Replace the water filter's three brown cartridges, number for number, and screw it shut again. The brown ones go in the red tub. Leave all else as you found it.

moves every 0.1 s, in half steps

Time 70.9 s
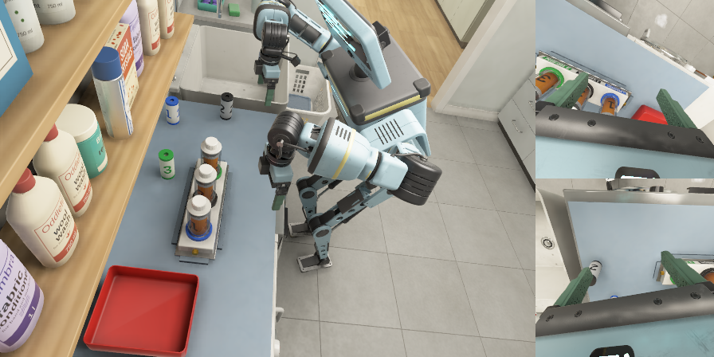C550 R523694503500600500521500402110e525652579 L529691395500600500522500403110e602644378

hold
R500492500e491514496 L500492500e503486505
R502476499e482528489 L501476502e508460514
R503460501501500502500e483524482 L501458502499500503500e511440519
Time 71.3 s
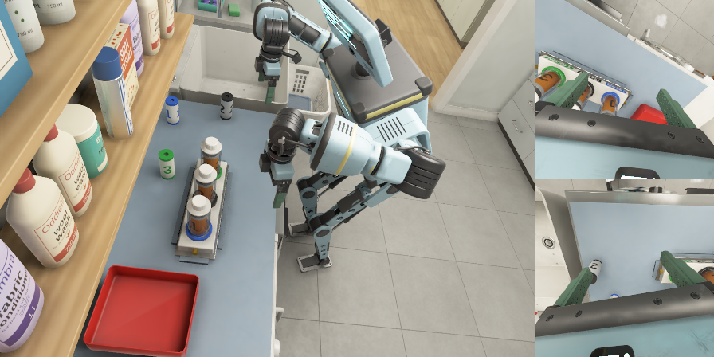C550 R524690503500600500521500402110e523655578 L529687395500600500522500403110e603640379

R501452502e489514481 L502448499e511434519
R501452502e495504482 L502450499e507438517
R500462500e498498485 L500462500e502444515
R497482499499500498500e501502490 L497482499501500497500e497454511
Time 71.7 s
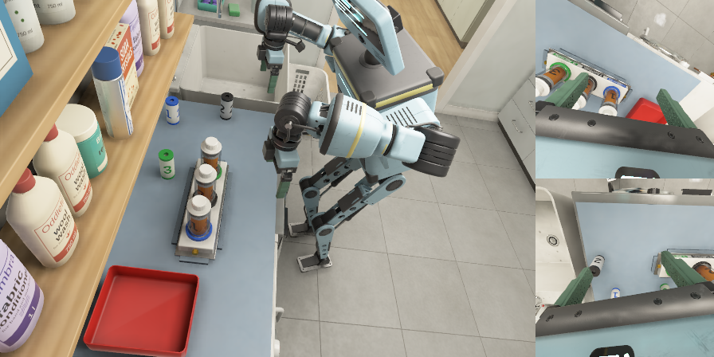C550 R524680503499600500521500402110e522656574 L529677395499600500522500402110e605626383

R497500499e498514492 L497500499e494476506
R499506498 L497508499
R500506500502500499500
hold
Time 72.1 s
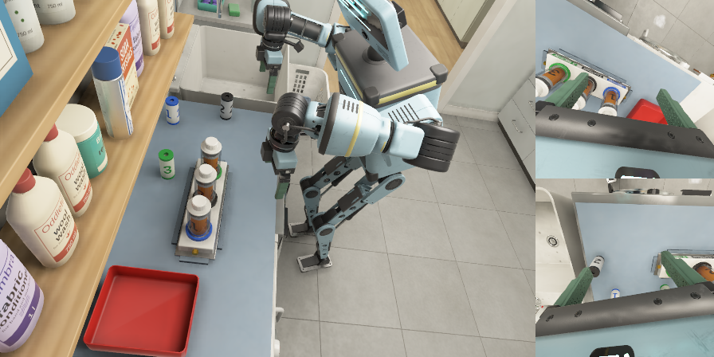C550 R523681503500600500521500402110e521658573 L529678395500600500522500403110e604624384

hold
hold
hold
L500498500500502500500
L499496498501506502500
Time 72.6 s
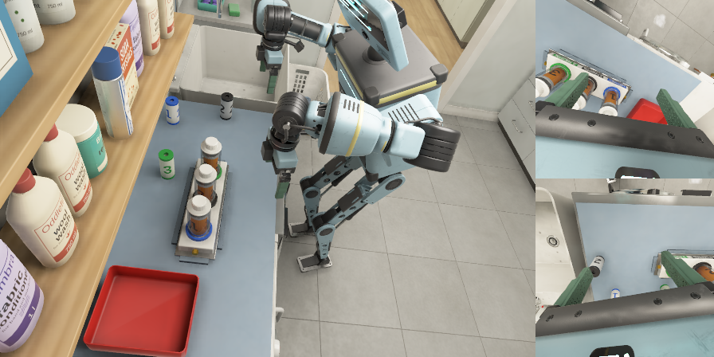C550 R523681503500600500521500402110e522658573 L529678395500600500522500402110e604624384

L499496498500508504500
L499498498500508504500
L498496497501510506500e509496500
L498494497501512506500
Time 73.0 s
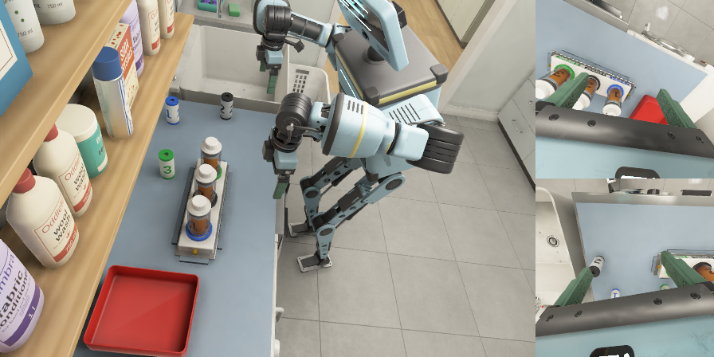C550 R523681503500600500521500402110e522658573 L528677395496600501515502401110e606624383

L498492497501516506500e514496497
L498494497500518509500e516498496
L497494495501520511500
L499494494501522511500e519500494
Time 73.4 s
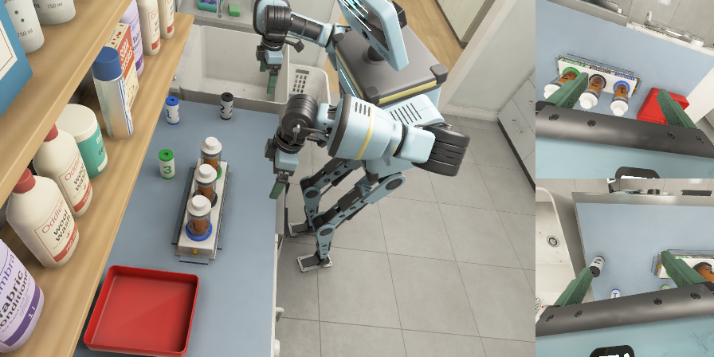C550 R523681503500600500521500402110e521658573 L528676394489599503499503400110e609624382

L497488495501524513500
L497488495499524514500e522498494
L497490495497526515500e522498494
L495488496497530515500e524500493
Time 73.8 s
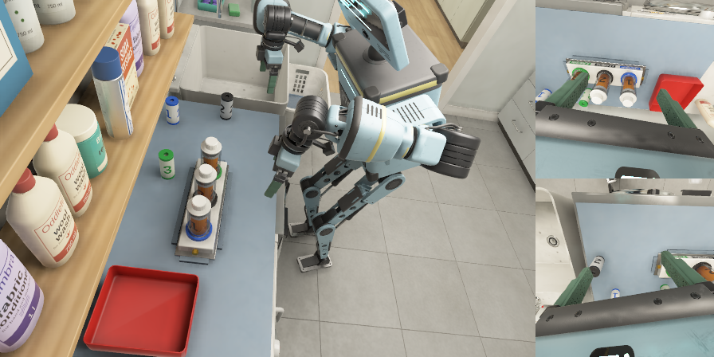C550 R523681503500600500521500402110e522658573 L527673393479598505479501402110e614623381

L495488496496532518500e526502493
L497488495496532518500e527504492
L497484495495534519500e527506492
L495484496494534522500e527506492
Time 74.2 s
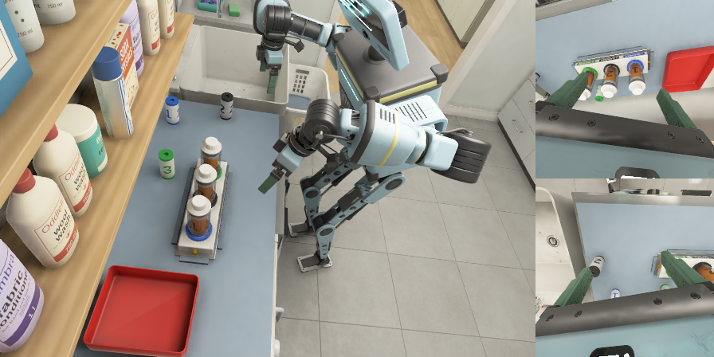C550 R523681503500600500521500402110e522658573 L526671392469595509458494410110e619624379

L494484497490536524500e531508490
L495482496489538525500e531510490
L496482497487538526500e532510491
L495480498486538528500e532512491
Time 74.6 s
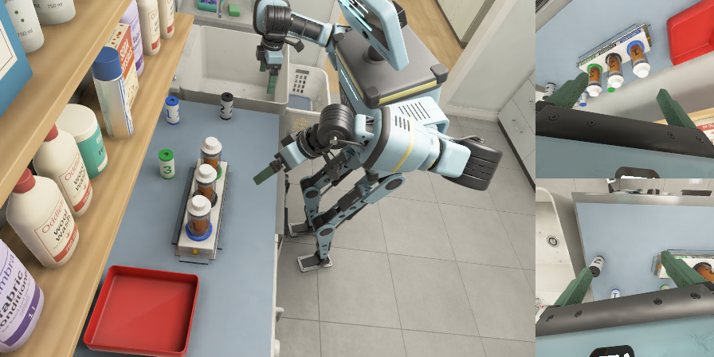C550 R523681503500600500521500402110e522658573 L525666391452587513435474429110e626626377

L492478498481540531500e533516489
L488482491474540535500e532520487
L480488481464540543500e534528483
L473496476461530545500e530534481
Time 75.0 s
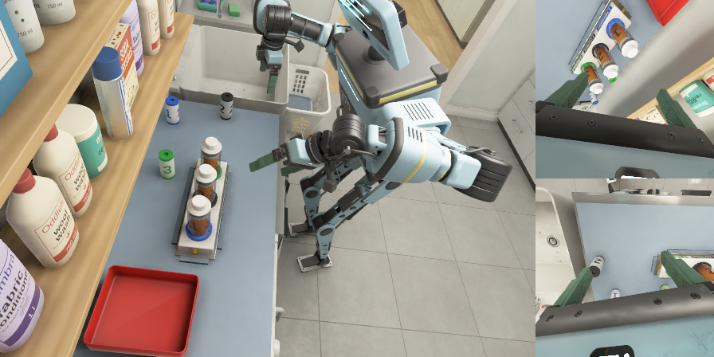C550 R523681503500600500521500402110e522658573 L521663388432572512430441460110e634631374

L471502477465518540500e522534483
L473506485469512535500
R500500500 L475508493473510534500
L480502505476512534500
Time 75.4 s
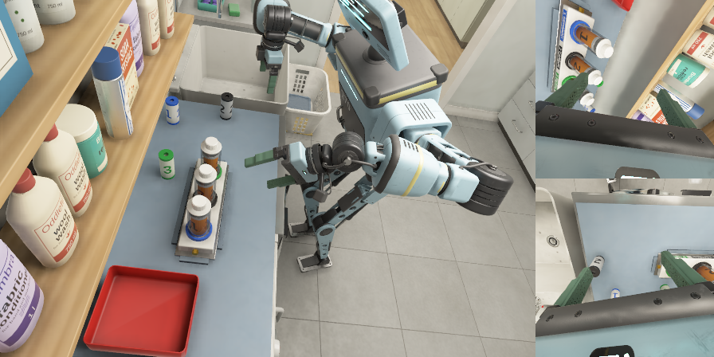C550 R523681503500600500521500402110e522658573 L515664386415553505447417483110e637638370

L483498514477516533500
L486490519478518535500
L491482517482518538500e514538488
L496470509484518541500e515538489
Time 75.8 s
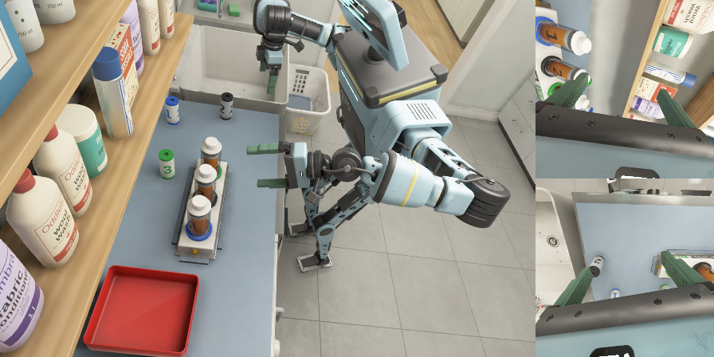C550 R523681503500600500521500402110e522658573 L513661389405528511472404502110e640645368

L502456499484518546500e519544489
L507450487484516546500e516552488
L508452482486516545500e512558489
L513456486486518545500e510558490
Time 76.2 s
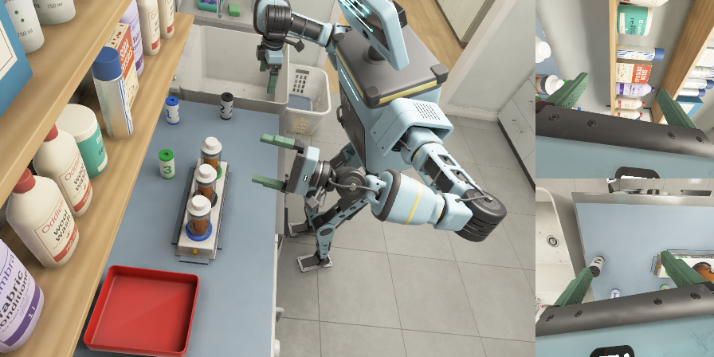C550 R523681503500600500521500402110e522658573 L514651387402497522507401515110e643656365

L516470500484520541500e504560491
L520480519479528540500e495564491
L516498532477530533500e483562491
L516512544474532528500e477558492
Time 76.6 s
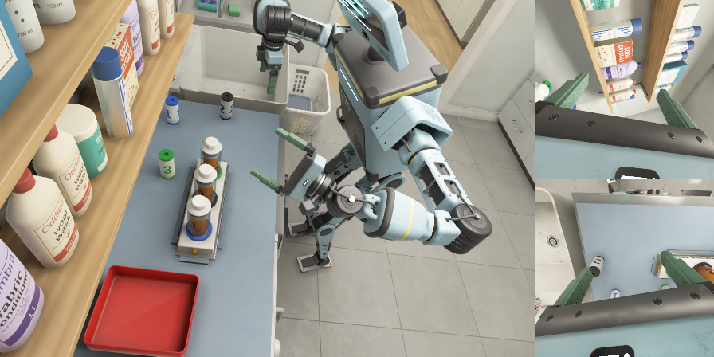C550 R523680503500600500521500402110e522658573 L517648392413476543537411525110e642669363

L513522552471532526500e472550495
L505536554467528523500e464548497
L497528552462524526500e458538498
L487528542458516528500e450532501
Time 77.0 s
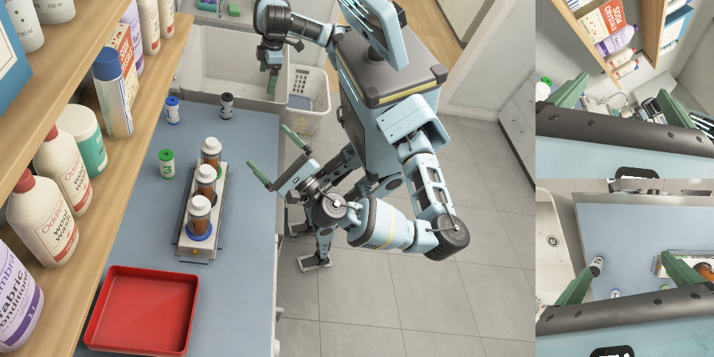C550 R523681503500600500521500402110e522658573 L518654404429476566559429537110e635679363

L479520537457510533500e446526503
L473518538456506536500e445520504
L468514541454506537500e441512505
L467514544453508535500e439504506
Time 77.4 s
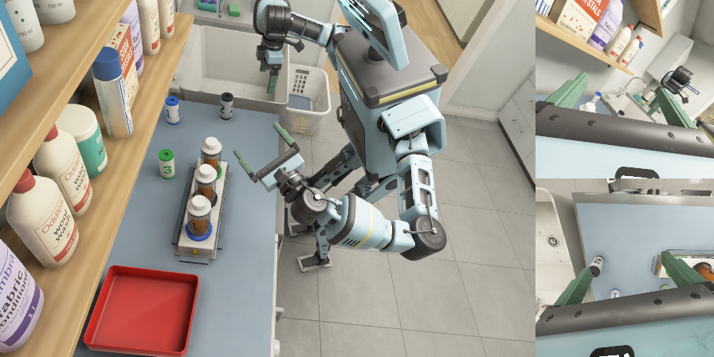C550 R523681503500600500521500402110e522658573 L511658413439482578577464552110e622684364

L469512547453508535500e440496508
L468514550455510534500e441490510
L469512552453512535500e442482512
L471516555452514536500e442480514
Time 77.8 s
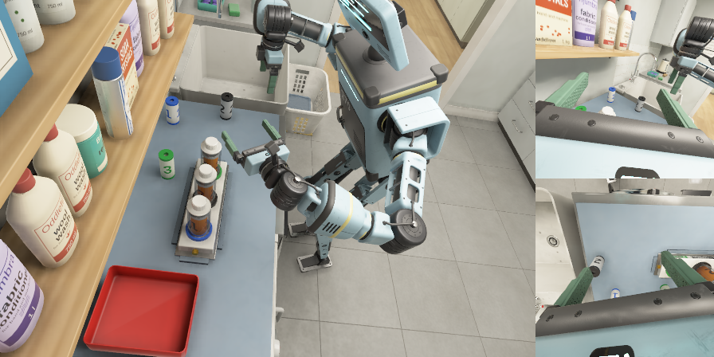C550 R523681503500600500521500402110e522658573 L504661425449497586586507551110e609682366

L474516560451518535500e441476517
L479524569451522535500e438472521
L484532578448530534500e432466527
L490536581446536535500e431458532
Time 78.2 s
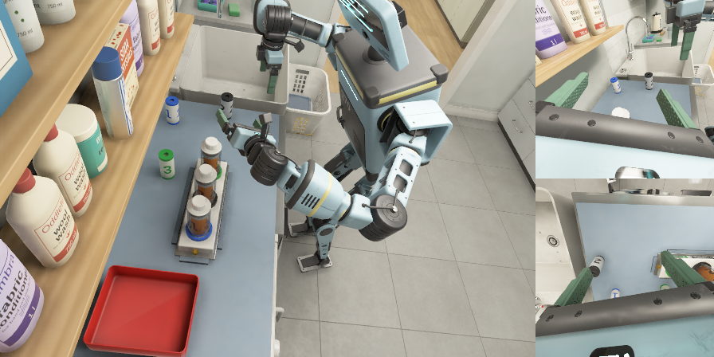C550 R523681503500600500521500402110e522658573 L500667441466520592586546522110e595675371

L497542580445540533500e434456537
L502540572446542530500e438452541
L504542560448542529500e444448543
L503538546448542527500e449448544
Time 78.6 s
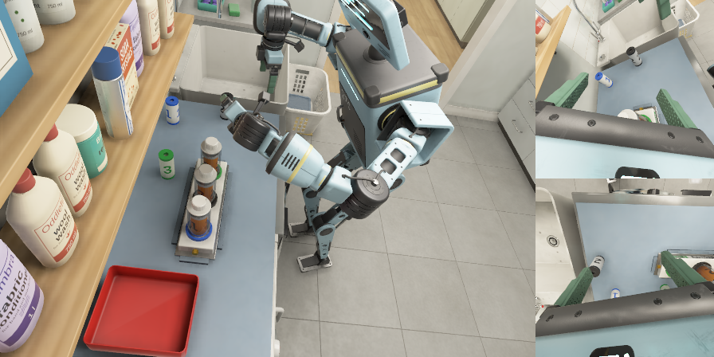C550 R523681503500600500521500402110e522658573 L501675454484548586574564479110e581665380

L503534535449542524500e453450547
L504530523453540522500e464446546
L503522514454536521500e470444544
L501516506455534518500e474448544
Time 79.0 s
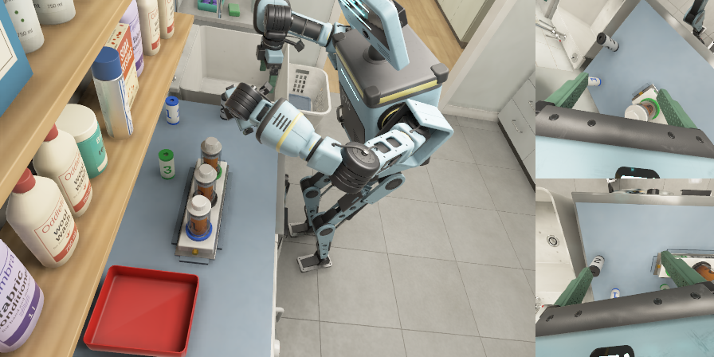C550 R523681503500600500521500402110e522658573 L501682460497578563546557432110e572653390

L499516498458532515500e477454545
L499506494459532514500e483452544
L500502488462528510500
L499498487464524506500e490460540
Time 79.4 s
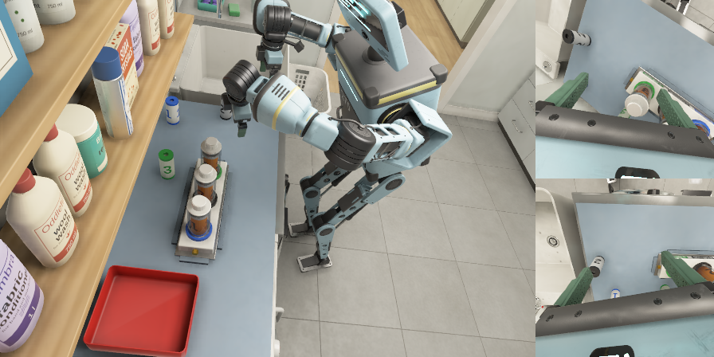C550 R523681503500600500521500402110e521658573 L501683458501593537523535409110e568644399

L497492483467522507500e493462536
L497492483469520506500e495468532
L497492483472516504500e498472529
L497488486477514504500e500472528
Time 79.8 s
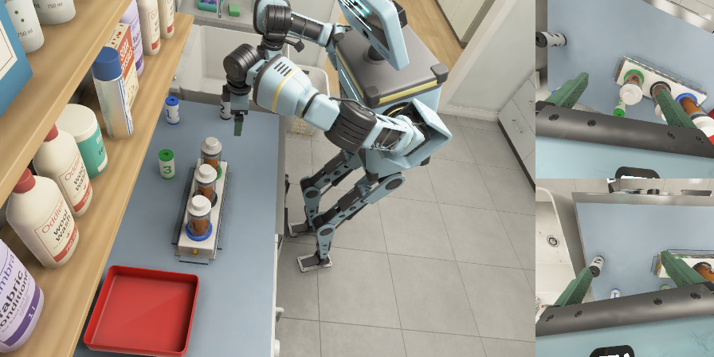C550 R523681503500600500521500402110e522658573 L501681454501599515509514401110e567636407

L499490487480512502500e499478523
L499488489483510503500
L500488491485508502500
L499494494489506501500
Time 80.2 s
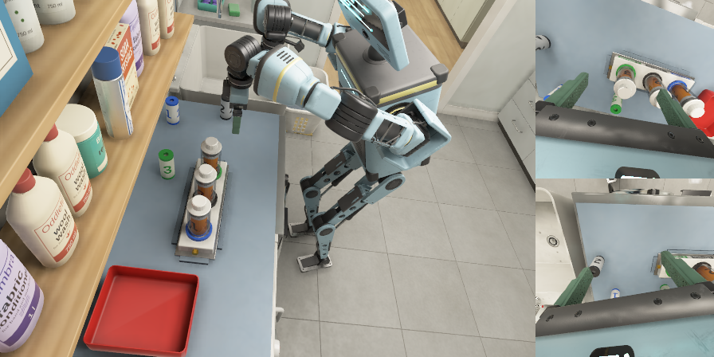C550 R523681503500600500521500402110e522658573 L500679452500600502501502400110e567632411

L500496496494504501500
L500498496
hold
hold
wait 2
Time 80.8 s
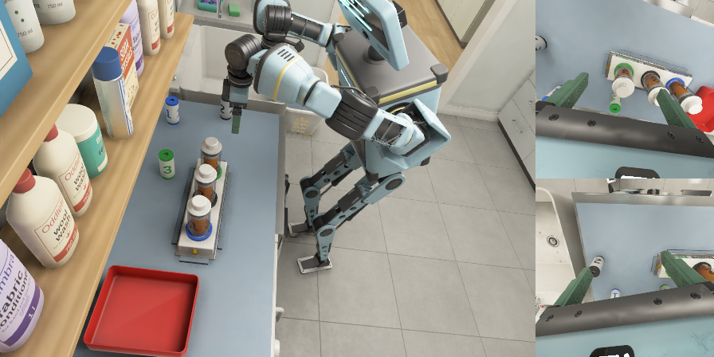C550 R523681503500600500521500402110e522658573 L500679451500600500500500400110e567631412

B501503499
B502508499
B503513498
B503517497
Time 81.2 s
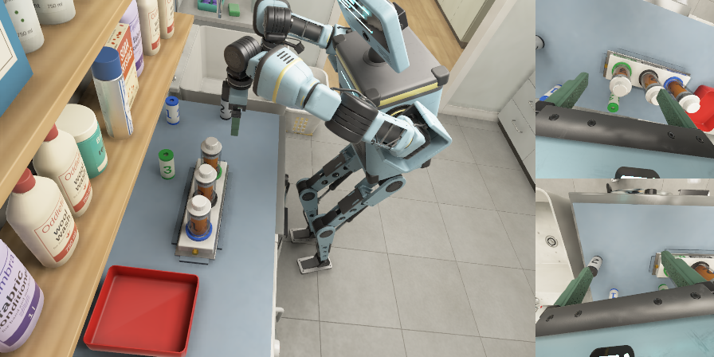C550 R523681499500600500520500402110e522658570 L500679448500600500500500400110e566631409

B504520496
B506524495
B507527495
B507530494
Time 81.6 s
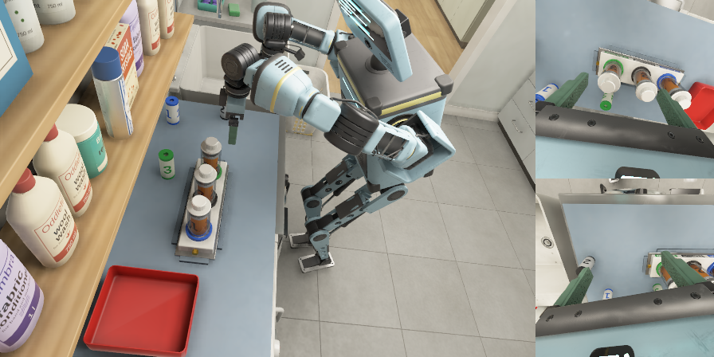C550 R523681489500600500519500402110e522658561 L499679439500600500498500400110e565631399

B507532494
B508535493
B508536493
B508536493
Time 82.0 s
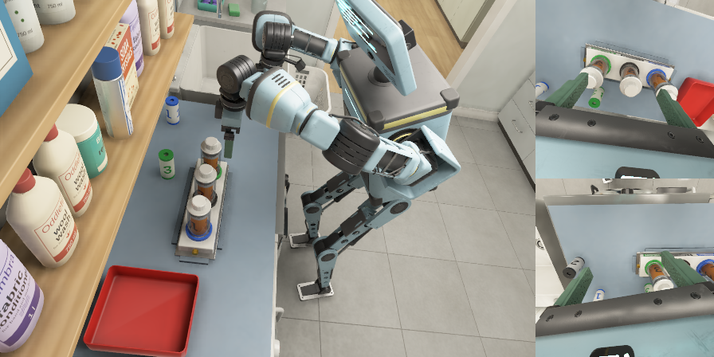C550 R522681476500600500517500401110e523658548 L497679425500600500496500400110e562631385

B508536493
B508537493
B508536493
B508534494
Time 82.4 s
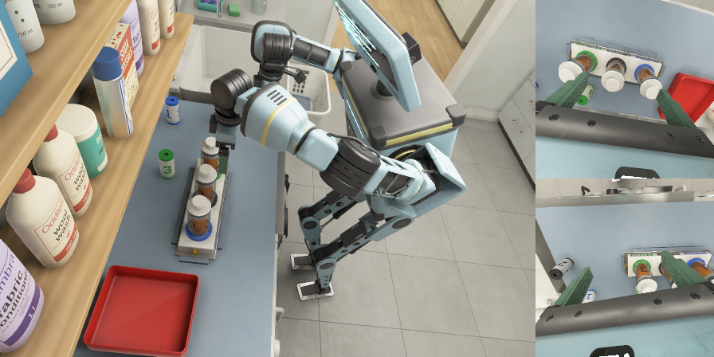C550 R522681461500600500515500401110e524658533 L495679412500600500494500400110e559631370

B508532494
B507530494
B506527495
B505524496
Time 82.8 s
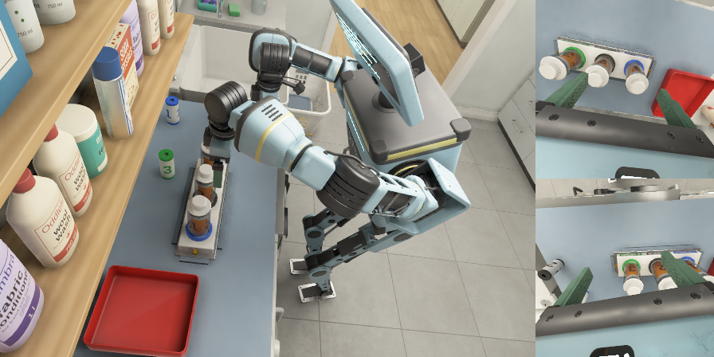C550 R520681450500600500513500401110e524658521 L493679401500600500492500400110e557632357

B505521496
B504517497
B503512498
B502507498
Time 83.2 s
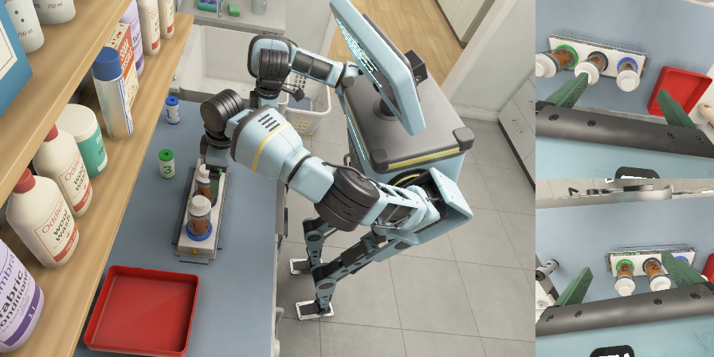C550 R520681444500600500512500401110e524658514 L492679395500600500491500400110e555632350

B501503499
hold
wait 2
L500500500
hold
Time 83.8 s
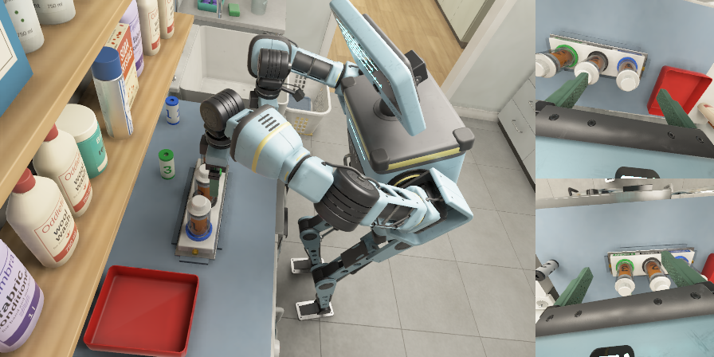C550 R520681444500600500512500401110e524658514 L492679395500600500491500400110e555632349

hold
R484510520500530504500e510478534 L486522496500498500500
R466520542498562508500e523454570 L474546490500498500478
R450526562493576513500e534444584 L461568488499496498500
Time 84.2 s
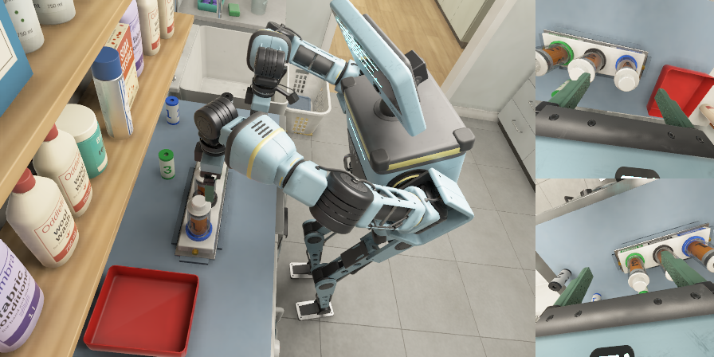C550 R515684450496600500482499402110e526653521 L488685393500600500492500400097e553634350

R441530574492578518500e538460589 L455576486500494500500
R437532579491566521500e534492584 L463566487
R437534579489556522500e529514576 L474546490500498500500
R437534576487558521500 L486522496
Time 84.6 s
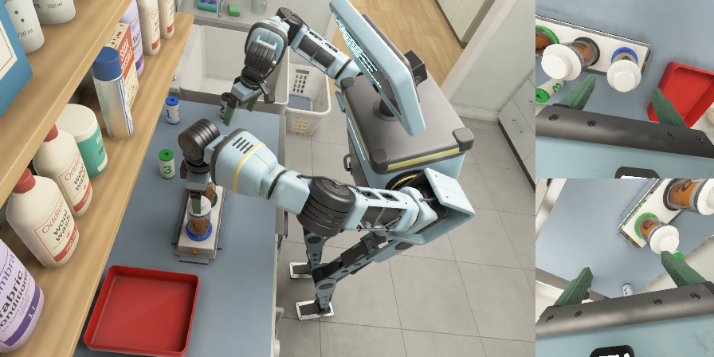C550 R501691467480598498438485423110e534650539 L481698391501600500495500400088e548642352

R439532575483566523470 L495506498
R443530573476578523500
R445528570466590521500 L502500499
R446528567461594520500
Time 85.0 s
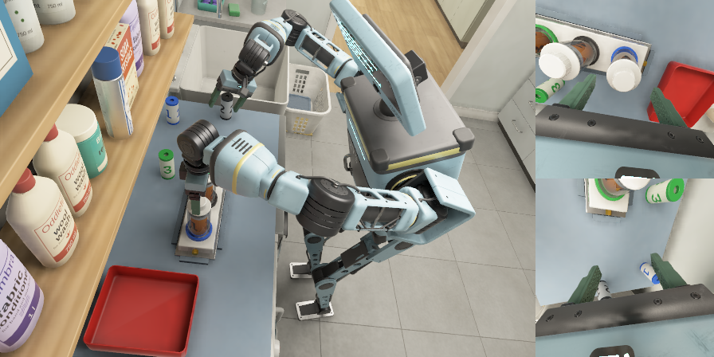C550 R488698483462592496410462479080e541657553 L481698391500600500495500400088e548643352

R444528568456592520500
R442528569452592520500e534534545
R443530571449590519500e538528543
R443530573445586520500
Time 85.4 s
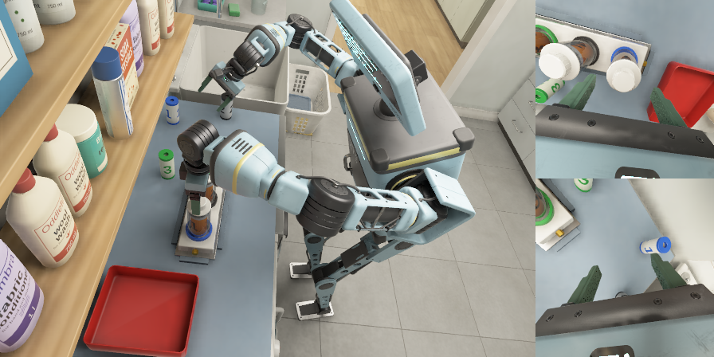C550 R475704498446584495428457555080e548665563 L481698391500600500495500400088e548643352

R441532574442582519500
R439540575441576517500
R437536572443570516500
R440538561451556514500
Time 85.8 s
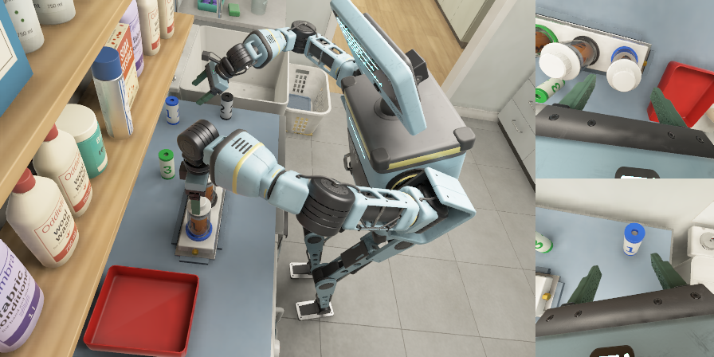C550 R461712514433574494476486596080e555673569 L481698391500600500495500400088e548643352

R447538544460542511500
R457538522478522506500
R470534503492508502500
R485520497
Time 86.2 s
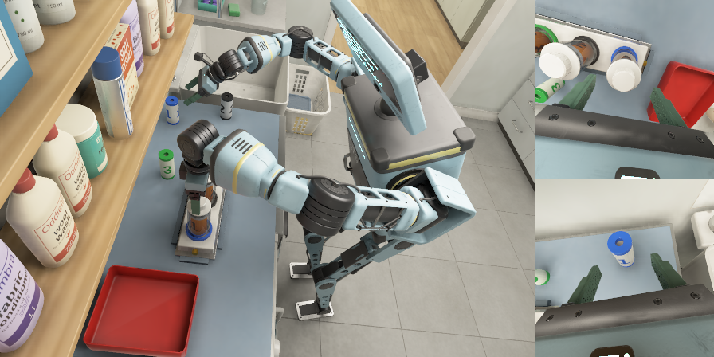C550 R453720518430571494491500600080e554678568 L481698391500600500495500400088e548643352

R495506498
R500500500
hold
L498504501
L498526501
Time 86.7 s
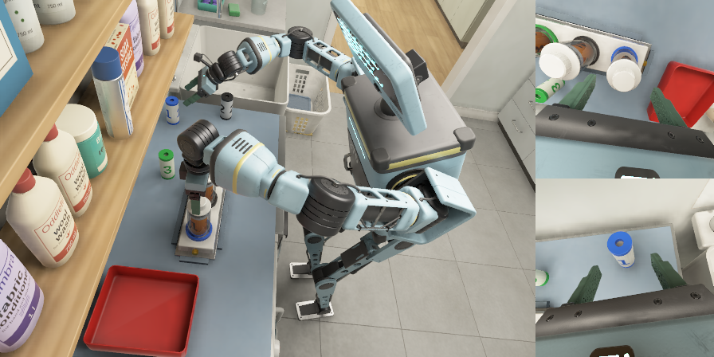C550 R453720518429571494491500600080e554678568 L481698391500600500495500400088e548643352

L499550503499498503500
L501562502
L500562500
L500558500
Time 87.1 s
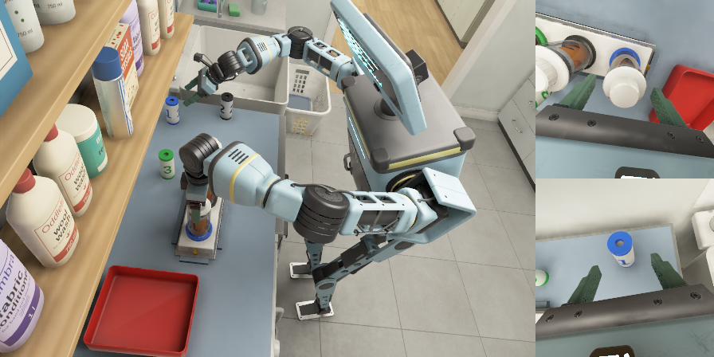C550 R453721518430571494491500600080e554678568 L481709391499600500496500400088e547648351

L498546501
L500526500
hold
hold
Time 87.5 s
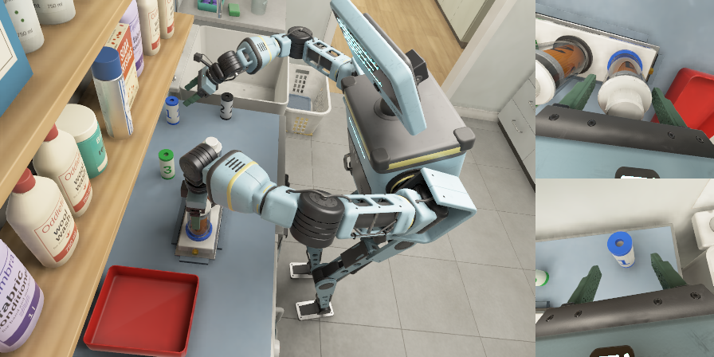C550 R453720518429571494491500600080e554678568 L480717391499600500496500400088e546651350

L500500500500500500460
L500500500500500500460
L500500500500500500460
L500498500500500500460
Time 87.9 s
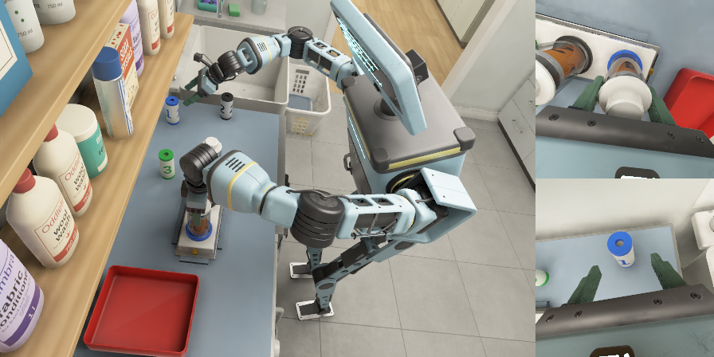C550 R453720518429571494491500600080e554678568 L480717391499600500496500400066e546651350

L500498500500500500490
L500498500500500500490
L500498500500494500490
L500498500500456500500
L500498500500412500500e502482508
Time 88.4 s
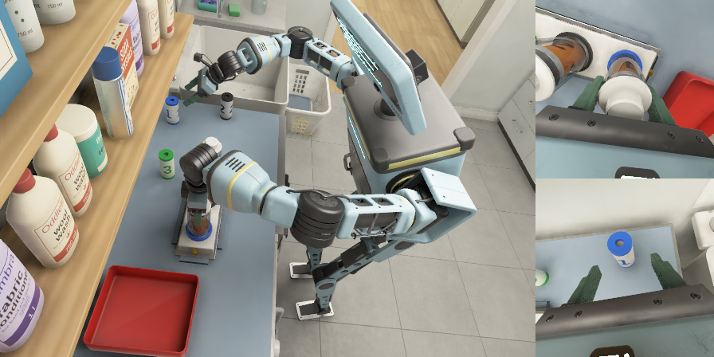C550 R453720518429571494491500600080e554678568 L480717391499600500509500400066e546651350

Re497494499 L500498500500392500500
L501498502500390500500
L501498502500392500500
L501498502500392500500
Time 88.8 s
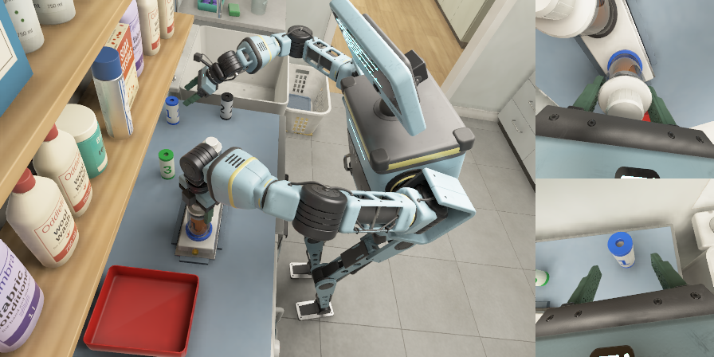C550 R453720518429571494491500600080e553677568 L480717391499600500579501439066e546647352

L501498502502392499500
L501498502502394499500e501484513
L499498503502392499500
L499498503502392499500
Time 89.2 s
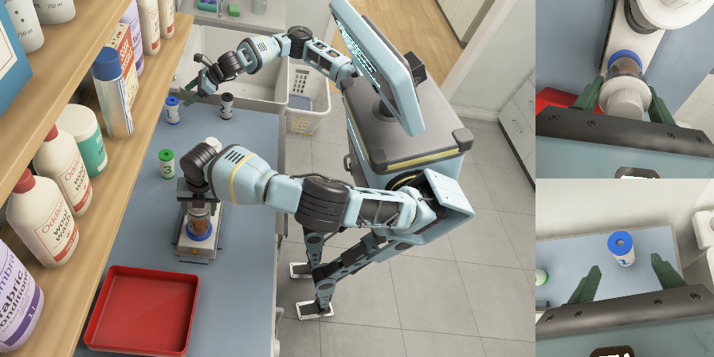C550 R453721518430571494491500600080e553678568 L481717391499600499599501517066e547644355

L499498503502392499500e503482514
L499498503502392499500
L499498503502392499500
L500498504502392499500
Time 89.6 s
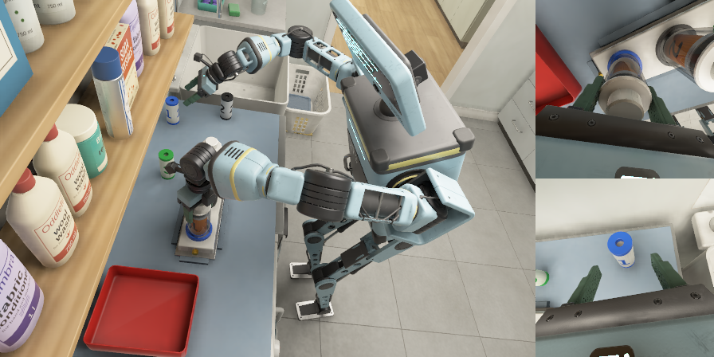C550 R453720518430571494491500600080e553677568 L481717391499600499555501584066e547640358

L500498504502394499500e505480520
L500498504502394499500
L500498504502394499500
L500498504502396499500e502494508
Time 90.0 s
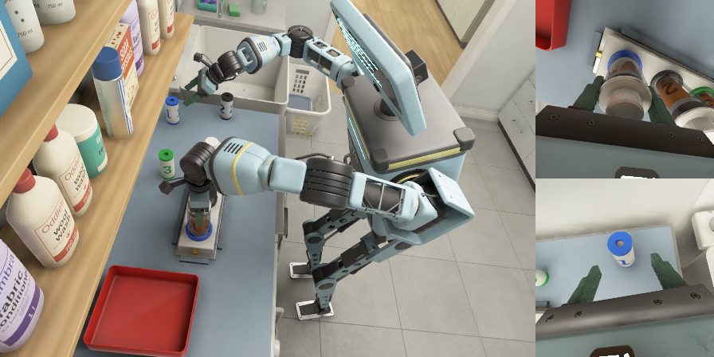C550 R453721518430571494491500600080e553677568 L481717391499600499476501597066e548636362

L500498504503398501500
L499498503503398501500e500498500
L499498503503398501500e501502493
L499498503503396501500e499500498
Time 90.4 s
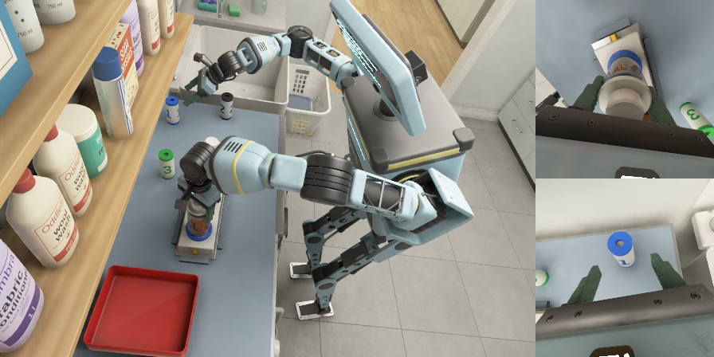C550 R453721518430571494491500600080e553677568 L481717391499600499415500552066e548636363

L499498503503398501500e500500496
L499498503503398501500e501498497
L499498503501396502500e499500498
L500498504501396502500
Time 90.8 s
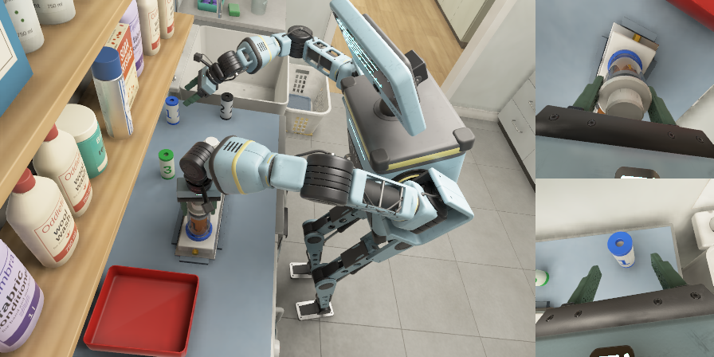C550 R453721518430571494491500600080e553677568 L480716391499600499403499476066e548636363

L499498503501422502500
L499498503501464502500
hold
hold
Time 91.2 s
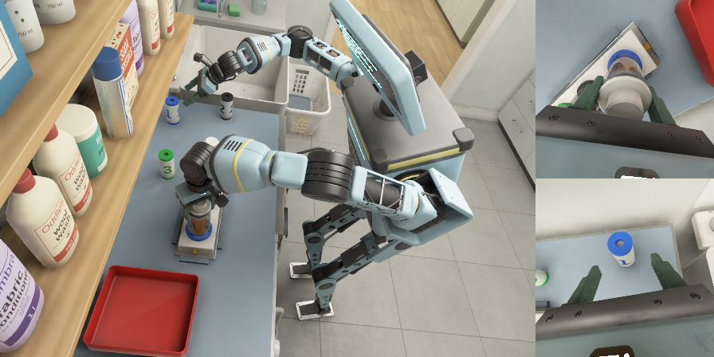C550 R453720518430571494491500600080e553677568 L480716391499600500418499443066e548635365

L500500500500500500500
hold
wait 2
L500500500500500500510
hold
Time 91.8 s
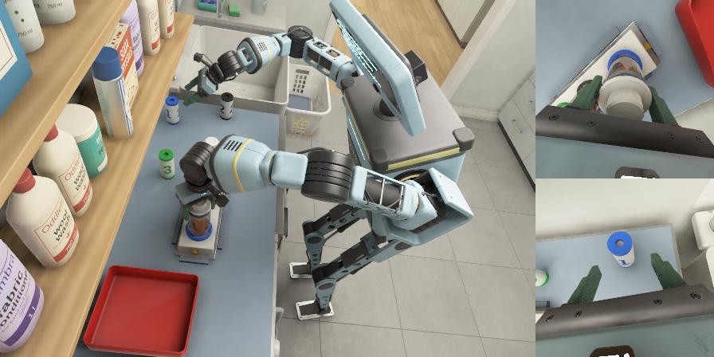C550 R453720518429571494491500600080e553677568 L480716391499600500418499443076e548635365

hold
L500500500
L500500500500504500500
L501500502500538500500e495518475
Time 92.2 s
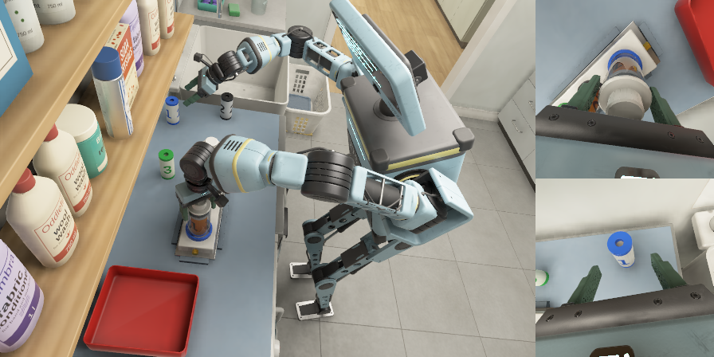C550 R453720518429571494491500600080e553677568 L480716391499600499415499448076e548635365

L501500502500580500500e492544445
L499500498501600502500e494552439
L498500497501604502500
L500498500500604500500
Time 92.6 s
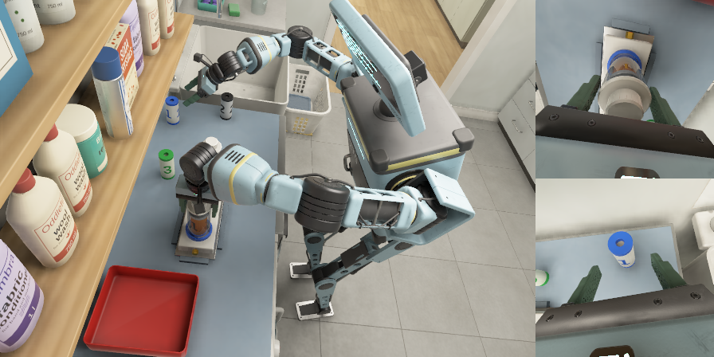C550 R453720518430571494491500600080e553677568 L480716391499600500402499520076e547644354

L501498502500604500500
L500500500500606500500
L499502498500606500500
L499500498500604500500
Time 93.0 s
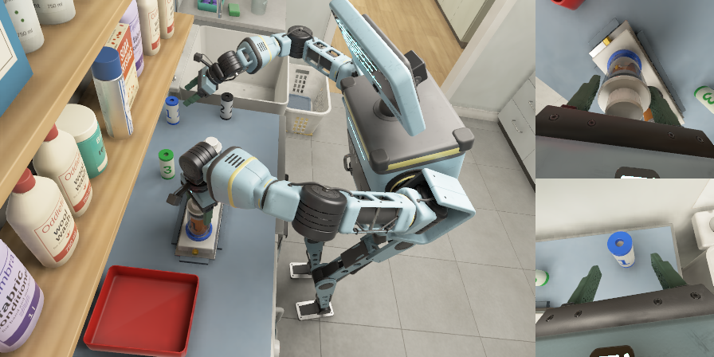C550 R453720518430571494491500600080e553677568 L480716391500600500447500585076e546648352

L500500500500604500500
L501500502500606500500
L500502500500606500500
L499500498500604500500e499506498
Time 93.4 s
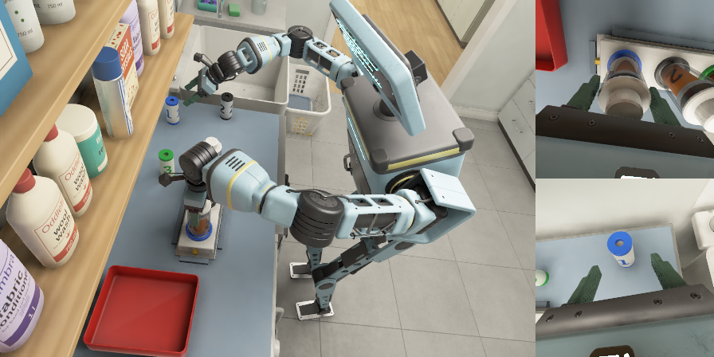C550 R453721518430571494491500600080e553677568 L480716391500600500524500597076e546651350

L500500500500604500500
L500500500500606500500
L502502499500606500500
L499498498500604500500
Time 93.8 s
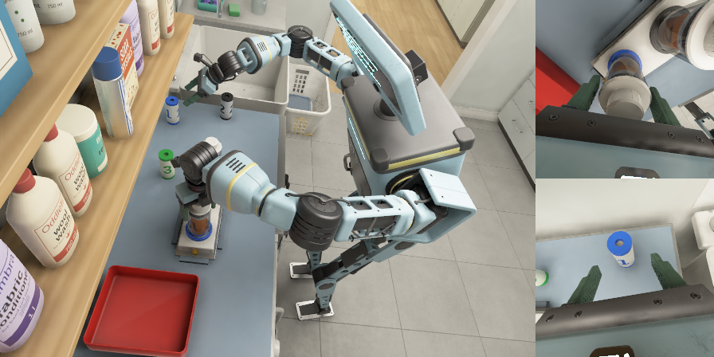C550 R453721518430571494491500600080e553677568 L481716391499600499587501550076e545653350

L500500500500604500500
L500500500500606500500
L500500500500606500500e499504498
L500502500500606500500
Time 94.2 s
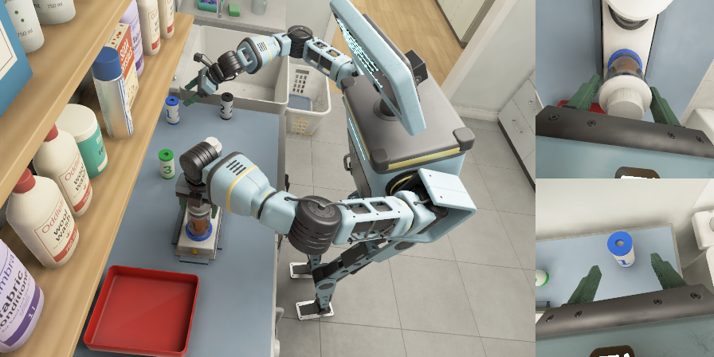C550 R453721518430571494491500600080e553677568 L480716391499600499596501472076e545655349

L501500502500606500500
L500500500500604500500
L499500498500604500500
L500500500500606500500
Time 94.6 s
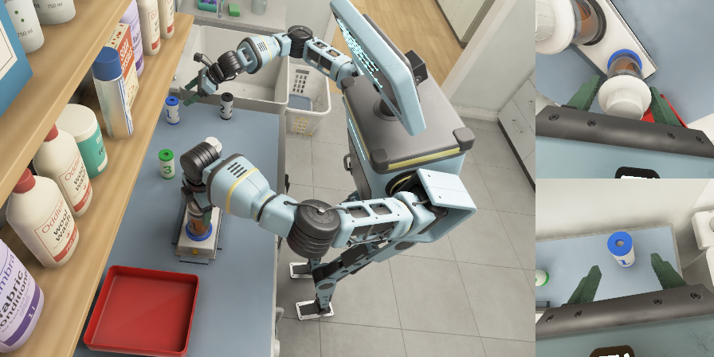C550 R453720518429571494491500600080e553677568 L480716391499600500546500411076e545658348

L500500500500604500500e498500501
L500500500499568498500
L498498501500526500500
hold
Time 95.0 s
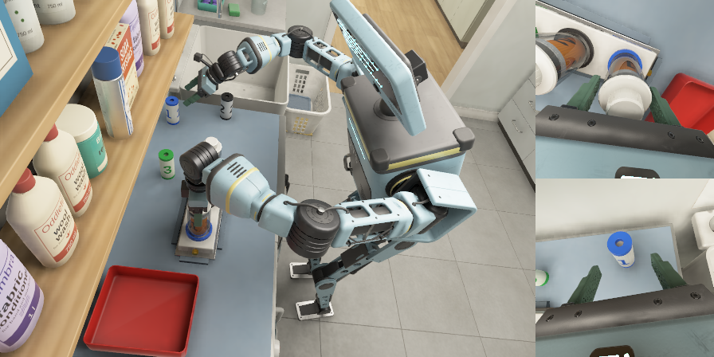C550 R453721519429571494491500600080e553677568 L480716391499600500507500400076e545658348

hold
L502502499500500500460
L500500500500500500460
L500500500500500500460
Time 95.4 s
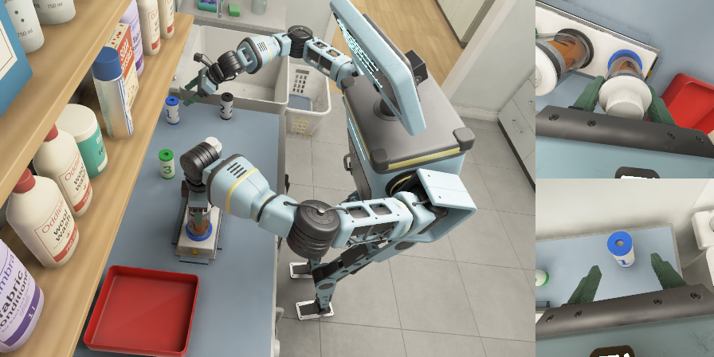C550 R453721518430571494491500600080e553677568 L481716391499600500506500400065e545658348

L500500500498500501490
L500500500498496501490
L500500500500462500490
L500500500500420500500
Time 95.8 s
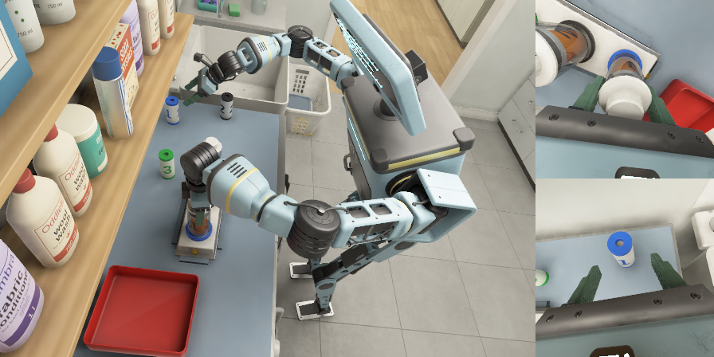C550 R453720518429571494491500600080e553677568 L480716391498600500527500404065e545658348

L500498500500400500500
L500498500500396500500
L500498500500394500500
L500498500500392500500
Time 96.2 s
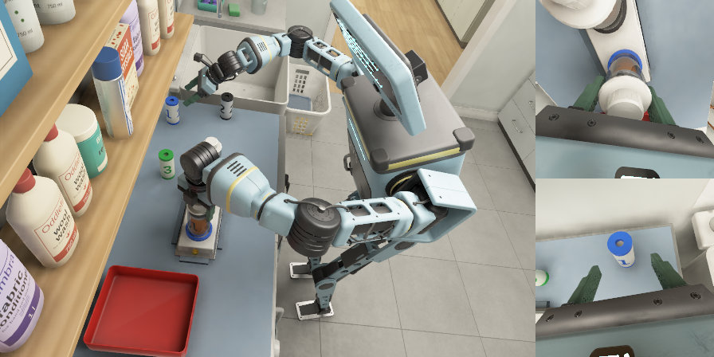C550 R453720518430571494491500600080e553677568 L481716391499600499588501452065e545657348

L500498500500394500500e498486508
L500498500500394500500
L500498500500392500500
L500498500500392500500
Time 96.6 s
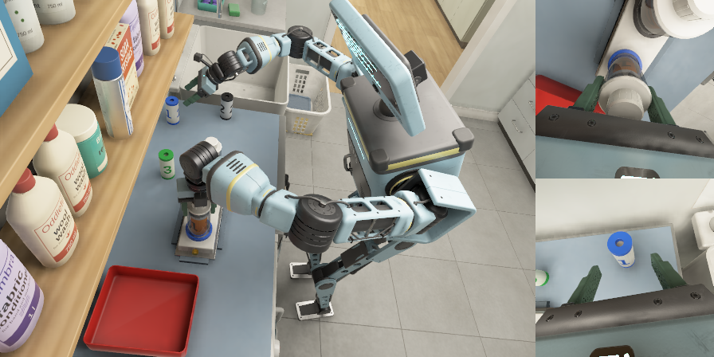C550 R453720518429571494491500600080e553677568 L481716391499600499595501531065e545654349

L500498500500394500500
L500498500500394500500e501486506
L500498500500394500500
L500498500500394500500
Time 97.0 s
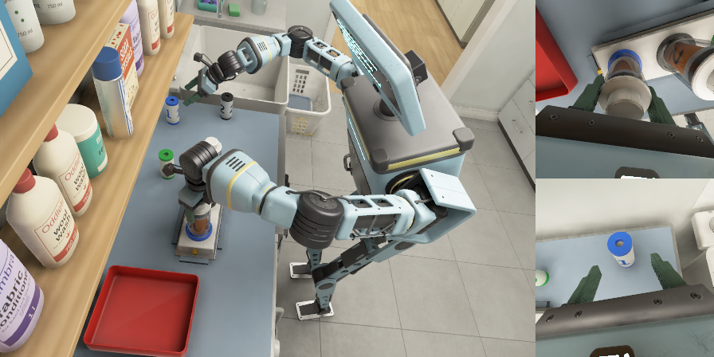C550 R453720518429571494491500600080e553677568 L481716391500600499543501590065e546652350

L498498501500392500500
L498498501500392500500e502484508
L498498501500394500500
L498498501500394500500
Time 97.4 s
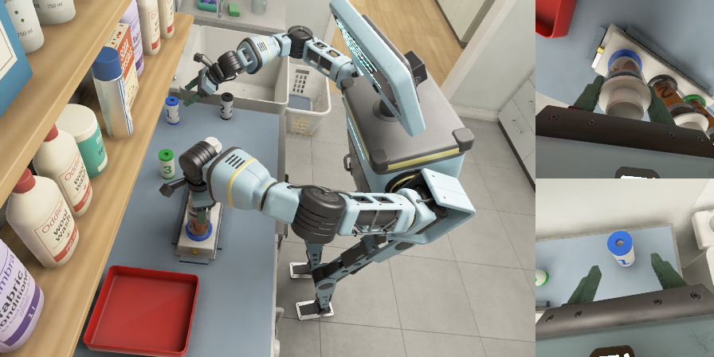C550 R453721518430571494491500600080e553678568 L481716391500600500463500593065e546649351

L498498501500394500500
L499498503500394500500
L499498503500394500500e502482508
L499498503500394500500
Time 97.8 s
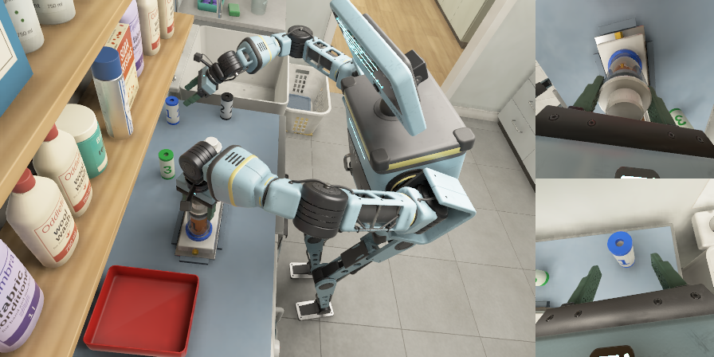C550 R453720518429571494491500600080e553677568 L481716391500600500407500537065e546646353

L499498503500394500500
L499498503500394500500e505480513
L499498503500394500500
L499498503500396500500
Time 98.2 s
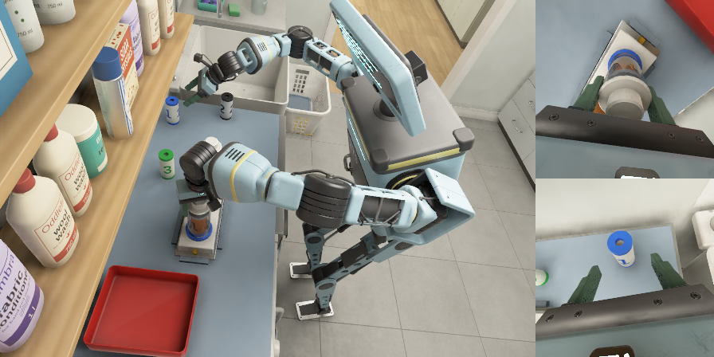C550 R453721518430571494491500600080e553677568 L480715391499600500409499458065e547642355

L499498503500430500500
L499498503500474500500
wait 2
L500500500500500500500
hold
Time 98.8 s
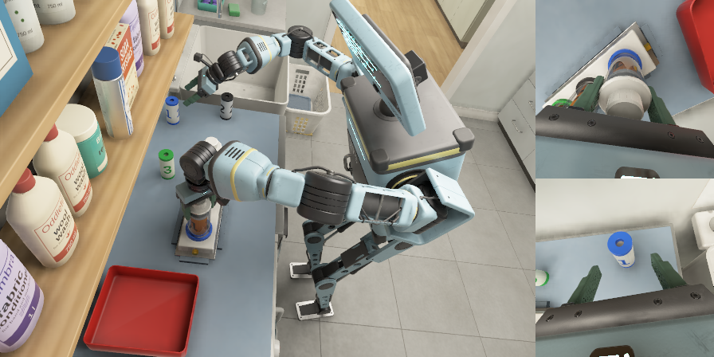C550 R453720518429571494491500600080e553677568 L480715391499600500421499439065e547641356

hold
hold
L500500500500500500500
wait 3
L500500500500500500510
hold
hold
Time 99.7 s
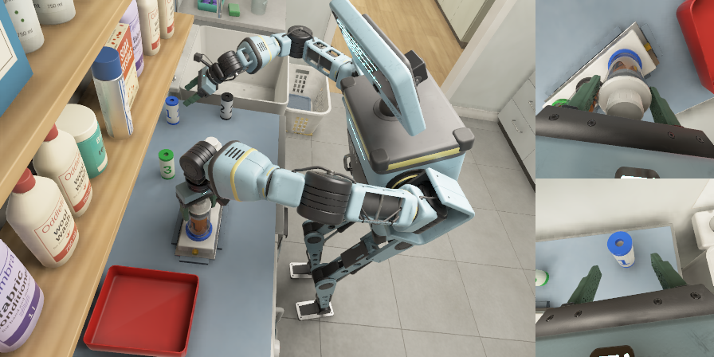C550 R453721518430571494491500600080e553677568 L480715391499600500421499439075e547641356

hold
L500500500500506500500
L500500500500544500500
L500500500498586501500
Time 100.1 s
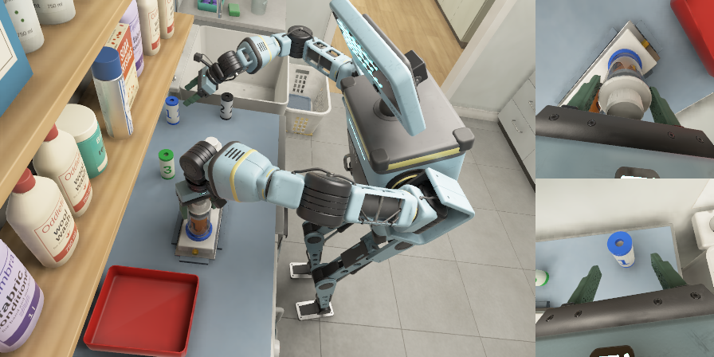C550 R453721518430571494491500600080e553677568 L480715391499600500409499459075e547642356

L501498502498606501500
L501498502500608500500
L500500500500608500500
L497500499500608500500
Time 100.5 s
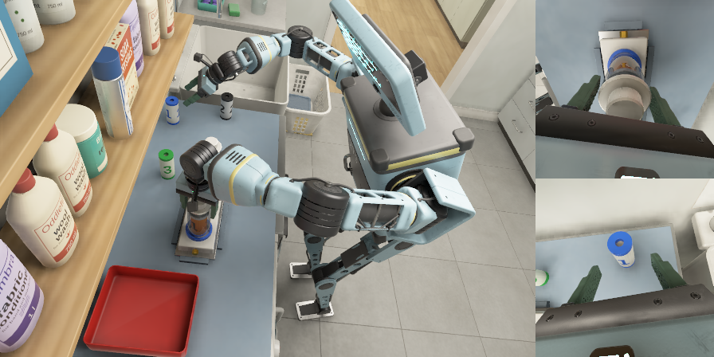C550 R453720518430571494491500600080e553677568 L480715391499600500408499540075e547645353

L500500500500610500500
L500500500501610502500e500508491
L500502500499608503500
L500500500498608501500
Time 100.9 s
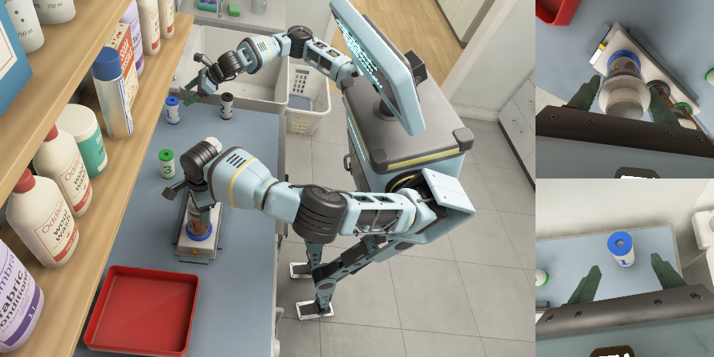C550 R453720518430571494491500600080e553677568 L481715391499600500468499595075e546648351

L500500500500610500500
L499500498500608500500
L501500497500608500500
L500500500500608500500
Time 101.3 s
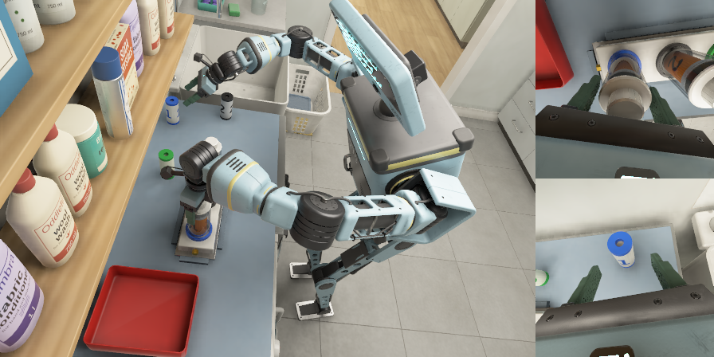C550 R453720518429571494491500600080e553677568 L481715391499600500548500588075e546652349

L500500500500610500500e501506497
L500500500501610502500
L500500500501608502500
L500502500498608501500
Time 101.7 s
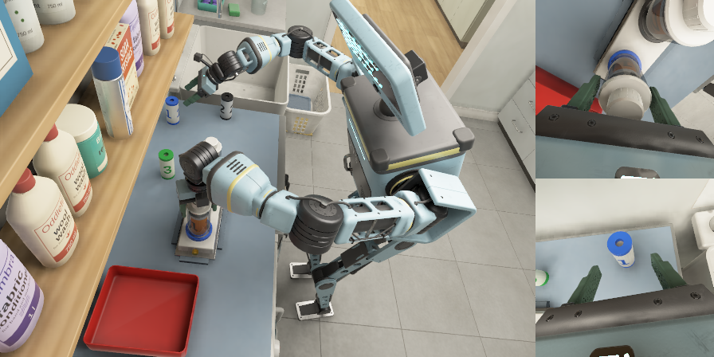C550 R453721518430571494491500600080e553677568 L481715391499600501597501523075e546654348

L500500500498610501500
L500500500500610500500
L500500500500608500500
L500500500500608500500e500502500
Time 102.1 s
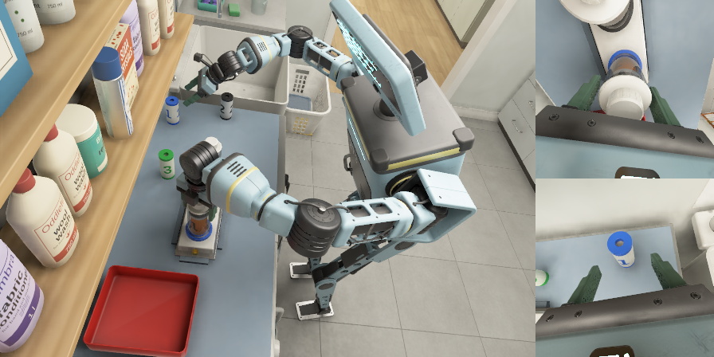C550 R453721518430571494491500600080e553677568 L480715391499600500583501444075e545657348

L500500500500610500500
L500500500498608501500
L500500500498608501500
L500500500500604500500
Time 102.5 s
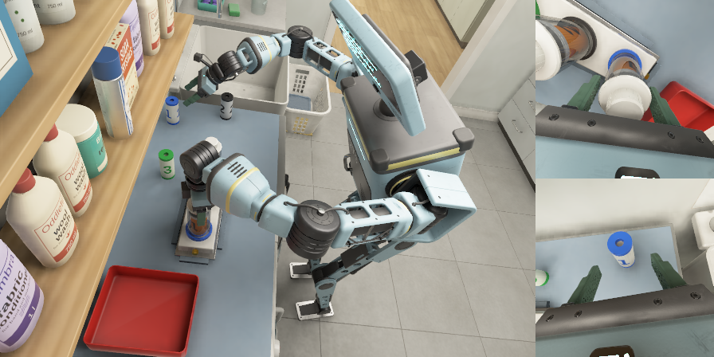C550 R453720518429571494491500600080e553677568 L481715391499600500514500401075e545658348

L500500500500568500500
L500500500500526500500
L500500500
hold
L500500500500498500460
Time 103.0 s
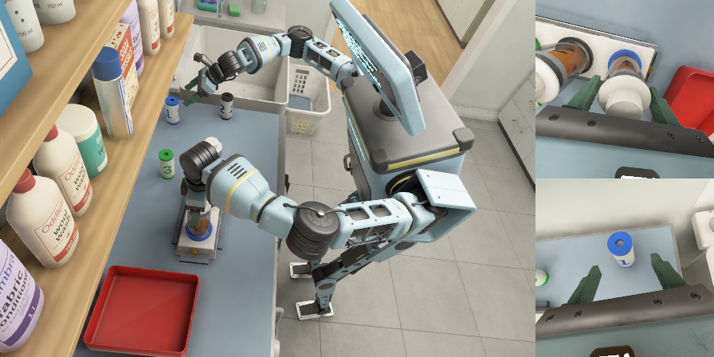C550 R453720518429571494491500600080e553677568 L481715391499600500493500400075e545659347

L500500500500498500460
L500500500500500500460
L500500500500500500490
L500500500500494500490
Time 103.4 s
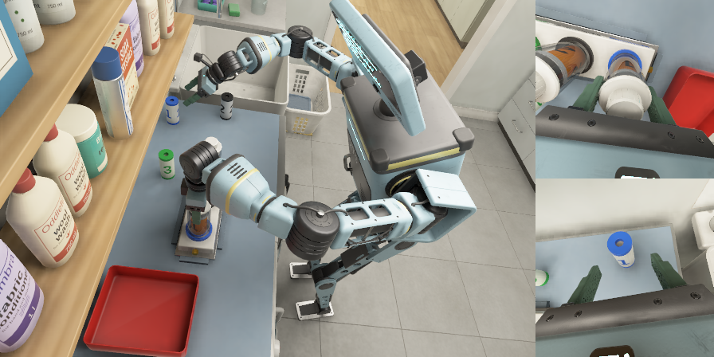C550 R453720518429571494491500600080e553677568 L481715391499600500494500400066e545659347

L500500500500460500490
L500500500500418500500e501490502
L500500500500398500500
L500498500500394500500
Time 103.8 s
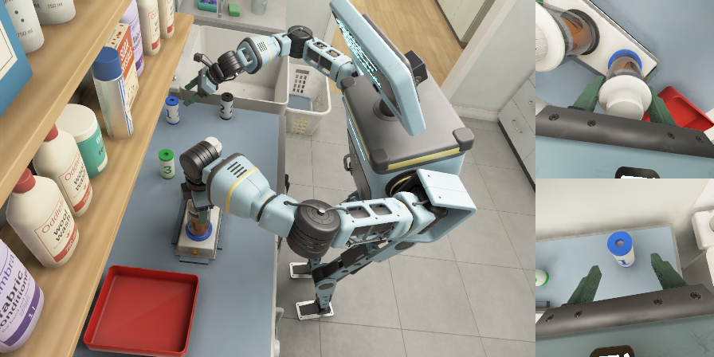C550 R453721518430571494491500600080e553677568 L481715391499600500544500410066e545658348

L500498500500394500500
L500498500502394499500e500486504
L500498500502394499500
L500498500502392499500
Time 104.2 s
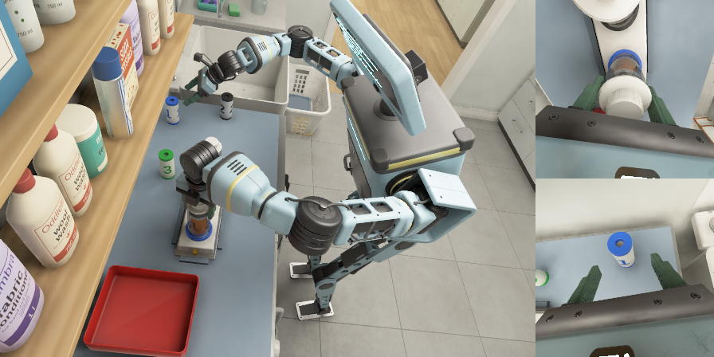C550 R453720518429571494491500600080e553677568 L481715391499600500595501470066e545655348

L500498500502392499500
L500498500502394499500
L500498500502394499500
L500498500502394499500e504486503
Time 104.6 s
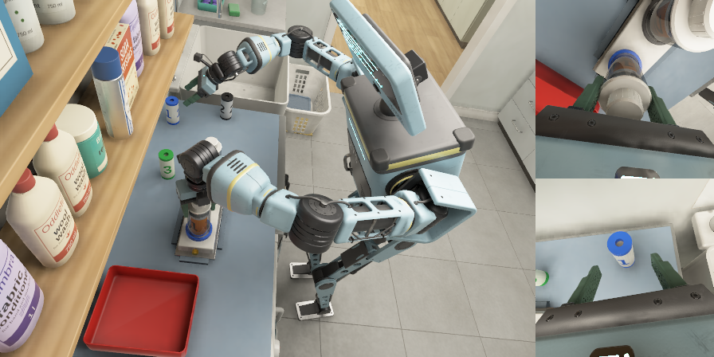C550 R453721518430571494491500600080e553677568 L481715391499600499587501549066e546654349

L498498501503394501500
L498498501503394501500
L498498501503392501500
L498498501503392501500e504486503
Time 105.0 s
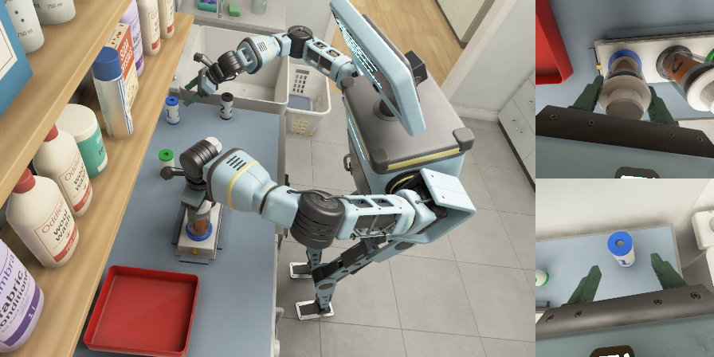C550 R453720518429571494491500600080e553677568 L481715391499600499524501597066e546651350

L498498501503394501500
L498498501503394501500
L498498501503394501500
L498498501503394501500e503482505
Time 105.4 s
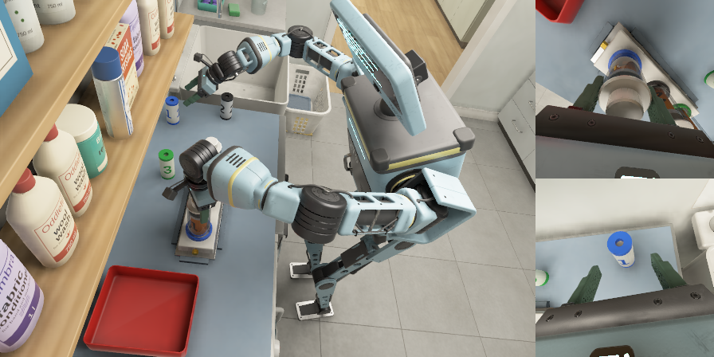C550 R453721518430571494491500600080e553677568 L481715391500600499446500584066e546648351

L499498503501394502500
L499498503501394502500
L499498503501394502500
L499498503501394502500
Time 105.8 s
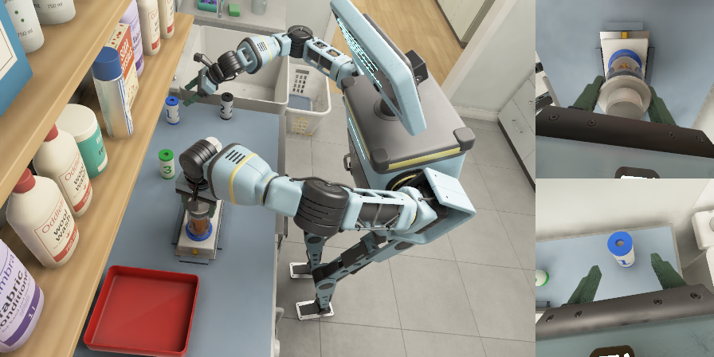C550 R453721518430571494491500600080e553677568 L481715391500600500402500519066e547645353

L499498503501394502500
L499498503501398502500e505478513
L499494503501434502500
L501492502
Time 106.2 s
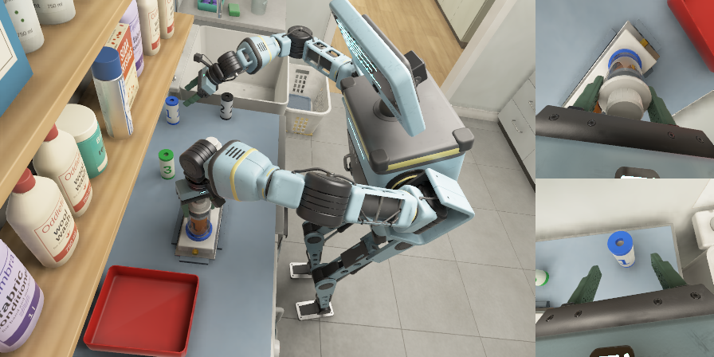C550 R453721518430571494491500600080e553678568 L481714391499600500412499452066e547641356

L500492500
L499498498500500500500
L500500500
hold
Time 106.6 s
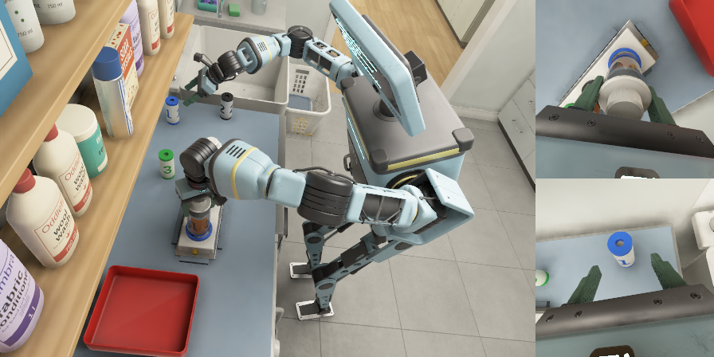C550 R453720518429571494491500600080e553677568 L480713391499600500413499451066e548641356

L500498500
L500480500
L500460500
L500446500
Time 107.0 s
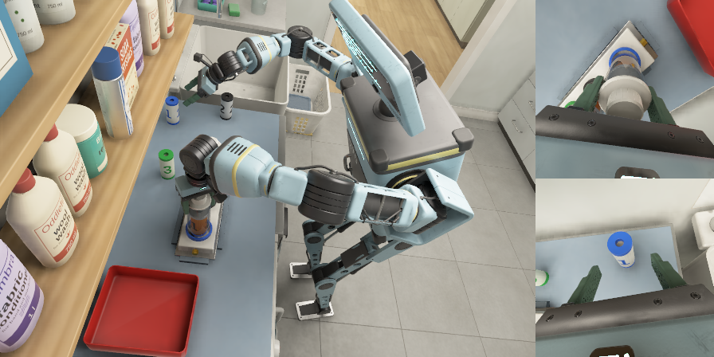C550 R453720518430571494491500600080e553677568 L480709391499600500413499451066e548639356

L500442500
L500442500
L500442500
L500442500
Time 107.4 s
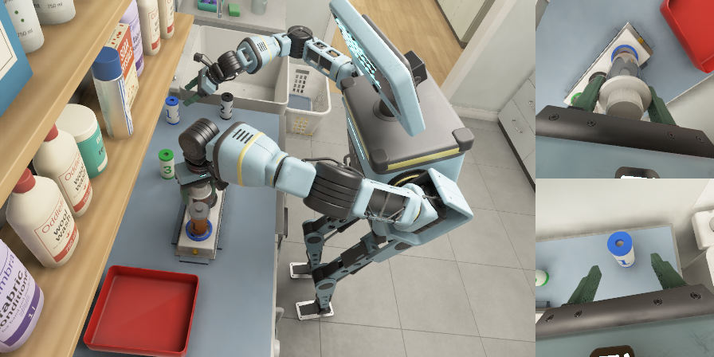C550 R453721518429571494491500600080e553677568 L480696391499600500413499451066e550635357

L500442500
L502444499
L503446496
L509454479500504500500
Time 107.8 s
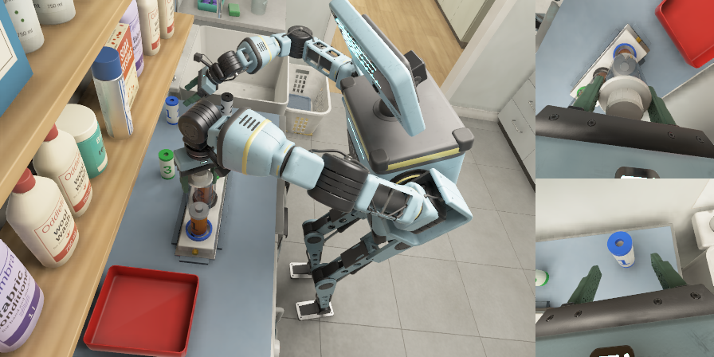C550 R453721518430571494491500600080e553677568 L481684391498600500413499451066e552631359

L520468459502508499500
L534486433502510499500e532492430
L543504414500514500500e539500410
L545526408500516500500
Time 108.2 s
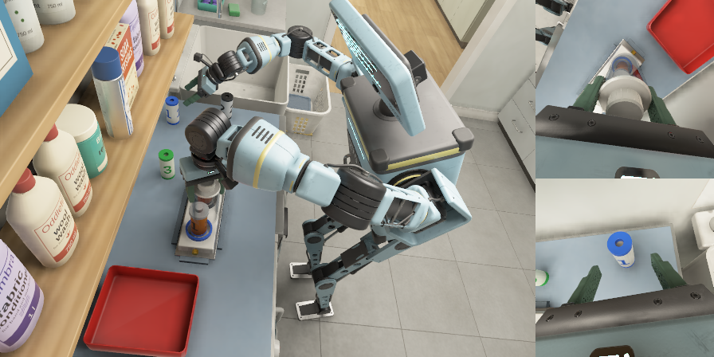C550 R453721518429571494491500600080e553677568 L487681377499600500409499458066e558629345

L544542416500514500500e540524409
L540558427499510498500e535536419
L535568435499510498500
L530574444499510498500
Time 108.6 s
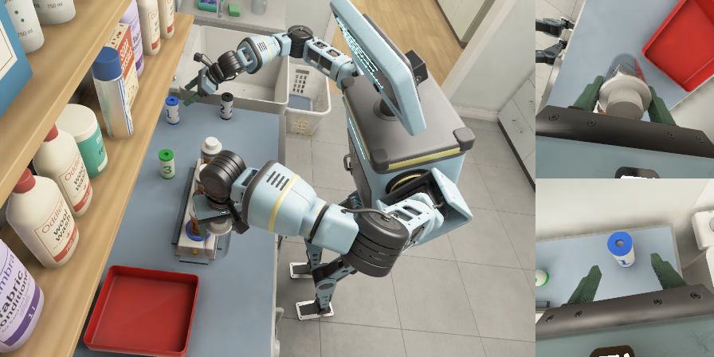C550 R453720518429571494491500600080e553677568 L496693360499600500406499467066e567635327

L528578448500508500500
L527582450500508500500
L525586451500510500500e521550456
L519582464500508500500e513552465
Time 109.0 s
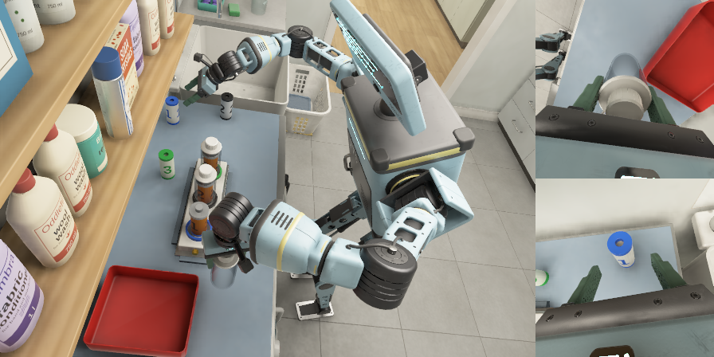C550 R453720518429571494491500600080e553677568 L502711349499600500403499474066e572645317

L510578481500506500500
L503566494
L502552499
L500528500
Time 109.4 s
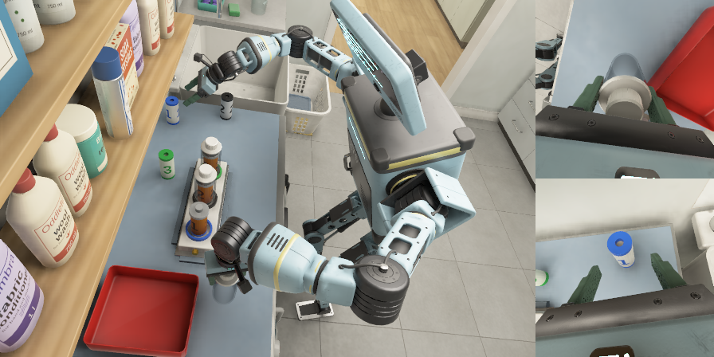C550 R453721518430571494491500600080e553677568 L503725347499600500403500477066e572652314

hold
hold
hold
L500504500500500500523
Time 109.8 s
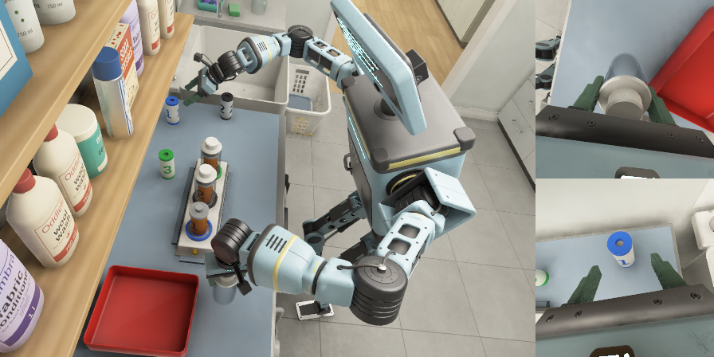C550 R453721518430571494491500600080e553677568 L503727347499600500403500476067e571653314

hold
hold
hold
L500488500
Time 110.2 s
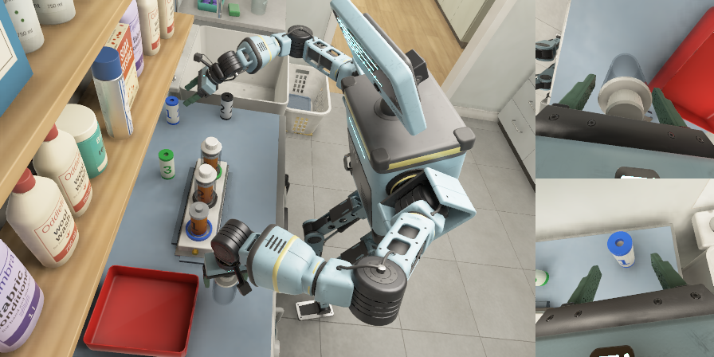C550 R453721518430571494491500600080e553677568 L503728347499600500403500476089e571653314

L500468500
L500452500
L500446500
L500444500500502500500
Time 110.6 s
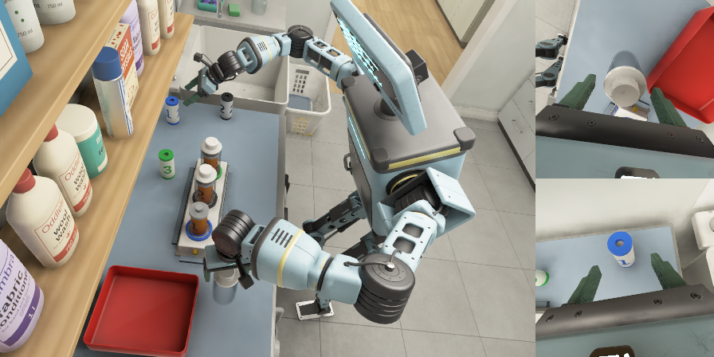C550 R453720518429571494491500600080e553677568 L503717347499600500403499477089e573650314

L498444501501508502500
L495444512505528509488
L494448533507558521500e524486489
L493458552509582532500e527498483
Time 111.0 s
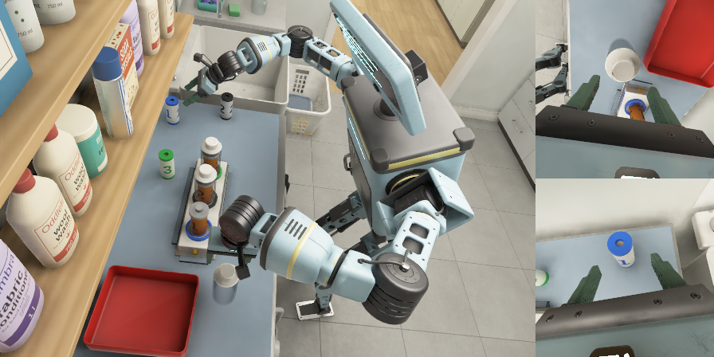C550 R453721518430571494491500600080e553677568 L502705352489599506401488508077e576646313

L491470562505594538500e527512478
L487484567500596546500e523514480
L485500568495594553500
L486512565490590556500
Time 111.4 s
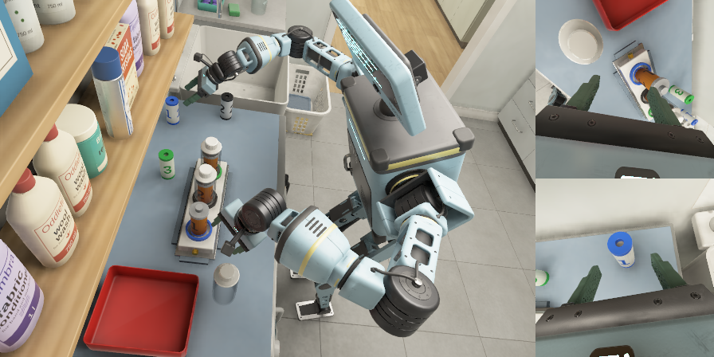C550 R453720518429571494491500600080e553677568 L500703366464591522441460570077e581649309

L487520558483588555500
L488522548473588554500
L489522534463586553500e505518493
L487526530460580555500e500516496
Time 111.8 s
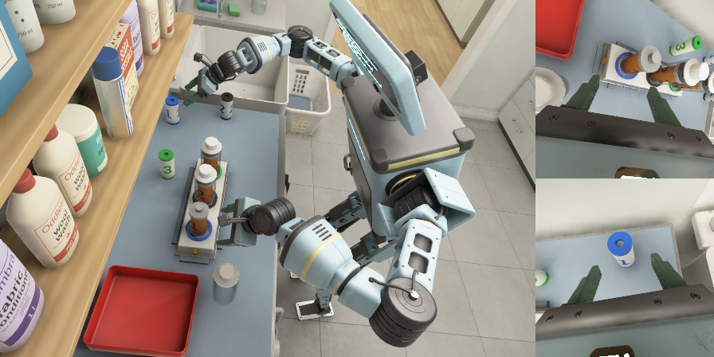C550 R453720518429571494491500600080e553677568 L497707376447578533514470594077e583655306

Re500502500 L477538541463572560500e490528499
L469548543473556554500e480536505
L465542536484534537500e472528511
L471528521492516518500
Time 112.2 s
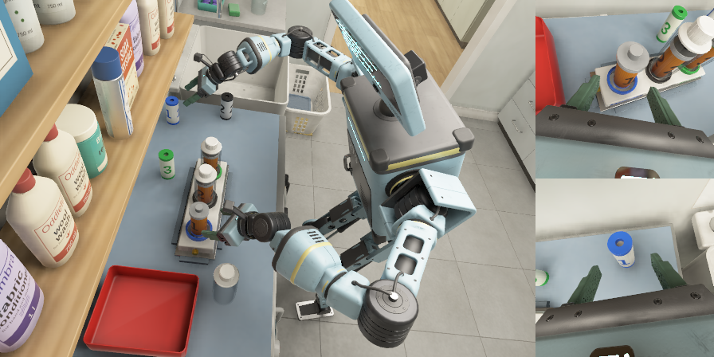C550 R453720518429571494491500600080e553677568 L491717385436565541553499585077e579662307

L485512511
hold
hold
hold
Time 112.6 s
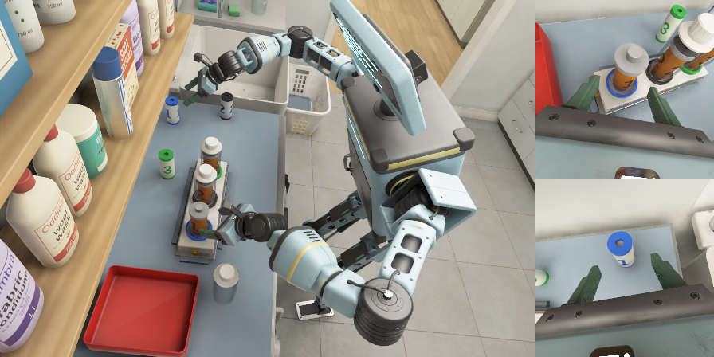C550 R453720518429571494491500600080e553677568 L490717385435564541554500584077e577663308

L487516510
L472532520
L465540524
L465540524
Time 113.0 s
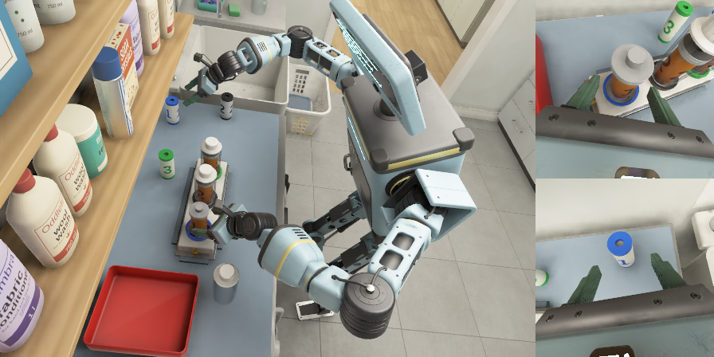C550 R453721518430571494491500600080e553677568 L484724390436564542554499584077e571666312

L468534520
L473526517
L484514509
hold
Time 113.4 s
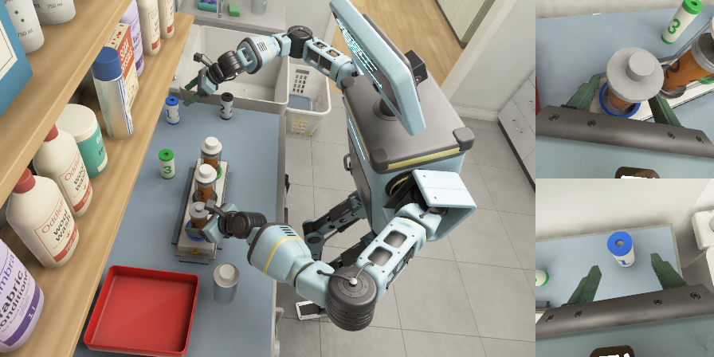C550 R453721518430571494491500600080e553677568 L479729392436564541554499584077e565670316

L500500500
L501500502500500500460
hold
L500500500
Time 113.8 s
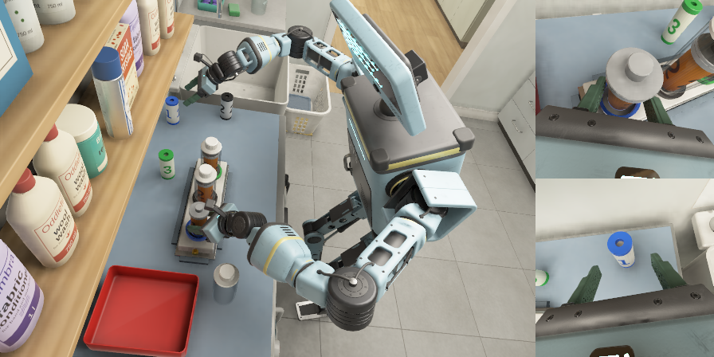C550 R453720518429571494491500600080e553677568 L479729393436564541554500584051e565670316

hold
hold
hold
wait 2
R485518497
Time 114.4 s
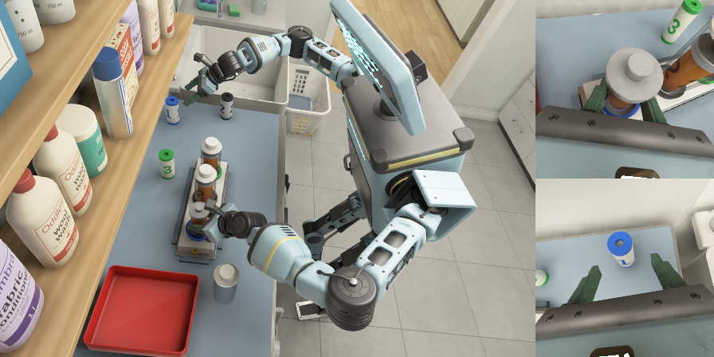C550 R452721518429571494492500600080e553677568 L479729393436564541554500584047e565670316

R471538493
R463548491
R462548494
R460546495
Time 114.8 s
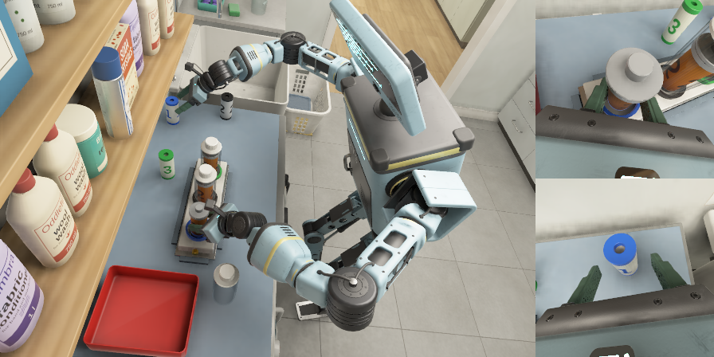C550 R444731517430571494491500600080e548681563 L479729393435564541554500584047e565670316

R460546495
R465540495
R470532496
R483516498
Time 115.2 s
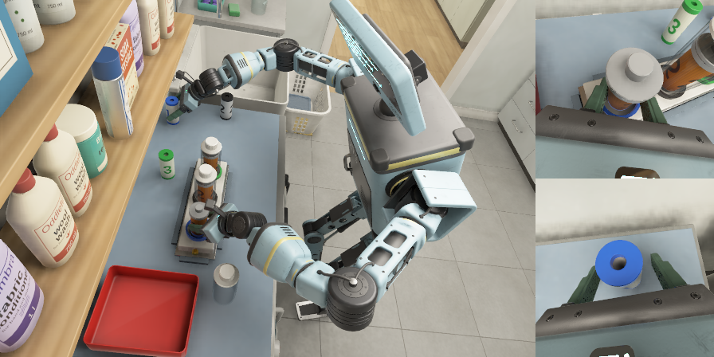C550 R437739516430571494491500600080e543686556 L479729393435564541554500584047e565670316

hold
R501500502
R501500502500500500464
hold
hold
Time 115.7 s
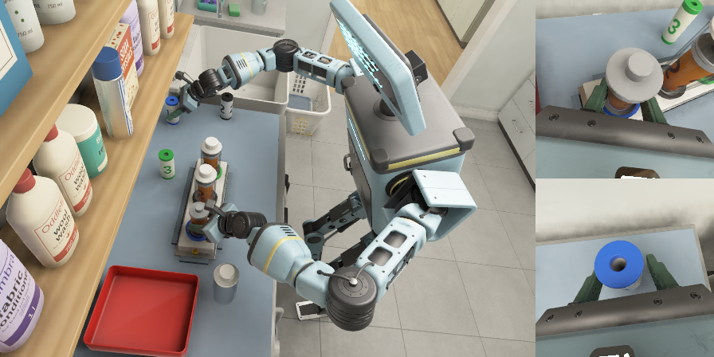C550 R437740516430571494491500600060e542686556 L479729393435564541554500584047e565670316

hold
hold
hold
R500500500502500499497
hold
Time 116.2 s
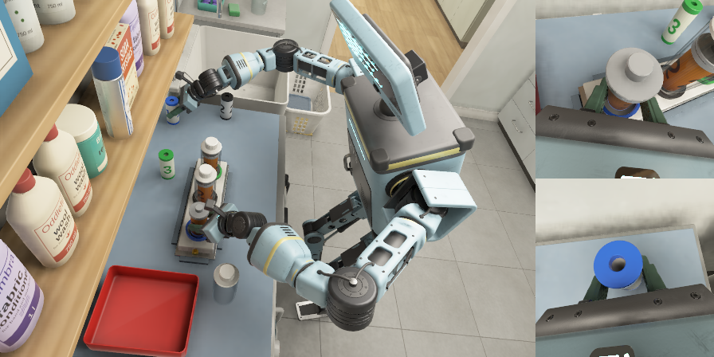C550 R437740516430571494491500600046e542686555 L479729393435564541554500584047e565670316

hold
hold
hold
R503478498 L500480500e502480499
R511456491e504476511 L500460500500502500500e504464500
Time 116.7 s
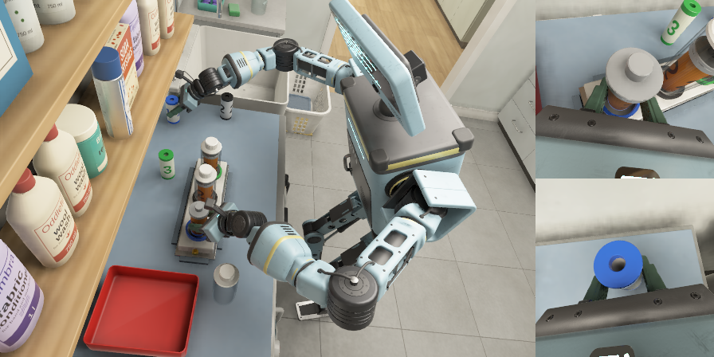C550 R437737515430571494491500600046e542685556 L479726393436564542554499584047e565668316

R531436473e511468519 L500446496500510500500e507450501
R552434457e513470520 L498450488500518500500
R554446454 L494462481500522500500
R547456457 L490474478500522500500
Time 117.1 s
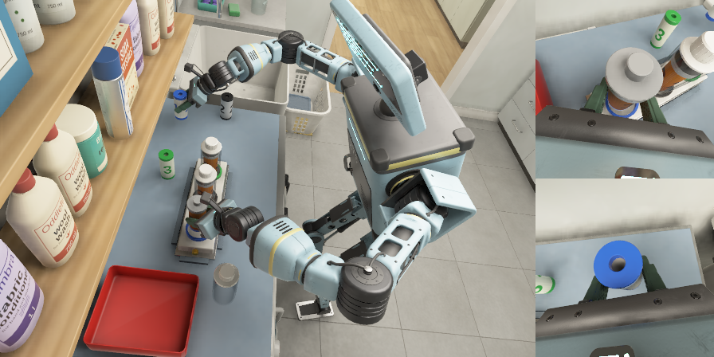C550 R448724507430571494491499600046e545679560 L478717389442565549564500576047e567658316

R543466462 L490486478500524500500
R552456455 L491486475500528500500e507554484
R565448445498498501500 L491484468500532500500e505564488
R570444438 L490484462501536502500e498554497
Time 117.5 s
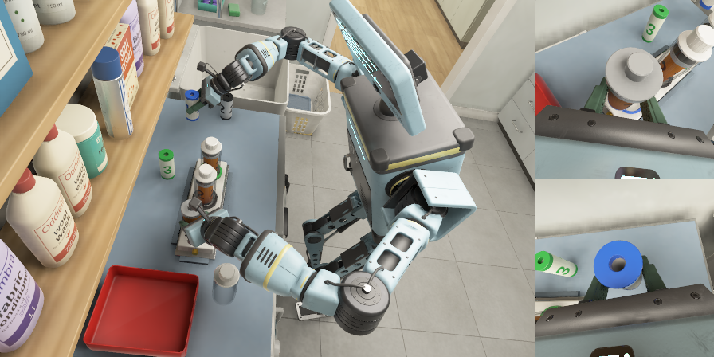C550 R460713496429570493491500600046e546676562 L476713383454565561580500561047e569668313

R572448437 L487484461501536502500e491538508
R572450437501498497500 L482482451501532502500e481524515
R569446436500496500500 L473478432499526503500
R571454430500496500500 L477486435498524501500
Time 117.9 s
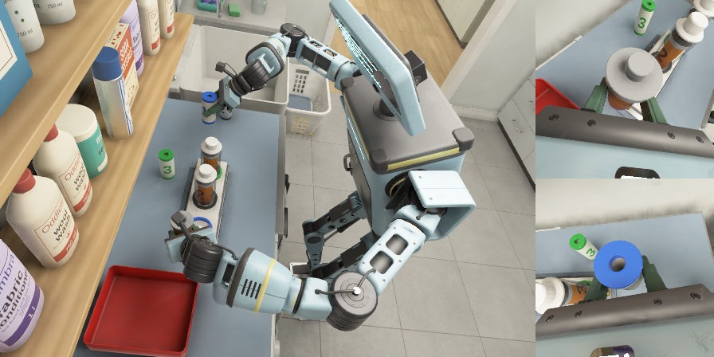C550 R476702483429570492489500599046e544672559 L471710370469564570591500541047e565674316

R572452428500496500500 L483486452500526500500
R570462424499496498500e467472457 L493494474500518500500
R565468420499496498500e461468444
R563476412500496500500e456474430
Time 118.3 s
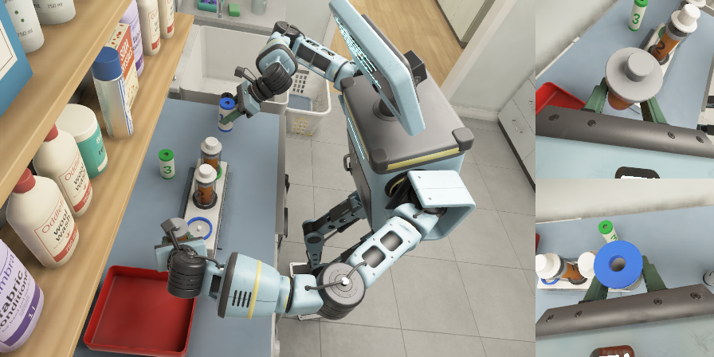C550 R491694466430571490486500599046e537666549 L469708366476564573595500531047e560674321

R560484407500496500500e455478415
R552500404499496498500e457486407 L499502498500500500500
R545510401500496500500
R538522401500496500500
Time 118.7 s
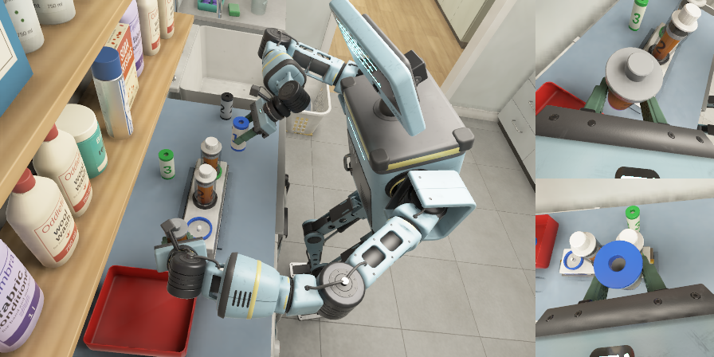C550 R503695444430571488483500599046e527663529 L469709366476564573595500531047e560674322

R534532401500496500500
R529540404500496500500
R524544404500496500500e488516401
R521548406500496500500e496518403
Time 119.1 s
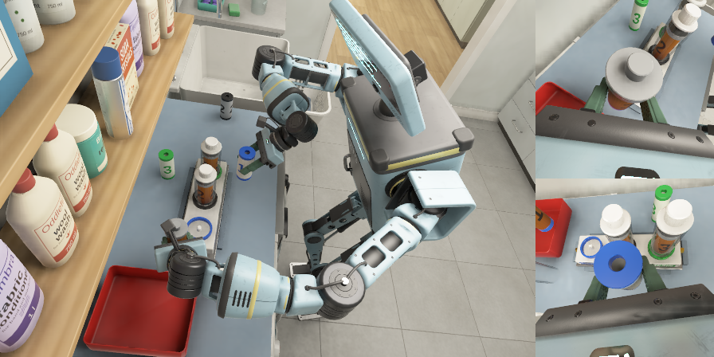C550 R509704423431571487481500598046e522666506 L469709366476564573595500531047e560674322

R519552407e502524405
R514554407500496500500
R510554407
R497546421
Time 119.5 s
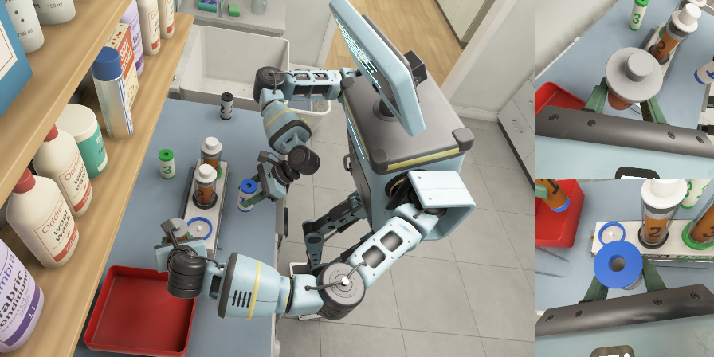C550 R511716402431571486479499598046e524672485 L469708366476564573595500531047e560674322

R485540440498498501500
R470528462
R460516481
R468508495
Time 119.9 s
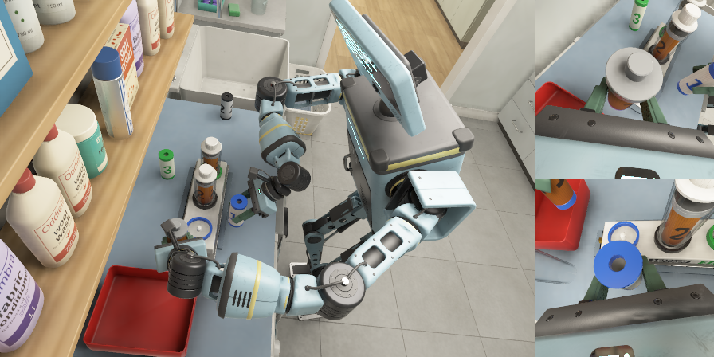C550 R505722395431571485479500598046e526676478 L469709366476564573595500531047e560674322

hold
R498498501500498500500
hold
R498498501
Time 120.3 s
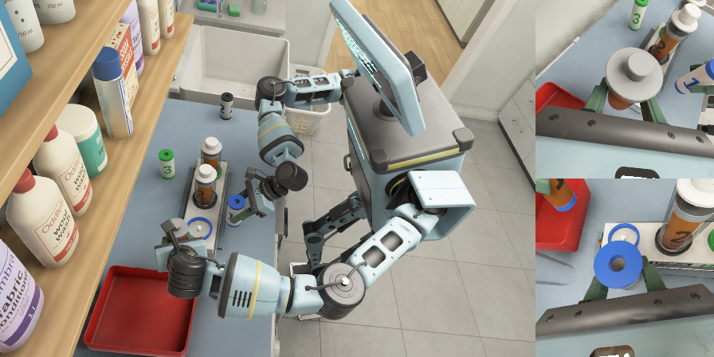C550 R504722395431571484478500597046e526677479 L469709366476564573595500531047e560674322

R469502494
R434504484
R416504481
R414504482
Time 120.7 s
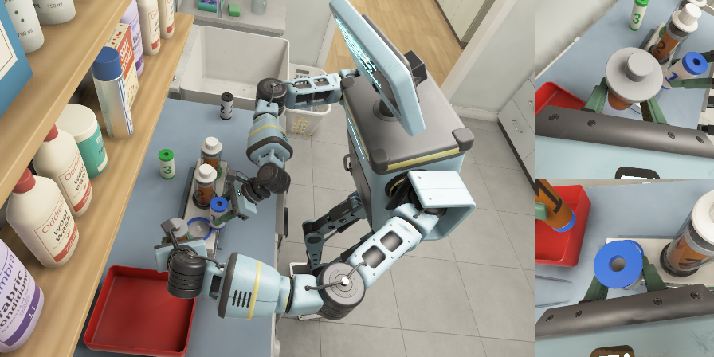C550 R489723391431571485478500598046e526677477 L469709366476564573595500531047e560674322

R425504485
R442502487
R466504492
R489510497
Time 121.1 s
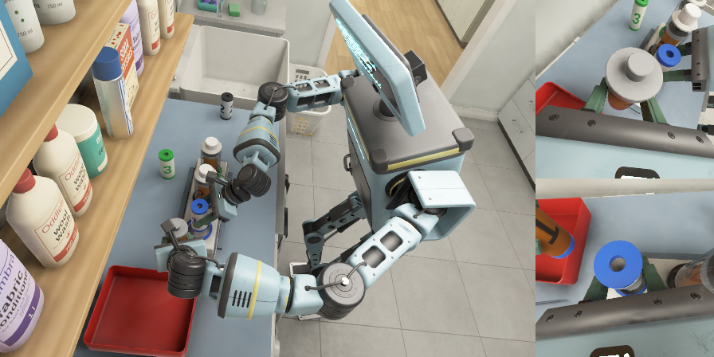C550 R479724389431571484478500597046e527678474 L469709366476564573595500531047e560674322

R500514500
R500514500e501500497
R500510500
hold
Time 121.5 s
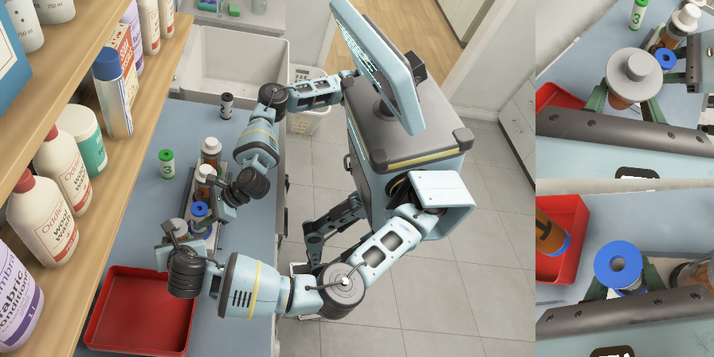C550 R479726389431571484478500597046e528679474 L469708366476564573595500531047e560674322

hold
hold
R500508500
R500516500
R500516500
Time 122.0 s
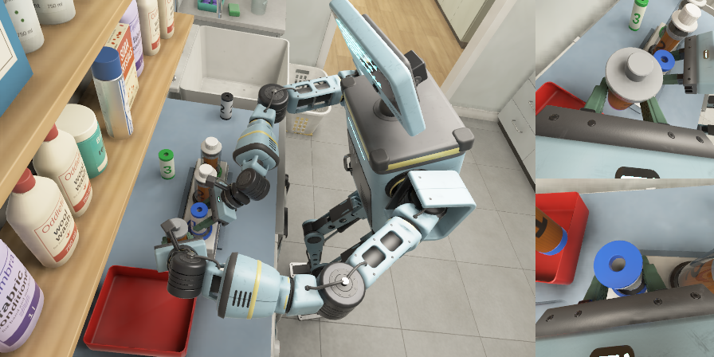C550 R479728389431571484478500597046e528680474 L469709366476564573595500531047e560674322

R500510500500500500521
hold
hold
hold
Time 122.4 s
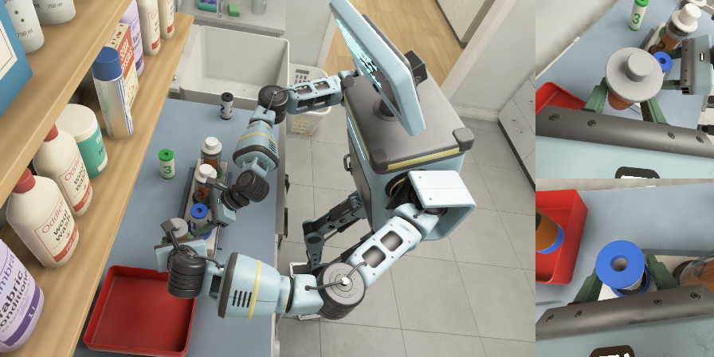C550 R479730389431571484478500597067e528681473 L469709366476564573595500531047e560674322

hold
hold
R503498501
R515486503
R526472506
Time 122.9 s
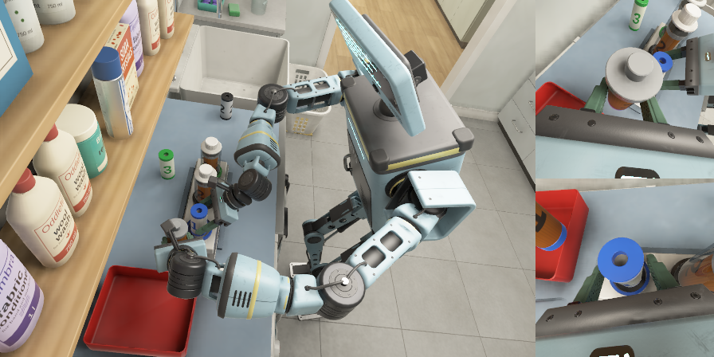C550 R481727389431571484478500597067e528680474 L469709366476564573595500531047e560674322

R534464508
R537462509
R540460505501492497500
R545456502501480497500
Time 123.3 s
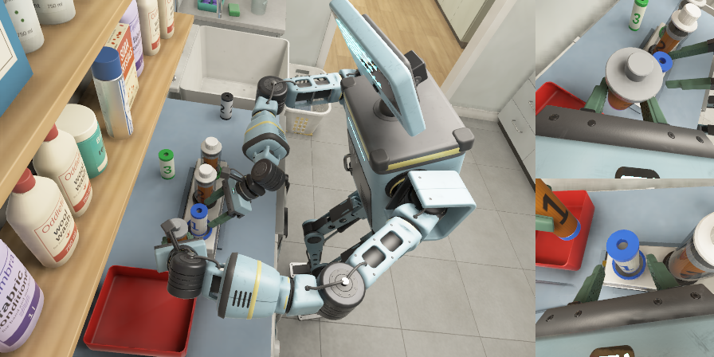C550 R489719391433571481473500596067e526675478 L469709366476564573595500531047e560674322

R551450497503464496500
R556448489503450494472
R548452483503440494500
R537460479503436496500
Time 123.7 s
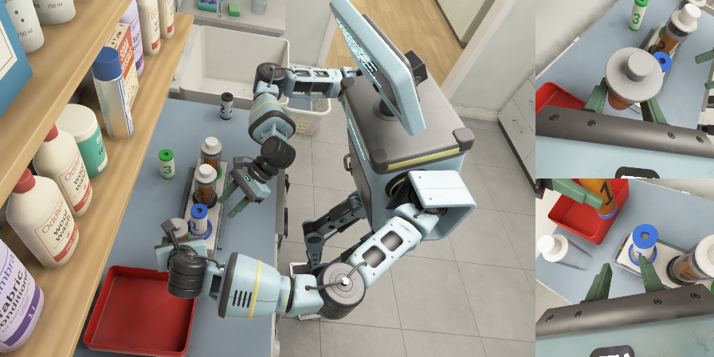C550 R500708388447574459438500578039e524670487 L469708366476564573595500531047e560674322

R529458479503436496500
R528450480504436495500
R523438487506438494500
R515430498507438496500 L504498503
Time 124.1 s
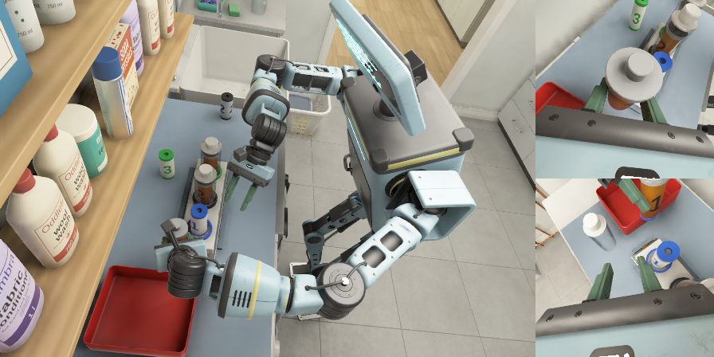C550 R506696385474577442409500541039e523666493 L469709366476564573595500531047e560674322

R511428515508436498500 L521498513
R505432529508432498500 L543498524
R502432540508430498500 L566498536
R499436544507434501500 L583500545
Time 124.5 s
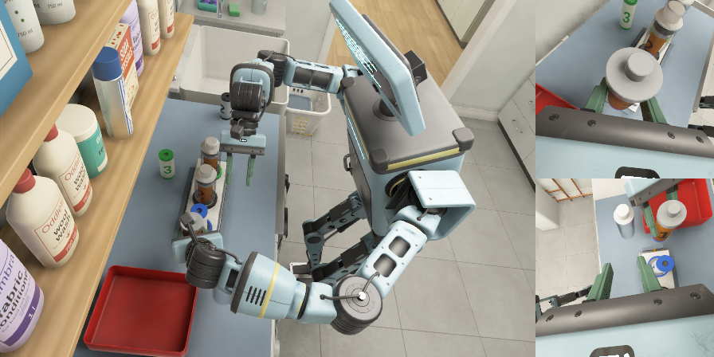C550 R506680392505581441400500491039e523662495 L480709372476564573595501531047e567674314

R501456531505448502500 L588500551500502500500
R502482512503466501500 L588500551e551488464
R505510493503482501500 L585500553e546486472
R506528483 L581500551e538490478
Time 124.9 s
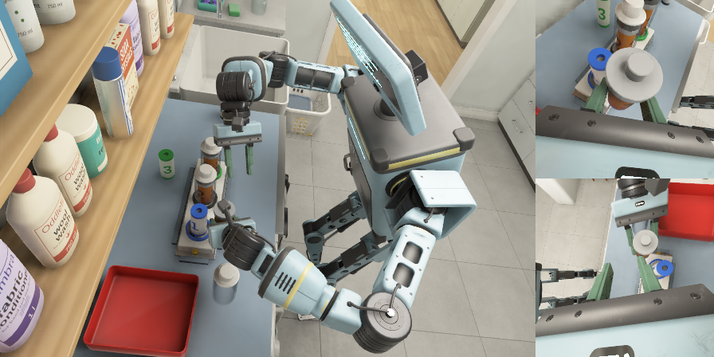C550 R507678394518582446405500469039e524661491 L499708384476564573595501531047e579672306

R504524486 L565500542
L544502530
L523498517
R500500500
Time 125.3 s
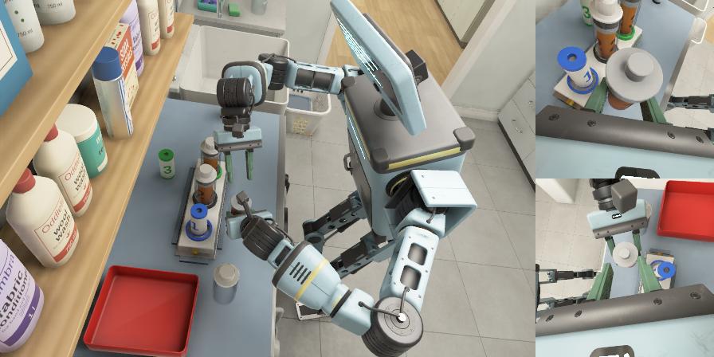C550 R508680393517582446405500469039e524662490 L508709389476564573595500531047e584671303

hold
hold
R506526485
R513554470
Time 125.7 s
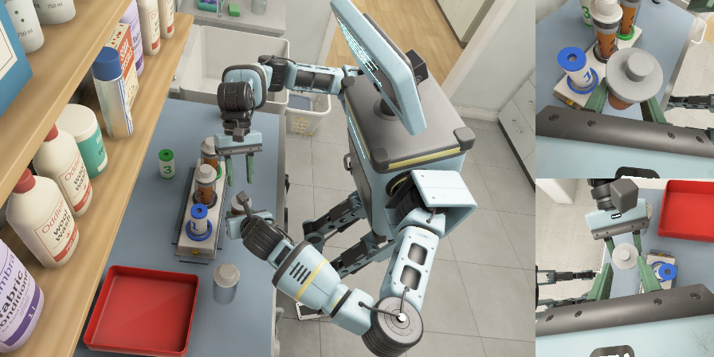C550 R508684390517582446405500469039e524663489 L508709389477564573595500530047e584671303

R514562464
R512550468
R507530480
hold
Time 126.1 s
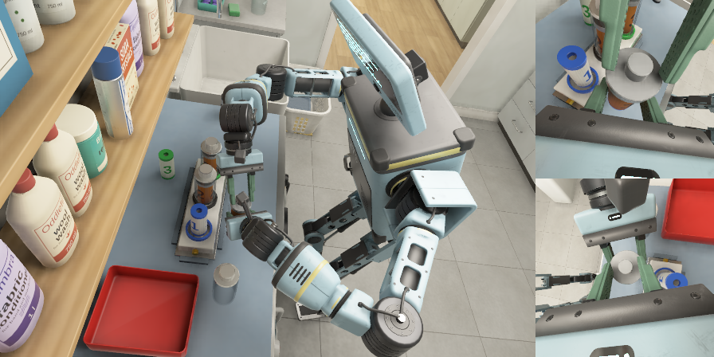C550 R510692385517582446405500469039e524668485 L508709389477564573595500530047e584671303

hold
R500502500500500500460
hold
hold
hold
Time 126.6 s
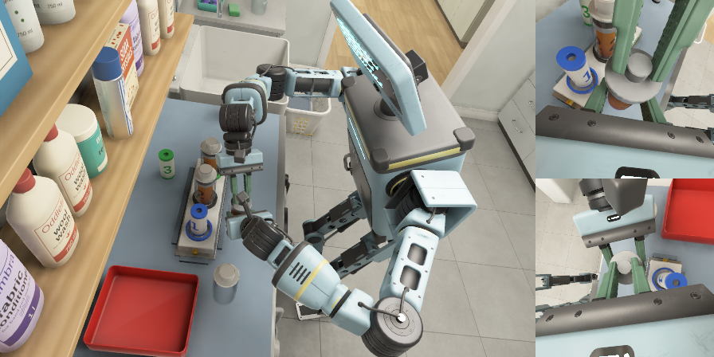C550 R510692385517582446405500470020e524668485 L508709389477564573595500530047e584671303

hold
hold
R502492499 L499502498
R502480499 L499506498
R503470501 L499514498
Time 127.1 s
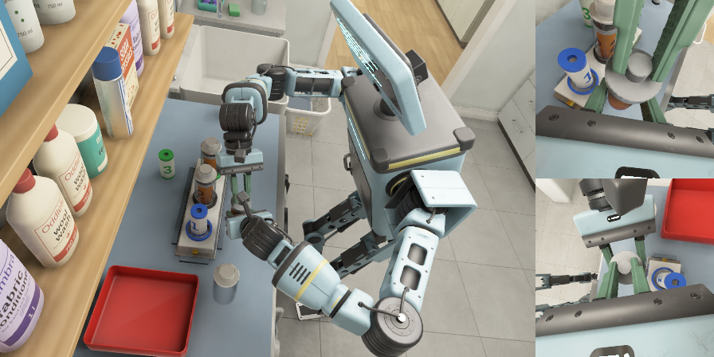C550 R510692385517583446405500470020e524667485 L508709389476564573595501530047e584671303

R503464501 L502520499
R501476502 L503516501
R500494500
hold
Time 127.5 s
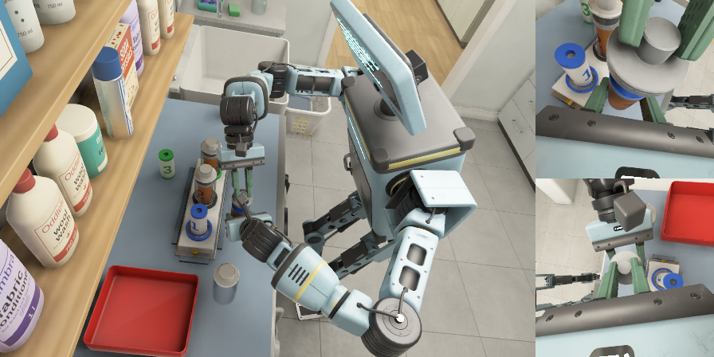C550 R511687385518582446405500469020e525665484 L508711389476564573595500530047e584672303

hold
R500488500 L500504500
R500476500 L500510500
R500472500 L500512500
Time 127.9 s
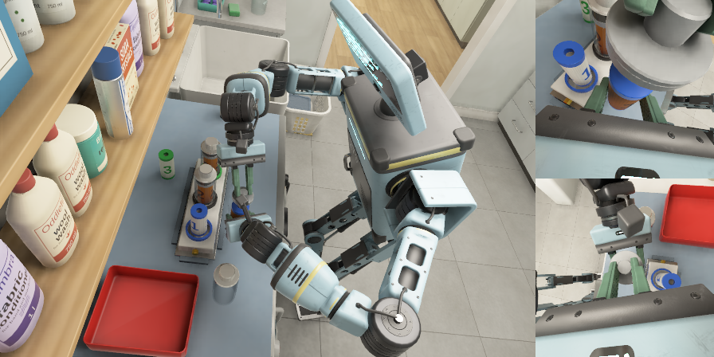C550 R510683385517582446405500469020e525663484 L508713389477564573595500530047e584673304

R501476502 L500510500
R501486502
R500494500 L500502500
hold
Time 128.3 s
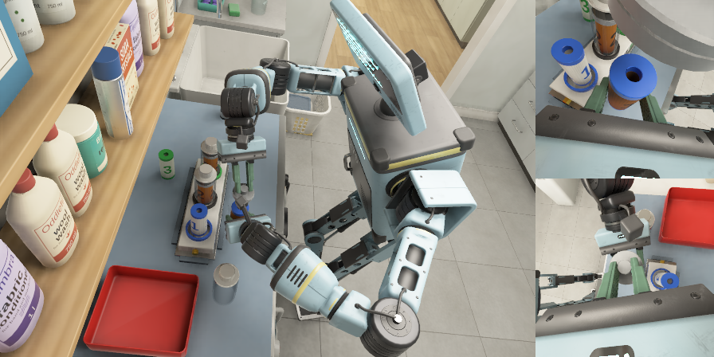C550 R510681385517582446405500469020e525661483 L508714389477564573595500530047e584673304

hold
R500488500 L502504499
R500478500 L500508500
R500472500 L500510500
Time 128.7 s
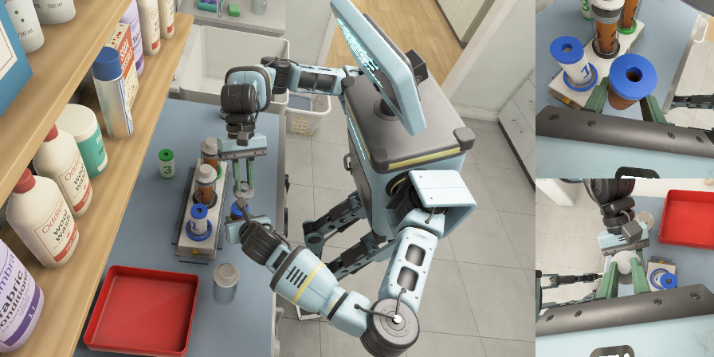C550 R510678385517582446405500469020e526660483 L508715389476564573595500530047e584674304

R500474500 L500510500
R500484500
hold
L500500500
hold
L498500497
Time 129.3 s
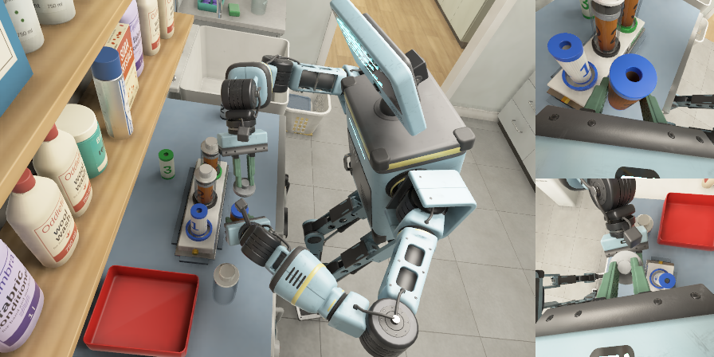C550 R510675385517582446405500469020e526658482 L508716389476564573595500530047e584674304

L489498485500496500500
R498502501500502500500 L481496474500492500500
R491512505500516500500 L470496462500488500500
R482526508500530500500 L463496454500482500500
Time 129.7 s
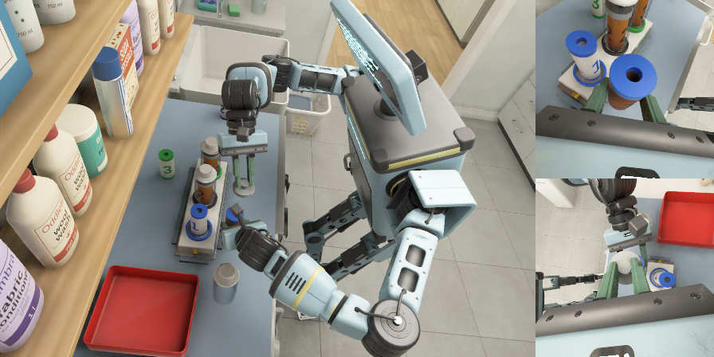C550 R510676385515582445403500474020e526658483 L504716384473564572593500536047e584674303

R475538516500530500500 L462494453500474500500
R471546521500526500500 L459492452500466500500
R473542522498528501500 L455492445500462500500e510482494
R477534520500534500500 L454492439500462500500
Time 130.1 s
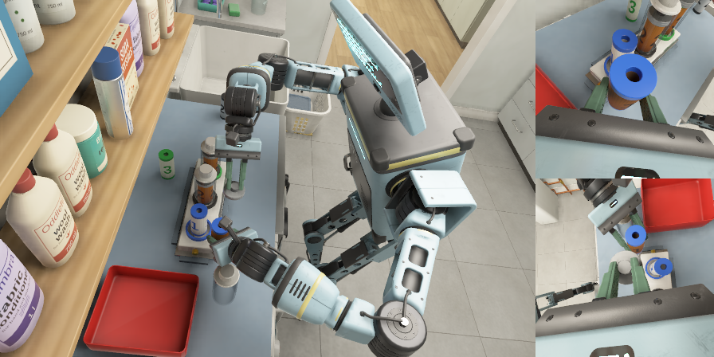C550 R504685389502582443400500497020e523663492 L494715373457564563582500557047e587672302

R477528520500536500500 L453492437500462500500
R476524518500536500500 L452492435500462500500
R477528520500538500500 L452494435500462500500
R477528520500538500500e500492521 L452492435498462501500
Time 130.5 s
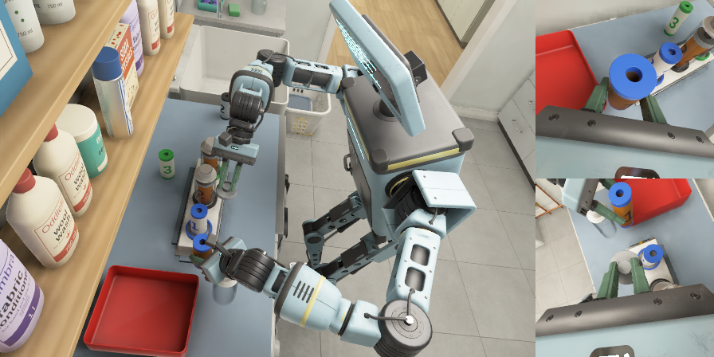C550 R499691393486582445403500525020e523664497 L484713358440564548563499578047e588670302

R475530521500538500500 L454492434498462501500
R476530518500538500500 L453492432500462500500
R473536517502538499500 L452494431500462500500
R470538512500536500500 L450494427500462500500
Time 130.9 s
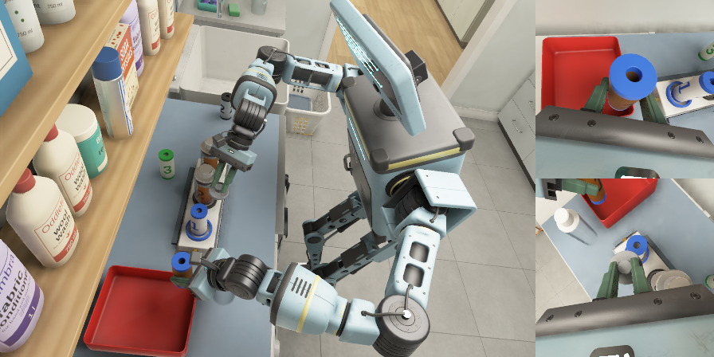C550 R493698398471582451414500552020e523663500 L473712343429564529538500593047e585667303

R469538499501528502500 L446496425500462500500e474488515
R472532486501518502500 L444498424500462500500e463488521
R484516488500508500500 L443506431500466500500e456496524
R495506496 L448518444500474500500
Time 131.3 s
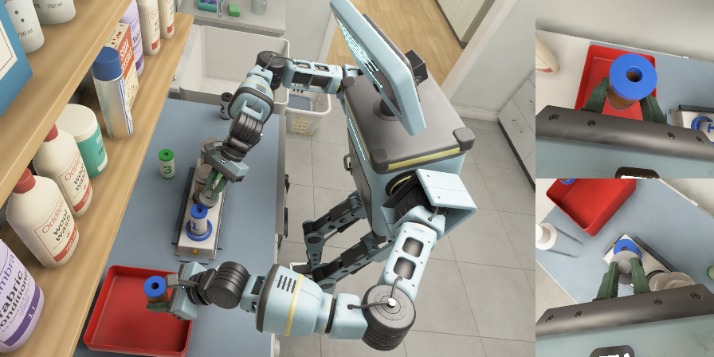C550 R487705396464582457423500564020e523665496 L460712327424564509511499599047e578666307

R500500500 L459528468498484501500
L472530491
L486524499
L496508500
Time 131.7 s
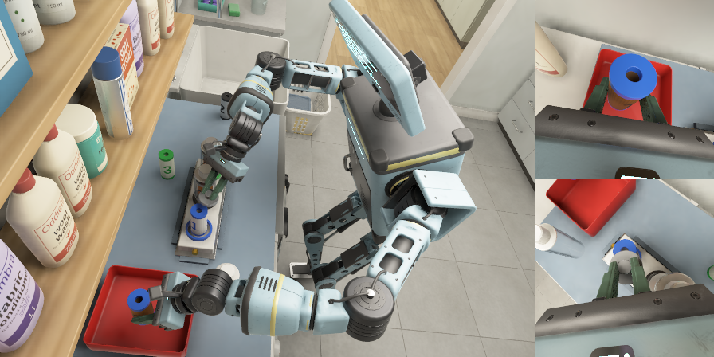C550 R487705396464582456423500564020e523665496 L454718323423564503504500600047e572669311

hold
hold
hold
hold
L480522505
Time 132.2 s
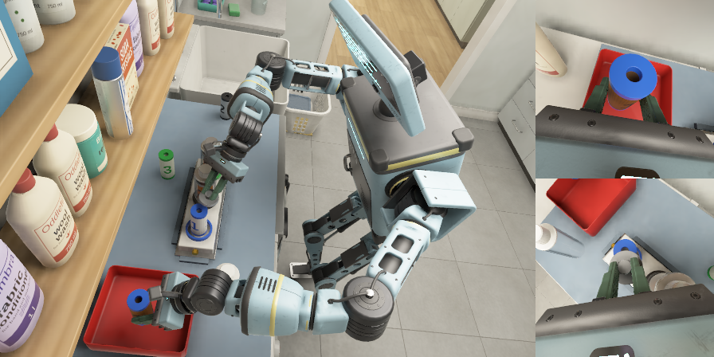C550 R487705396464582456423500564020e523665496 L453718323423564503504500600047e571669311

L458546507
L448560509
L448558506500500500500
L466552505
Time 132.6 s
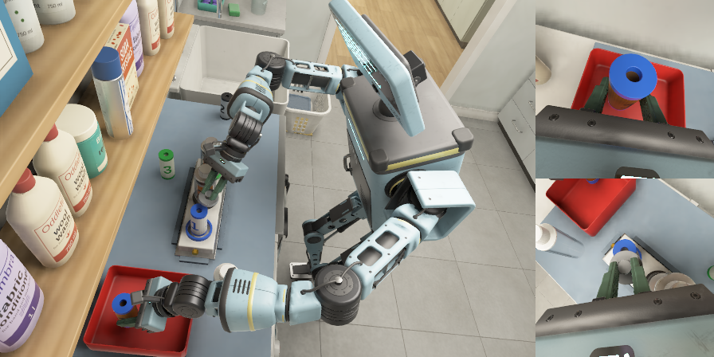C550 R487705396464582456423500564020e523665496 L442731325424564504505500600047e561677320

L485544502500500500500
L495538498
L499532498
L500520500
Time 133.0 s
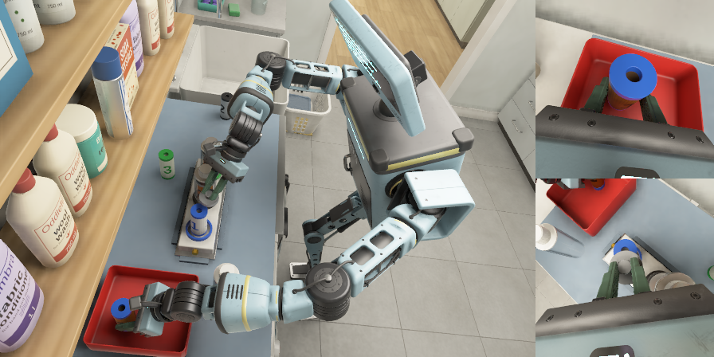C550 R487705396464582456423500564020e523665496 L441737325423564504504500600047e558683325

hold
hold
hold
R484510484
R471520468
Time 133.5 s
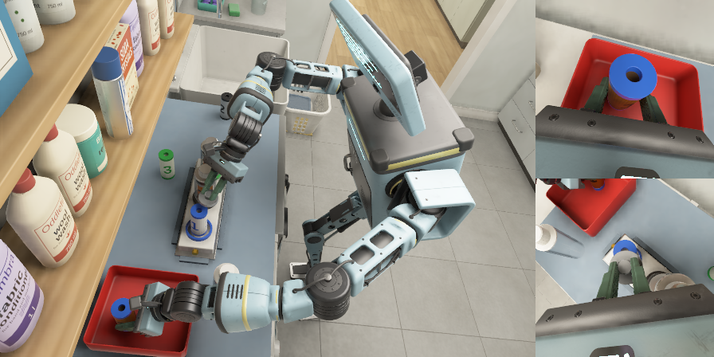C550 R486706395464582456423500564020e523666494 L441737325423564503504500600047e558683325

R471522468
R477516476
R486512487
R495510496
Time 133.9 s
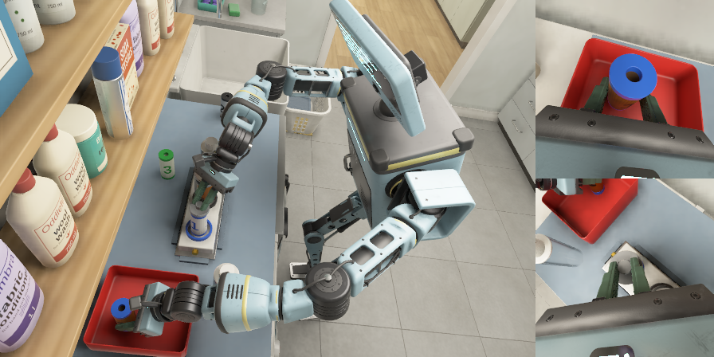C550 R481710389464582456423500564020e524669487 L441737325423564504504500600047e558683325

R499512498
R500512500
hold
hold
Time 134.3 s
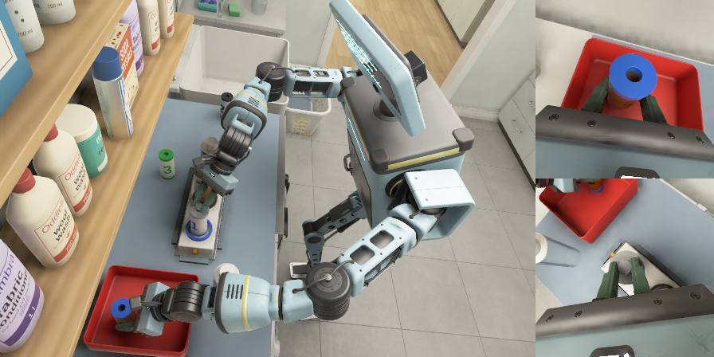C550 R482712389464582456423500564020e524670487 L441737325423564504504500600047e558683325

hold
R499510498
R497520499
R498524501
R498530501
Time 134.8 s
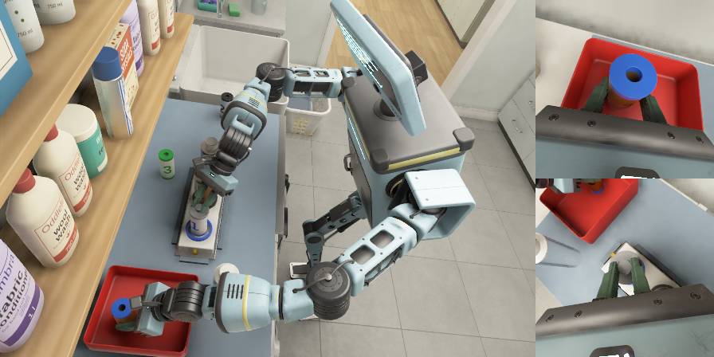C550 R481712389463582455423501564020e523670488 L441737325423564504504500600047e558683325

R498532501
hold
hold
R498516501 L500506500
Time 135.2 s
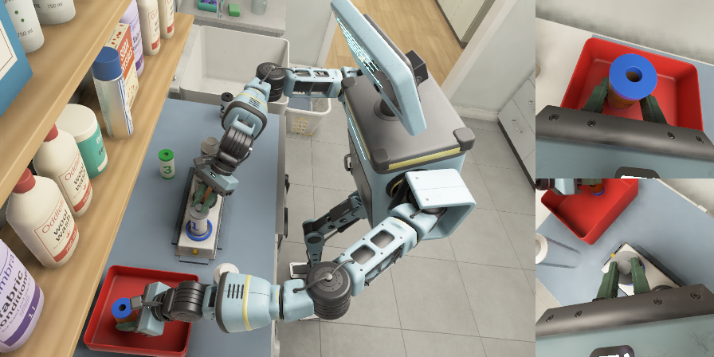C550 R481712389463581455423501564020e523671488 L441737325423564504504500600047e558683325

R498504501505502497516 L498502501501500497516
R500502500
R500502500 L500502500
hold
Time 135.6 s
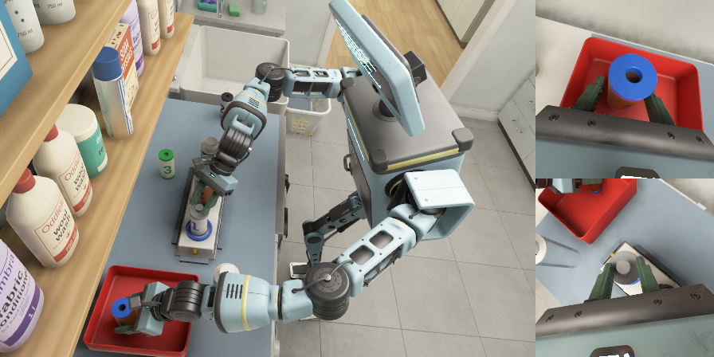C550 R481712389463582456424500565036e523670488 L441738325424565504504499600063e558683325

hold
hold
R500498500 L502498499
R505482504 L513484499
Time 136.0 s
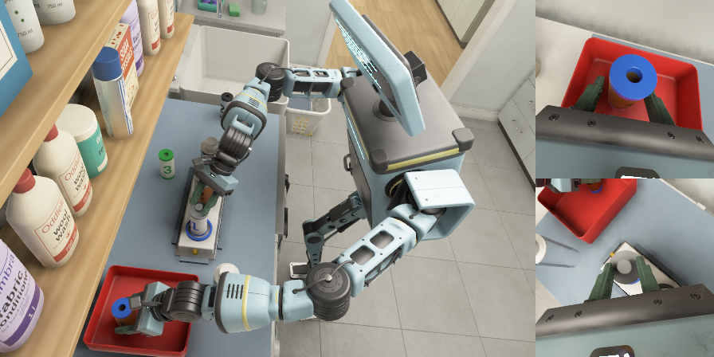C550 R481712390463582457424500565036e524670487 L441737325424565504504499600063e558682324

R508460509499502498500 L525470500
R512442521499512489500 L531462499
R511436533496528477500 L537460500e532458466
R506436552497546465500 L542452502509492491500
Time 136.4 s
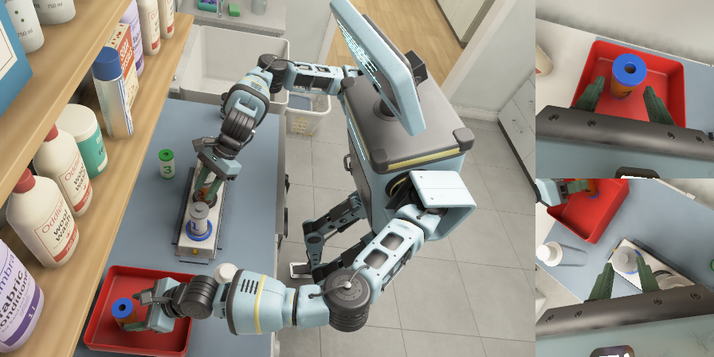C550 R484699395467586460435510575036e524664490 L449728325424565503503499600063e564675317

R503438567495562455540 L549448505520482482525
R506456568491578452540 L552452512535466476500
R507470565490590453540 L554452515546450472500
R509480569493594456527e502476529 L555454520554436470500
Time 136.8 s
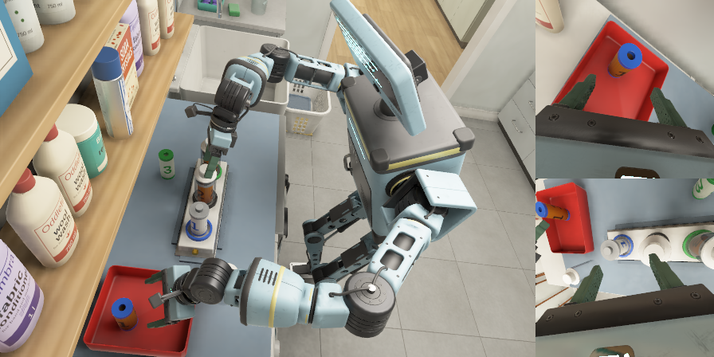C550 R485690410479594472497528596082e524658495 L461717327437577503471473592088e571666312

R507484578496596456500 L557456523555426467500
R506494584500598459500 L565454530547426462500
R503502588505598463500 L574452534540428457500e502452508
R501508587507600468500 L582460539532428455500e500452512
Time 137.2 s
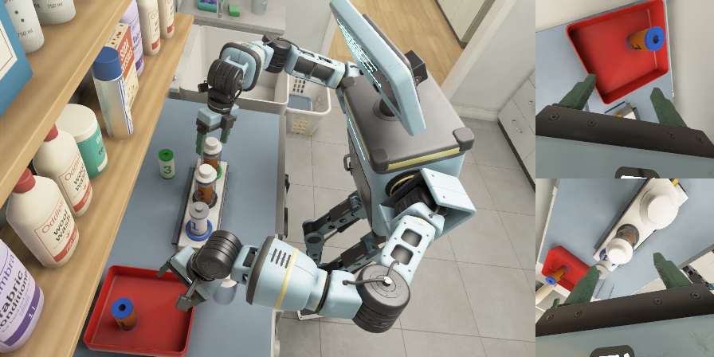C550 R486689429491598484570517570087e524654504 L476707333460592502420464549088e573657312

R498514586509600472500 L589468544527426455500
R495526581511592475500 L594476548521424456500
R493538570513578481500 L594486548513426458500
R497540543509552491500 L582496544508440466500
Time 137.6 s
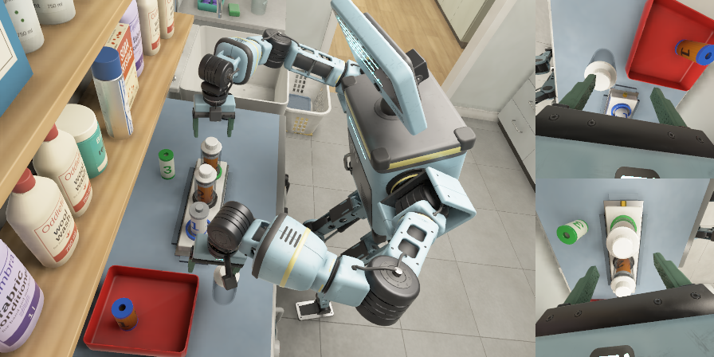C550 R485695446501600495599500514087e525655512 L496703343489599501401489494088e574650313

R501540518504524495500 L565510535504456475500e504486503
R499526503502508499500 L539526520502474483500
R499508498 L515532510501488493500
R499498498500500500500 L502522503501496497500
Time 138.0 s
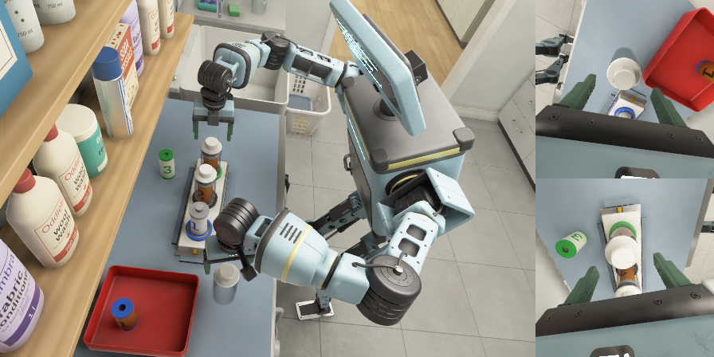C550 R485699447501600496600499507087e524658513 L503708347498600501403498476088e574649313

hold
hold
hold
L500526500
L500552500499500498500
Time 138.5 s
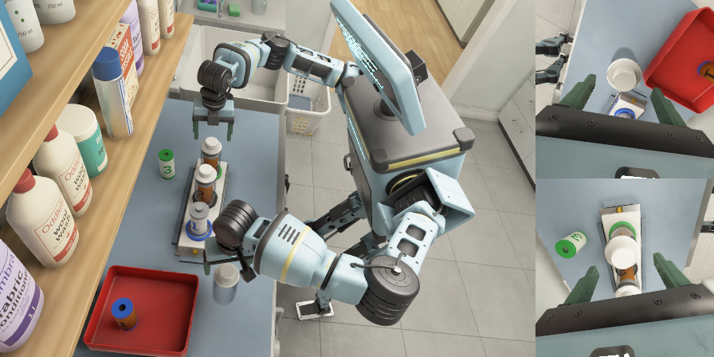C550 R485699447501600496600499507087e524658513 L503710347499600501403499476088e574650313

L502564499
L500564500499500498500
L501558502
L501544502
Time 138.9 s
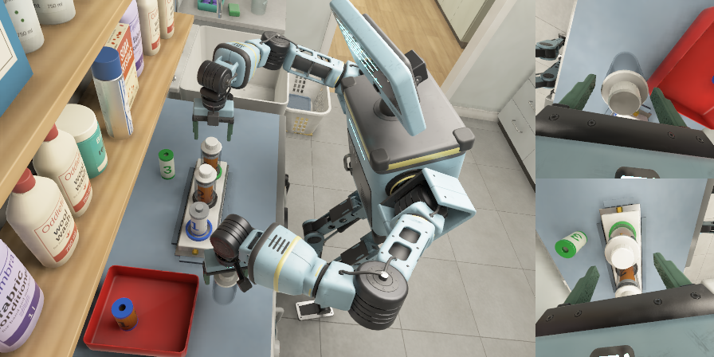C550 R485699447502600496600499507087e524658513 L503724347500600500403500476088e572656313

L500524500
hold
L500500500
L500500500500500500460
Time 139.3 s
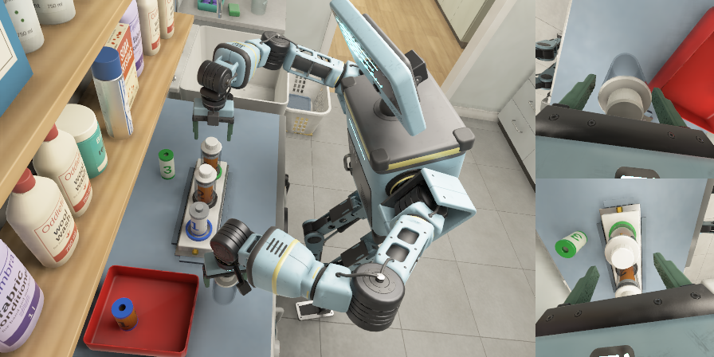C550 R485699447501600496600499507087e524658513 L503727347500600500403500476088e572657313

L500500500500500500460
L500500500500500500460
L500500500500500500460
L500500500500500500490
L500500500500500500490
L500500500500500500490
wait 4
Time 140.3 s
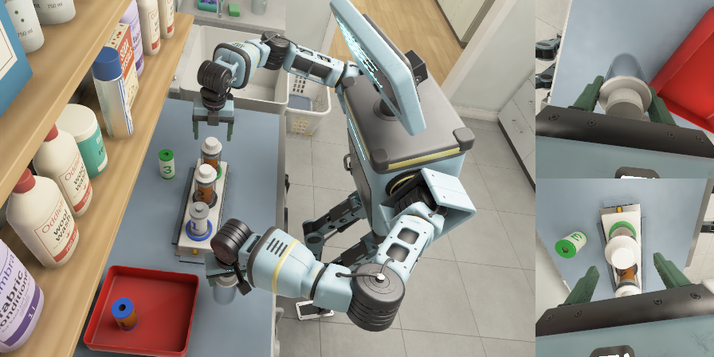C550 R485699447502600496600499507087e524658513 L503727347500600500403500476066e572657313

L500480500
L500456500
L499438503e505470504
L498432508500498500500
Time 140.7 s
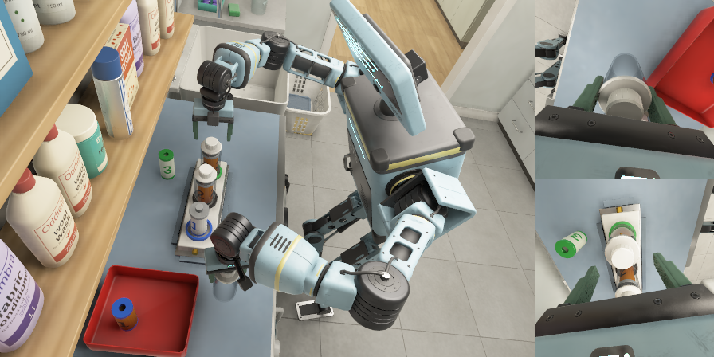C550 R485699447502600496600499507087e524657513 L503719347500600500403500476066e573654313

L488420523500494500500
L482416538500490500500
L475410549498486501500
L472416557500484500500
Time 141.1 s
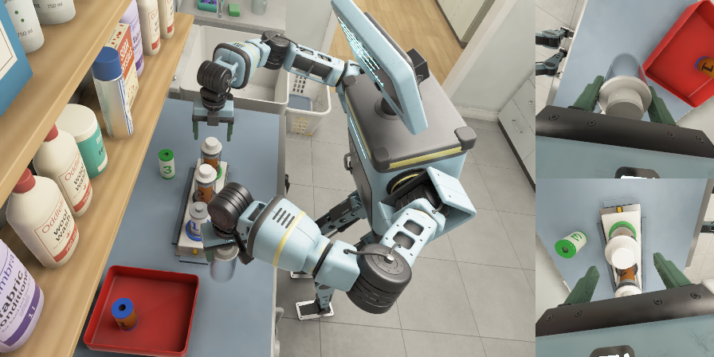C550 R485699446502600496600499507087e524657513 L500701354500600500405500469066e569646319

L469426563500488500500
L464434571500492500500e464460566
L460444575500494500500e460468573
L457452579500496500500e458482576
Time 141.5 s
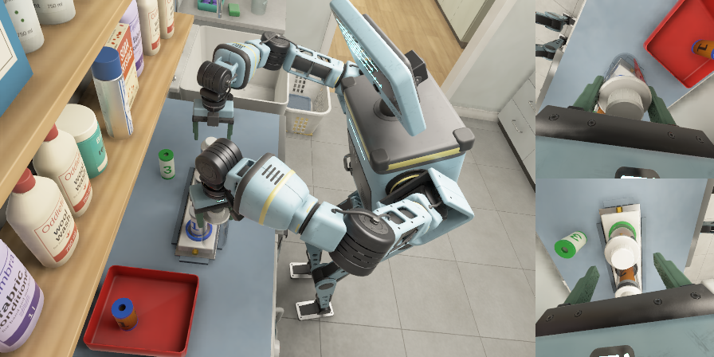C550 R485700447502600497600498507087e524658513 L492686369500600500407500462066e560638333

L455454583501496502500e457482586
L455466580498496501500
L459478571
L470496556501498502500
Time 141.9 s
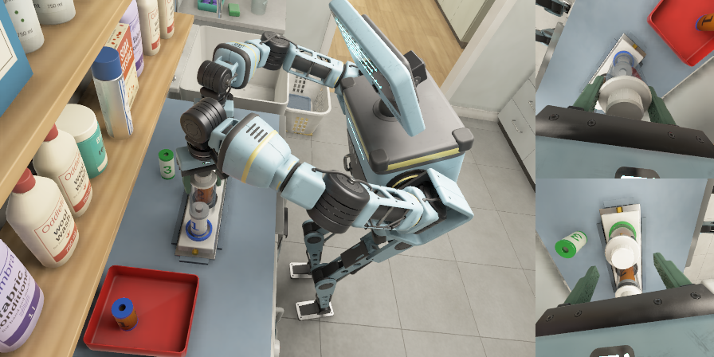C550 R485699447501600496600499507087e524658513 L483678387500600499408499460066e551636353

L483518530
L494528510
L498522501
hold
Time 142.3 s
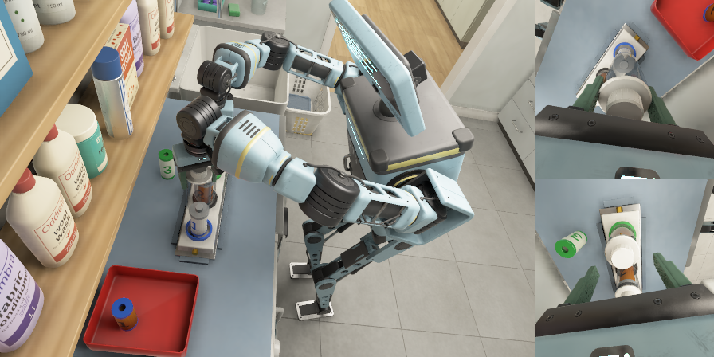C550 R485699446502600496600499507087e524658513 L480683391499600500409499459066e549638356

hold
hold
L503520501
L505540502
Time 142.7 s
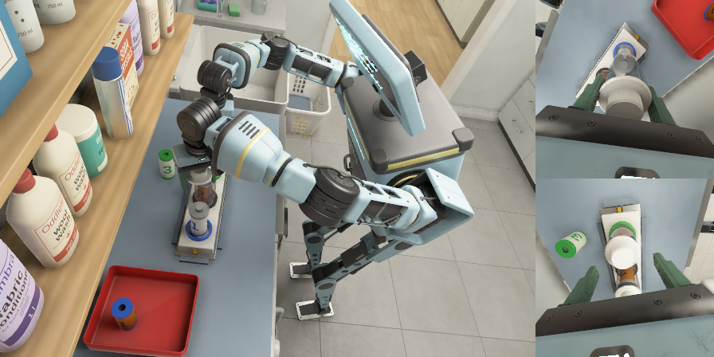C550 R485699447501600496600499507087e524658513 L480684392499600500409499459066e549639355

L504534500
L501516502
L501510502
L500512500
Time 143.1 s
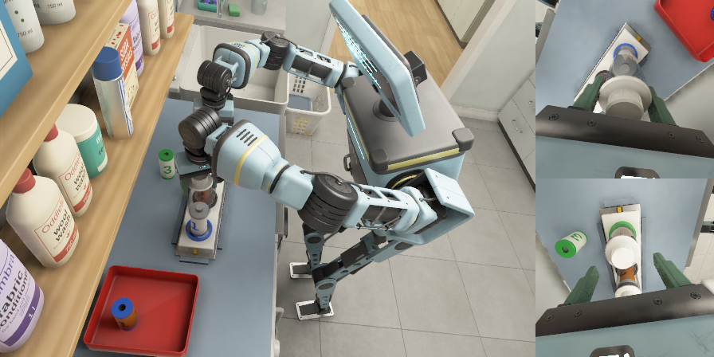C550 R485699447502600496600499507087e524658513 L481690392499600500409499459066e548641353

hold
L500502500
hold
hold
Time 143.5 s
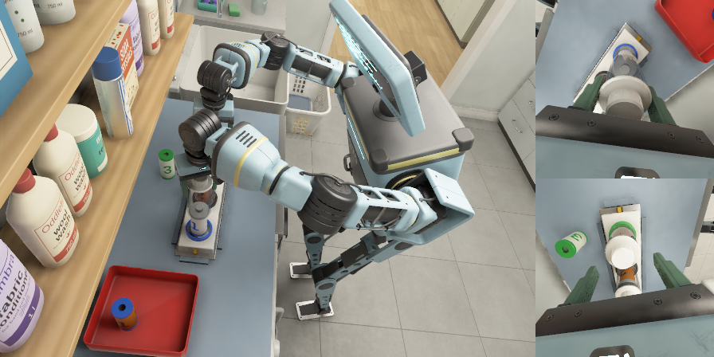C550 R485699447502600496600499507087e524658513 L481691392499600500409499459066e548641353

L500524500
L501552497
L501566497
L499566498
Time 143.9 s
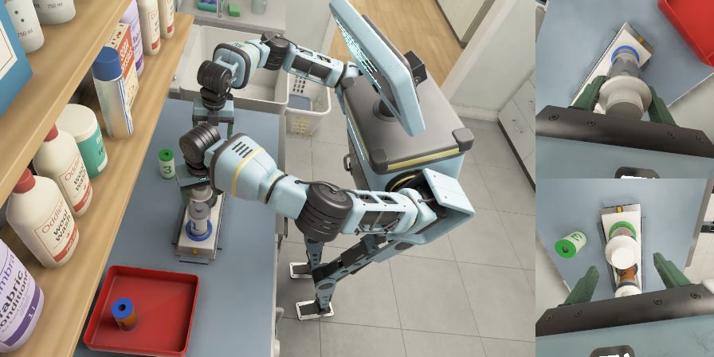C550 R485699446502600496600499507087e524658513 L481703391499600500409499459066e548645351

L500564500
L502556499
L502542499
L500528500
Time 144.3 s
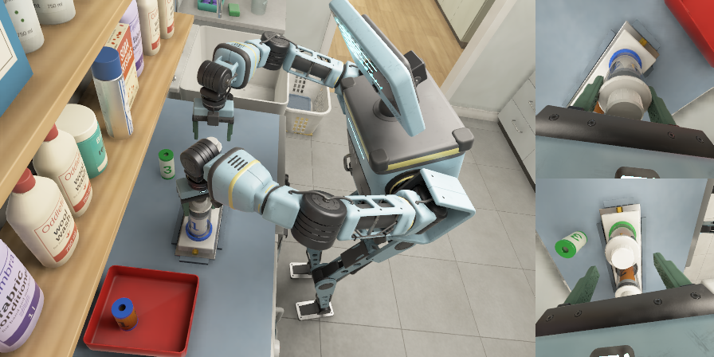C550 R485699447502600496600499507087e524658513 L481714391499600500409499459066e546651349

L500514500
hold
hold
hold
L502500499498546501500
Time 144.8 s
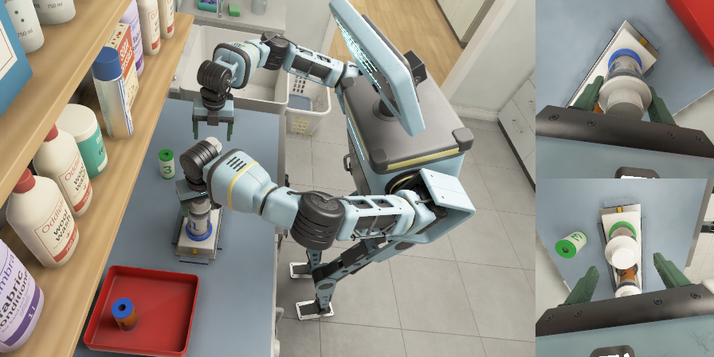C550 R485699447502600496600499507087e524658513 L481715391499600501409499459066e546652349

L502502499498592501500
L502502499498608501500
L502502499499610503500
L502502499499610503500e502504495
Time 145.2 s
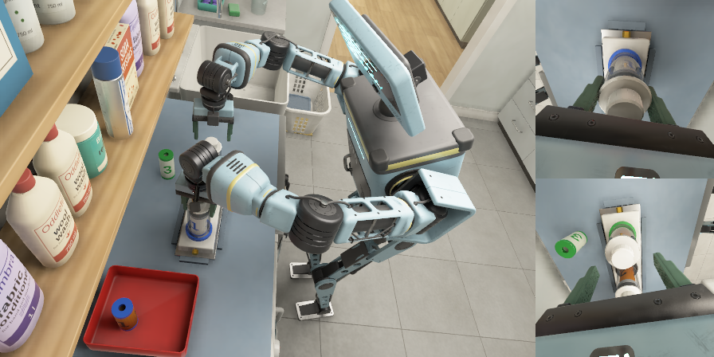C550 R485699447502600496600499507087e524658513 L481715391500600500405499532066e546654348

L502502499499610503500
L502502499500610504500
L502502499500610504500
L500502500500610504500
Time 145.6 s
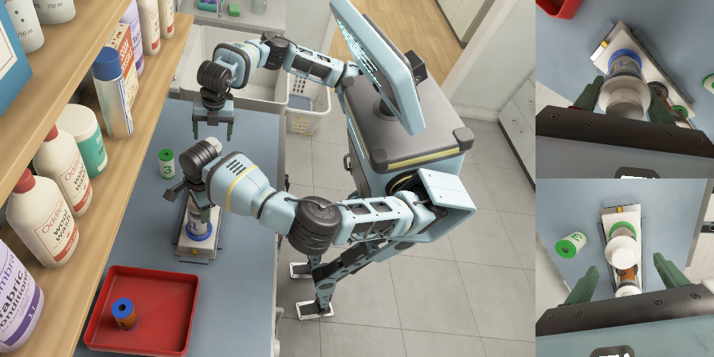C550 R485699447502600496600499507087e524658513 L481715391500600500460500592066e545656348

L500502500502610503500
L500502500502610503500
L502502499502612503500
L502502499504610503500
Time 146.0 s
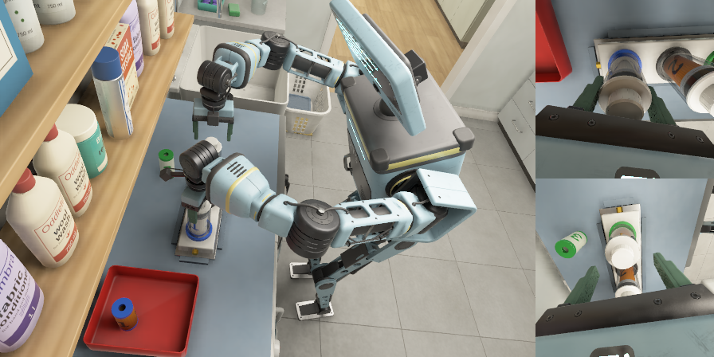C550 R485699447502600496600499507087e524658513 L481715391499600500541501591066e545658348

L503502501504610503500e501502493
L503502501504610503500
L503502501503612501500
L503502501503612501500
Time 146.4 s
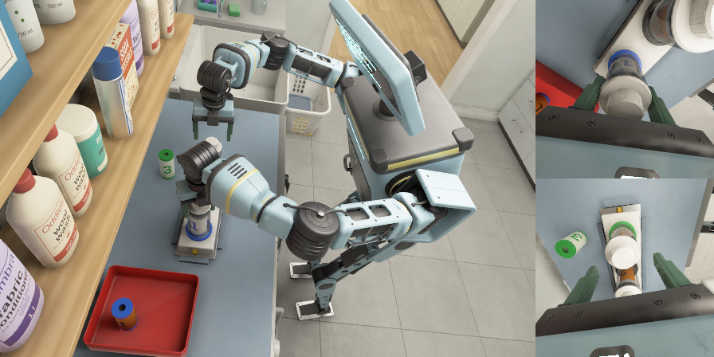C550 R485699447502600496600499507087e524658513 L481715391499600500595501531066e545659347

L503502501503610501500
L503502501502610499500
L503502501502610499500
L502502499502610499500
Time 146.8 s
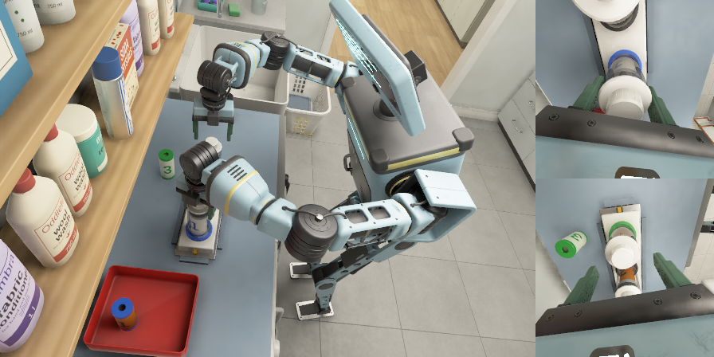C550 R485699447502600496600499507087e524658513 L481715391499600500587501451066e545661347

L502502499502612499500
L502502499500610500500e500502500
L503502498500608500500
L502502499500608500500
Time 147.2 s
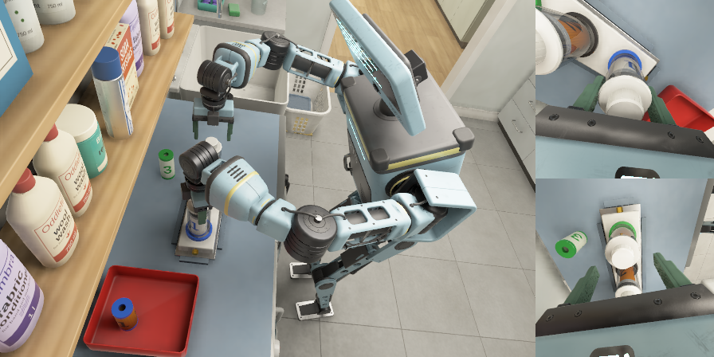C550 R485699447501600496600499507087e524658513 L481715391500600500521500402066e545662347

L502502499500602500500
L502502499500564500500
hold
hold
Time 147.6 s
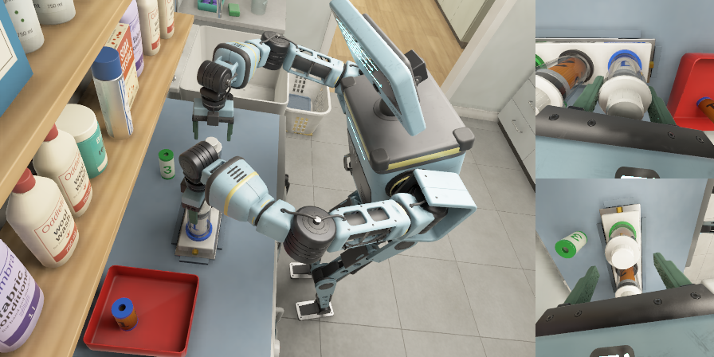C550 R485699447502600496600499507087e524658513 L481716391500600500473500404066e544663347

hold
L500498500500500500500
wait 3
L500500500500500500510
hold
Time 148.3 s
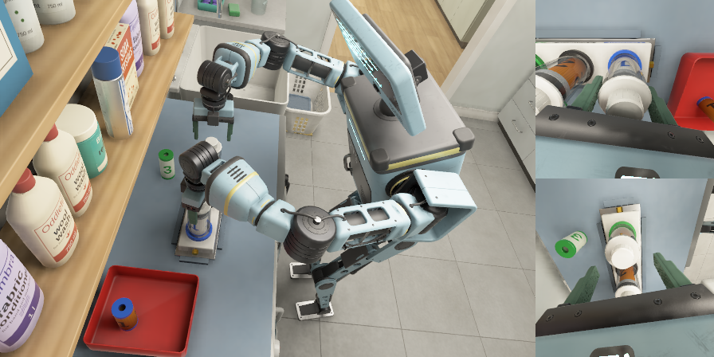C550 R485699447501600496600499507087e524658513 L481715391500600500473500404075e544663347

hold
hold
L502500499500482500500
L502502499500440500500
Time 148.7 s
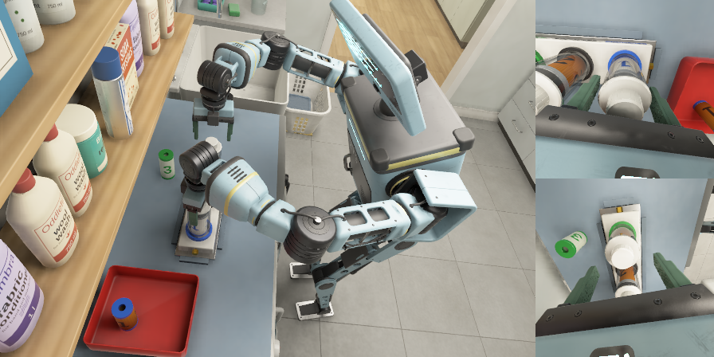C550 R485699447502600496600499507087e524658513 L481715391500600500484500401076e545663347

L502502499500406500500
L502502499500394500500
L500500500500394500500
L500500500500394500500
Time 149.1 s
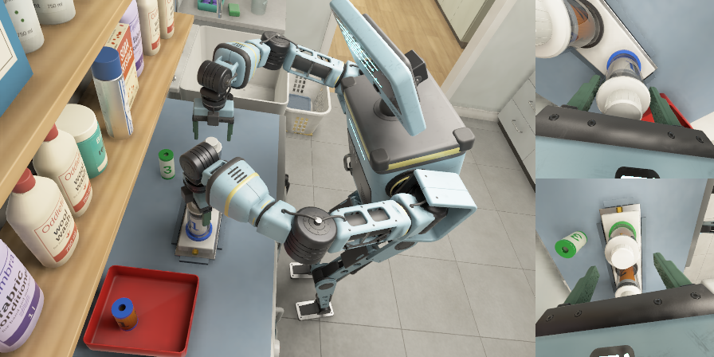C550 R485699447502600496600499507087e524658513 L481716391500600500560500420076e545663347

L501500502500394500500
L500500500498392501500e501488502
L500500500498392501500
L500500500500394500500
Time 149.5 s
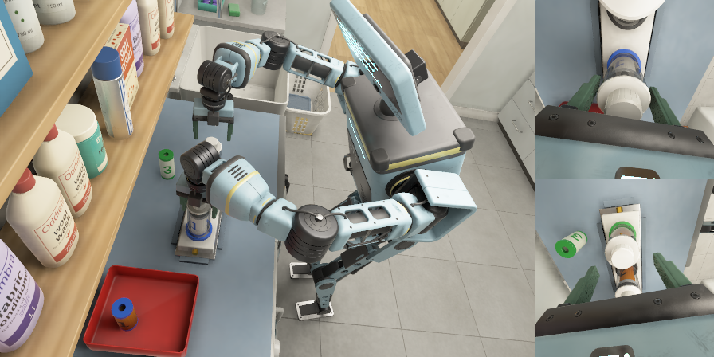C550 R485699447501600496600499507087e524658513 L481716391499600499599501488076e545661347

L500502500500394500500
L500500500500392500500
L500498500500392500500
L500498500500392500500
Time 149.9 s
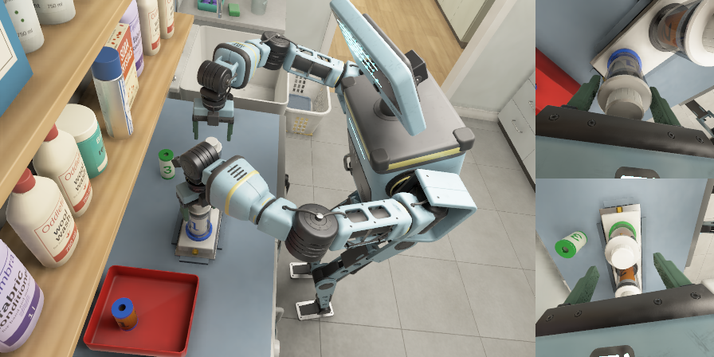C550 R485699447502600496600499507087e524658513 L481716391500600500576501565076e545661347

L498500501500392500500e500488504
L500500500500394500500
L500500500500394500500
L500502500499394498500
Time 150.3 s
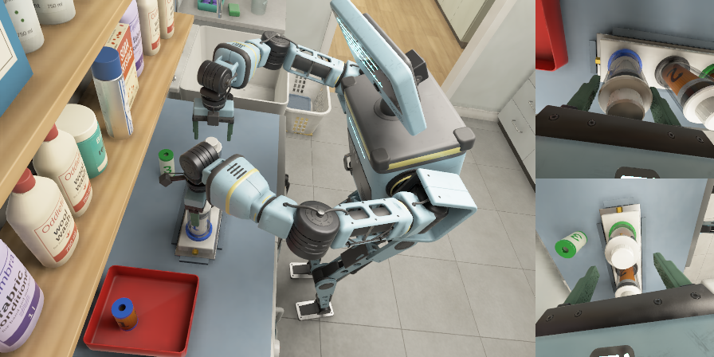C550 R485699447502600496600499507087e524658513 L481716391500600500505500600076e545659348

L500500500499394498500
L500500500498394501500
L500500500498394501500
L500498500500392500500e501488502
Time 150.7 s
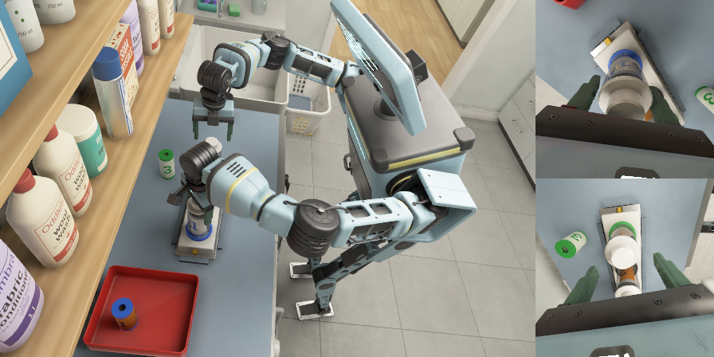C550 R485699447501600496600499507087e524658513 L481716391500600500430500572076e545658348

L500500500500392500500
L501500502500394500500
L501498502500394500500
L500500500499394498500
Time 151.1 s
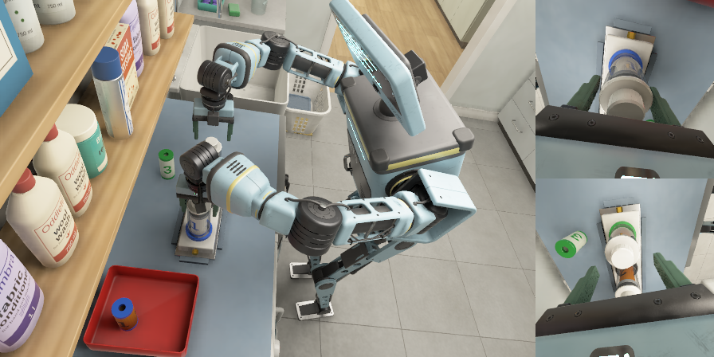C550 R485699447501600496600499507087e524658513 L481716391500600500400500498076e545656348

L500502500499410498500
L500500500500452500500
hold
hold
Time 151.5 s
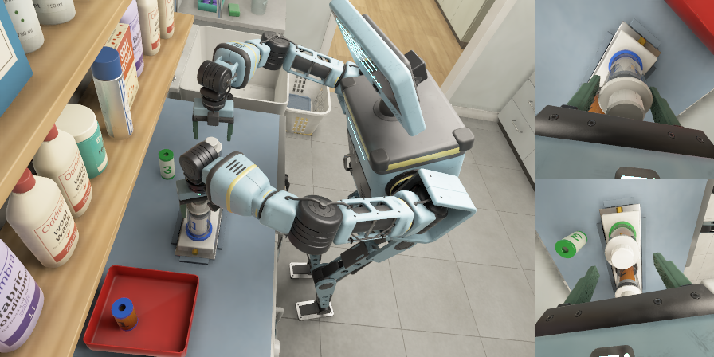C550 R485699447502600496600499507087e524658513 L481716391500600500405500467076e545655349

L500500500500500500460
L500500500500500500460
L500500500500500500460
L503500501500500500490
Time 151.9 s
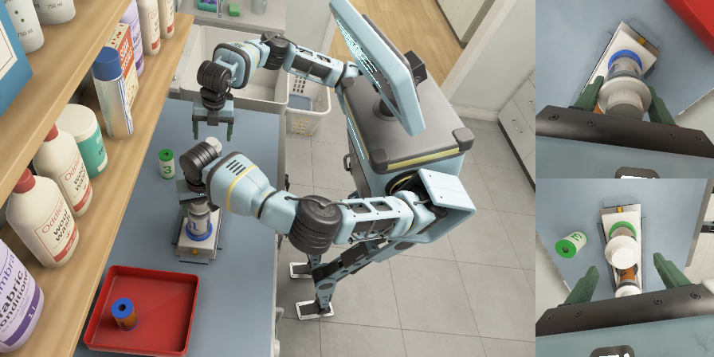C550 R485699447502600496600499507087e524658513 L481716391500600500406500467065e545655348

L503500501500504500490
L503500501500536500490
L503500501500578500500e498502501
L503500501500600500500
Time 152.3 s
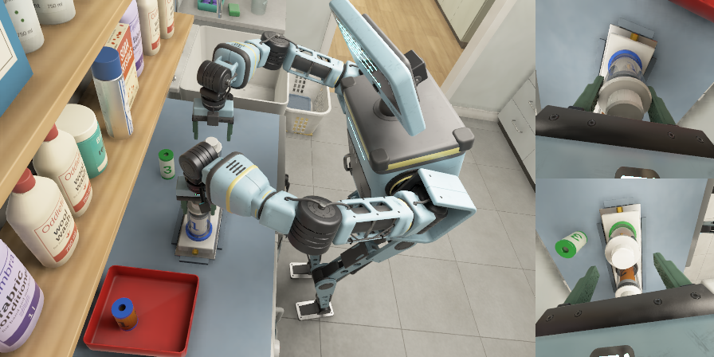C550 R485699447502600496600499507087e524658513 L481716391500600500400500505065e545655348

L503500501500606500500
L503500501500606500500
L503502501502606499500
L503502501502606499500
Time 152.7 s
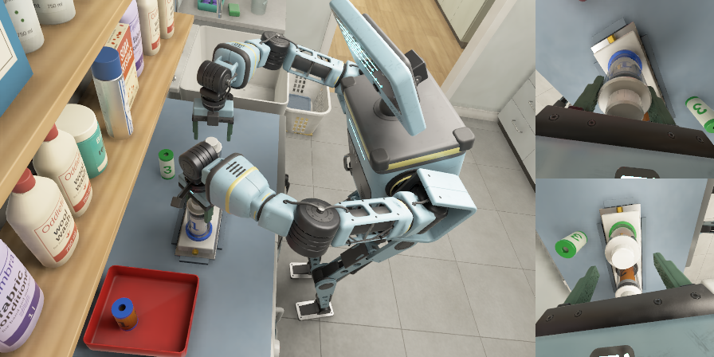C550 R485699447502600496600499507087e524658513 L481716391500600500434500575065e545657348

L503502501502606499500
L503502501502608499500
L504502500502608499500
L504502500502606499500e499500498
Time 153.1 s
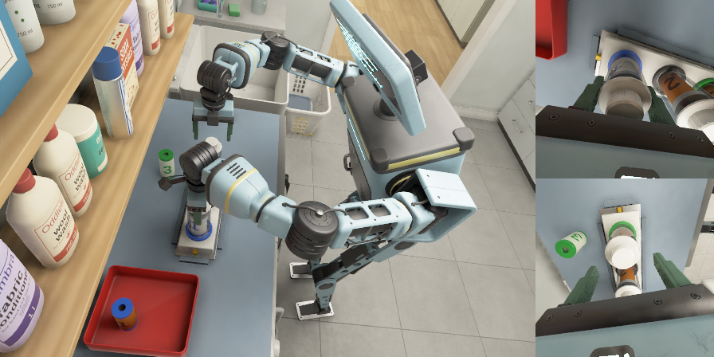C550 R485699447502600496600499507087e524658513 L480716391499600499508501600065e545659348

L504502500502606499500
L504502500502606499500
L503502498502606499500
L503502498502606499500
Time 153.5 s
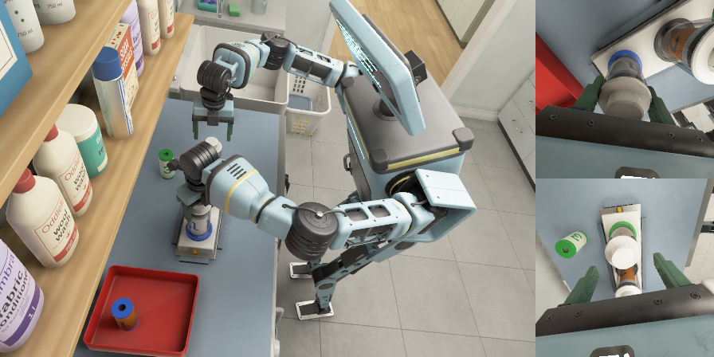C550 R485699447502600496600499507087e524658513 L480716391499600499577501564065e545660347

L503502498501606497500
L503502498501608497500
L503502498501606497500
L503502498501606497500
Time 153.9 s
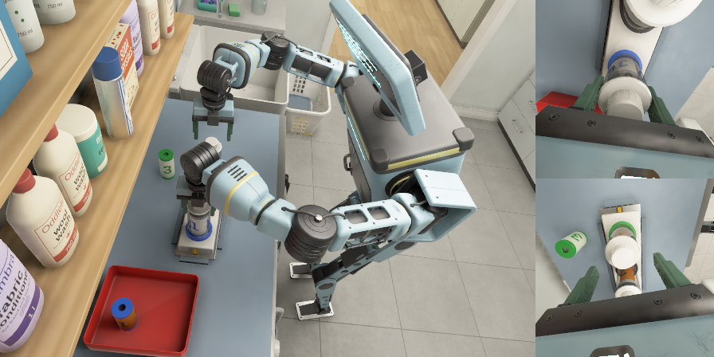C550 R485699447502600496600499507087e524658513 L481716392499600500599501489065e545662347

L503502498501606497500
L503502498499606498500
L503502498499606498500e500500500
L502502499499606498500
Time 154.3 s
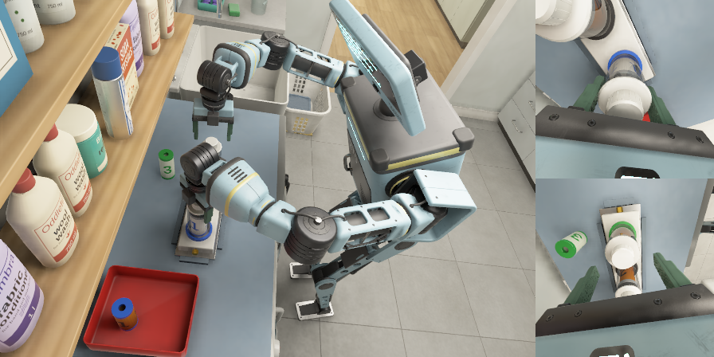C550 R485699447502600496600499507087e524658513 L481716392499600500562501421065e545663347

L502502499499606498500
L502502499499606498500
L502502499499604498500
L502502499499570498500
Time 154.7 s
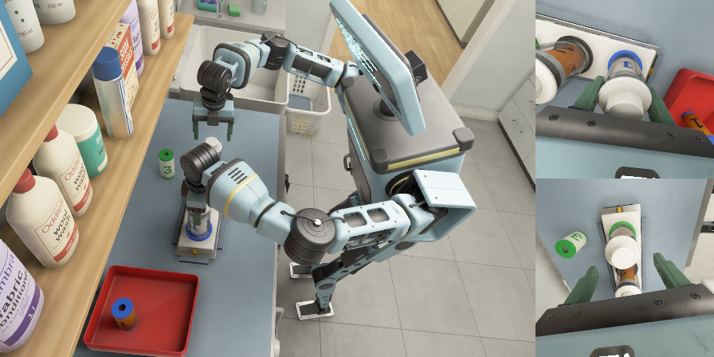C550 R485699447502600496600499507087e524658513 L481717391499600500490500401065e545664346

hold
L502502499499504498500
hold
L502502499499500498510
hold
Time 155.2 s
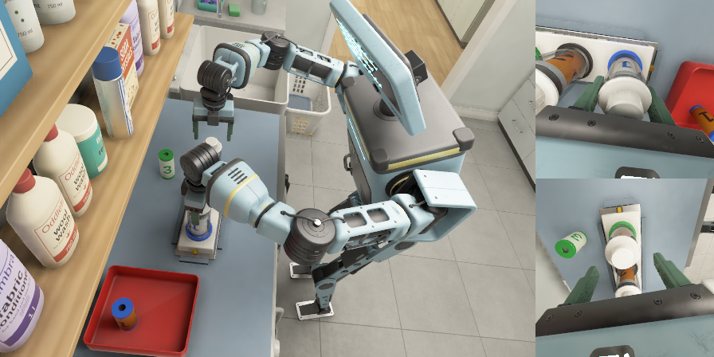C550 R485699447502600496600499507087e524658513 L481717391499600500484500401068e545664346

hold
L500498500500500500500
L500498500500498500500
L500500500500464500500
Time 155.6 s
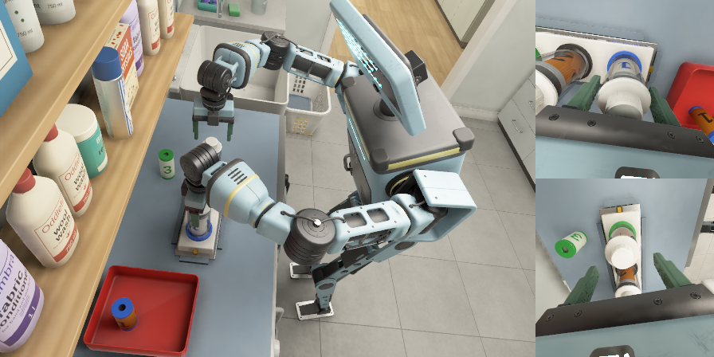C550 R485699447502600496600499507087e524658513 L481717391500600500489500401075e545664346

L500500500500422500500
L500500500500400500500e502490499
L498500501500396500500
L498500501500396500500
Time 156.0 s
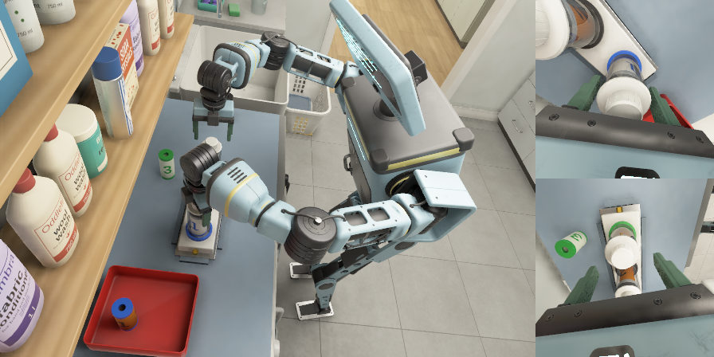C550 R485699447502600496600499507087e524658513 L481717391499600500559500419075e545663347

L500498500502396499500
L500500500502396499500
L500500500500396500500
L500500500500396500500
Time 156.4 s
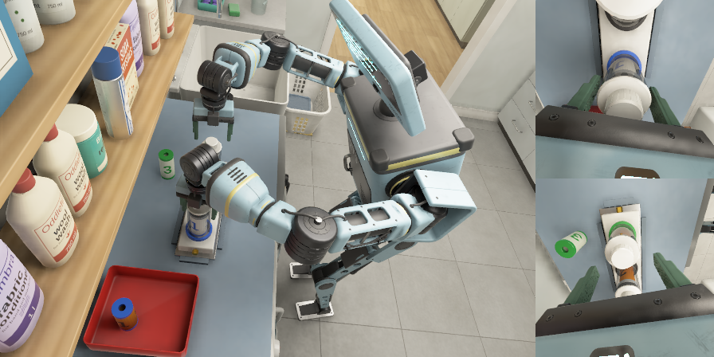C550 R485699447502600496600499507087e524658513 L481717391499600501599501486075e545663346

L500500500500396500500
L500500500500396500500e501488502
L500500500500396500500
L500500500502396499500
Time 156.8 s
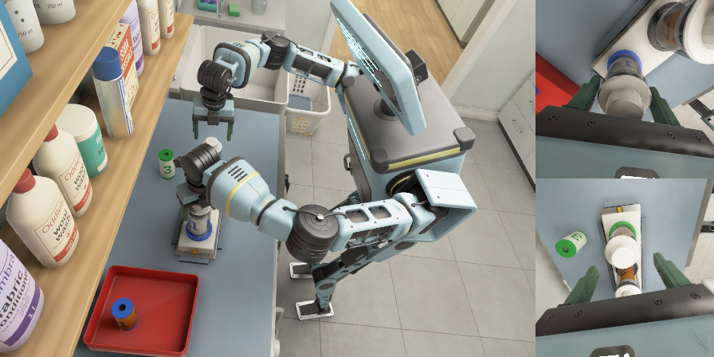C550 R485699447501600496600499507087e524657513 L481717391499600501579501561075e545661346

L500502500502396499500
L500500500500394500500
L500498500500394500500
L500498500500396500500
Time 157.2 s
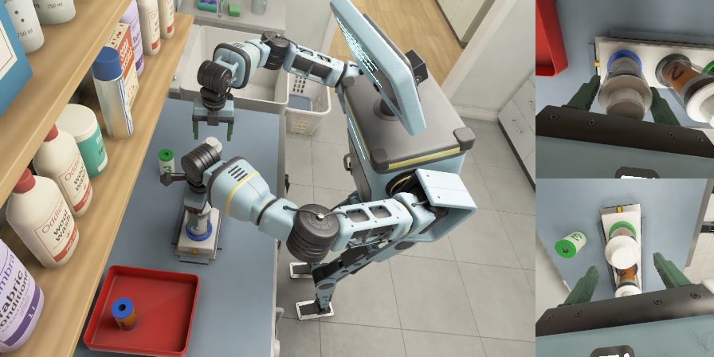C550 R485699447502600496600499507087e524658513 L481717391498600501511500599075e545660346

L500500500501396497500e500488504
L500502500501396497500
L500500500500396500500
L500498500500396500500
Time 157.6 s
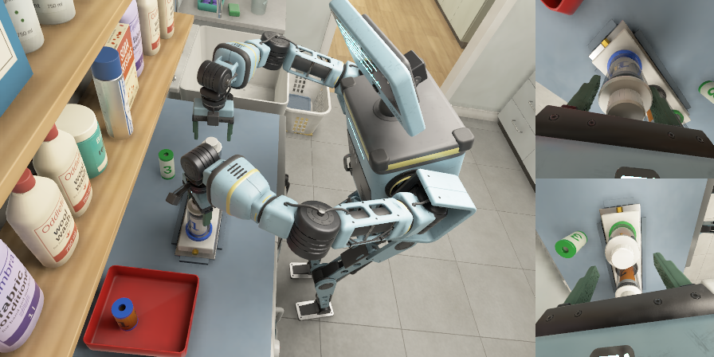C550 R485699447502600496600499507087e524658513 L481717391498600500436499577075e545658347

L500500500500396500500
L500500500500396500500
L500500500499396498500
L500500500501396497500e500484509
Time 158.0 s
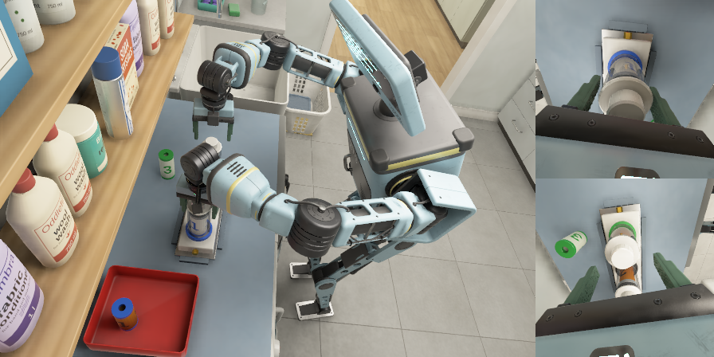C550 R485699447502600496600499507087e524658513 L481717391499600500400499509075e545657348

L500500500500398500500
L500500500500432500500
L501502502500474500500
hold
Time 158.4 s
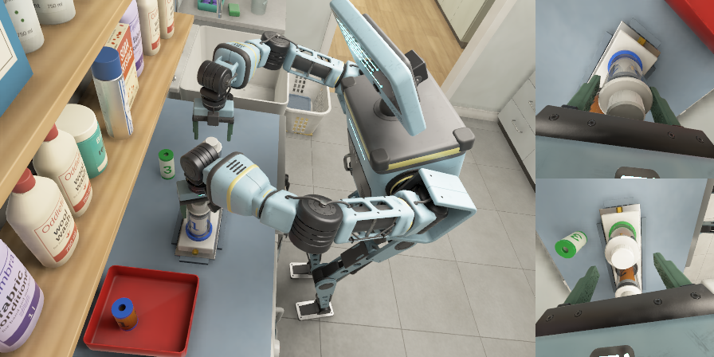C550 R485699447502600496600499507087e524658513 L481717391499600499405499468075e545654349

hold
L500498500500500500460
L500500500500500500460
L500500500500500500460
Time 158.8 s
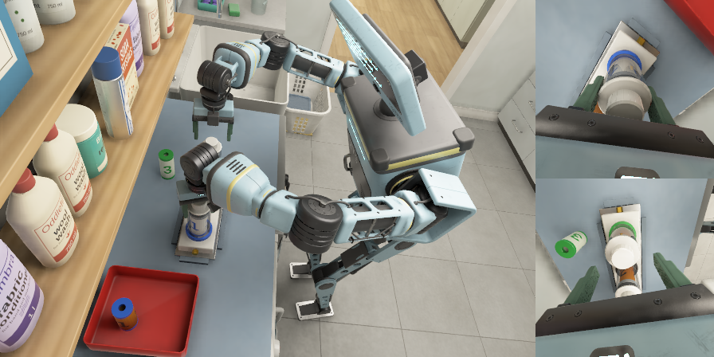C550 R485699447502600496600499507087e524658513 L481717391499600499405499468065e546654349

L503500501502500499490
L503500501502504499490
L503500501500538500490
L503500501500580500500
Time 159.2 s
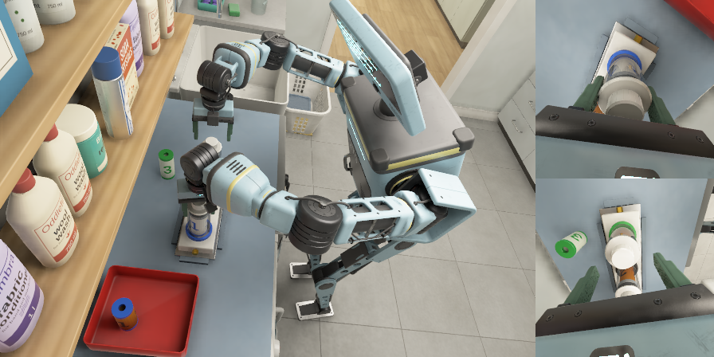C550 R485699447502600496600499507087e524658513 L481717391499600500401499487065e546655348

L503502501500602500500
L503502501500608500500
L503502501500608500500
L503502501500608500500
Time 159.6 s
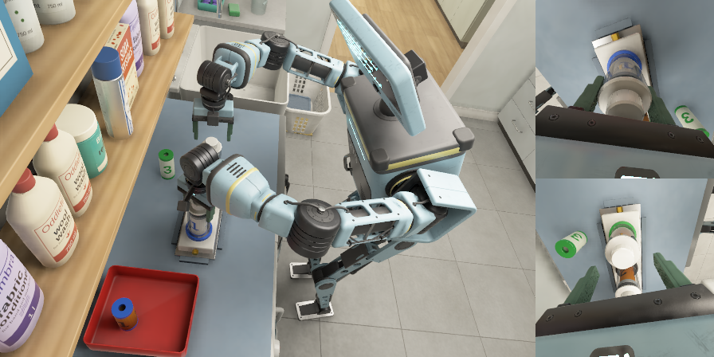C550 R485699447502600496600499507087e524658513 L481717391499600500422499563065e545657348

L503502501500608500500
L503502501500610500500
L503502501501610502500
L503502501501608502500
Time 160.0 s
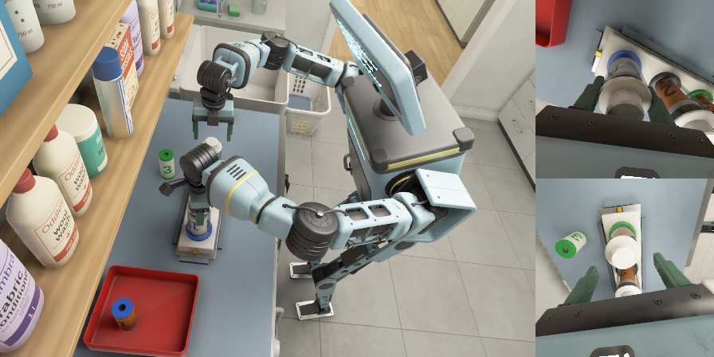C550 R485699447502600496600499507087e524658513 L481717391499600500493500600065e545660347

L503502501501608502500
L502502499501608502500e503504494
L502502499501610502500
L502502499501610502500
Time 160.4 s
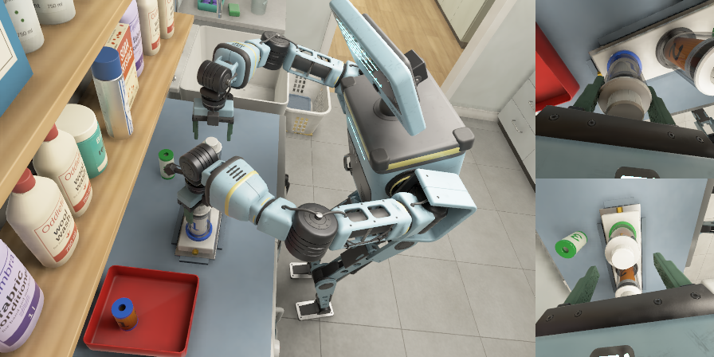C550 R485699447502600496600499507087e524658513 L481717391500600500568500574065e545661347

L502502499501608502500
L502502499501608502500
L502502499501608502500
L502502499501608502500
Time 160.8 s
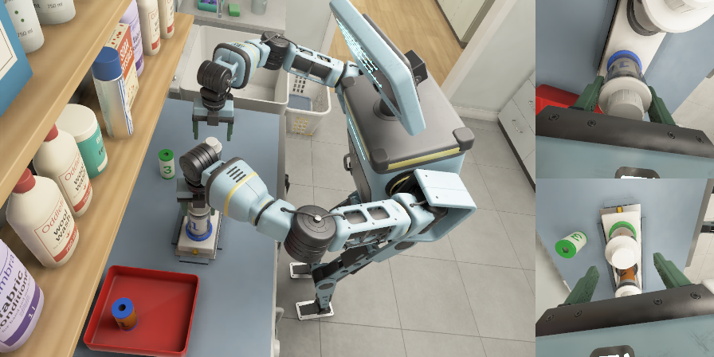C550 R485699447502600496600499507087e524658513 L481717392500600500600500501065e545663347

L502502499503608501500e503504494
L502502499503610501500
L502502499503610501500
L502502499503608501500
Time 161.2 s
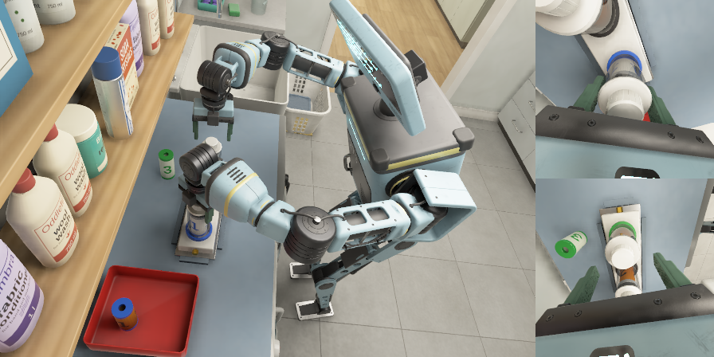C550 R485699447502600496600499507087e524658513 L481717391500600500576500435065e545663347

L502502499503606501500
L502502499503606501500
L502502499503588501500
L502502499503564501500
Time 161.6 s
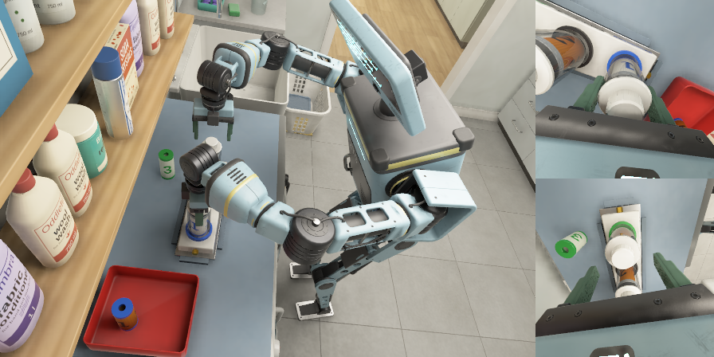C550 R485699447502600496600499507087e524658513 L481718391500600499506499400065e544665347

L502502499503546501500
L502502499502536499500e500496500
L502502499502524499500
hold
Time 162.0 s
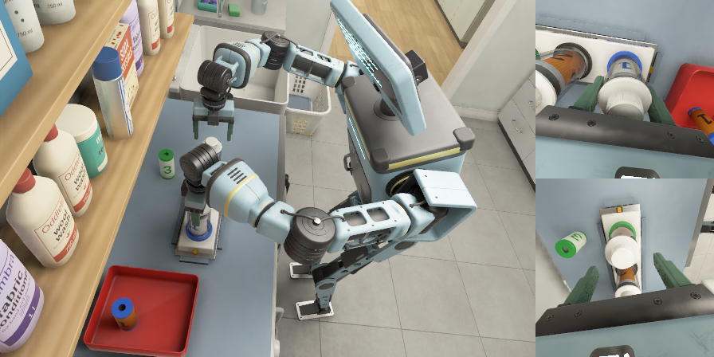C550 R485699447501600496600499507087e524658513 L481718391500600500487500401065e545664347

hold
hold
R498524501503500501500
R497550502
R495564503503500501500
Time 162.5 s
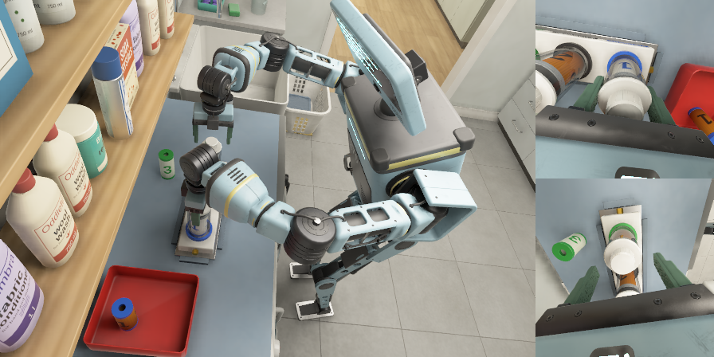C550 R485705447501600498600499507087e524660514 L481718391500600500487500401065e544664347

R495562503504500503500
R498556501503500501500
R500544500
R500526500
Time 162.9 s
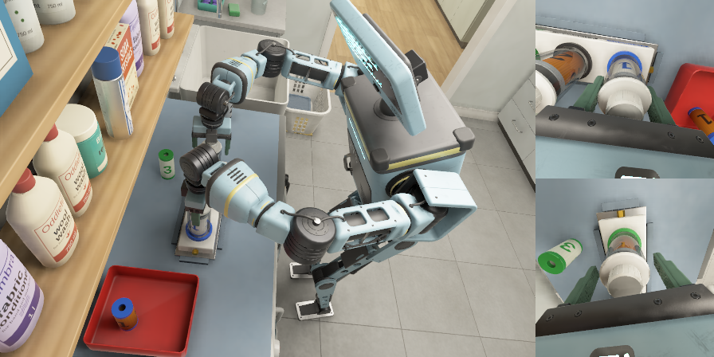C550 R484716447501600499600499507087e523666514 L481718391500600500487500401065e545664347

hold
hold
R499498498500500500460
R499498498500500500460
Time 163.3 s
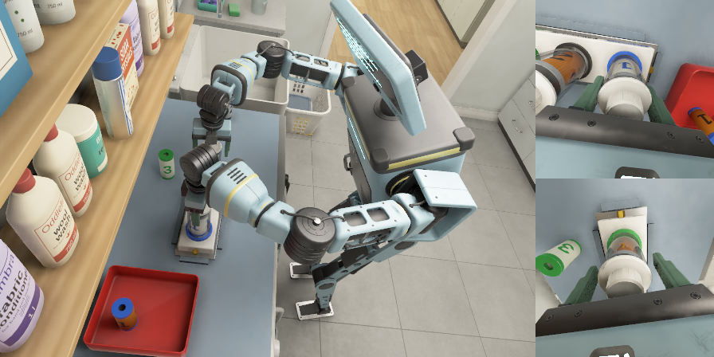C550 R484718447501600499600499507079e523667514 L481718391500600500487500401065e545664347

R500500500500500500460
R500500500500500500460
R500500500500492500490
R500500500500454500490
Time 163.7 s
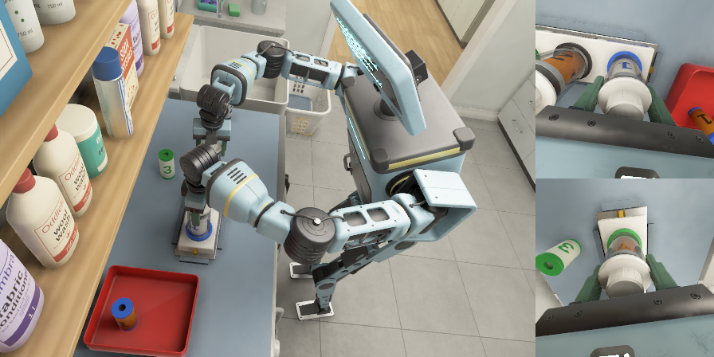C550 R484718447501600499600499509065e523667514 L481718391500600500487500401065e545664347

R500500500500412500490
R500500500500394500500
R500500500500390500500
R500500500500390500500
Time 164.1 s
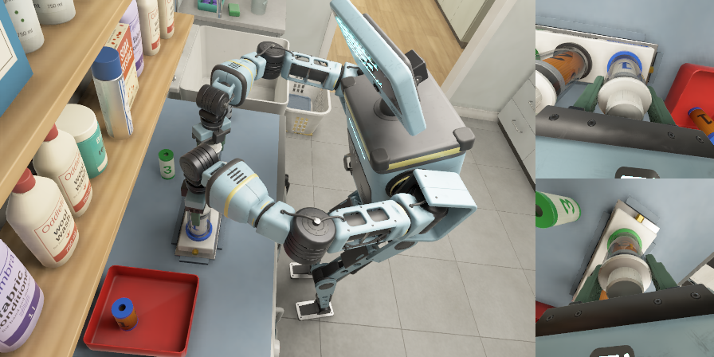C550 R484718447501600500568500573065e523667514 L481718391500600500487500401065e545664347

R500500500498392501500
R500500500498392501500
R500500500498392501500
R500500500498392501500
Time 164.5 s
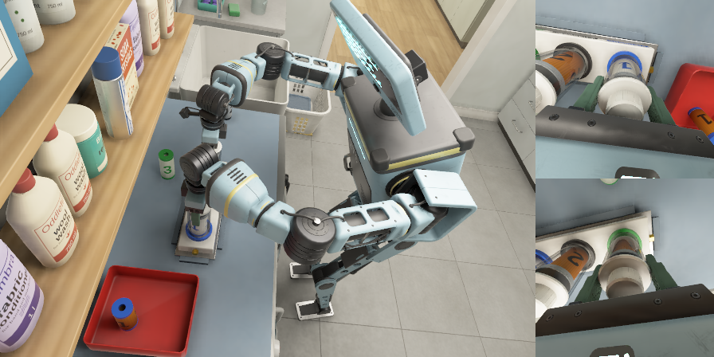C550 R484717447501600500492500600065e523668513 L481718391500600500487500401065e545664347

R500500500498392501500
R500500500498392501500
R500500500498392501500
R500500500498392501500
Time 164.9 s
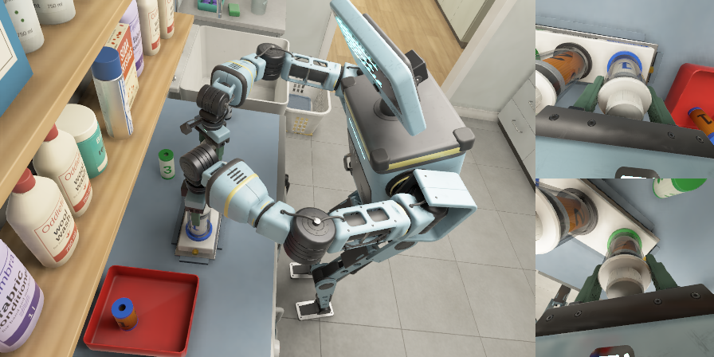C550 R484717447500600500421500562065e523668513 L481718391500600500487500401065e545664347

R500500500497392499500
R500500500497392499500e500496504
R500500500497390499500
R500500500497390499500
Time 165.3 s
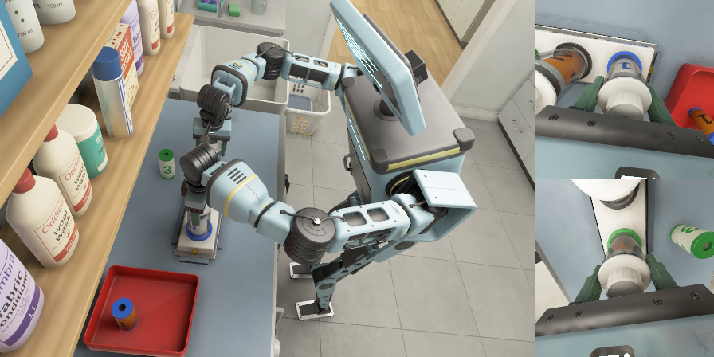C550 R484717447500600500401500483065e523668514 L481718391500600500487500401065e544664347

R500500500497392499500
R500500500499392498500
R498500501499392498500
R498500501499392498500
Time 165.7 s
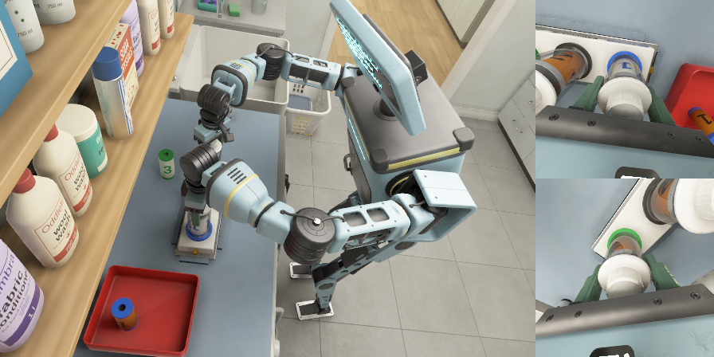C550 R484717447500600500446500416065e523669514 L481718391500600500487500401065e544664347

R498500501499392498500
R498500501499392498500
R498500501499392498500
R498500501500392500500
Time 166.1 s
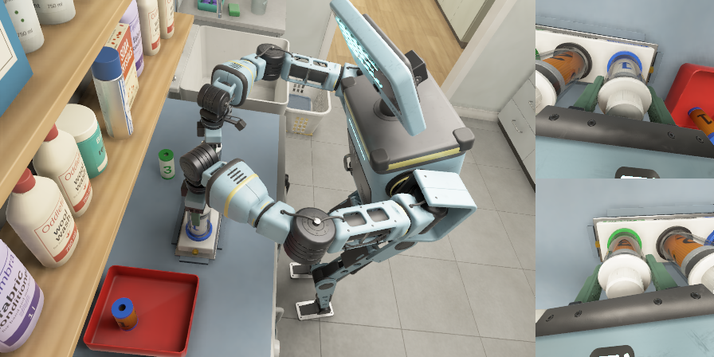C550 R484717447500600499525499403065e523669514 L481718391500600500487500401065e544664347

R498500501500400500500
R498500501500438500500
R500500500500478500500
hold
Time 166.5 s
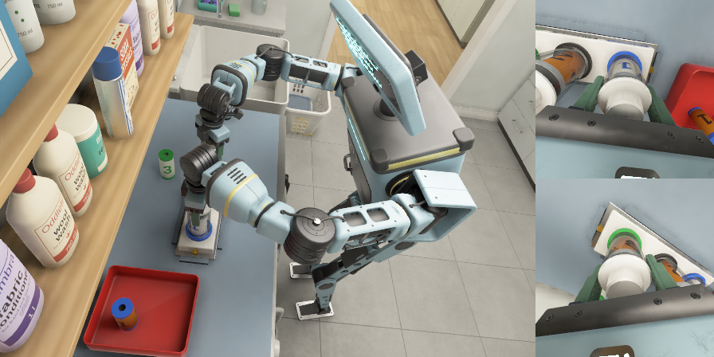C550 R484717447500600499567499426065e523669514 L481718391500600500487500401065e544664347

hold
R500500500500500500510
hold
hold
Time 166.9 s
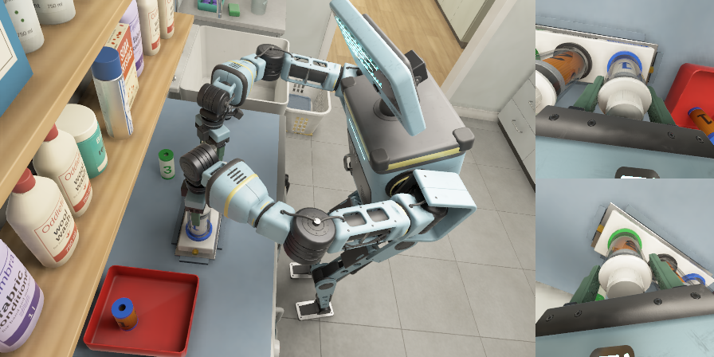C550 R484717447500600499567499426075e523669514 L481718391500600500487500401065e544664347

hold
R499500498500526500500
R499500498500570500500
R499500498499598498500e500492500
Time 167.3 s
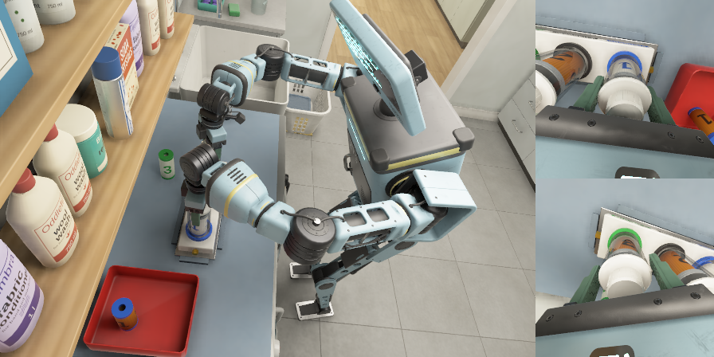C550 R484717447500600499538499407075e523669514 L481718391500600500487500401065e544664347

R500500500499606498500
R500500500500608500500
R500500500500608500500
R500500500499608498500
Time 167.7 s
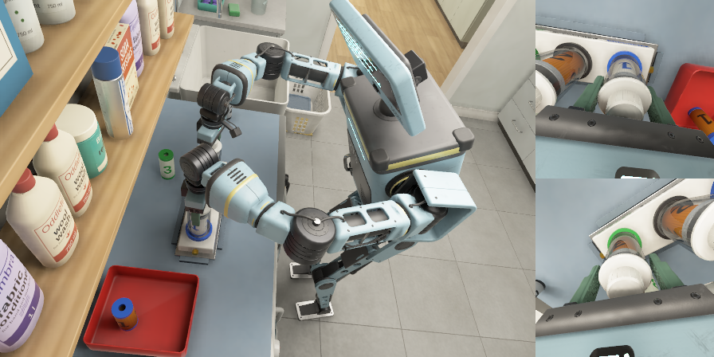C550 R484717447500600499458499409075e523668514 L481718391500600500487500401065e544664347

R499500498499608498500
R499502498499608498500
R500500500500608500500
R500500500500608500500
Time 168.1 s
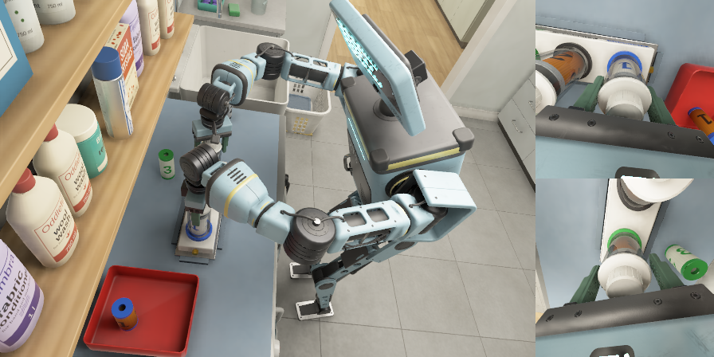C550 R484717447500600499405500469075e523669514 L481718391500600500487500401065e544664347

R500500500500610500500
R499500498499608498500
R499500498499608498500e502492499
R500500500500608500500
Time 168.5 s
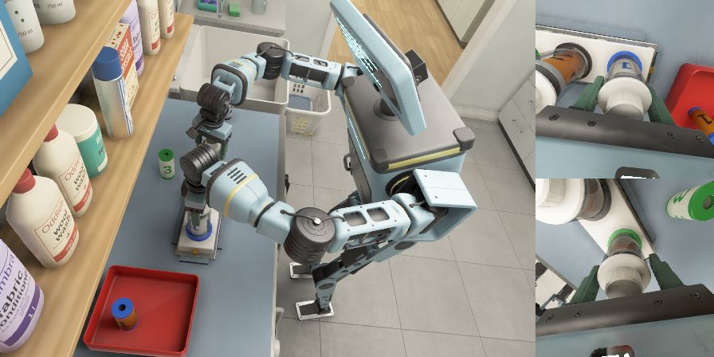C550 R484717447500600499413501550075e523668514 L481718391500600500487500401065e545664347

R500500500500608500500
R500504500501608497500
R500500500499608498500
R499498498500608500500
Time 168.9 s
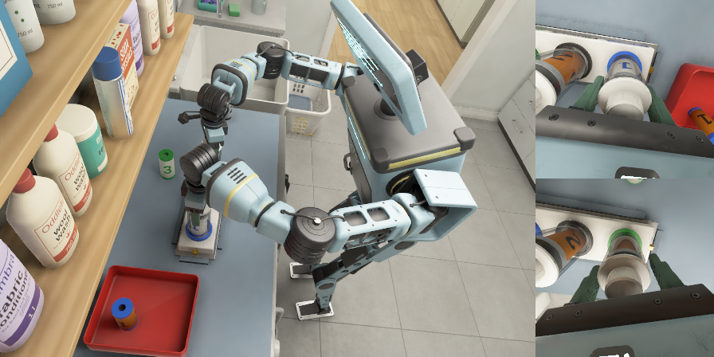C550 R484717447500600499478501598075e523668514 L481718391500600500487500401065e545664347

R500500500500608500500
R500500500500608500500
R500500500499608498500
R499500498501608497500e501488497
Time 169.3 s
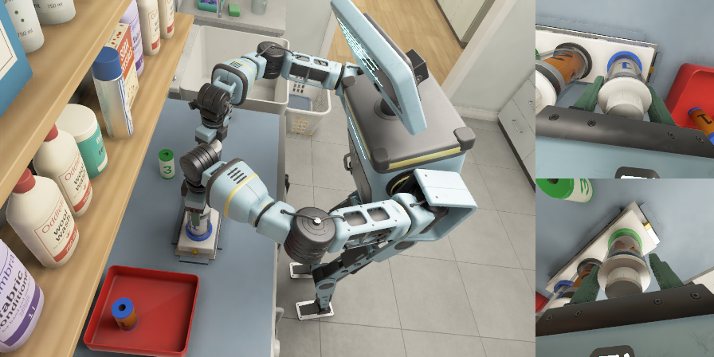C550 R484717447500600499556501583075e523668514 L481718391500600500487500401065e545664347

R499500498502608499500
R500498500500608500500
R500500500500608500500
R500502500500584500500
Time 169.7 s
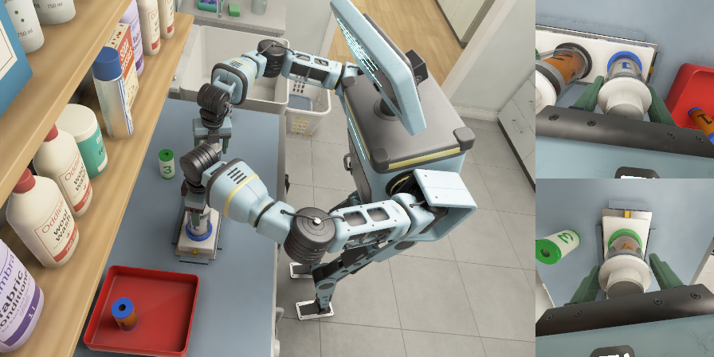C550 R484717447500600500599500516075e523666514 L481718391500600500487500401065e545664347

R499500498500540500500
hold
hold
R502500499500498500460
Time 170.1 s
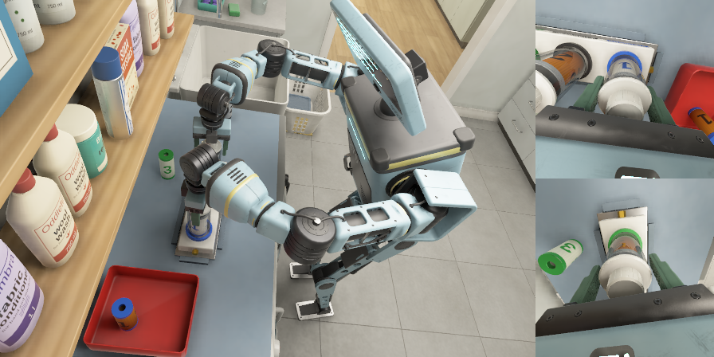C550 R484717447500600500600500507072e523666514 L481718391500600500487500401065e545664347

R502500499500500500460
R500500500500500500460
R500500500500500500490
R500500500500492500490
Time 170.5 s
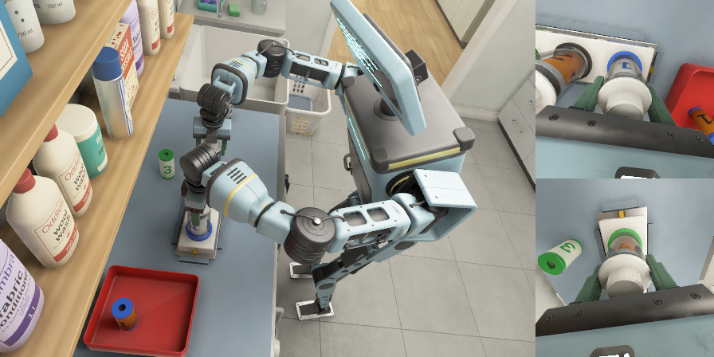C550 R484717447500600500600500507064e523666514 L481718391500600500487500401065e545664347

R500500500500454500490
R500500500500414500500
R500500500500398500500
R500500500500396500500
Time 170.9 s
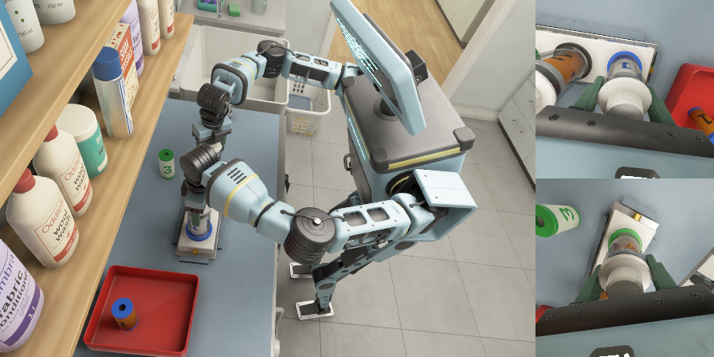C550 R484717447500600499576500565064e523666514 L481718391500600500487500401065e545664347

R500500500500394500500
R500500500500392500500
R500500500501392502500
R500500500501394502500
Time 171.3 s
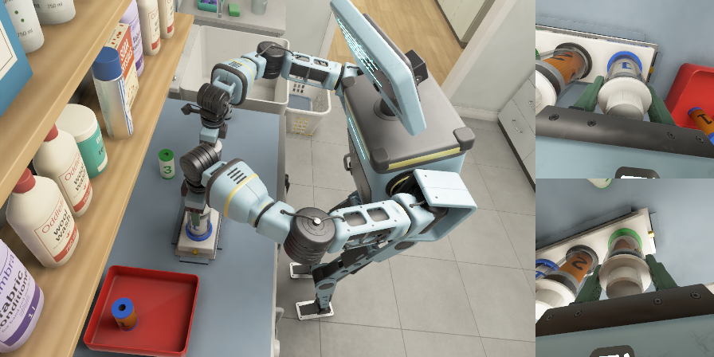C550 R484716447500600499505501600064e523667514 L481718391500600500487500401065e545664347

R500500500501394502500
R500500500499394503500
R500500500499394503500
R500500500499394503500
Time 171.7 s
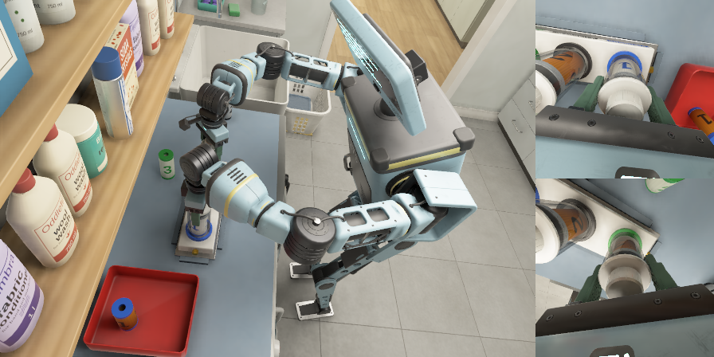C550 R484716447500600499431501572064e523668514 L481718391500600500487500401065e545664347

R500500500499394503500
R500500500499394503500
R498500501499394503500
R498500501498394501500
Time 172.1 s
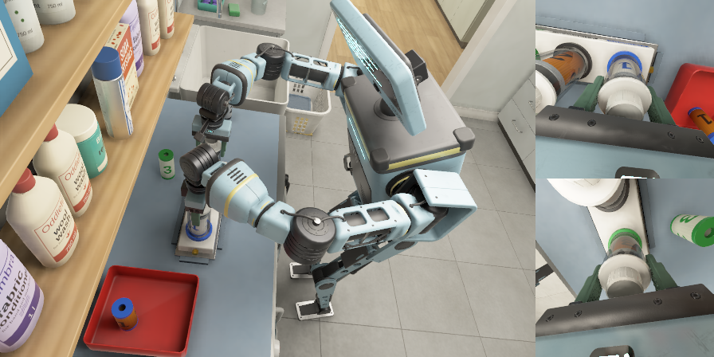C550 R484716447501600499400501500064e523668514 L481718391500600500487500401065e545664347

R498500501498394501500
R498500501498394501500
R498500501498394501500
R498500501498394501500e501494506
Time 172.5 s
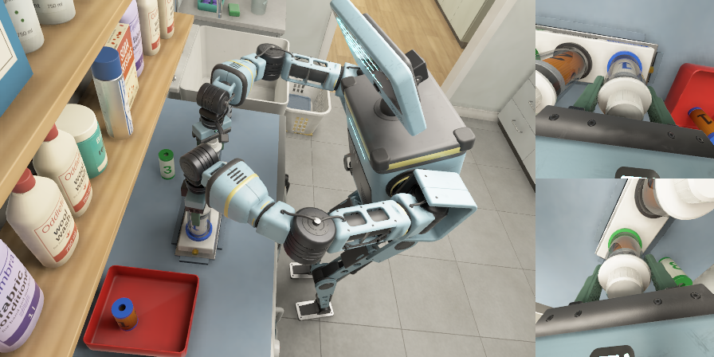C550 R484716447501600500431500427064e523669513 L481718391500600500487500401065e545664347

R498500501498394501500
R498500501498394501500
R498500501498394501500
R498500501498394501500
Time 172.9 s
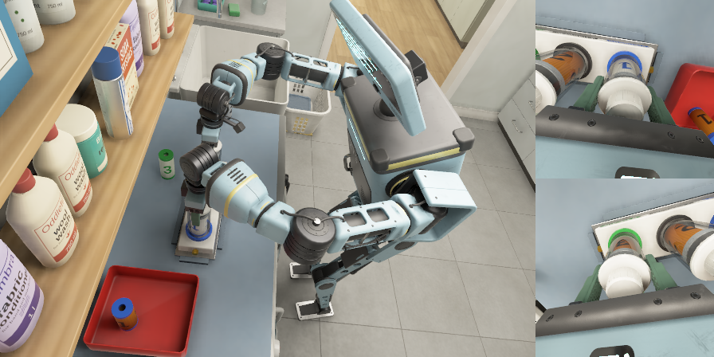C550 R484716447501600500505500400064e523668513 L481718391500600500487500401065e544664347

R498500501497394499500
R498500501497400499500
R498500501497440499500
R499500498497480499500
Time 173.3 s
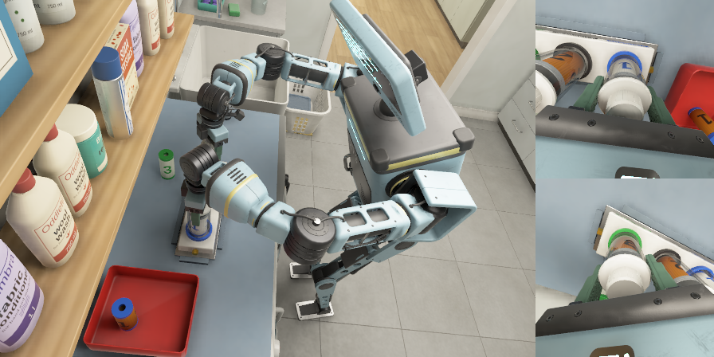C550 R484716447500600500559500419064e523668514 L481718391500600500487500401065e544664347

hold
R499500498497500499500
R500500500497500499510
hold
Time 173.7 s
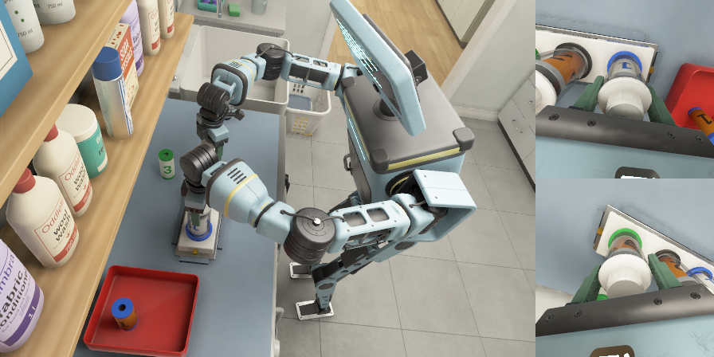C550 R484716447500600500559500419074e523668514 L481718391500600500487500401065e544664347

hold
R499500498
R499500498500508500500
R499500498500544500500
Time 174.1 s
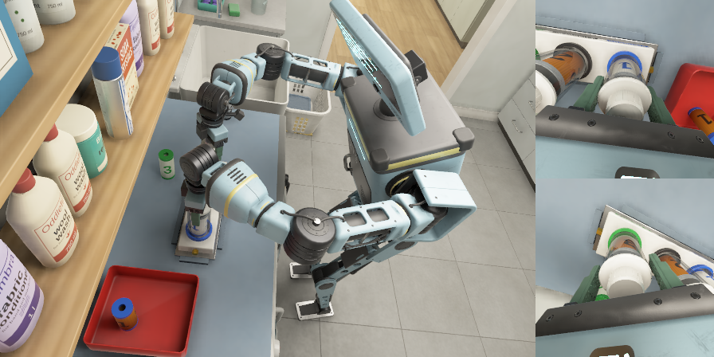C550 R484716447501600499553499415074e523669514 L481718391500600500487500401065e544664347

R500500500500584500500
R500500500500604500500
R500502500500606500500
R499502498500606500500
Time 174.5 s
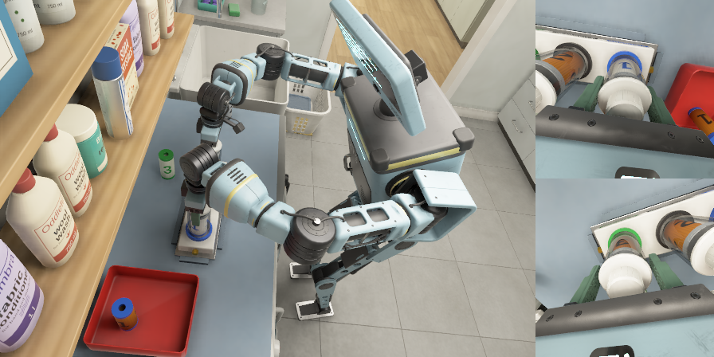C550 R484716447500600499479499402074e523669514 L481718391500600500487500401065e544664347

R499500498501606502500e501492497
R500500500501606502500
R500498500498606501500
R500502500500606500500
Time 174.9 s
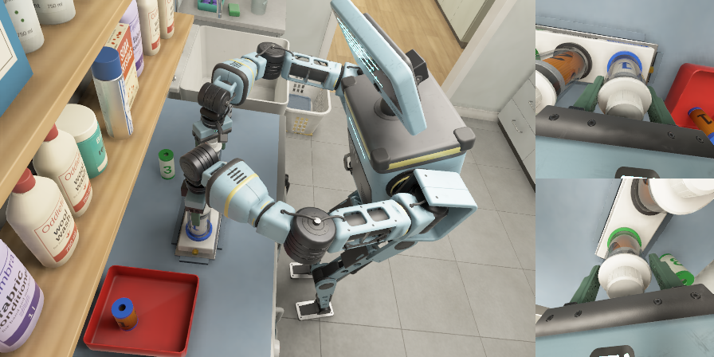C550 R484716447499600500415499448074e523668514 L481718391500600500487500401065e545664347

R500500500500606500500
R500500500500606500500
R500500500500606500500
R499500498500608500500
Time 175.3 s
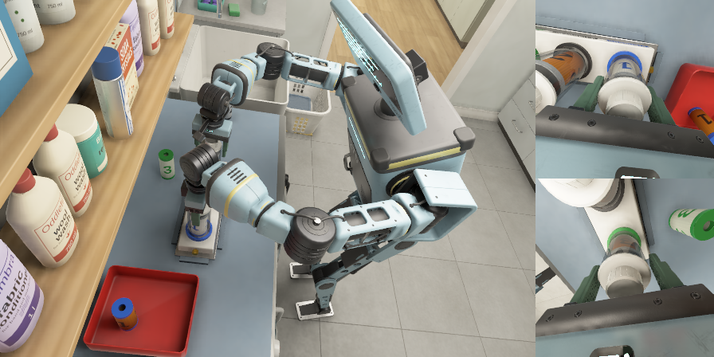C550 R484716447500600501403500526074e523668513 L481718391500600500487500401065e545664347

R499500498501606502500e501492502
R500500500501606502500
R500500500500606500500
R500498500498606501500
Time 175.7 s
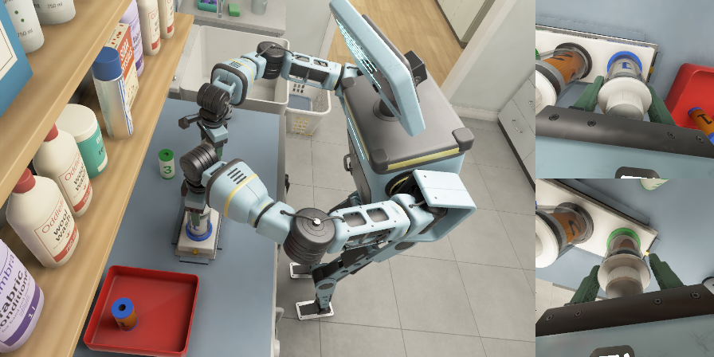C550 R484716447500600501452499588074e523667513 L481718391500600500487500401065e544665347

R500500500500606500500
R500500500500606500500
R499500498500606500500
R500502500500606500500
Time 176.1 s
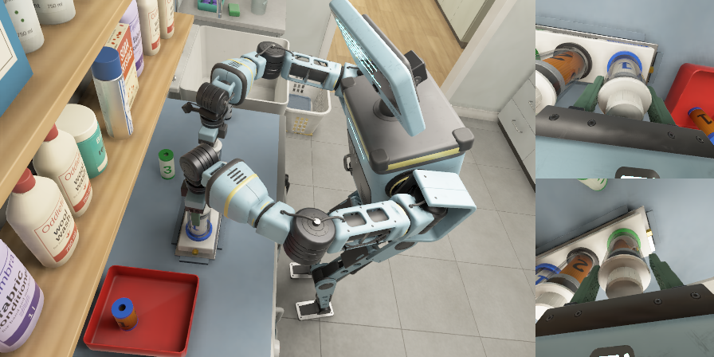C550 R484716447501600501531499595074e523667513 L481718391500600500487500401065e544664347

R502502499500606500500
R502500499501606502500
R499500498501608502500e501488497
R499500498500606500500
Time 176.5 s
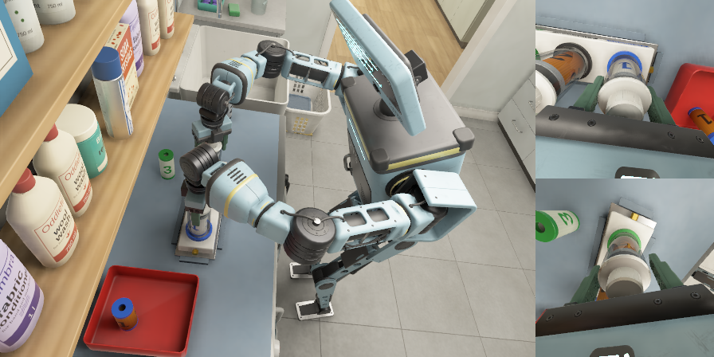C550 R484716447501600500590499543074e523666513 L481718391500600500487500401065e544664347

R499500498500598500500
R500502500500560500500
R500500500500522500500
hold
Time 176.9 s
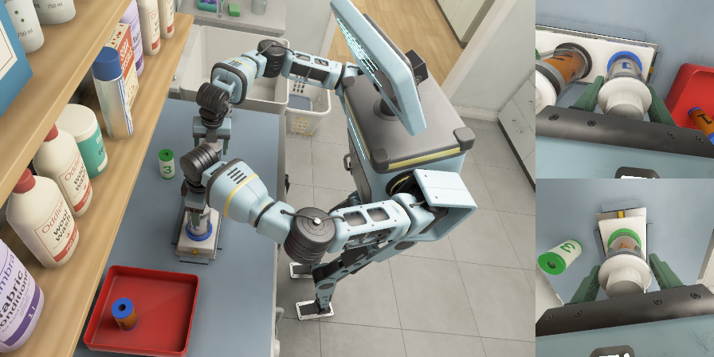C550 R484716447501600500600499506074e523665513 L481718391500600500487500401065e545664347

hold
R499500498500498500460
R499500498500500500460
R500500500500500500460
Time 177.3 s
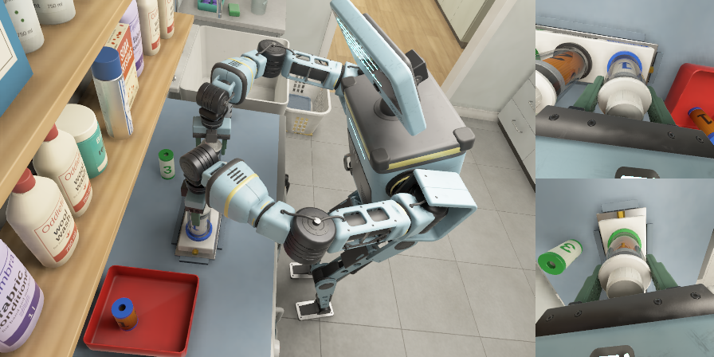C550 R484716447501600500600499507065e523665513 L481718391500600500487500401065e545664347

R500500500500500500490
R500500500500492500490
R500500500500454500490
R500498500500414500500
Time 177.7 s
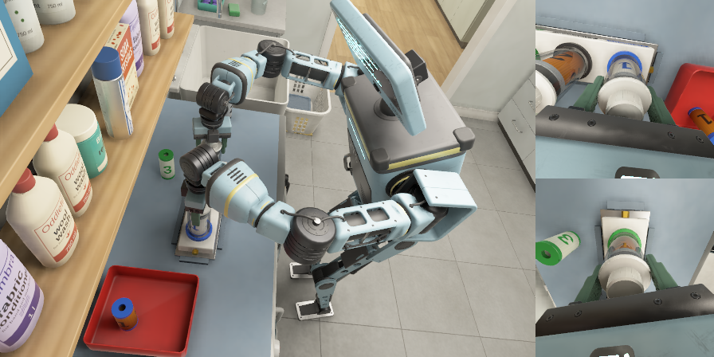C550 R484716447501600500595499531065e523666513 L481718391500600500487500401065e545664347

R500498500499398498500
R500498500499396498500
R500498500501394497500
R500498500501392497500
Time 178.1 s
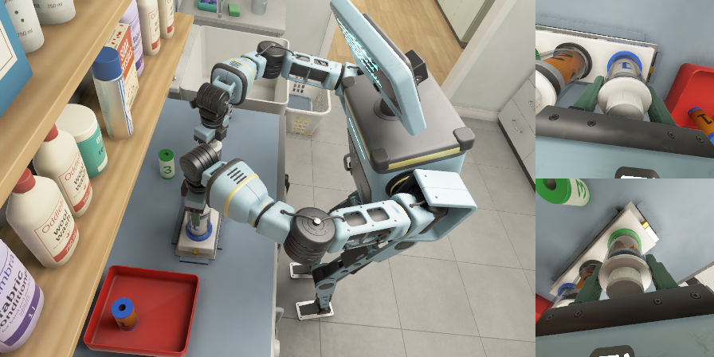C550 R484716447500600501544499590065e523666513 L481718391500600500487500401065e545664347

R500498500502394499500
R501498502502394499500
R501498502502394499500
R501498502502394499500
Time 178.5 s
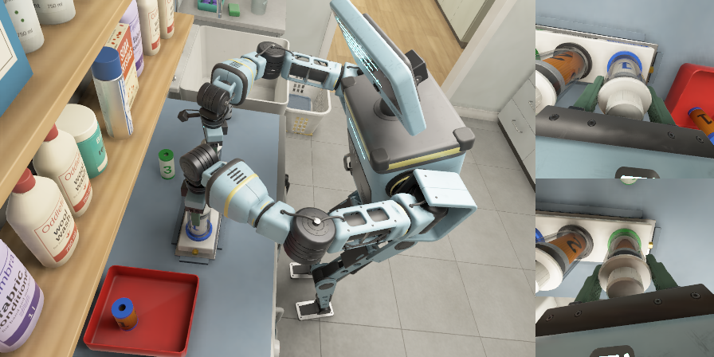C550 R484716447500600500465500594065e523667513 L481718391500600500487500401065e545664347

R501498502502394499500
R501498502502394499500
R501498502502394499500
R501498502502394499500
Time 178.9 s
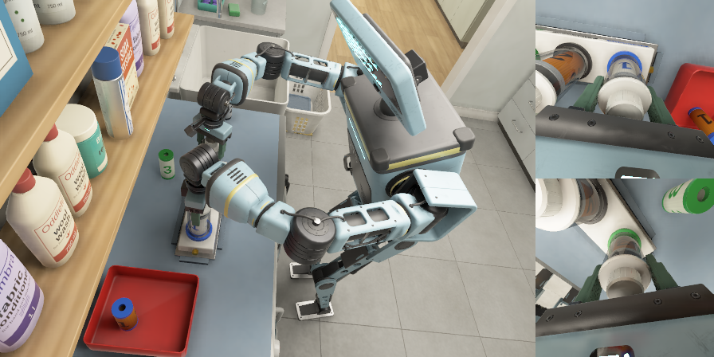C550 R484716447499600500408500539065e523668514 L481718391500600500487500401065e545664347

R499498503503394501500
R499498503503394501500
R499498503503394501500
R499498503503392501500
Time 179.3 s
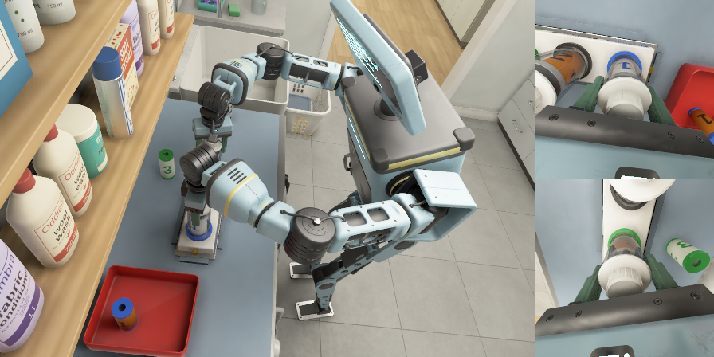C550 R484715447500600499408499460065e523668514 L481718391500600500487500401065e545664347

R499498503503394501500
R499498503503394501500
R498498501501394502500
R498498501501394502500e500492500
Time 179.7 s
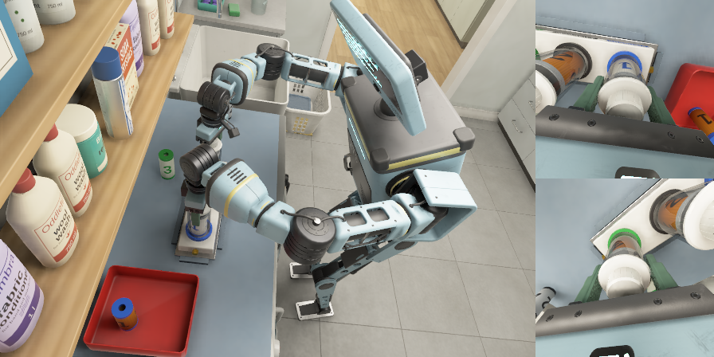C550 R484715447500600499466499406065e523669514 L481718391500600500487500401065e545664347

R498498501501394502500
R498498501501394502500
R498498501501394502500
R498498501500402500500
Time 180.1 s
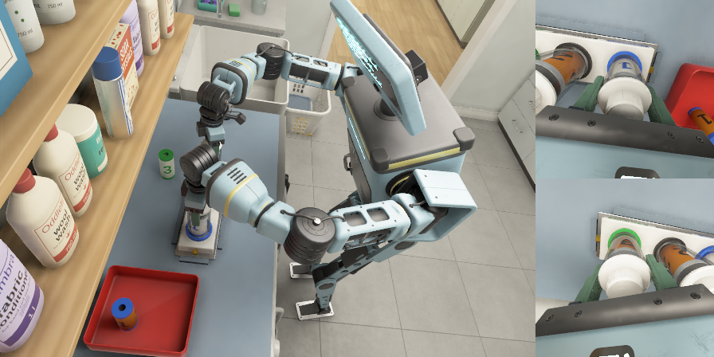C550 R484715447501600499544499410065e523668514 L481718391500600500487500401065e545664347

R498494501500440500500
R499492498501478502500
R499494498501496502500
hold
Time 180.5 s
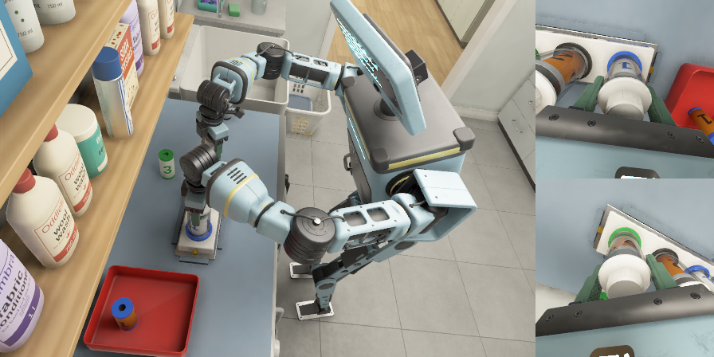C550 R484714447501600499559499419065e523668514 L481718391500600500487500401065e545664347

hold
L500500500500500500500
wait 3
R500478500 L500500500500500500523
R500458500
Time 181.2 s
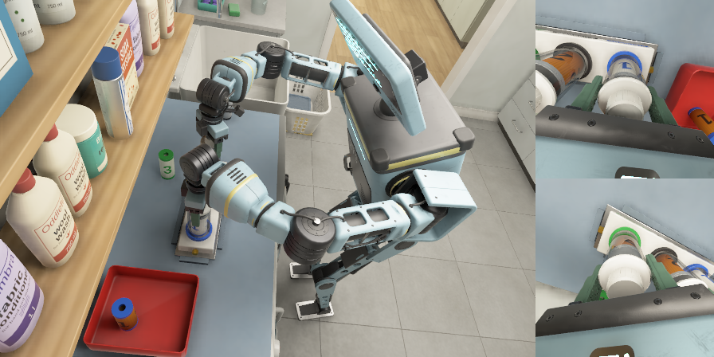C550 R484711447501600499559499419065e523667513 L481718391500600500487500401076e545664347

R502444499
R502444499 L500498500
R500444500 L500480500500506500500
R500446500 L500460500
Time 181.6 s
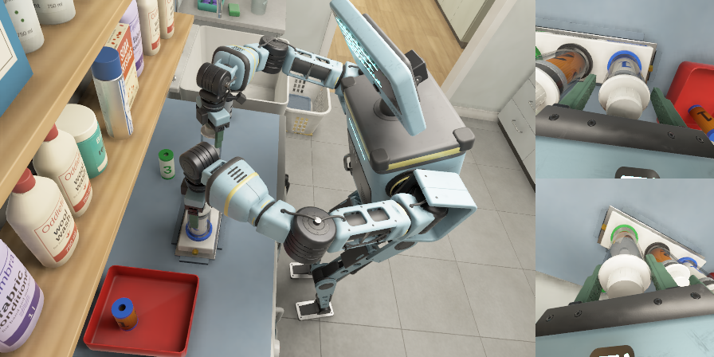C550 R484699447501600499559499419065e523661512 L481715391500600500484500401088e545663347

R500444500 L500450500
R500444500 L500446500
R502444499e509458491 L500444500
R502446503e511452496 L502446503502494503500
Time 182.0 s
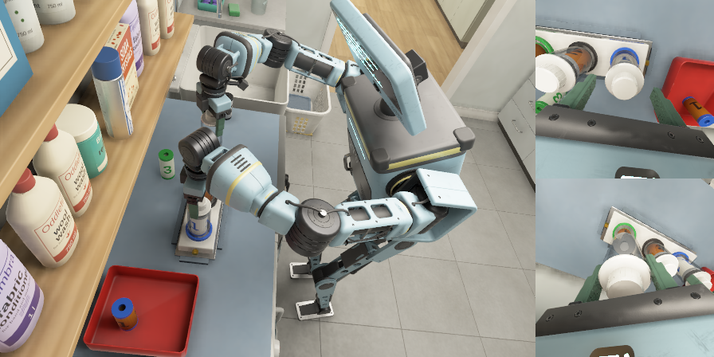C550 R484686447501600500559499419065e525653510 L481702392499600500484500401088e545658348

R503454517500504500500e509468509 L512452516504472507500
R505468534500508500500e507480526 L522460531507448512488
R507480553498512501500e514476554 L527468544510430517500
R511496572500516500500e516484569 L533480550514422517500
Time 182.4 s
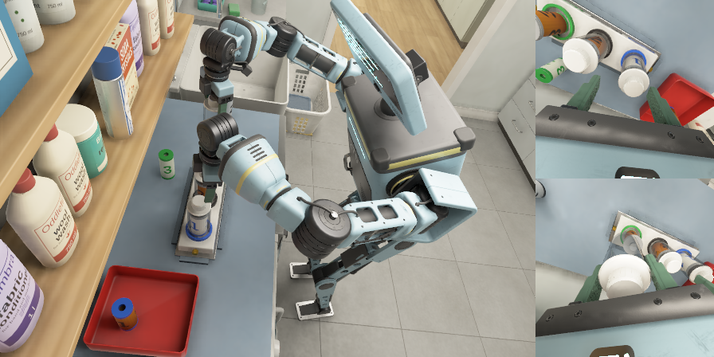C550 R485680456500600499553499415065e527647516 L486694399488599504526507404076e548652345

R512514578499518498500e515504576 L533490550518420515500
R513528576499520498500e515518576 L530496550522420515500
R512536571502522499500e517520571 L526498547525420516500
R512546562502522499500e519522563 L524500546528420514500
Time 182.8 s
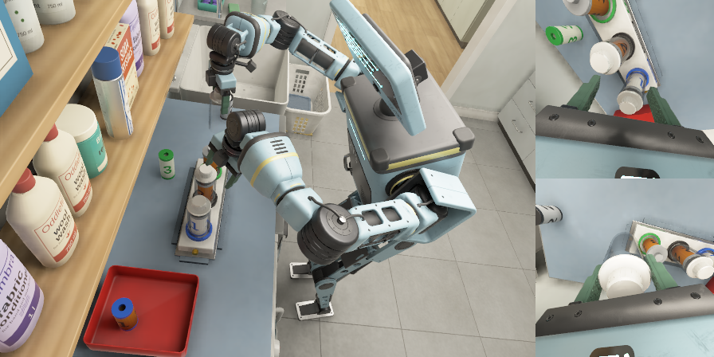C550 R488687473500600499539499408065e531650532 L492694410472596509574527438076e550650341

R512554558500522500500 L523504545530420513500
R510560554500520500500 L520510544534422511500
R511566551500518500500 L517516546537424509500
R510566547500516500500 L514520545540426510500
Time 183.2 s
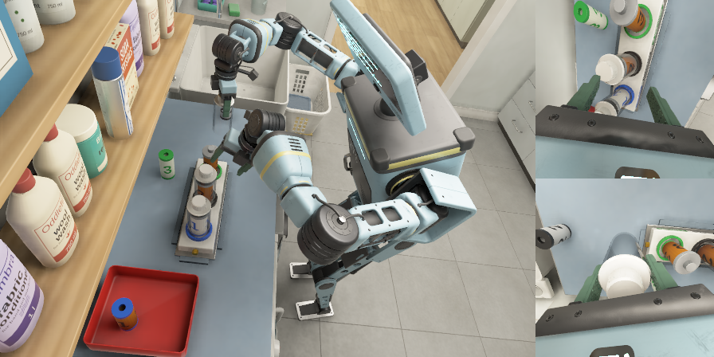C550 R490701484500600499525499403065e535656545 L497696420458590513590543497076e550651341

R509568541500516500500 L513524548544430512500
R509568536500514500500 L515526551546432513500
R508568527501512497500 L514532554548434512500
R504566516500508500500 L508542560552438512500
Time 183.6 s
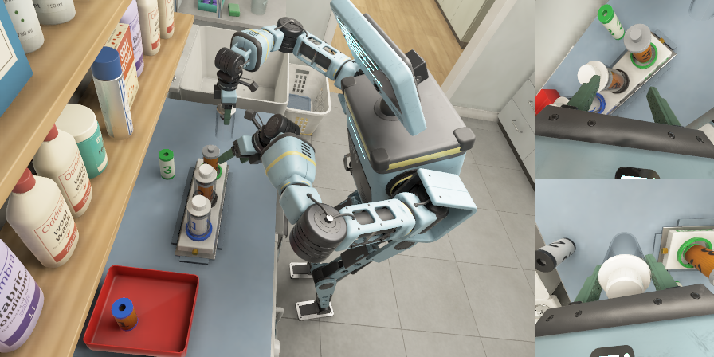C550 R492717491501600499515499401065e539664552 L500703432442579518572541555076e547656344

R501562506500506500500 L502548561557440512500
R501554502 L493552557563436510500
R500544500 L481554547565438505500
R500526500 L470548533548458503500
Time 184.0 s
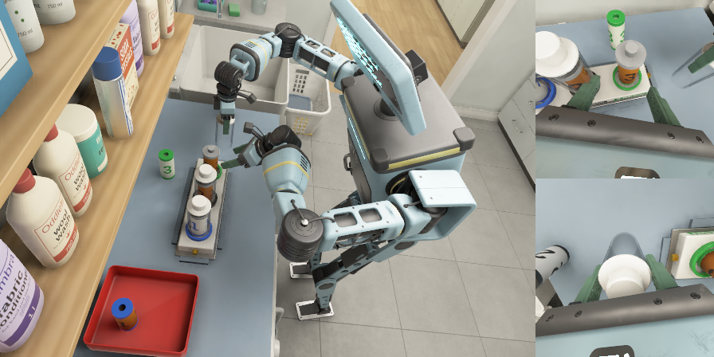C550 R492728492501600499513499401065e539669553 L497715443429567522537509592076e542674353

L467536519524478502500
L479518507
L491506500
L497500499
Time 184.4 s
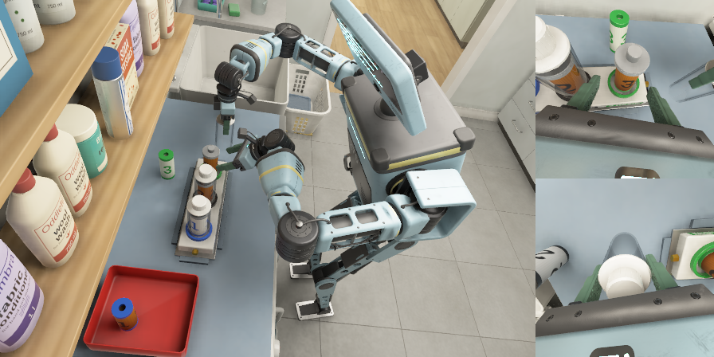C550 R492728492501600499513499401065e539670553 L494718445427565522532503595076e542680355

hold
L498502501
L485516506
L471530514
L461538517
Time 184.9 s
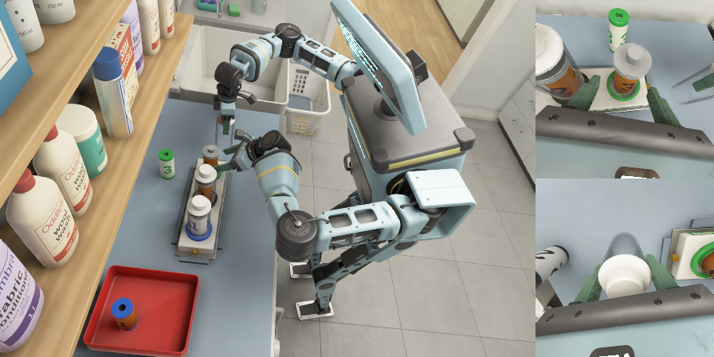C550 R492728492501600499513499401065e539670553 L490721446427565522532503595076e541682357

L460538515
L463534512
L471528509
L482516505
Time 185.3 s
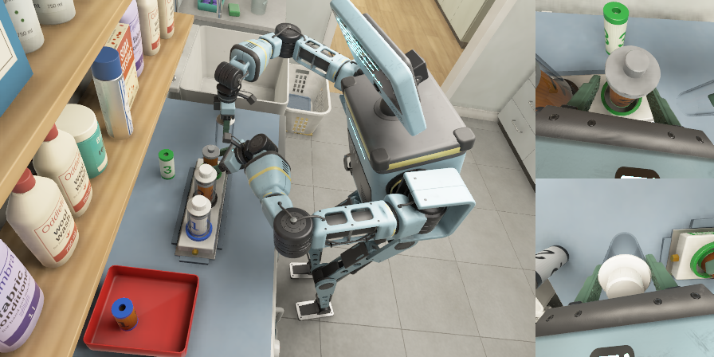C550 R492728492501600499513499401065e539670553 L482729449427565522532503595076e541687362

hold
hold
L500500500502500499460
L500500500
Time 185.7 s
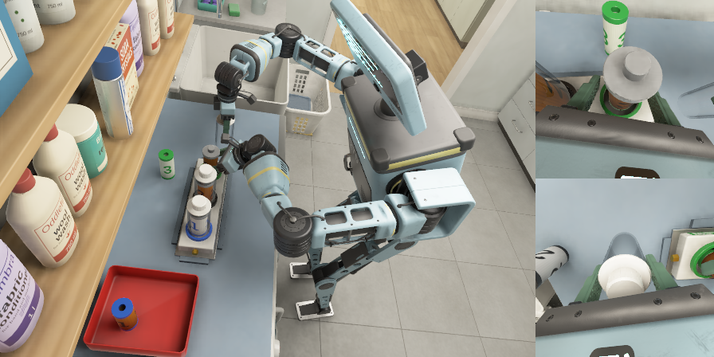C550 R492728492501600499513499401065e539670553 L482729450427565523532503595075e541687362

hold
hold
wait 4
R500500500
hold
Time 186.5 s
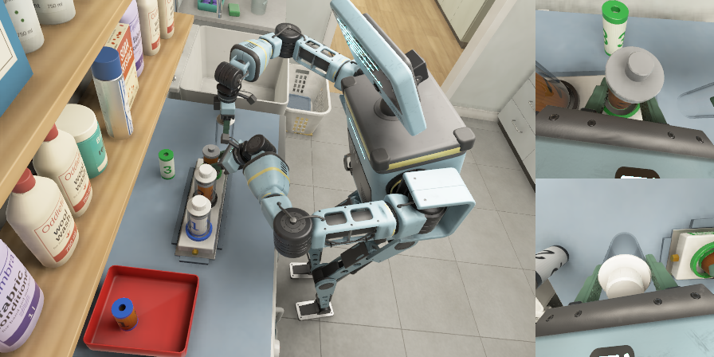C550 R492728492501600499513499401065e539670554 L482729450427565523532502595046e541687362

hold
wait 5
R500500500500500500522 L500480500
L502458499
L507446496501504502500
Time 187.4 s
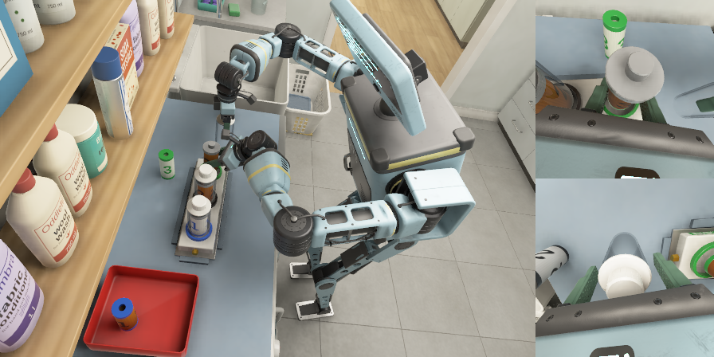C550 R492728492501600499513499401087e539670554 L482723450427565523532502595046e541685362

R500496500 L519444489501510502500
R500480500 L543446474500518500500
R499460498 L562452459500522500500e520468422
R499446498 L569466443502522499500e531474409
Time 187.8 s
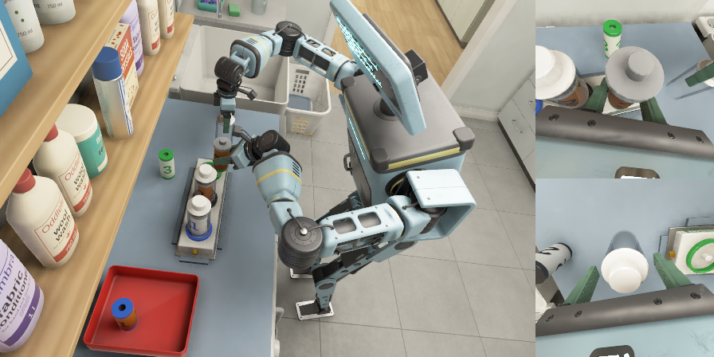C550 R492722492501600499513499401087e539668554 L493713443431564533545502589046e543679350

R501442497500502500500 L567476431502520499500e544484402
R499442498499512503500 L552486418502514499500e553490399
R497442495500528504500 L535490407502510499500e563492400
R487452482497562506500 L515494404502512499500e572490404
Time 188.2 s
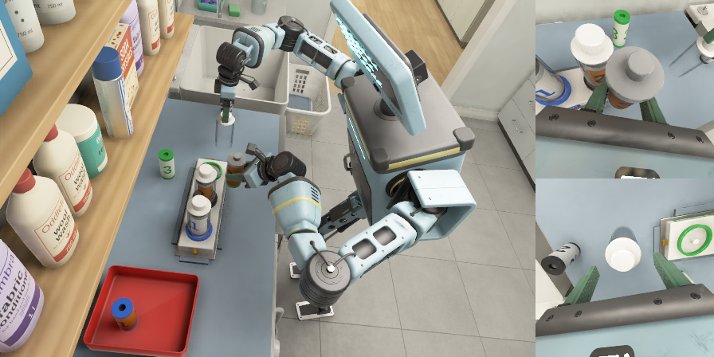C550 R492709491498600499496499400087e540663553 L503710424435564541554501584046e554676328

R477460467492594511492 L500492406500516500500e576486414
R474474462491606512500 L495496425499522498500e566486433
R471484461488608511500 L494498448500524500500e549488456
R468490456482604513500 L495496475501514502500
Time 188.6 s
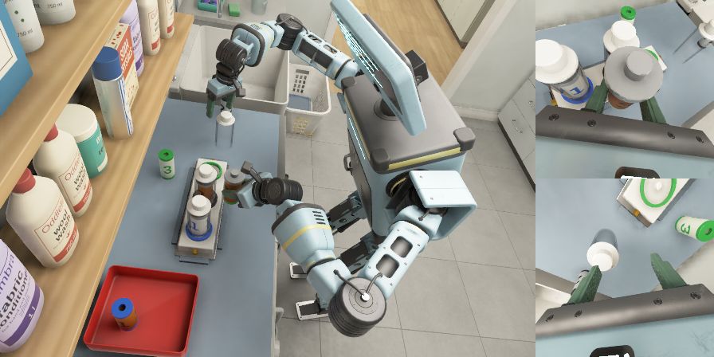C550 R486704482487599496426488433079e537659548 L501709409442564550566501575046e569673313

R465496451479600516500
R454504439475596521500
R445514426469590527500 L500500500
R448520428464590525500 L499500498
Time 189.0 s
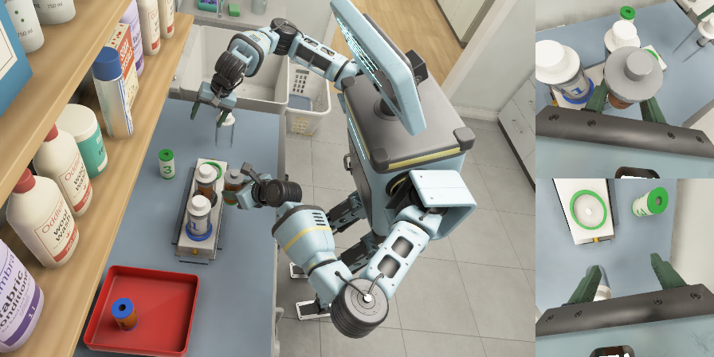C550 R475705468467594492406467502079e532660540 L501709409442564551567501575046e570673313

R460518440460590518500e478552464
R464518452455592514500e479584466
R464524456449594511500e484574468
R460530458445594508500
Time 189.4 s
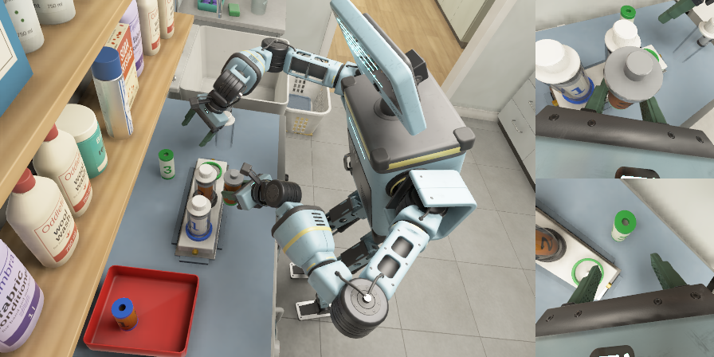C550 R467710457452587489436474573079e528673532 L501709409442564551567501575046e570673313

R457534460440592508500 L500496500500502500500
R459546468449576508500
R464548481471544505500 L500500500
R475536491488518502500
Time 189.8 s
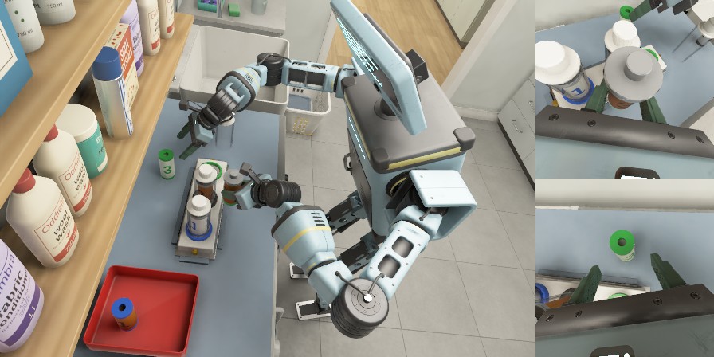C550 R458719451443581488478499597079e526683525 L501709409443564551567501574046e570673313

R487518498
hold
hold
R484526495
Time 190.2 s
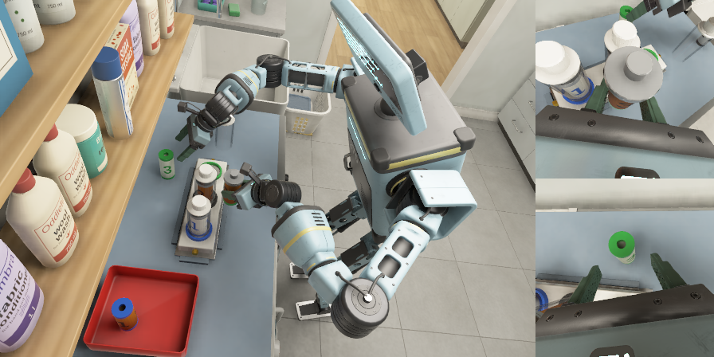C550 R457721450443581487478500598079e526684525 L501709409443564551567501574046e570673313

R467552491
R460564490
R459562493
R464556493
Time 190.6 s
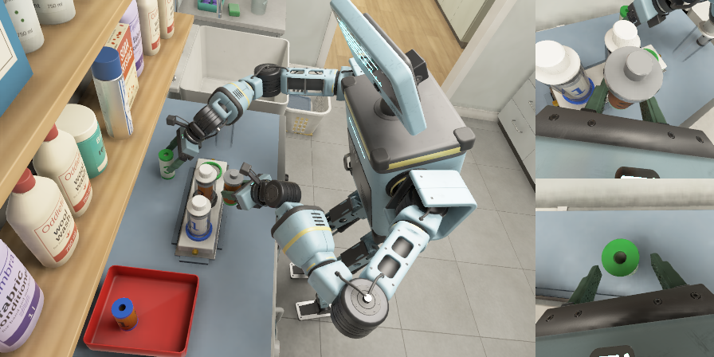C550 R448735448443581488478500598079e526690518 L501709409443564551567501574046e570673313

R468548493
R479528496
hold
hold
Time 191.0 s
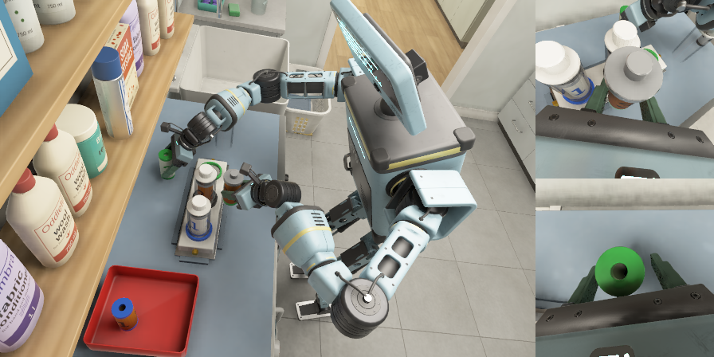C550 R445740447443581487478500598079e526692514 L501709409443564551567501574046e570673313

R503498501500500500464
hold
R500500500
hold
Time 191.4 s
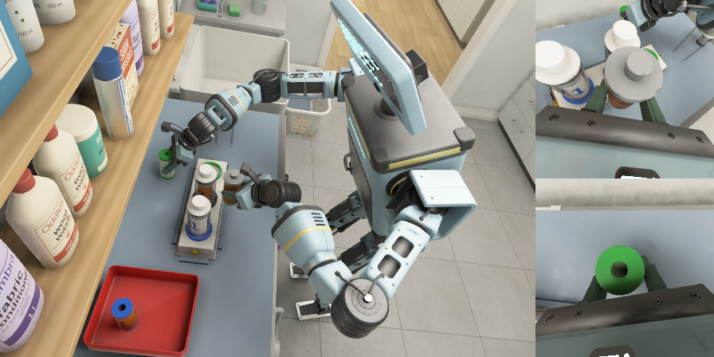C550 R445740447443581487478500598047e526692514 L501709409443564551567501574046e570673313

hold
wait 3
R502478499500498500500
R506454499500496500500
R524434493500492500500
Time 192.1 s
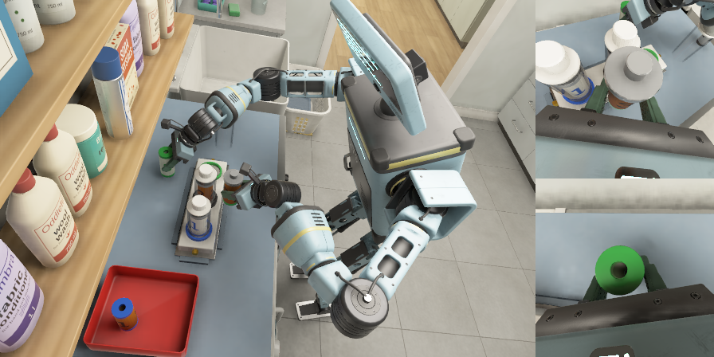C550 R445735447443581486477500597047e525690515 L501709409443564551567501574046e570673313

R543430492500486500500
R555440492500476500500
R561454491500470500500
R569464496499474498500e510484550
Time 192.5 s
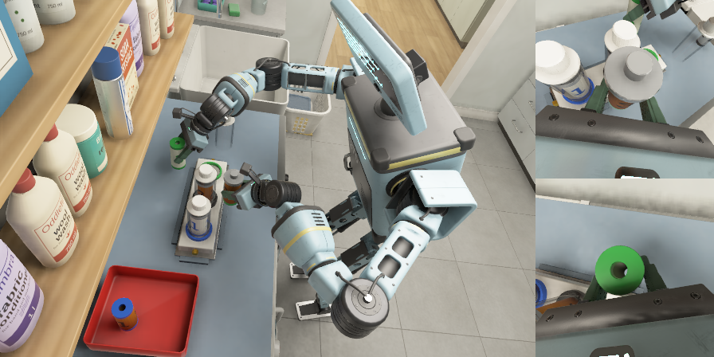C550 R457722446446581478461500592047e526686524 L501709409443564551567501574046e570673313

R577472503499478498500e513486552
R584484519500476500500
R587490536500472500500
R588500547501468497500
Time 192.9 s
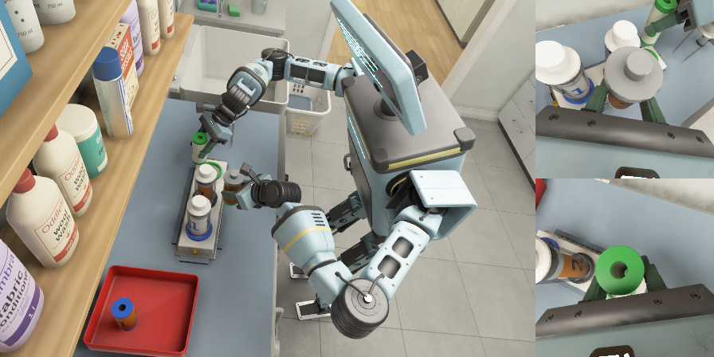C550 R475717450451581468445500583047e531684538 L501709409443564551567501574046e570673313

R587502552501468497500
R585504553501470497500
R578506550499472498500
R560510533499478498500
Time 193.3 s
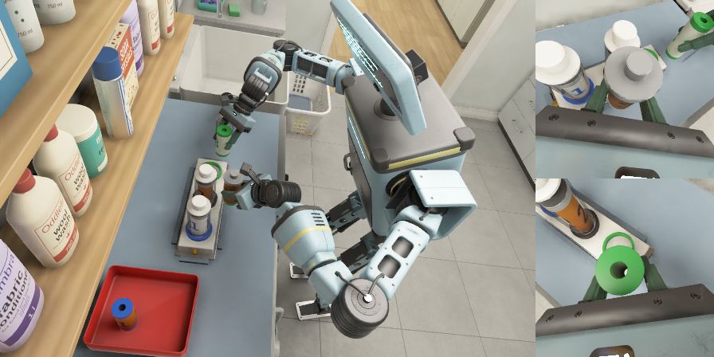C550 R491718460459581459429500571047e542685556 L501709409443564551567501574046e570673313

R536512514500486500500e522496527
R508516493
R488514479
R486508483
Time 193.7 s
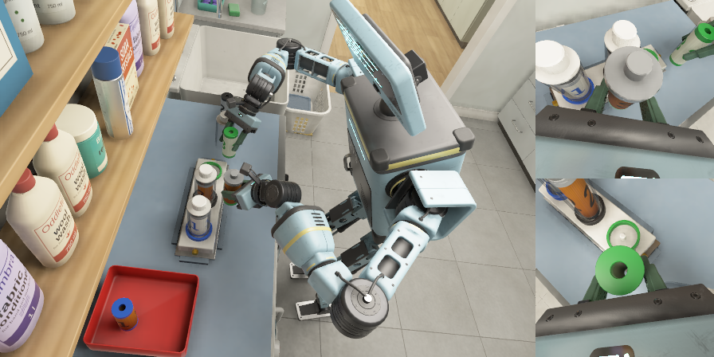C550 R496721461463581455423500564047e543685557 L501709409443564551567501574046e570673313

hold
hold
hold
R483502478
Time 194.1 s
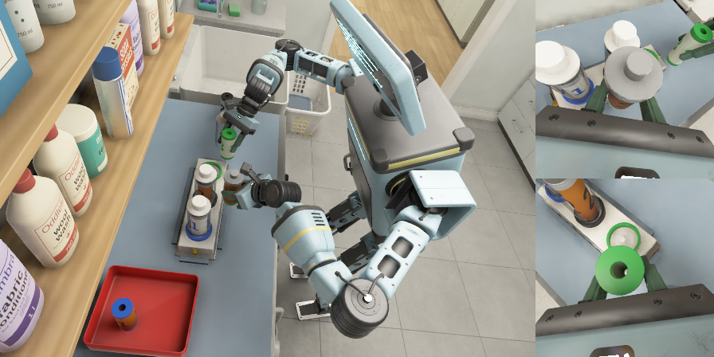C550 R495721460462581455423500564047e543686556 L501709409443564551567501574046e570673313

R463504454
R455504448
R458502450500500500500
R466500460
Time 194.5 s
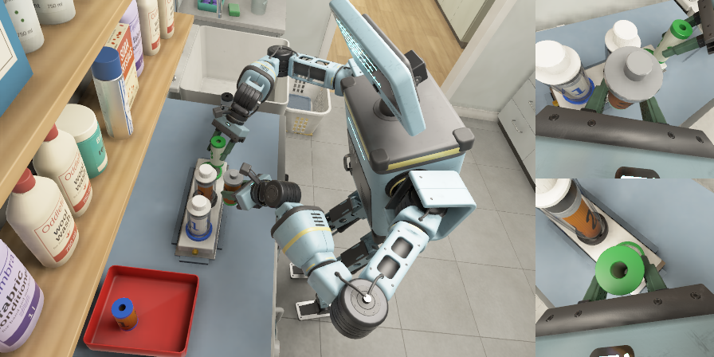C550 R486722449463581455423500564047e535687545 L501709409443564551567501574046e570673313

R473500469
R486504483
R495510496
R500514500
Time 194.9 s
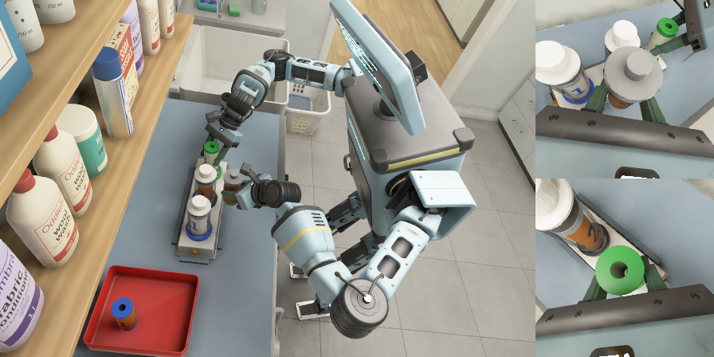C550 R483724445463581455423500564047e533688541 L501709409443564551567501574046e570673313

R501516502
hold
hold
R500500500
hold
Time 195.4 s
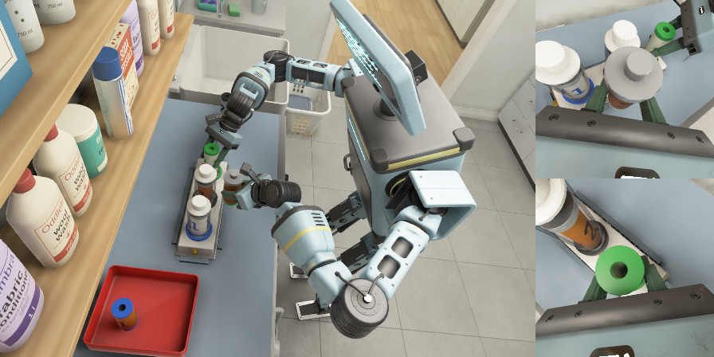C550 R483726445463581455423500564047e533689541 L501709409443564551567501574046e570673313

R500502500
R500510500
R501516502
R501514502
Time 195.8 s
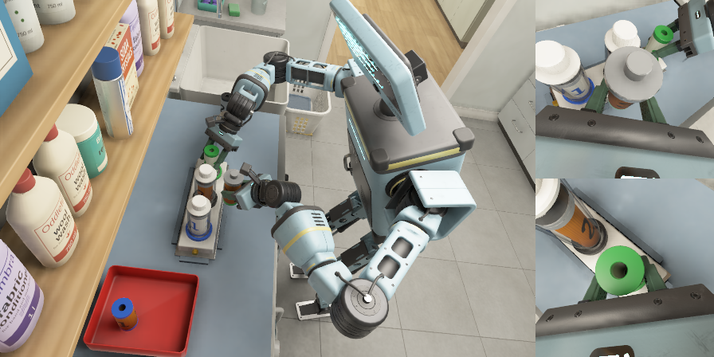C550 R483728445462581455423500564047e533690541 L501709409443564551567501574046e570673313

R500508500500500500520
R500504500
hold
hold
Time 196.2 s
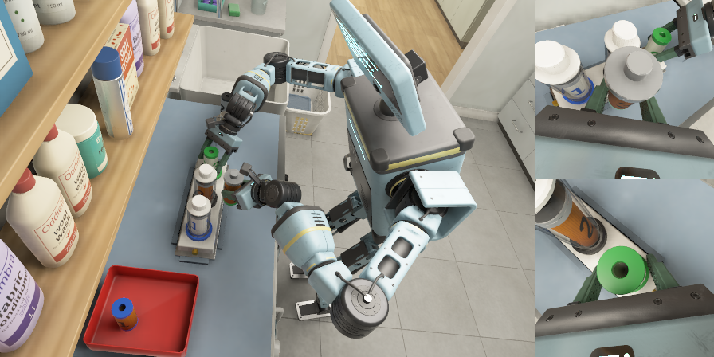C550 R483729445463581455423500564067e533691541 L501709409443564551567501574046e570673313

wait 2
R503496501
R509482509e503486510
R515466519e507476521
R520456523
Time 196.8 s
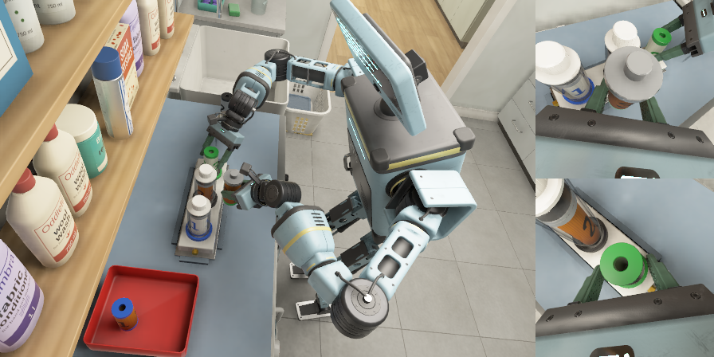C550 R484725447462581455423500564067e534688543 L501708409443564551567501574046e570673313

R524454526
R521446525500494500500
R517438527502486499472 L502498503
R507422526502476499500 L501492522
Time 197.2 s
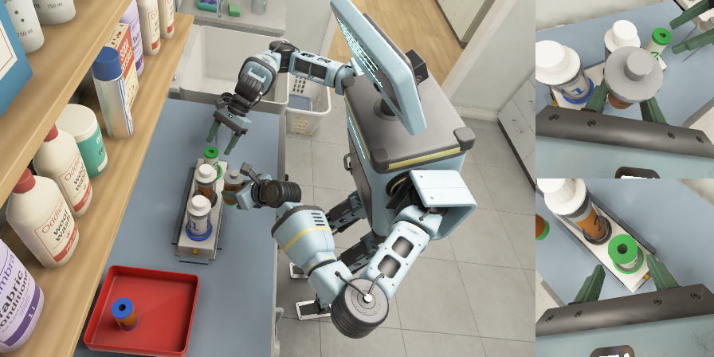C550 R489713453465581454420500560060e537683549 L501709409443564551567501574046e570673313

R499408523499466498500 L499486544
R498420517499448498500 L499480567
R502440508502430499500 L498474582e443484557
R500428504502424499500 L498472586501500497500e442478565
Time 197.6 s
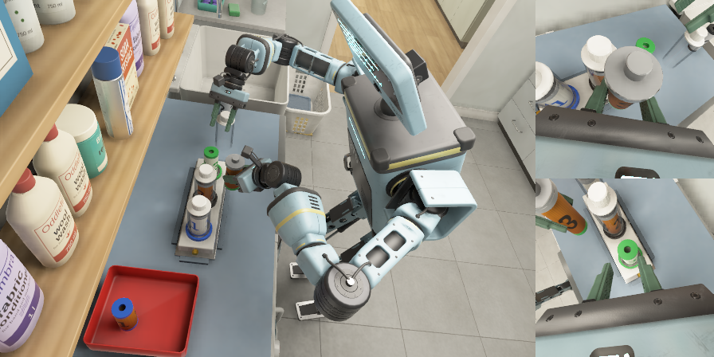C550 R489696457485582445403500526039e536676549 L501705423443564551567501574046e560671322

R500406500500426500500 L495472581e448480566
R509396488500430500500 L497474564
R519400473500434500500 L499482544
R527408458501440502500 L498490522
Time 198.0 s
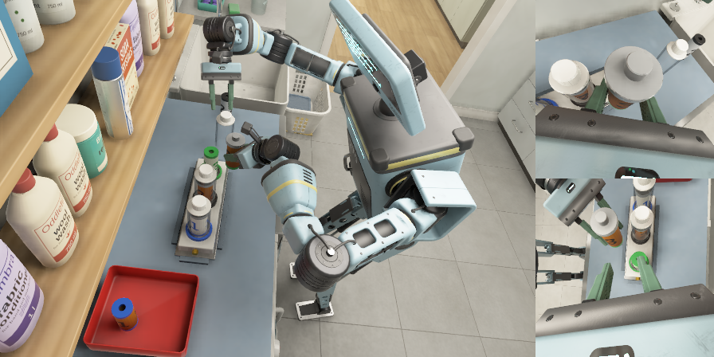C550 R491674455516582445404500473039e528666534 L501700438444565551567500574046e551668334

R531426448501450502500
R528458452500466500500 L502498499
R524492461500480500500
R518522471500490500500
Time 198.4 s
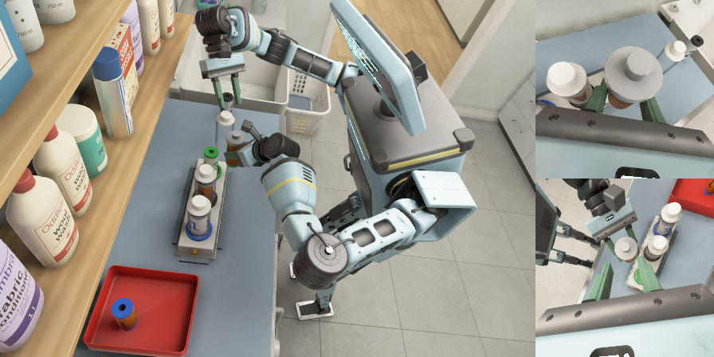C550 R497665445531582452415500447039e525659520 L501699438444565551567500574046e550668335

R514534476
R508524486
hold
hold
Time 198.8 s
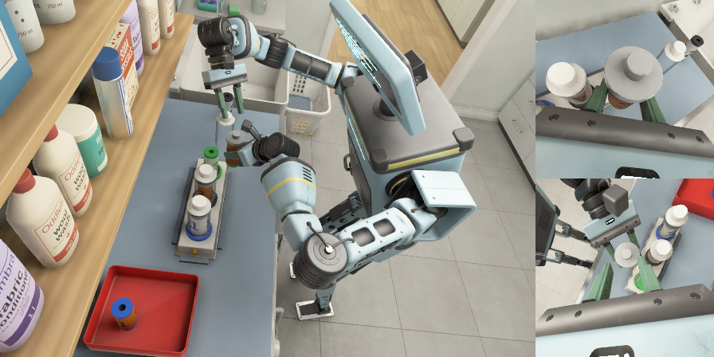C550 R499669441531582452416500445039e524662519 L501699438444565551567500574046e550668335

L500500500
R501506497
R507528484
R514552472
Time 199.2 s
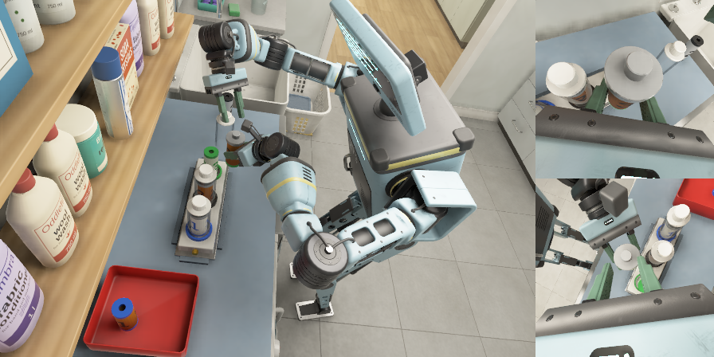C550 R500673439531582452416500446039e524664520 L501699438444565551567500574046e550668335

R516558468e498526501
R517552472
R510528485
R503510496
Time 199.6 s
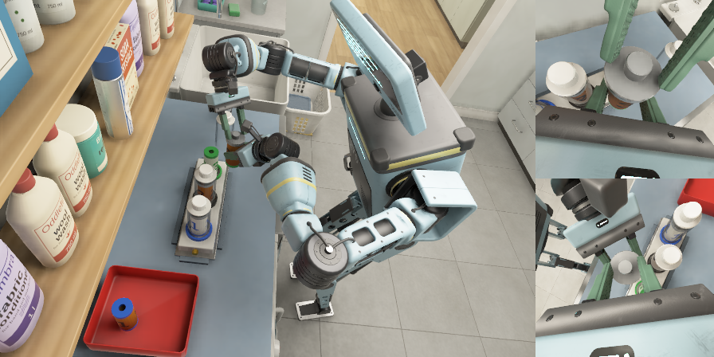C550 R503682434531582452416500446039e524669520 L501700438444565551567500574046e550668335

hold
R502500499500500500460
hold
hold
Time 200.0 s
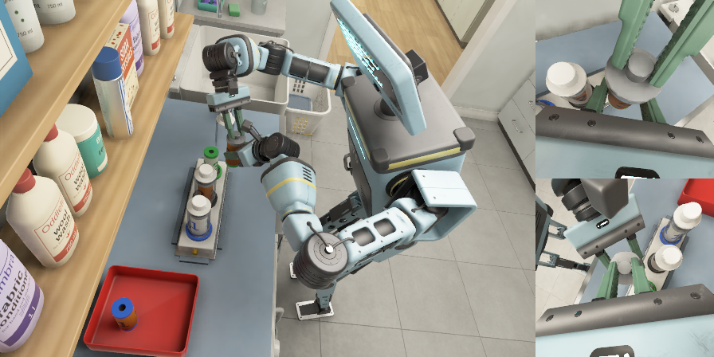C550 R503682434531582452416500445021e524669520 L501699438444565551567500574046e550668335

hold
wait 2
R500490500 L500504500
R500478500 L500508500
R500468500 L502516499
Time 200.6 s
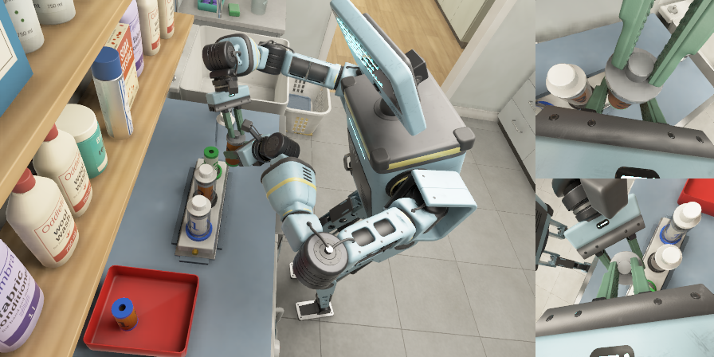C550 R503681434531582453416501446020e524668519 L500699438443564552567500574046e550668335

R500464500 L502522499
R498482501 L500510500
R500496500
hold
hold
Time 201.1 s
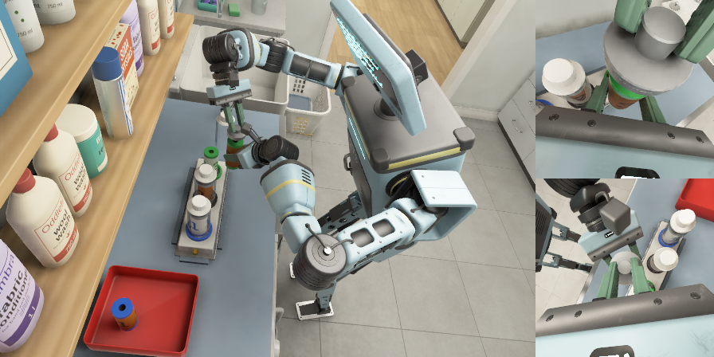C550 R503676434531582452416500445020e524666518 L501702438444565551567500574046e550669335

R494482510 L504502475500498500500
R487464519 L506506446500496500500
R486460524501506502500 L507506418500494500500e545502438
R484470529501512502500 L508508404500490500500e557500429
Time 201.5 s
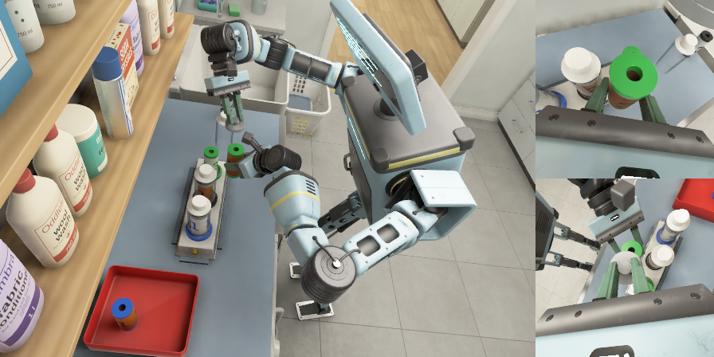C550 R501670438530582452415500447020e524662519 L501703427442565549565500576046e556670326

R480494546500522500500 L507510398500488500500e566504429
R475518558499530498500 L504510397500484500500e568506437
R476532555500534500500 L500508397499482498500e567504444
R480538546502536499500 L496508395499480498500e567504451
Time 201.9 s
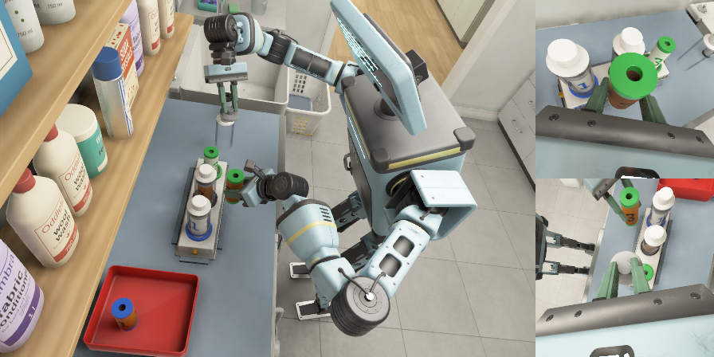C550 R496672449519582446406500466020e527665531 L502705405437565543556500583046e571671311

R486536533500536500500 L487506395500476500500e560504460
R488536523500534500500 L475506397500472500500e548504471
R488536520500534500500 L464506399498470501500e537504479
R487538519500536500500 L458506400498468501500e530502483
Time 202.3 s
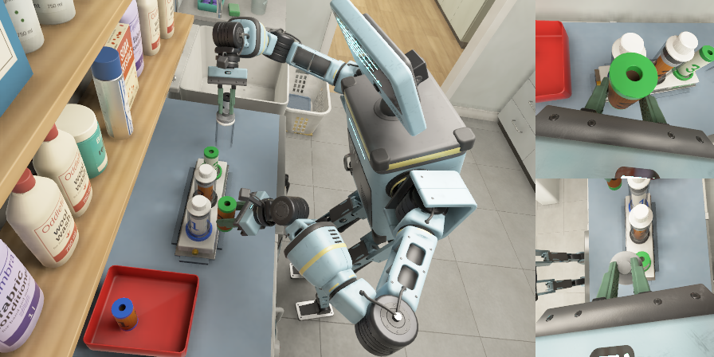C550 R493680455504582443400500492020e532669542 L497706382430565529538500593046e583672304

R488554520500534500500 L454508402500468500500e521502488
R486568519500532500500 L453506405500468500500
R483578514502532499500 L452506406500468500500
R482580505500532500500 L449506405500468500500
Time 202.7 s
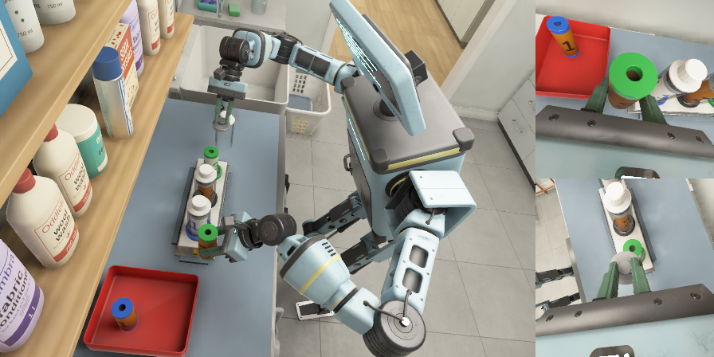C550 R490695458490583444402500518020e536676549 L486708360425565511514499599046e586673303

R484562488501522502500 L450510407498472501500
R487542477501512502500 L450516411498474501500e490502506
R494520481500506500500 L452522426500478500500e483502510
L456526447500484500500e479506512
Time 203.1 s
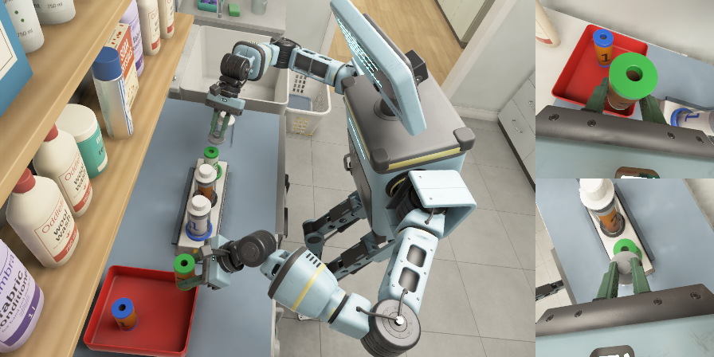C550 R487705455483582446405500530020e536679548 L475711341424565496494500600046e583674304

L466534473
L475532491498498501500
R500498500 L487520498
L497506502
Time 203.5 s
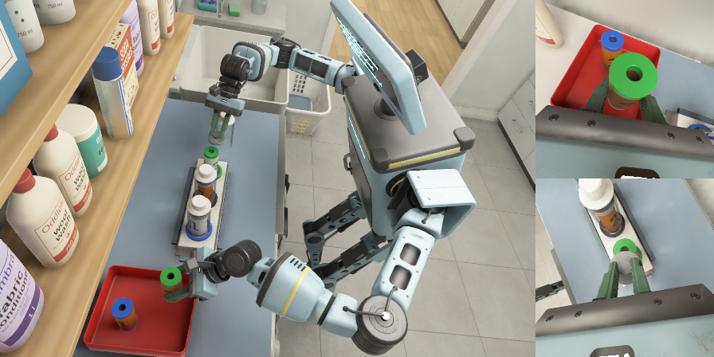C550 R487705455483583446405500530020e536679548 L469718337425565493491500600046e580676306

hold
hold
L478522498
L454544496
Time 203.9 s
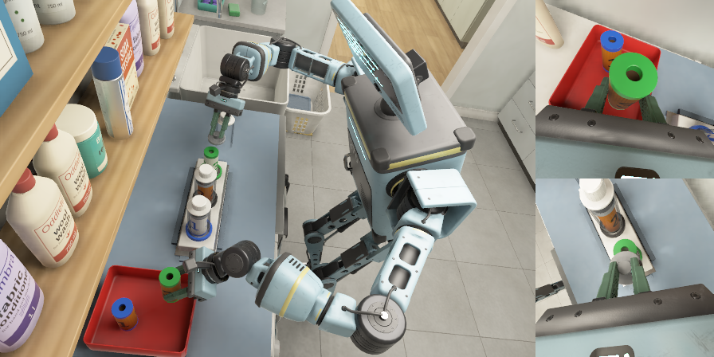C550 R487705455483582446405500530020e536679548 L467719337424565493491500600046e578677307

L441558497
L442558496
L462552498
L481542499
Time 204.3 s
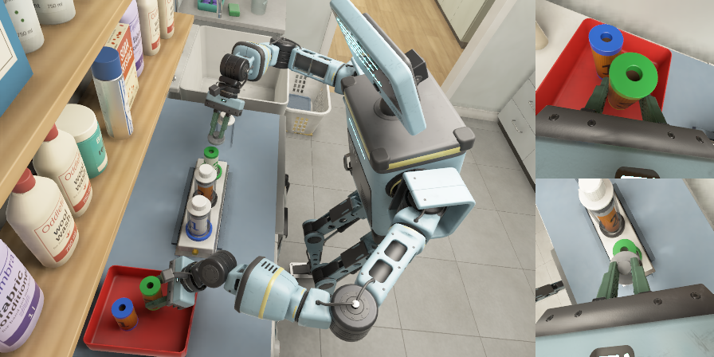C550 R487705455483583446405500530020e536679548 L455732336425565493491500600046e569683314

L495538498e491512509
L500534500
L501520502
hold
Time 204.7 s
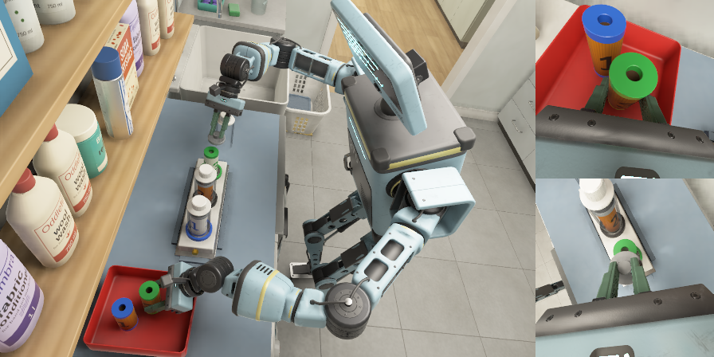C550 R487705455483582446405500530020e536679548 L455738336424565493491500600046e568686315

hold
R493510479
R485520460
R484520459
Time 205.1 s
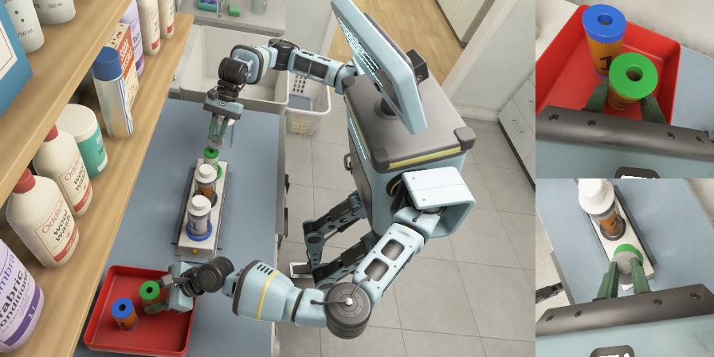C550 R486707451483583446405500530020e534680544 L455738336424565493491500600046e568686315

R487516468
R495514482
R498512497
R500510500
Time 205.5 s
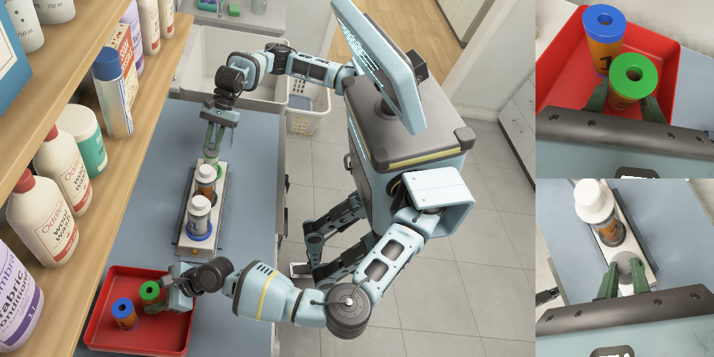C550 R484710447483582446405500530020e532682541 L455738336424565493491500600046e568686315

R500510500
R500508500
hold
hold
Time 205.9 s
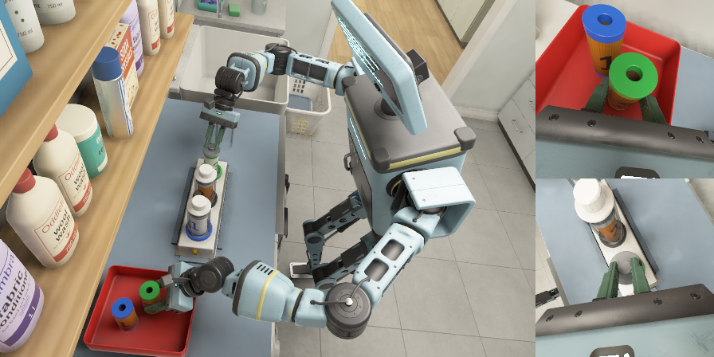C550 R484710446483582445405500530020e532682541 L455738336424565493491500600046e568686315

R498504501
R500498500
R499498498
hold
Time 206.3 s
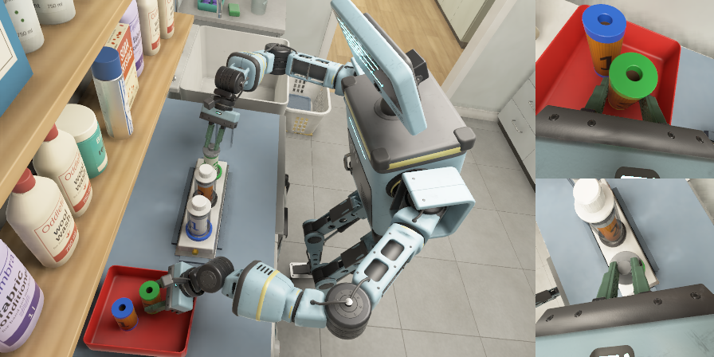C550 R484710446483582446405500530020e532682541 L455738336424565493491500600046e568686315

R499504498
R500508500
R500508500
hold
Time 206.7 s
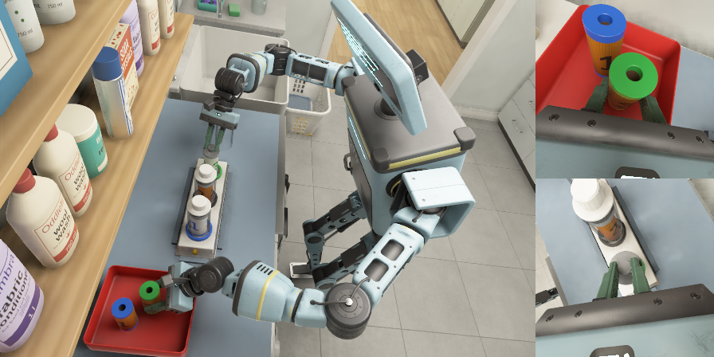C550 R484712446483582446405500530020e532682541 L455738336424565493491500600046e568686315

hold
R500508500
R500518500
R500526500
R500532500
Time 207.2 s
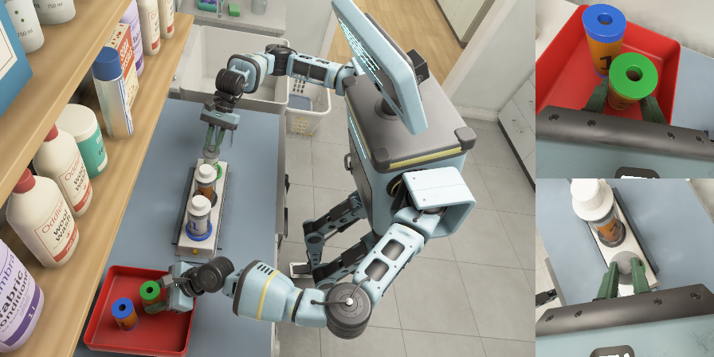C550 R484712446482581445405500530020e532683541 L455738337424565493491500600046e568686316

R498530501
hold
hold
L497502499500500500500
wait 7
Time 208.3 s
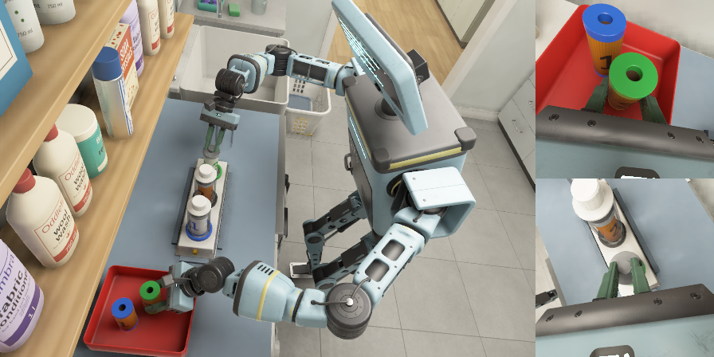C550 R484712446482581444405500530020e533683542 L455738337424564493491500600046e568686315

R500516500 L497502499500500500517
R500504500506500499516
R500502500
R500502500
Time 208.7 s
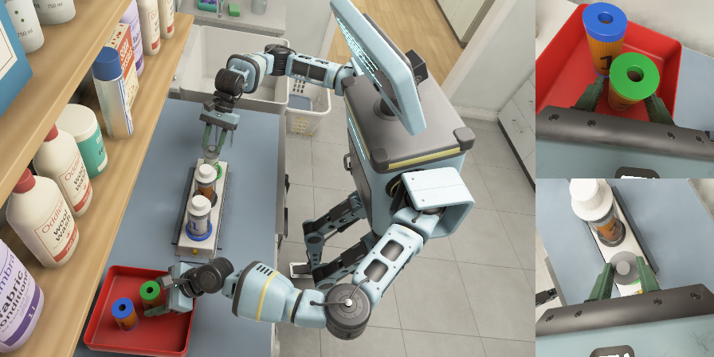C550 R484712446483582446405500530036e532683541 L455739336424564493491500600063e568686315

hold
L501498502
L514486501499500498500
R500498500 L529470502
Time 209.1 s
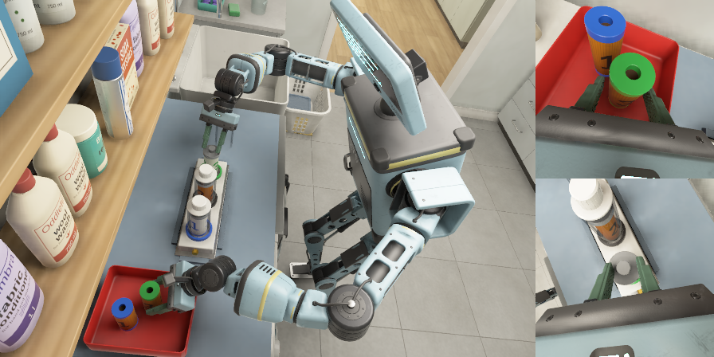C550 R484712446483583446405500530036e532683541 L457736337424565493491500600063e569685314

R503480505 L536460503
R505462513501496502500 L540456505502502499513
R506454527509482509500 L547454510502506499500
R509456541520464516500 L556454522500516500500
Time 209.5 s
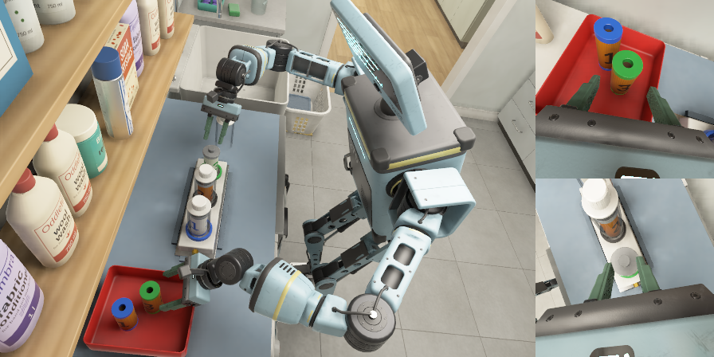C550 R485704451484585449402494520036e532679542 L467726339424565496495500600076e577681308

R514462561533440525500 L554462543499534498500
R515474576543422531540 L543470561500548500500e532474480
R513486573541412532540 L532478565500544500500
R512494562536406528540 L522482559500534500500
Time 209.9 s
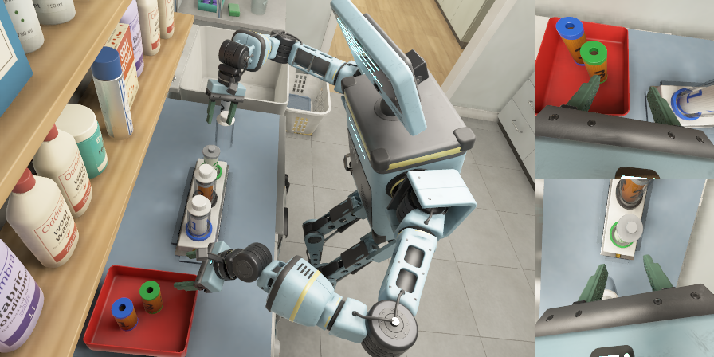C550 R488699466488594467413474458065e534672546 L476719351426565518525501597076e584676303

R509498552533402525530 L511490535502518499500
R507502549531400522500e509486511
R512508562532400516500e511486515 L500502500500502500500
R514512577535404510500e513490518
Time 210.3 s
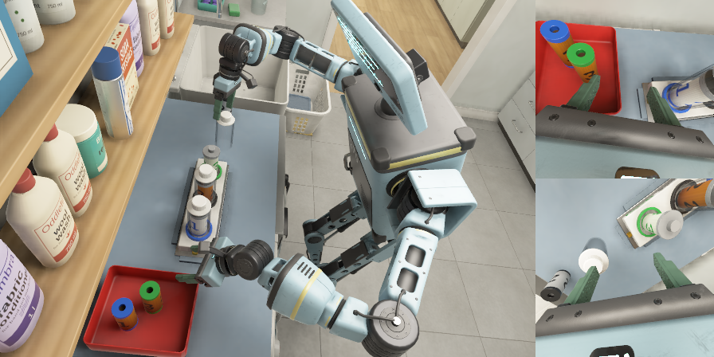C550 R490699479493598483472482406087e536669548 L477718354427565523530500595076e584675303

R515524579533414502500e513498520
R513532568529428498500
R507540542519452496500
R503540517510474497500
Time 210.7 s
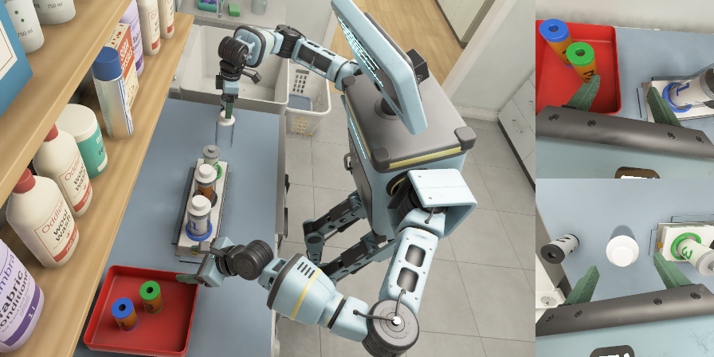C550 R492707491498600499517499402087e538670552 L477719354427565523530500595076e584675303

R502526503
hold
hold
hold
R498526501
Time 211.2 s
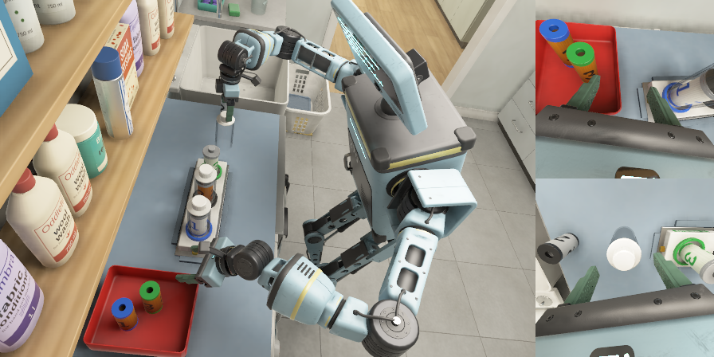C550 R493709492498600499520500402087e539671552 L477718354427565523530500595076e584675303

R497552502499500498500
R497564502501500497500
R497562502
R500556500
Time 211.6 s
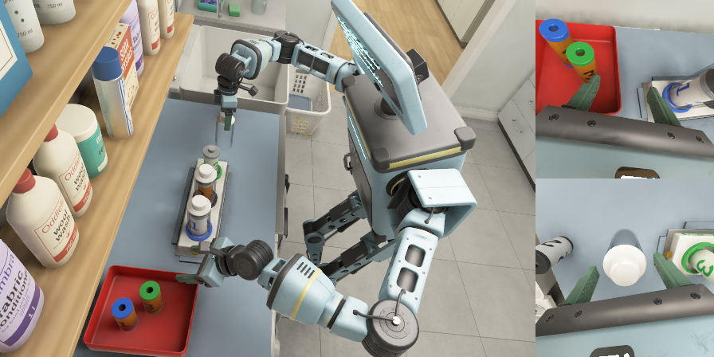C550 R492721492499600500520500402087e539677553 L477719354427565523530500595076e584675303

R500546500
R500526500
hold
R500500500
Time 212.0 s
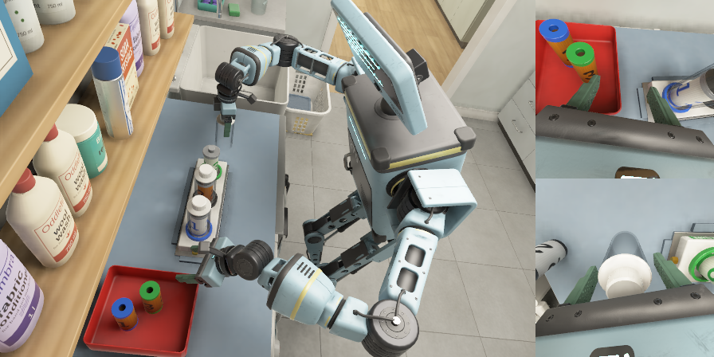C550 R492728492499600500520500402087e539679553 L477719354427565523530500595076e584675303

R500500500499500498460
R500500500499500498460
R500500500500500500460
R500500500500500500460
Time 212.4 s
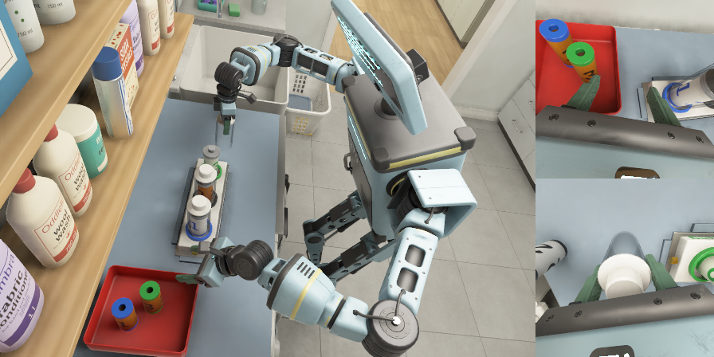C550 R492728492500600499520499402065e539679553 L477719354427565523530500595076e584675303

R500500500500500500490
R500500500500500500490
R500500500500500500490
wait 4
R500480500
R500458500
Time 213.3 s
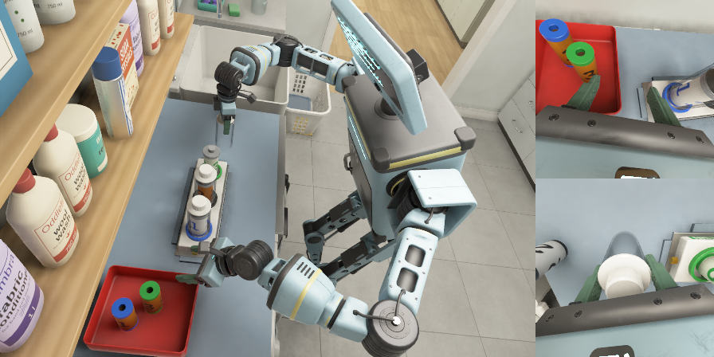C550 R492726492500600499519499402065e539679553 L477719354427565523530500595076e584675303

R501442497500498500500
R501436493
R497422479500496500500
R496414463500492500500e478452469 L500500500
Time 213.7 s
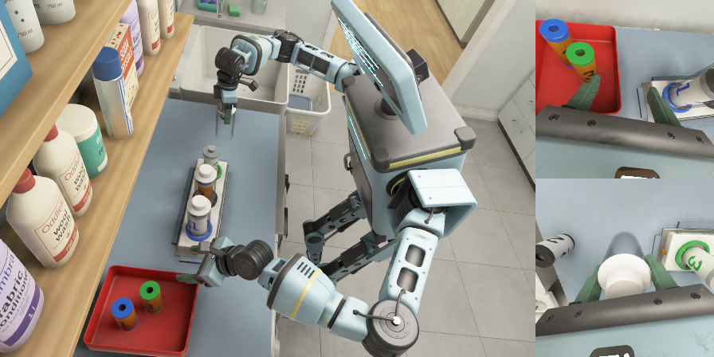C550 R492712490500600499521499402065e537673550 L477719354427565523530500595076e584675303

R492412454500492500500e478430462
R489414447500492500500e481420453
R486420439500494500500e479430443
R485432433500494500500e478438432
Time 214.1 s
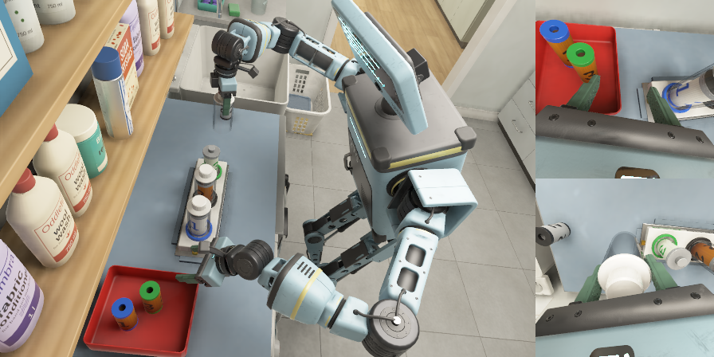C550 R490693478500600499527499404065e532658540 L477718354427565523530500595076e584675303

R485440424e482444427
R484446415499496503500e482446418
R484456410498496501500e486456414
R485466412500496500500e489468407
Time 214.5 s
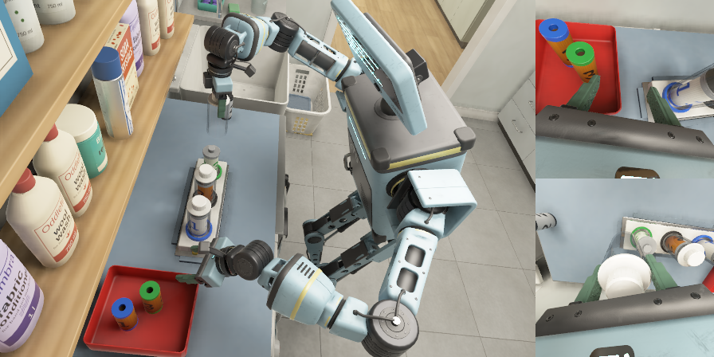C550 R486682460501600499530499405065e529647522 L477719354428565523530500595076e584675303

R487476424e492480420
R491502443e493500442
R494518469e495504471
R497528490
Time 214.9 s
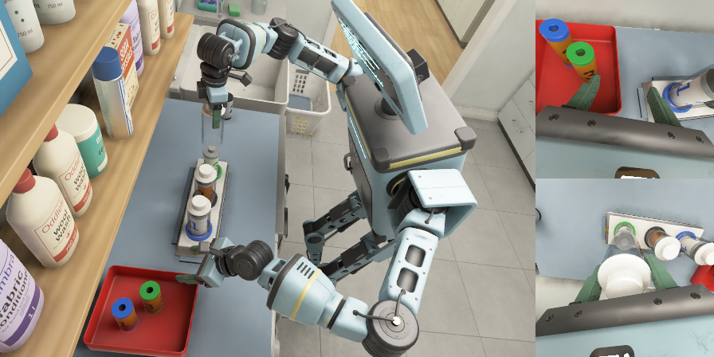C550 R484681447500600500531500405065e527644509 L477719353427565523530500595076e584675303

R500520500
hold
hold
hold
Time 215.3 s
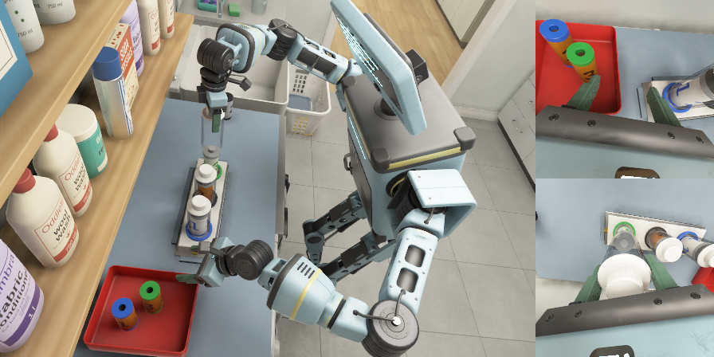C550 R484684447500600500531500405065e527646509 L477718354427565523530500595076e584675303

R498522501
R499542503
R499536503
R501518502
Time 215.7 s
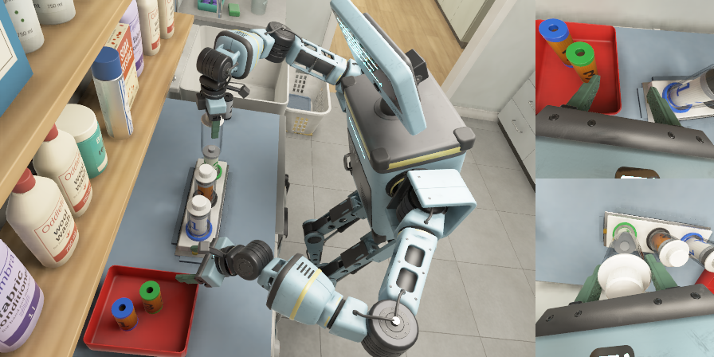C550 R484690447500600499531499405065e526649511 L477719354427565523530500595076e584675303

R502512499
R500510500
R500506500
hold
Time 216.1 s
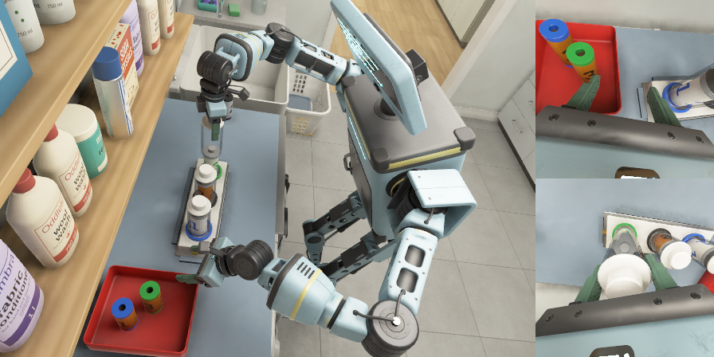C550 R484692447500600499531499405065e526650511 L477719354427565523530500595076e584675303

hold
hold
R498526501
R498552501
R498566501
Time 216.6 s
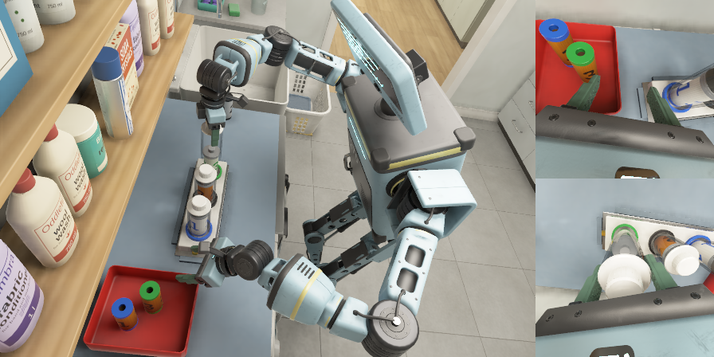C550 R484700447500600500531499405065e525653512 L477719354427565523530500595076e584675303

R498566501
R500566500
R500558500
R500544500
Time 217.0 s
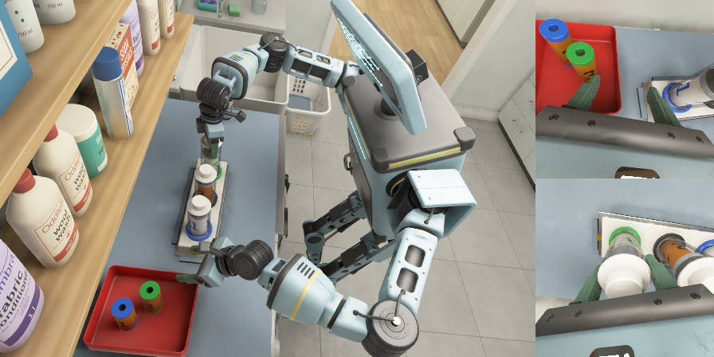C550 R484713447500600499531499405065e524660514 L477719354427565523530500595076e584675303

R500530500
R500514500
hold
hold
hold
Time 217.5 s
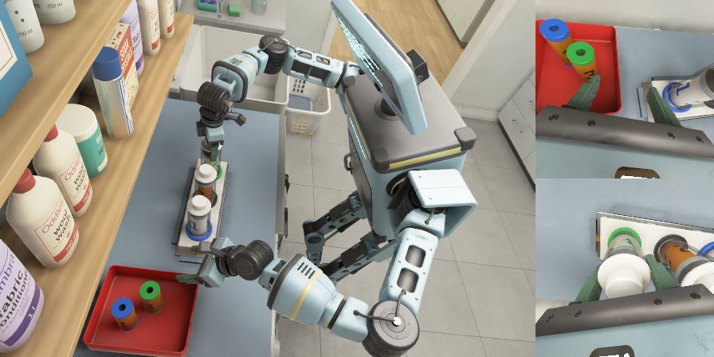C550 R484715447500600499531499405065e524662514 L477719353427565523530500595076e584675303

R498506501500542500500
R498506501500586500500e500496500
R498506501499602498500
R498506501499604498500
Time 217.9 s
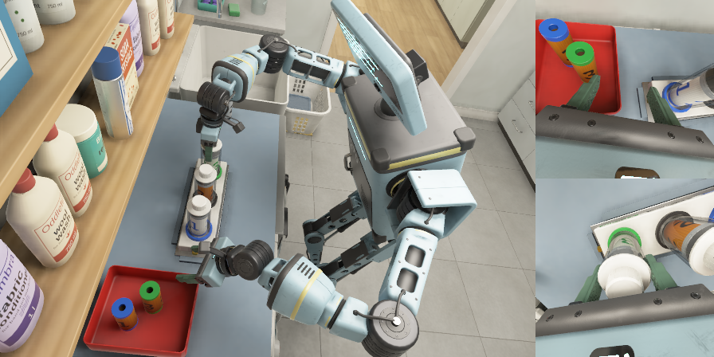C550 R484715447500600499491499400064e524661514 L477719354427565523530500595076e584676303

R498506501499604498500e503490501
R498506501499604498500
R498506501497604499500
R498506501497604499500
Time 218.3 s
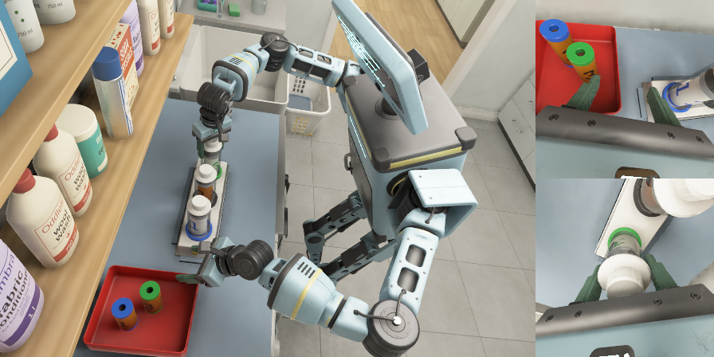C550 R484716447500600500417500444064e524659513 L477719354427565523530500595076e584675303

R497506499497604499500
R497506499497604499500
R497506499497604499500
R497506499497604499500e502492503
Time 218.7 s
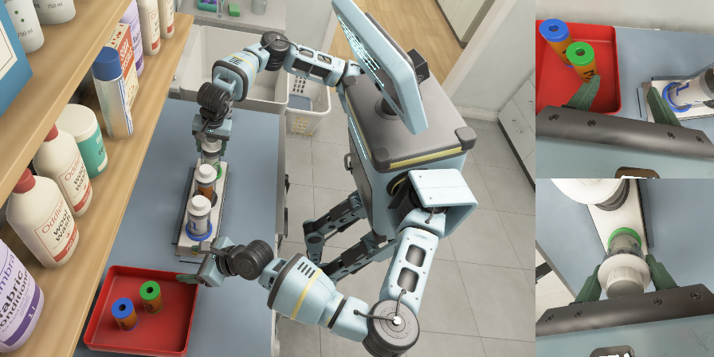C550 R484716447500600500402500518064e524658513 L477718354427565523530500595076e584675303

R497506499497604499500
R497506499498606501500
R496506500498604501500
R496506500498604501500
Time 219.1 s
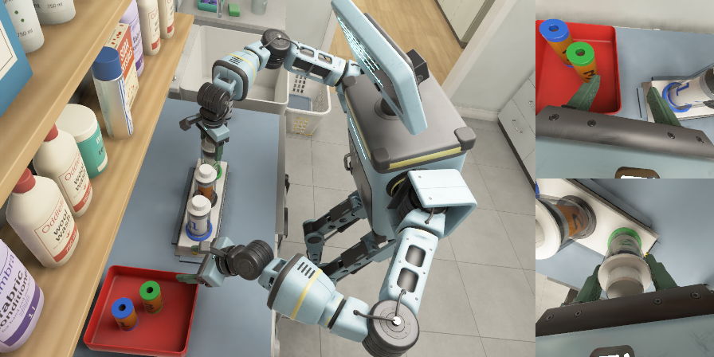C550 R484716447500600500443500582064e524656513 L477718354427565523530500595076e584675303

R496506500498604501500e503488501
R496506500498604501500
R496506500498604501500
R496506500498604501500
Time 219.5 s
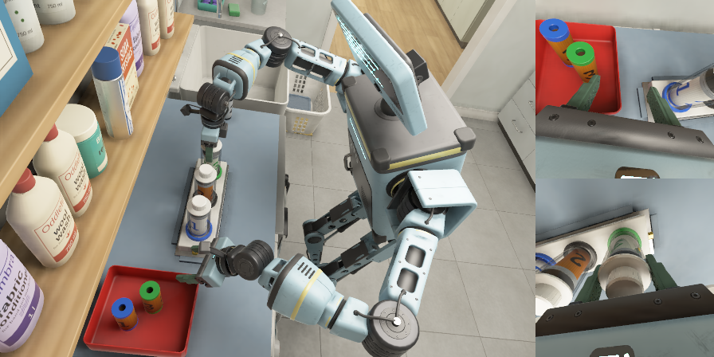C550 R484716447501600500518500598064e525654512 L477718354427565523530500595076e584675303

R496504500498606501500
R496504500499606503500
R496504500499604503500e505484502
R497504502499604503500
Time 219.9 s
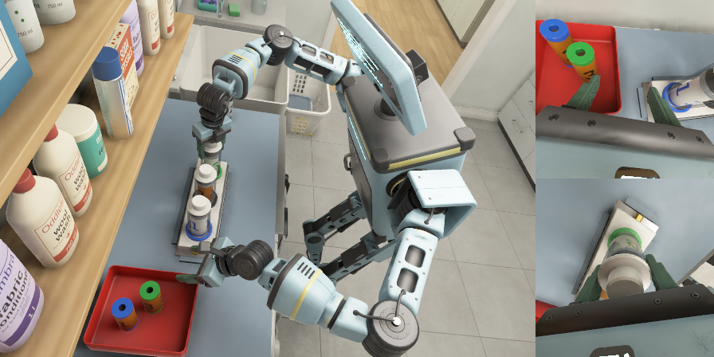C550 R484716447501600500582499557064e525651512 L477718354427565523530500595076e584676303

R497504502499604503500
R497504502499596503500
R497504502499560503500
R497504502499522503500
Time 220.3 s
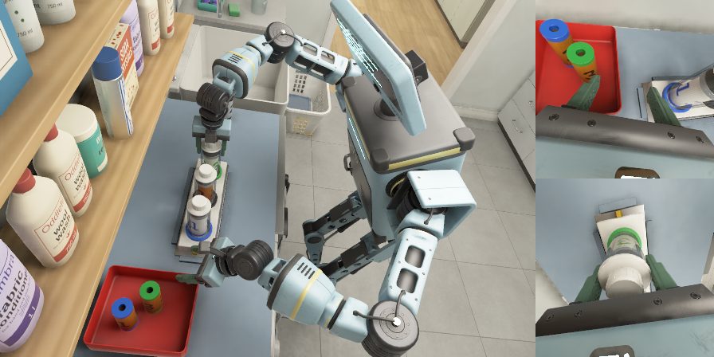C550 R484716447501600500600499496064e526649511 L477718353427565523530500595076e584676303

hold
hold
R500500500500500500500
hold
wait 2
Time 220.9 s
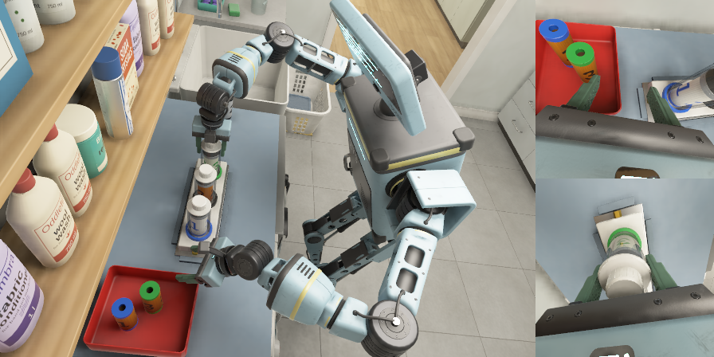C550 R484716447501600500600499495064e526649511 L477718354427565523530500595076e584676303

hold
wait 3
R500500500500500500510
hold
hold
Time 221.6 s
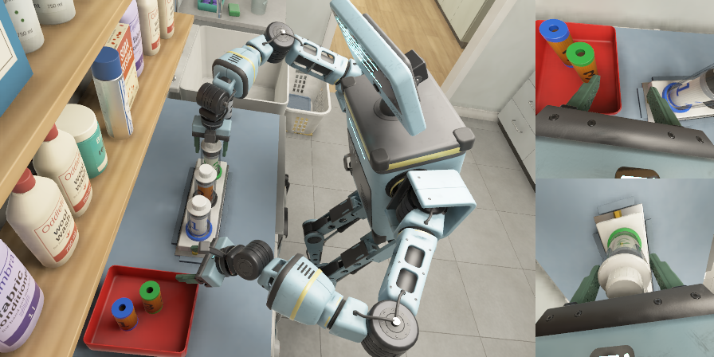C550 R484716447501600500600499495074e526649511 L477718354427565523530500595076e584676303

hold
R500500500500490500500
R498502501499452503500
R497506502499412503500
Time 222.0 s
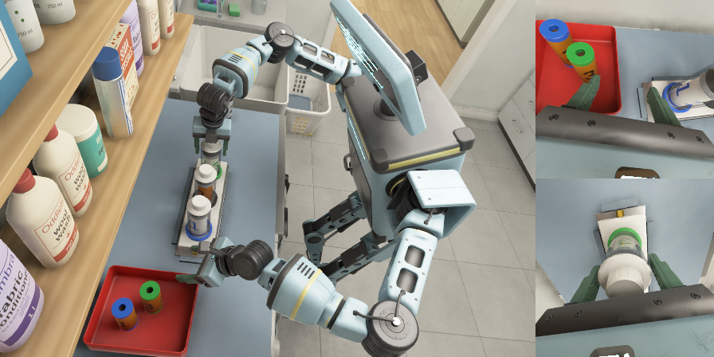C550 R484716447500600500599500511074e526650512 L477718354427565523530500595076e584676303

R498504501500394500500
R500502500500392500500
R500500500500392500500
R500500500500392500500
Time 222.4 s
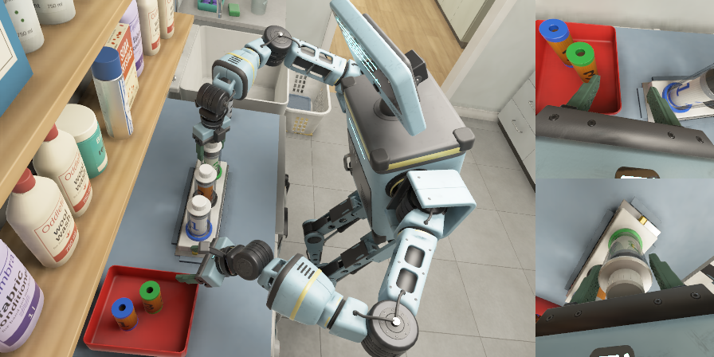C550 R484717447500600499568500573074e525654513 L477719354427565523530500595076e584676303

R500500500500392500500
R500500500500392500500e499508503
R500502500500392500500
R500500500500392500500
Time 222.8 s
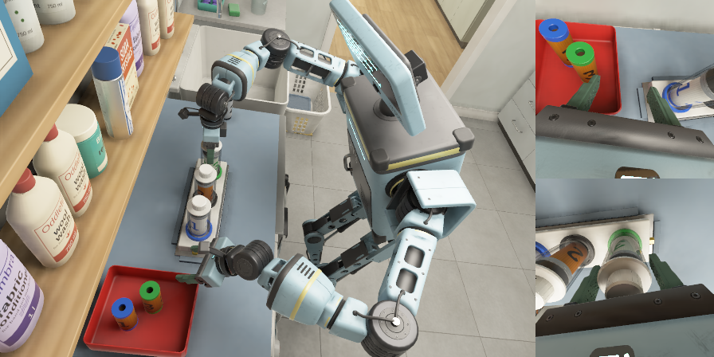C550 R484717447501600499482501598074e524656513 L477719354427565523530500595076e584676303

R500500500499392498500
R500500500499392498500
R501502502500392500500e500502500
R500500500498392501500
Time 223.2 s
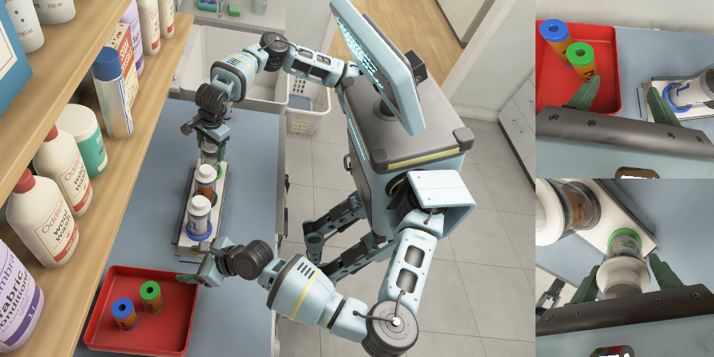C550 R484717447502600500416502554074e524658513 L477718354427565523530500595076e584676303

R500498500498390501500
R500502500500392500500
R500502500500392500500
R502500499500392500500
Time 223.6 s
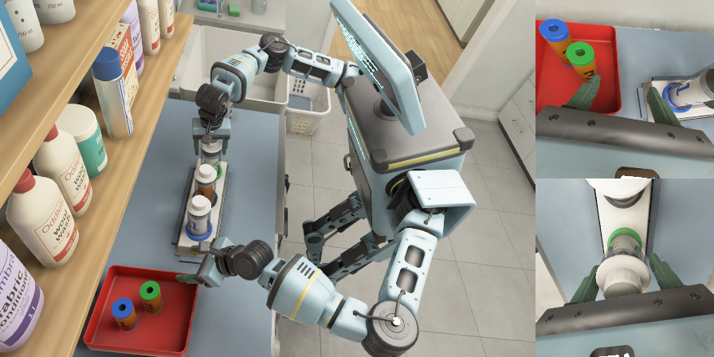C550 R484717447502600500403502474074e524660513 L477719354427565523530500595076e584676303

R500500500500392500500
R500500500500392500500
R500500500500392500500
R500500500500392500500e500500500
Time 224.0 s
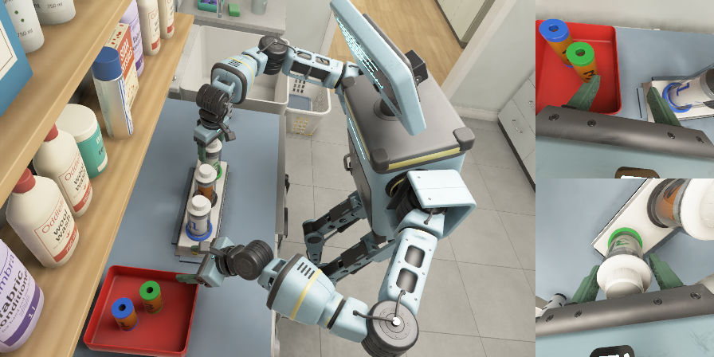C550 R484717447501600501454501411074e523662513 L477719354427565523530500595076e584676303

R500500500499392498500
R500500500500392500500
R500502500500392500500
R500500500500402500500
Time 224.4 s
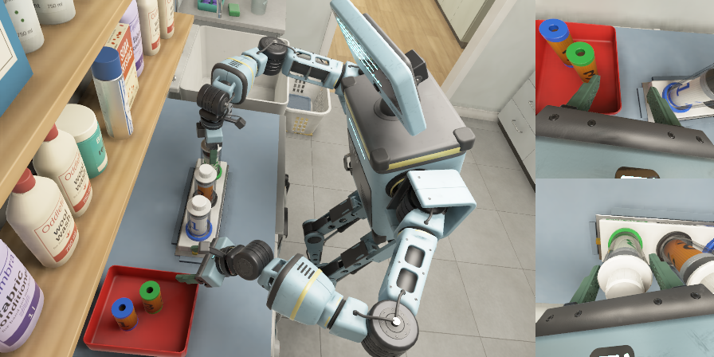C550 R484717447500600500534500406074e523663513 L477719354427565523530500595076e584676303

R498500501500442500500
hold
hold
R502500499500500500460
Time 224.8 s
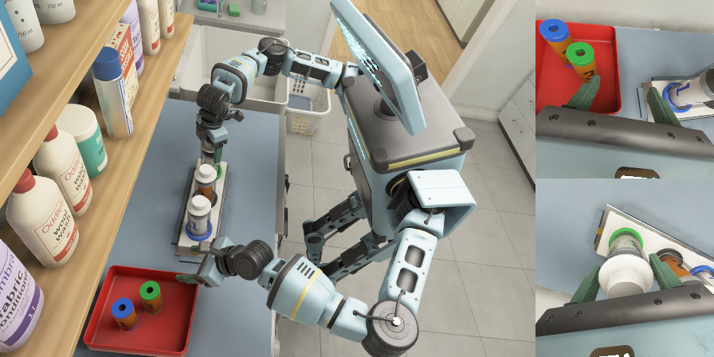C550 R484717447500600500557500418074e523664514 L477719354427565523530500595076e584676303

R500500500500500500460
R500500500500500500460
R498500501500502500490
R498500501500502500490
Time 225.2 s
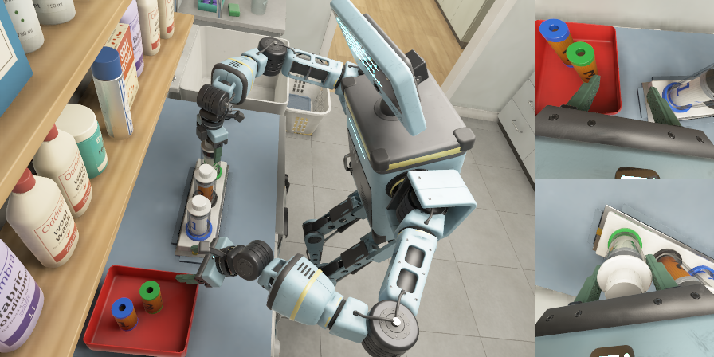C550 R484717447500600500557500418065e523664514 L477718354427565523530500595076e584676303

R498500501500528500490
R498500501500572500500
R498500501500600500500e500488496
R498500501502608499500
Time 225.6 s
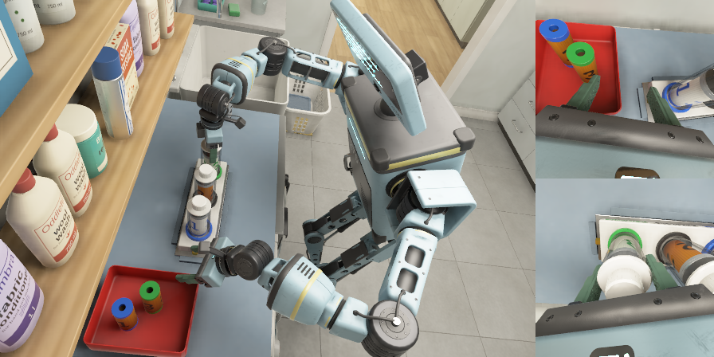C550 R484717447500600500515500401065e523663513 L477718354427565523530500595076e584676303

R498500501502610499500
R498500501502610499500
R498500501502610499500
R498500501502608499500
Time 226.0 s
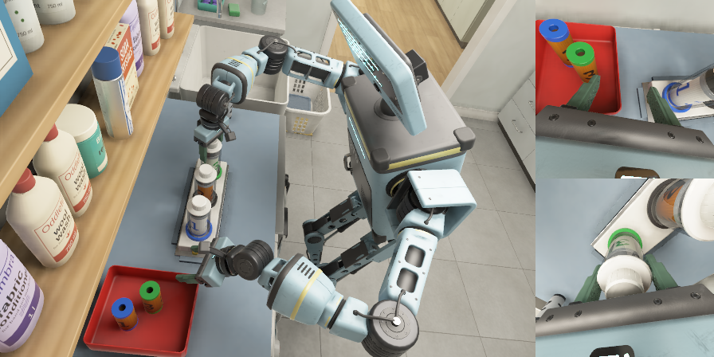C550 R484717447501600500437501422065e524662513 L477718354427565523530500595076e584676303

R498500501502608499500
R498500501502610499500e502490499
R498500501502610499500
R498500501501610497500
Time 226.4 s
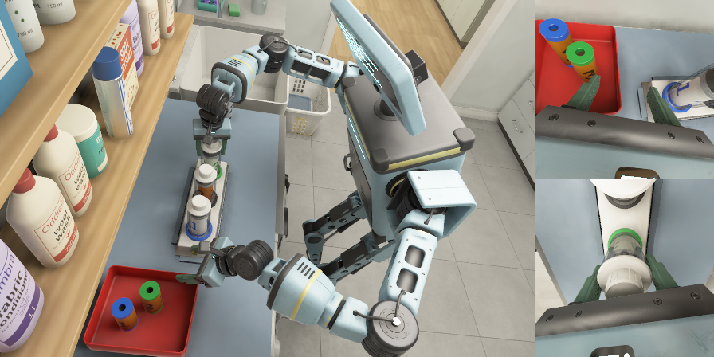C550 R484717447501600500400501493065e524660513 L477719354427565523530500595076e584676303

R498500501501610497500e501490497
R498500501501610497500
R498500501501610497500
R498500501499610498500
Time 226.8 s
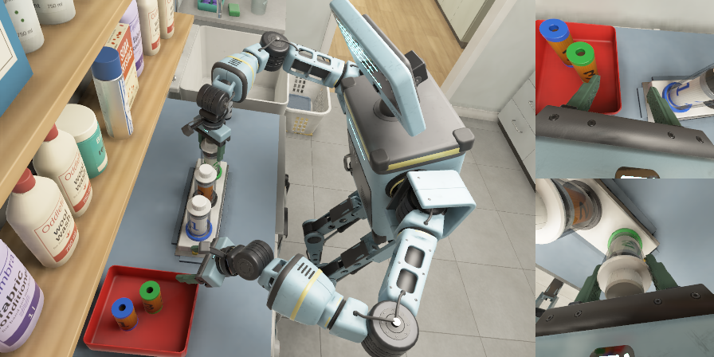C550 R484718447501600499427501569065e524658513 L477718354427565523530500595076e584676303

R497500499499608498500
R497500499499610498500e503486496
R497500499499610498500
R498500501499610498500
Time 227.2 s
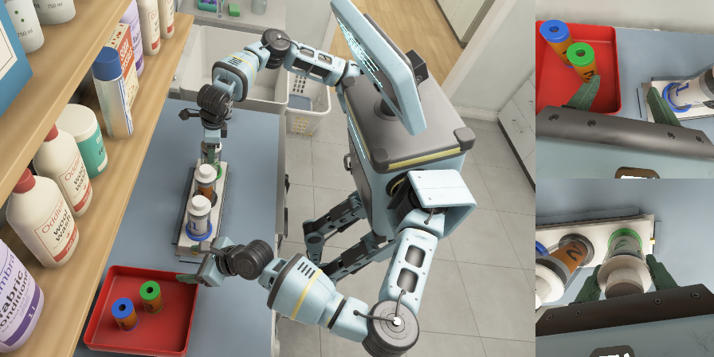C550 R484718447501600499501501600065e524656513 L477718354427565523530500595076e584675303

R497500502499610498500
R497500502499610498500
R497500502500610500500e503486496
R497500502500608500500
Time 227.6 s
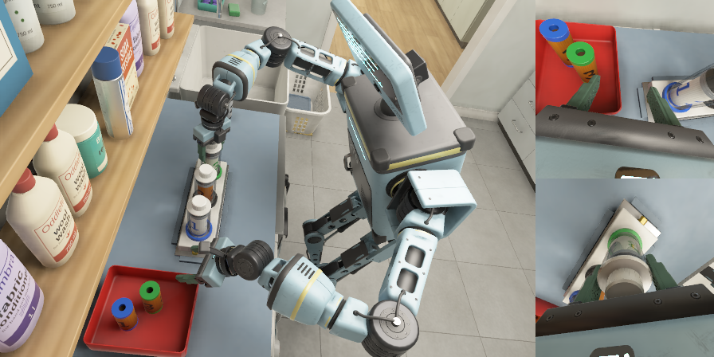C550 R484718447500600500574500567065e525654512 L477719354427565523530500595076e584676303

R497500502500608500500
R497500502500608500500
R497500502500582500500e503484494
R497500502500538500500
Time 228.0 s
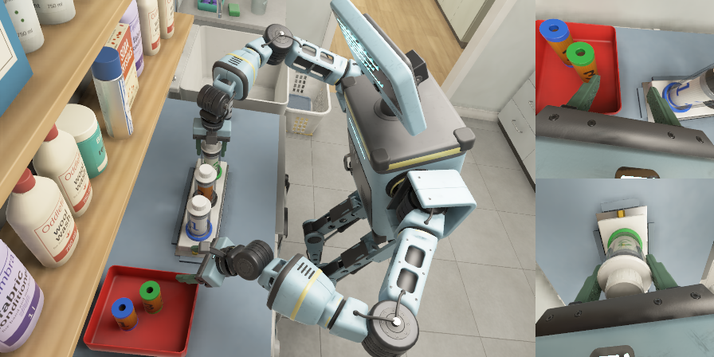C550 R484718447500600500600500500065e525651511 L477718354427565523530500595076e584676303

hold
hold
R498500501
hold
hold
hold
R500500500
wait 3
R500500500500500500510
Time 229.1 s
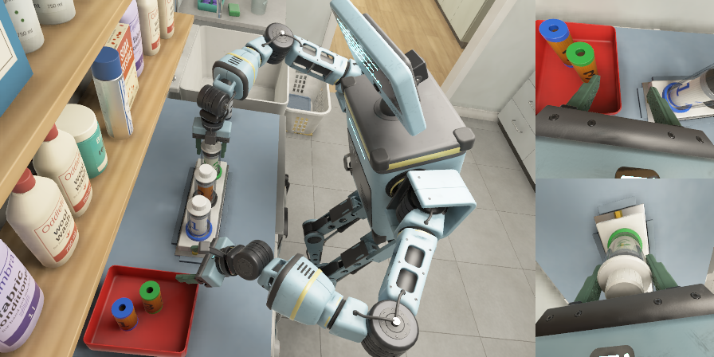C550 R484718447500600500600500496065e526650511 L477719354427565523530500595076e584676303

hold
hold
hold
R500500500500498500500
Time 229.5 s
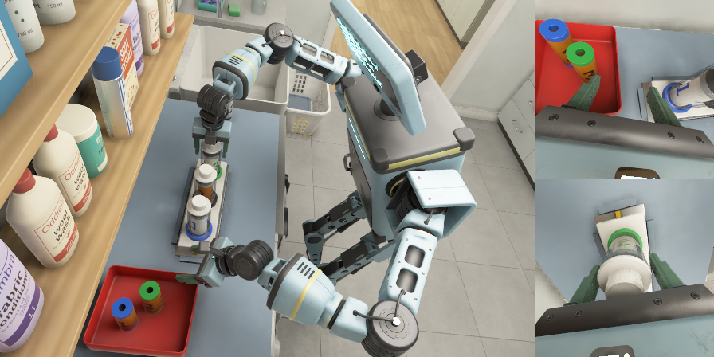C550 R484718447500600500600500496075e526650511 L477719354427565523530500595076e584676303

R498500501500468500500
R498500501500424500500
R498500501500398500500
R498500501500392500500
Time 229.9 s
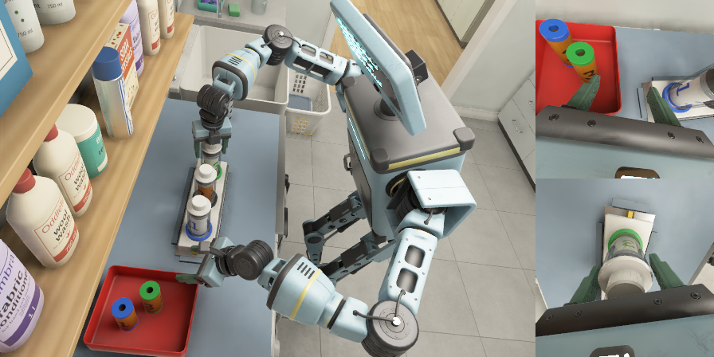C550 R484718447500600500590500543075e525653512 L477719354427565523530500595076e584676303

R500500500500392500500
R500502500500392500500
R500500500500392500500
R500500500500392500500
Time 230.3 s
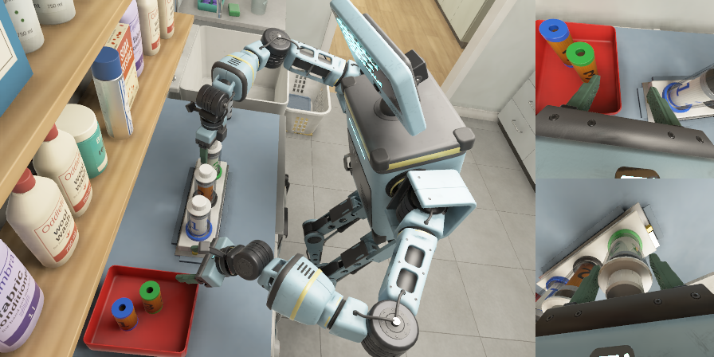C550 R484718447500600499539500592075e524656513 L477719354427565523530500595076e584676303

R500500500500392500500e498502497
R500500500501392502500
R500500500501392502500
R501502502502392499500
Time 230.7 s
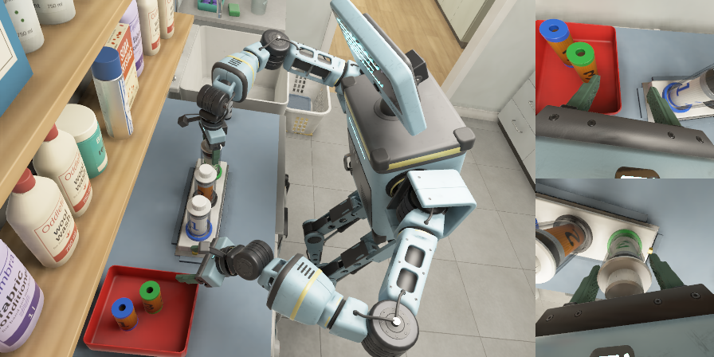C550 R484718447500600500450500586075e524657513 L477719354427565523530500595076e584676303

R500500500502392499500
R500500500500392500500
R500500500500392500500
R500500500500392500500
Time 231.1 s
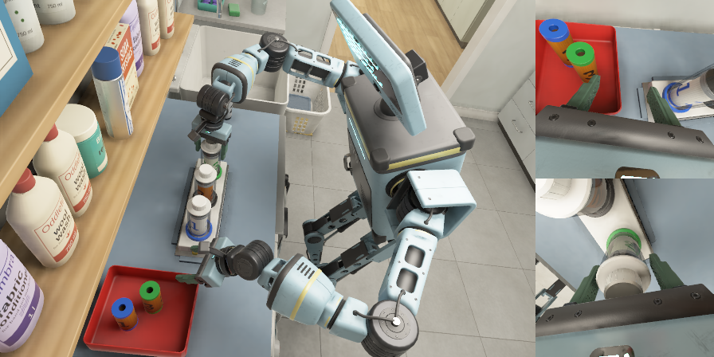C550 R484718447500600500402500522075e524660513 L477719354427565523530500595076e584676303

R500500500500392500500
R500500500502392499500e500502500
R500500500502392499500
R499500498500392500500
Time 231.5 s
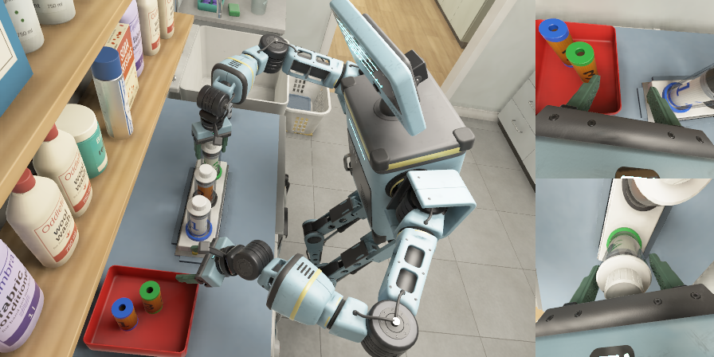C550 R484718447500600501412500452075e524661513 L477719354427565523530500595076e584676303

R500500500500392500500
R500500500500392500500
R500500500502392499500
R500500500502392499500e501502502
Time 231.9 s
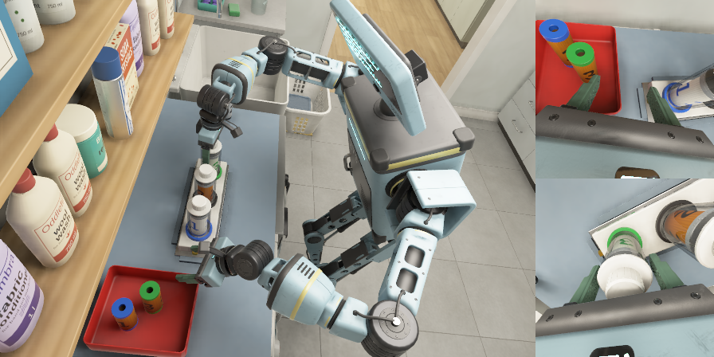C550 R484718447500600500486500401075e523663514 L477718354427565523530500595076e584676303

R500500500500392500500
R500500500500394500500
R500500500500424500500
R500500500500468500500
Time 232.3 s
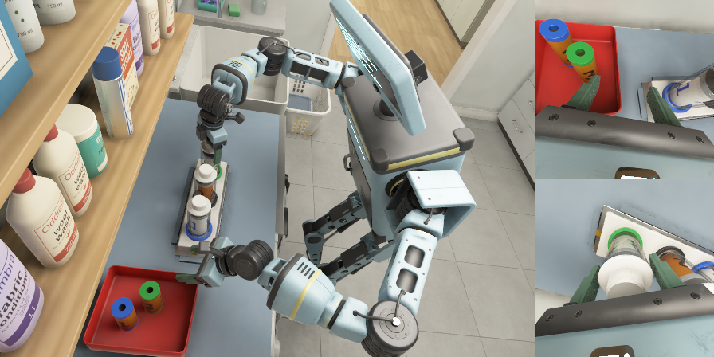C550 R484718447500600499556500417075e523664514 L477718354427565523530500595076e584676303

hold
hold
R500500500502500499460
R500500500500500500460
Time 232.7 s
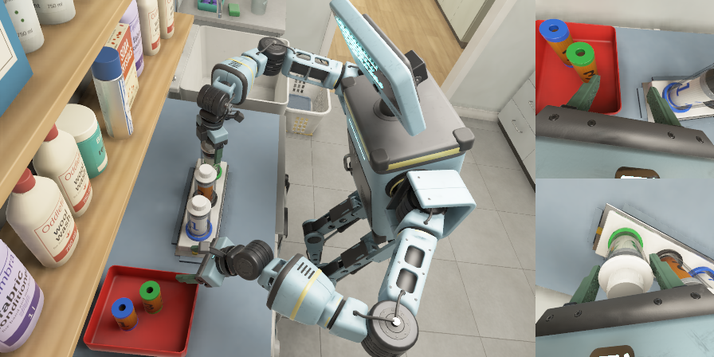C550 R484718447500600500558500419071e523664514 L477718354427565523530500595076e584676303

R500500500500500500460
R498500501500502500490
R498500501500514500490
R498500501500552500490
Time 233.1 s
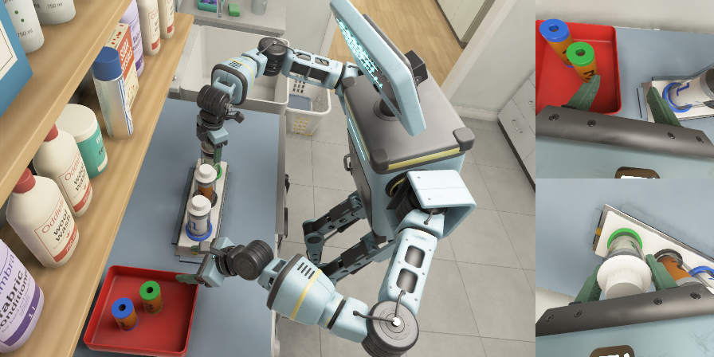C550 R484718447500600500557500418065e523664514 L477718354427565523530500595076e584676303

R498500501500586500500e502490499
R498500501500600500500
R498500501500602500500
R498500501500602500500
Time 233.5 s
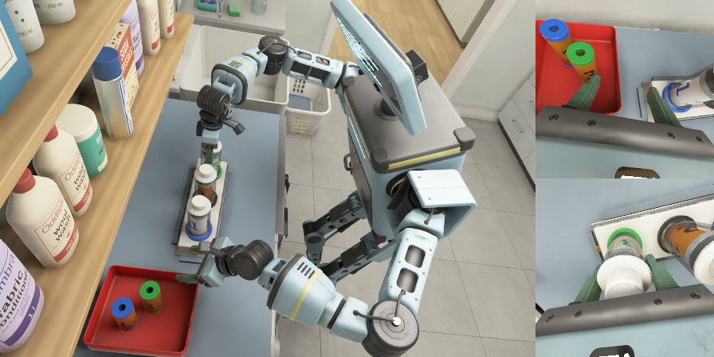C550 R484718447500600500488500401065e523662514 L477719354427565523530500595076e584676303

R498500501500602500500
R498500501501602502500
R498500501501602502500e502488499
R498500501501604502500
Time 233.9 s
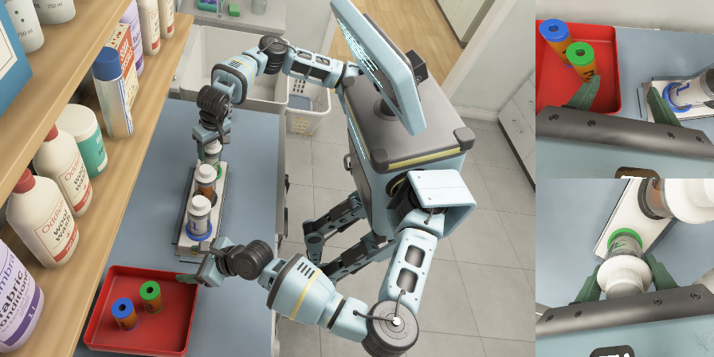C550 R484718447500600500428500431065e524661513 L477719354427565523530500595076e584676303

R498500501501602502500
R498500501501602502500
R498500501501602502500
R498500501501602502500
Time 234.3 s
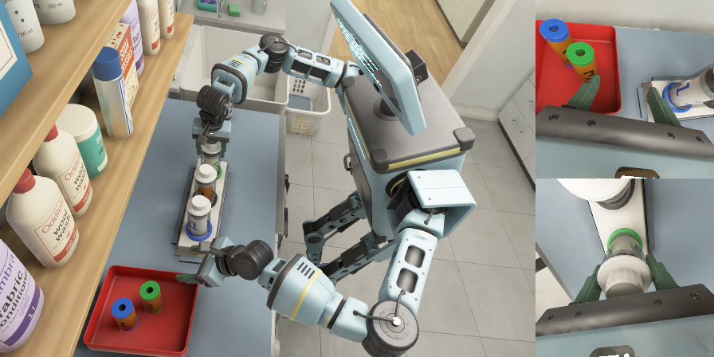C550 R484718447501600500401501511065e524660513 L477718354427565523530500595076e584676303

R497500499501602502500e503484496
R497500499501602502500
R496500500501602502500
R497500502501602502500
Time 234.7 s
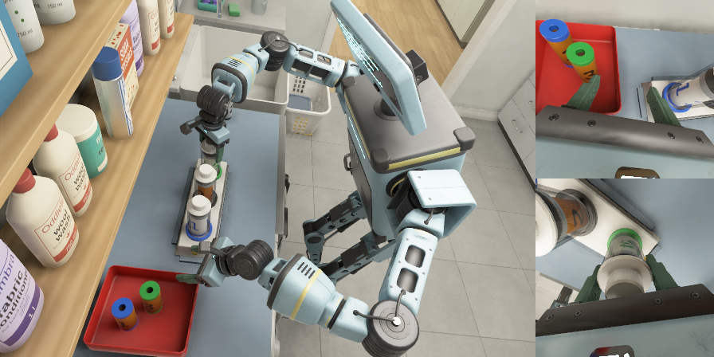C550 R484718447501600500437501578065e524658513 L477718354427565523530500595076e584676303

R497500502501602502500
R496500500501602502500
R496500500501602502500
R497500502501602502500e503484496
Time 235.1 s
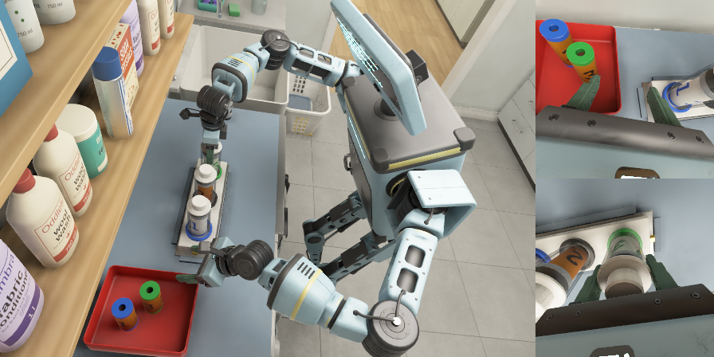C550 R484719447501600499510500600065e524657513 L477718354427565523530500595076e584676303

R497500502501602502500
R497500502501602502500
R497500502500602500500
R497498502500602500500
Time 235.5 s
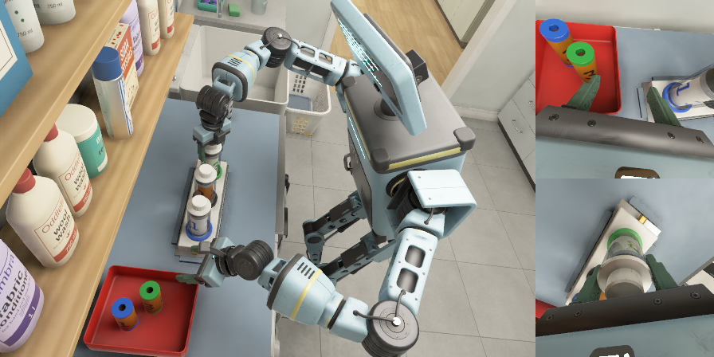C550 R484719447501600499577500564065e525654513 L477719354427565523530500595076e584675303

R497498502500596500500
R497498502500574500500
R497498502500554500500
R497498502500542500500e503488498
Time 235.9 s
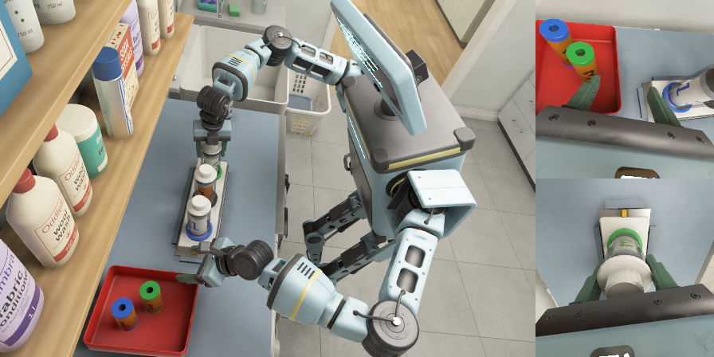C550 R484719447500600499599500512065e525653512 L477719354427565523530500595076e584675303

R497498502500532500500
R497498502500518500500
hold
hold
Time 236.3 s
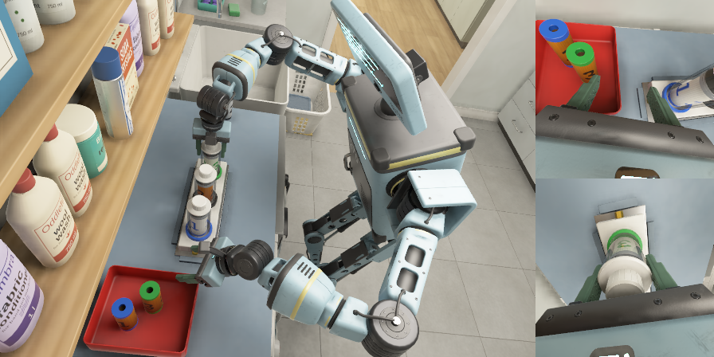C550 R484719447501600500600499500065e525652512 L477718354427565523530500595076e584675303

R500500500500500500500
hold
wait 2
R500500500500500500523
hold
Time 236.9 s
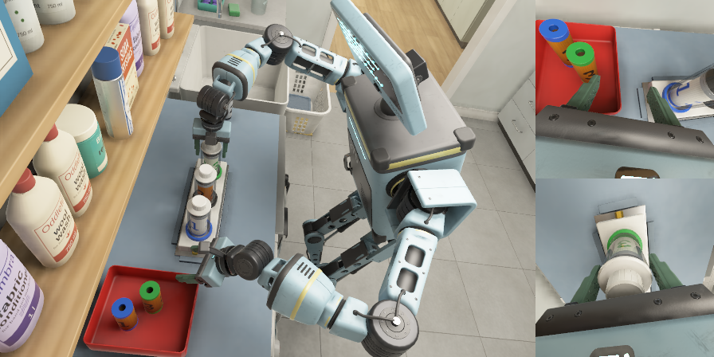C550 R484719447501600500600499500080e525652512 L477719354427565523530500595076e584675303

hold
hold
R500496500
R497478499500504500500
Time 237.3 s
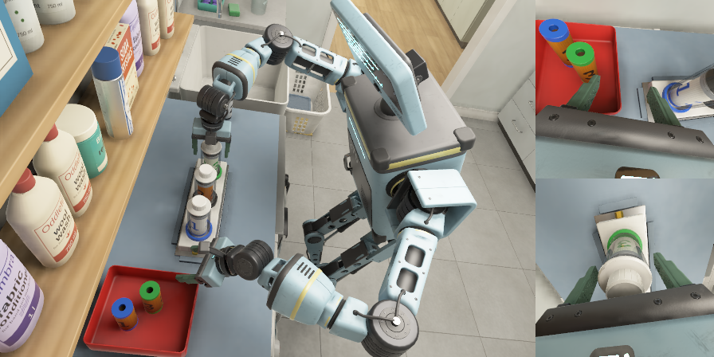C550 R484719447501600500600499500088e525651512 L477719354427565523530500595076e584675303

R497458499
R499448498
R502446499
R502444499
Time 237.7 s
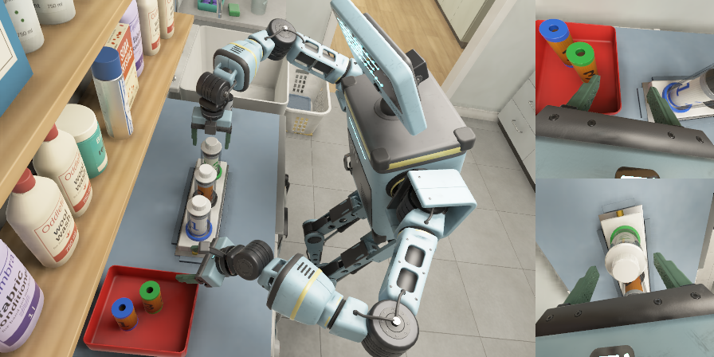C550 R484706447500600500600500498088e527647511 L477718354427565523530500595076e584675303

R501444497
R501444481
R502446462
R502454442501500502500
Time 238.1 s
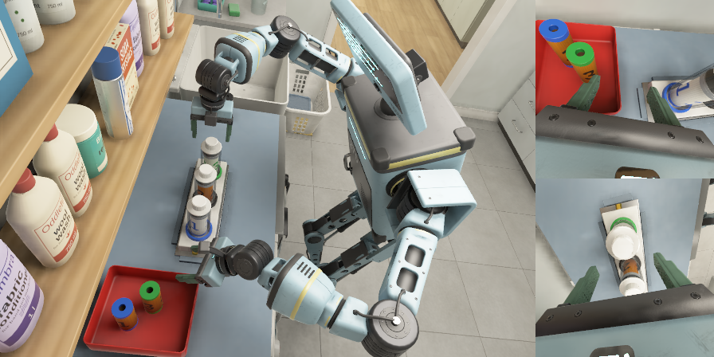C550 R484694442500600500600500498088e528642507 L477719354427565523530500595076e584675303

R501466428
R498480423
R495494425498498501500
R493512430
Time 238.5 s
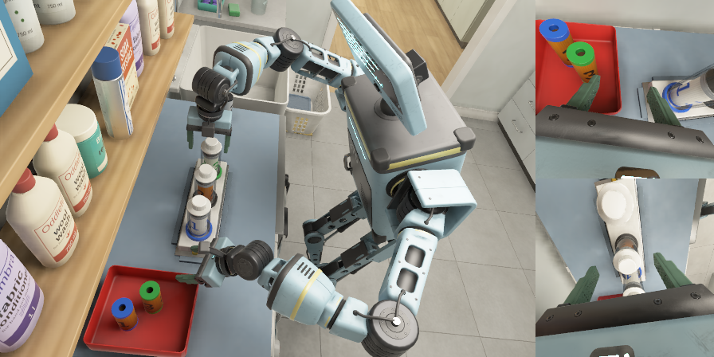C550 R483691425500600500600500499088e529642489 L477719354427565523530500595076e584675303

R494526439500498500500
R496538463
R498542488
R499526498
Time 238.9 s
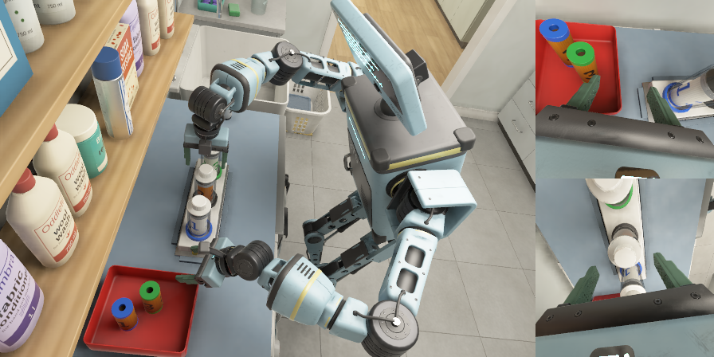C550 R483699418500600500600500500088e530647480 L477719354427565523530500595076e584675303

hold
R500500500
hold
R498504501
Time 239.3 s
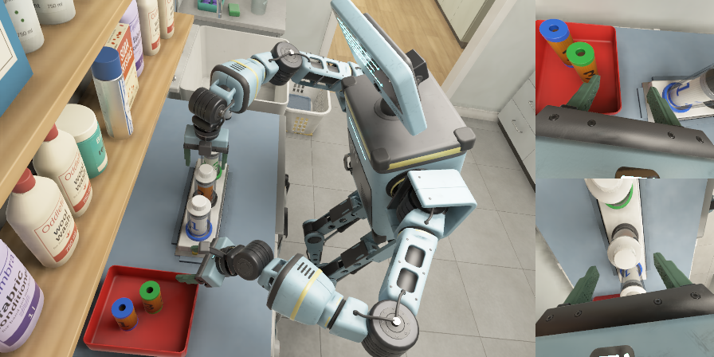C550 R483699418500600500600500500088e529648480 L477718354427565523530500595076e584675303

R498526501
R501548502
R501562502
R500564500
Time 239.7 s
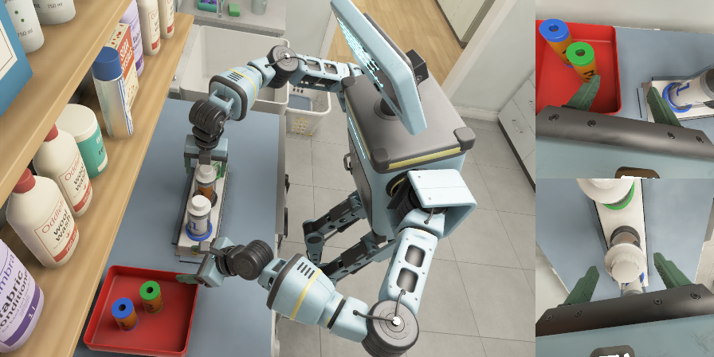C550 R483710418500600500600500500088e528652482 L477719354427565523530500595076e584675303

R500556500
R500544500
R500526500
hold
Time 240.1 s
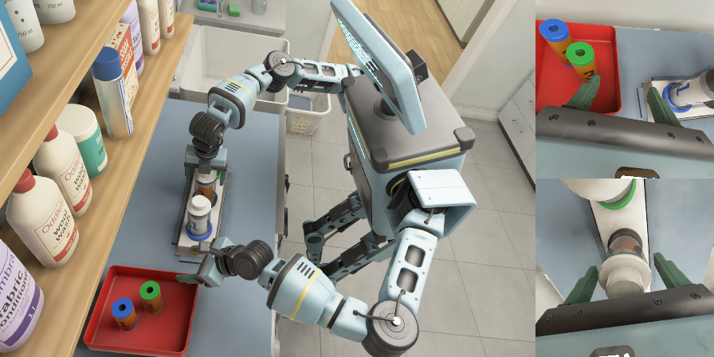C550 R483718418500600500600500500088e526656482 L477719354427565523530500595076e584675303

hold
R500498500500500500460
R500498500500500500460
R500500500500500500460
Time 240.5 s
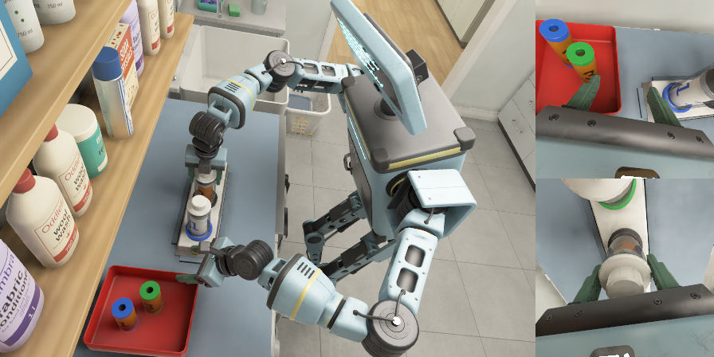C550 R483718418500600500600500500065e527656482 L477718354427565523530500595076e584675303

R500500500500500500460
R498500501500492500490
R498500501500454500490
R498500501500412500490
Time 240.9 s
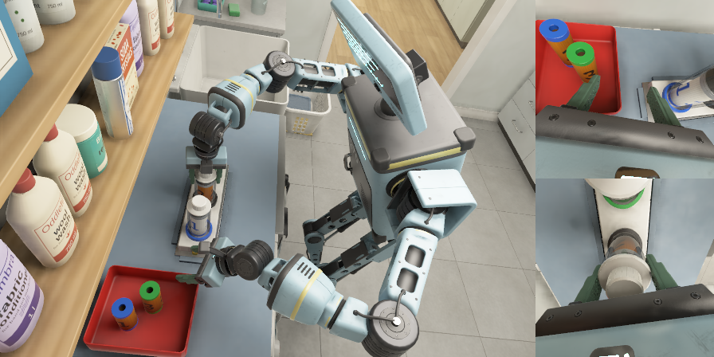C550 R483718418500600499597500523065e526657482 L477719354427565523530500595076e584675303

R498500501500394500500
R498500501500392500500
R498500501500392500500
R498500501500392500500
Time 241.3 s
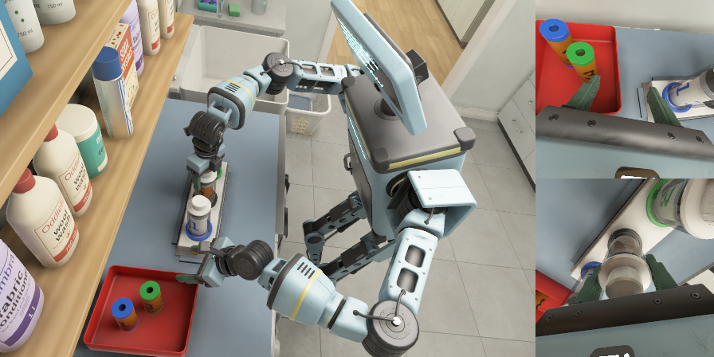C550 R483718418501600499549500587065e526659483 L477718354427565523530500595076e584675303

R498500501500392500500
R498500501500392500500
R498500501500394500500
R498500501500394500500
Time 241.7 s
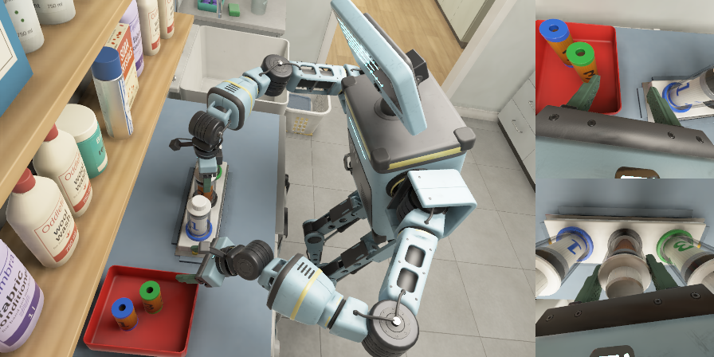C550 R483718418501600499470501595065e526660483 L477718354427565523530500595076e584675303

R498500501500392500500
R498500501500392500500e501498497
R497500499500392500500
R497500499500392500500
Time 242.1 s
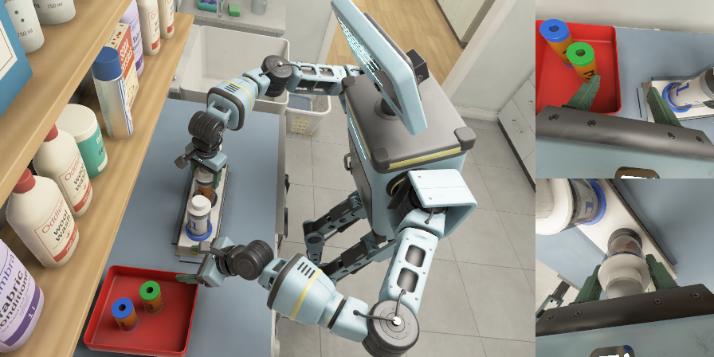C550 R483717418501600500410501543065e526661483 L477718354427565523530500595076e584675303

R498500501500392500500
R500500500500392500500
R500500500500392500500
R500500500500392500500
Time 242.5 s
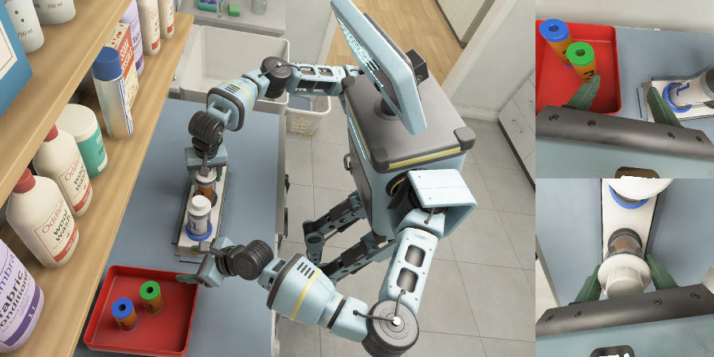C550 R483717419501600500407501462065e525662483 L477719354427565523530500595076e584675303

R499500498500392500500
R500500500500392500500
R500500500500392500500
R500500500500394500500
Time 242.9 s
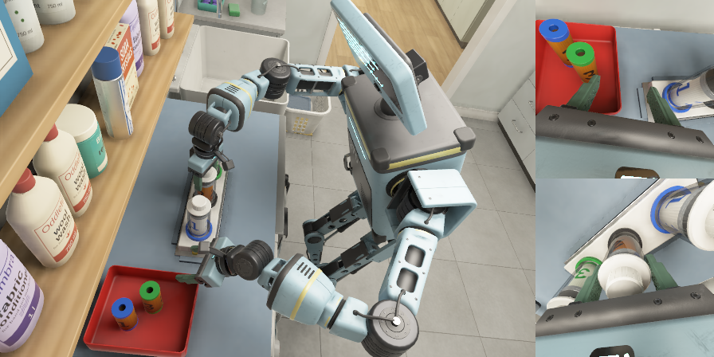C550 R483717418501600500464501407065e525663483 L477719354427565523530500595076e584675303

R500500500500392500500
R500500500500392500500
R500500500500392500500
R500500500500400500500
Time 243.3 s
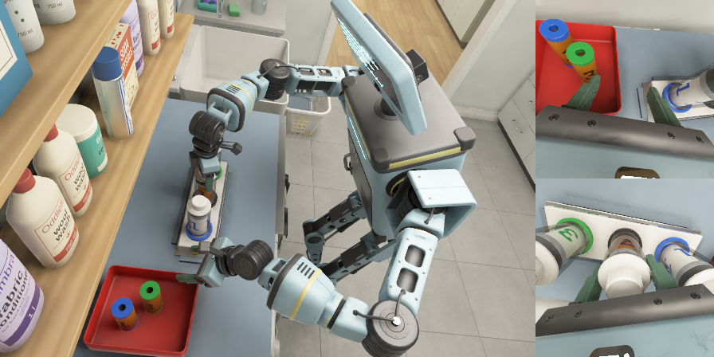C550 R483717418500600500544500410065e525664483 L477719354427565523530500595076e584675303

R500500500500438500500
R500500500500478500500
hold
hold
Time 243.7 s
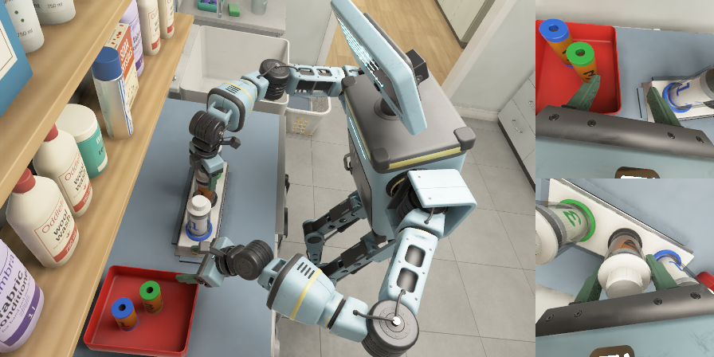C550 R483717418500600500560500420065e525664483 L477719354427565523530500595076e584675303

R500500500500500500510
hold
hold
hold
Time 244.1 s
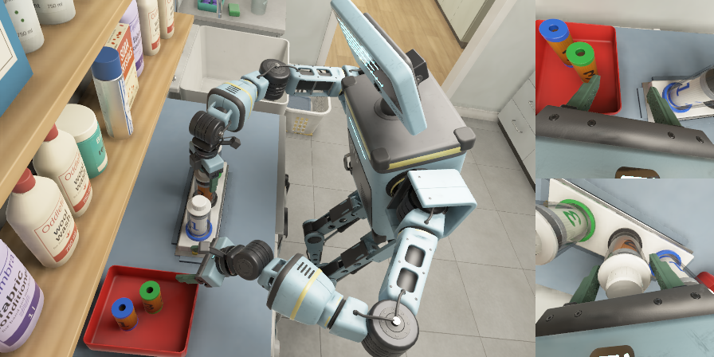C550 R483717418500600500560500420075e525664483 L477719354427565523530500595076e584675303

R500500500500508500500
R500500500500546500500
R500500500500586500500
R500500500498604501500
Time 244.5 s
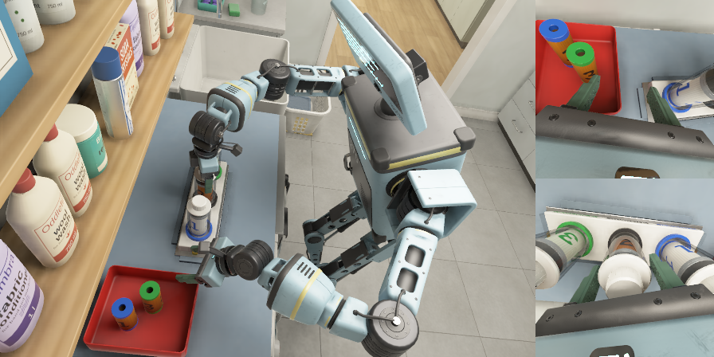C550 R483717418500600500529500404075e525664483 L477719354427565523530500595076e584675303

R500500500498608501500e500490504
R498500501498608501500
R500500500500608500500
R500500500499606498500
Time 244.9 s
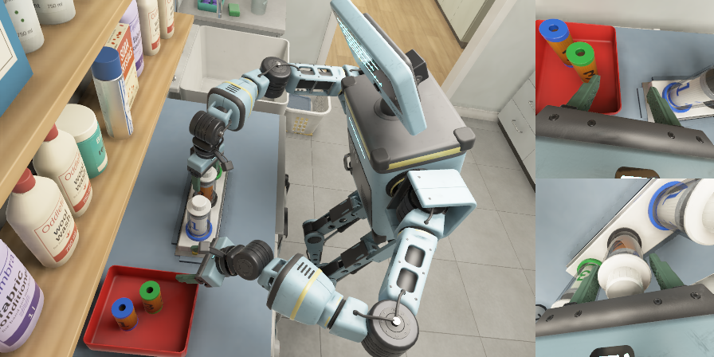C550 R483717418500600500441500419075e525662483 L477719354427565523530500595076e584675303

R500500500498608501500
R500500500498608501500
R500498500500606500500
R500500500500606500500
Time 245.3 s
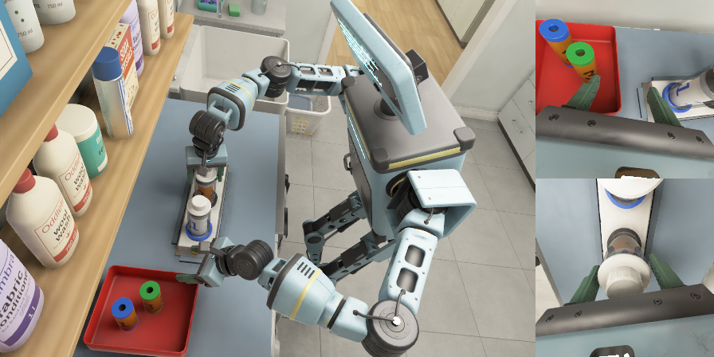C550 R483717419500600500401500488075e525662483 L477718354427565523530500595076e584675303

R499500498498608501500
R500500500498608501500
R500500500500608500500
R500500500500606500500
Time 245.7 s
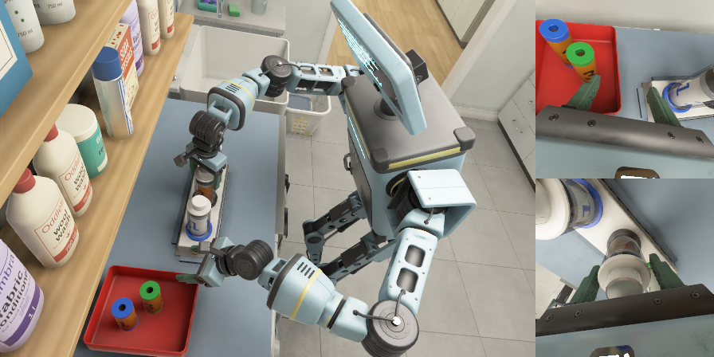C550 R483717418500600500424500565075e525661483 L477718354427565523530500595076e584675303

R500500500500606500500e504488500
R500500500498606501500
R500500500498608501500
R500500500500608500500
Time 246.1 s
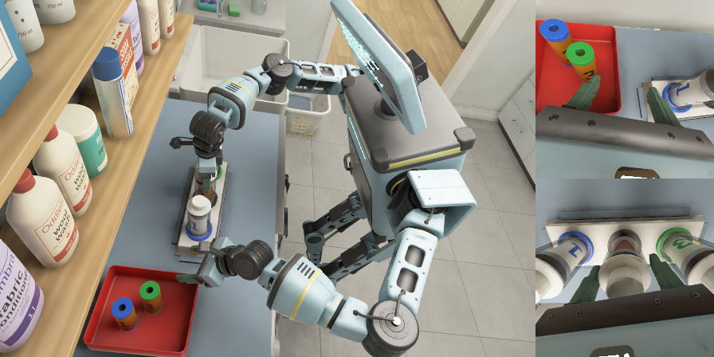C550 R483717419500600500495500600075e526659483 L477719354427565523530500595076e584675303

R500500500500608500500
R500500500500606500500
R500500500500606500500
R500500500498608501500
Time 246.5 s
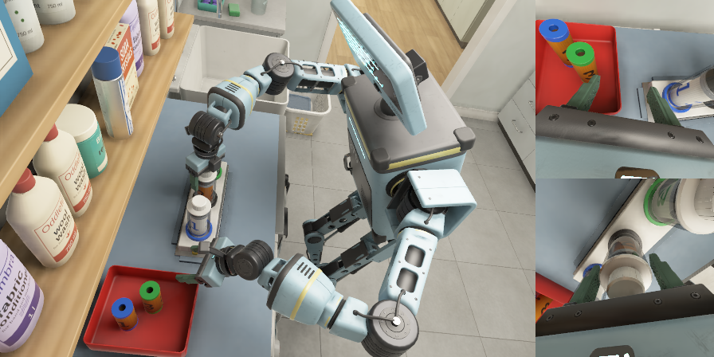C550 R483717418500600501562499579075e526658482 L477719354427565523530500595076e584675303

R500500500498608501500
R500498500500608500500
R500500500500600500500
R500500500500562500500
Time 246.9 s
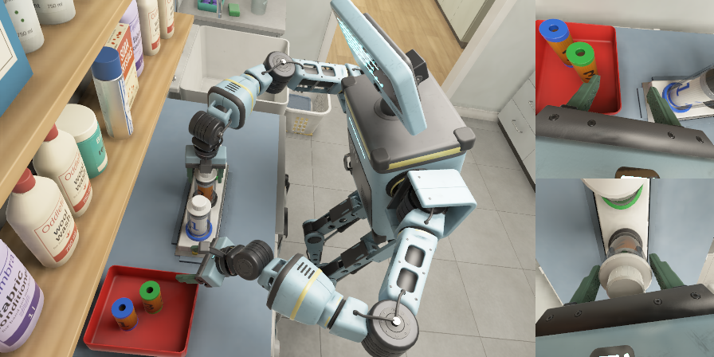C550 R483717418500600501600500505075e527657482 L477719354427565523530500595076e584675303

R500500500500520500500
hold
hold
R500500500500500500460
R500500500500500500460
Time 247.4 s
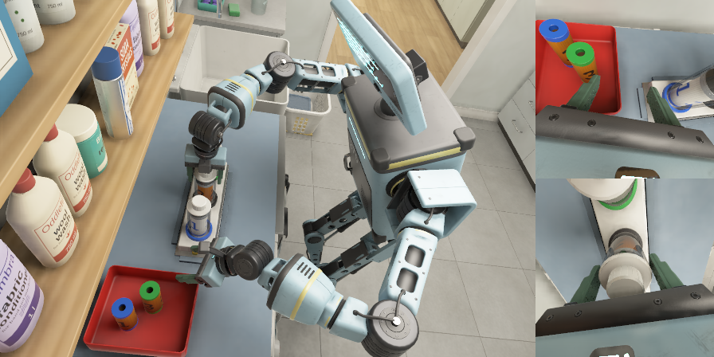C550 R483717418500600501600500501067e527656481 L477719354427565523530500595076e584675303

R501500502500500500460
R498500501498500501460
R498500501498492501490
R498500501500454500490
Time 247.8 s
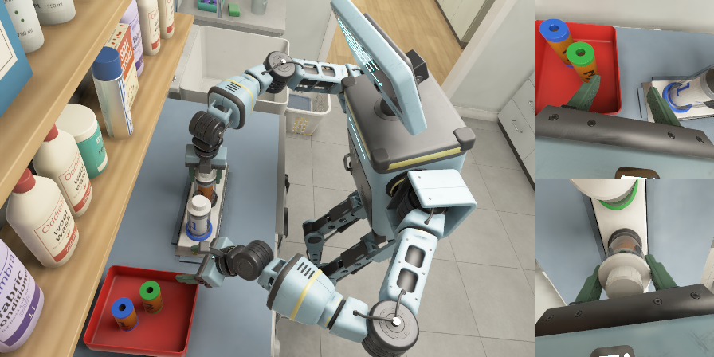C550 R483717418500600501600500508064e527656482 L477719354427565523530500595076e584675303

R498500501500414500490
R498500501500398500500e499500503
R498500501500394500500
R498500501500394500500
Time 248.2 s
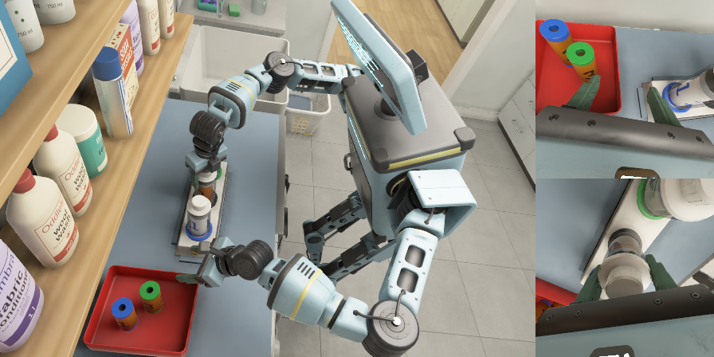C550 R483717418500600500565500576064e526657482 L477718354427565523530500595076e584675303

R498500501502394499500
R498500501502394499500
R498500501502394499500
R498500501502392499500
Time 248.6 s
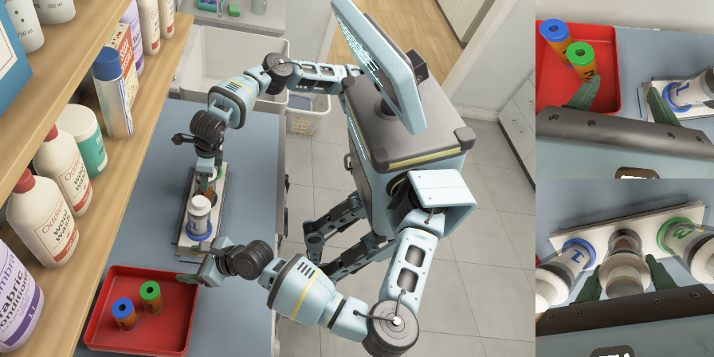C550 R483717418500600499491500600064e526659483 L477718354427565523530500595076e584675303

R498500501503392501500
R497500499503394501500
R497500499503394501500
R497500499503394501500
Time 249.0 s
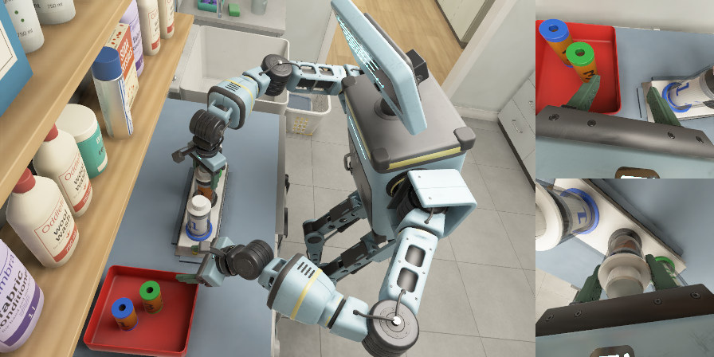C550 R483717419500600499421501561064e525660483 L477718354427565523530500595076e584675303

R497500499503394501500
R497500499504394503500
R497500499504394503500
R497500499502392503500
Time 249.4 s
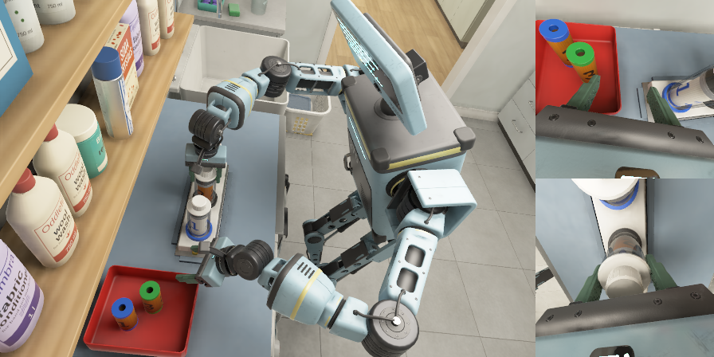C550 R483716419501600499401501485064e525662483 L477718354427565523530500595076e584675303

R497500499502392503500
R499500498502394503500
R499500498502394503500
R499500498502392503500
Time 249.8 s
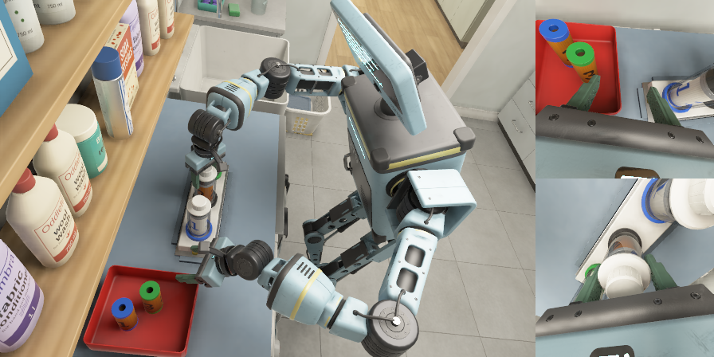C550 R483716418501600500443500418064e525663483 L477719354427565523530500595076e584675303

R499500498499392503500
R500500500499394503500
R500500500499394503500
R500500500499392503500
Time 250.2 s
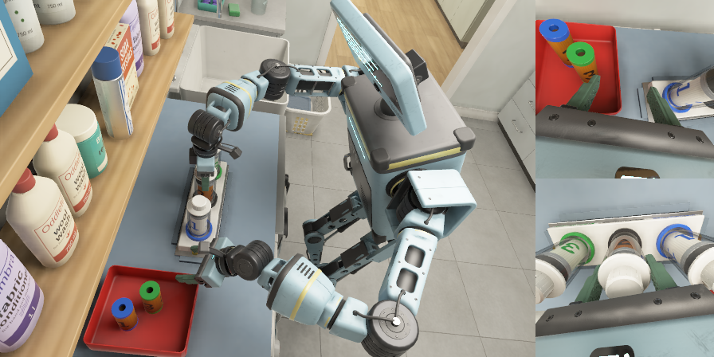C550 R483716418501600500521500402064e525664483 L477719353427565523530500595076e584675303

R500500500499400503500
R500500500499438503500
hold
hold
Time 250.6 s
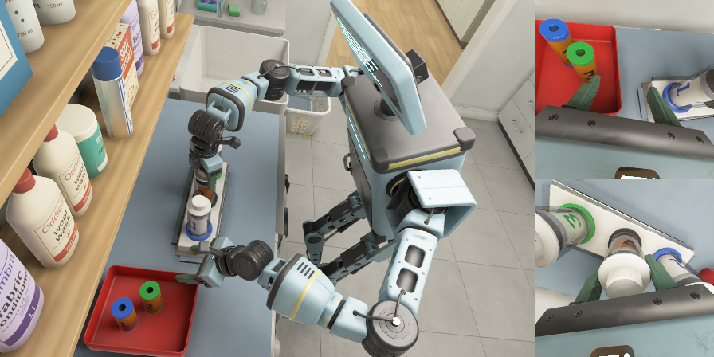C550 R483716418501600500556500417064e525664483 L477719354427565523530500595076e584675303

R500500500498500501500
hold
hold
R500500500498500501511
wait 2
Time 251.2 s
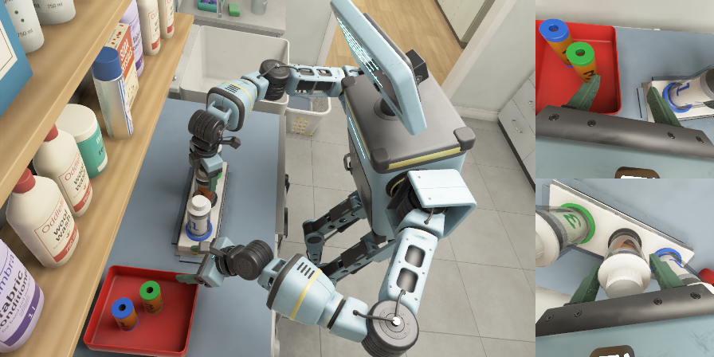C550 R483716418501600500556500417075e525664483 L477719354427565523530500595076e584675303

hold
R500500500500508500500
R500500500501546502500e501492502
R500500500501586502500
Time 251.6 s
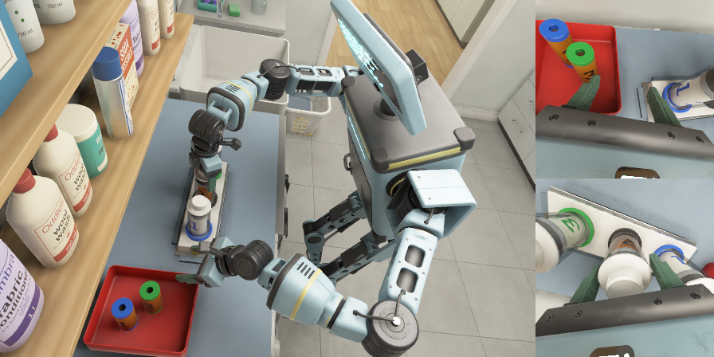C550 R483716418500600500543500409075e525663483 L477719354427565523530500595076e584675303

R500500500500602500500
R500500500500606500500
R498500501500606500500
R500500500501606502500
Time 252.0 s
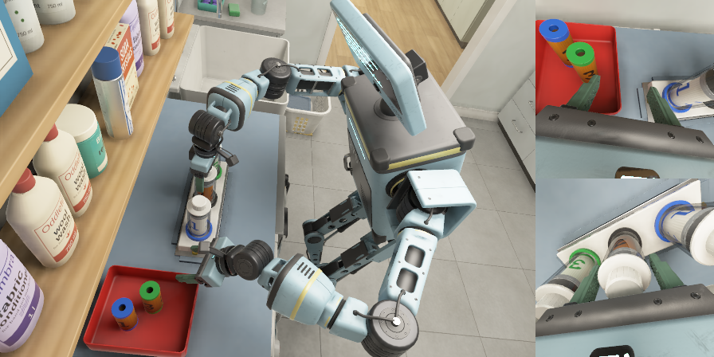C550 R483716418500600501465501406075e525663483 L477718354427565523530500595076e584676303

R500500500501608502500
R500498500500608500500
R500498500500606500500
R500500500501606502500
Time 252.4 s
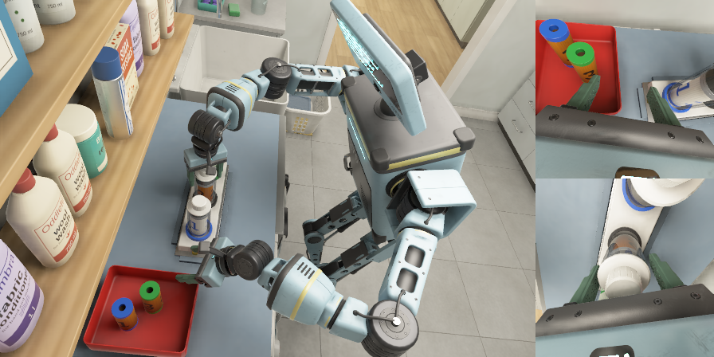C550 R483716418501600501408501461075e526662482 L477719354427565523530500595076e584676303

R500500500501606502500e503492501
R500500500500606500500
R500500500500606500500
R500502500501608502500
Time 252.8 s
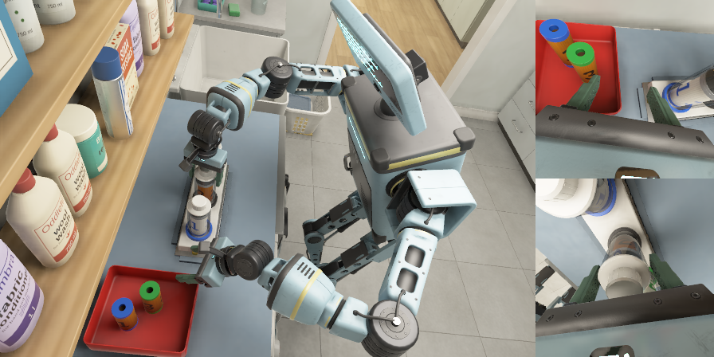C550 R483716418502600501408501540075e526661481 L477719354427565523530500595076e584675303

R500500500501608502500
R500500500500606500500
R500500500500606500500e503488501
R500500500501606502500
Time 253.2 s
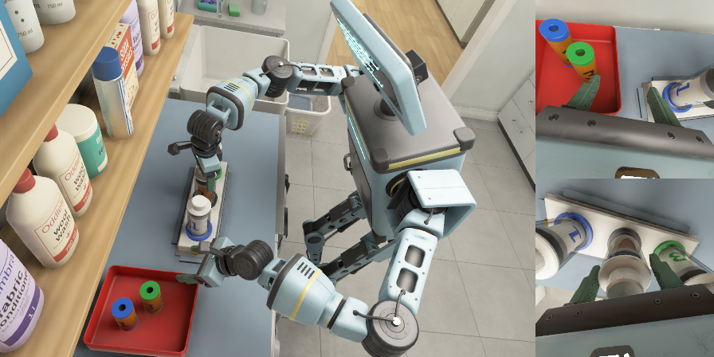C550 R483716419502600501467500594075e526660481 L477719354427565523530500595076e584676303

R500498500501608502500
R500500500500608500500
R500500500500606500500
R500500500500606500500
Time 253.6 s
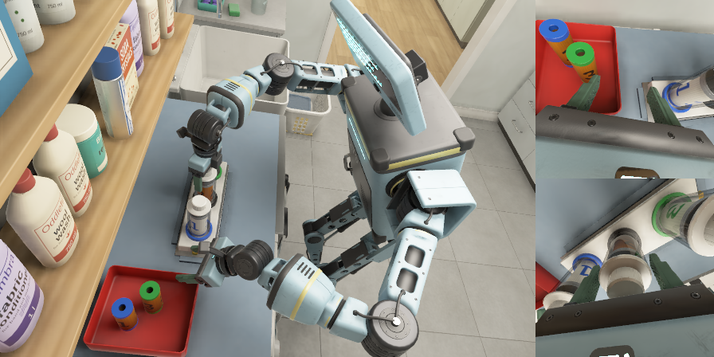C550 R483716418502600500546499589075e526658482 L477719354427565523530500595076e584676303

R500500500501606502500
R500500500501608502500
R500500500500606500500
R500500500500598500500
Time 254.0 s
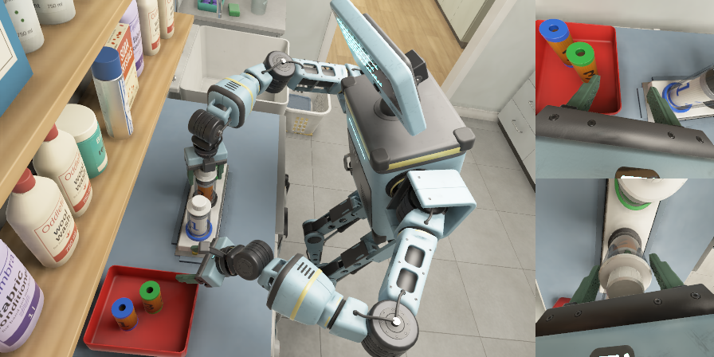C550 R483716418501600500596499527075e527656482 L477719354427565523530500595076e584676303

R500498500500562500500
R500500500500522500500
R500500500
hold
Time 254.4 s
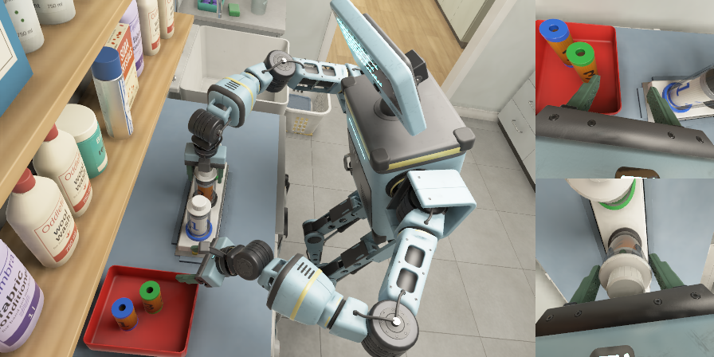C550 R483716418501600500600499500075e527656482 L477719354427565523530500595076e584676303

R500500500500500500460
R500500500500500500460
R500500500500500500460
R498500501500500500490
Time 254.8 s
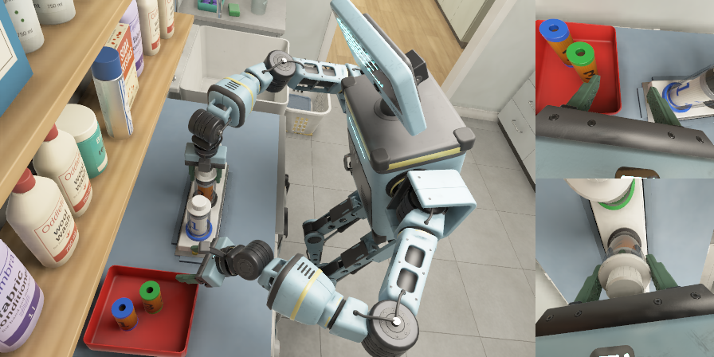C550 R483716418501600500600499500065e527656482 L477718354427565523530500595076e584676303

R498500501500492500490
R498500501500454500490
R500500500500414500500
R500500500500396500500
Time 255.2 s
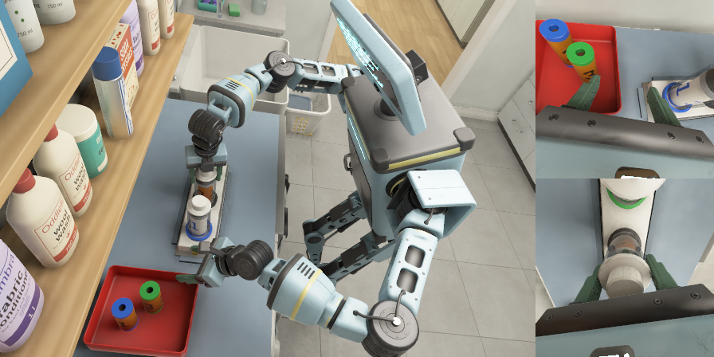C550 R483716418501600500594499533065e526657482 L477719354427565523530500595076e584676303

R500500500499394498500
R498500501499394498500
R498500501499394498500
R500500500499394498500
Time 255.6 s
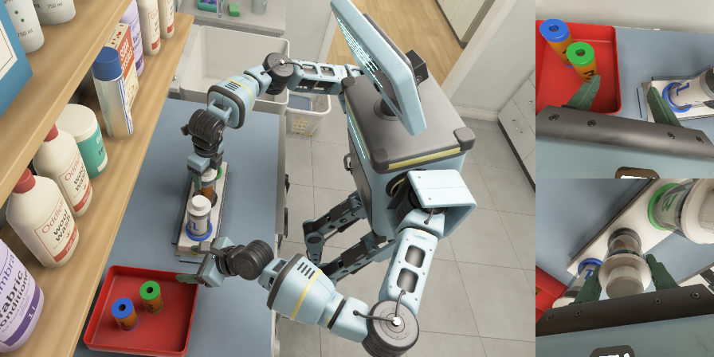C550 R483716418501600500541499591065e526658482 L477718354427565523530500595076e584676303

R500500500499394498500
R500500500501394497500
R500500500501394497500
R498500501501392497500
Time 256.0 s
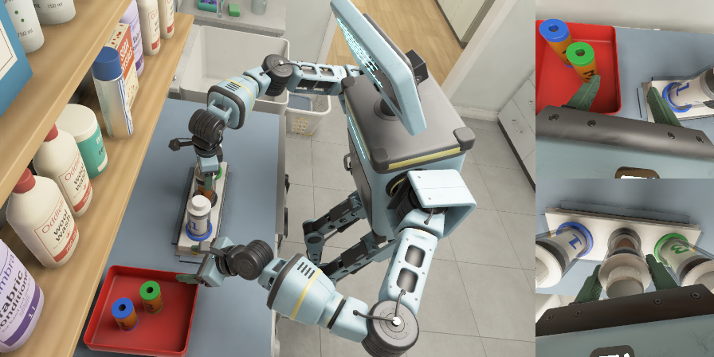C550 R483716418501600500462500592065e526660482 L477718354427565523530500595076e584676303

R498500501501392497500
R500500500501394497500
R500500500501394497500e502498495
R500500500501394497500
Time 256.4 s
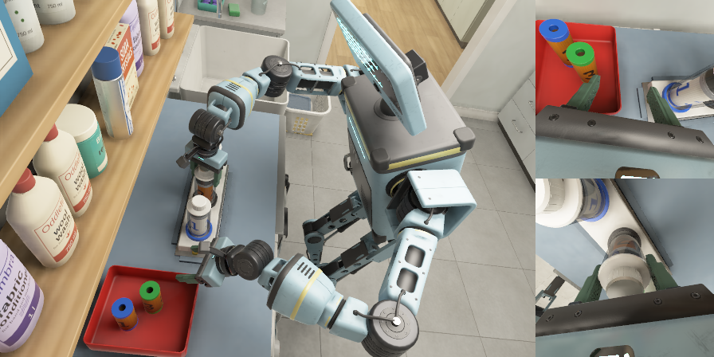C550 R483716419500600500407500536065e526660482 L477718354427565523530500595076e584675303

R500500500501394497500
R500500500502392499500
R500500500502394499500
R500500500502394499500
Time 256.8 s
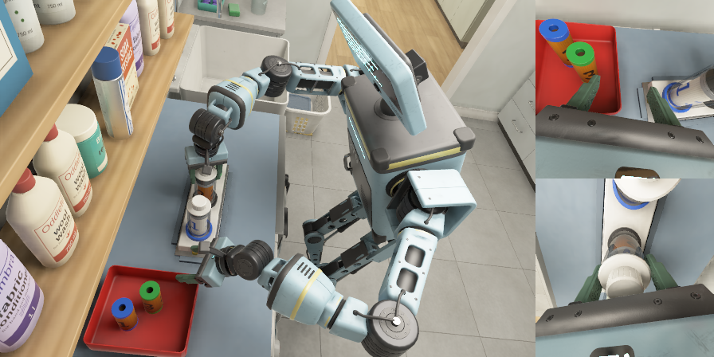C550 R483715418500600500410500457065e525661483 L477719354427565523530500595076e584675303

R500500500502392499500
R500500500502392499500
R500500500502394499500
R500500500502394499500
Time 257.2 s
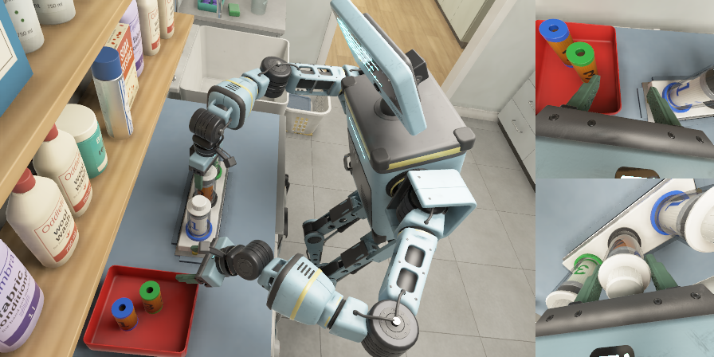C550 R483715418500600499470499405065e525662483 L477719354427565523530500595076e584675303

R500500500502394499500
R500500500502394499500
R500500500502400499500
R500496500502438499500
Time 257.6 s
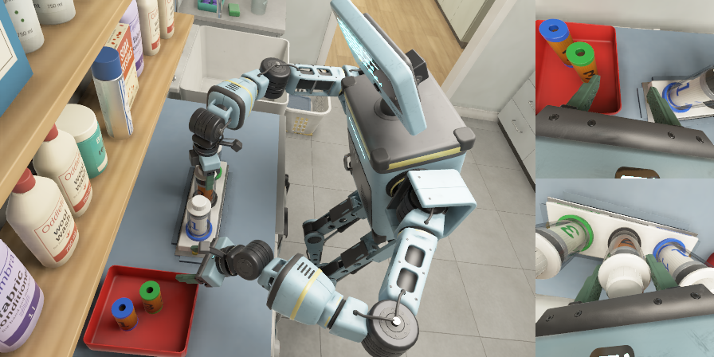C550 R483715418500600499547499412065e525663483 L477719354427565523530500595076e584675303

R500492500
R500494500501496502500
hold
R500498500500500500500
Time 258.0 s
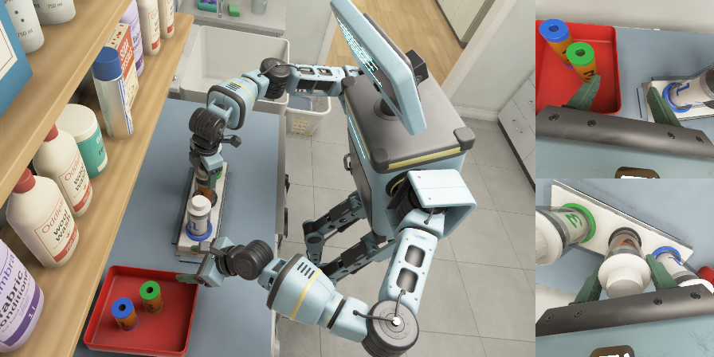C550 R483714418500600500555500417065e525663483 L477718354427565523530500595076e584675303

hold
hold
R502478499
R502456499
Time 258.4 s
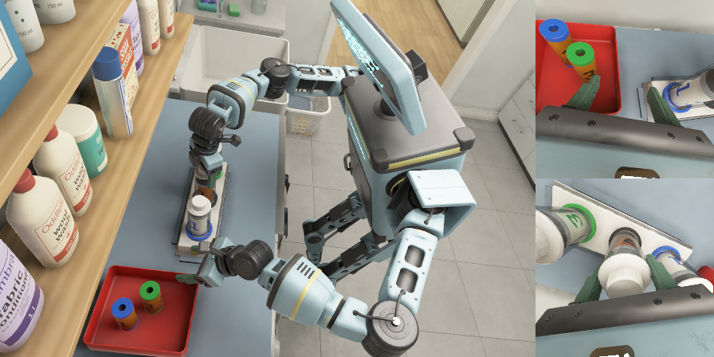C550 R483713418500600500555500416065e525662483 L477719354427565523530500595076e584675303

R500444500
R500442500
R501440502
R501442502
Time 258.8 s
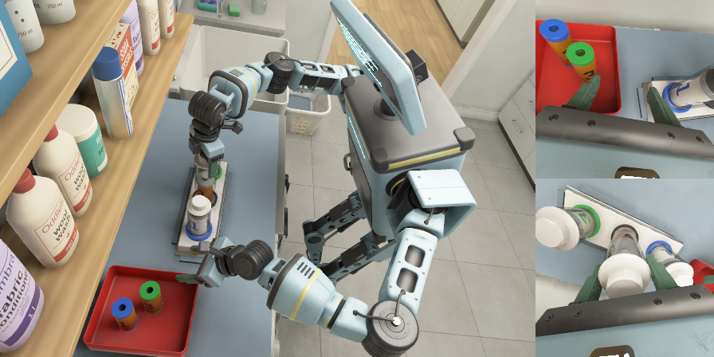C550 R483701418500600500555500417065e527656481 L477718354427565523530500595076e584675303

R500442500
R502442499
R502444499
R505446504
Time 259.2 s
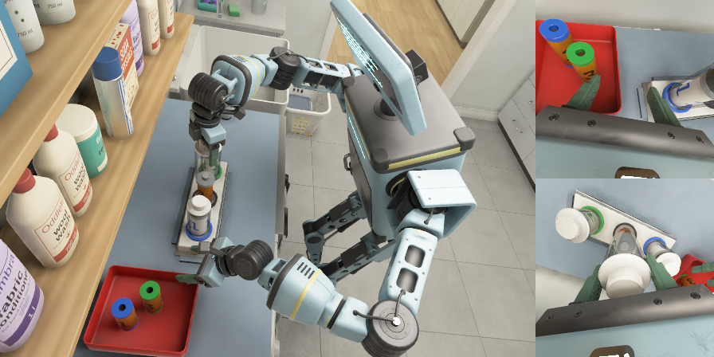C550 R483687418500600500555500416065e530649478 L477719354427565523530500595076e584675303

R522458515500498500500
R539470529
R555488540499496498500e484486587
R566502548499494498500e486494593
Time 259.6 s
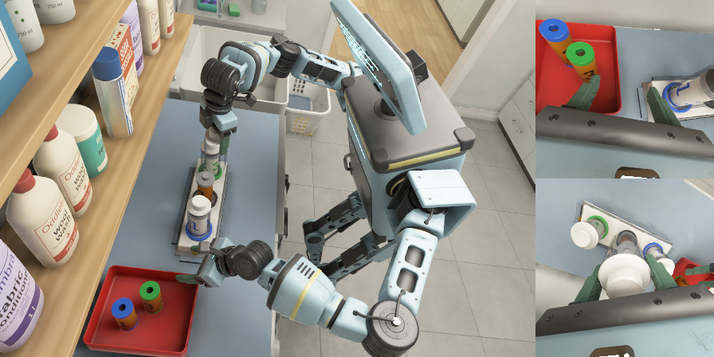C550 R489681423500600500556500417065e528645489 L477719354427565523530500595076e584675303

R571518552499494498500e488506596
R574538555499492498500e491516594
R572552556501490497500
R565566555502490499500
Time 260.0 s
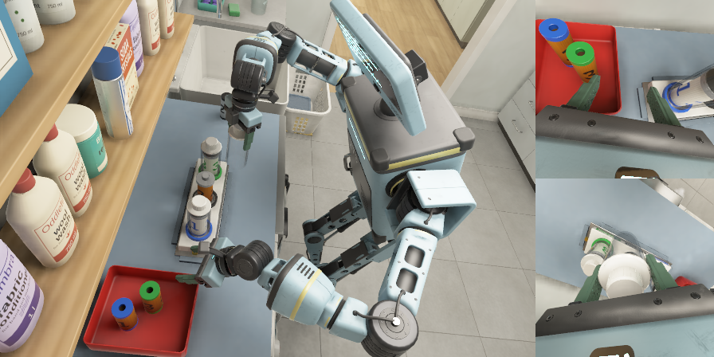C550 R507688436500600500562500421065e526648510 L477719354428565523530500595076e584676303

R559576552499492498500
R555580549499494498500
R551582547501496497500
R547584547502496499500e507540553
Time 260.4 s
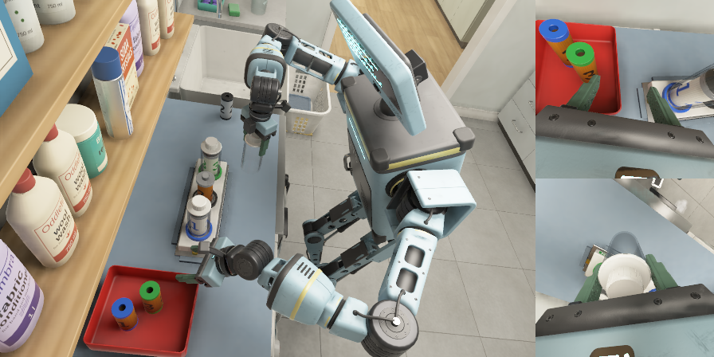C550 R519705447500600499565499424065e526657524 L477718354427565523530500595076e584676303

R537584537500496500500e507536542
R523582521500496500500
R510574510
R502560503
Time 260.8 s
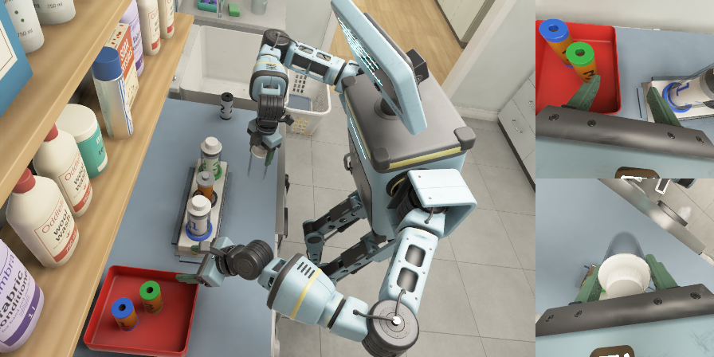C550 R525721453500600500567499426065e527666530 L477718354427565523530500595076e584675303

R500538500
R500516500
hold
hold
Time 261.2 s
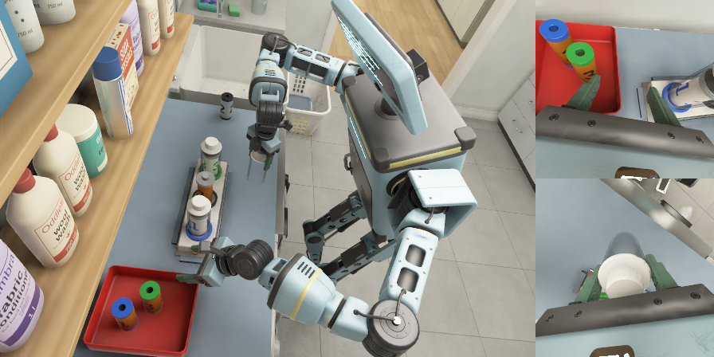C550 R525727453500600499567499426065e527668531 L477718354427565523530500595076e584675303

hold
R499502498 L515498519
R499498498500500500522 L533496539
L548494558
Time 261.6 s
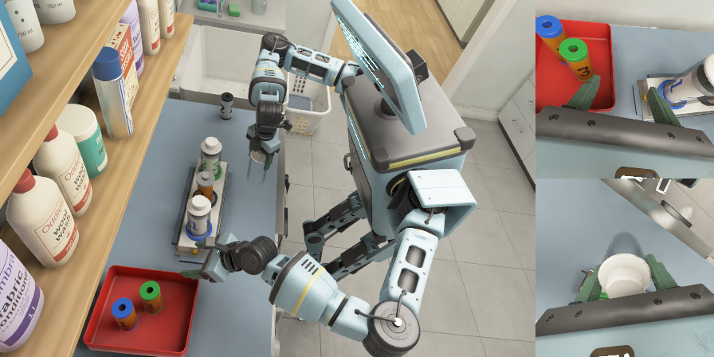C550 R525727453501600500567499426071e527668530 L480718358427565523530500595076e585676303

L556494572
R500498500 L555498582
R500494500 L551500586
R500476500 L545502589e465506520
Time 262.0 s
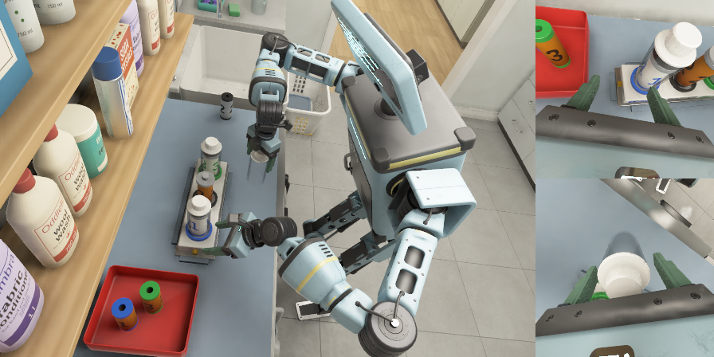C550 R525727453500600499567499426087e527668530 L493718375427565523530500595076e583678304

R500456500 L538500593e451504527
R500444500 L531496595501500502500e441508538
R501444502 L522492596e432508550
R499442503500506500500 L507484599e424502561
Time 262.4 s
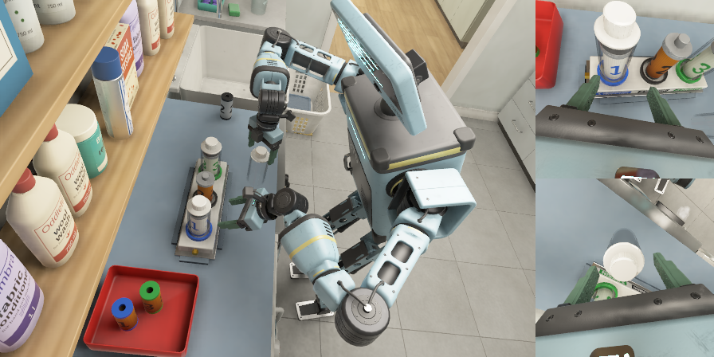C550 R525716453500600499567499426087e528662531 L500717396427564523530500595076e571679312

R496446509498516501500 L497484596e424500568
R485452534496540505500 L484492582e436504566
R477462561493568508492 L475504567e450506558
R471472583489590509500 L472514543
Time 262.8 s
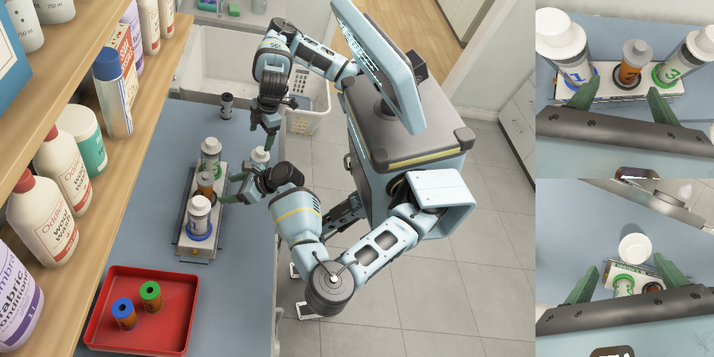C550 R522705460496600497541499409086e532657539 L497715414427564523530500595076e556680326

R466482595484600509500e558494596 L473522522
R462488599479596512500 L483516507
R462494599477586513500
R464498596475590509500 L499498498
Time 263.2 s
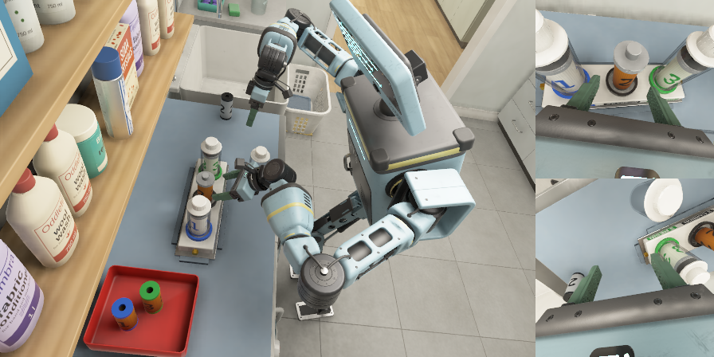C550 R513702482483598489472485405079e547659560 L493718417427564523530500595076e554682330

R468502589471600505500
R474506581465604503500e575524561
R480508578462604501500e579522554
R485512580457604497500e587524552
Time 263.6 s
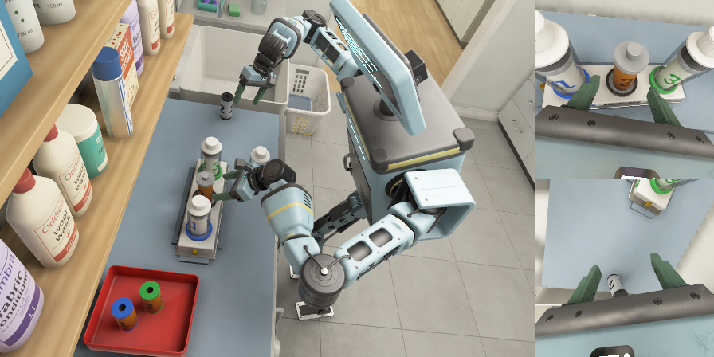C550 R508703498471594484421467449079e564664575 L493718417427564523530500595076e554682329

R490514584454602496500
R495518590451600495500
R498524595448598493500
R498526599446596494500
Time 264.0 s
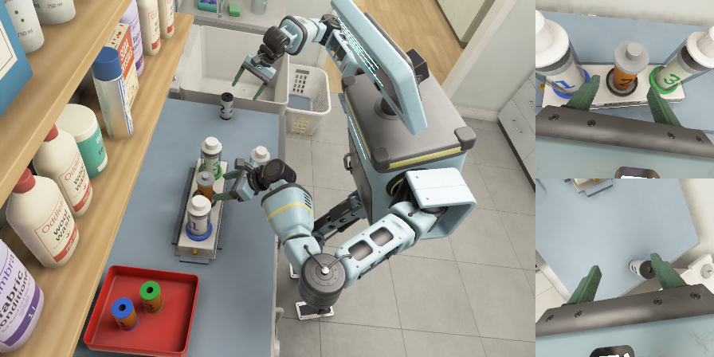C550 R506707520458588477414470542079e586670584 L493718417427564523530500595076e554681330

R496530599446588494500e599520518
R491536583455570493500e569516509
R488540560465550495500e540512505
R481538527480526497500
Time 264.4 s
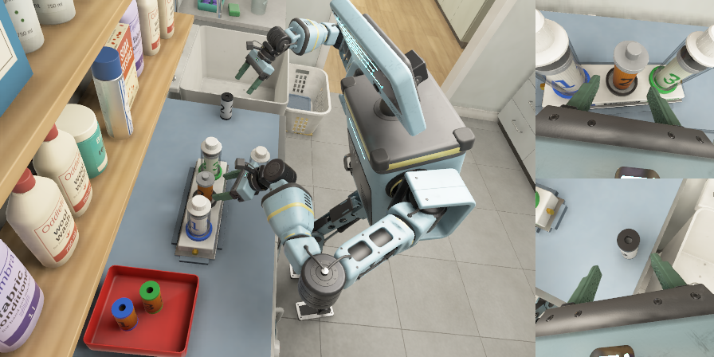C550 R504715538448581473450497586079e602674586 L493718417427564523530500595076e554682329

R479538500495510498500
R486524492500502500500
R495508496
hold
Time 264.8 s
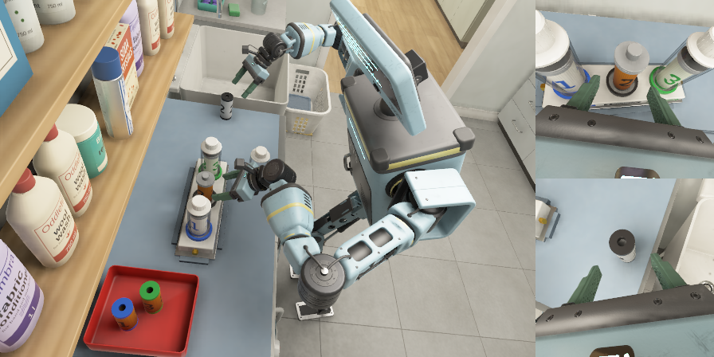C550 R501720538447580473454500589079e600673586 L493718417427564523530500595076e554681329

hold
L483516507
L466530512
L458538515
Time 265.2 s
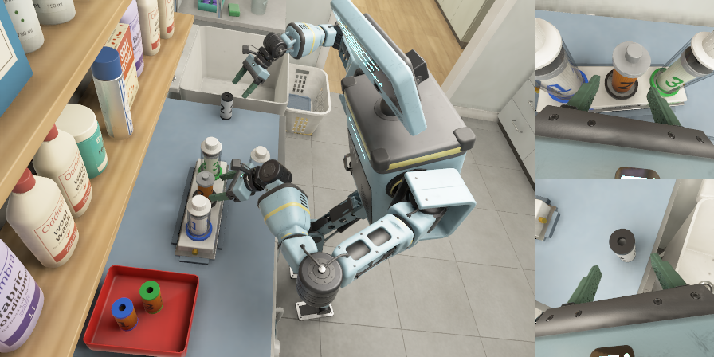C550 R501720538447581473453500588079e600673586 L490721418427565523530500595076e553683332

L458536515
L463534512
L471528509e490508519
L482516505
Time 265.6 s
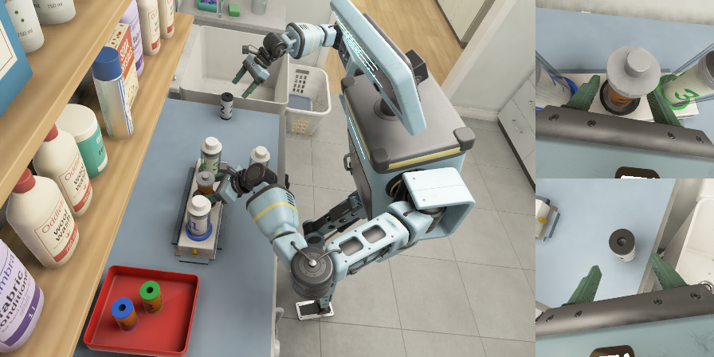C550 R501720538447581473453500588079e600673586 L481729421427565523530500595076e551687337

L494504501
hold
L501498502500500500460
hold
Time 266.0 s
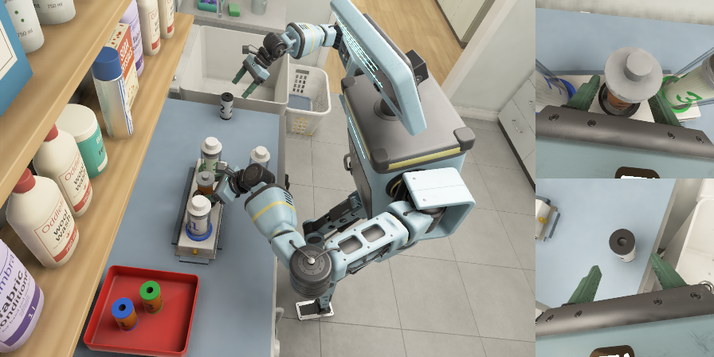C550 R501720538447580473453500588079e600673586 L480729421427564523530500595069e550687337

L500500500
hold
hold
hold
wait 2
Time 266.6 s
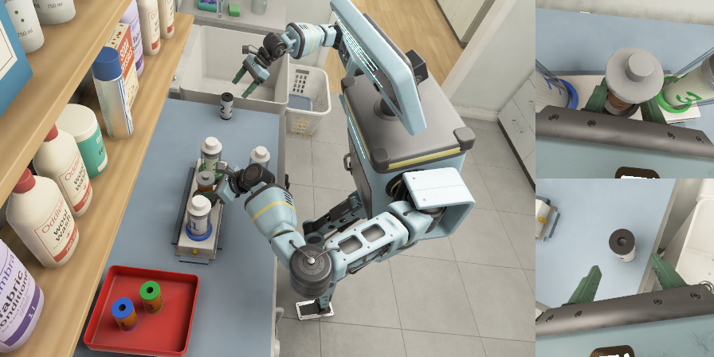C550 R501720538447581473453500588079e600673586 L480729421427564523530500595046e550687337

R487518493
R474538487
R468548484
R468550484
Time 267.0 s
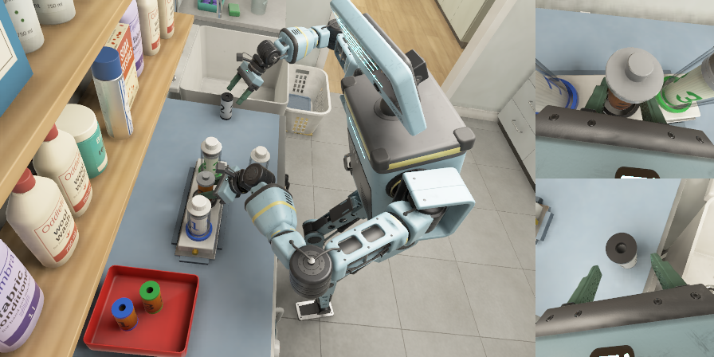C550 R496727535448581473453500588079e594673586 L481729421427564523530500595046e550687337

R468548484
R471546484
R473542485
R478534489
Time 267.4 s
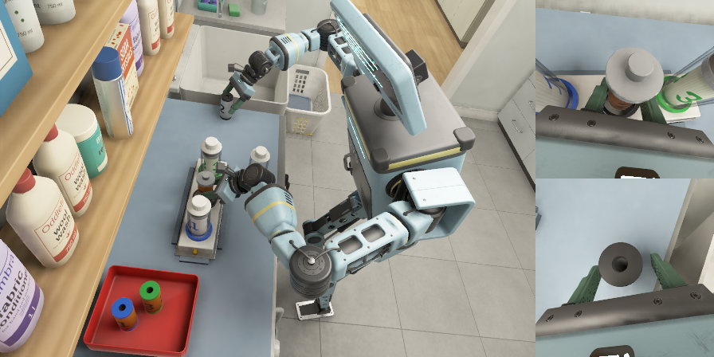C550 R489738531448581472453500588079e584674584 L481729421427564523530500595046e550687337

R487520493
R495506498
hold
R501500502500500500464
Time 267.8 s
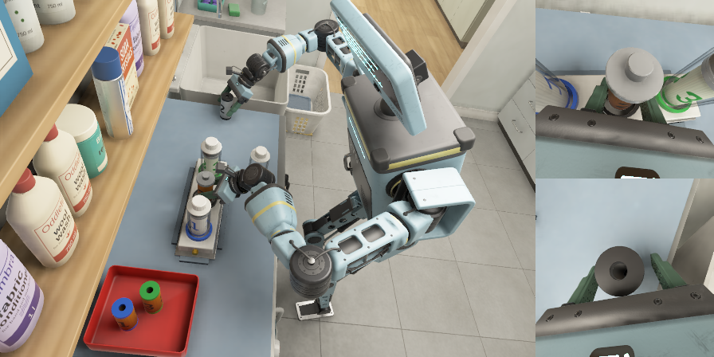C550 R488740531447580472453500588079e582675583 L480729421427564523530500595046e550687337

hold
hold
hold
R500500500
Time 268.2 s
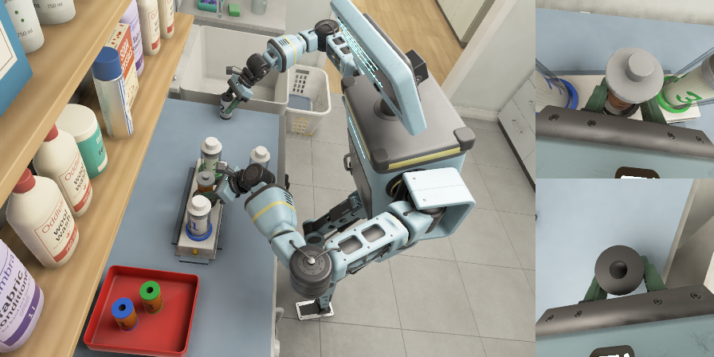C550 R488740531447580472453500588046e582675583 L480729421427564523530500595046e550687337

hold
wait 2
R500480496 L500478500
R501460486 L502456499
R502450458500502500500 L510444494500510500500
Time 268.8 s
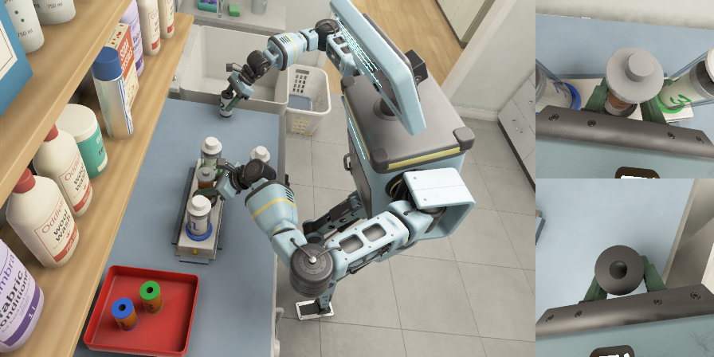C550 R488734529447581473454500589046e582674583 L481723421427565524531500595046e550685337

R503452427 L523450485500520500500
R503458407e452488483 L536462475503528501500
R503466400500502500500e442484478 L547478469502536499500
R504468397 L552486466500538500500
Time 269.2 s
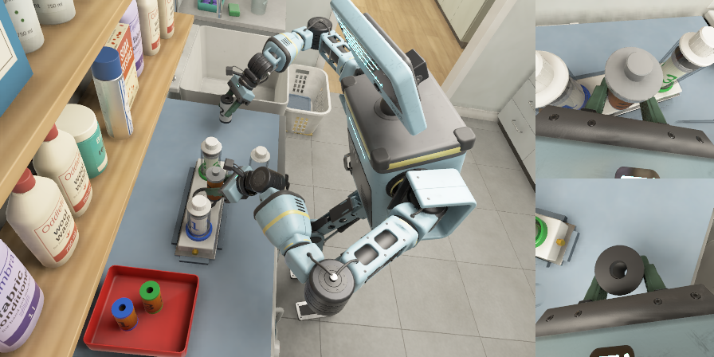C550 R489726508447581473455500589046e573672580 L490716415435565540552500585046e557679325

R504470397500502500500 L556494464500538500500e558476435
R504470397 L560498455500538500500e567474435
R509472398 L567502444500536500500e578480435
R521474399500502500500 L572508432502532499500e590486436
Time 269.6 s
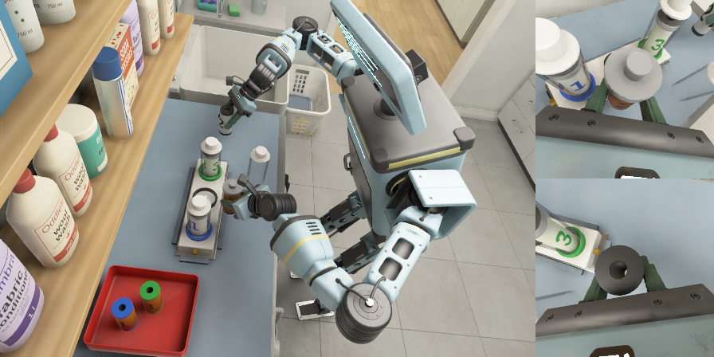C550 R491719486447581474456500590046e557669570 L504716405448564556574500568046e572674311

R530478398 L571512426502528499500e594490443
R533486399500506500500 L560514434500524500500
R530490398500510500500 L543508453500520500500
R528500399499512498500 L521506477
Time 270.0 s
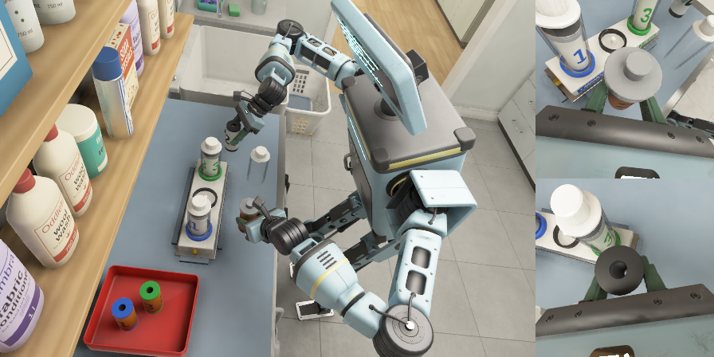C550 R498717463446581477461500592046e541667555 L515718392458564564583500555046e590673301

R526502398500512500500e432492396 L505502493499504498500
R525502401500512500500e441490386
R525502401500514500500e451492383
R524504399500514500500 L502500499
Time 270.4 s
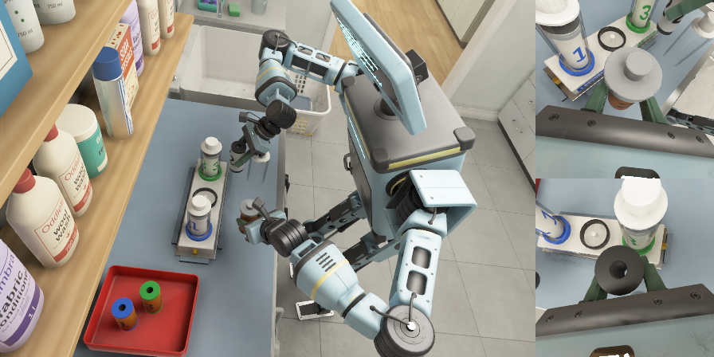C550 R504717441444581483471499596046e527666530 L515718392459565564584500554046e591673300

R518506401500512500500
R506512412500510500500
R493512430500508500500
R477514458e496504456
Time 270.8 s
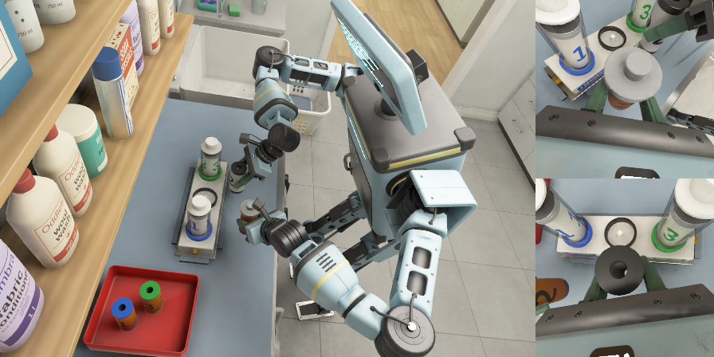C550 R504720423443581488478499597046e523668507 L515718392459565564584499555046e591673300

R467514482
R479508496498500501500
R493500499
hold
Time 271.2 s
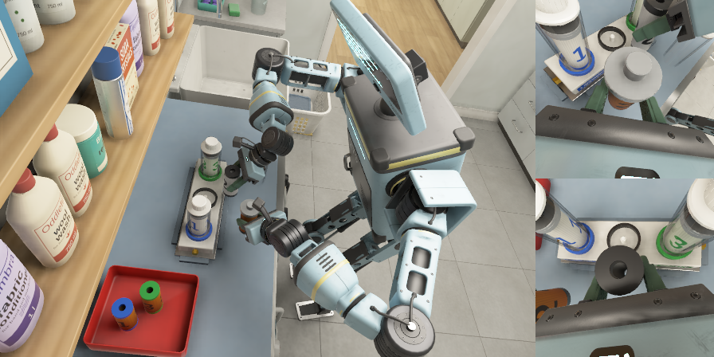C550 R500721422443581487478500598046e522668505 L515718392459565564584500555046e591674300

hold
R472502495
R443506488
R433506487
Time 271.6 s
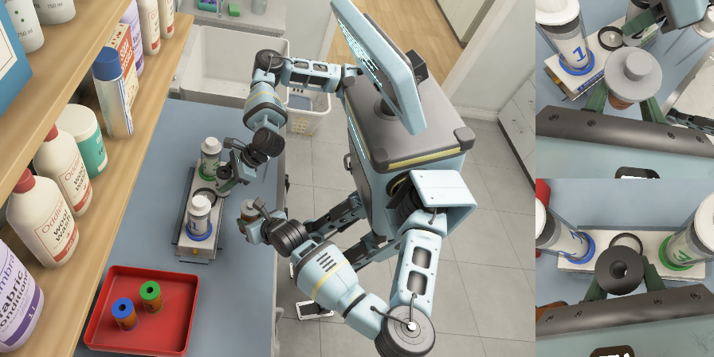C550 R492722420443581487478500598046e522669504 L515718392459565564584499555046e591674300

R435504486
R446504489
R458504491
R477506497
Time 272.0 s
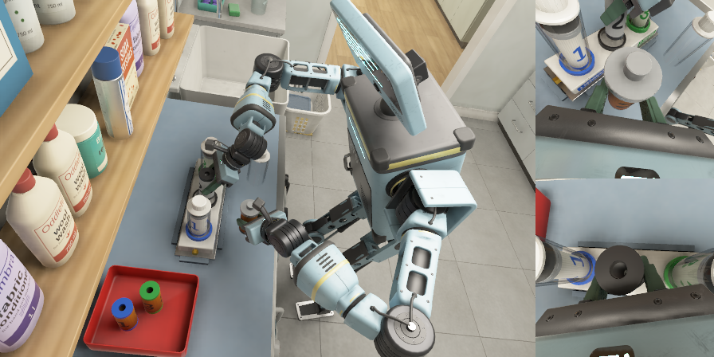C550 R481723418443581487478500598046e522671501 L515718392459565564584499555046e591674300

R495508498
R500514500
R500516500
hold
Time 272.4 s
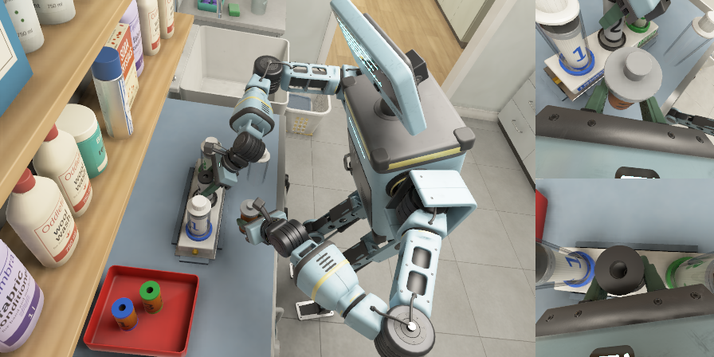C550 R480726418443581487478500598046e522673501 L515718392459565564584499555046e591674300

hold
hold
R503508501e501498497
R501518502e501502497
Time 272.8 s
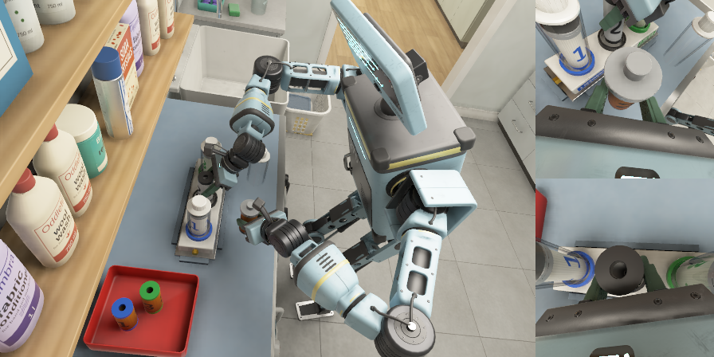C550 R480727418443581487478500598046e522673501 L515718392459565564584499555046e591673300

R501516502
R500510500502500499522
R502504499
hold
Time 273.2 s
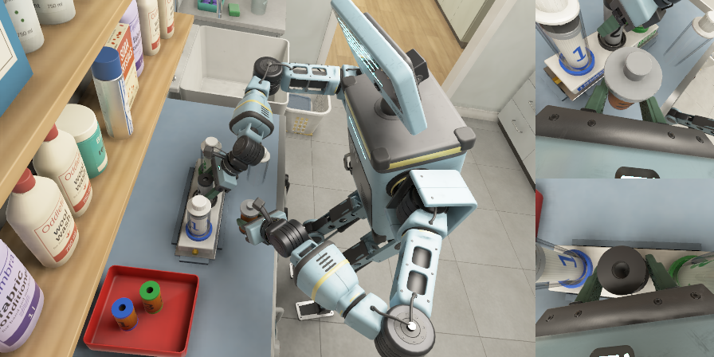C550 R481730418443581488478499598068e522674500 L515718392459565564584499555046e591673300

hold
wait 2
R503496501
R511484503
R522468506
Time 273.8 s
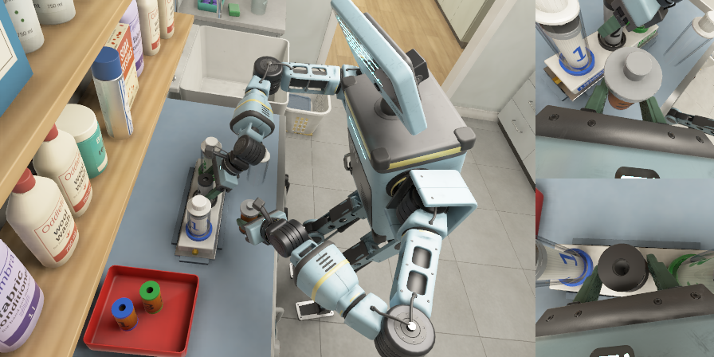C550 R482728418443581488478499598068e522673501 L515718392459565564584499555046e591673300

R529458507
R532456507
R531454506499490498500
R529448507499476498500
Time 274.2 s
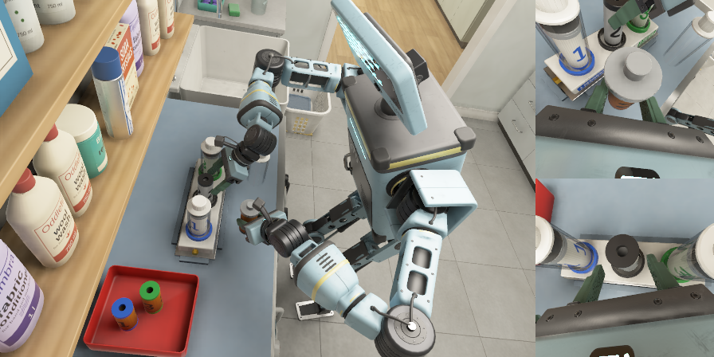C550 R488720419443581487477499597068e522668505 L515718392459565564584499555046e591673300

R526438513500460500500
R520432519502446499472
R512448514501436497500e512478571
R508464507499430498500
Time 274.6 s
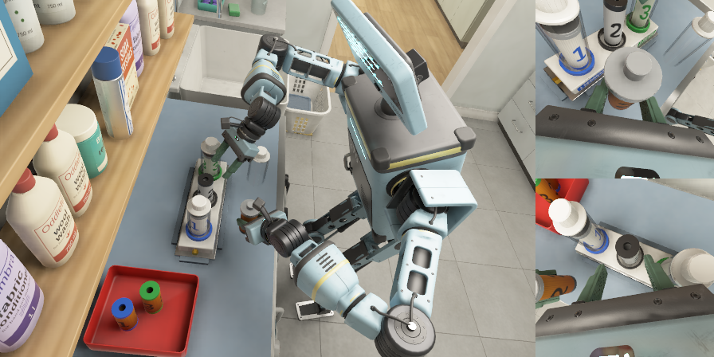C550 R493705423453582466440500580052e524662519 L515718392459565564584499555046e591673300

R507472501500426500500
R507470501502424499500 L497498502
R506464503502426499500 L489500518
R506454503500428500500 L479502537
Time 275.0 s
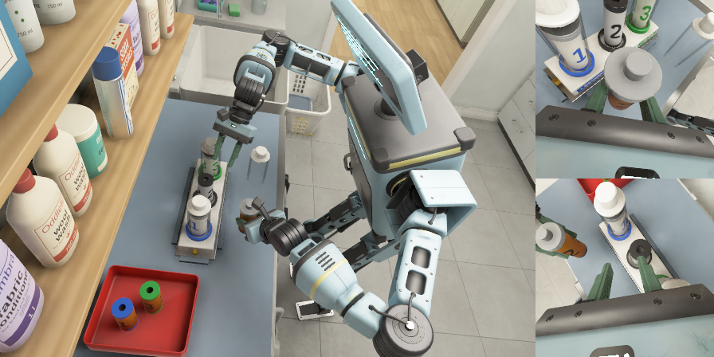C550 R495698423479582446407500536040e526663527 L514718393459565564584499555046e589673301

R509446500500426500500 L467502555
R511442491502424499500 L459502566
R517448477502424499500 L464502559499500503500
R522460465501426502500 L475500541e457496529
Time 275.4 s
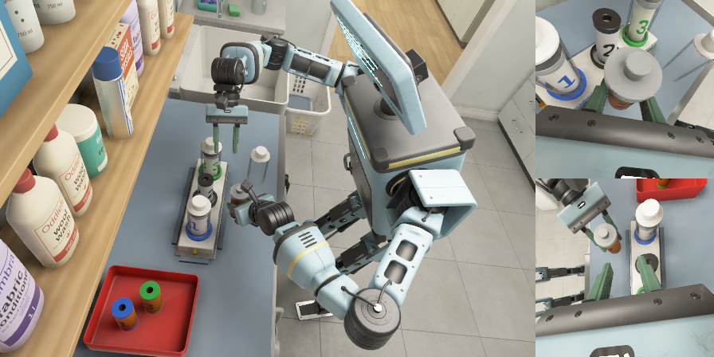C550 R497686421512582444402501480040e524663518 L506719406459565564584500554046e575674309

R524486461501436502500 L488498520
R525510463500452500500 L497498506
R520528470500474500500
R515536478
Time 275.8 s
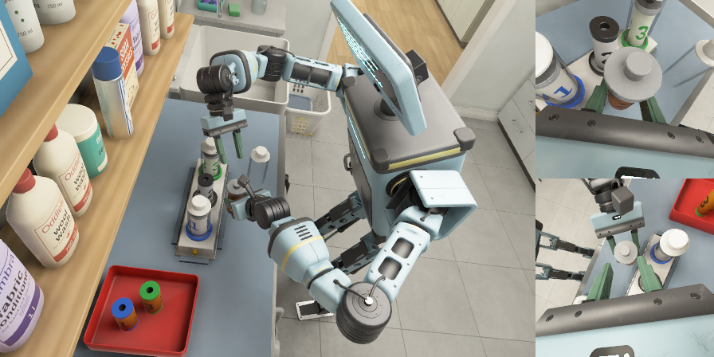C550 R502687413531582452416500446040e523664503 L505719409458565564584501554046e572674311

R509526488
hold
hold
hold
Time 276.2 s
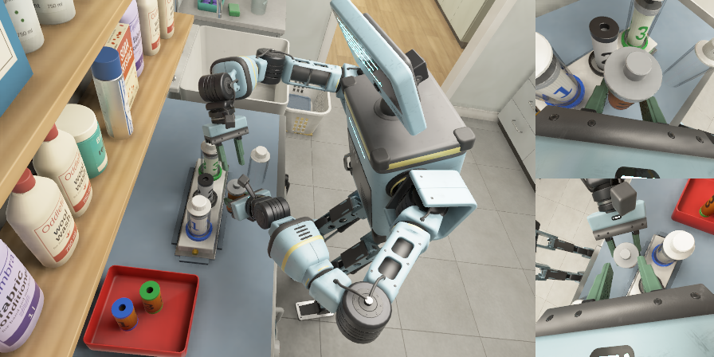C550 R503690412531582452416500446040e522666503 L505719409458565564584501554046e572674311

R508528486500498500500
R516554475
R520560470500500500500
R517548472
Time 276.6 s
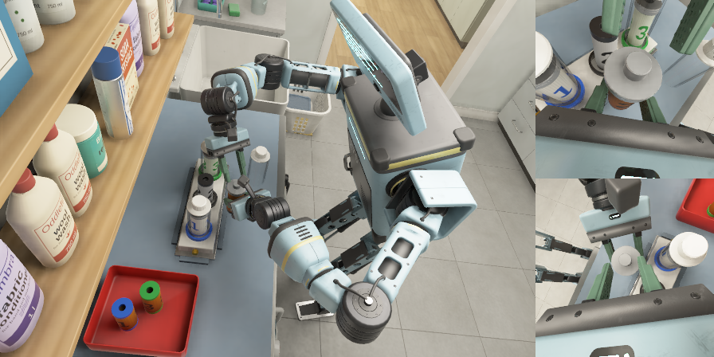C550 R506699407531582452416500446040e522671501 L505719409458565564584501554046e572674311

R512528484
hold
R500500500
R500502500500500500460
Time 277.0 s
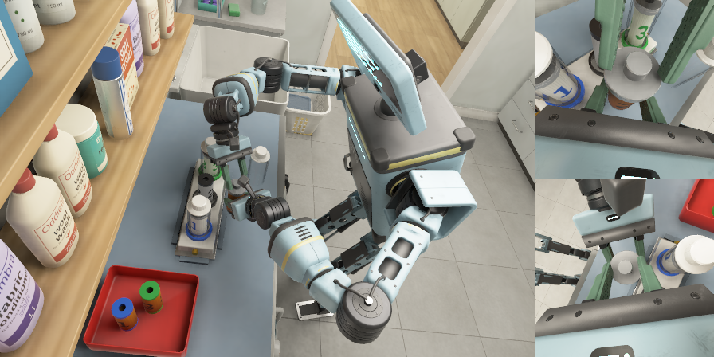C550 R507702405531582452416500446040e522672500 L505719409458565564584501554046e572674311

hold
hold
hold
hold
hold
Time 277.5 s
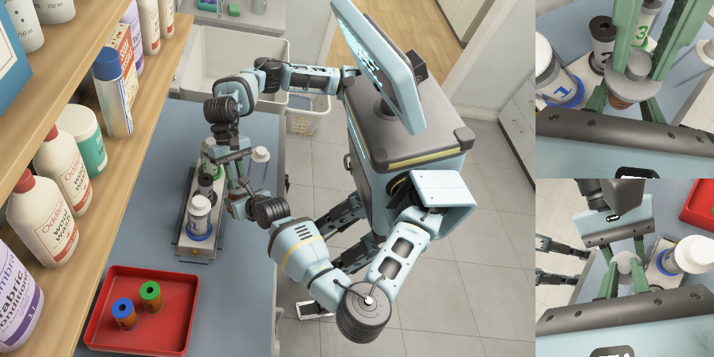C550 R507702405531582452416500446020e522673500 L505719409458565564584501554046e572674311

R500490500 L500502500
R500478500 L500508500
R502468499 L501516497
R502464499 L503524496
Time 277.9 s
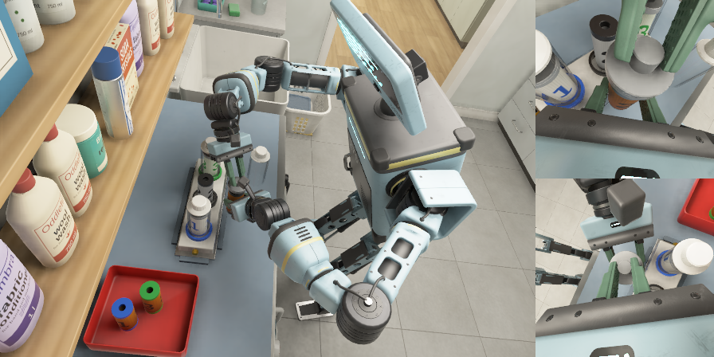C550 R507698405531582452416500446020e522671500 L505721409458564564584501554046e572674311

R498480501
hold
hold
hold
R496482509 L498500471500494500500
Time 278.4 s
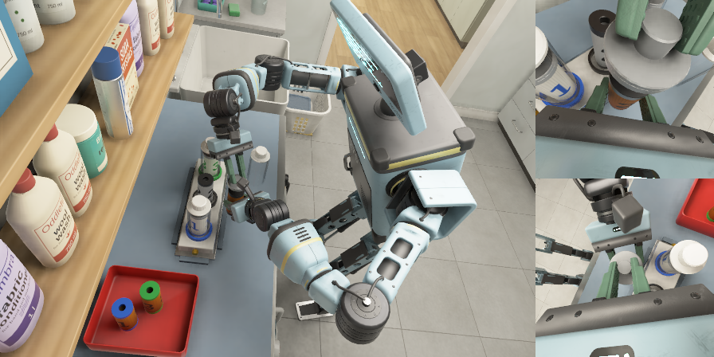C550 R507696405531582452416500446020e522669499 L505722409458564564584501554046e572675311

R489462518500504500500 L494502437500488500500
R484456525500518500500 L490500409502482499500
R480464530500534500500e503472551 L489500394502476499500e563492465
R474484540500554500500 L487496386500470500500
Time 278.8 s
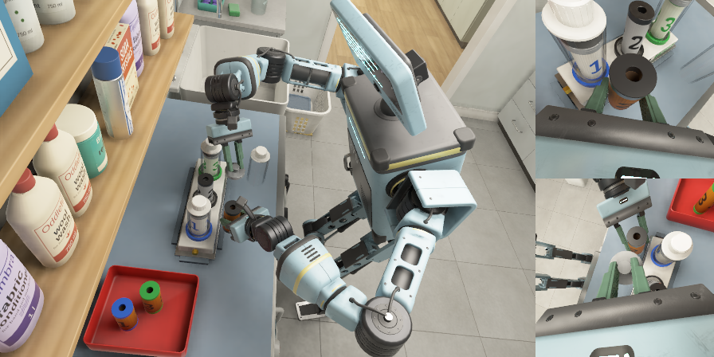C550 R504688410524582448409500458020e523664506 L502722390450564558576500565046e584675304

R473506550500566500500 L485490387498466501500
R478522547500556500500 L485484387499460498500
R480524539500546500500 L484474385500454500500
R477530533502556499500 L483468384500454500500
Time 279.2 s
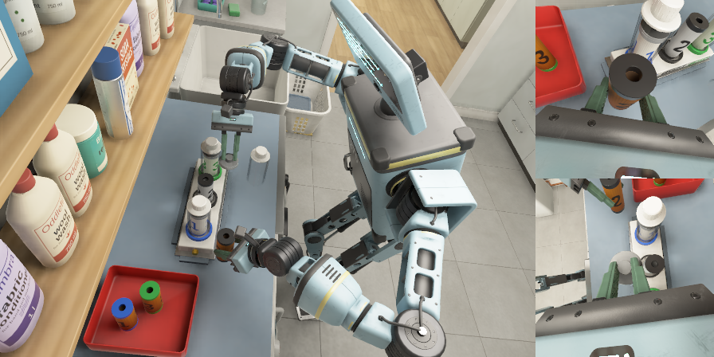C550 R499692420500582443400500500020e525663522 L499718365435564541553500585046e597674298

R476536534503570501500 L483464388500458500500e540486489
R472542532501576502500 L476468392500470500500e528486493
R468546525500574500500 L471474395500482500500e520492495
R468540504499554498500 L465484393500484500500
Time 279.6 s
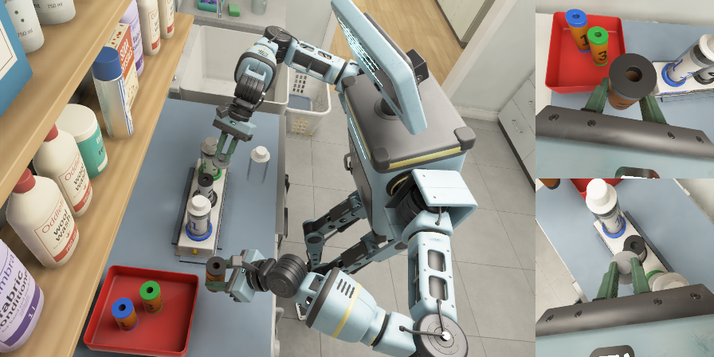C550 R492700427471583452414499552020e527661528 L494711341428565525532499595046e604671296

R473534488500532500500 L460492396500480500500
R482518489500516500500 L458506416500482500500
R494506497 L458520441498486501500
L464532472498490501500
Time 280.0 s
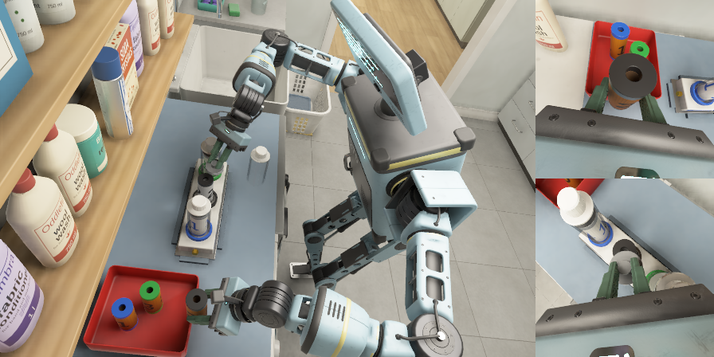C550 R488705425464583457423500564020e526662524 L484713322425565515519499598046e601672297

L471536498
L484524504
L497508502
hold
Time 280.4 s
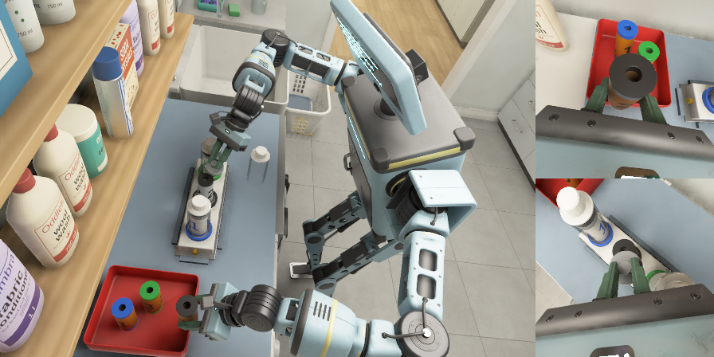C550 R488705425464583457423500564020e526662524 L480718322425565513517500599046e597674298

hold
L472498491
L444502481500502500500
L439514486e446502521
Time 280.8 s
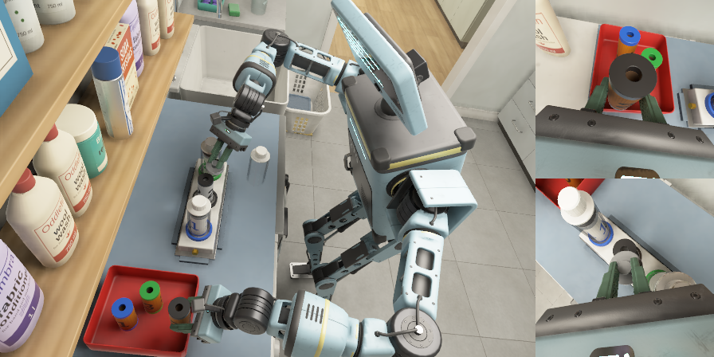C550 R489705425464583457423500564020e526662524 L474718320425565514518499598046e592674300

L450528493e450506521
L467548511e464514518
L483564528
L494560526
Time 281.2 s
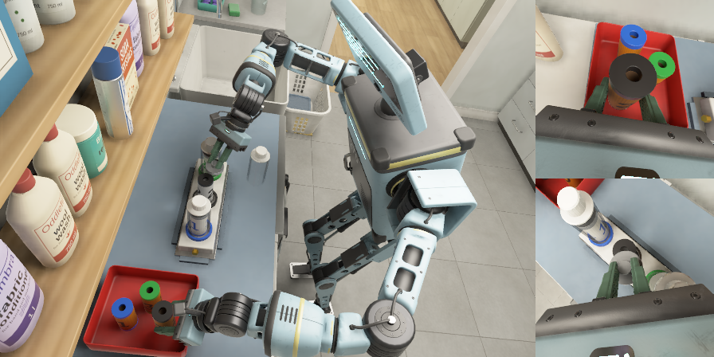C550 R488705425464583457423500564020e526662524 L466728322425565514518500598046e583677304

L503550517
L502542508
L502536503
L502522499
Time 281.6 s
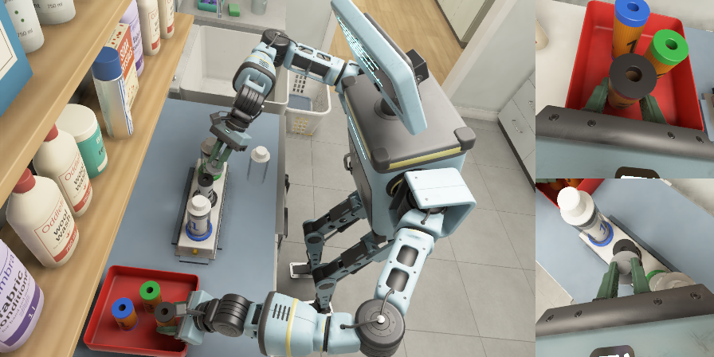C550 R488705425464583457423500564020e526662524 L466738324425565514518500598046e581681305

hold
L502506499
hold
R498502497
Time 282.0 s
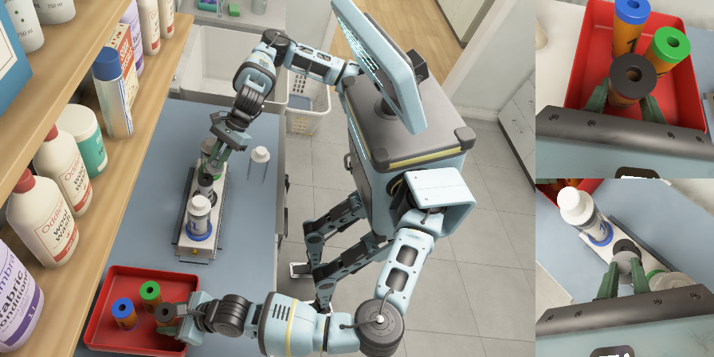C550 R489705425464583457423500564020e526662524 L466738324424564514518500598046e581681305

R486510483
R473516469501500497500
R471518468
R477514476499500498500
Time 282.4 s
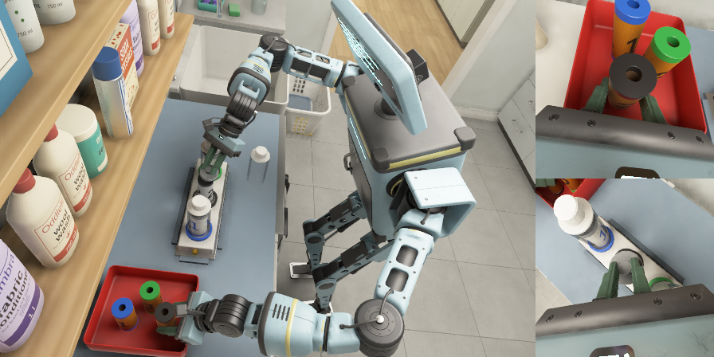C550 R484708420465584457423501564020e524664518 L466738324425564514518500598046e581681305

R488512486
R495510496500500500500
R500512500
R500512500
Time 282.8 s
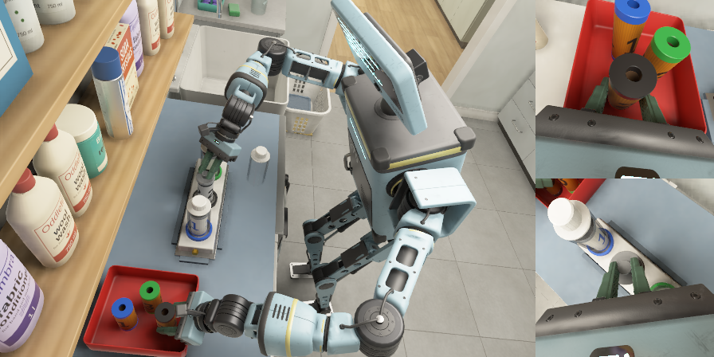C550 R483711418466584457423501564020e524665516 L466738324425564514518500598046e581681305

hold
hold
hold
R500510500
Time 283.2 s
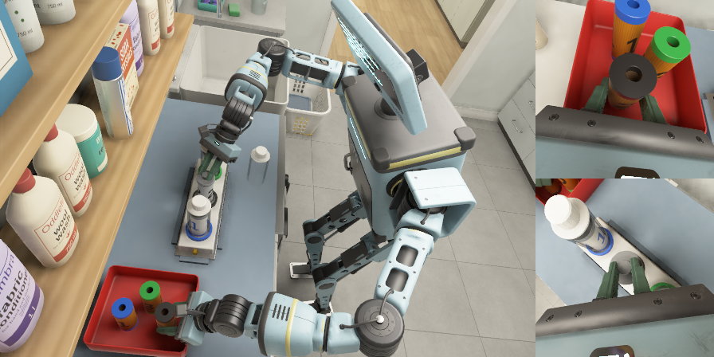C550 R483712418466584457423501564020e524666516 L466738324425564514518500598046e581681305

R500518500
R500522500
R500528500
R500530500
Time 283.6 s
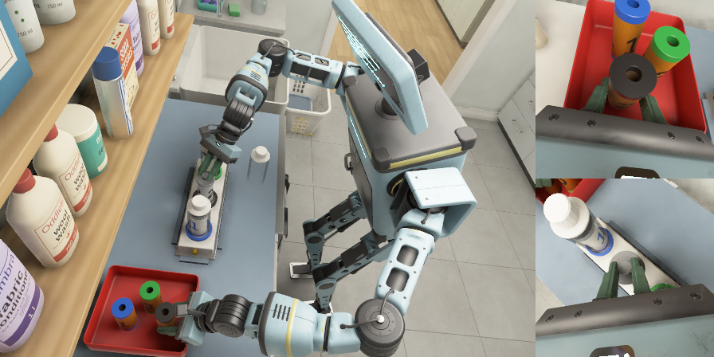C550 R483712418465583456423501564020e524667516 L466738324424564514518500598046e581681305

hold
hold
L497502499500500500500
hold
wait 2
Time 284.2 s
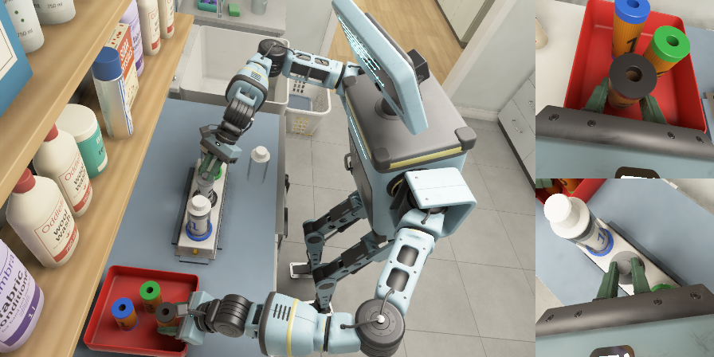C550 R483712418464582456423501564020e524667517 L467738324424564514518500598046e581681305

R500516500 L497502499500500500517
R500504500504500495516
R500500500
hold
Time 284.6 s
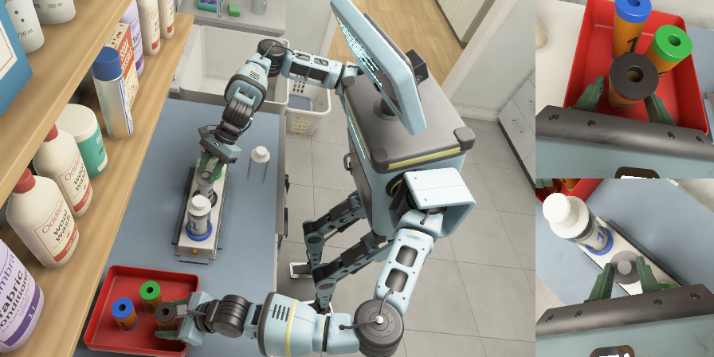C550 R483712418466584457423501564036e523666516 L466738324424564514518500598063e581681305

hold
L502498499
L514486497501500497500
R500498500 L529472495
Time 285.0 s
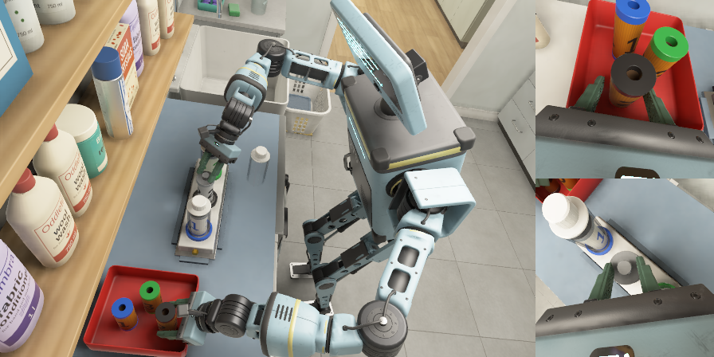C550 R482712418466584457423501564036e524666516 L468736324425565514518500598063e583680305

R505480504 L536460494
R510462510501498502500 L540456494500500500517
R520454519513480507500 L555454499
R530456529526458513500 L571454504
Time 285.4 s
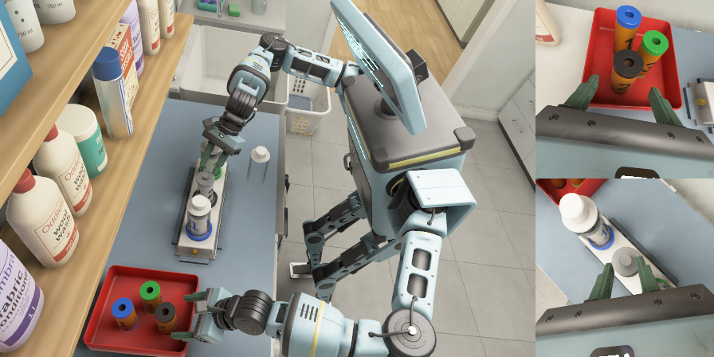C550 R486704421467585459417494555036e524662518 L479726323425565514518500598080e593676300

R544466537539434520500 L588458510
R554480543547416522540 L596466515
R557490544547408522540 L581478514
R552494540546404520540e510474517 L559484511
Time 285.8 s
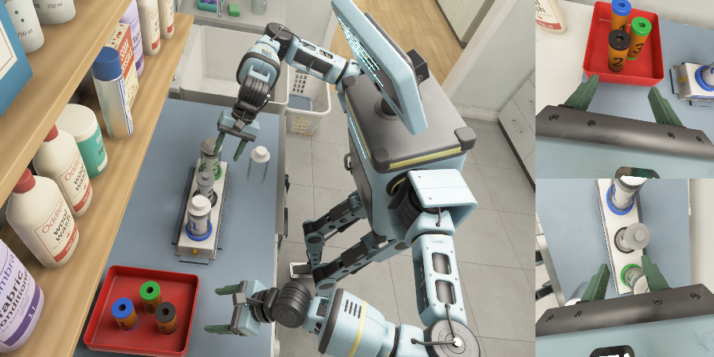C550 R497700431474592470405470489059e526655522 L498719325425564514518500598080e611674295

R542496534540402519536e508478509 L531494506
R535498529538402518500e505488509
R534502527534400515500e504492507
R536500528532398512500
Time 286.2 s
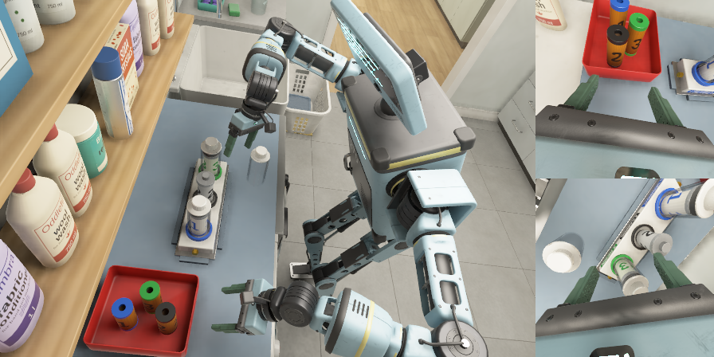C550 R505699437481596479446472421088e528652525 L500718326425565514518500598080e615674295

R542502534532398507500
R547506538530398504500
R550506541528396500500
R553508541527396499500e505500518
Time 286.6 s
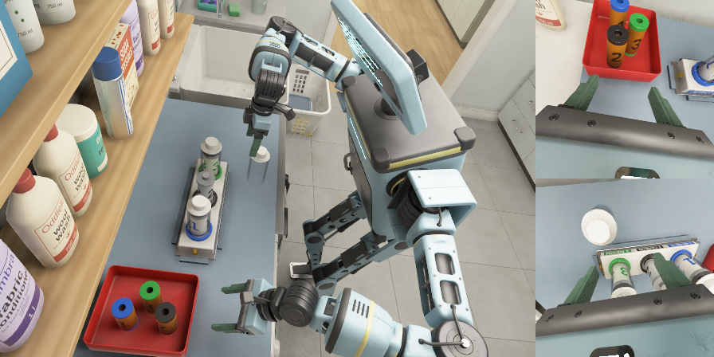C550 R516700446490599489521492403088e529652528 L500718326425565514518499598080e615673295

R553516541522402494500
R548526537518412492500
R530538525512440493500
R510538510505470497500
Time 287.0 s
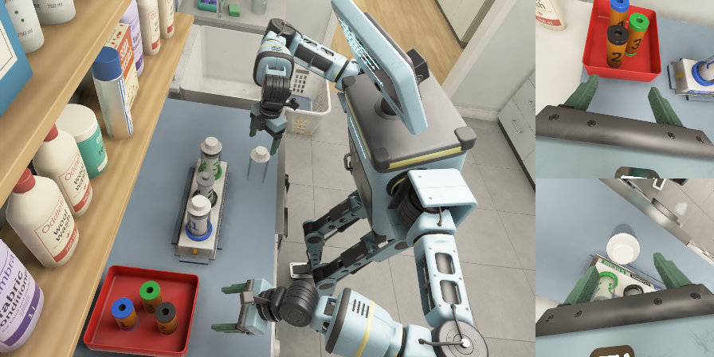C550 R524706453498600497569499428088e529656531 L500719326425565514518499598080e615673295

R504524503502488499500
hold
R500502500
hold
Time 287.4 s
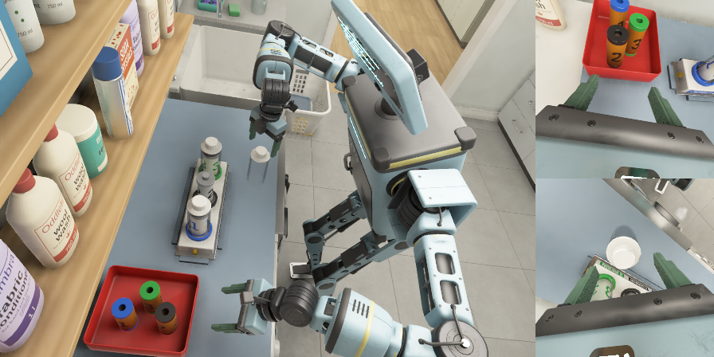C550 R525709453498600498571500430088e529658531 L500718326425565514518499598080e615673295

hold
hold
R500524500502500499500
R498552501503500498500
R499564503503500498500e494526494
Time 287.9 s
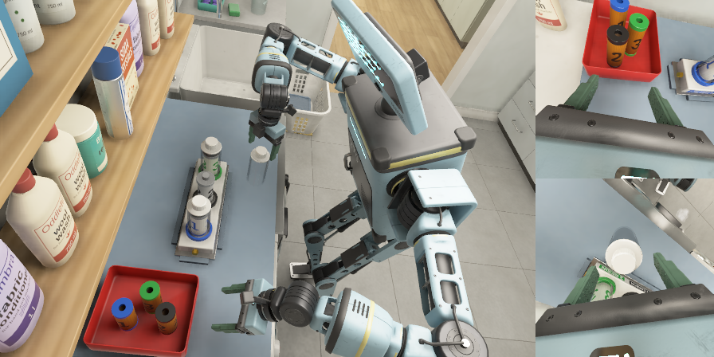C550 R525712453499600499571500430088e528661531 L500718326425565514518499598080e615673295

R499564503503500498500e495524496
R501558502
R500546500
R500526500
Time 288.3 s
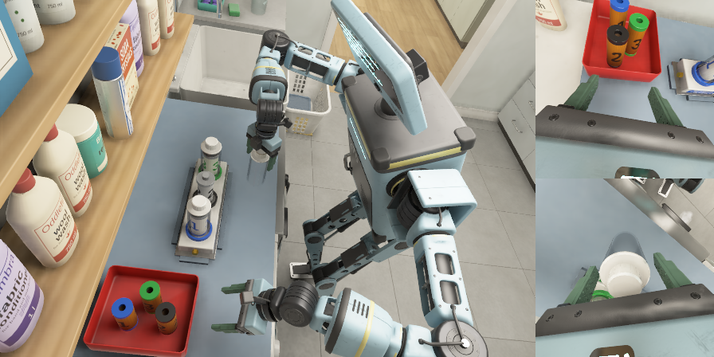C550 R525727453500600501571500430088e527666530 L500718326425565514518499598080e615673295

hold
hold
R500500500500500500460
R500500500500500500460
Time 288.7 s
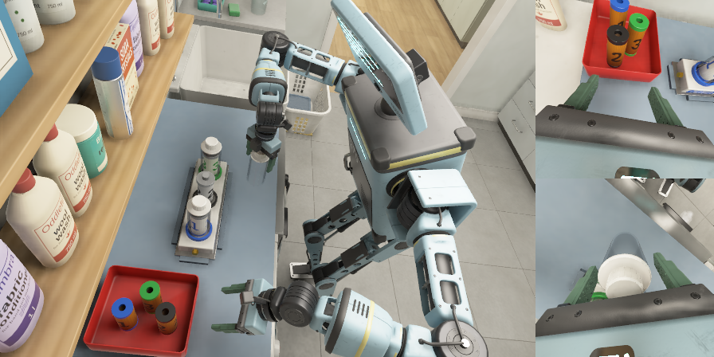C550 R525728453500600501571500430082e527667530 L500718326425565514518499598080e615673295

R500500500500500500460
R500500500500500500460
R500500500500500500490
R500500500500500500490
R500500500500500500490
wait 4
R500478500
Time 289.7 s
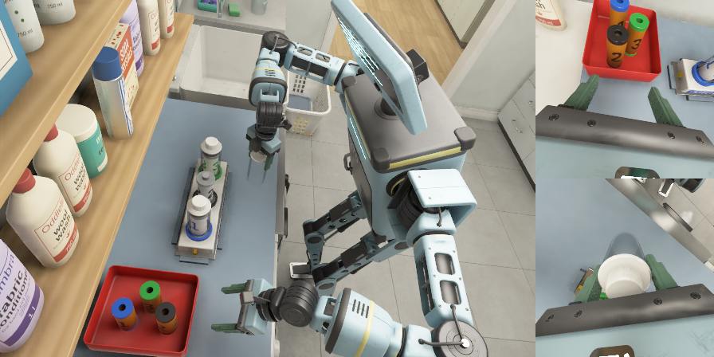C550 R525728453500600500571500430065e527667530 L500719326425565514518499598080e615673295

R500454500
R498436497500502500500
R493428492500504500500
R483418478500508500500
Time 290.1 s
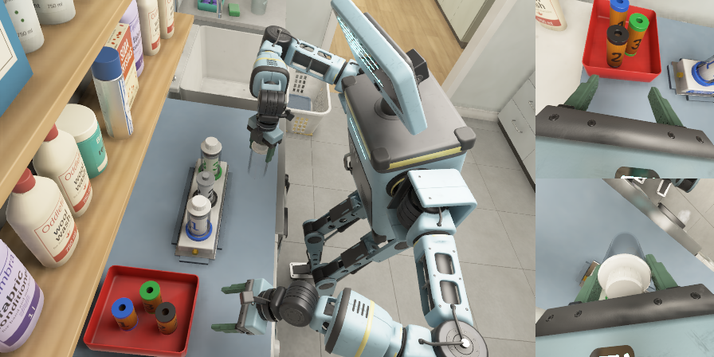C550 R524715453500600500570500429065e528661530 L500718326425565514518499598080e615673295

R471410464500512500500e497450463
R459412456500520500500e497450449 L500500500
R452418451500526500500e498452444
R443430447498526501500
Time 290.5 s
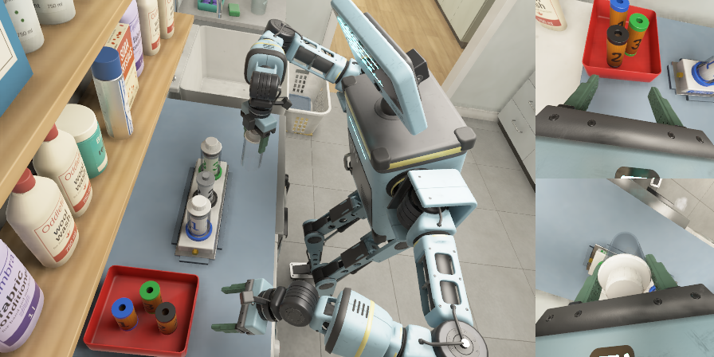C550 R516696443501600501559500419065e527650519 L500719326425565514518499598080e615674295

R435438445498526501500
R429446443498524501500
R424454442498522501500
R426462445501520502500
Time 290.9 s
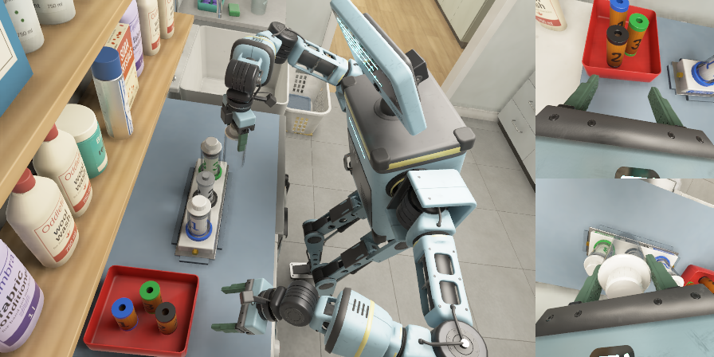C550 R500684431501600499543499410065e527645502 L500718326425565514518500598080e615674295

R431470451501516502500
R439478456499512503500
R444490462499510503500
R455504468499508503500
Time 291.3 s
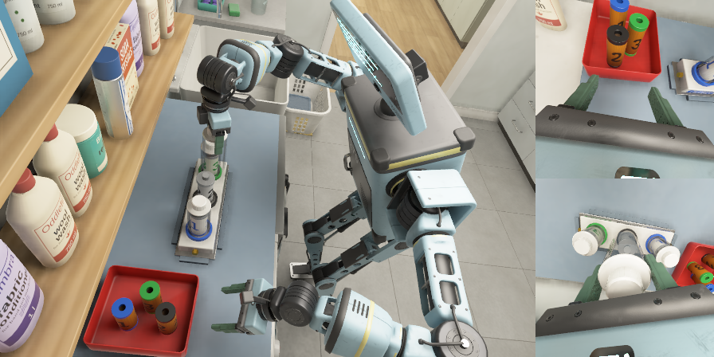C550 R487679421501600499533499406065e530644481 L500718326425565514518500598080e615674295

R474522482
R490530494501502502500
R497520502
hold
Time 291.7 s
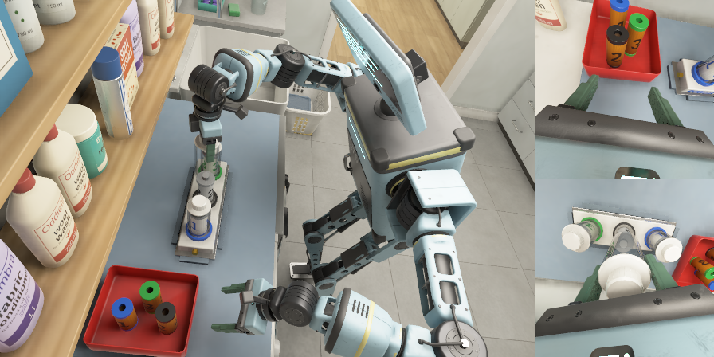C550 R483684418500600500531499405065e531647476 L500718326425565514518499598080e615674295

hold
R498520501502500499500
R497540504
R497534504
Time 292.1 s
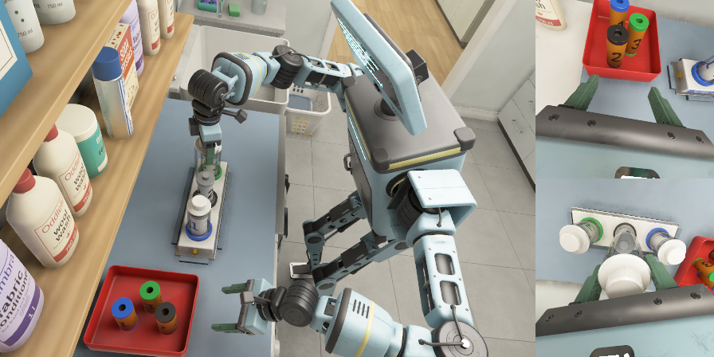C550 R483688419501600500531500405065e530649478 L500718326425565514518499598080e615674295

R499518503
R502512499
R502512499
hold
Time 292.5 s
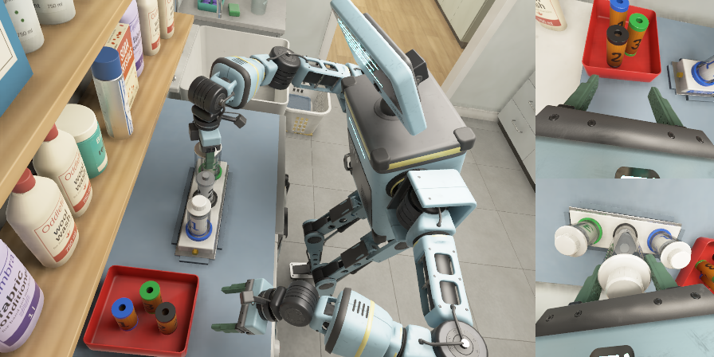C550 R483692419501600500531500405065e529650479 L500718326425565514518499598080e615674295

hold
hold
hold
R499526498
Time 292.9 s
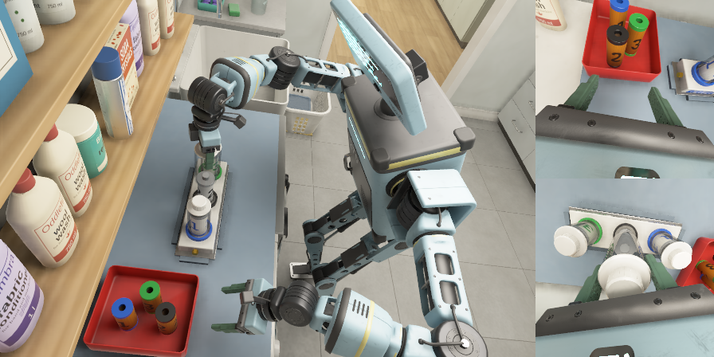C550 R483692419501600500531500405065e529651479 L500718326425565514518499598080e615674295

R499554498
R499566498
R499566498
R500564500
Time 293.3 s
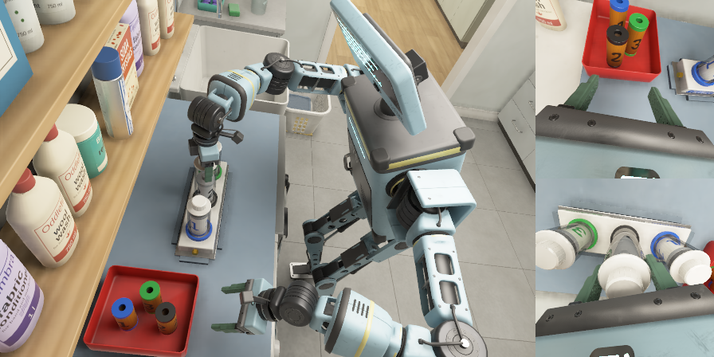C550 R483707418501600500531500405065e527657481 L500718326425565514518499598080e615674295

R500558500
R500544500
R500530500
R500514500
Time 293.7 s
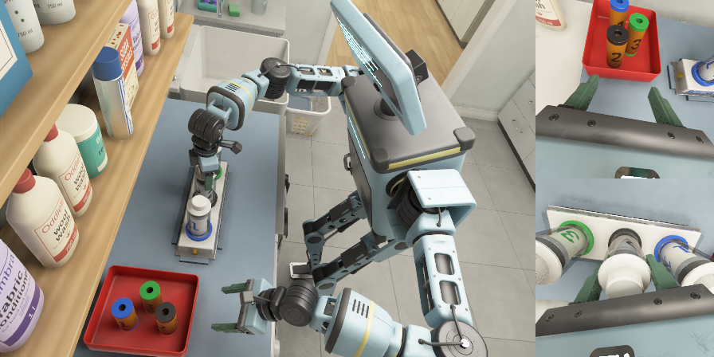C550 R483715418501600500531500405065e525663483 L500718326425565514518499598080e615674295

hold
hold
R498504501501544502500e501490497
R498504501501588502500
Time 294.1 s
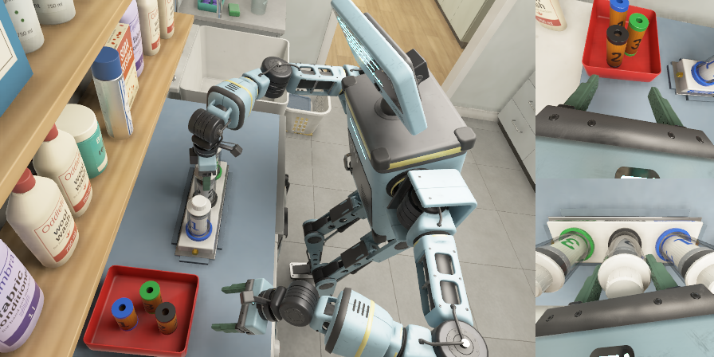C550 R483715418501600500509500400065e526662482 L500718326425565514518499598080e615674295

R498504501503604501500
R498504501503604501500
R498504501503604501500
R498504501503604501500
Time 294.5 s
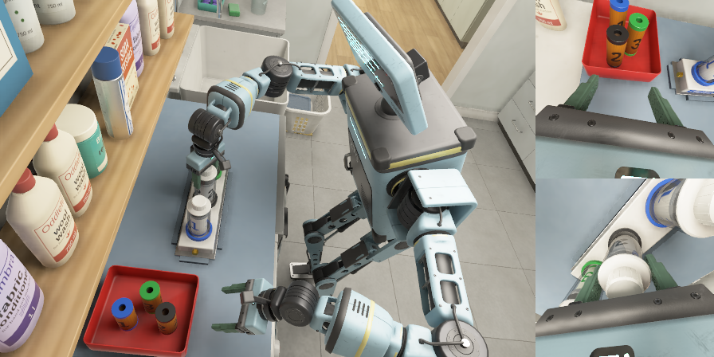C550 R483716418501600500435500424065e526661482 L500718326425565514518499598080e615673295

R498504501502604499500
R498504501502604499500
R497504499502604499500
R497504499502604499500
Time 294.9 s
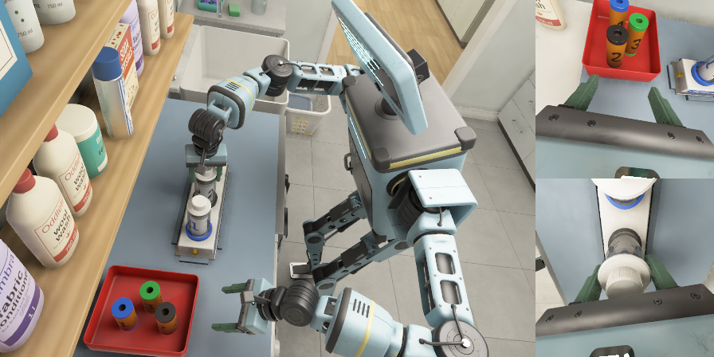C550 R483716418501600499400501492065e526660483 L500718326425565514518500598080e615673295

R497504499502604499500
R497504499502604499500
R497504499502604499500
R497504499501604497500e503490494
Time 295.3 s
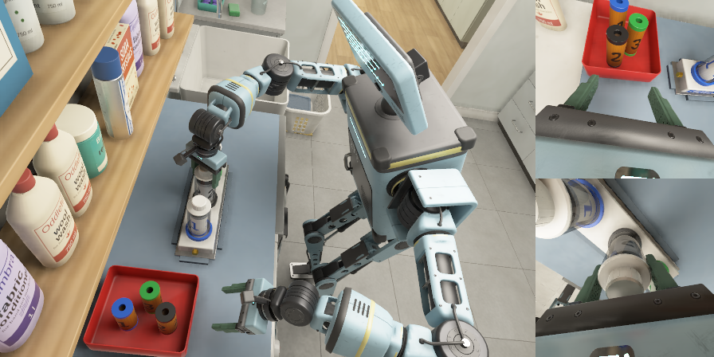C550 R483716418501600499424501565065e526659483 L500718326425565514518500598080e615673295

R497504499501604497500
R497504499501606497500
R497504499501606497500
R497504499499604498500
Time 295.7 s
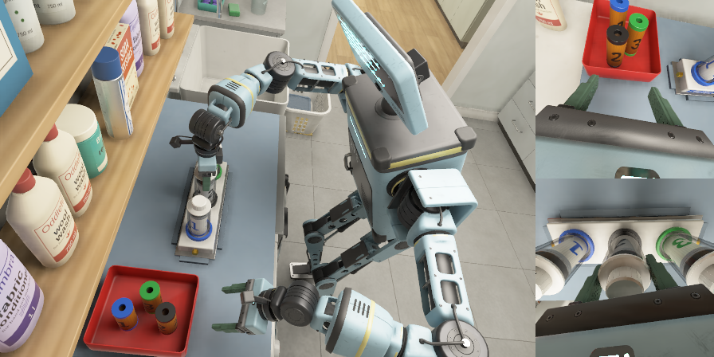C550 R483716418500600500493500600065e526657482 L500718326425565514518500598080e615673295

R497504499499604498500
R497504499499604498500
R497504499499604498500
R497504499499604498500
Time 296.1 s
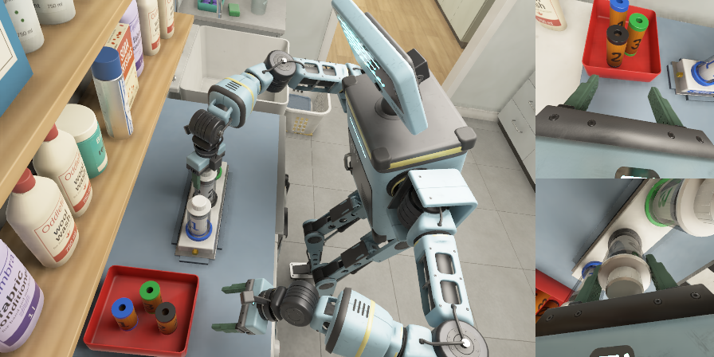C550 R483716418500600500566500575065e527656482 L500718326425565514518499598080e615673295

R497504499500604500500
R497504499500606500500
R497504499500606500500
R497504499500598500500
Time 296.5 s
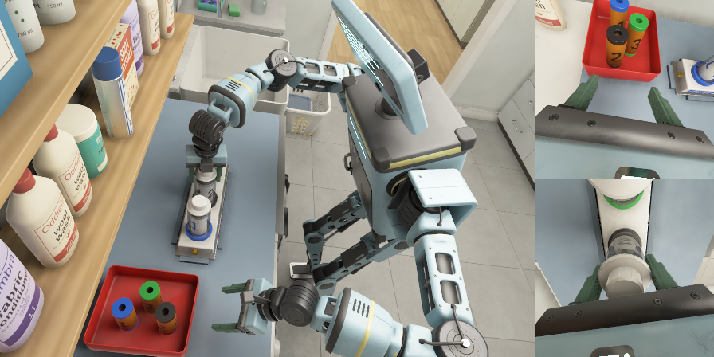C550 R483716418500600500600500506065e527654481 L500718326425565514518499598080e615673295

R497504499500560500500e504490495
hold
R497504499500504500500
hold
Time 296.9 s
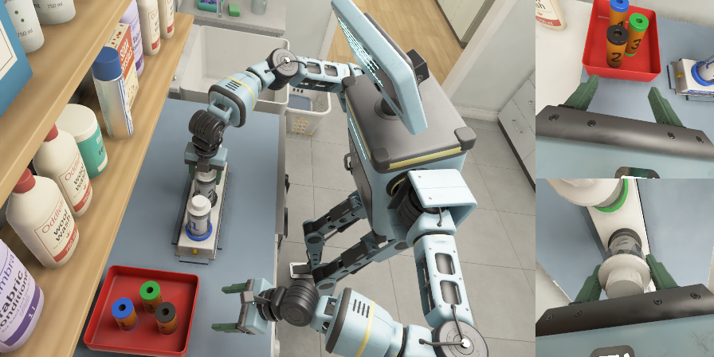C550 R483716418501600500599499488065e528653480 L500718326425565514518500598080e615674295

hold
R498500501
hold
hold
hold
R500500500
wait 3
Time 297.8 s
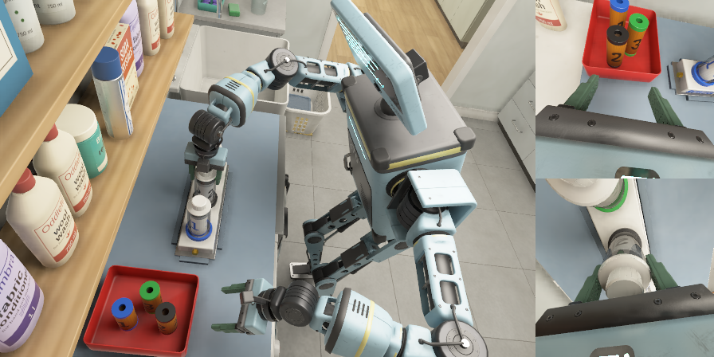C550 R483716418501600500599499488065e528653481 L500718326425565514518499598080e615674295

R500500500500500500510
hold
hold
R500500500
hold
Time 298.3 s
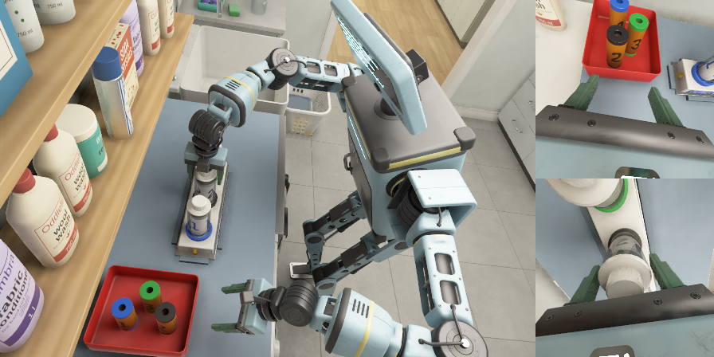C550 R483716419501600500599500488075e528653481 L500718326425565514518499598080e615674295

R500502500500470500500
R497504499500426500500
R497504499500400500500
R500502500500392500500
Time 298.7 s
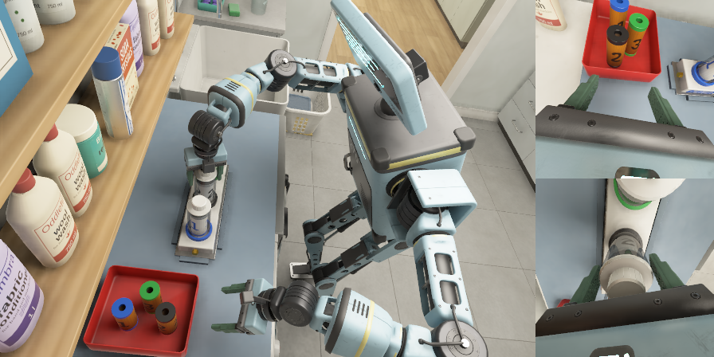C550 R483717418500600500590500544075e527655481 L500718326425565514518499598080e615674295

R501500502500392500500
R500500500499392498500
R500500500500392500500
R500502500500392500500
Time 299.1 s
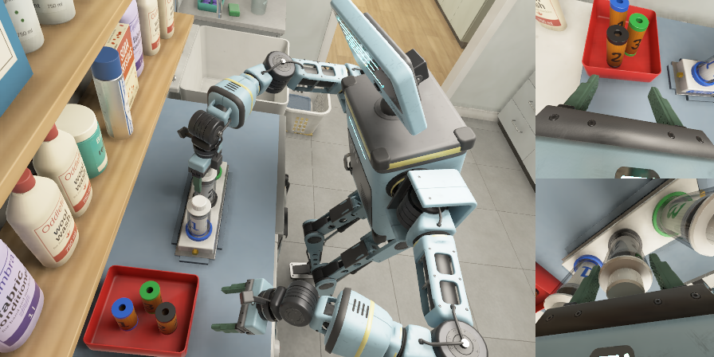C550 R483717418501600500529500596075e527657482 L500718326425565514518499598080e615674295

R500502500502392499500
R500500500500392500500
R500500500500392500500
R498500501500392500500
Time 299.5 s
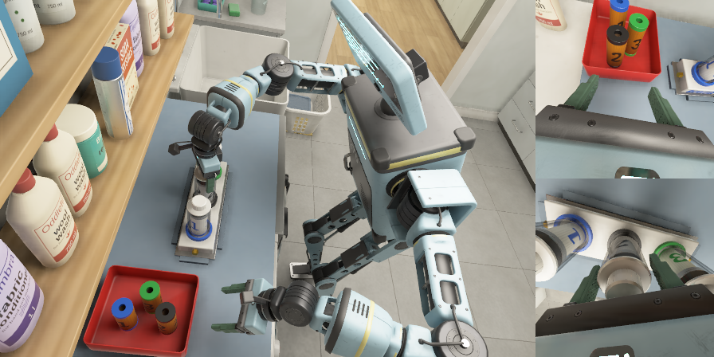C550 R483717419501600500449500586075e526659482 L500718326425565514518499598080e615674295

R500500500500392500500
R500500500500392500500
R500502500502392499500
R500500500502392499500
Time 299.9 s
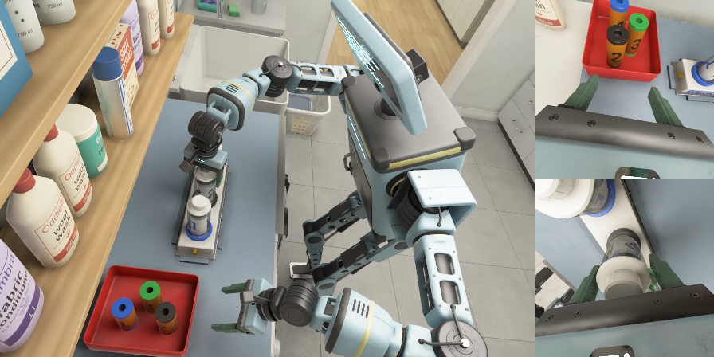C550 R483717418500600501402500521075e526660482 L500718326425565514518499598080e615674295

R502500499499390498500
R500500500499392498500
R498500501500392500500
R500500500500392500500
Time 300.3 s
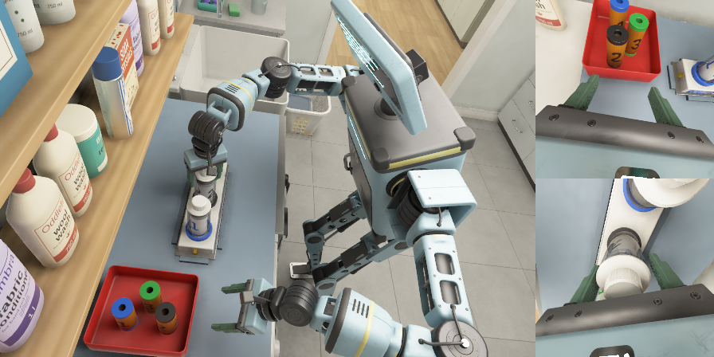C550 R483717419500600501419501442075e526662482 L500718326425565514518499598080e615674295

R500500500500392500500e498500501
R500500500502392499500
R500500500502392499500
R502500499499390498500
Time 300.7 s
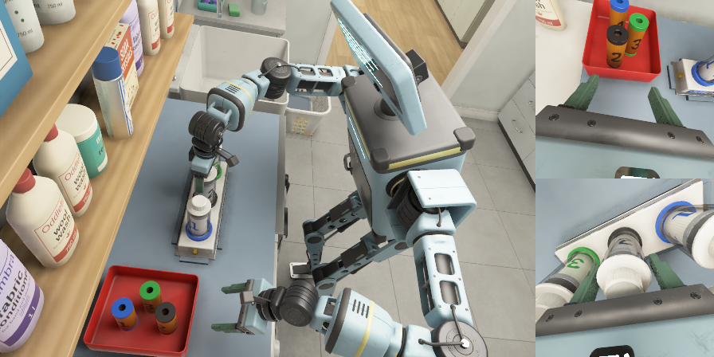C550 R483717418500600501488501401075e526662482 L500718326425565514518499598080e615674295

R500500500499390498500
R500500500500394500500
R500500500500422500500
R500502500500464500500
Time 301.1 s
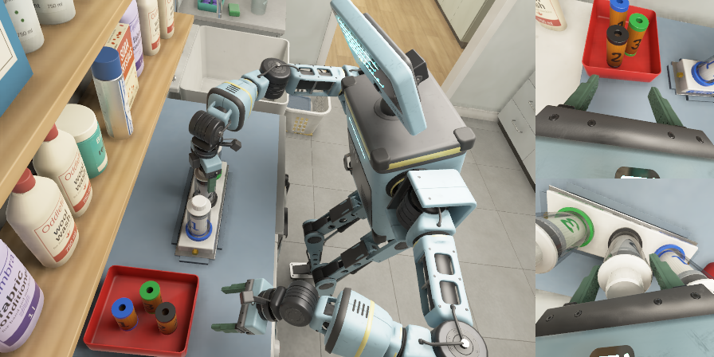C550 R483717418500600500552500414075e525663483 L500718326425565514518499598080e615674295

hold
hold
R500500500500502500460
R500500500500502500460
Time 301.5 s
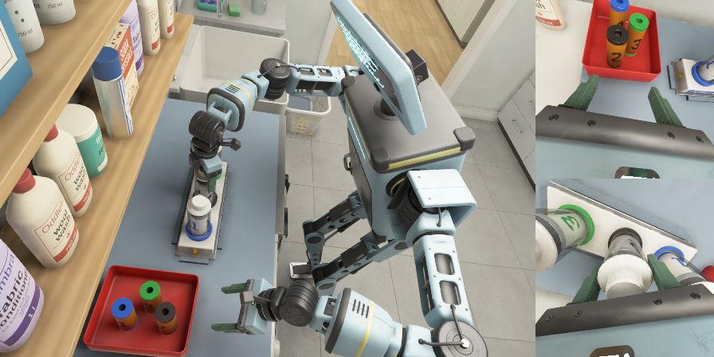C550 R483717418500600500552500415065e525663483 L500718326425565514518499598080e615674295

R500500500500500500460
R498500501500500500490
R498500501500510500490
R500500500500550500490
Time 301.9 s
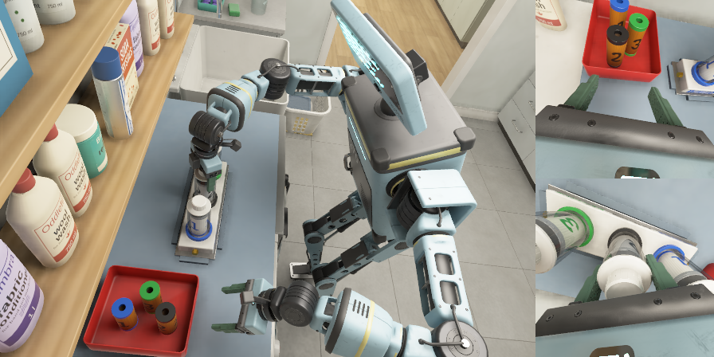C550 R483717418500600500545500411065e525663483 L500718326425565514518499598080e615674295

R500500500500590500500
R500500500500604500500e502488495
R500500500500606500500
R500500500500608500500
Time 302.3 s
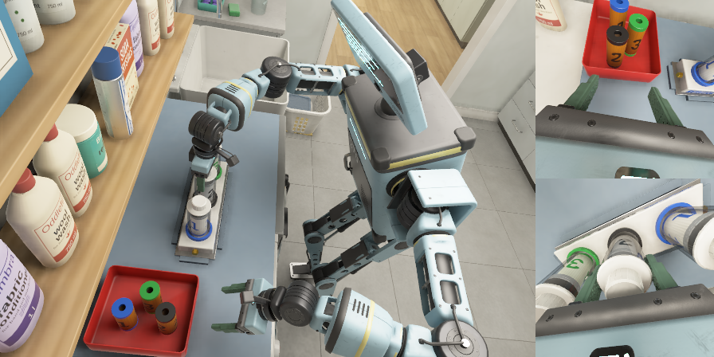C550 R483717419500600500469500405065e526662483 L500718326425565514518499598080e615673295

R500500500501608502500
R500500500501608502500
R500500500501606502500
R499500498501606502500
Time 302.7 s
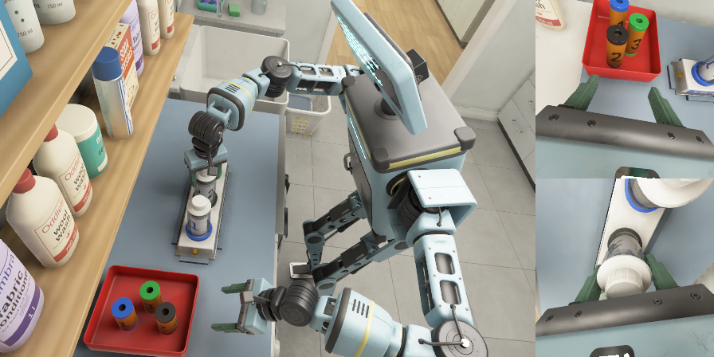C550 R483717419501600500409501458065e526661483 L500718326425565514518499598080e615673295

R499500498501606502500
R499500498501608502500
R497500499501608502500
R497500499501608502500
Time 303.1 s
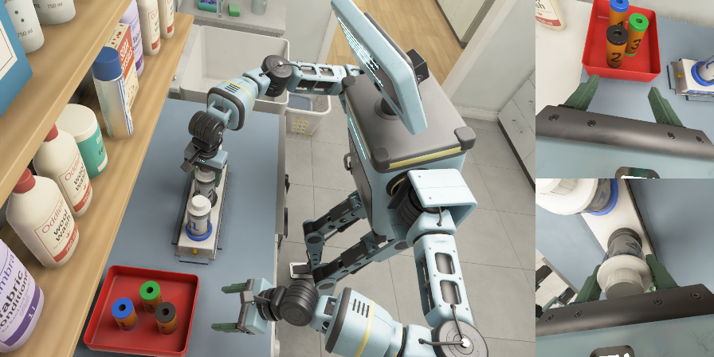C550 R483718419501600500407501538065e526661483 L500718326425565514518500598080e615673295

R497500499501608502500
R497500499503608501500
R497500499503608501500e505486493
R497500499503608501500
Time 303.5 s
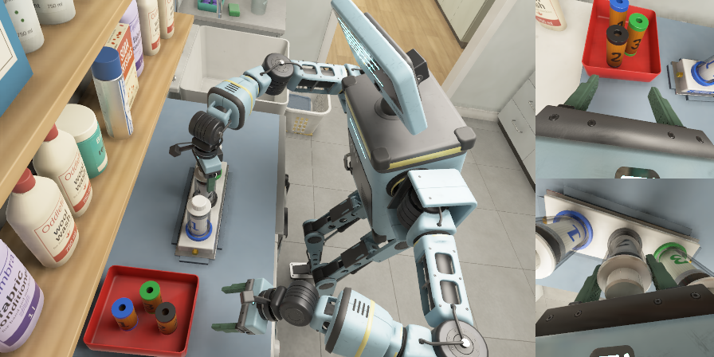C550 R483718418501600500464501593065e526659482 L500718326425565514518500598080e615674295

R497500499503608501500
R496500500503608501500
R496500500502608499500
R496500500502608499500
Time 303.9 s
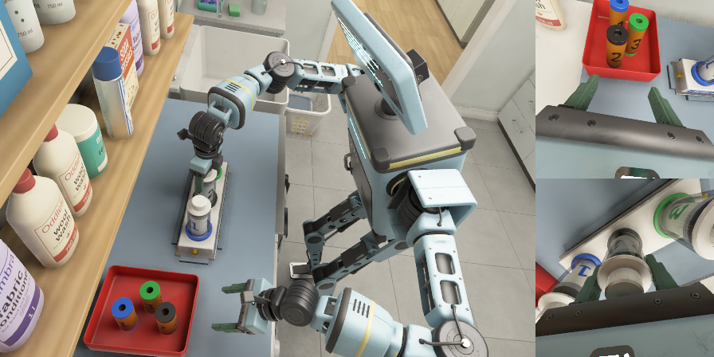C550 R483718418501600499544500590065e526657482 L500718326425565514518500598080e615674295

R496500500502608499500
R496500500500608500500
R497500502500608500500
R497500502500608500500
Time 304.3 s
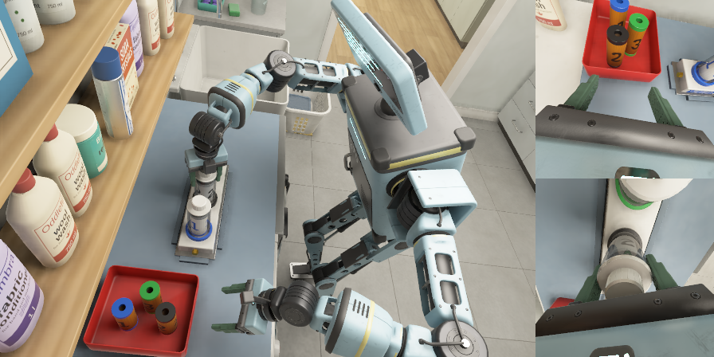C550 R483718418500600499596500529065e527656482 L500718326425565514518499598080e615674295

R497500502500596500500
R497500502500556500500
R498498501500520500500
hold
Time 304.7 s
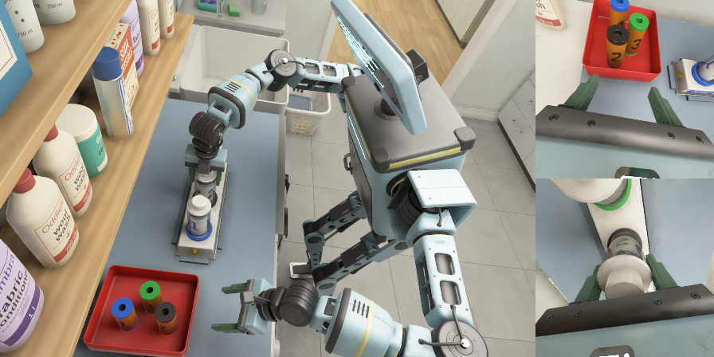C550 R483718418500600500600500493065e527655481 L500718326425565514518499598080e615674295

hold
R498498501500498500510
hold
hold
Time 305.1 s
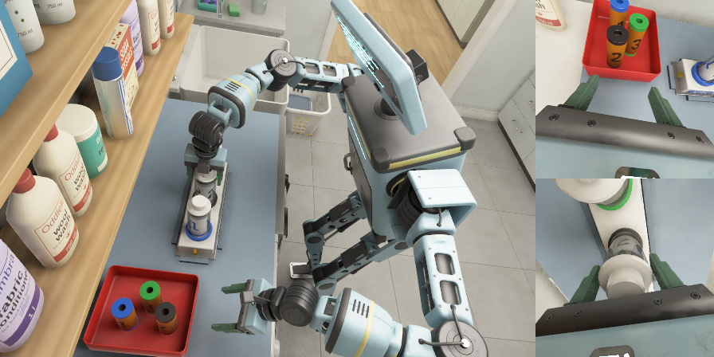C550 R483718418500600500600500493075e527655481 L500718326425565514518499598080e615674295

hold
R500502500502490499500
R500502500502450499500
R500500500500412500500
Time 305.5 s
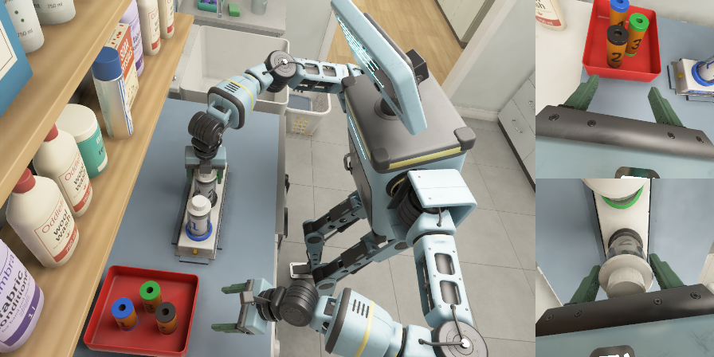C550 R483718418501600500598499519075e527655481 L500718326425565514518499598080e615674295

R500500500500396500500
R500500500501392502500
R500500500501392502500
R500500500500392500500e499502503
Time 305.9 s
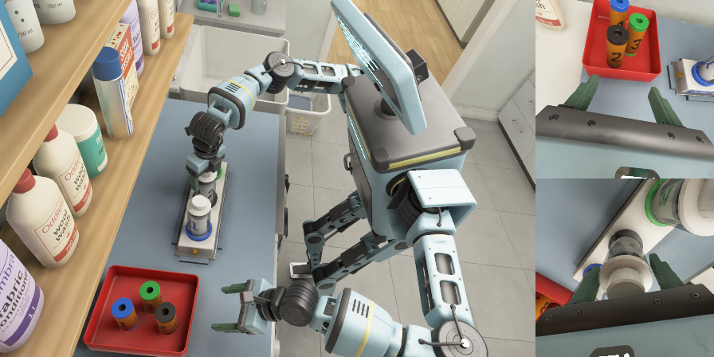C550 R483718418500600500553500585075e526657482 L500718326425565514518499598080e615674295

R500502500500394500500
R500500500500392500500
R500502500500392500500
R500500500500392500500
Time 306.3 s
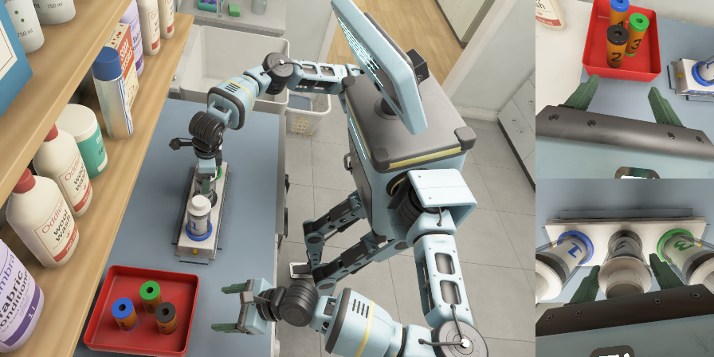C550 R483718418500600499474501596075e526658483 L500719326425565514518499598080e615673295

R500500500501392502500
R500500500501392502500
R500500500500392500500
R500500500500392500500
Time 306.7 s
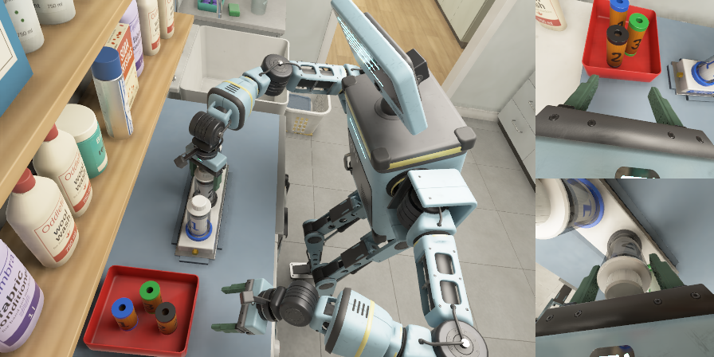C550 R483718418500600499411500546075e526660483 L500718326425565514518499598080e615673295

R500500500500392500500
R500500500502394499500
R500500500501394502500
R502500499500392500500
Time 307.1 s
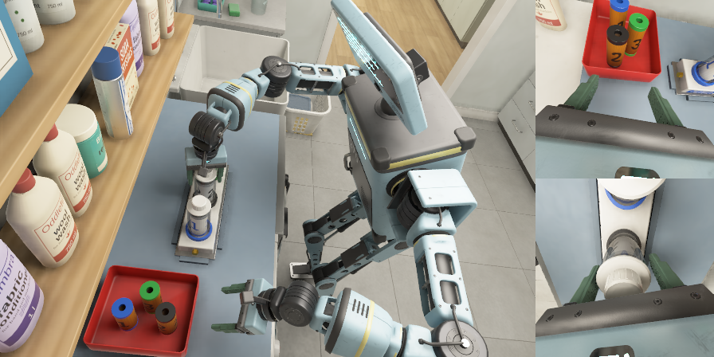C550 R483718418500600499406500466075e525662483 L500718326425565514518499598080e615673295

R500500500500392500500
R500500500500392500500
R500500500500392500500
R500502500500392500500
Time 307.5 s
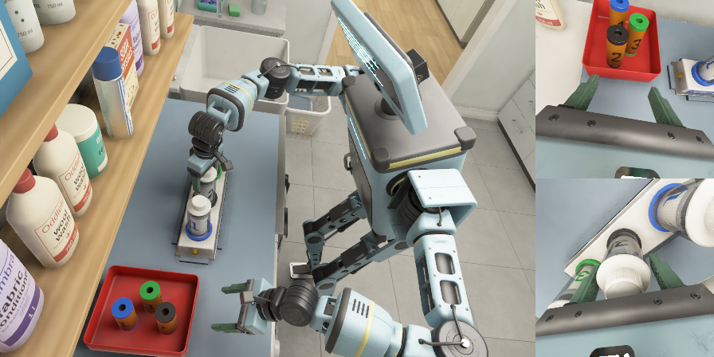C550 R483718418501600499461499408075e525663483 L500718326425565514518499598080e615673295

R500502500501392502500
R500500500501392502500
R500498500502392499500
R500500500502404499500
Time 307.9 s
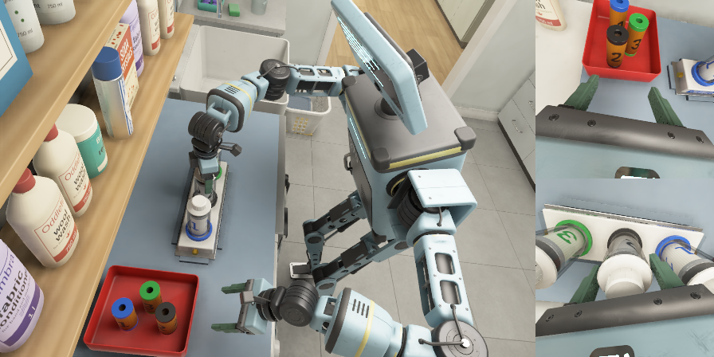C550 R483718418501600500540500408075e525664483 L500718326425565514518499598080e615673295

R500500500500444500500
R500500500500482500500
hold
R500500500500500500500
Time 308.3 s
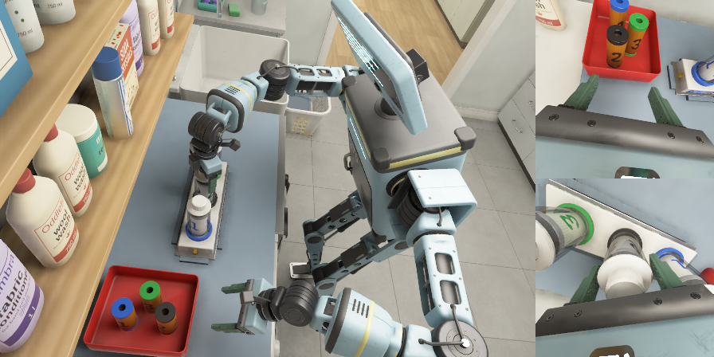C550 R483718418501600500554499416075e525664483 L500718326425565514518499598080e615673295

R500500500500500500460
R500500500500500500460
R500500500500500500460
R500500500500500500490
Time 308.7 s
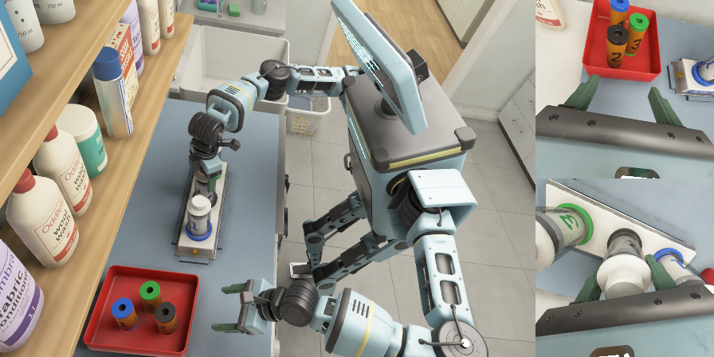C550 R483718418501600500555499416064e525664483 L500718326425565514518499598080e615673295

R500500500500510500490
R500500500500548500490e501490502
R500500500500584500500
R500500500500598500500
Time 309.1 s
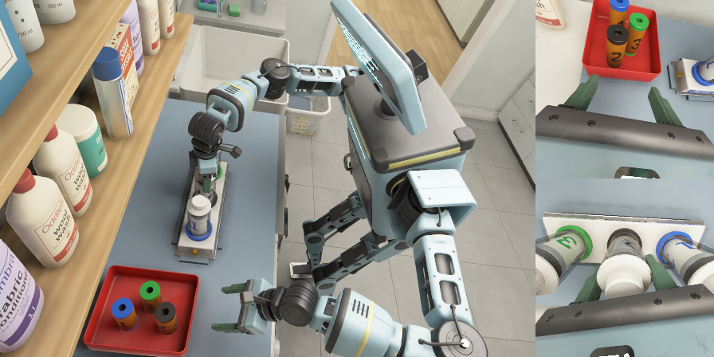C550 R483718418501600500514500401064e525663483 L500718326425565514518499598080e615674295

R500500500500600500500
R500500500500602500500
R500500500500602500500
R500500500500600500500
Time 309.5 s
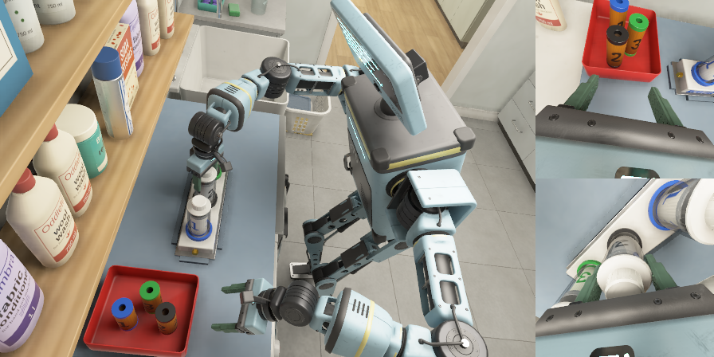C550 R483718419501600499441500420064e525662483 L500718326425565514518499598080e615674295

R499500498500600500500
R499500498500602500500
R499500498500602500500
R499500498500602500500
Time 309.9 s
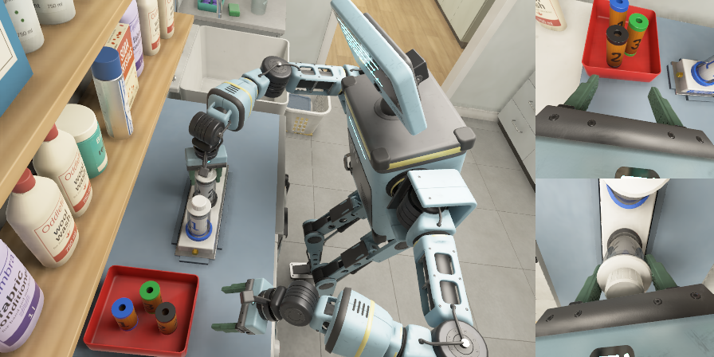C550 R483718419501600499403500474064e525662483 L500718326425565514518500598080e615674295

R499500498498602501500
R499500498498602501500
R496500497498602501500e502486495
R496500497498600501500
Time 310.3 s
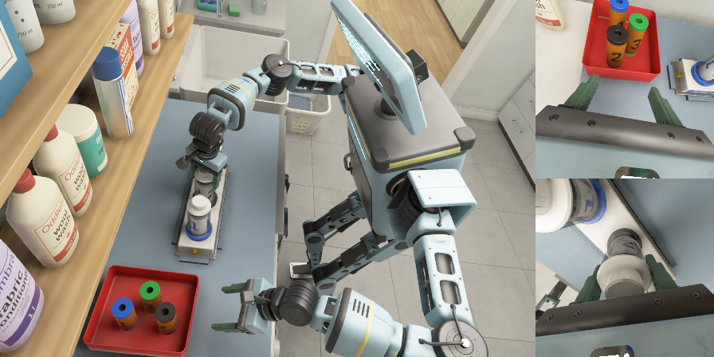C550 R483719419500600500418500558064e526660483 L500718326425565514518500598080e615674295

R496498497498602501500
R496498497498602501500
R496498497498602501500
R495498498498600501500
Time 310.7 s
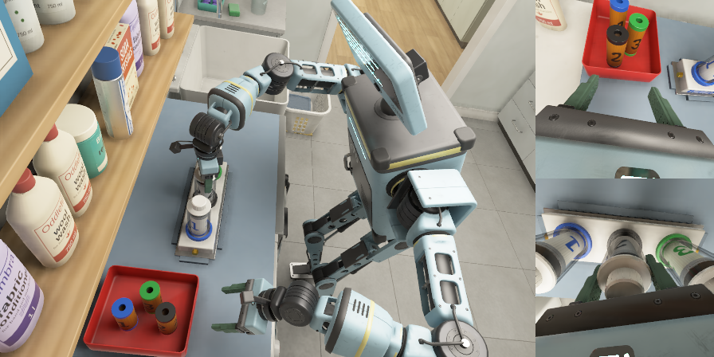C550 R483719419500600500482500598064e526659483 L500718326425565514518499598080e615674295

R495498498498600501500
R496498500498602501500
R496498500498602501500
R496498500498602501500
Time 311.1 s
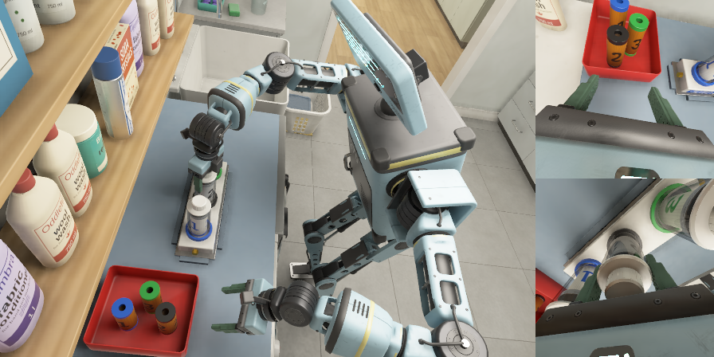C550 R483719418501600500555500583064e526658482 L500718326425565514518499598080e615674295

R496498500498602501500
R496498500498602501500
R496498500498598501500
R497498502498578501500
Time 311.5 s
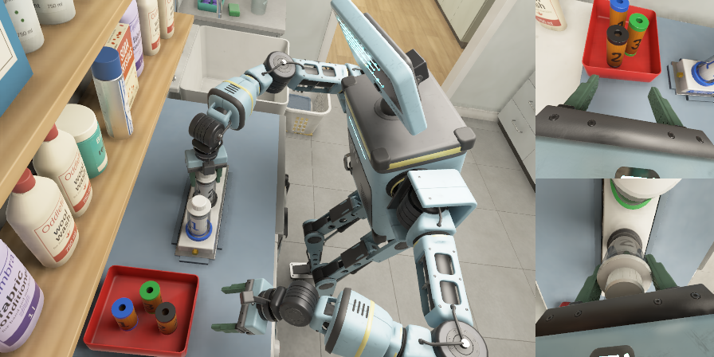C550 R483719418501600500597499525064e527656481 L500718326425565514518499598080e615674295

R497498502498556501500
R497498502500542500500
R497498502500534500500
hold
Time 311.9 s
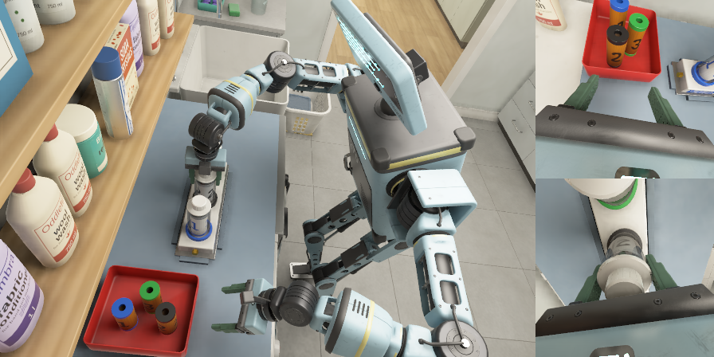C550 R483719418501600500600499502064e527656481 L500718326425565514518499598080e615674295

R498498501500516500500
hold
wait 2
R498498501500514500523
hold
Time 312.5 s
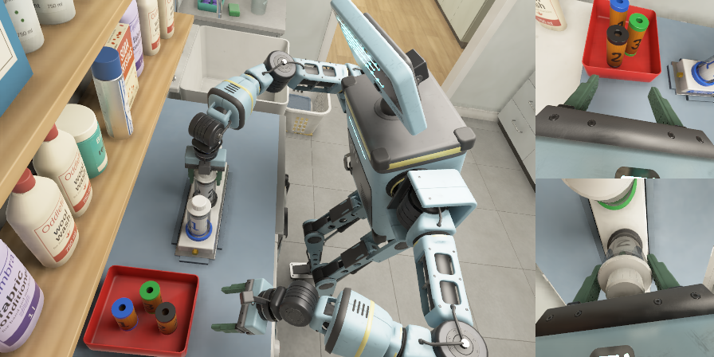C550 R483719419501600500600499499076e527656481 L500718326425565514518499598080e615674295

hold
hold
hold
R500486500
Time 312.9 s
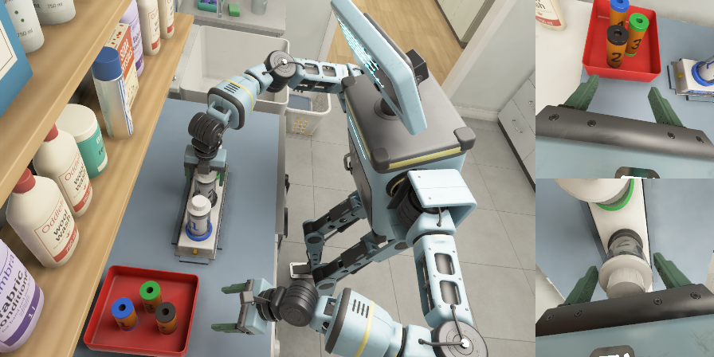C550 R483718419501600500600499496087e527656481 L500719326425565514518499598080e615674295

R500466500
R502450499
R502446499
R500442500
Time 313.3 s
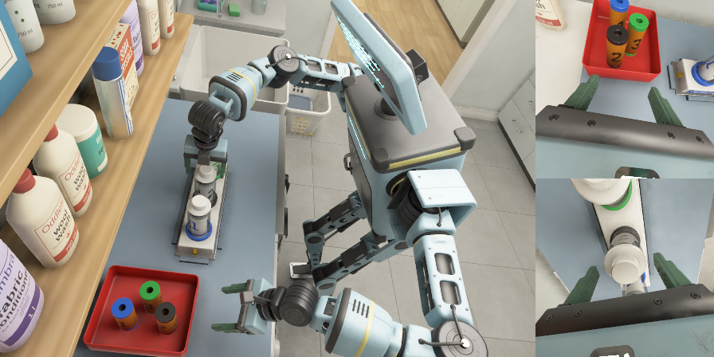C550 R483708419501600500600499495087e528651481 L500718326425565514518499598080e615674295

R502444499
R517446497500496500500e510464501
R538450495500490500500e511458515
R562456493500484500500e510456531
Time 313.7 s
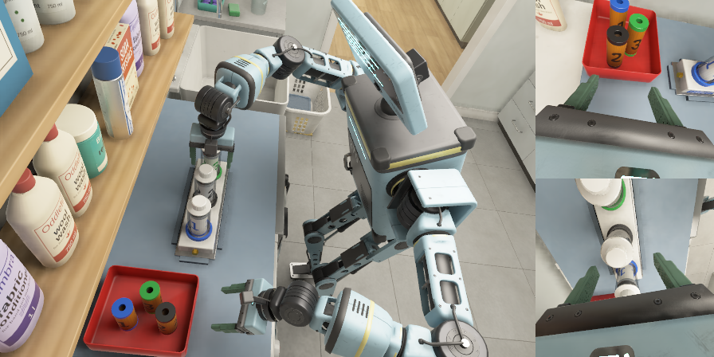C550 R489696418500600500600500501087e530643482 L500719326425565514518499598080e615673295

R586468491500480500500e509456536
R590472489500474500500
R577480491500468500500
R564488492499474498500
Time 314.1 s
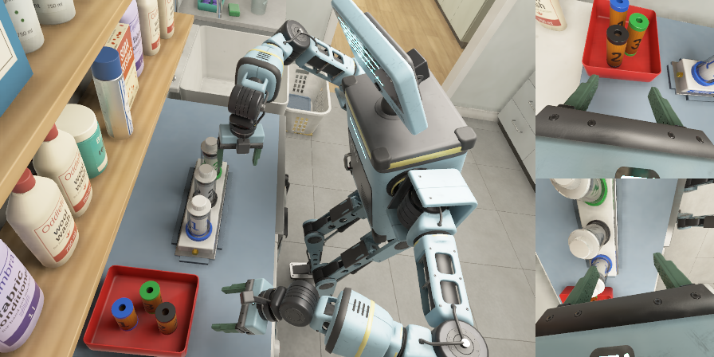C550 R507691416500600500598500521087e532635488 L500719326425565514518499598080e615673295

R555488492499486498500
R538492495
R517498497
hold
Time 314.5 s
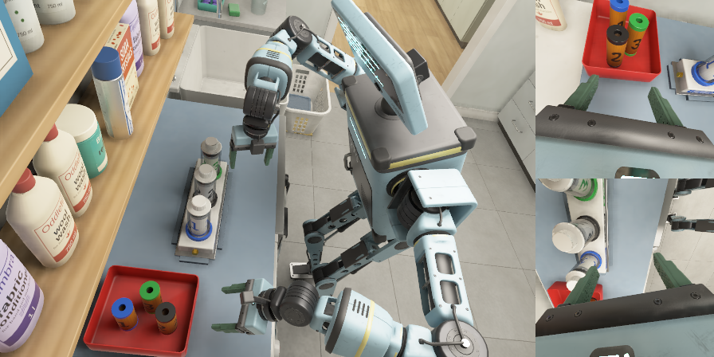C550 R513689415500600500597500525087e533633490 L500718326425565514518499598080e615673295

hold
hold
hold
hold
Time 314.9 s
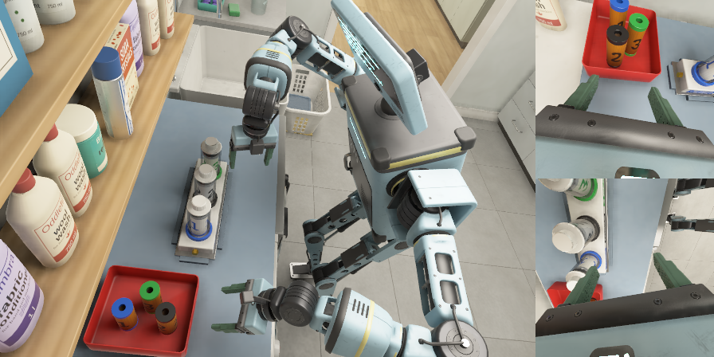C550 R513689415500600500597500525087e533633490 L500718326425565514518499598080e615673295

hold
hold
hold
hold
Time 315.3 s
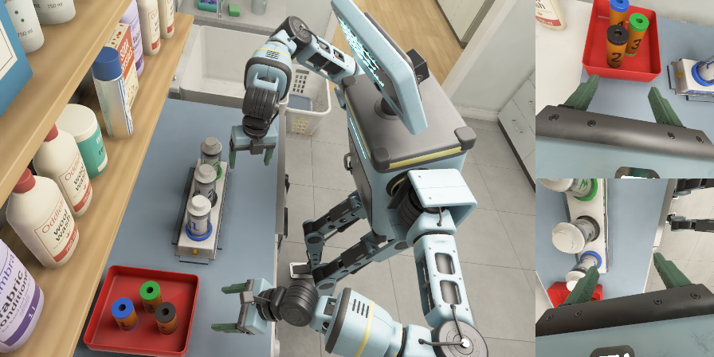C550 R513689415500600500597500525087e533633490 L500718326425565514518499598080e615673295

done
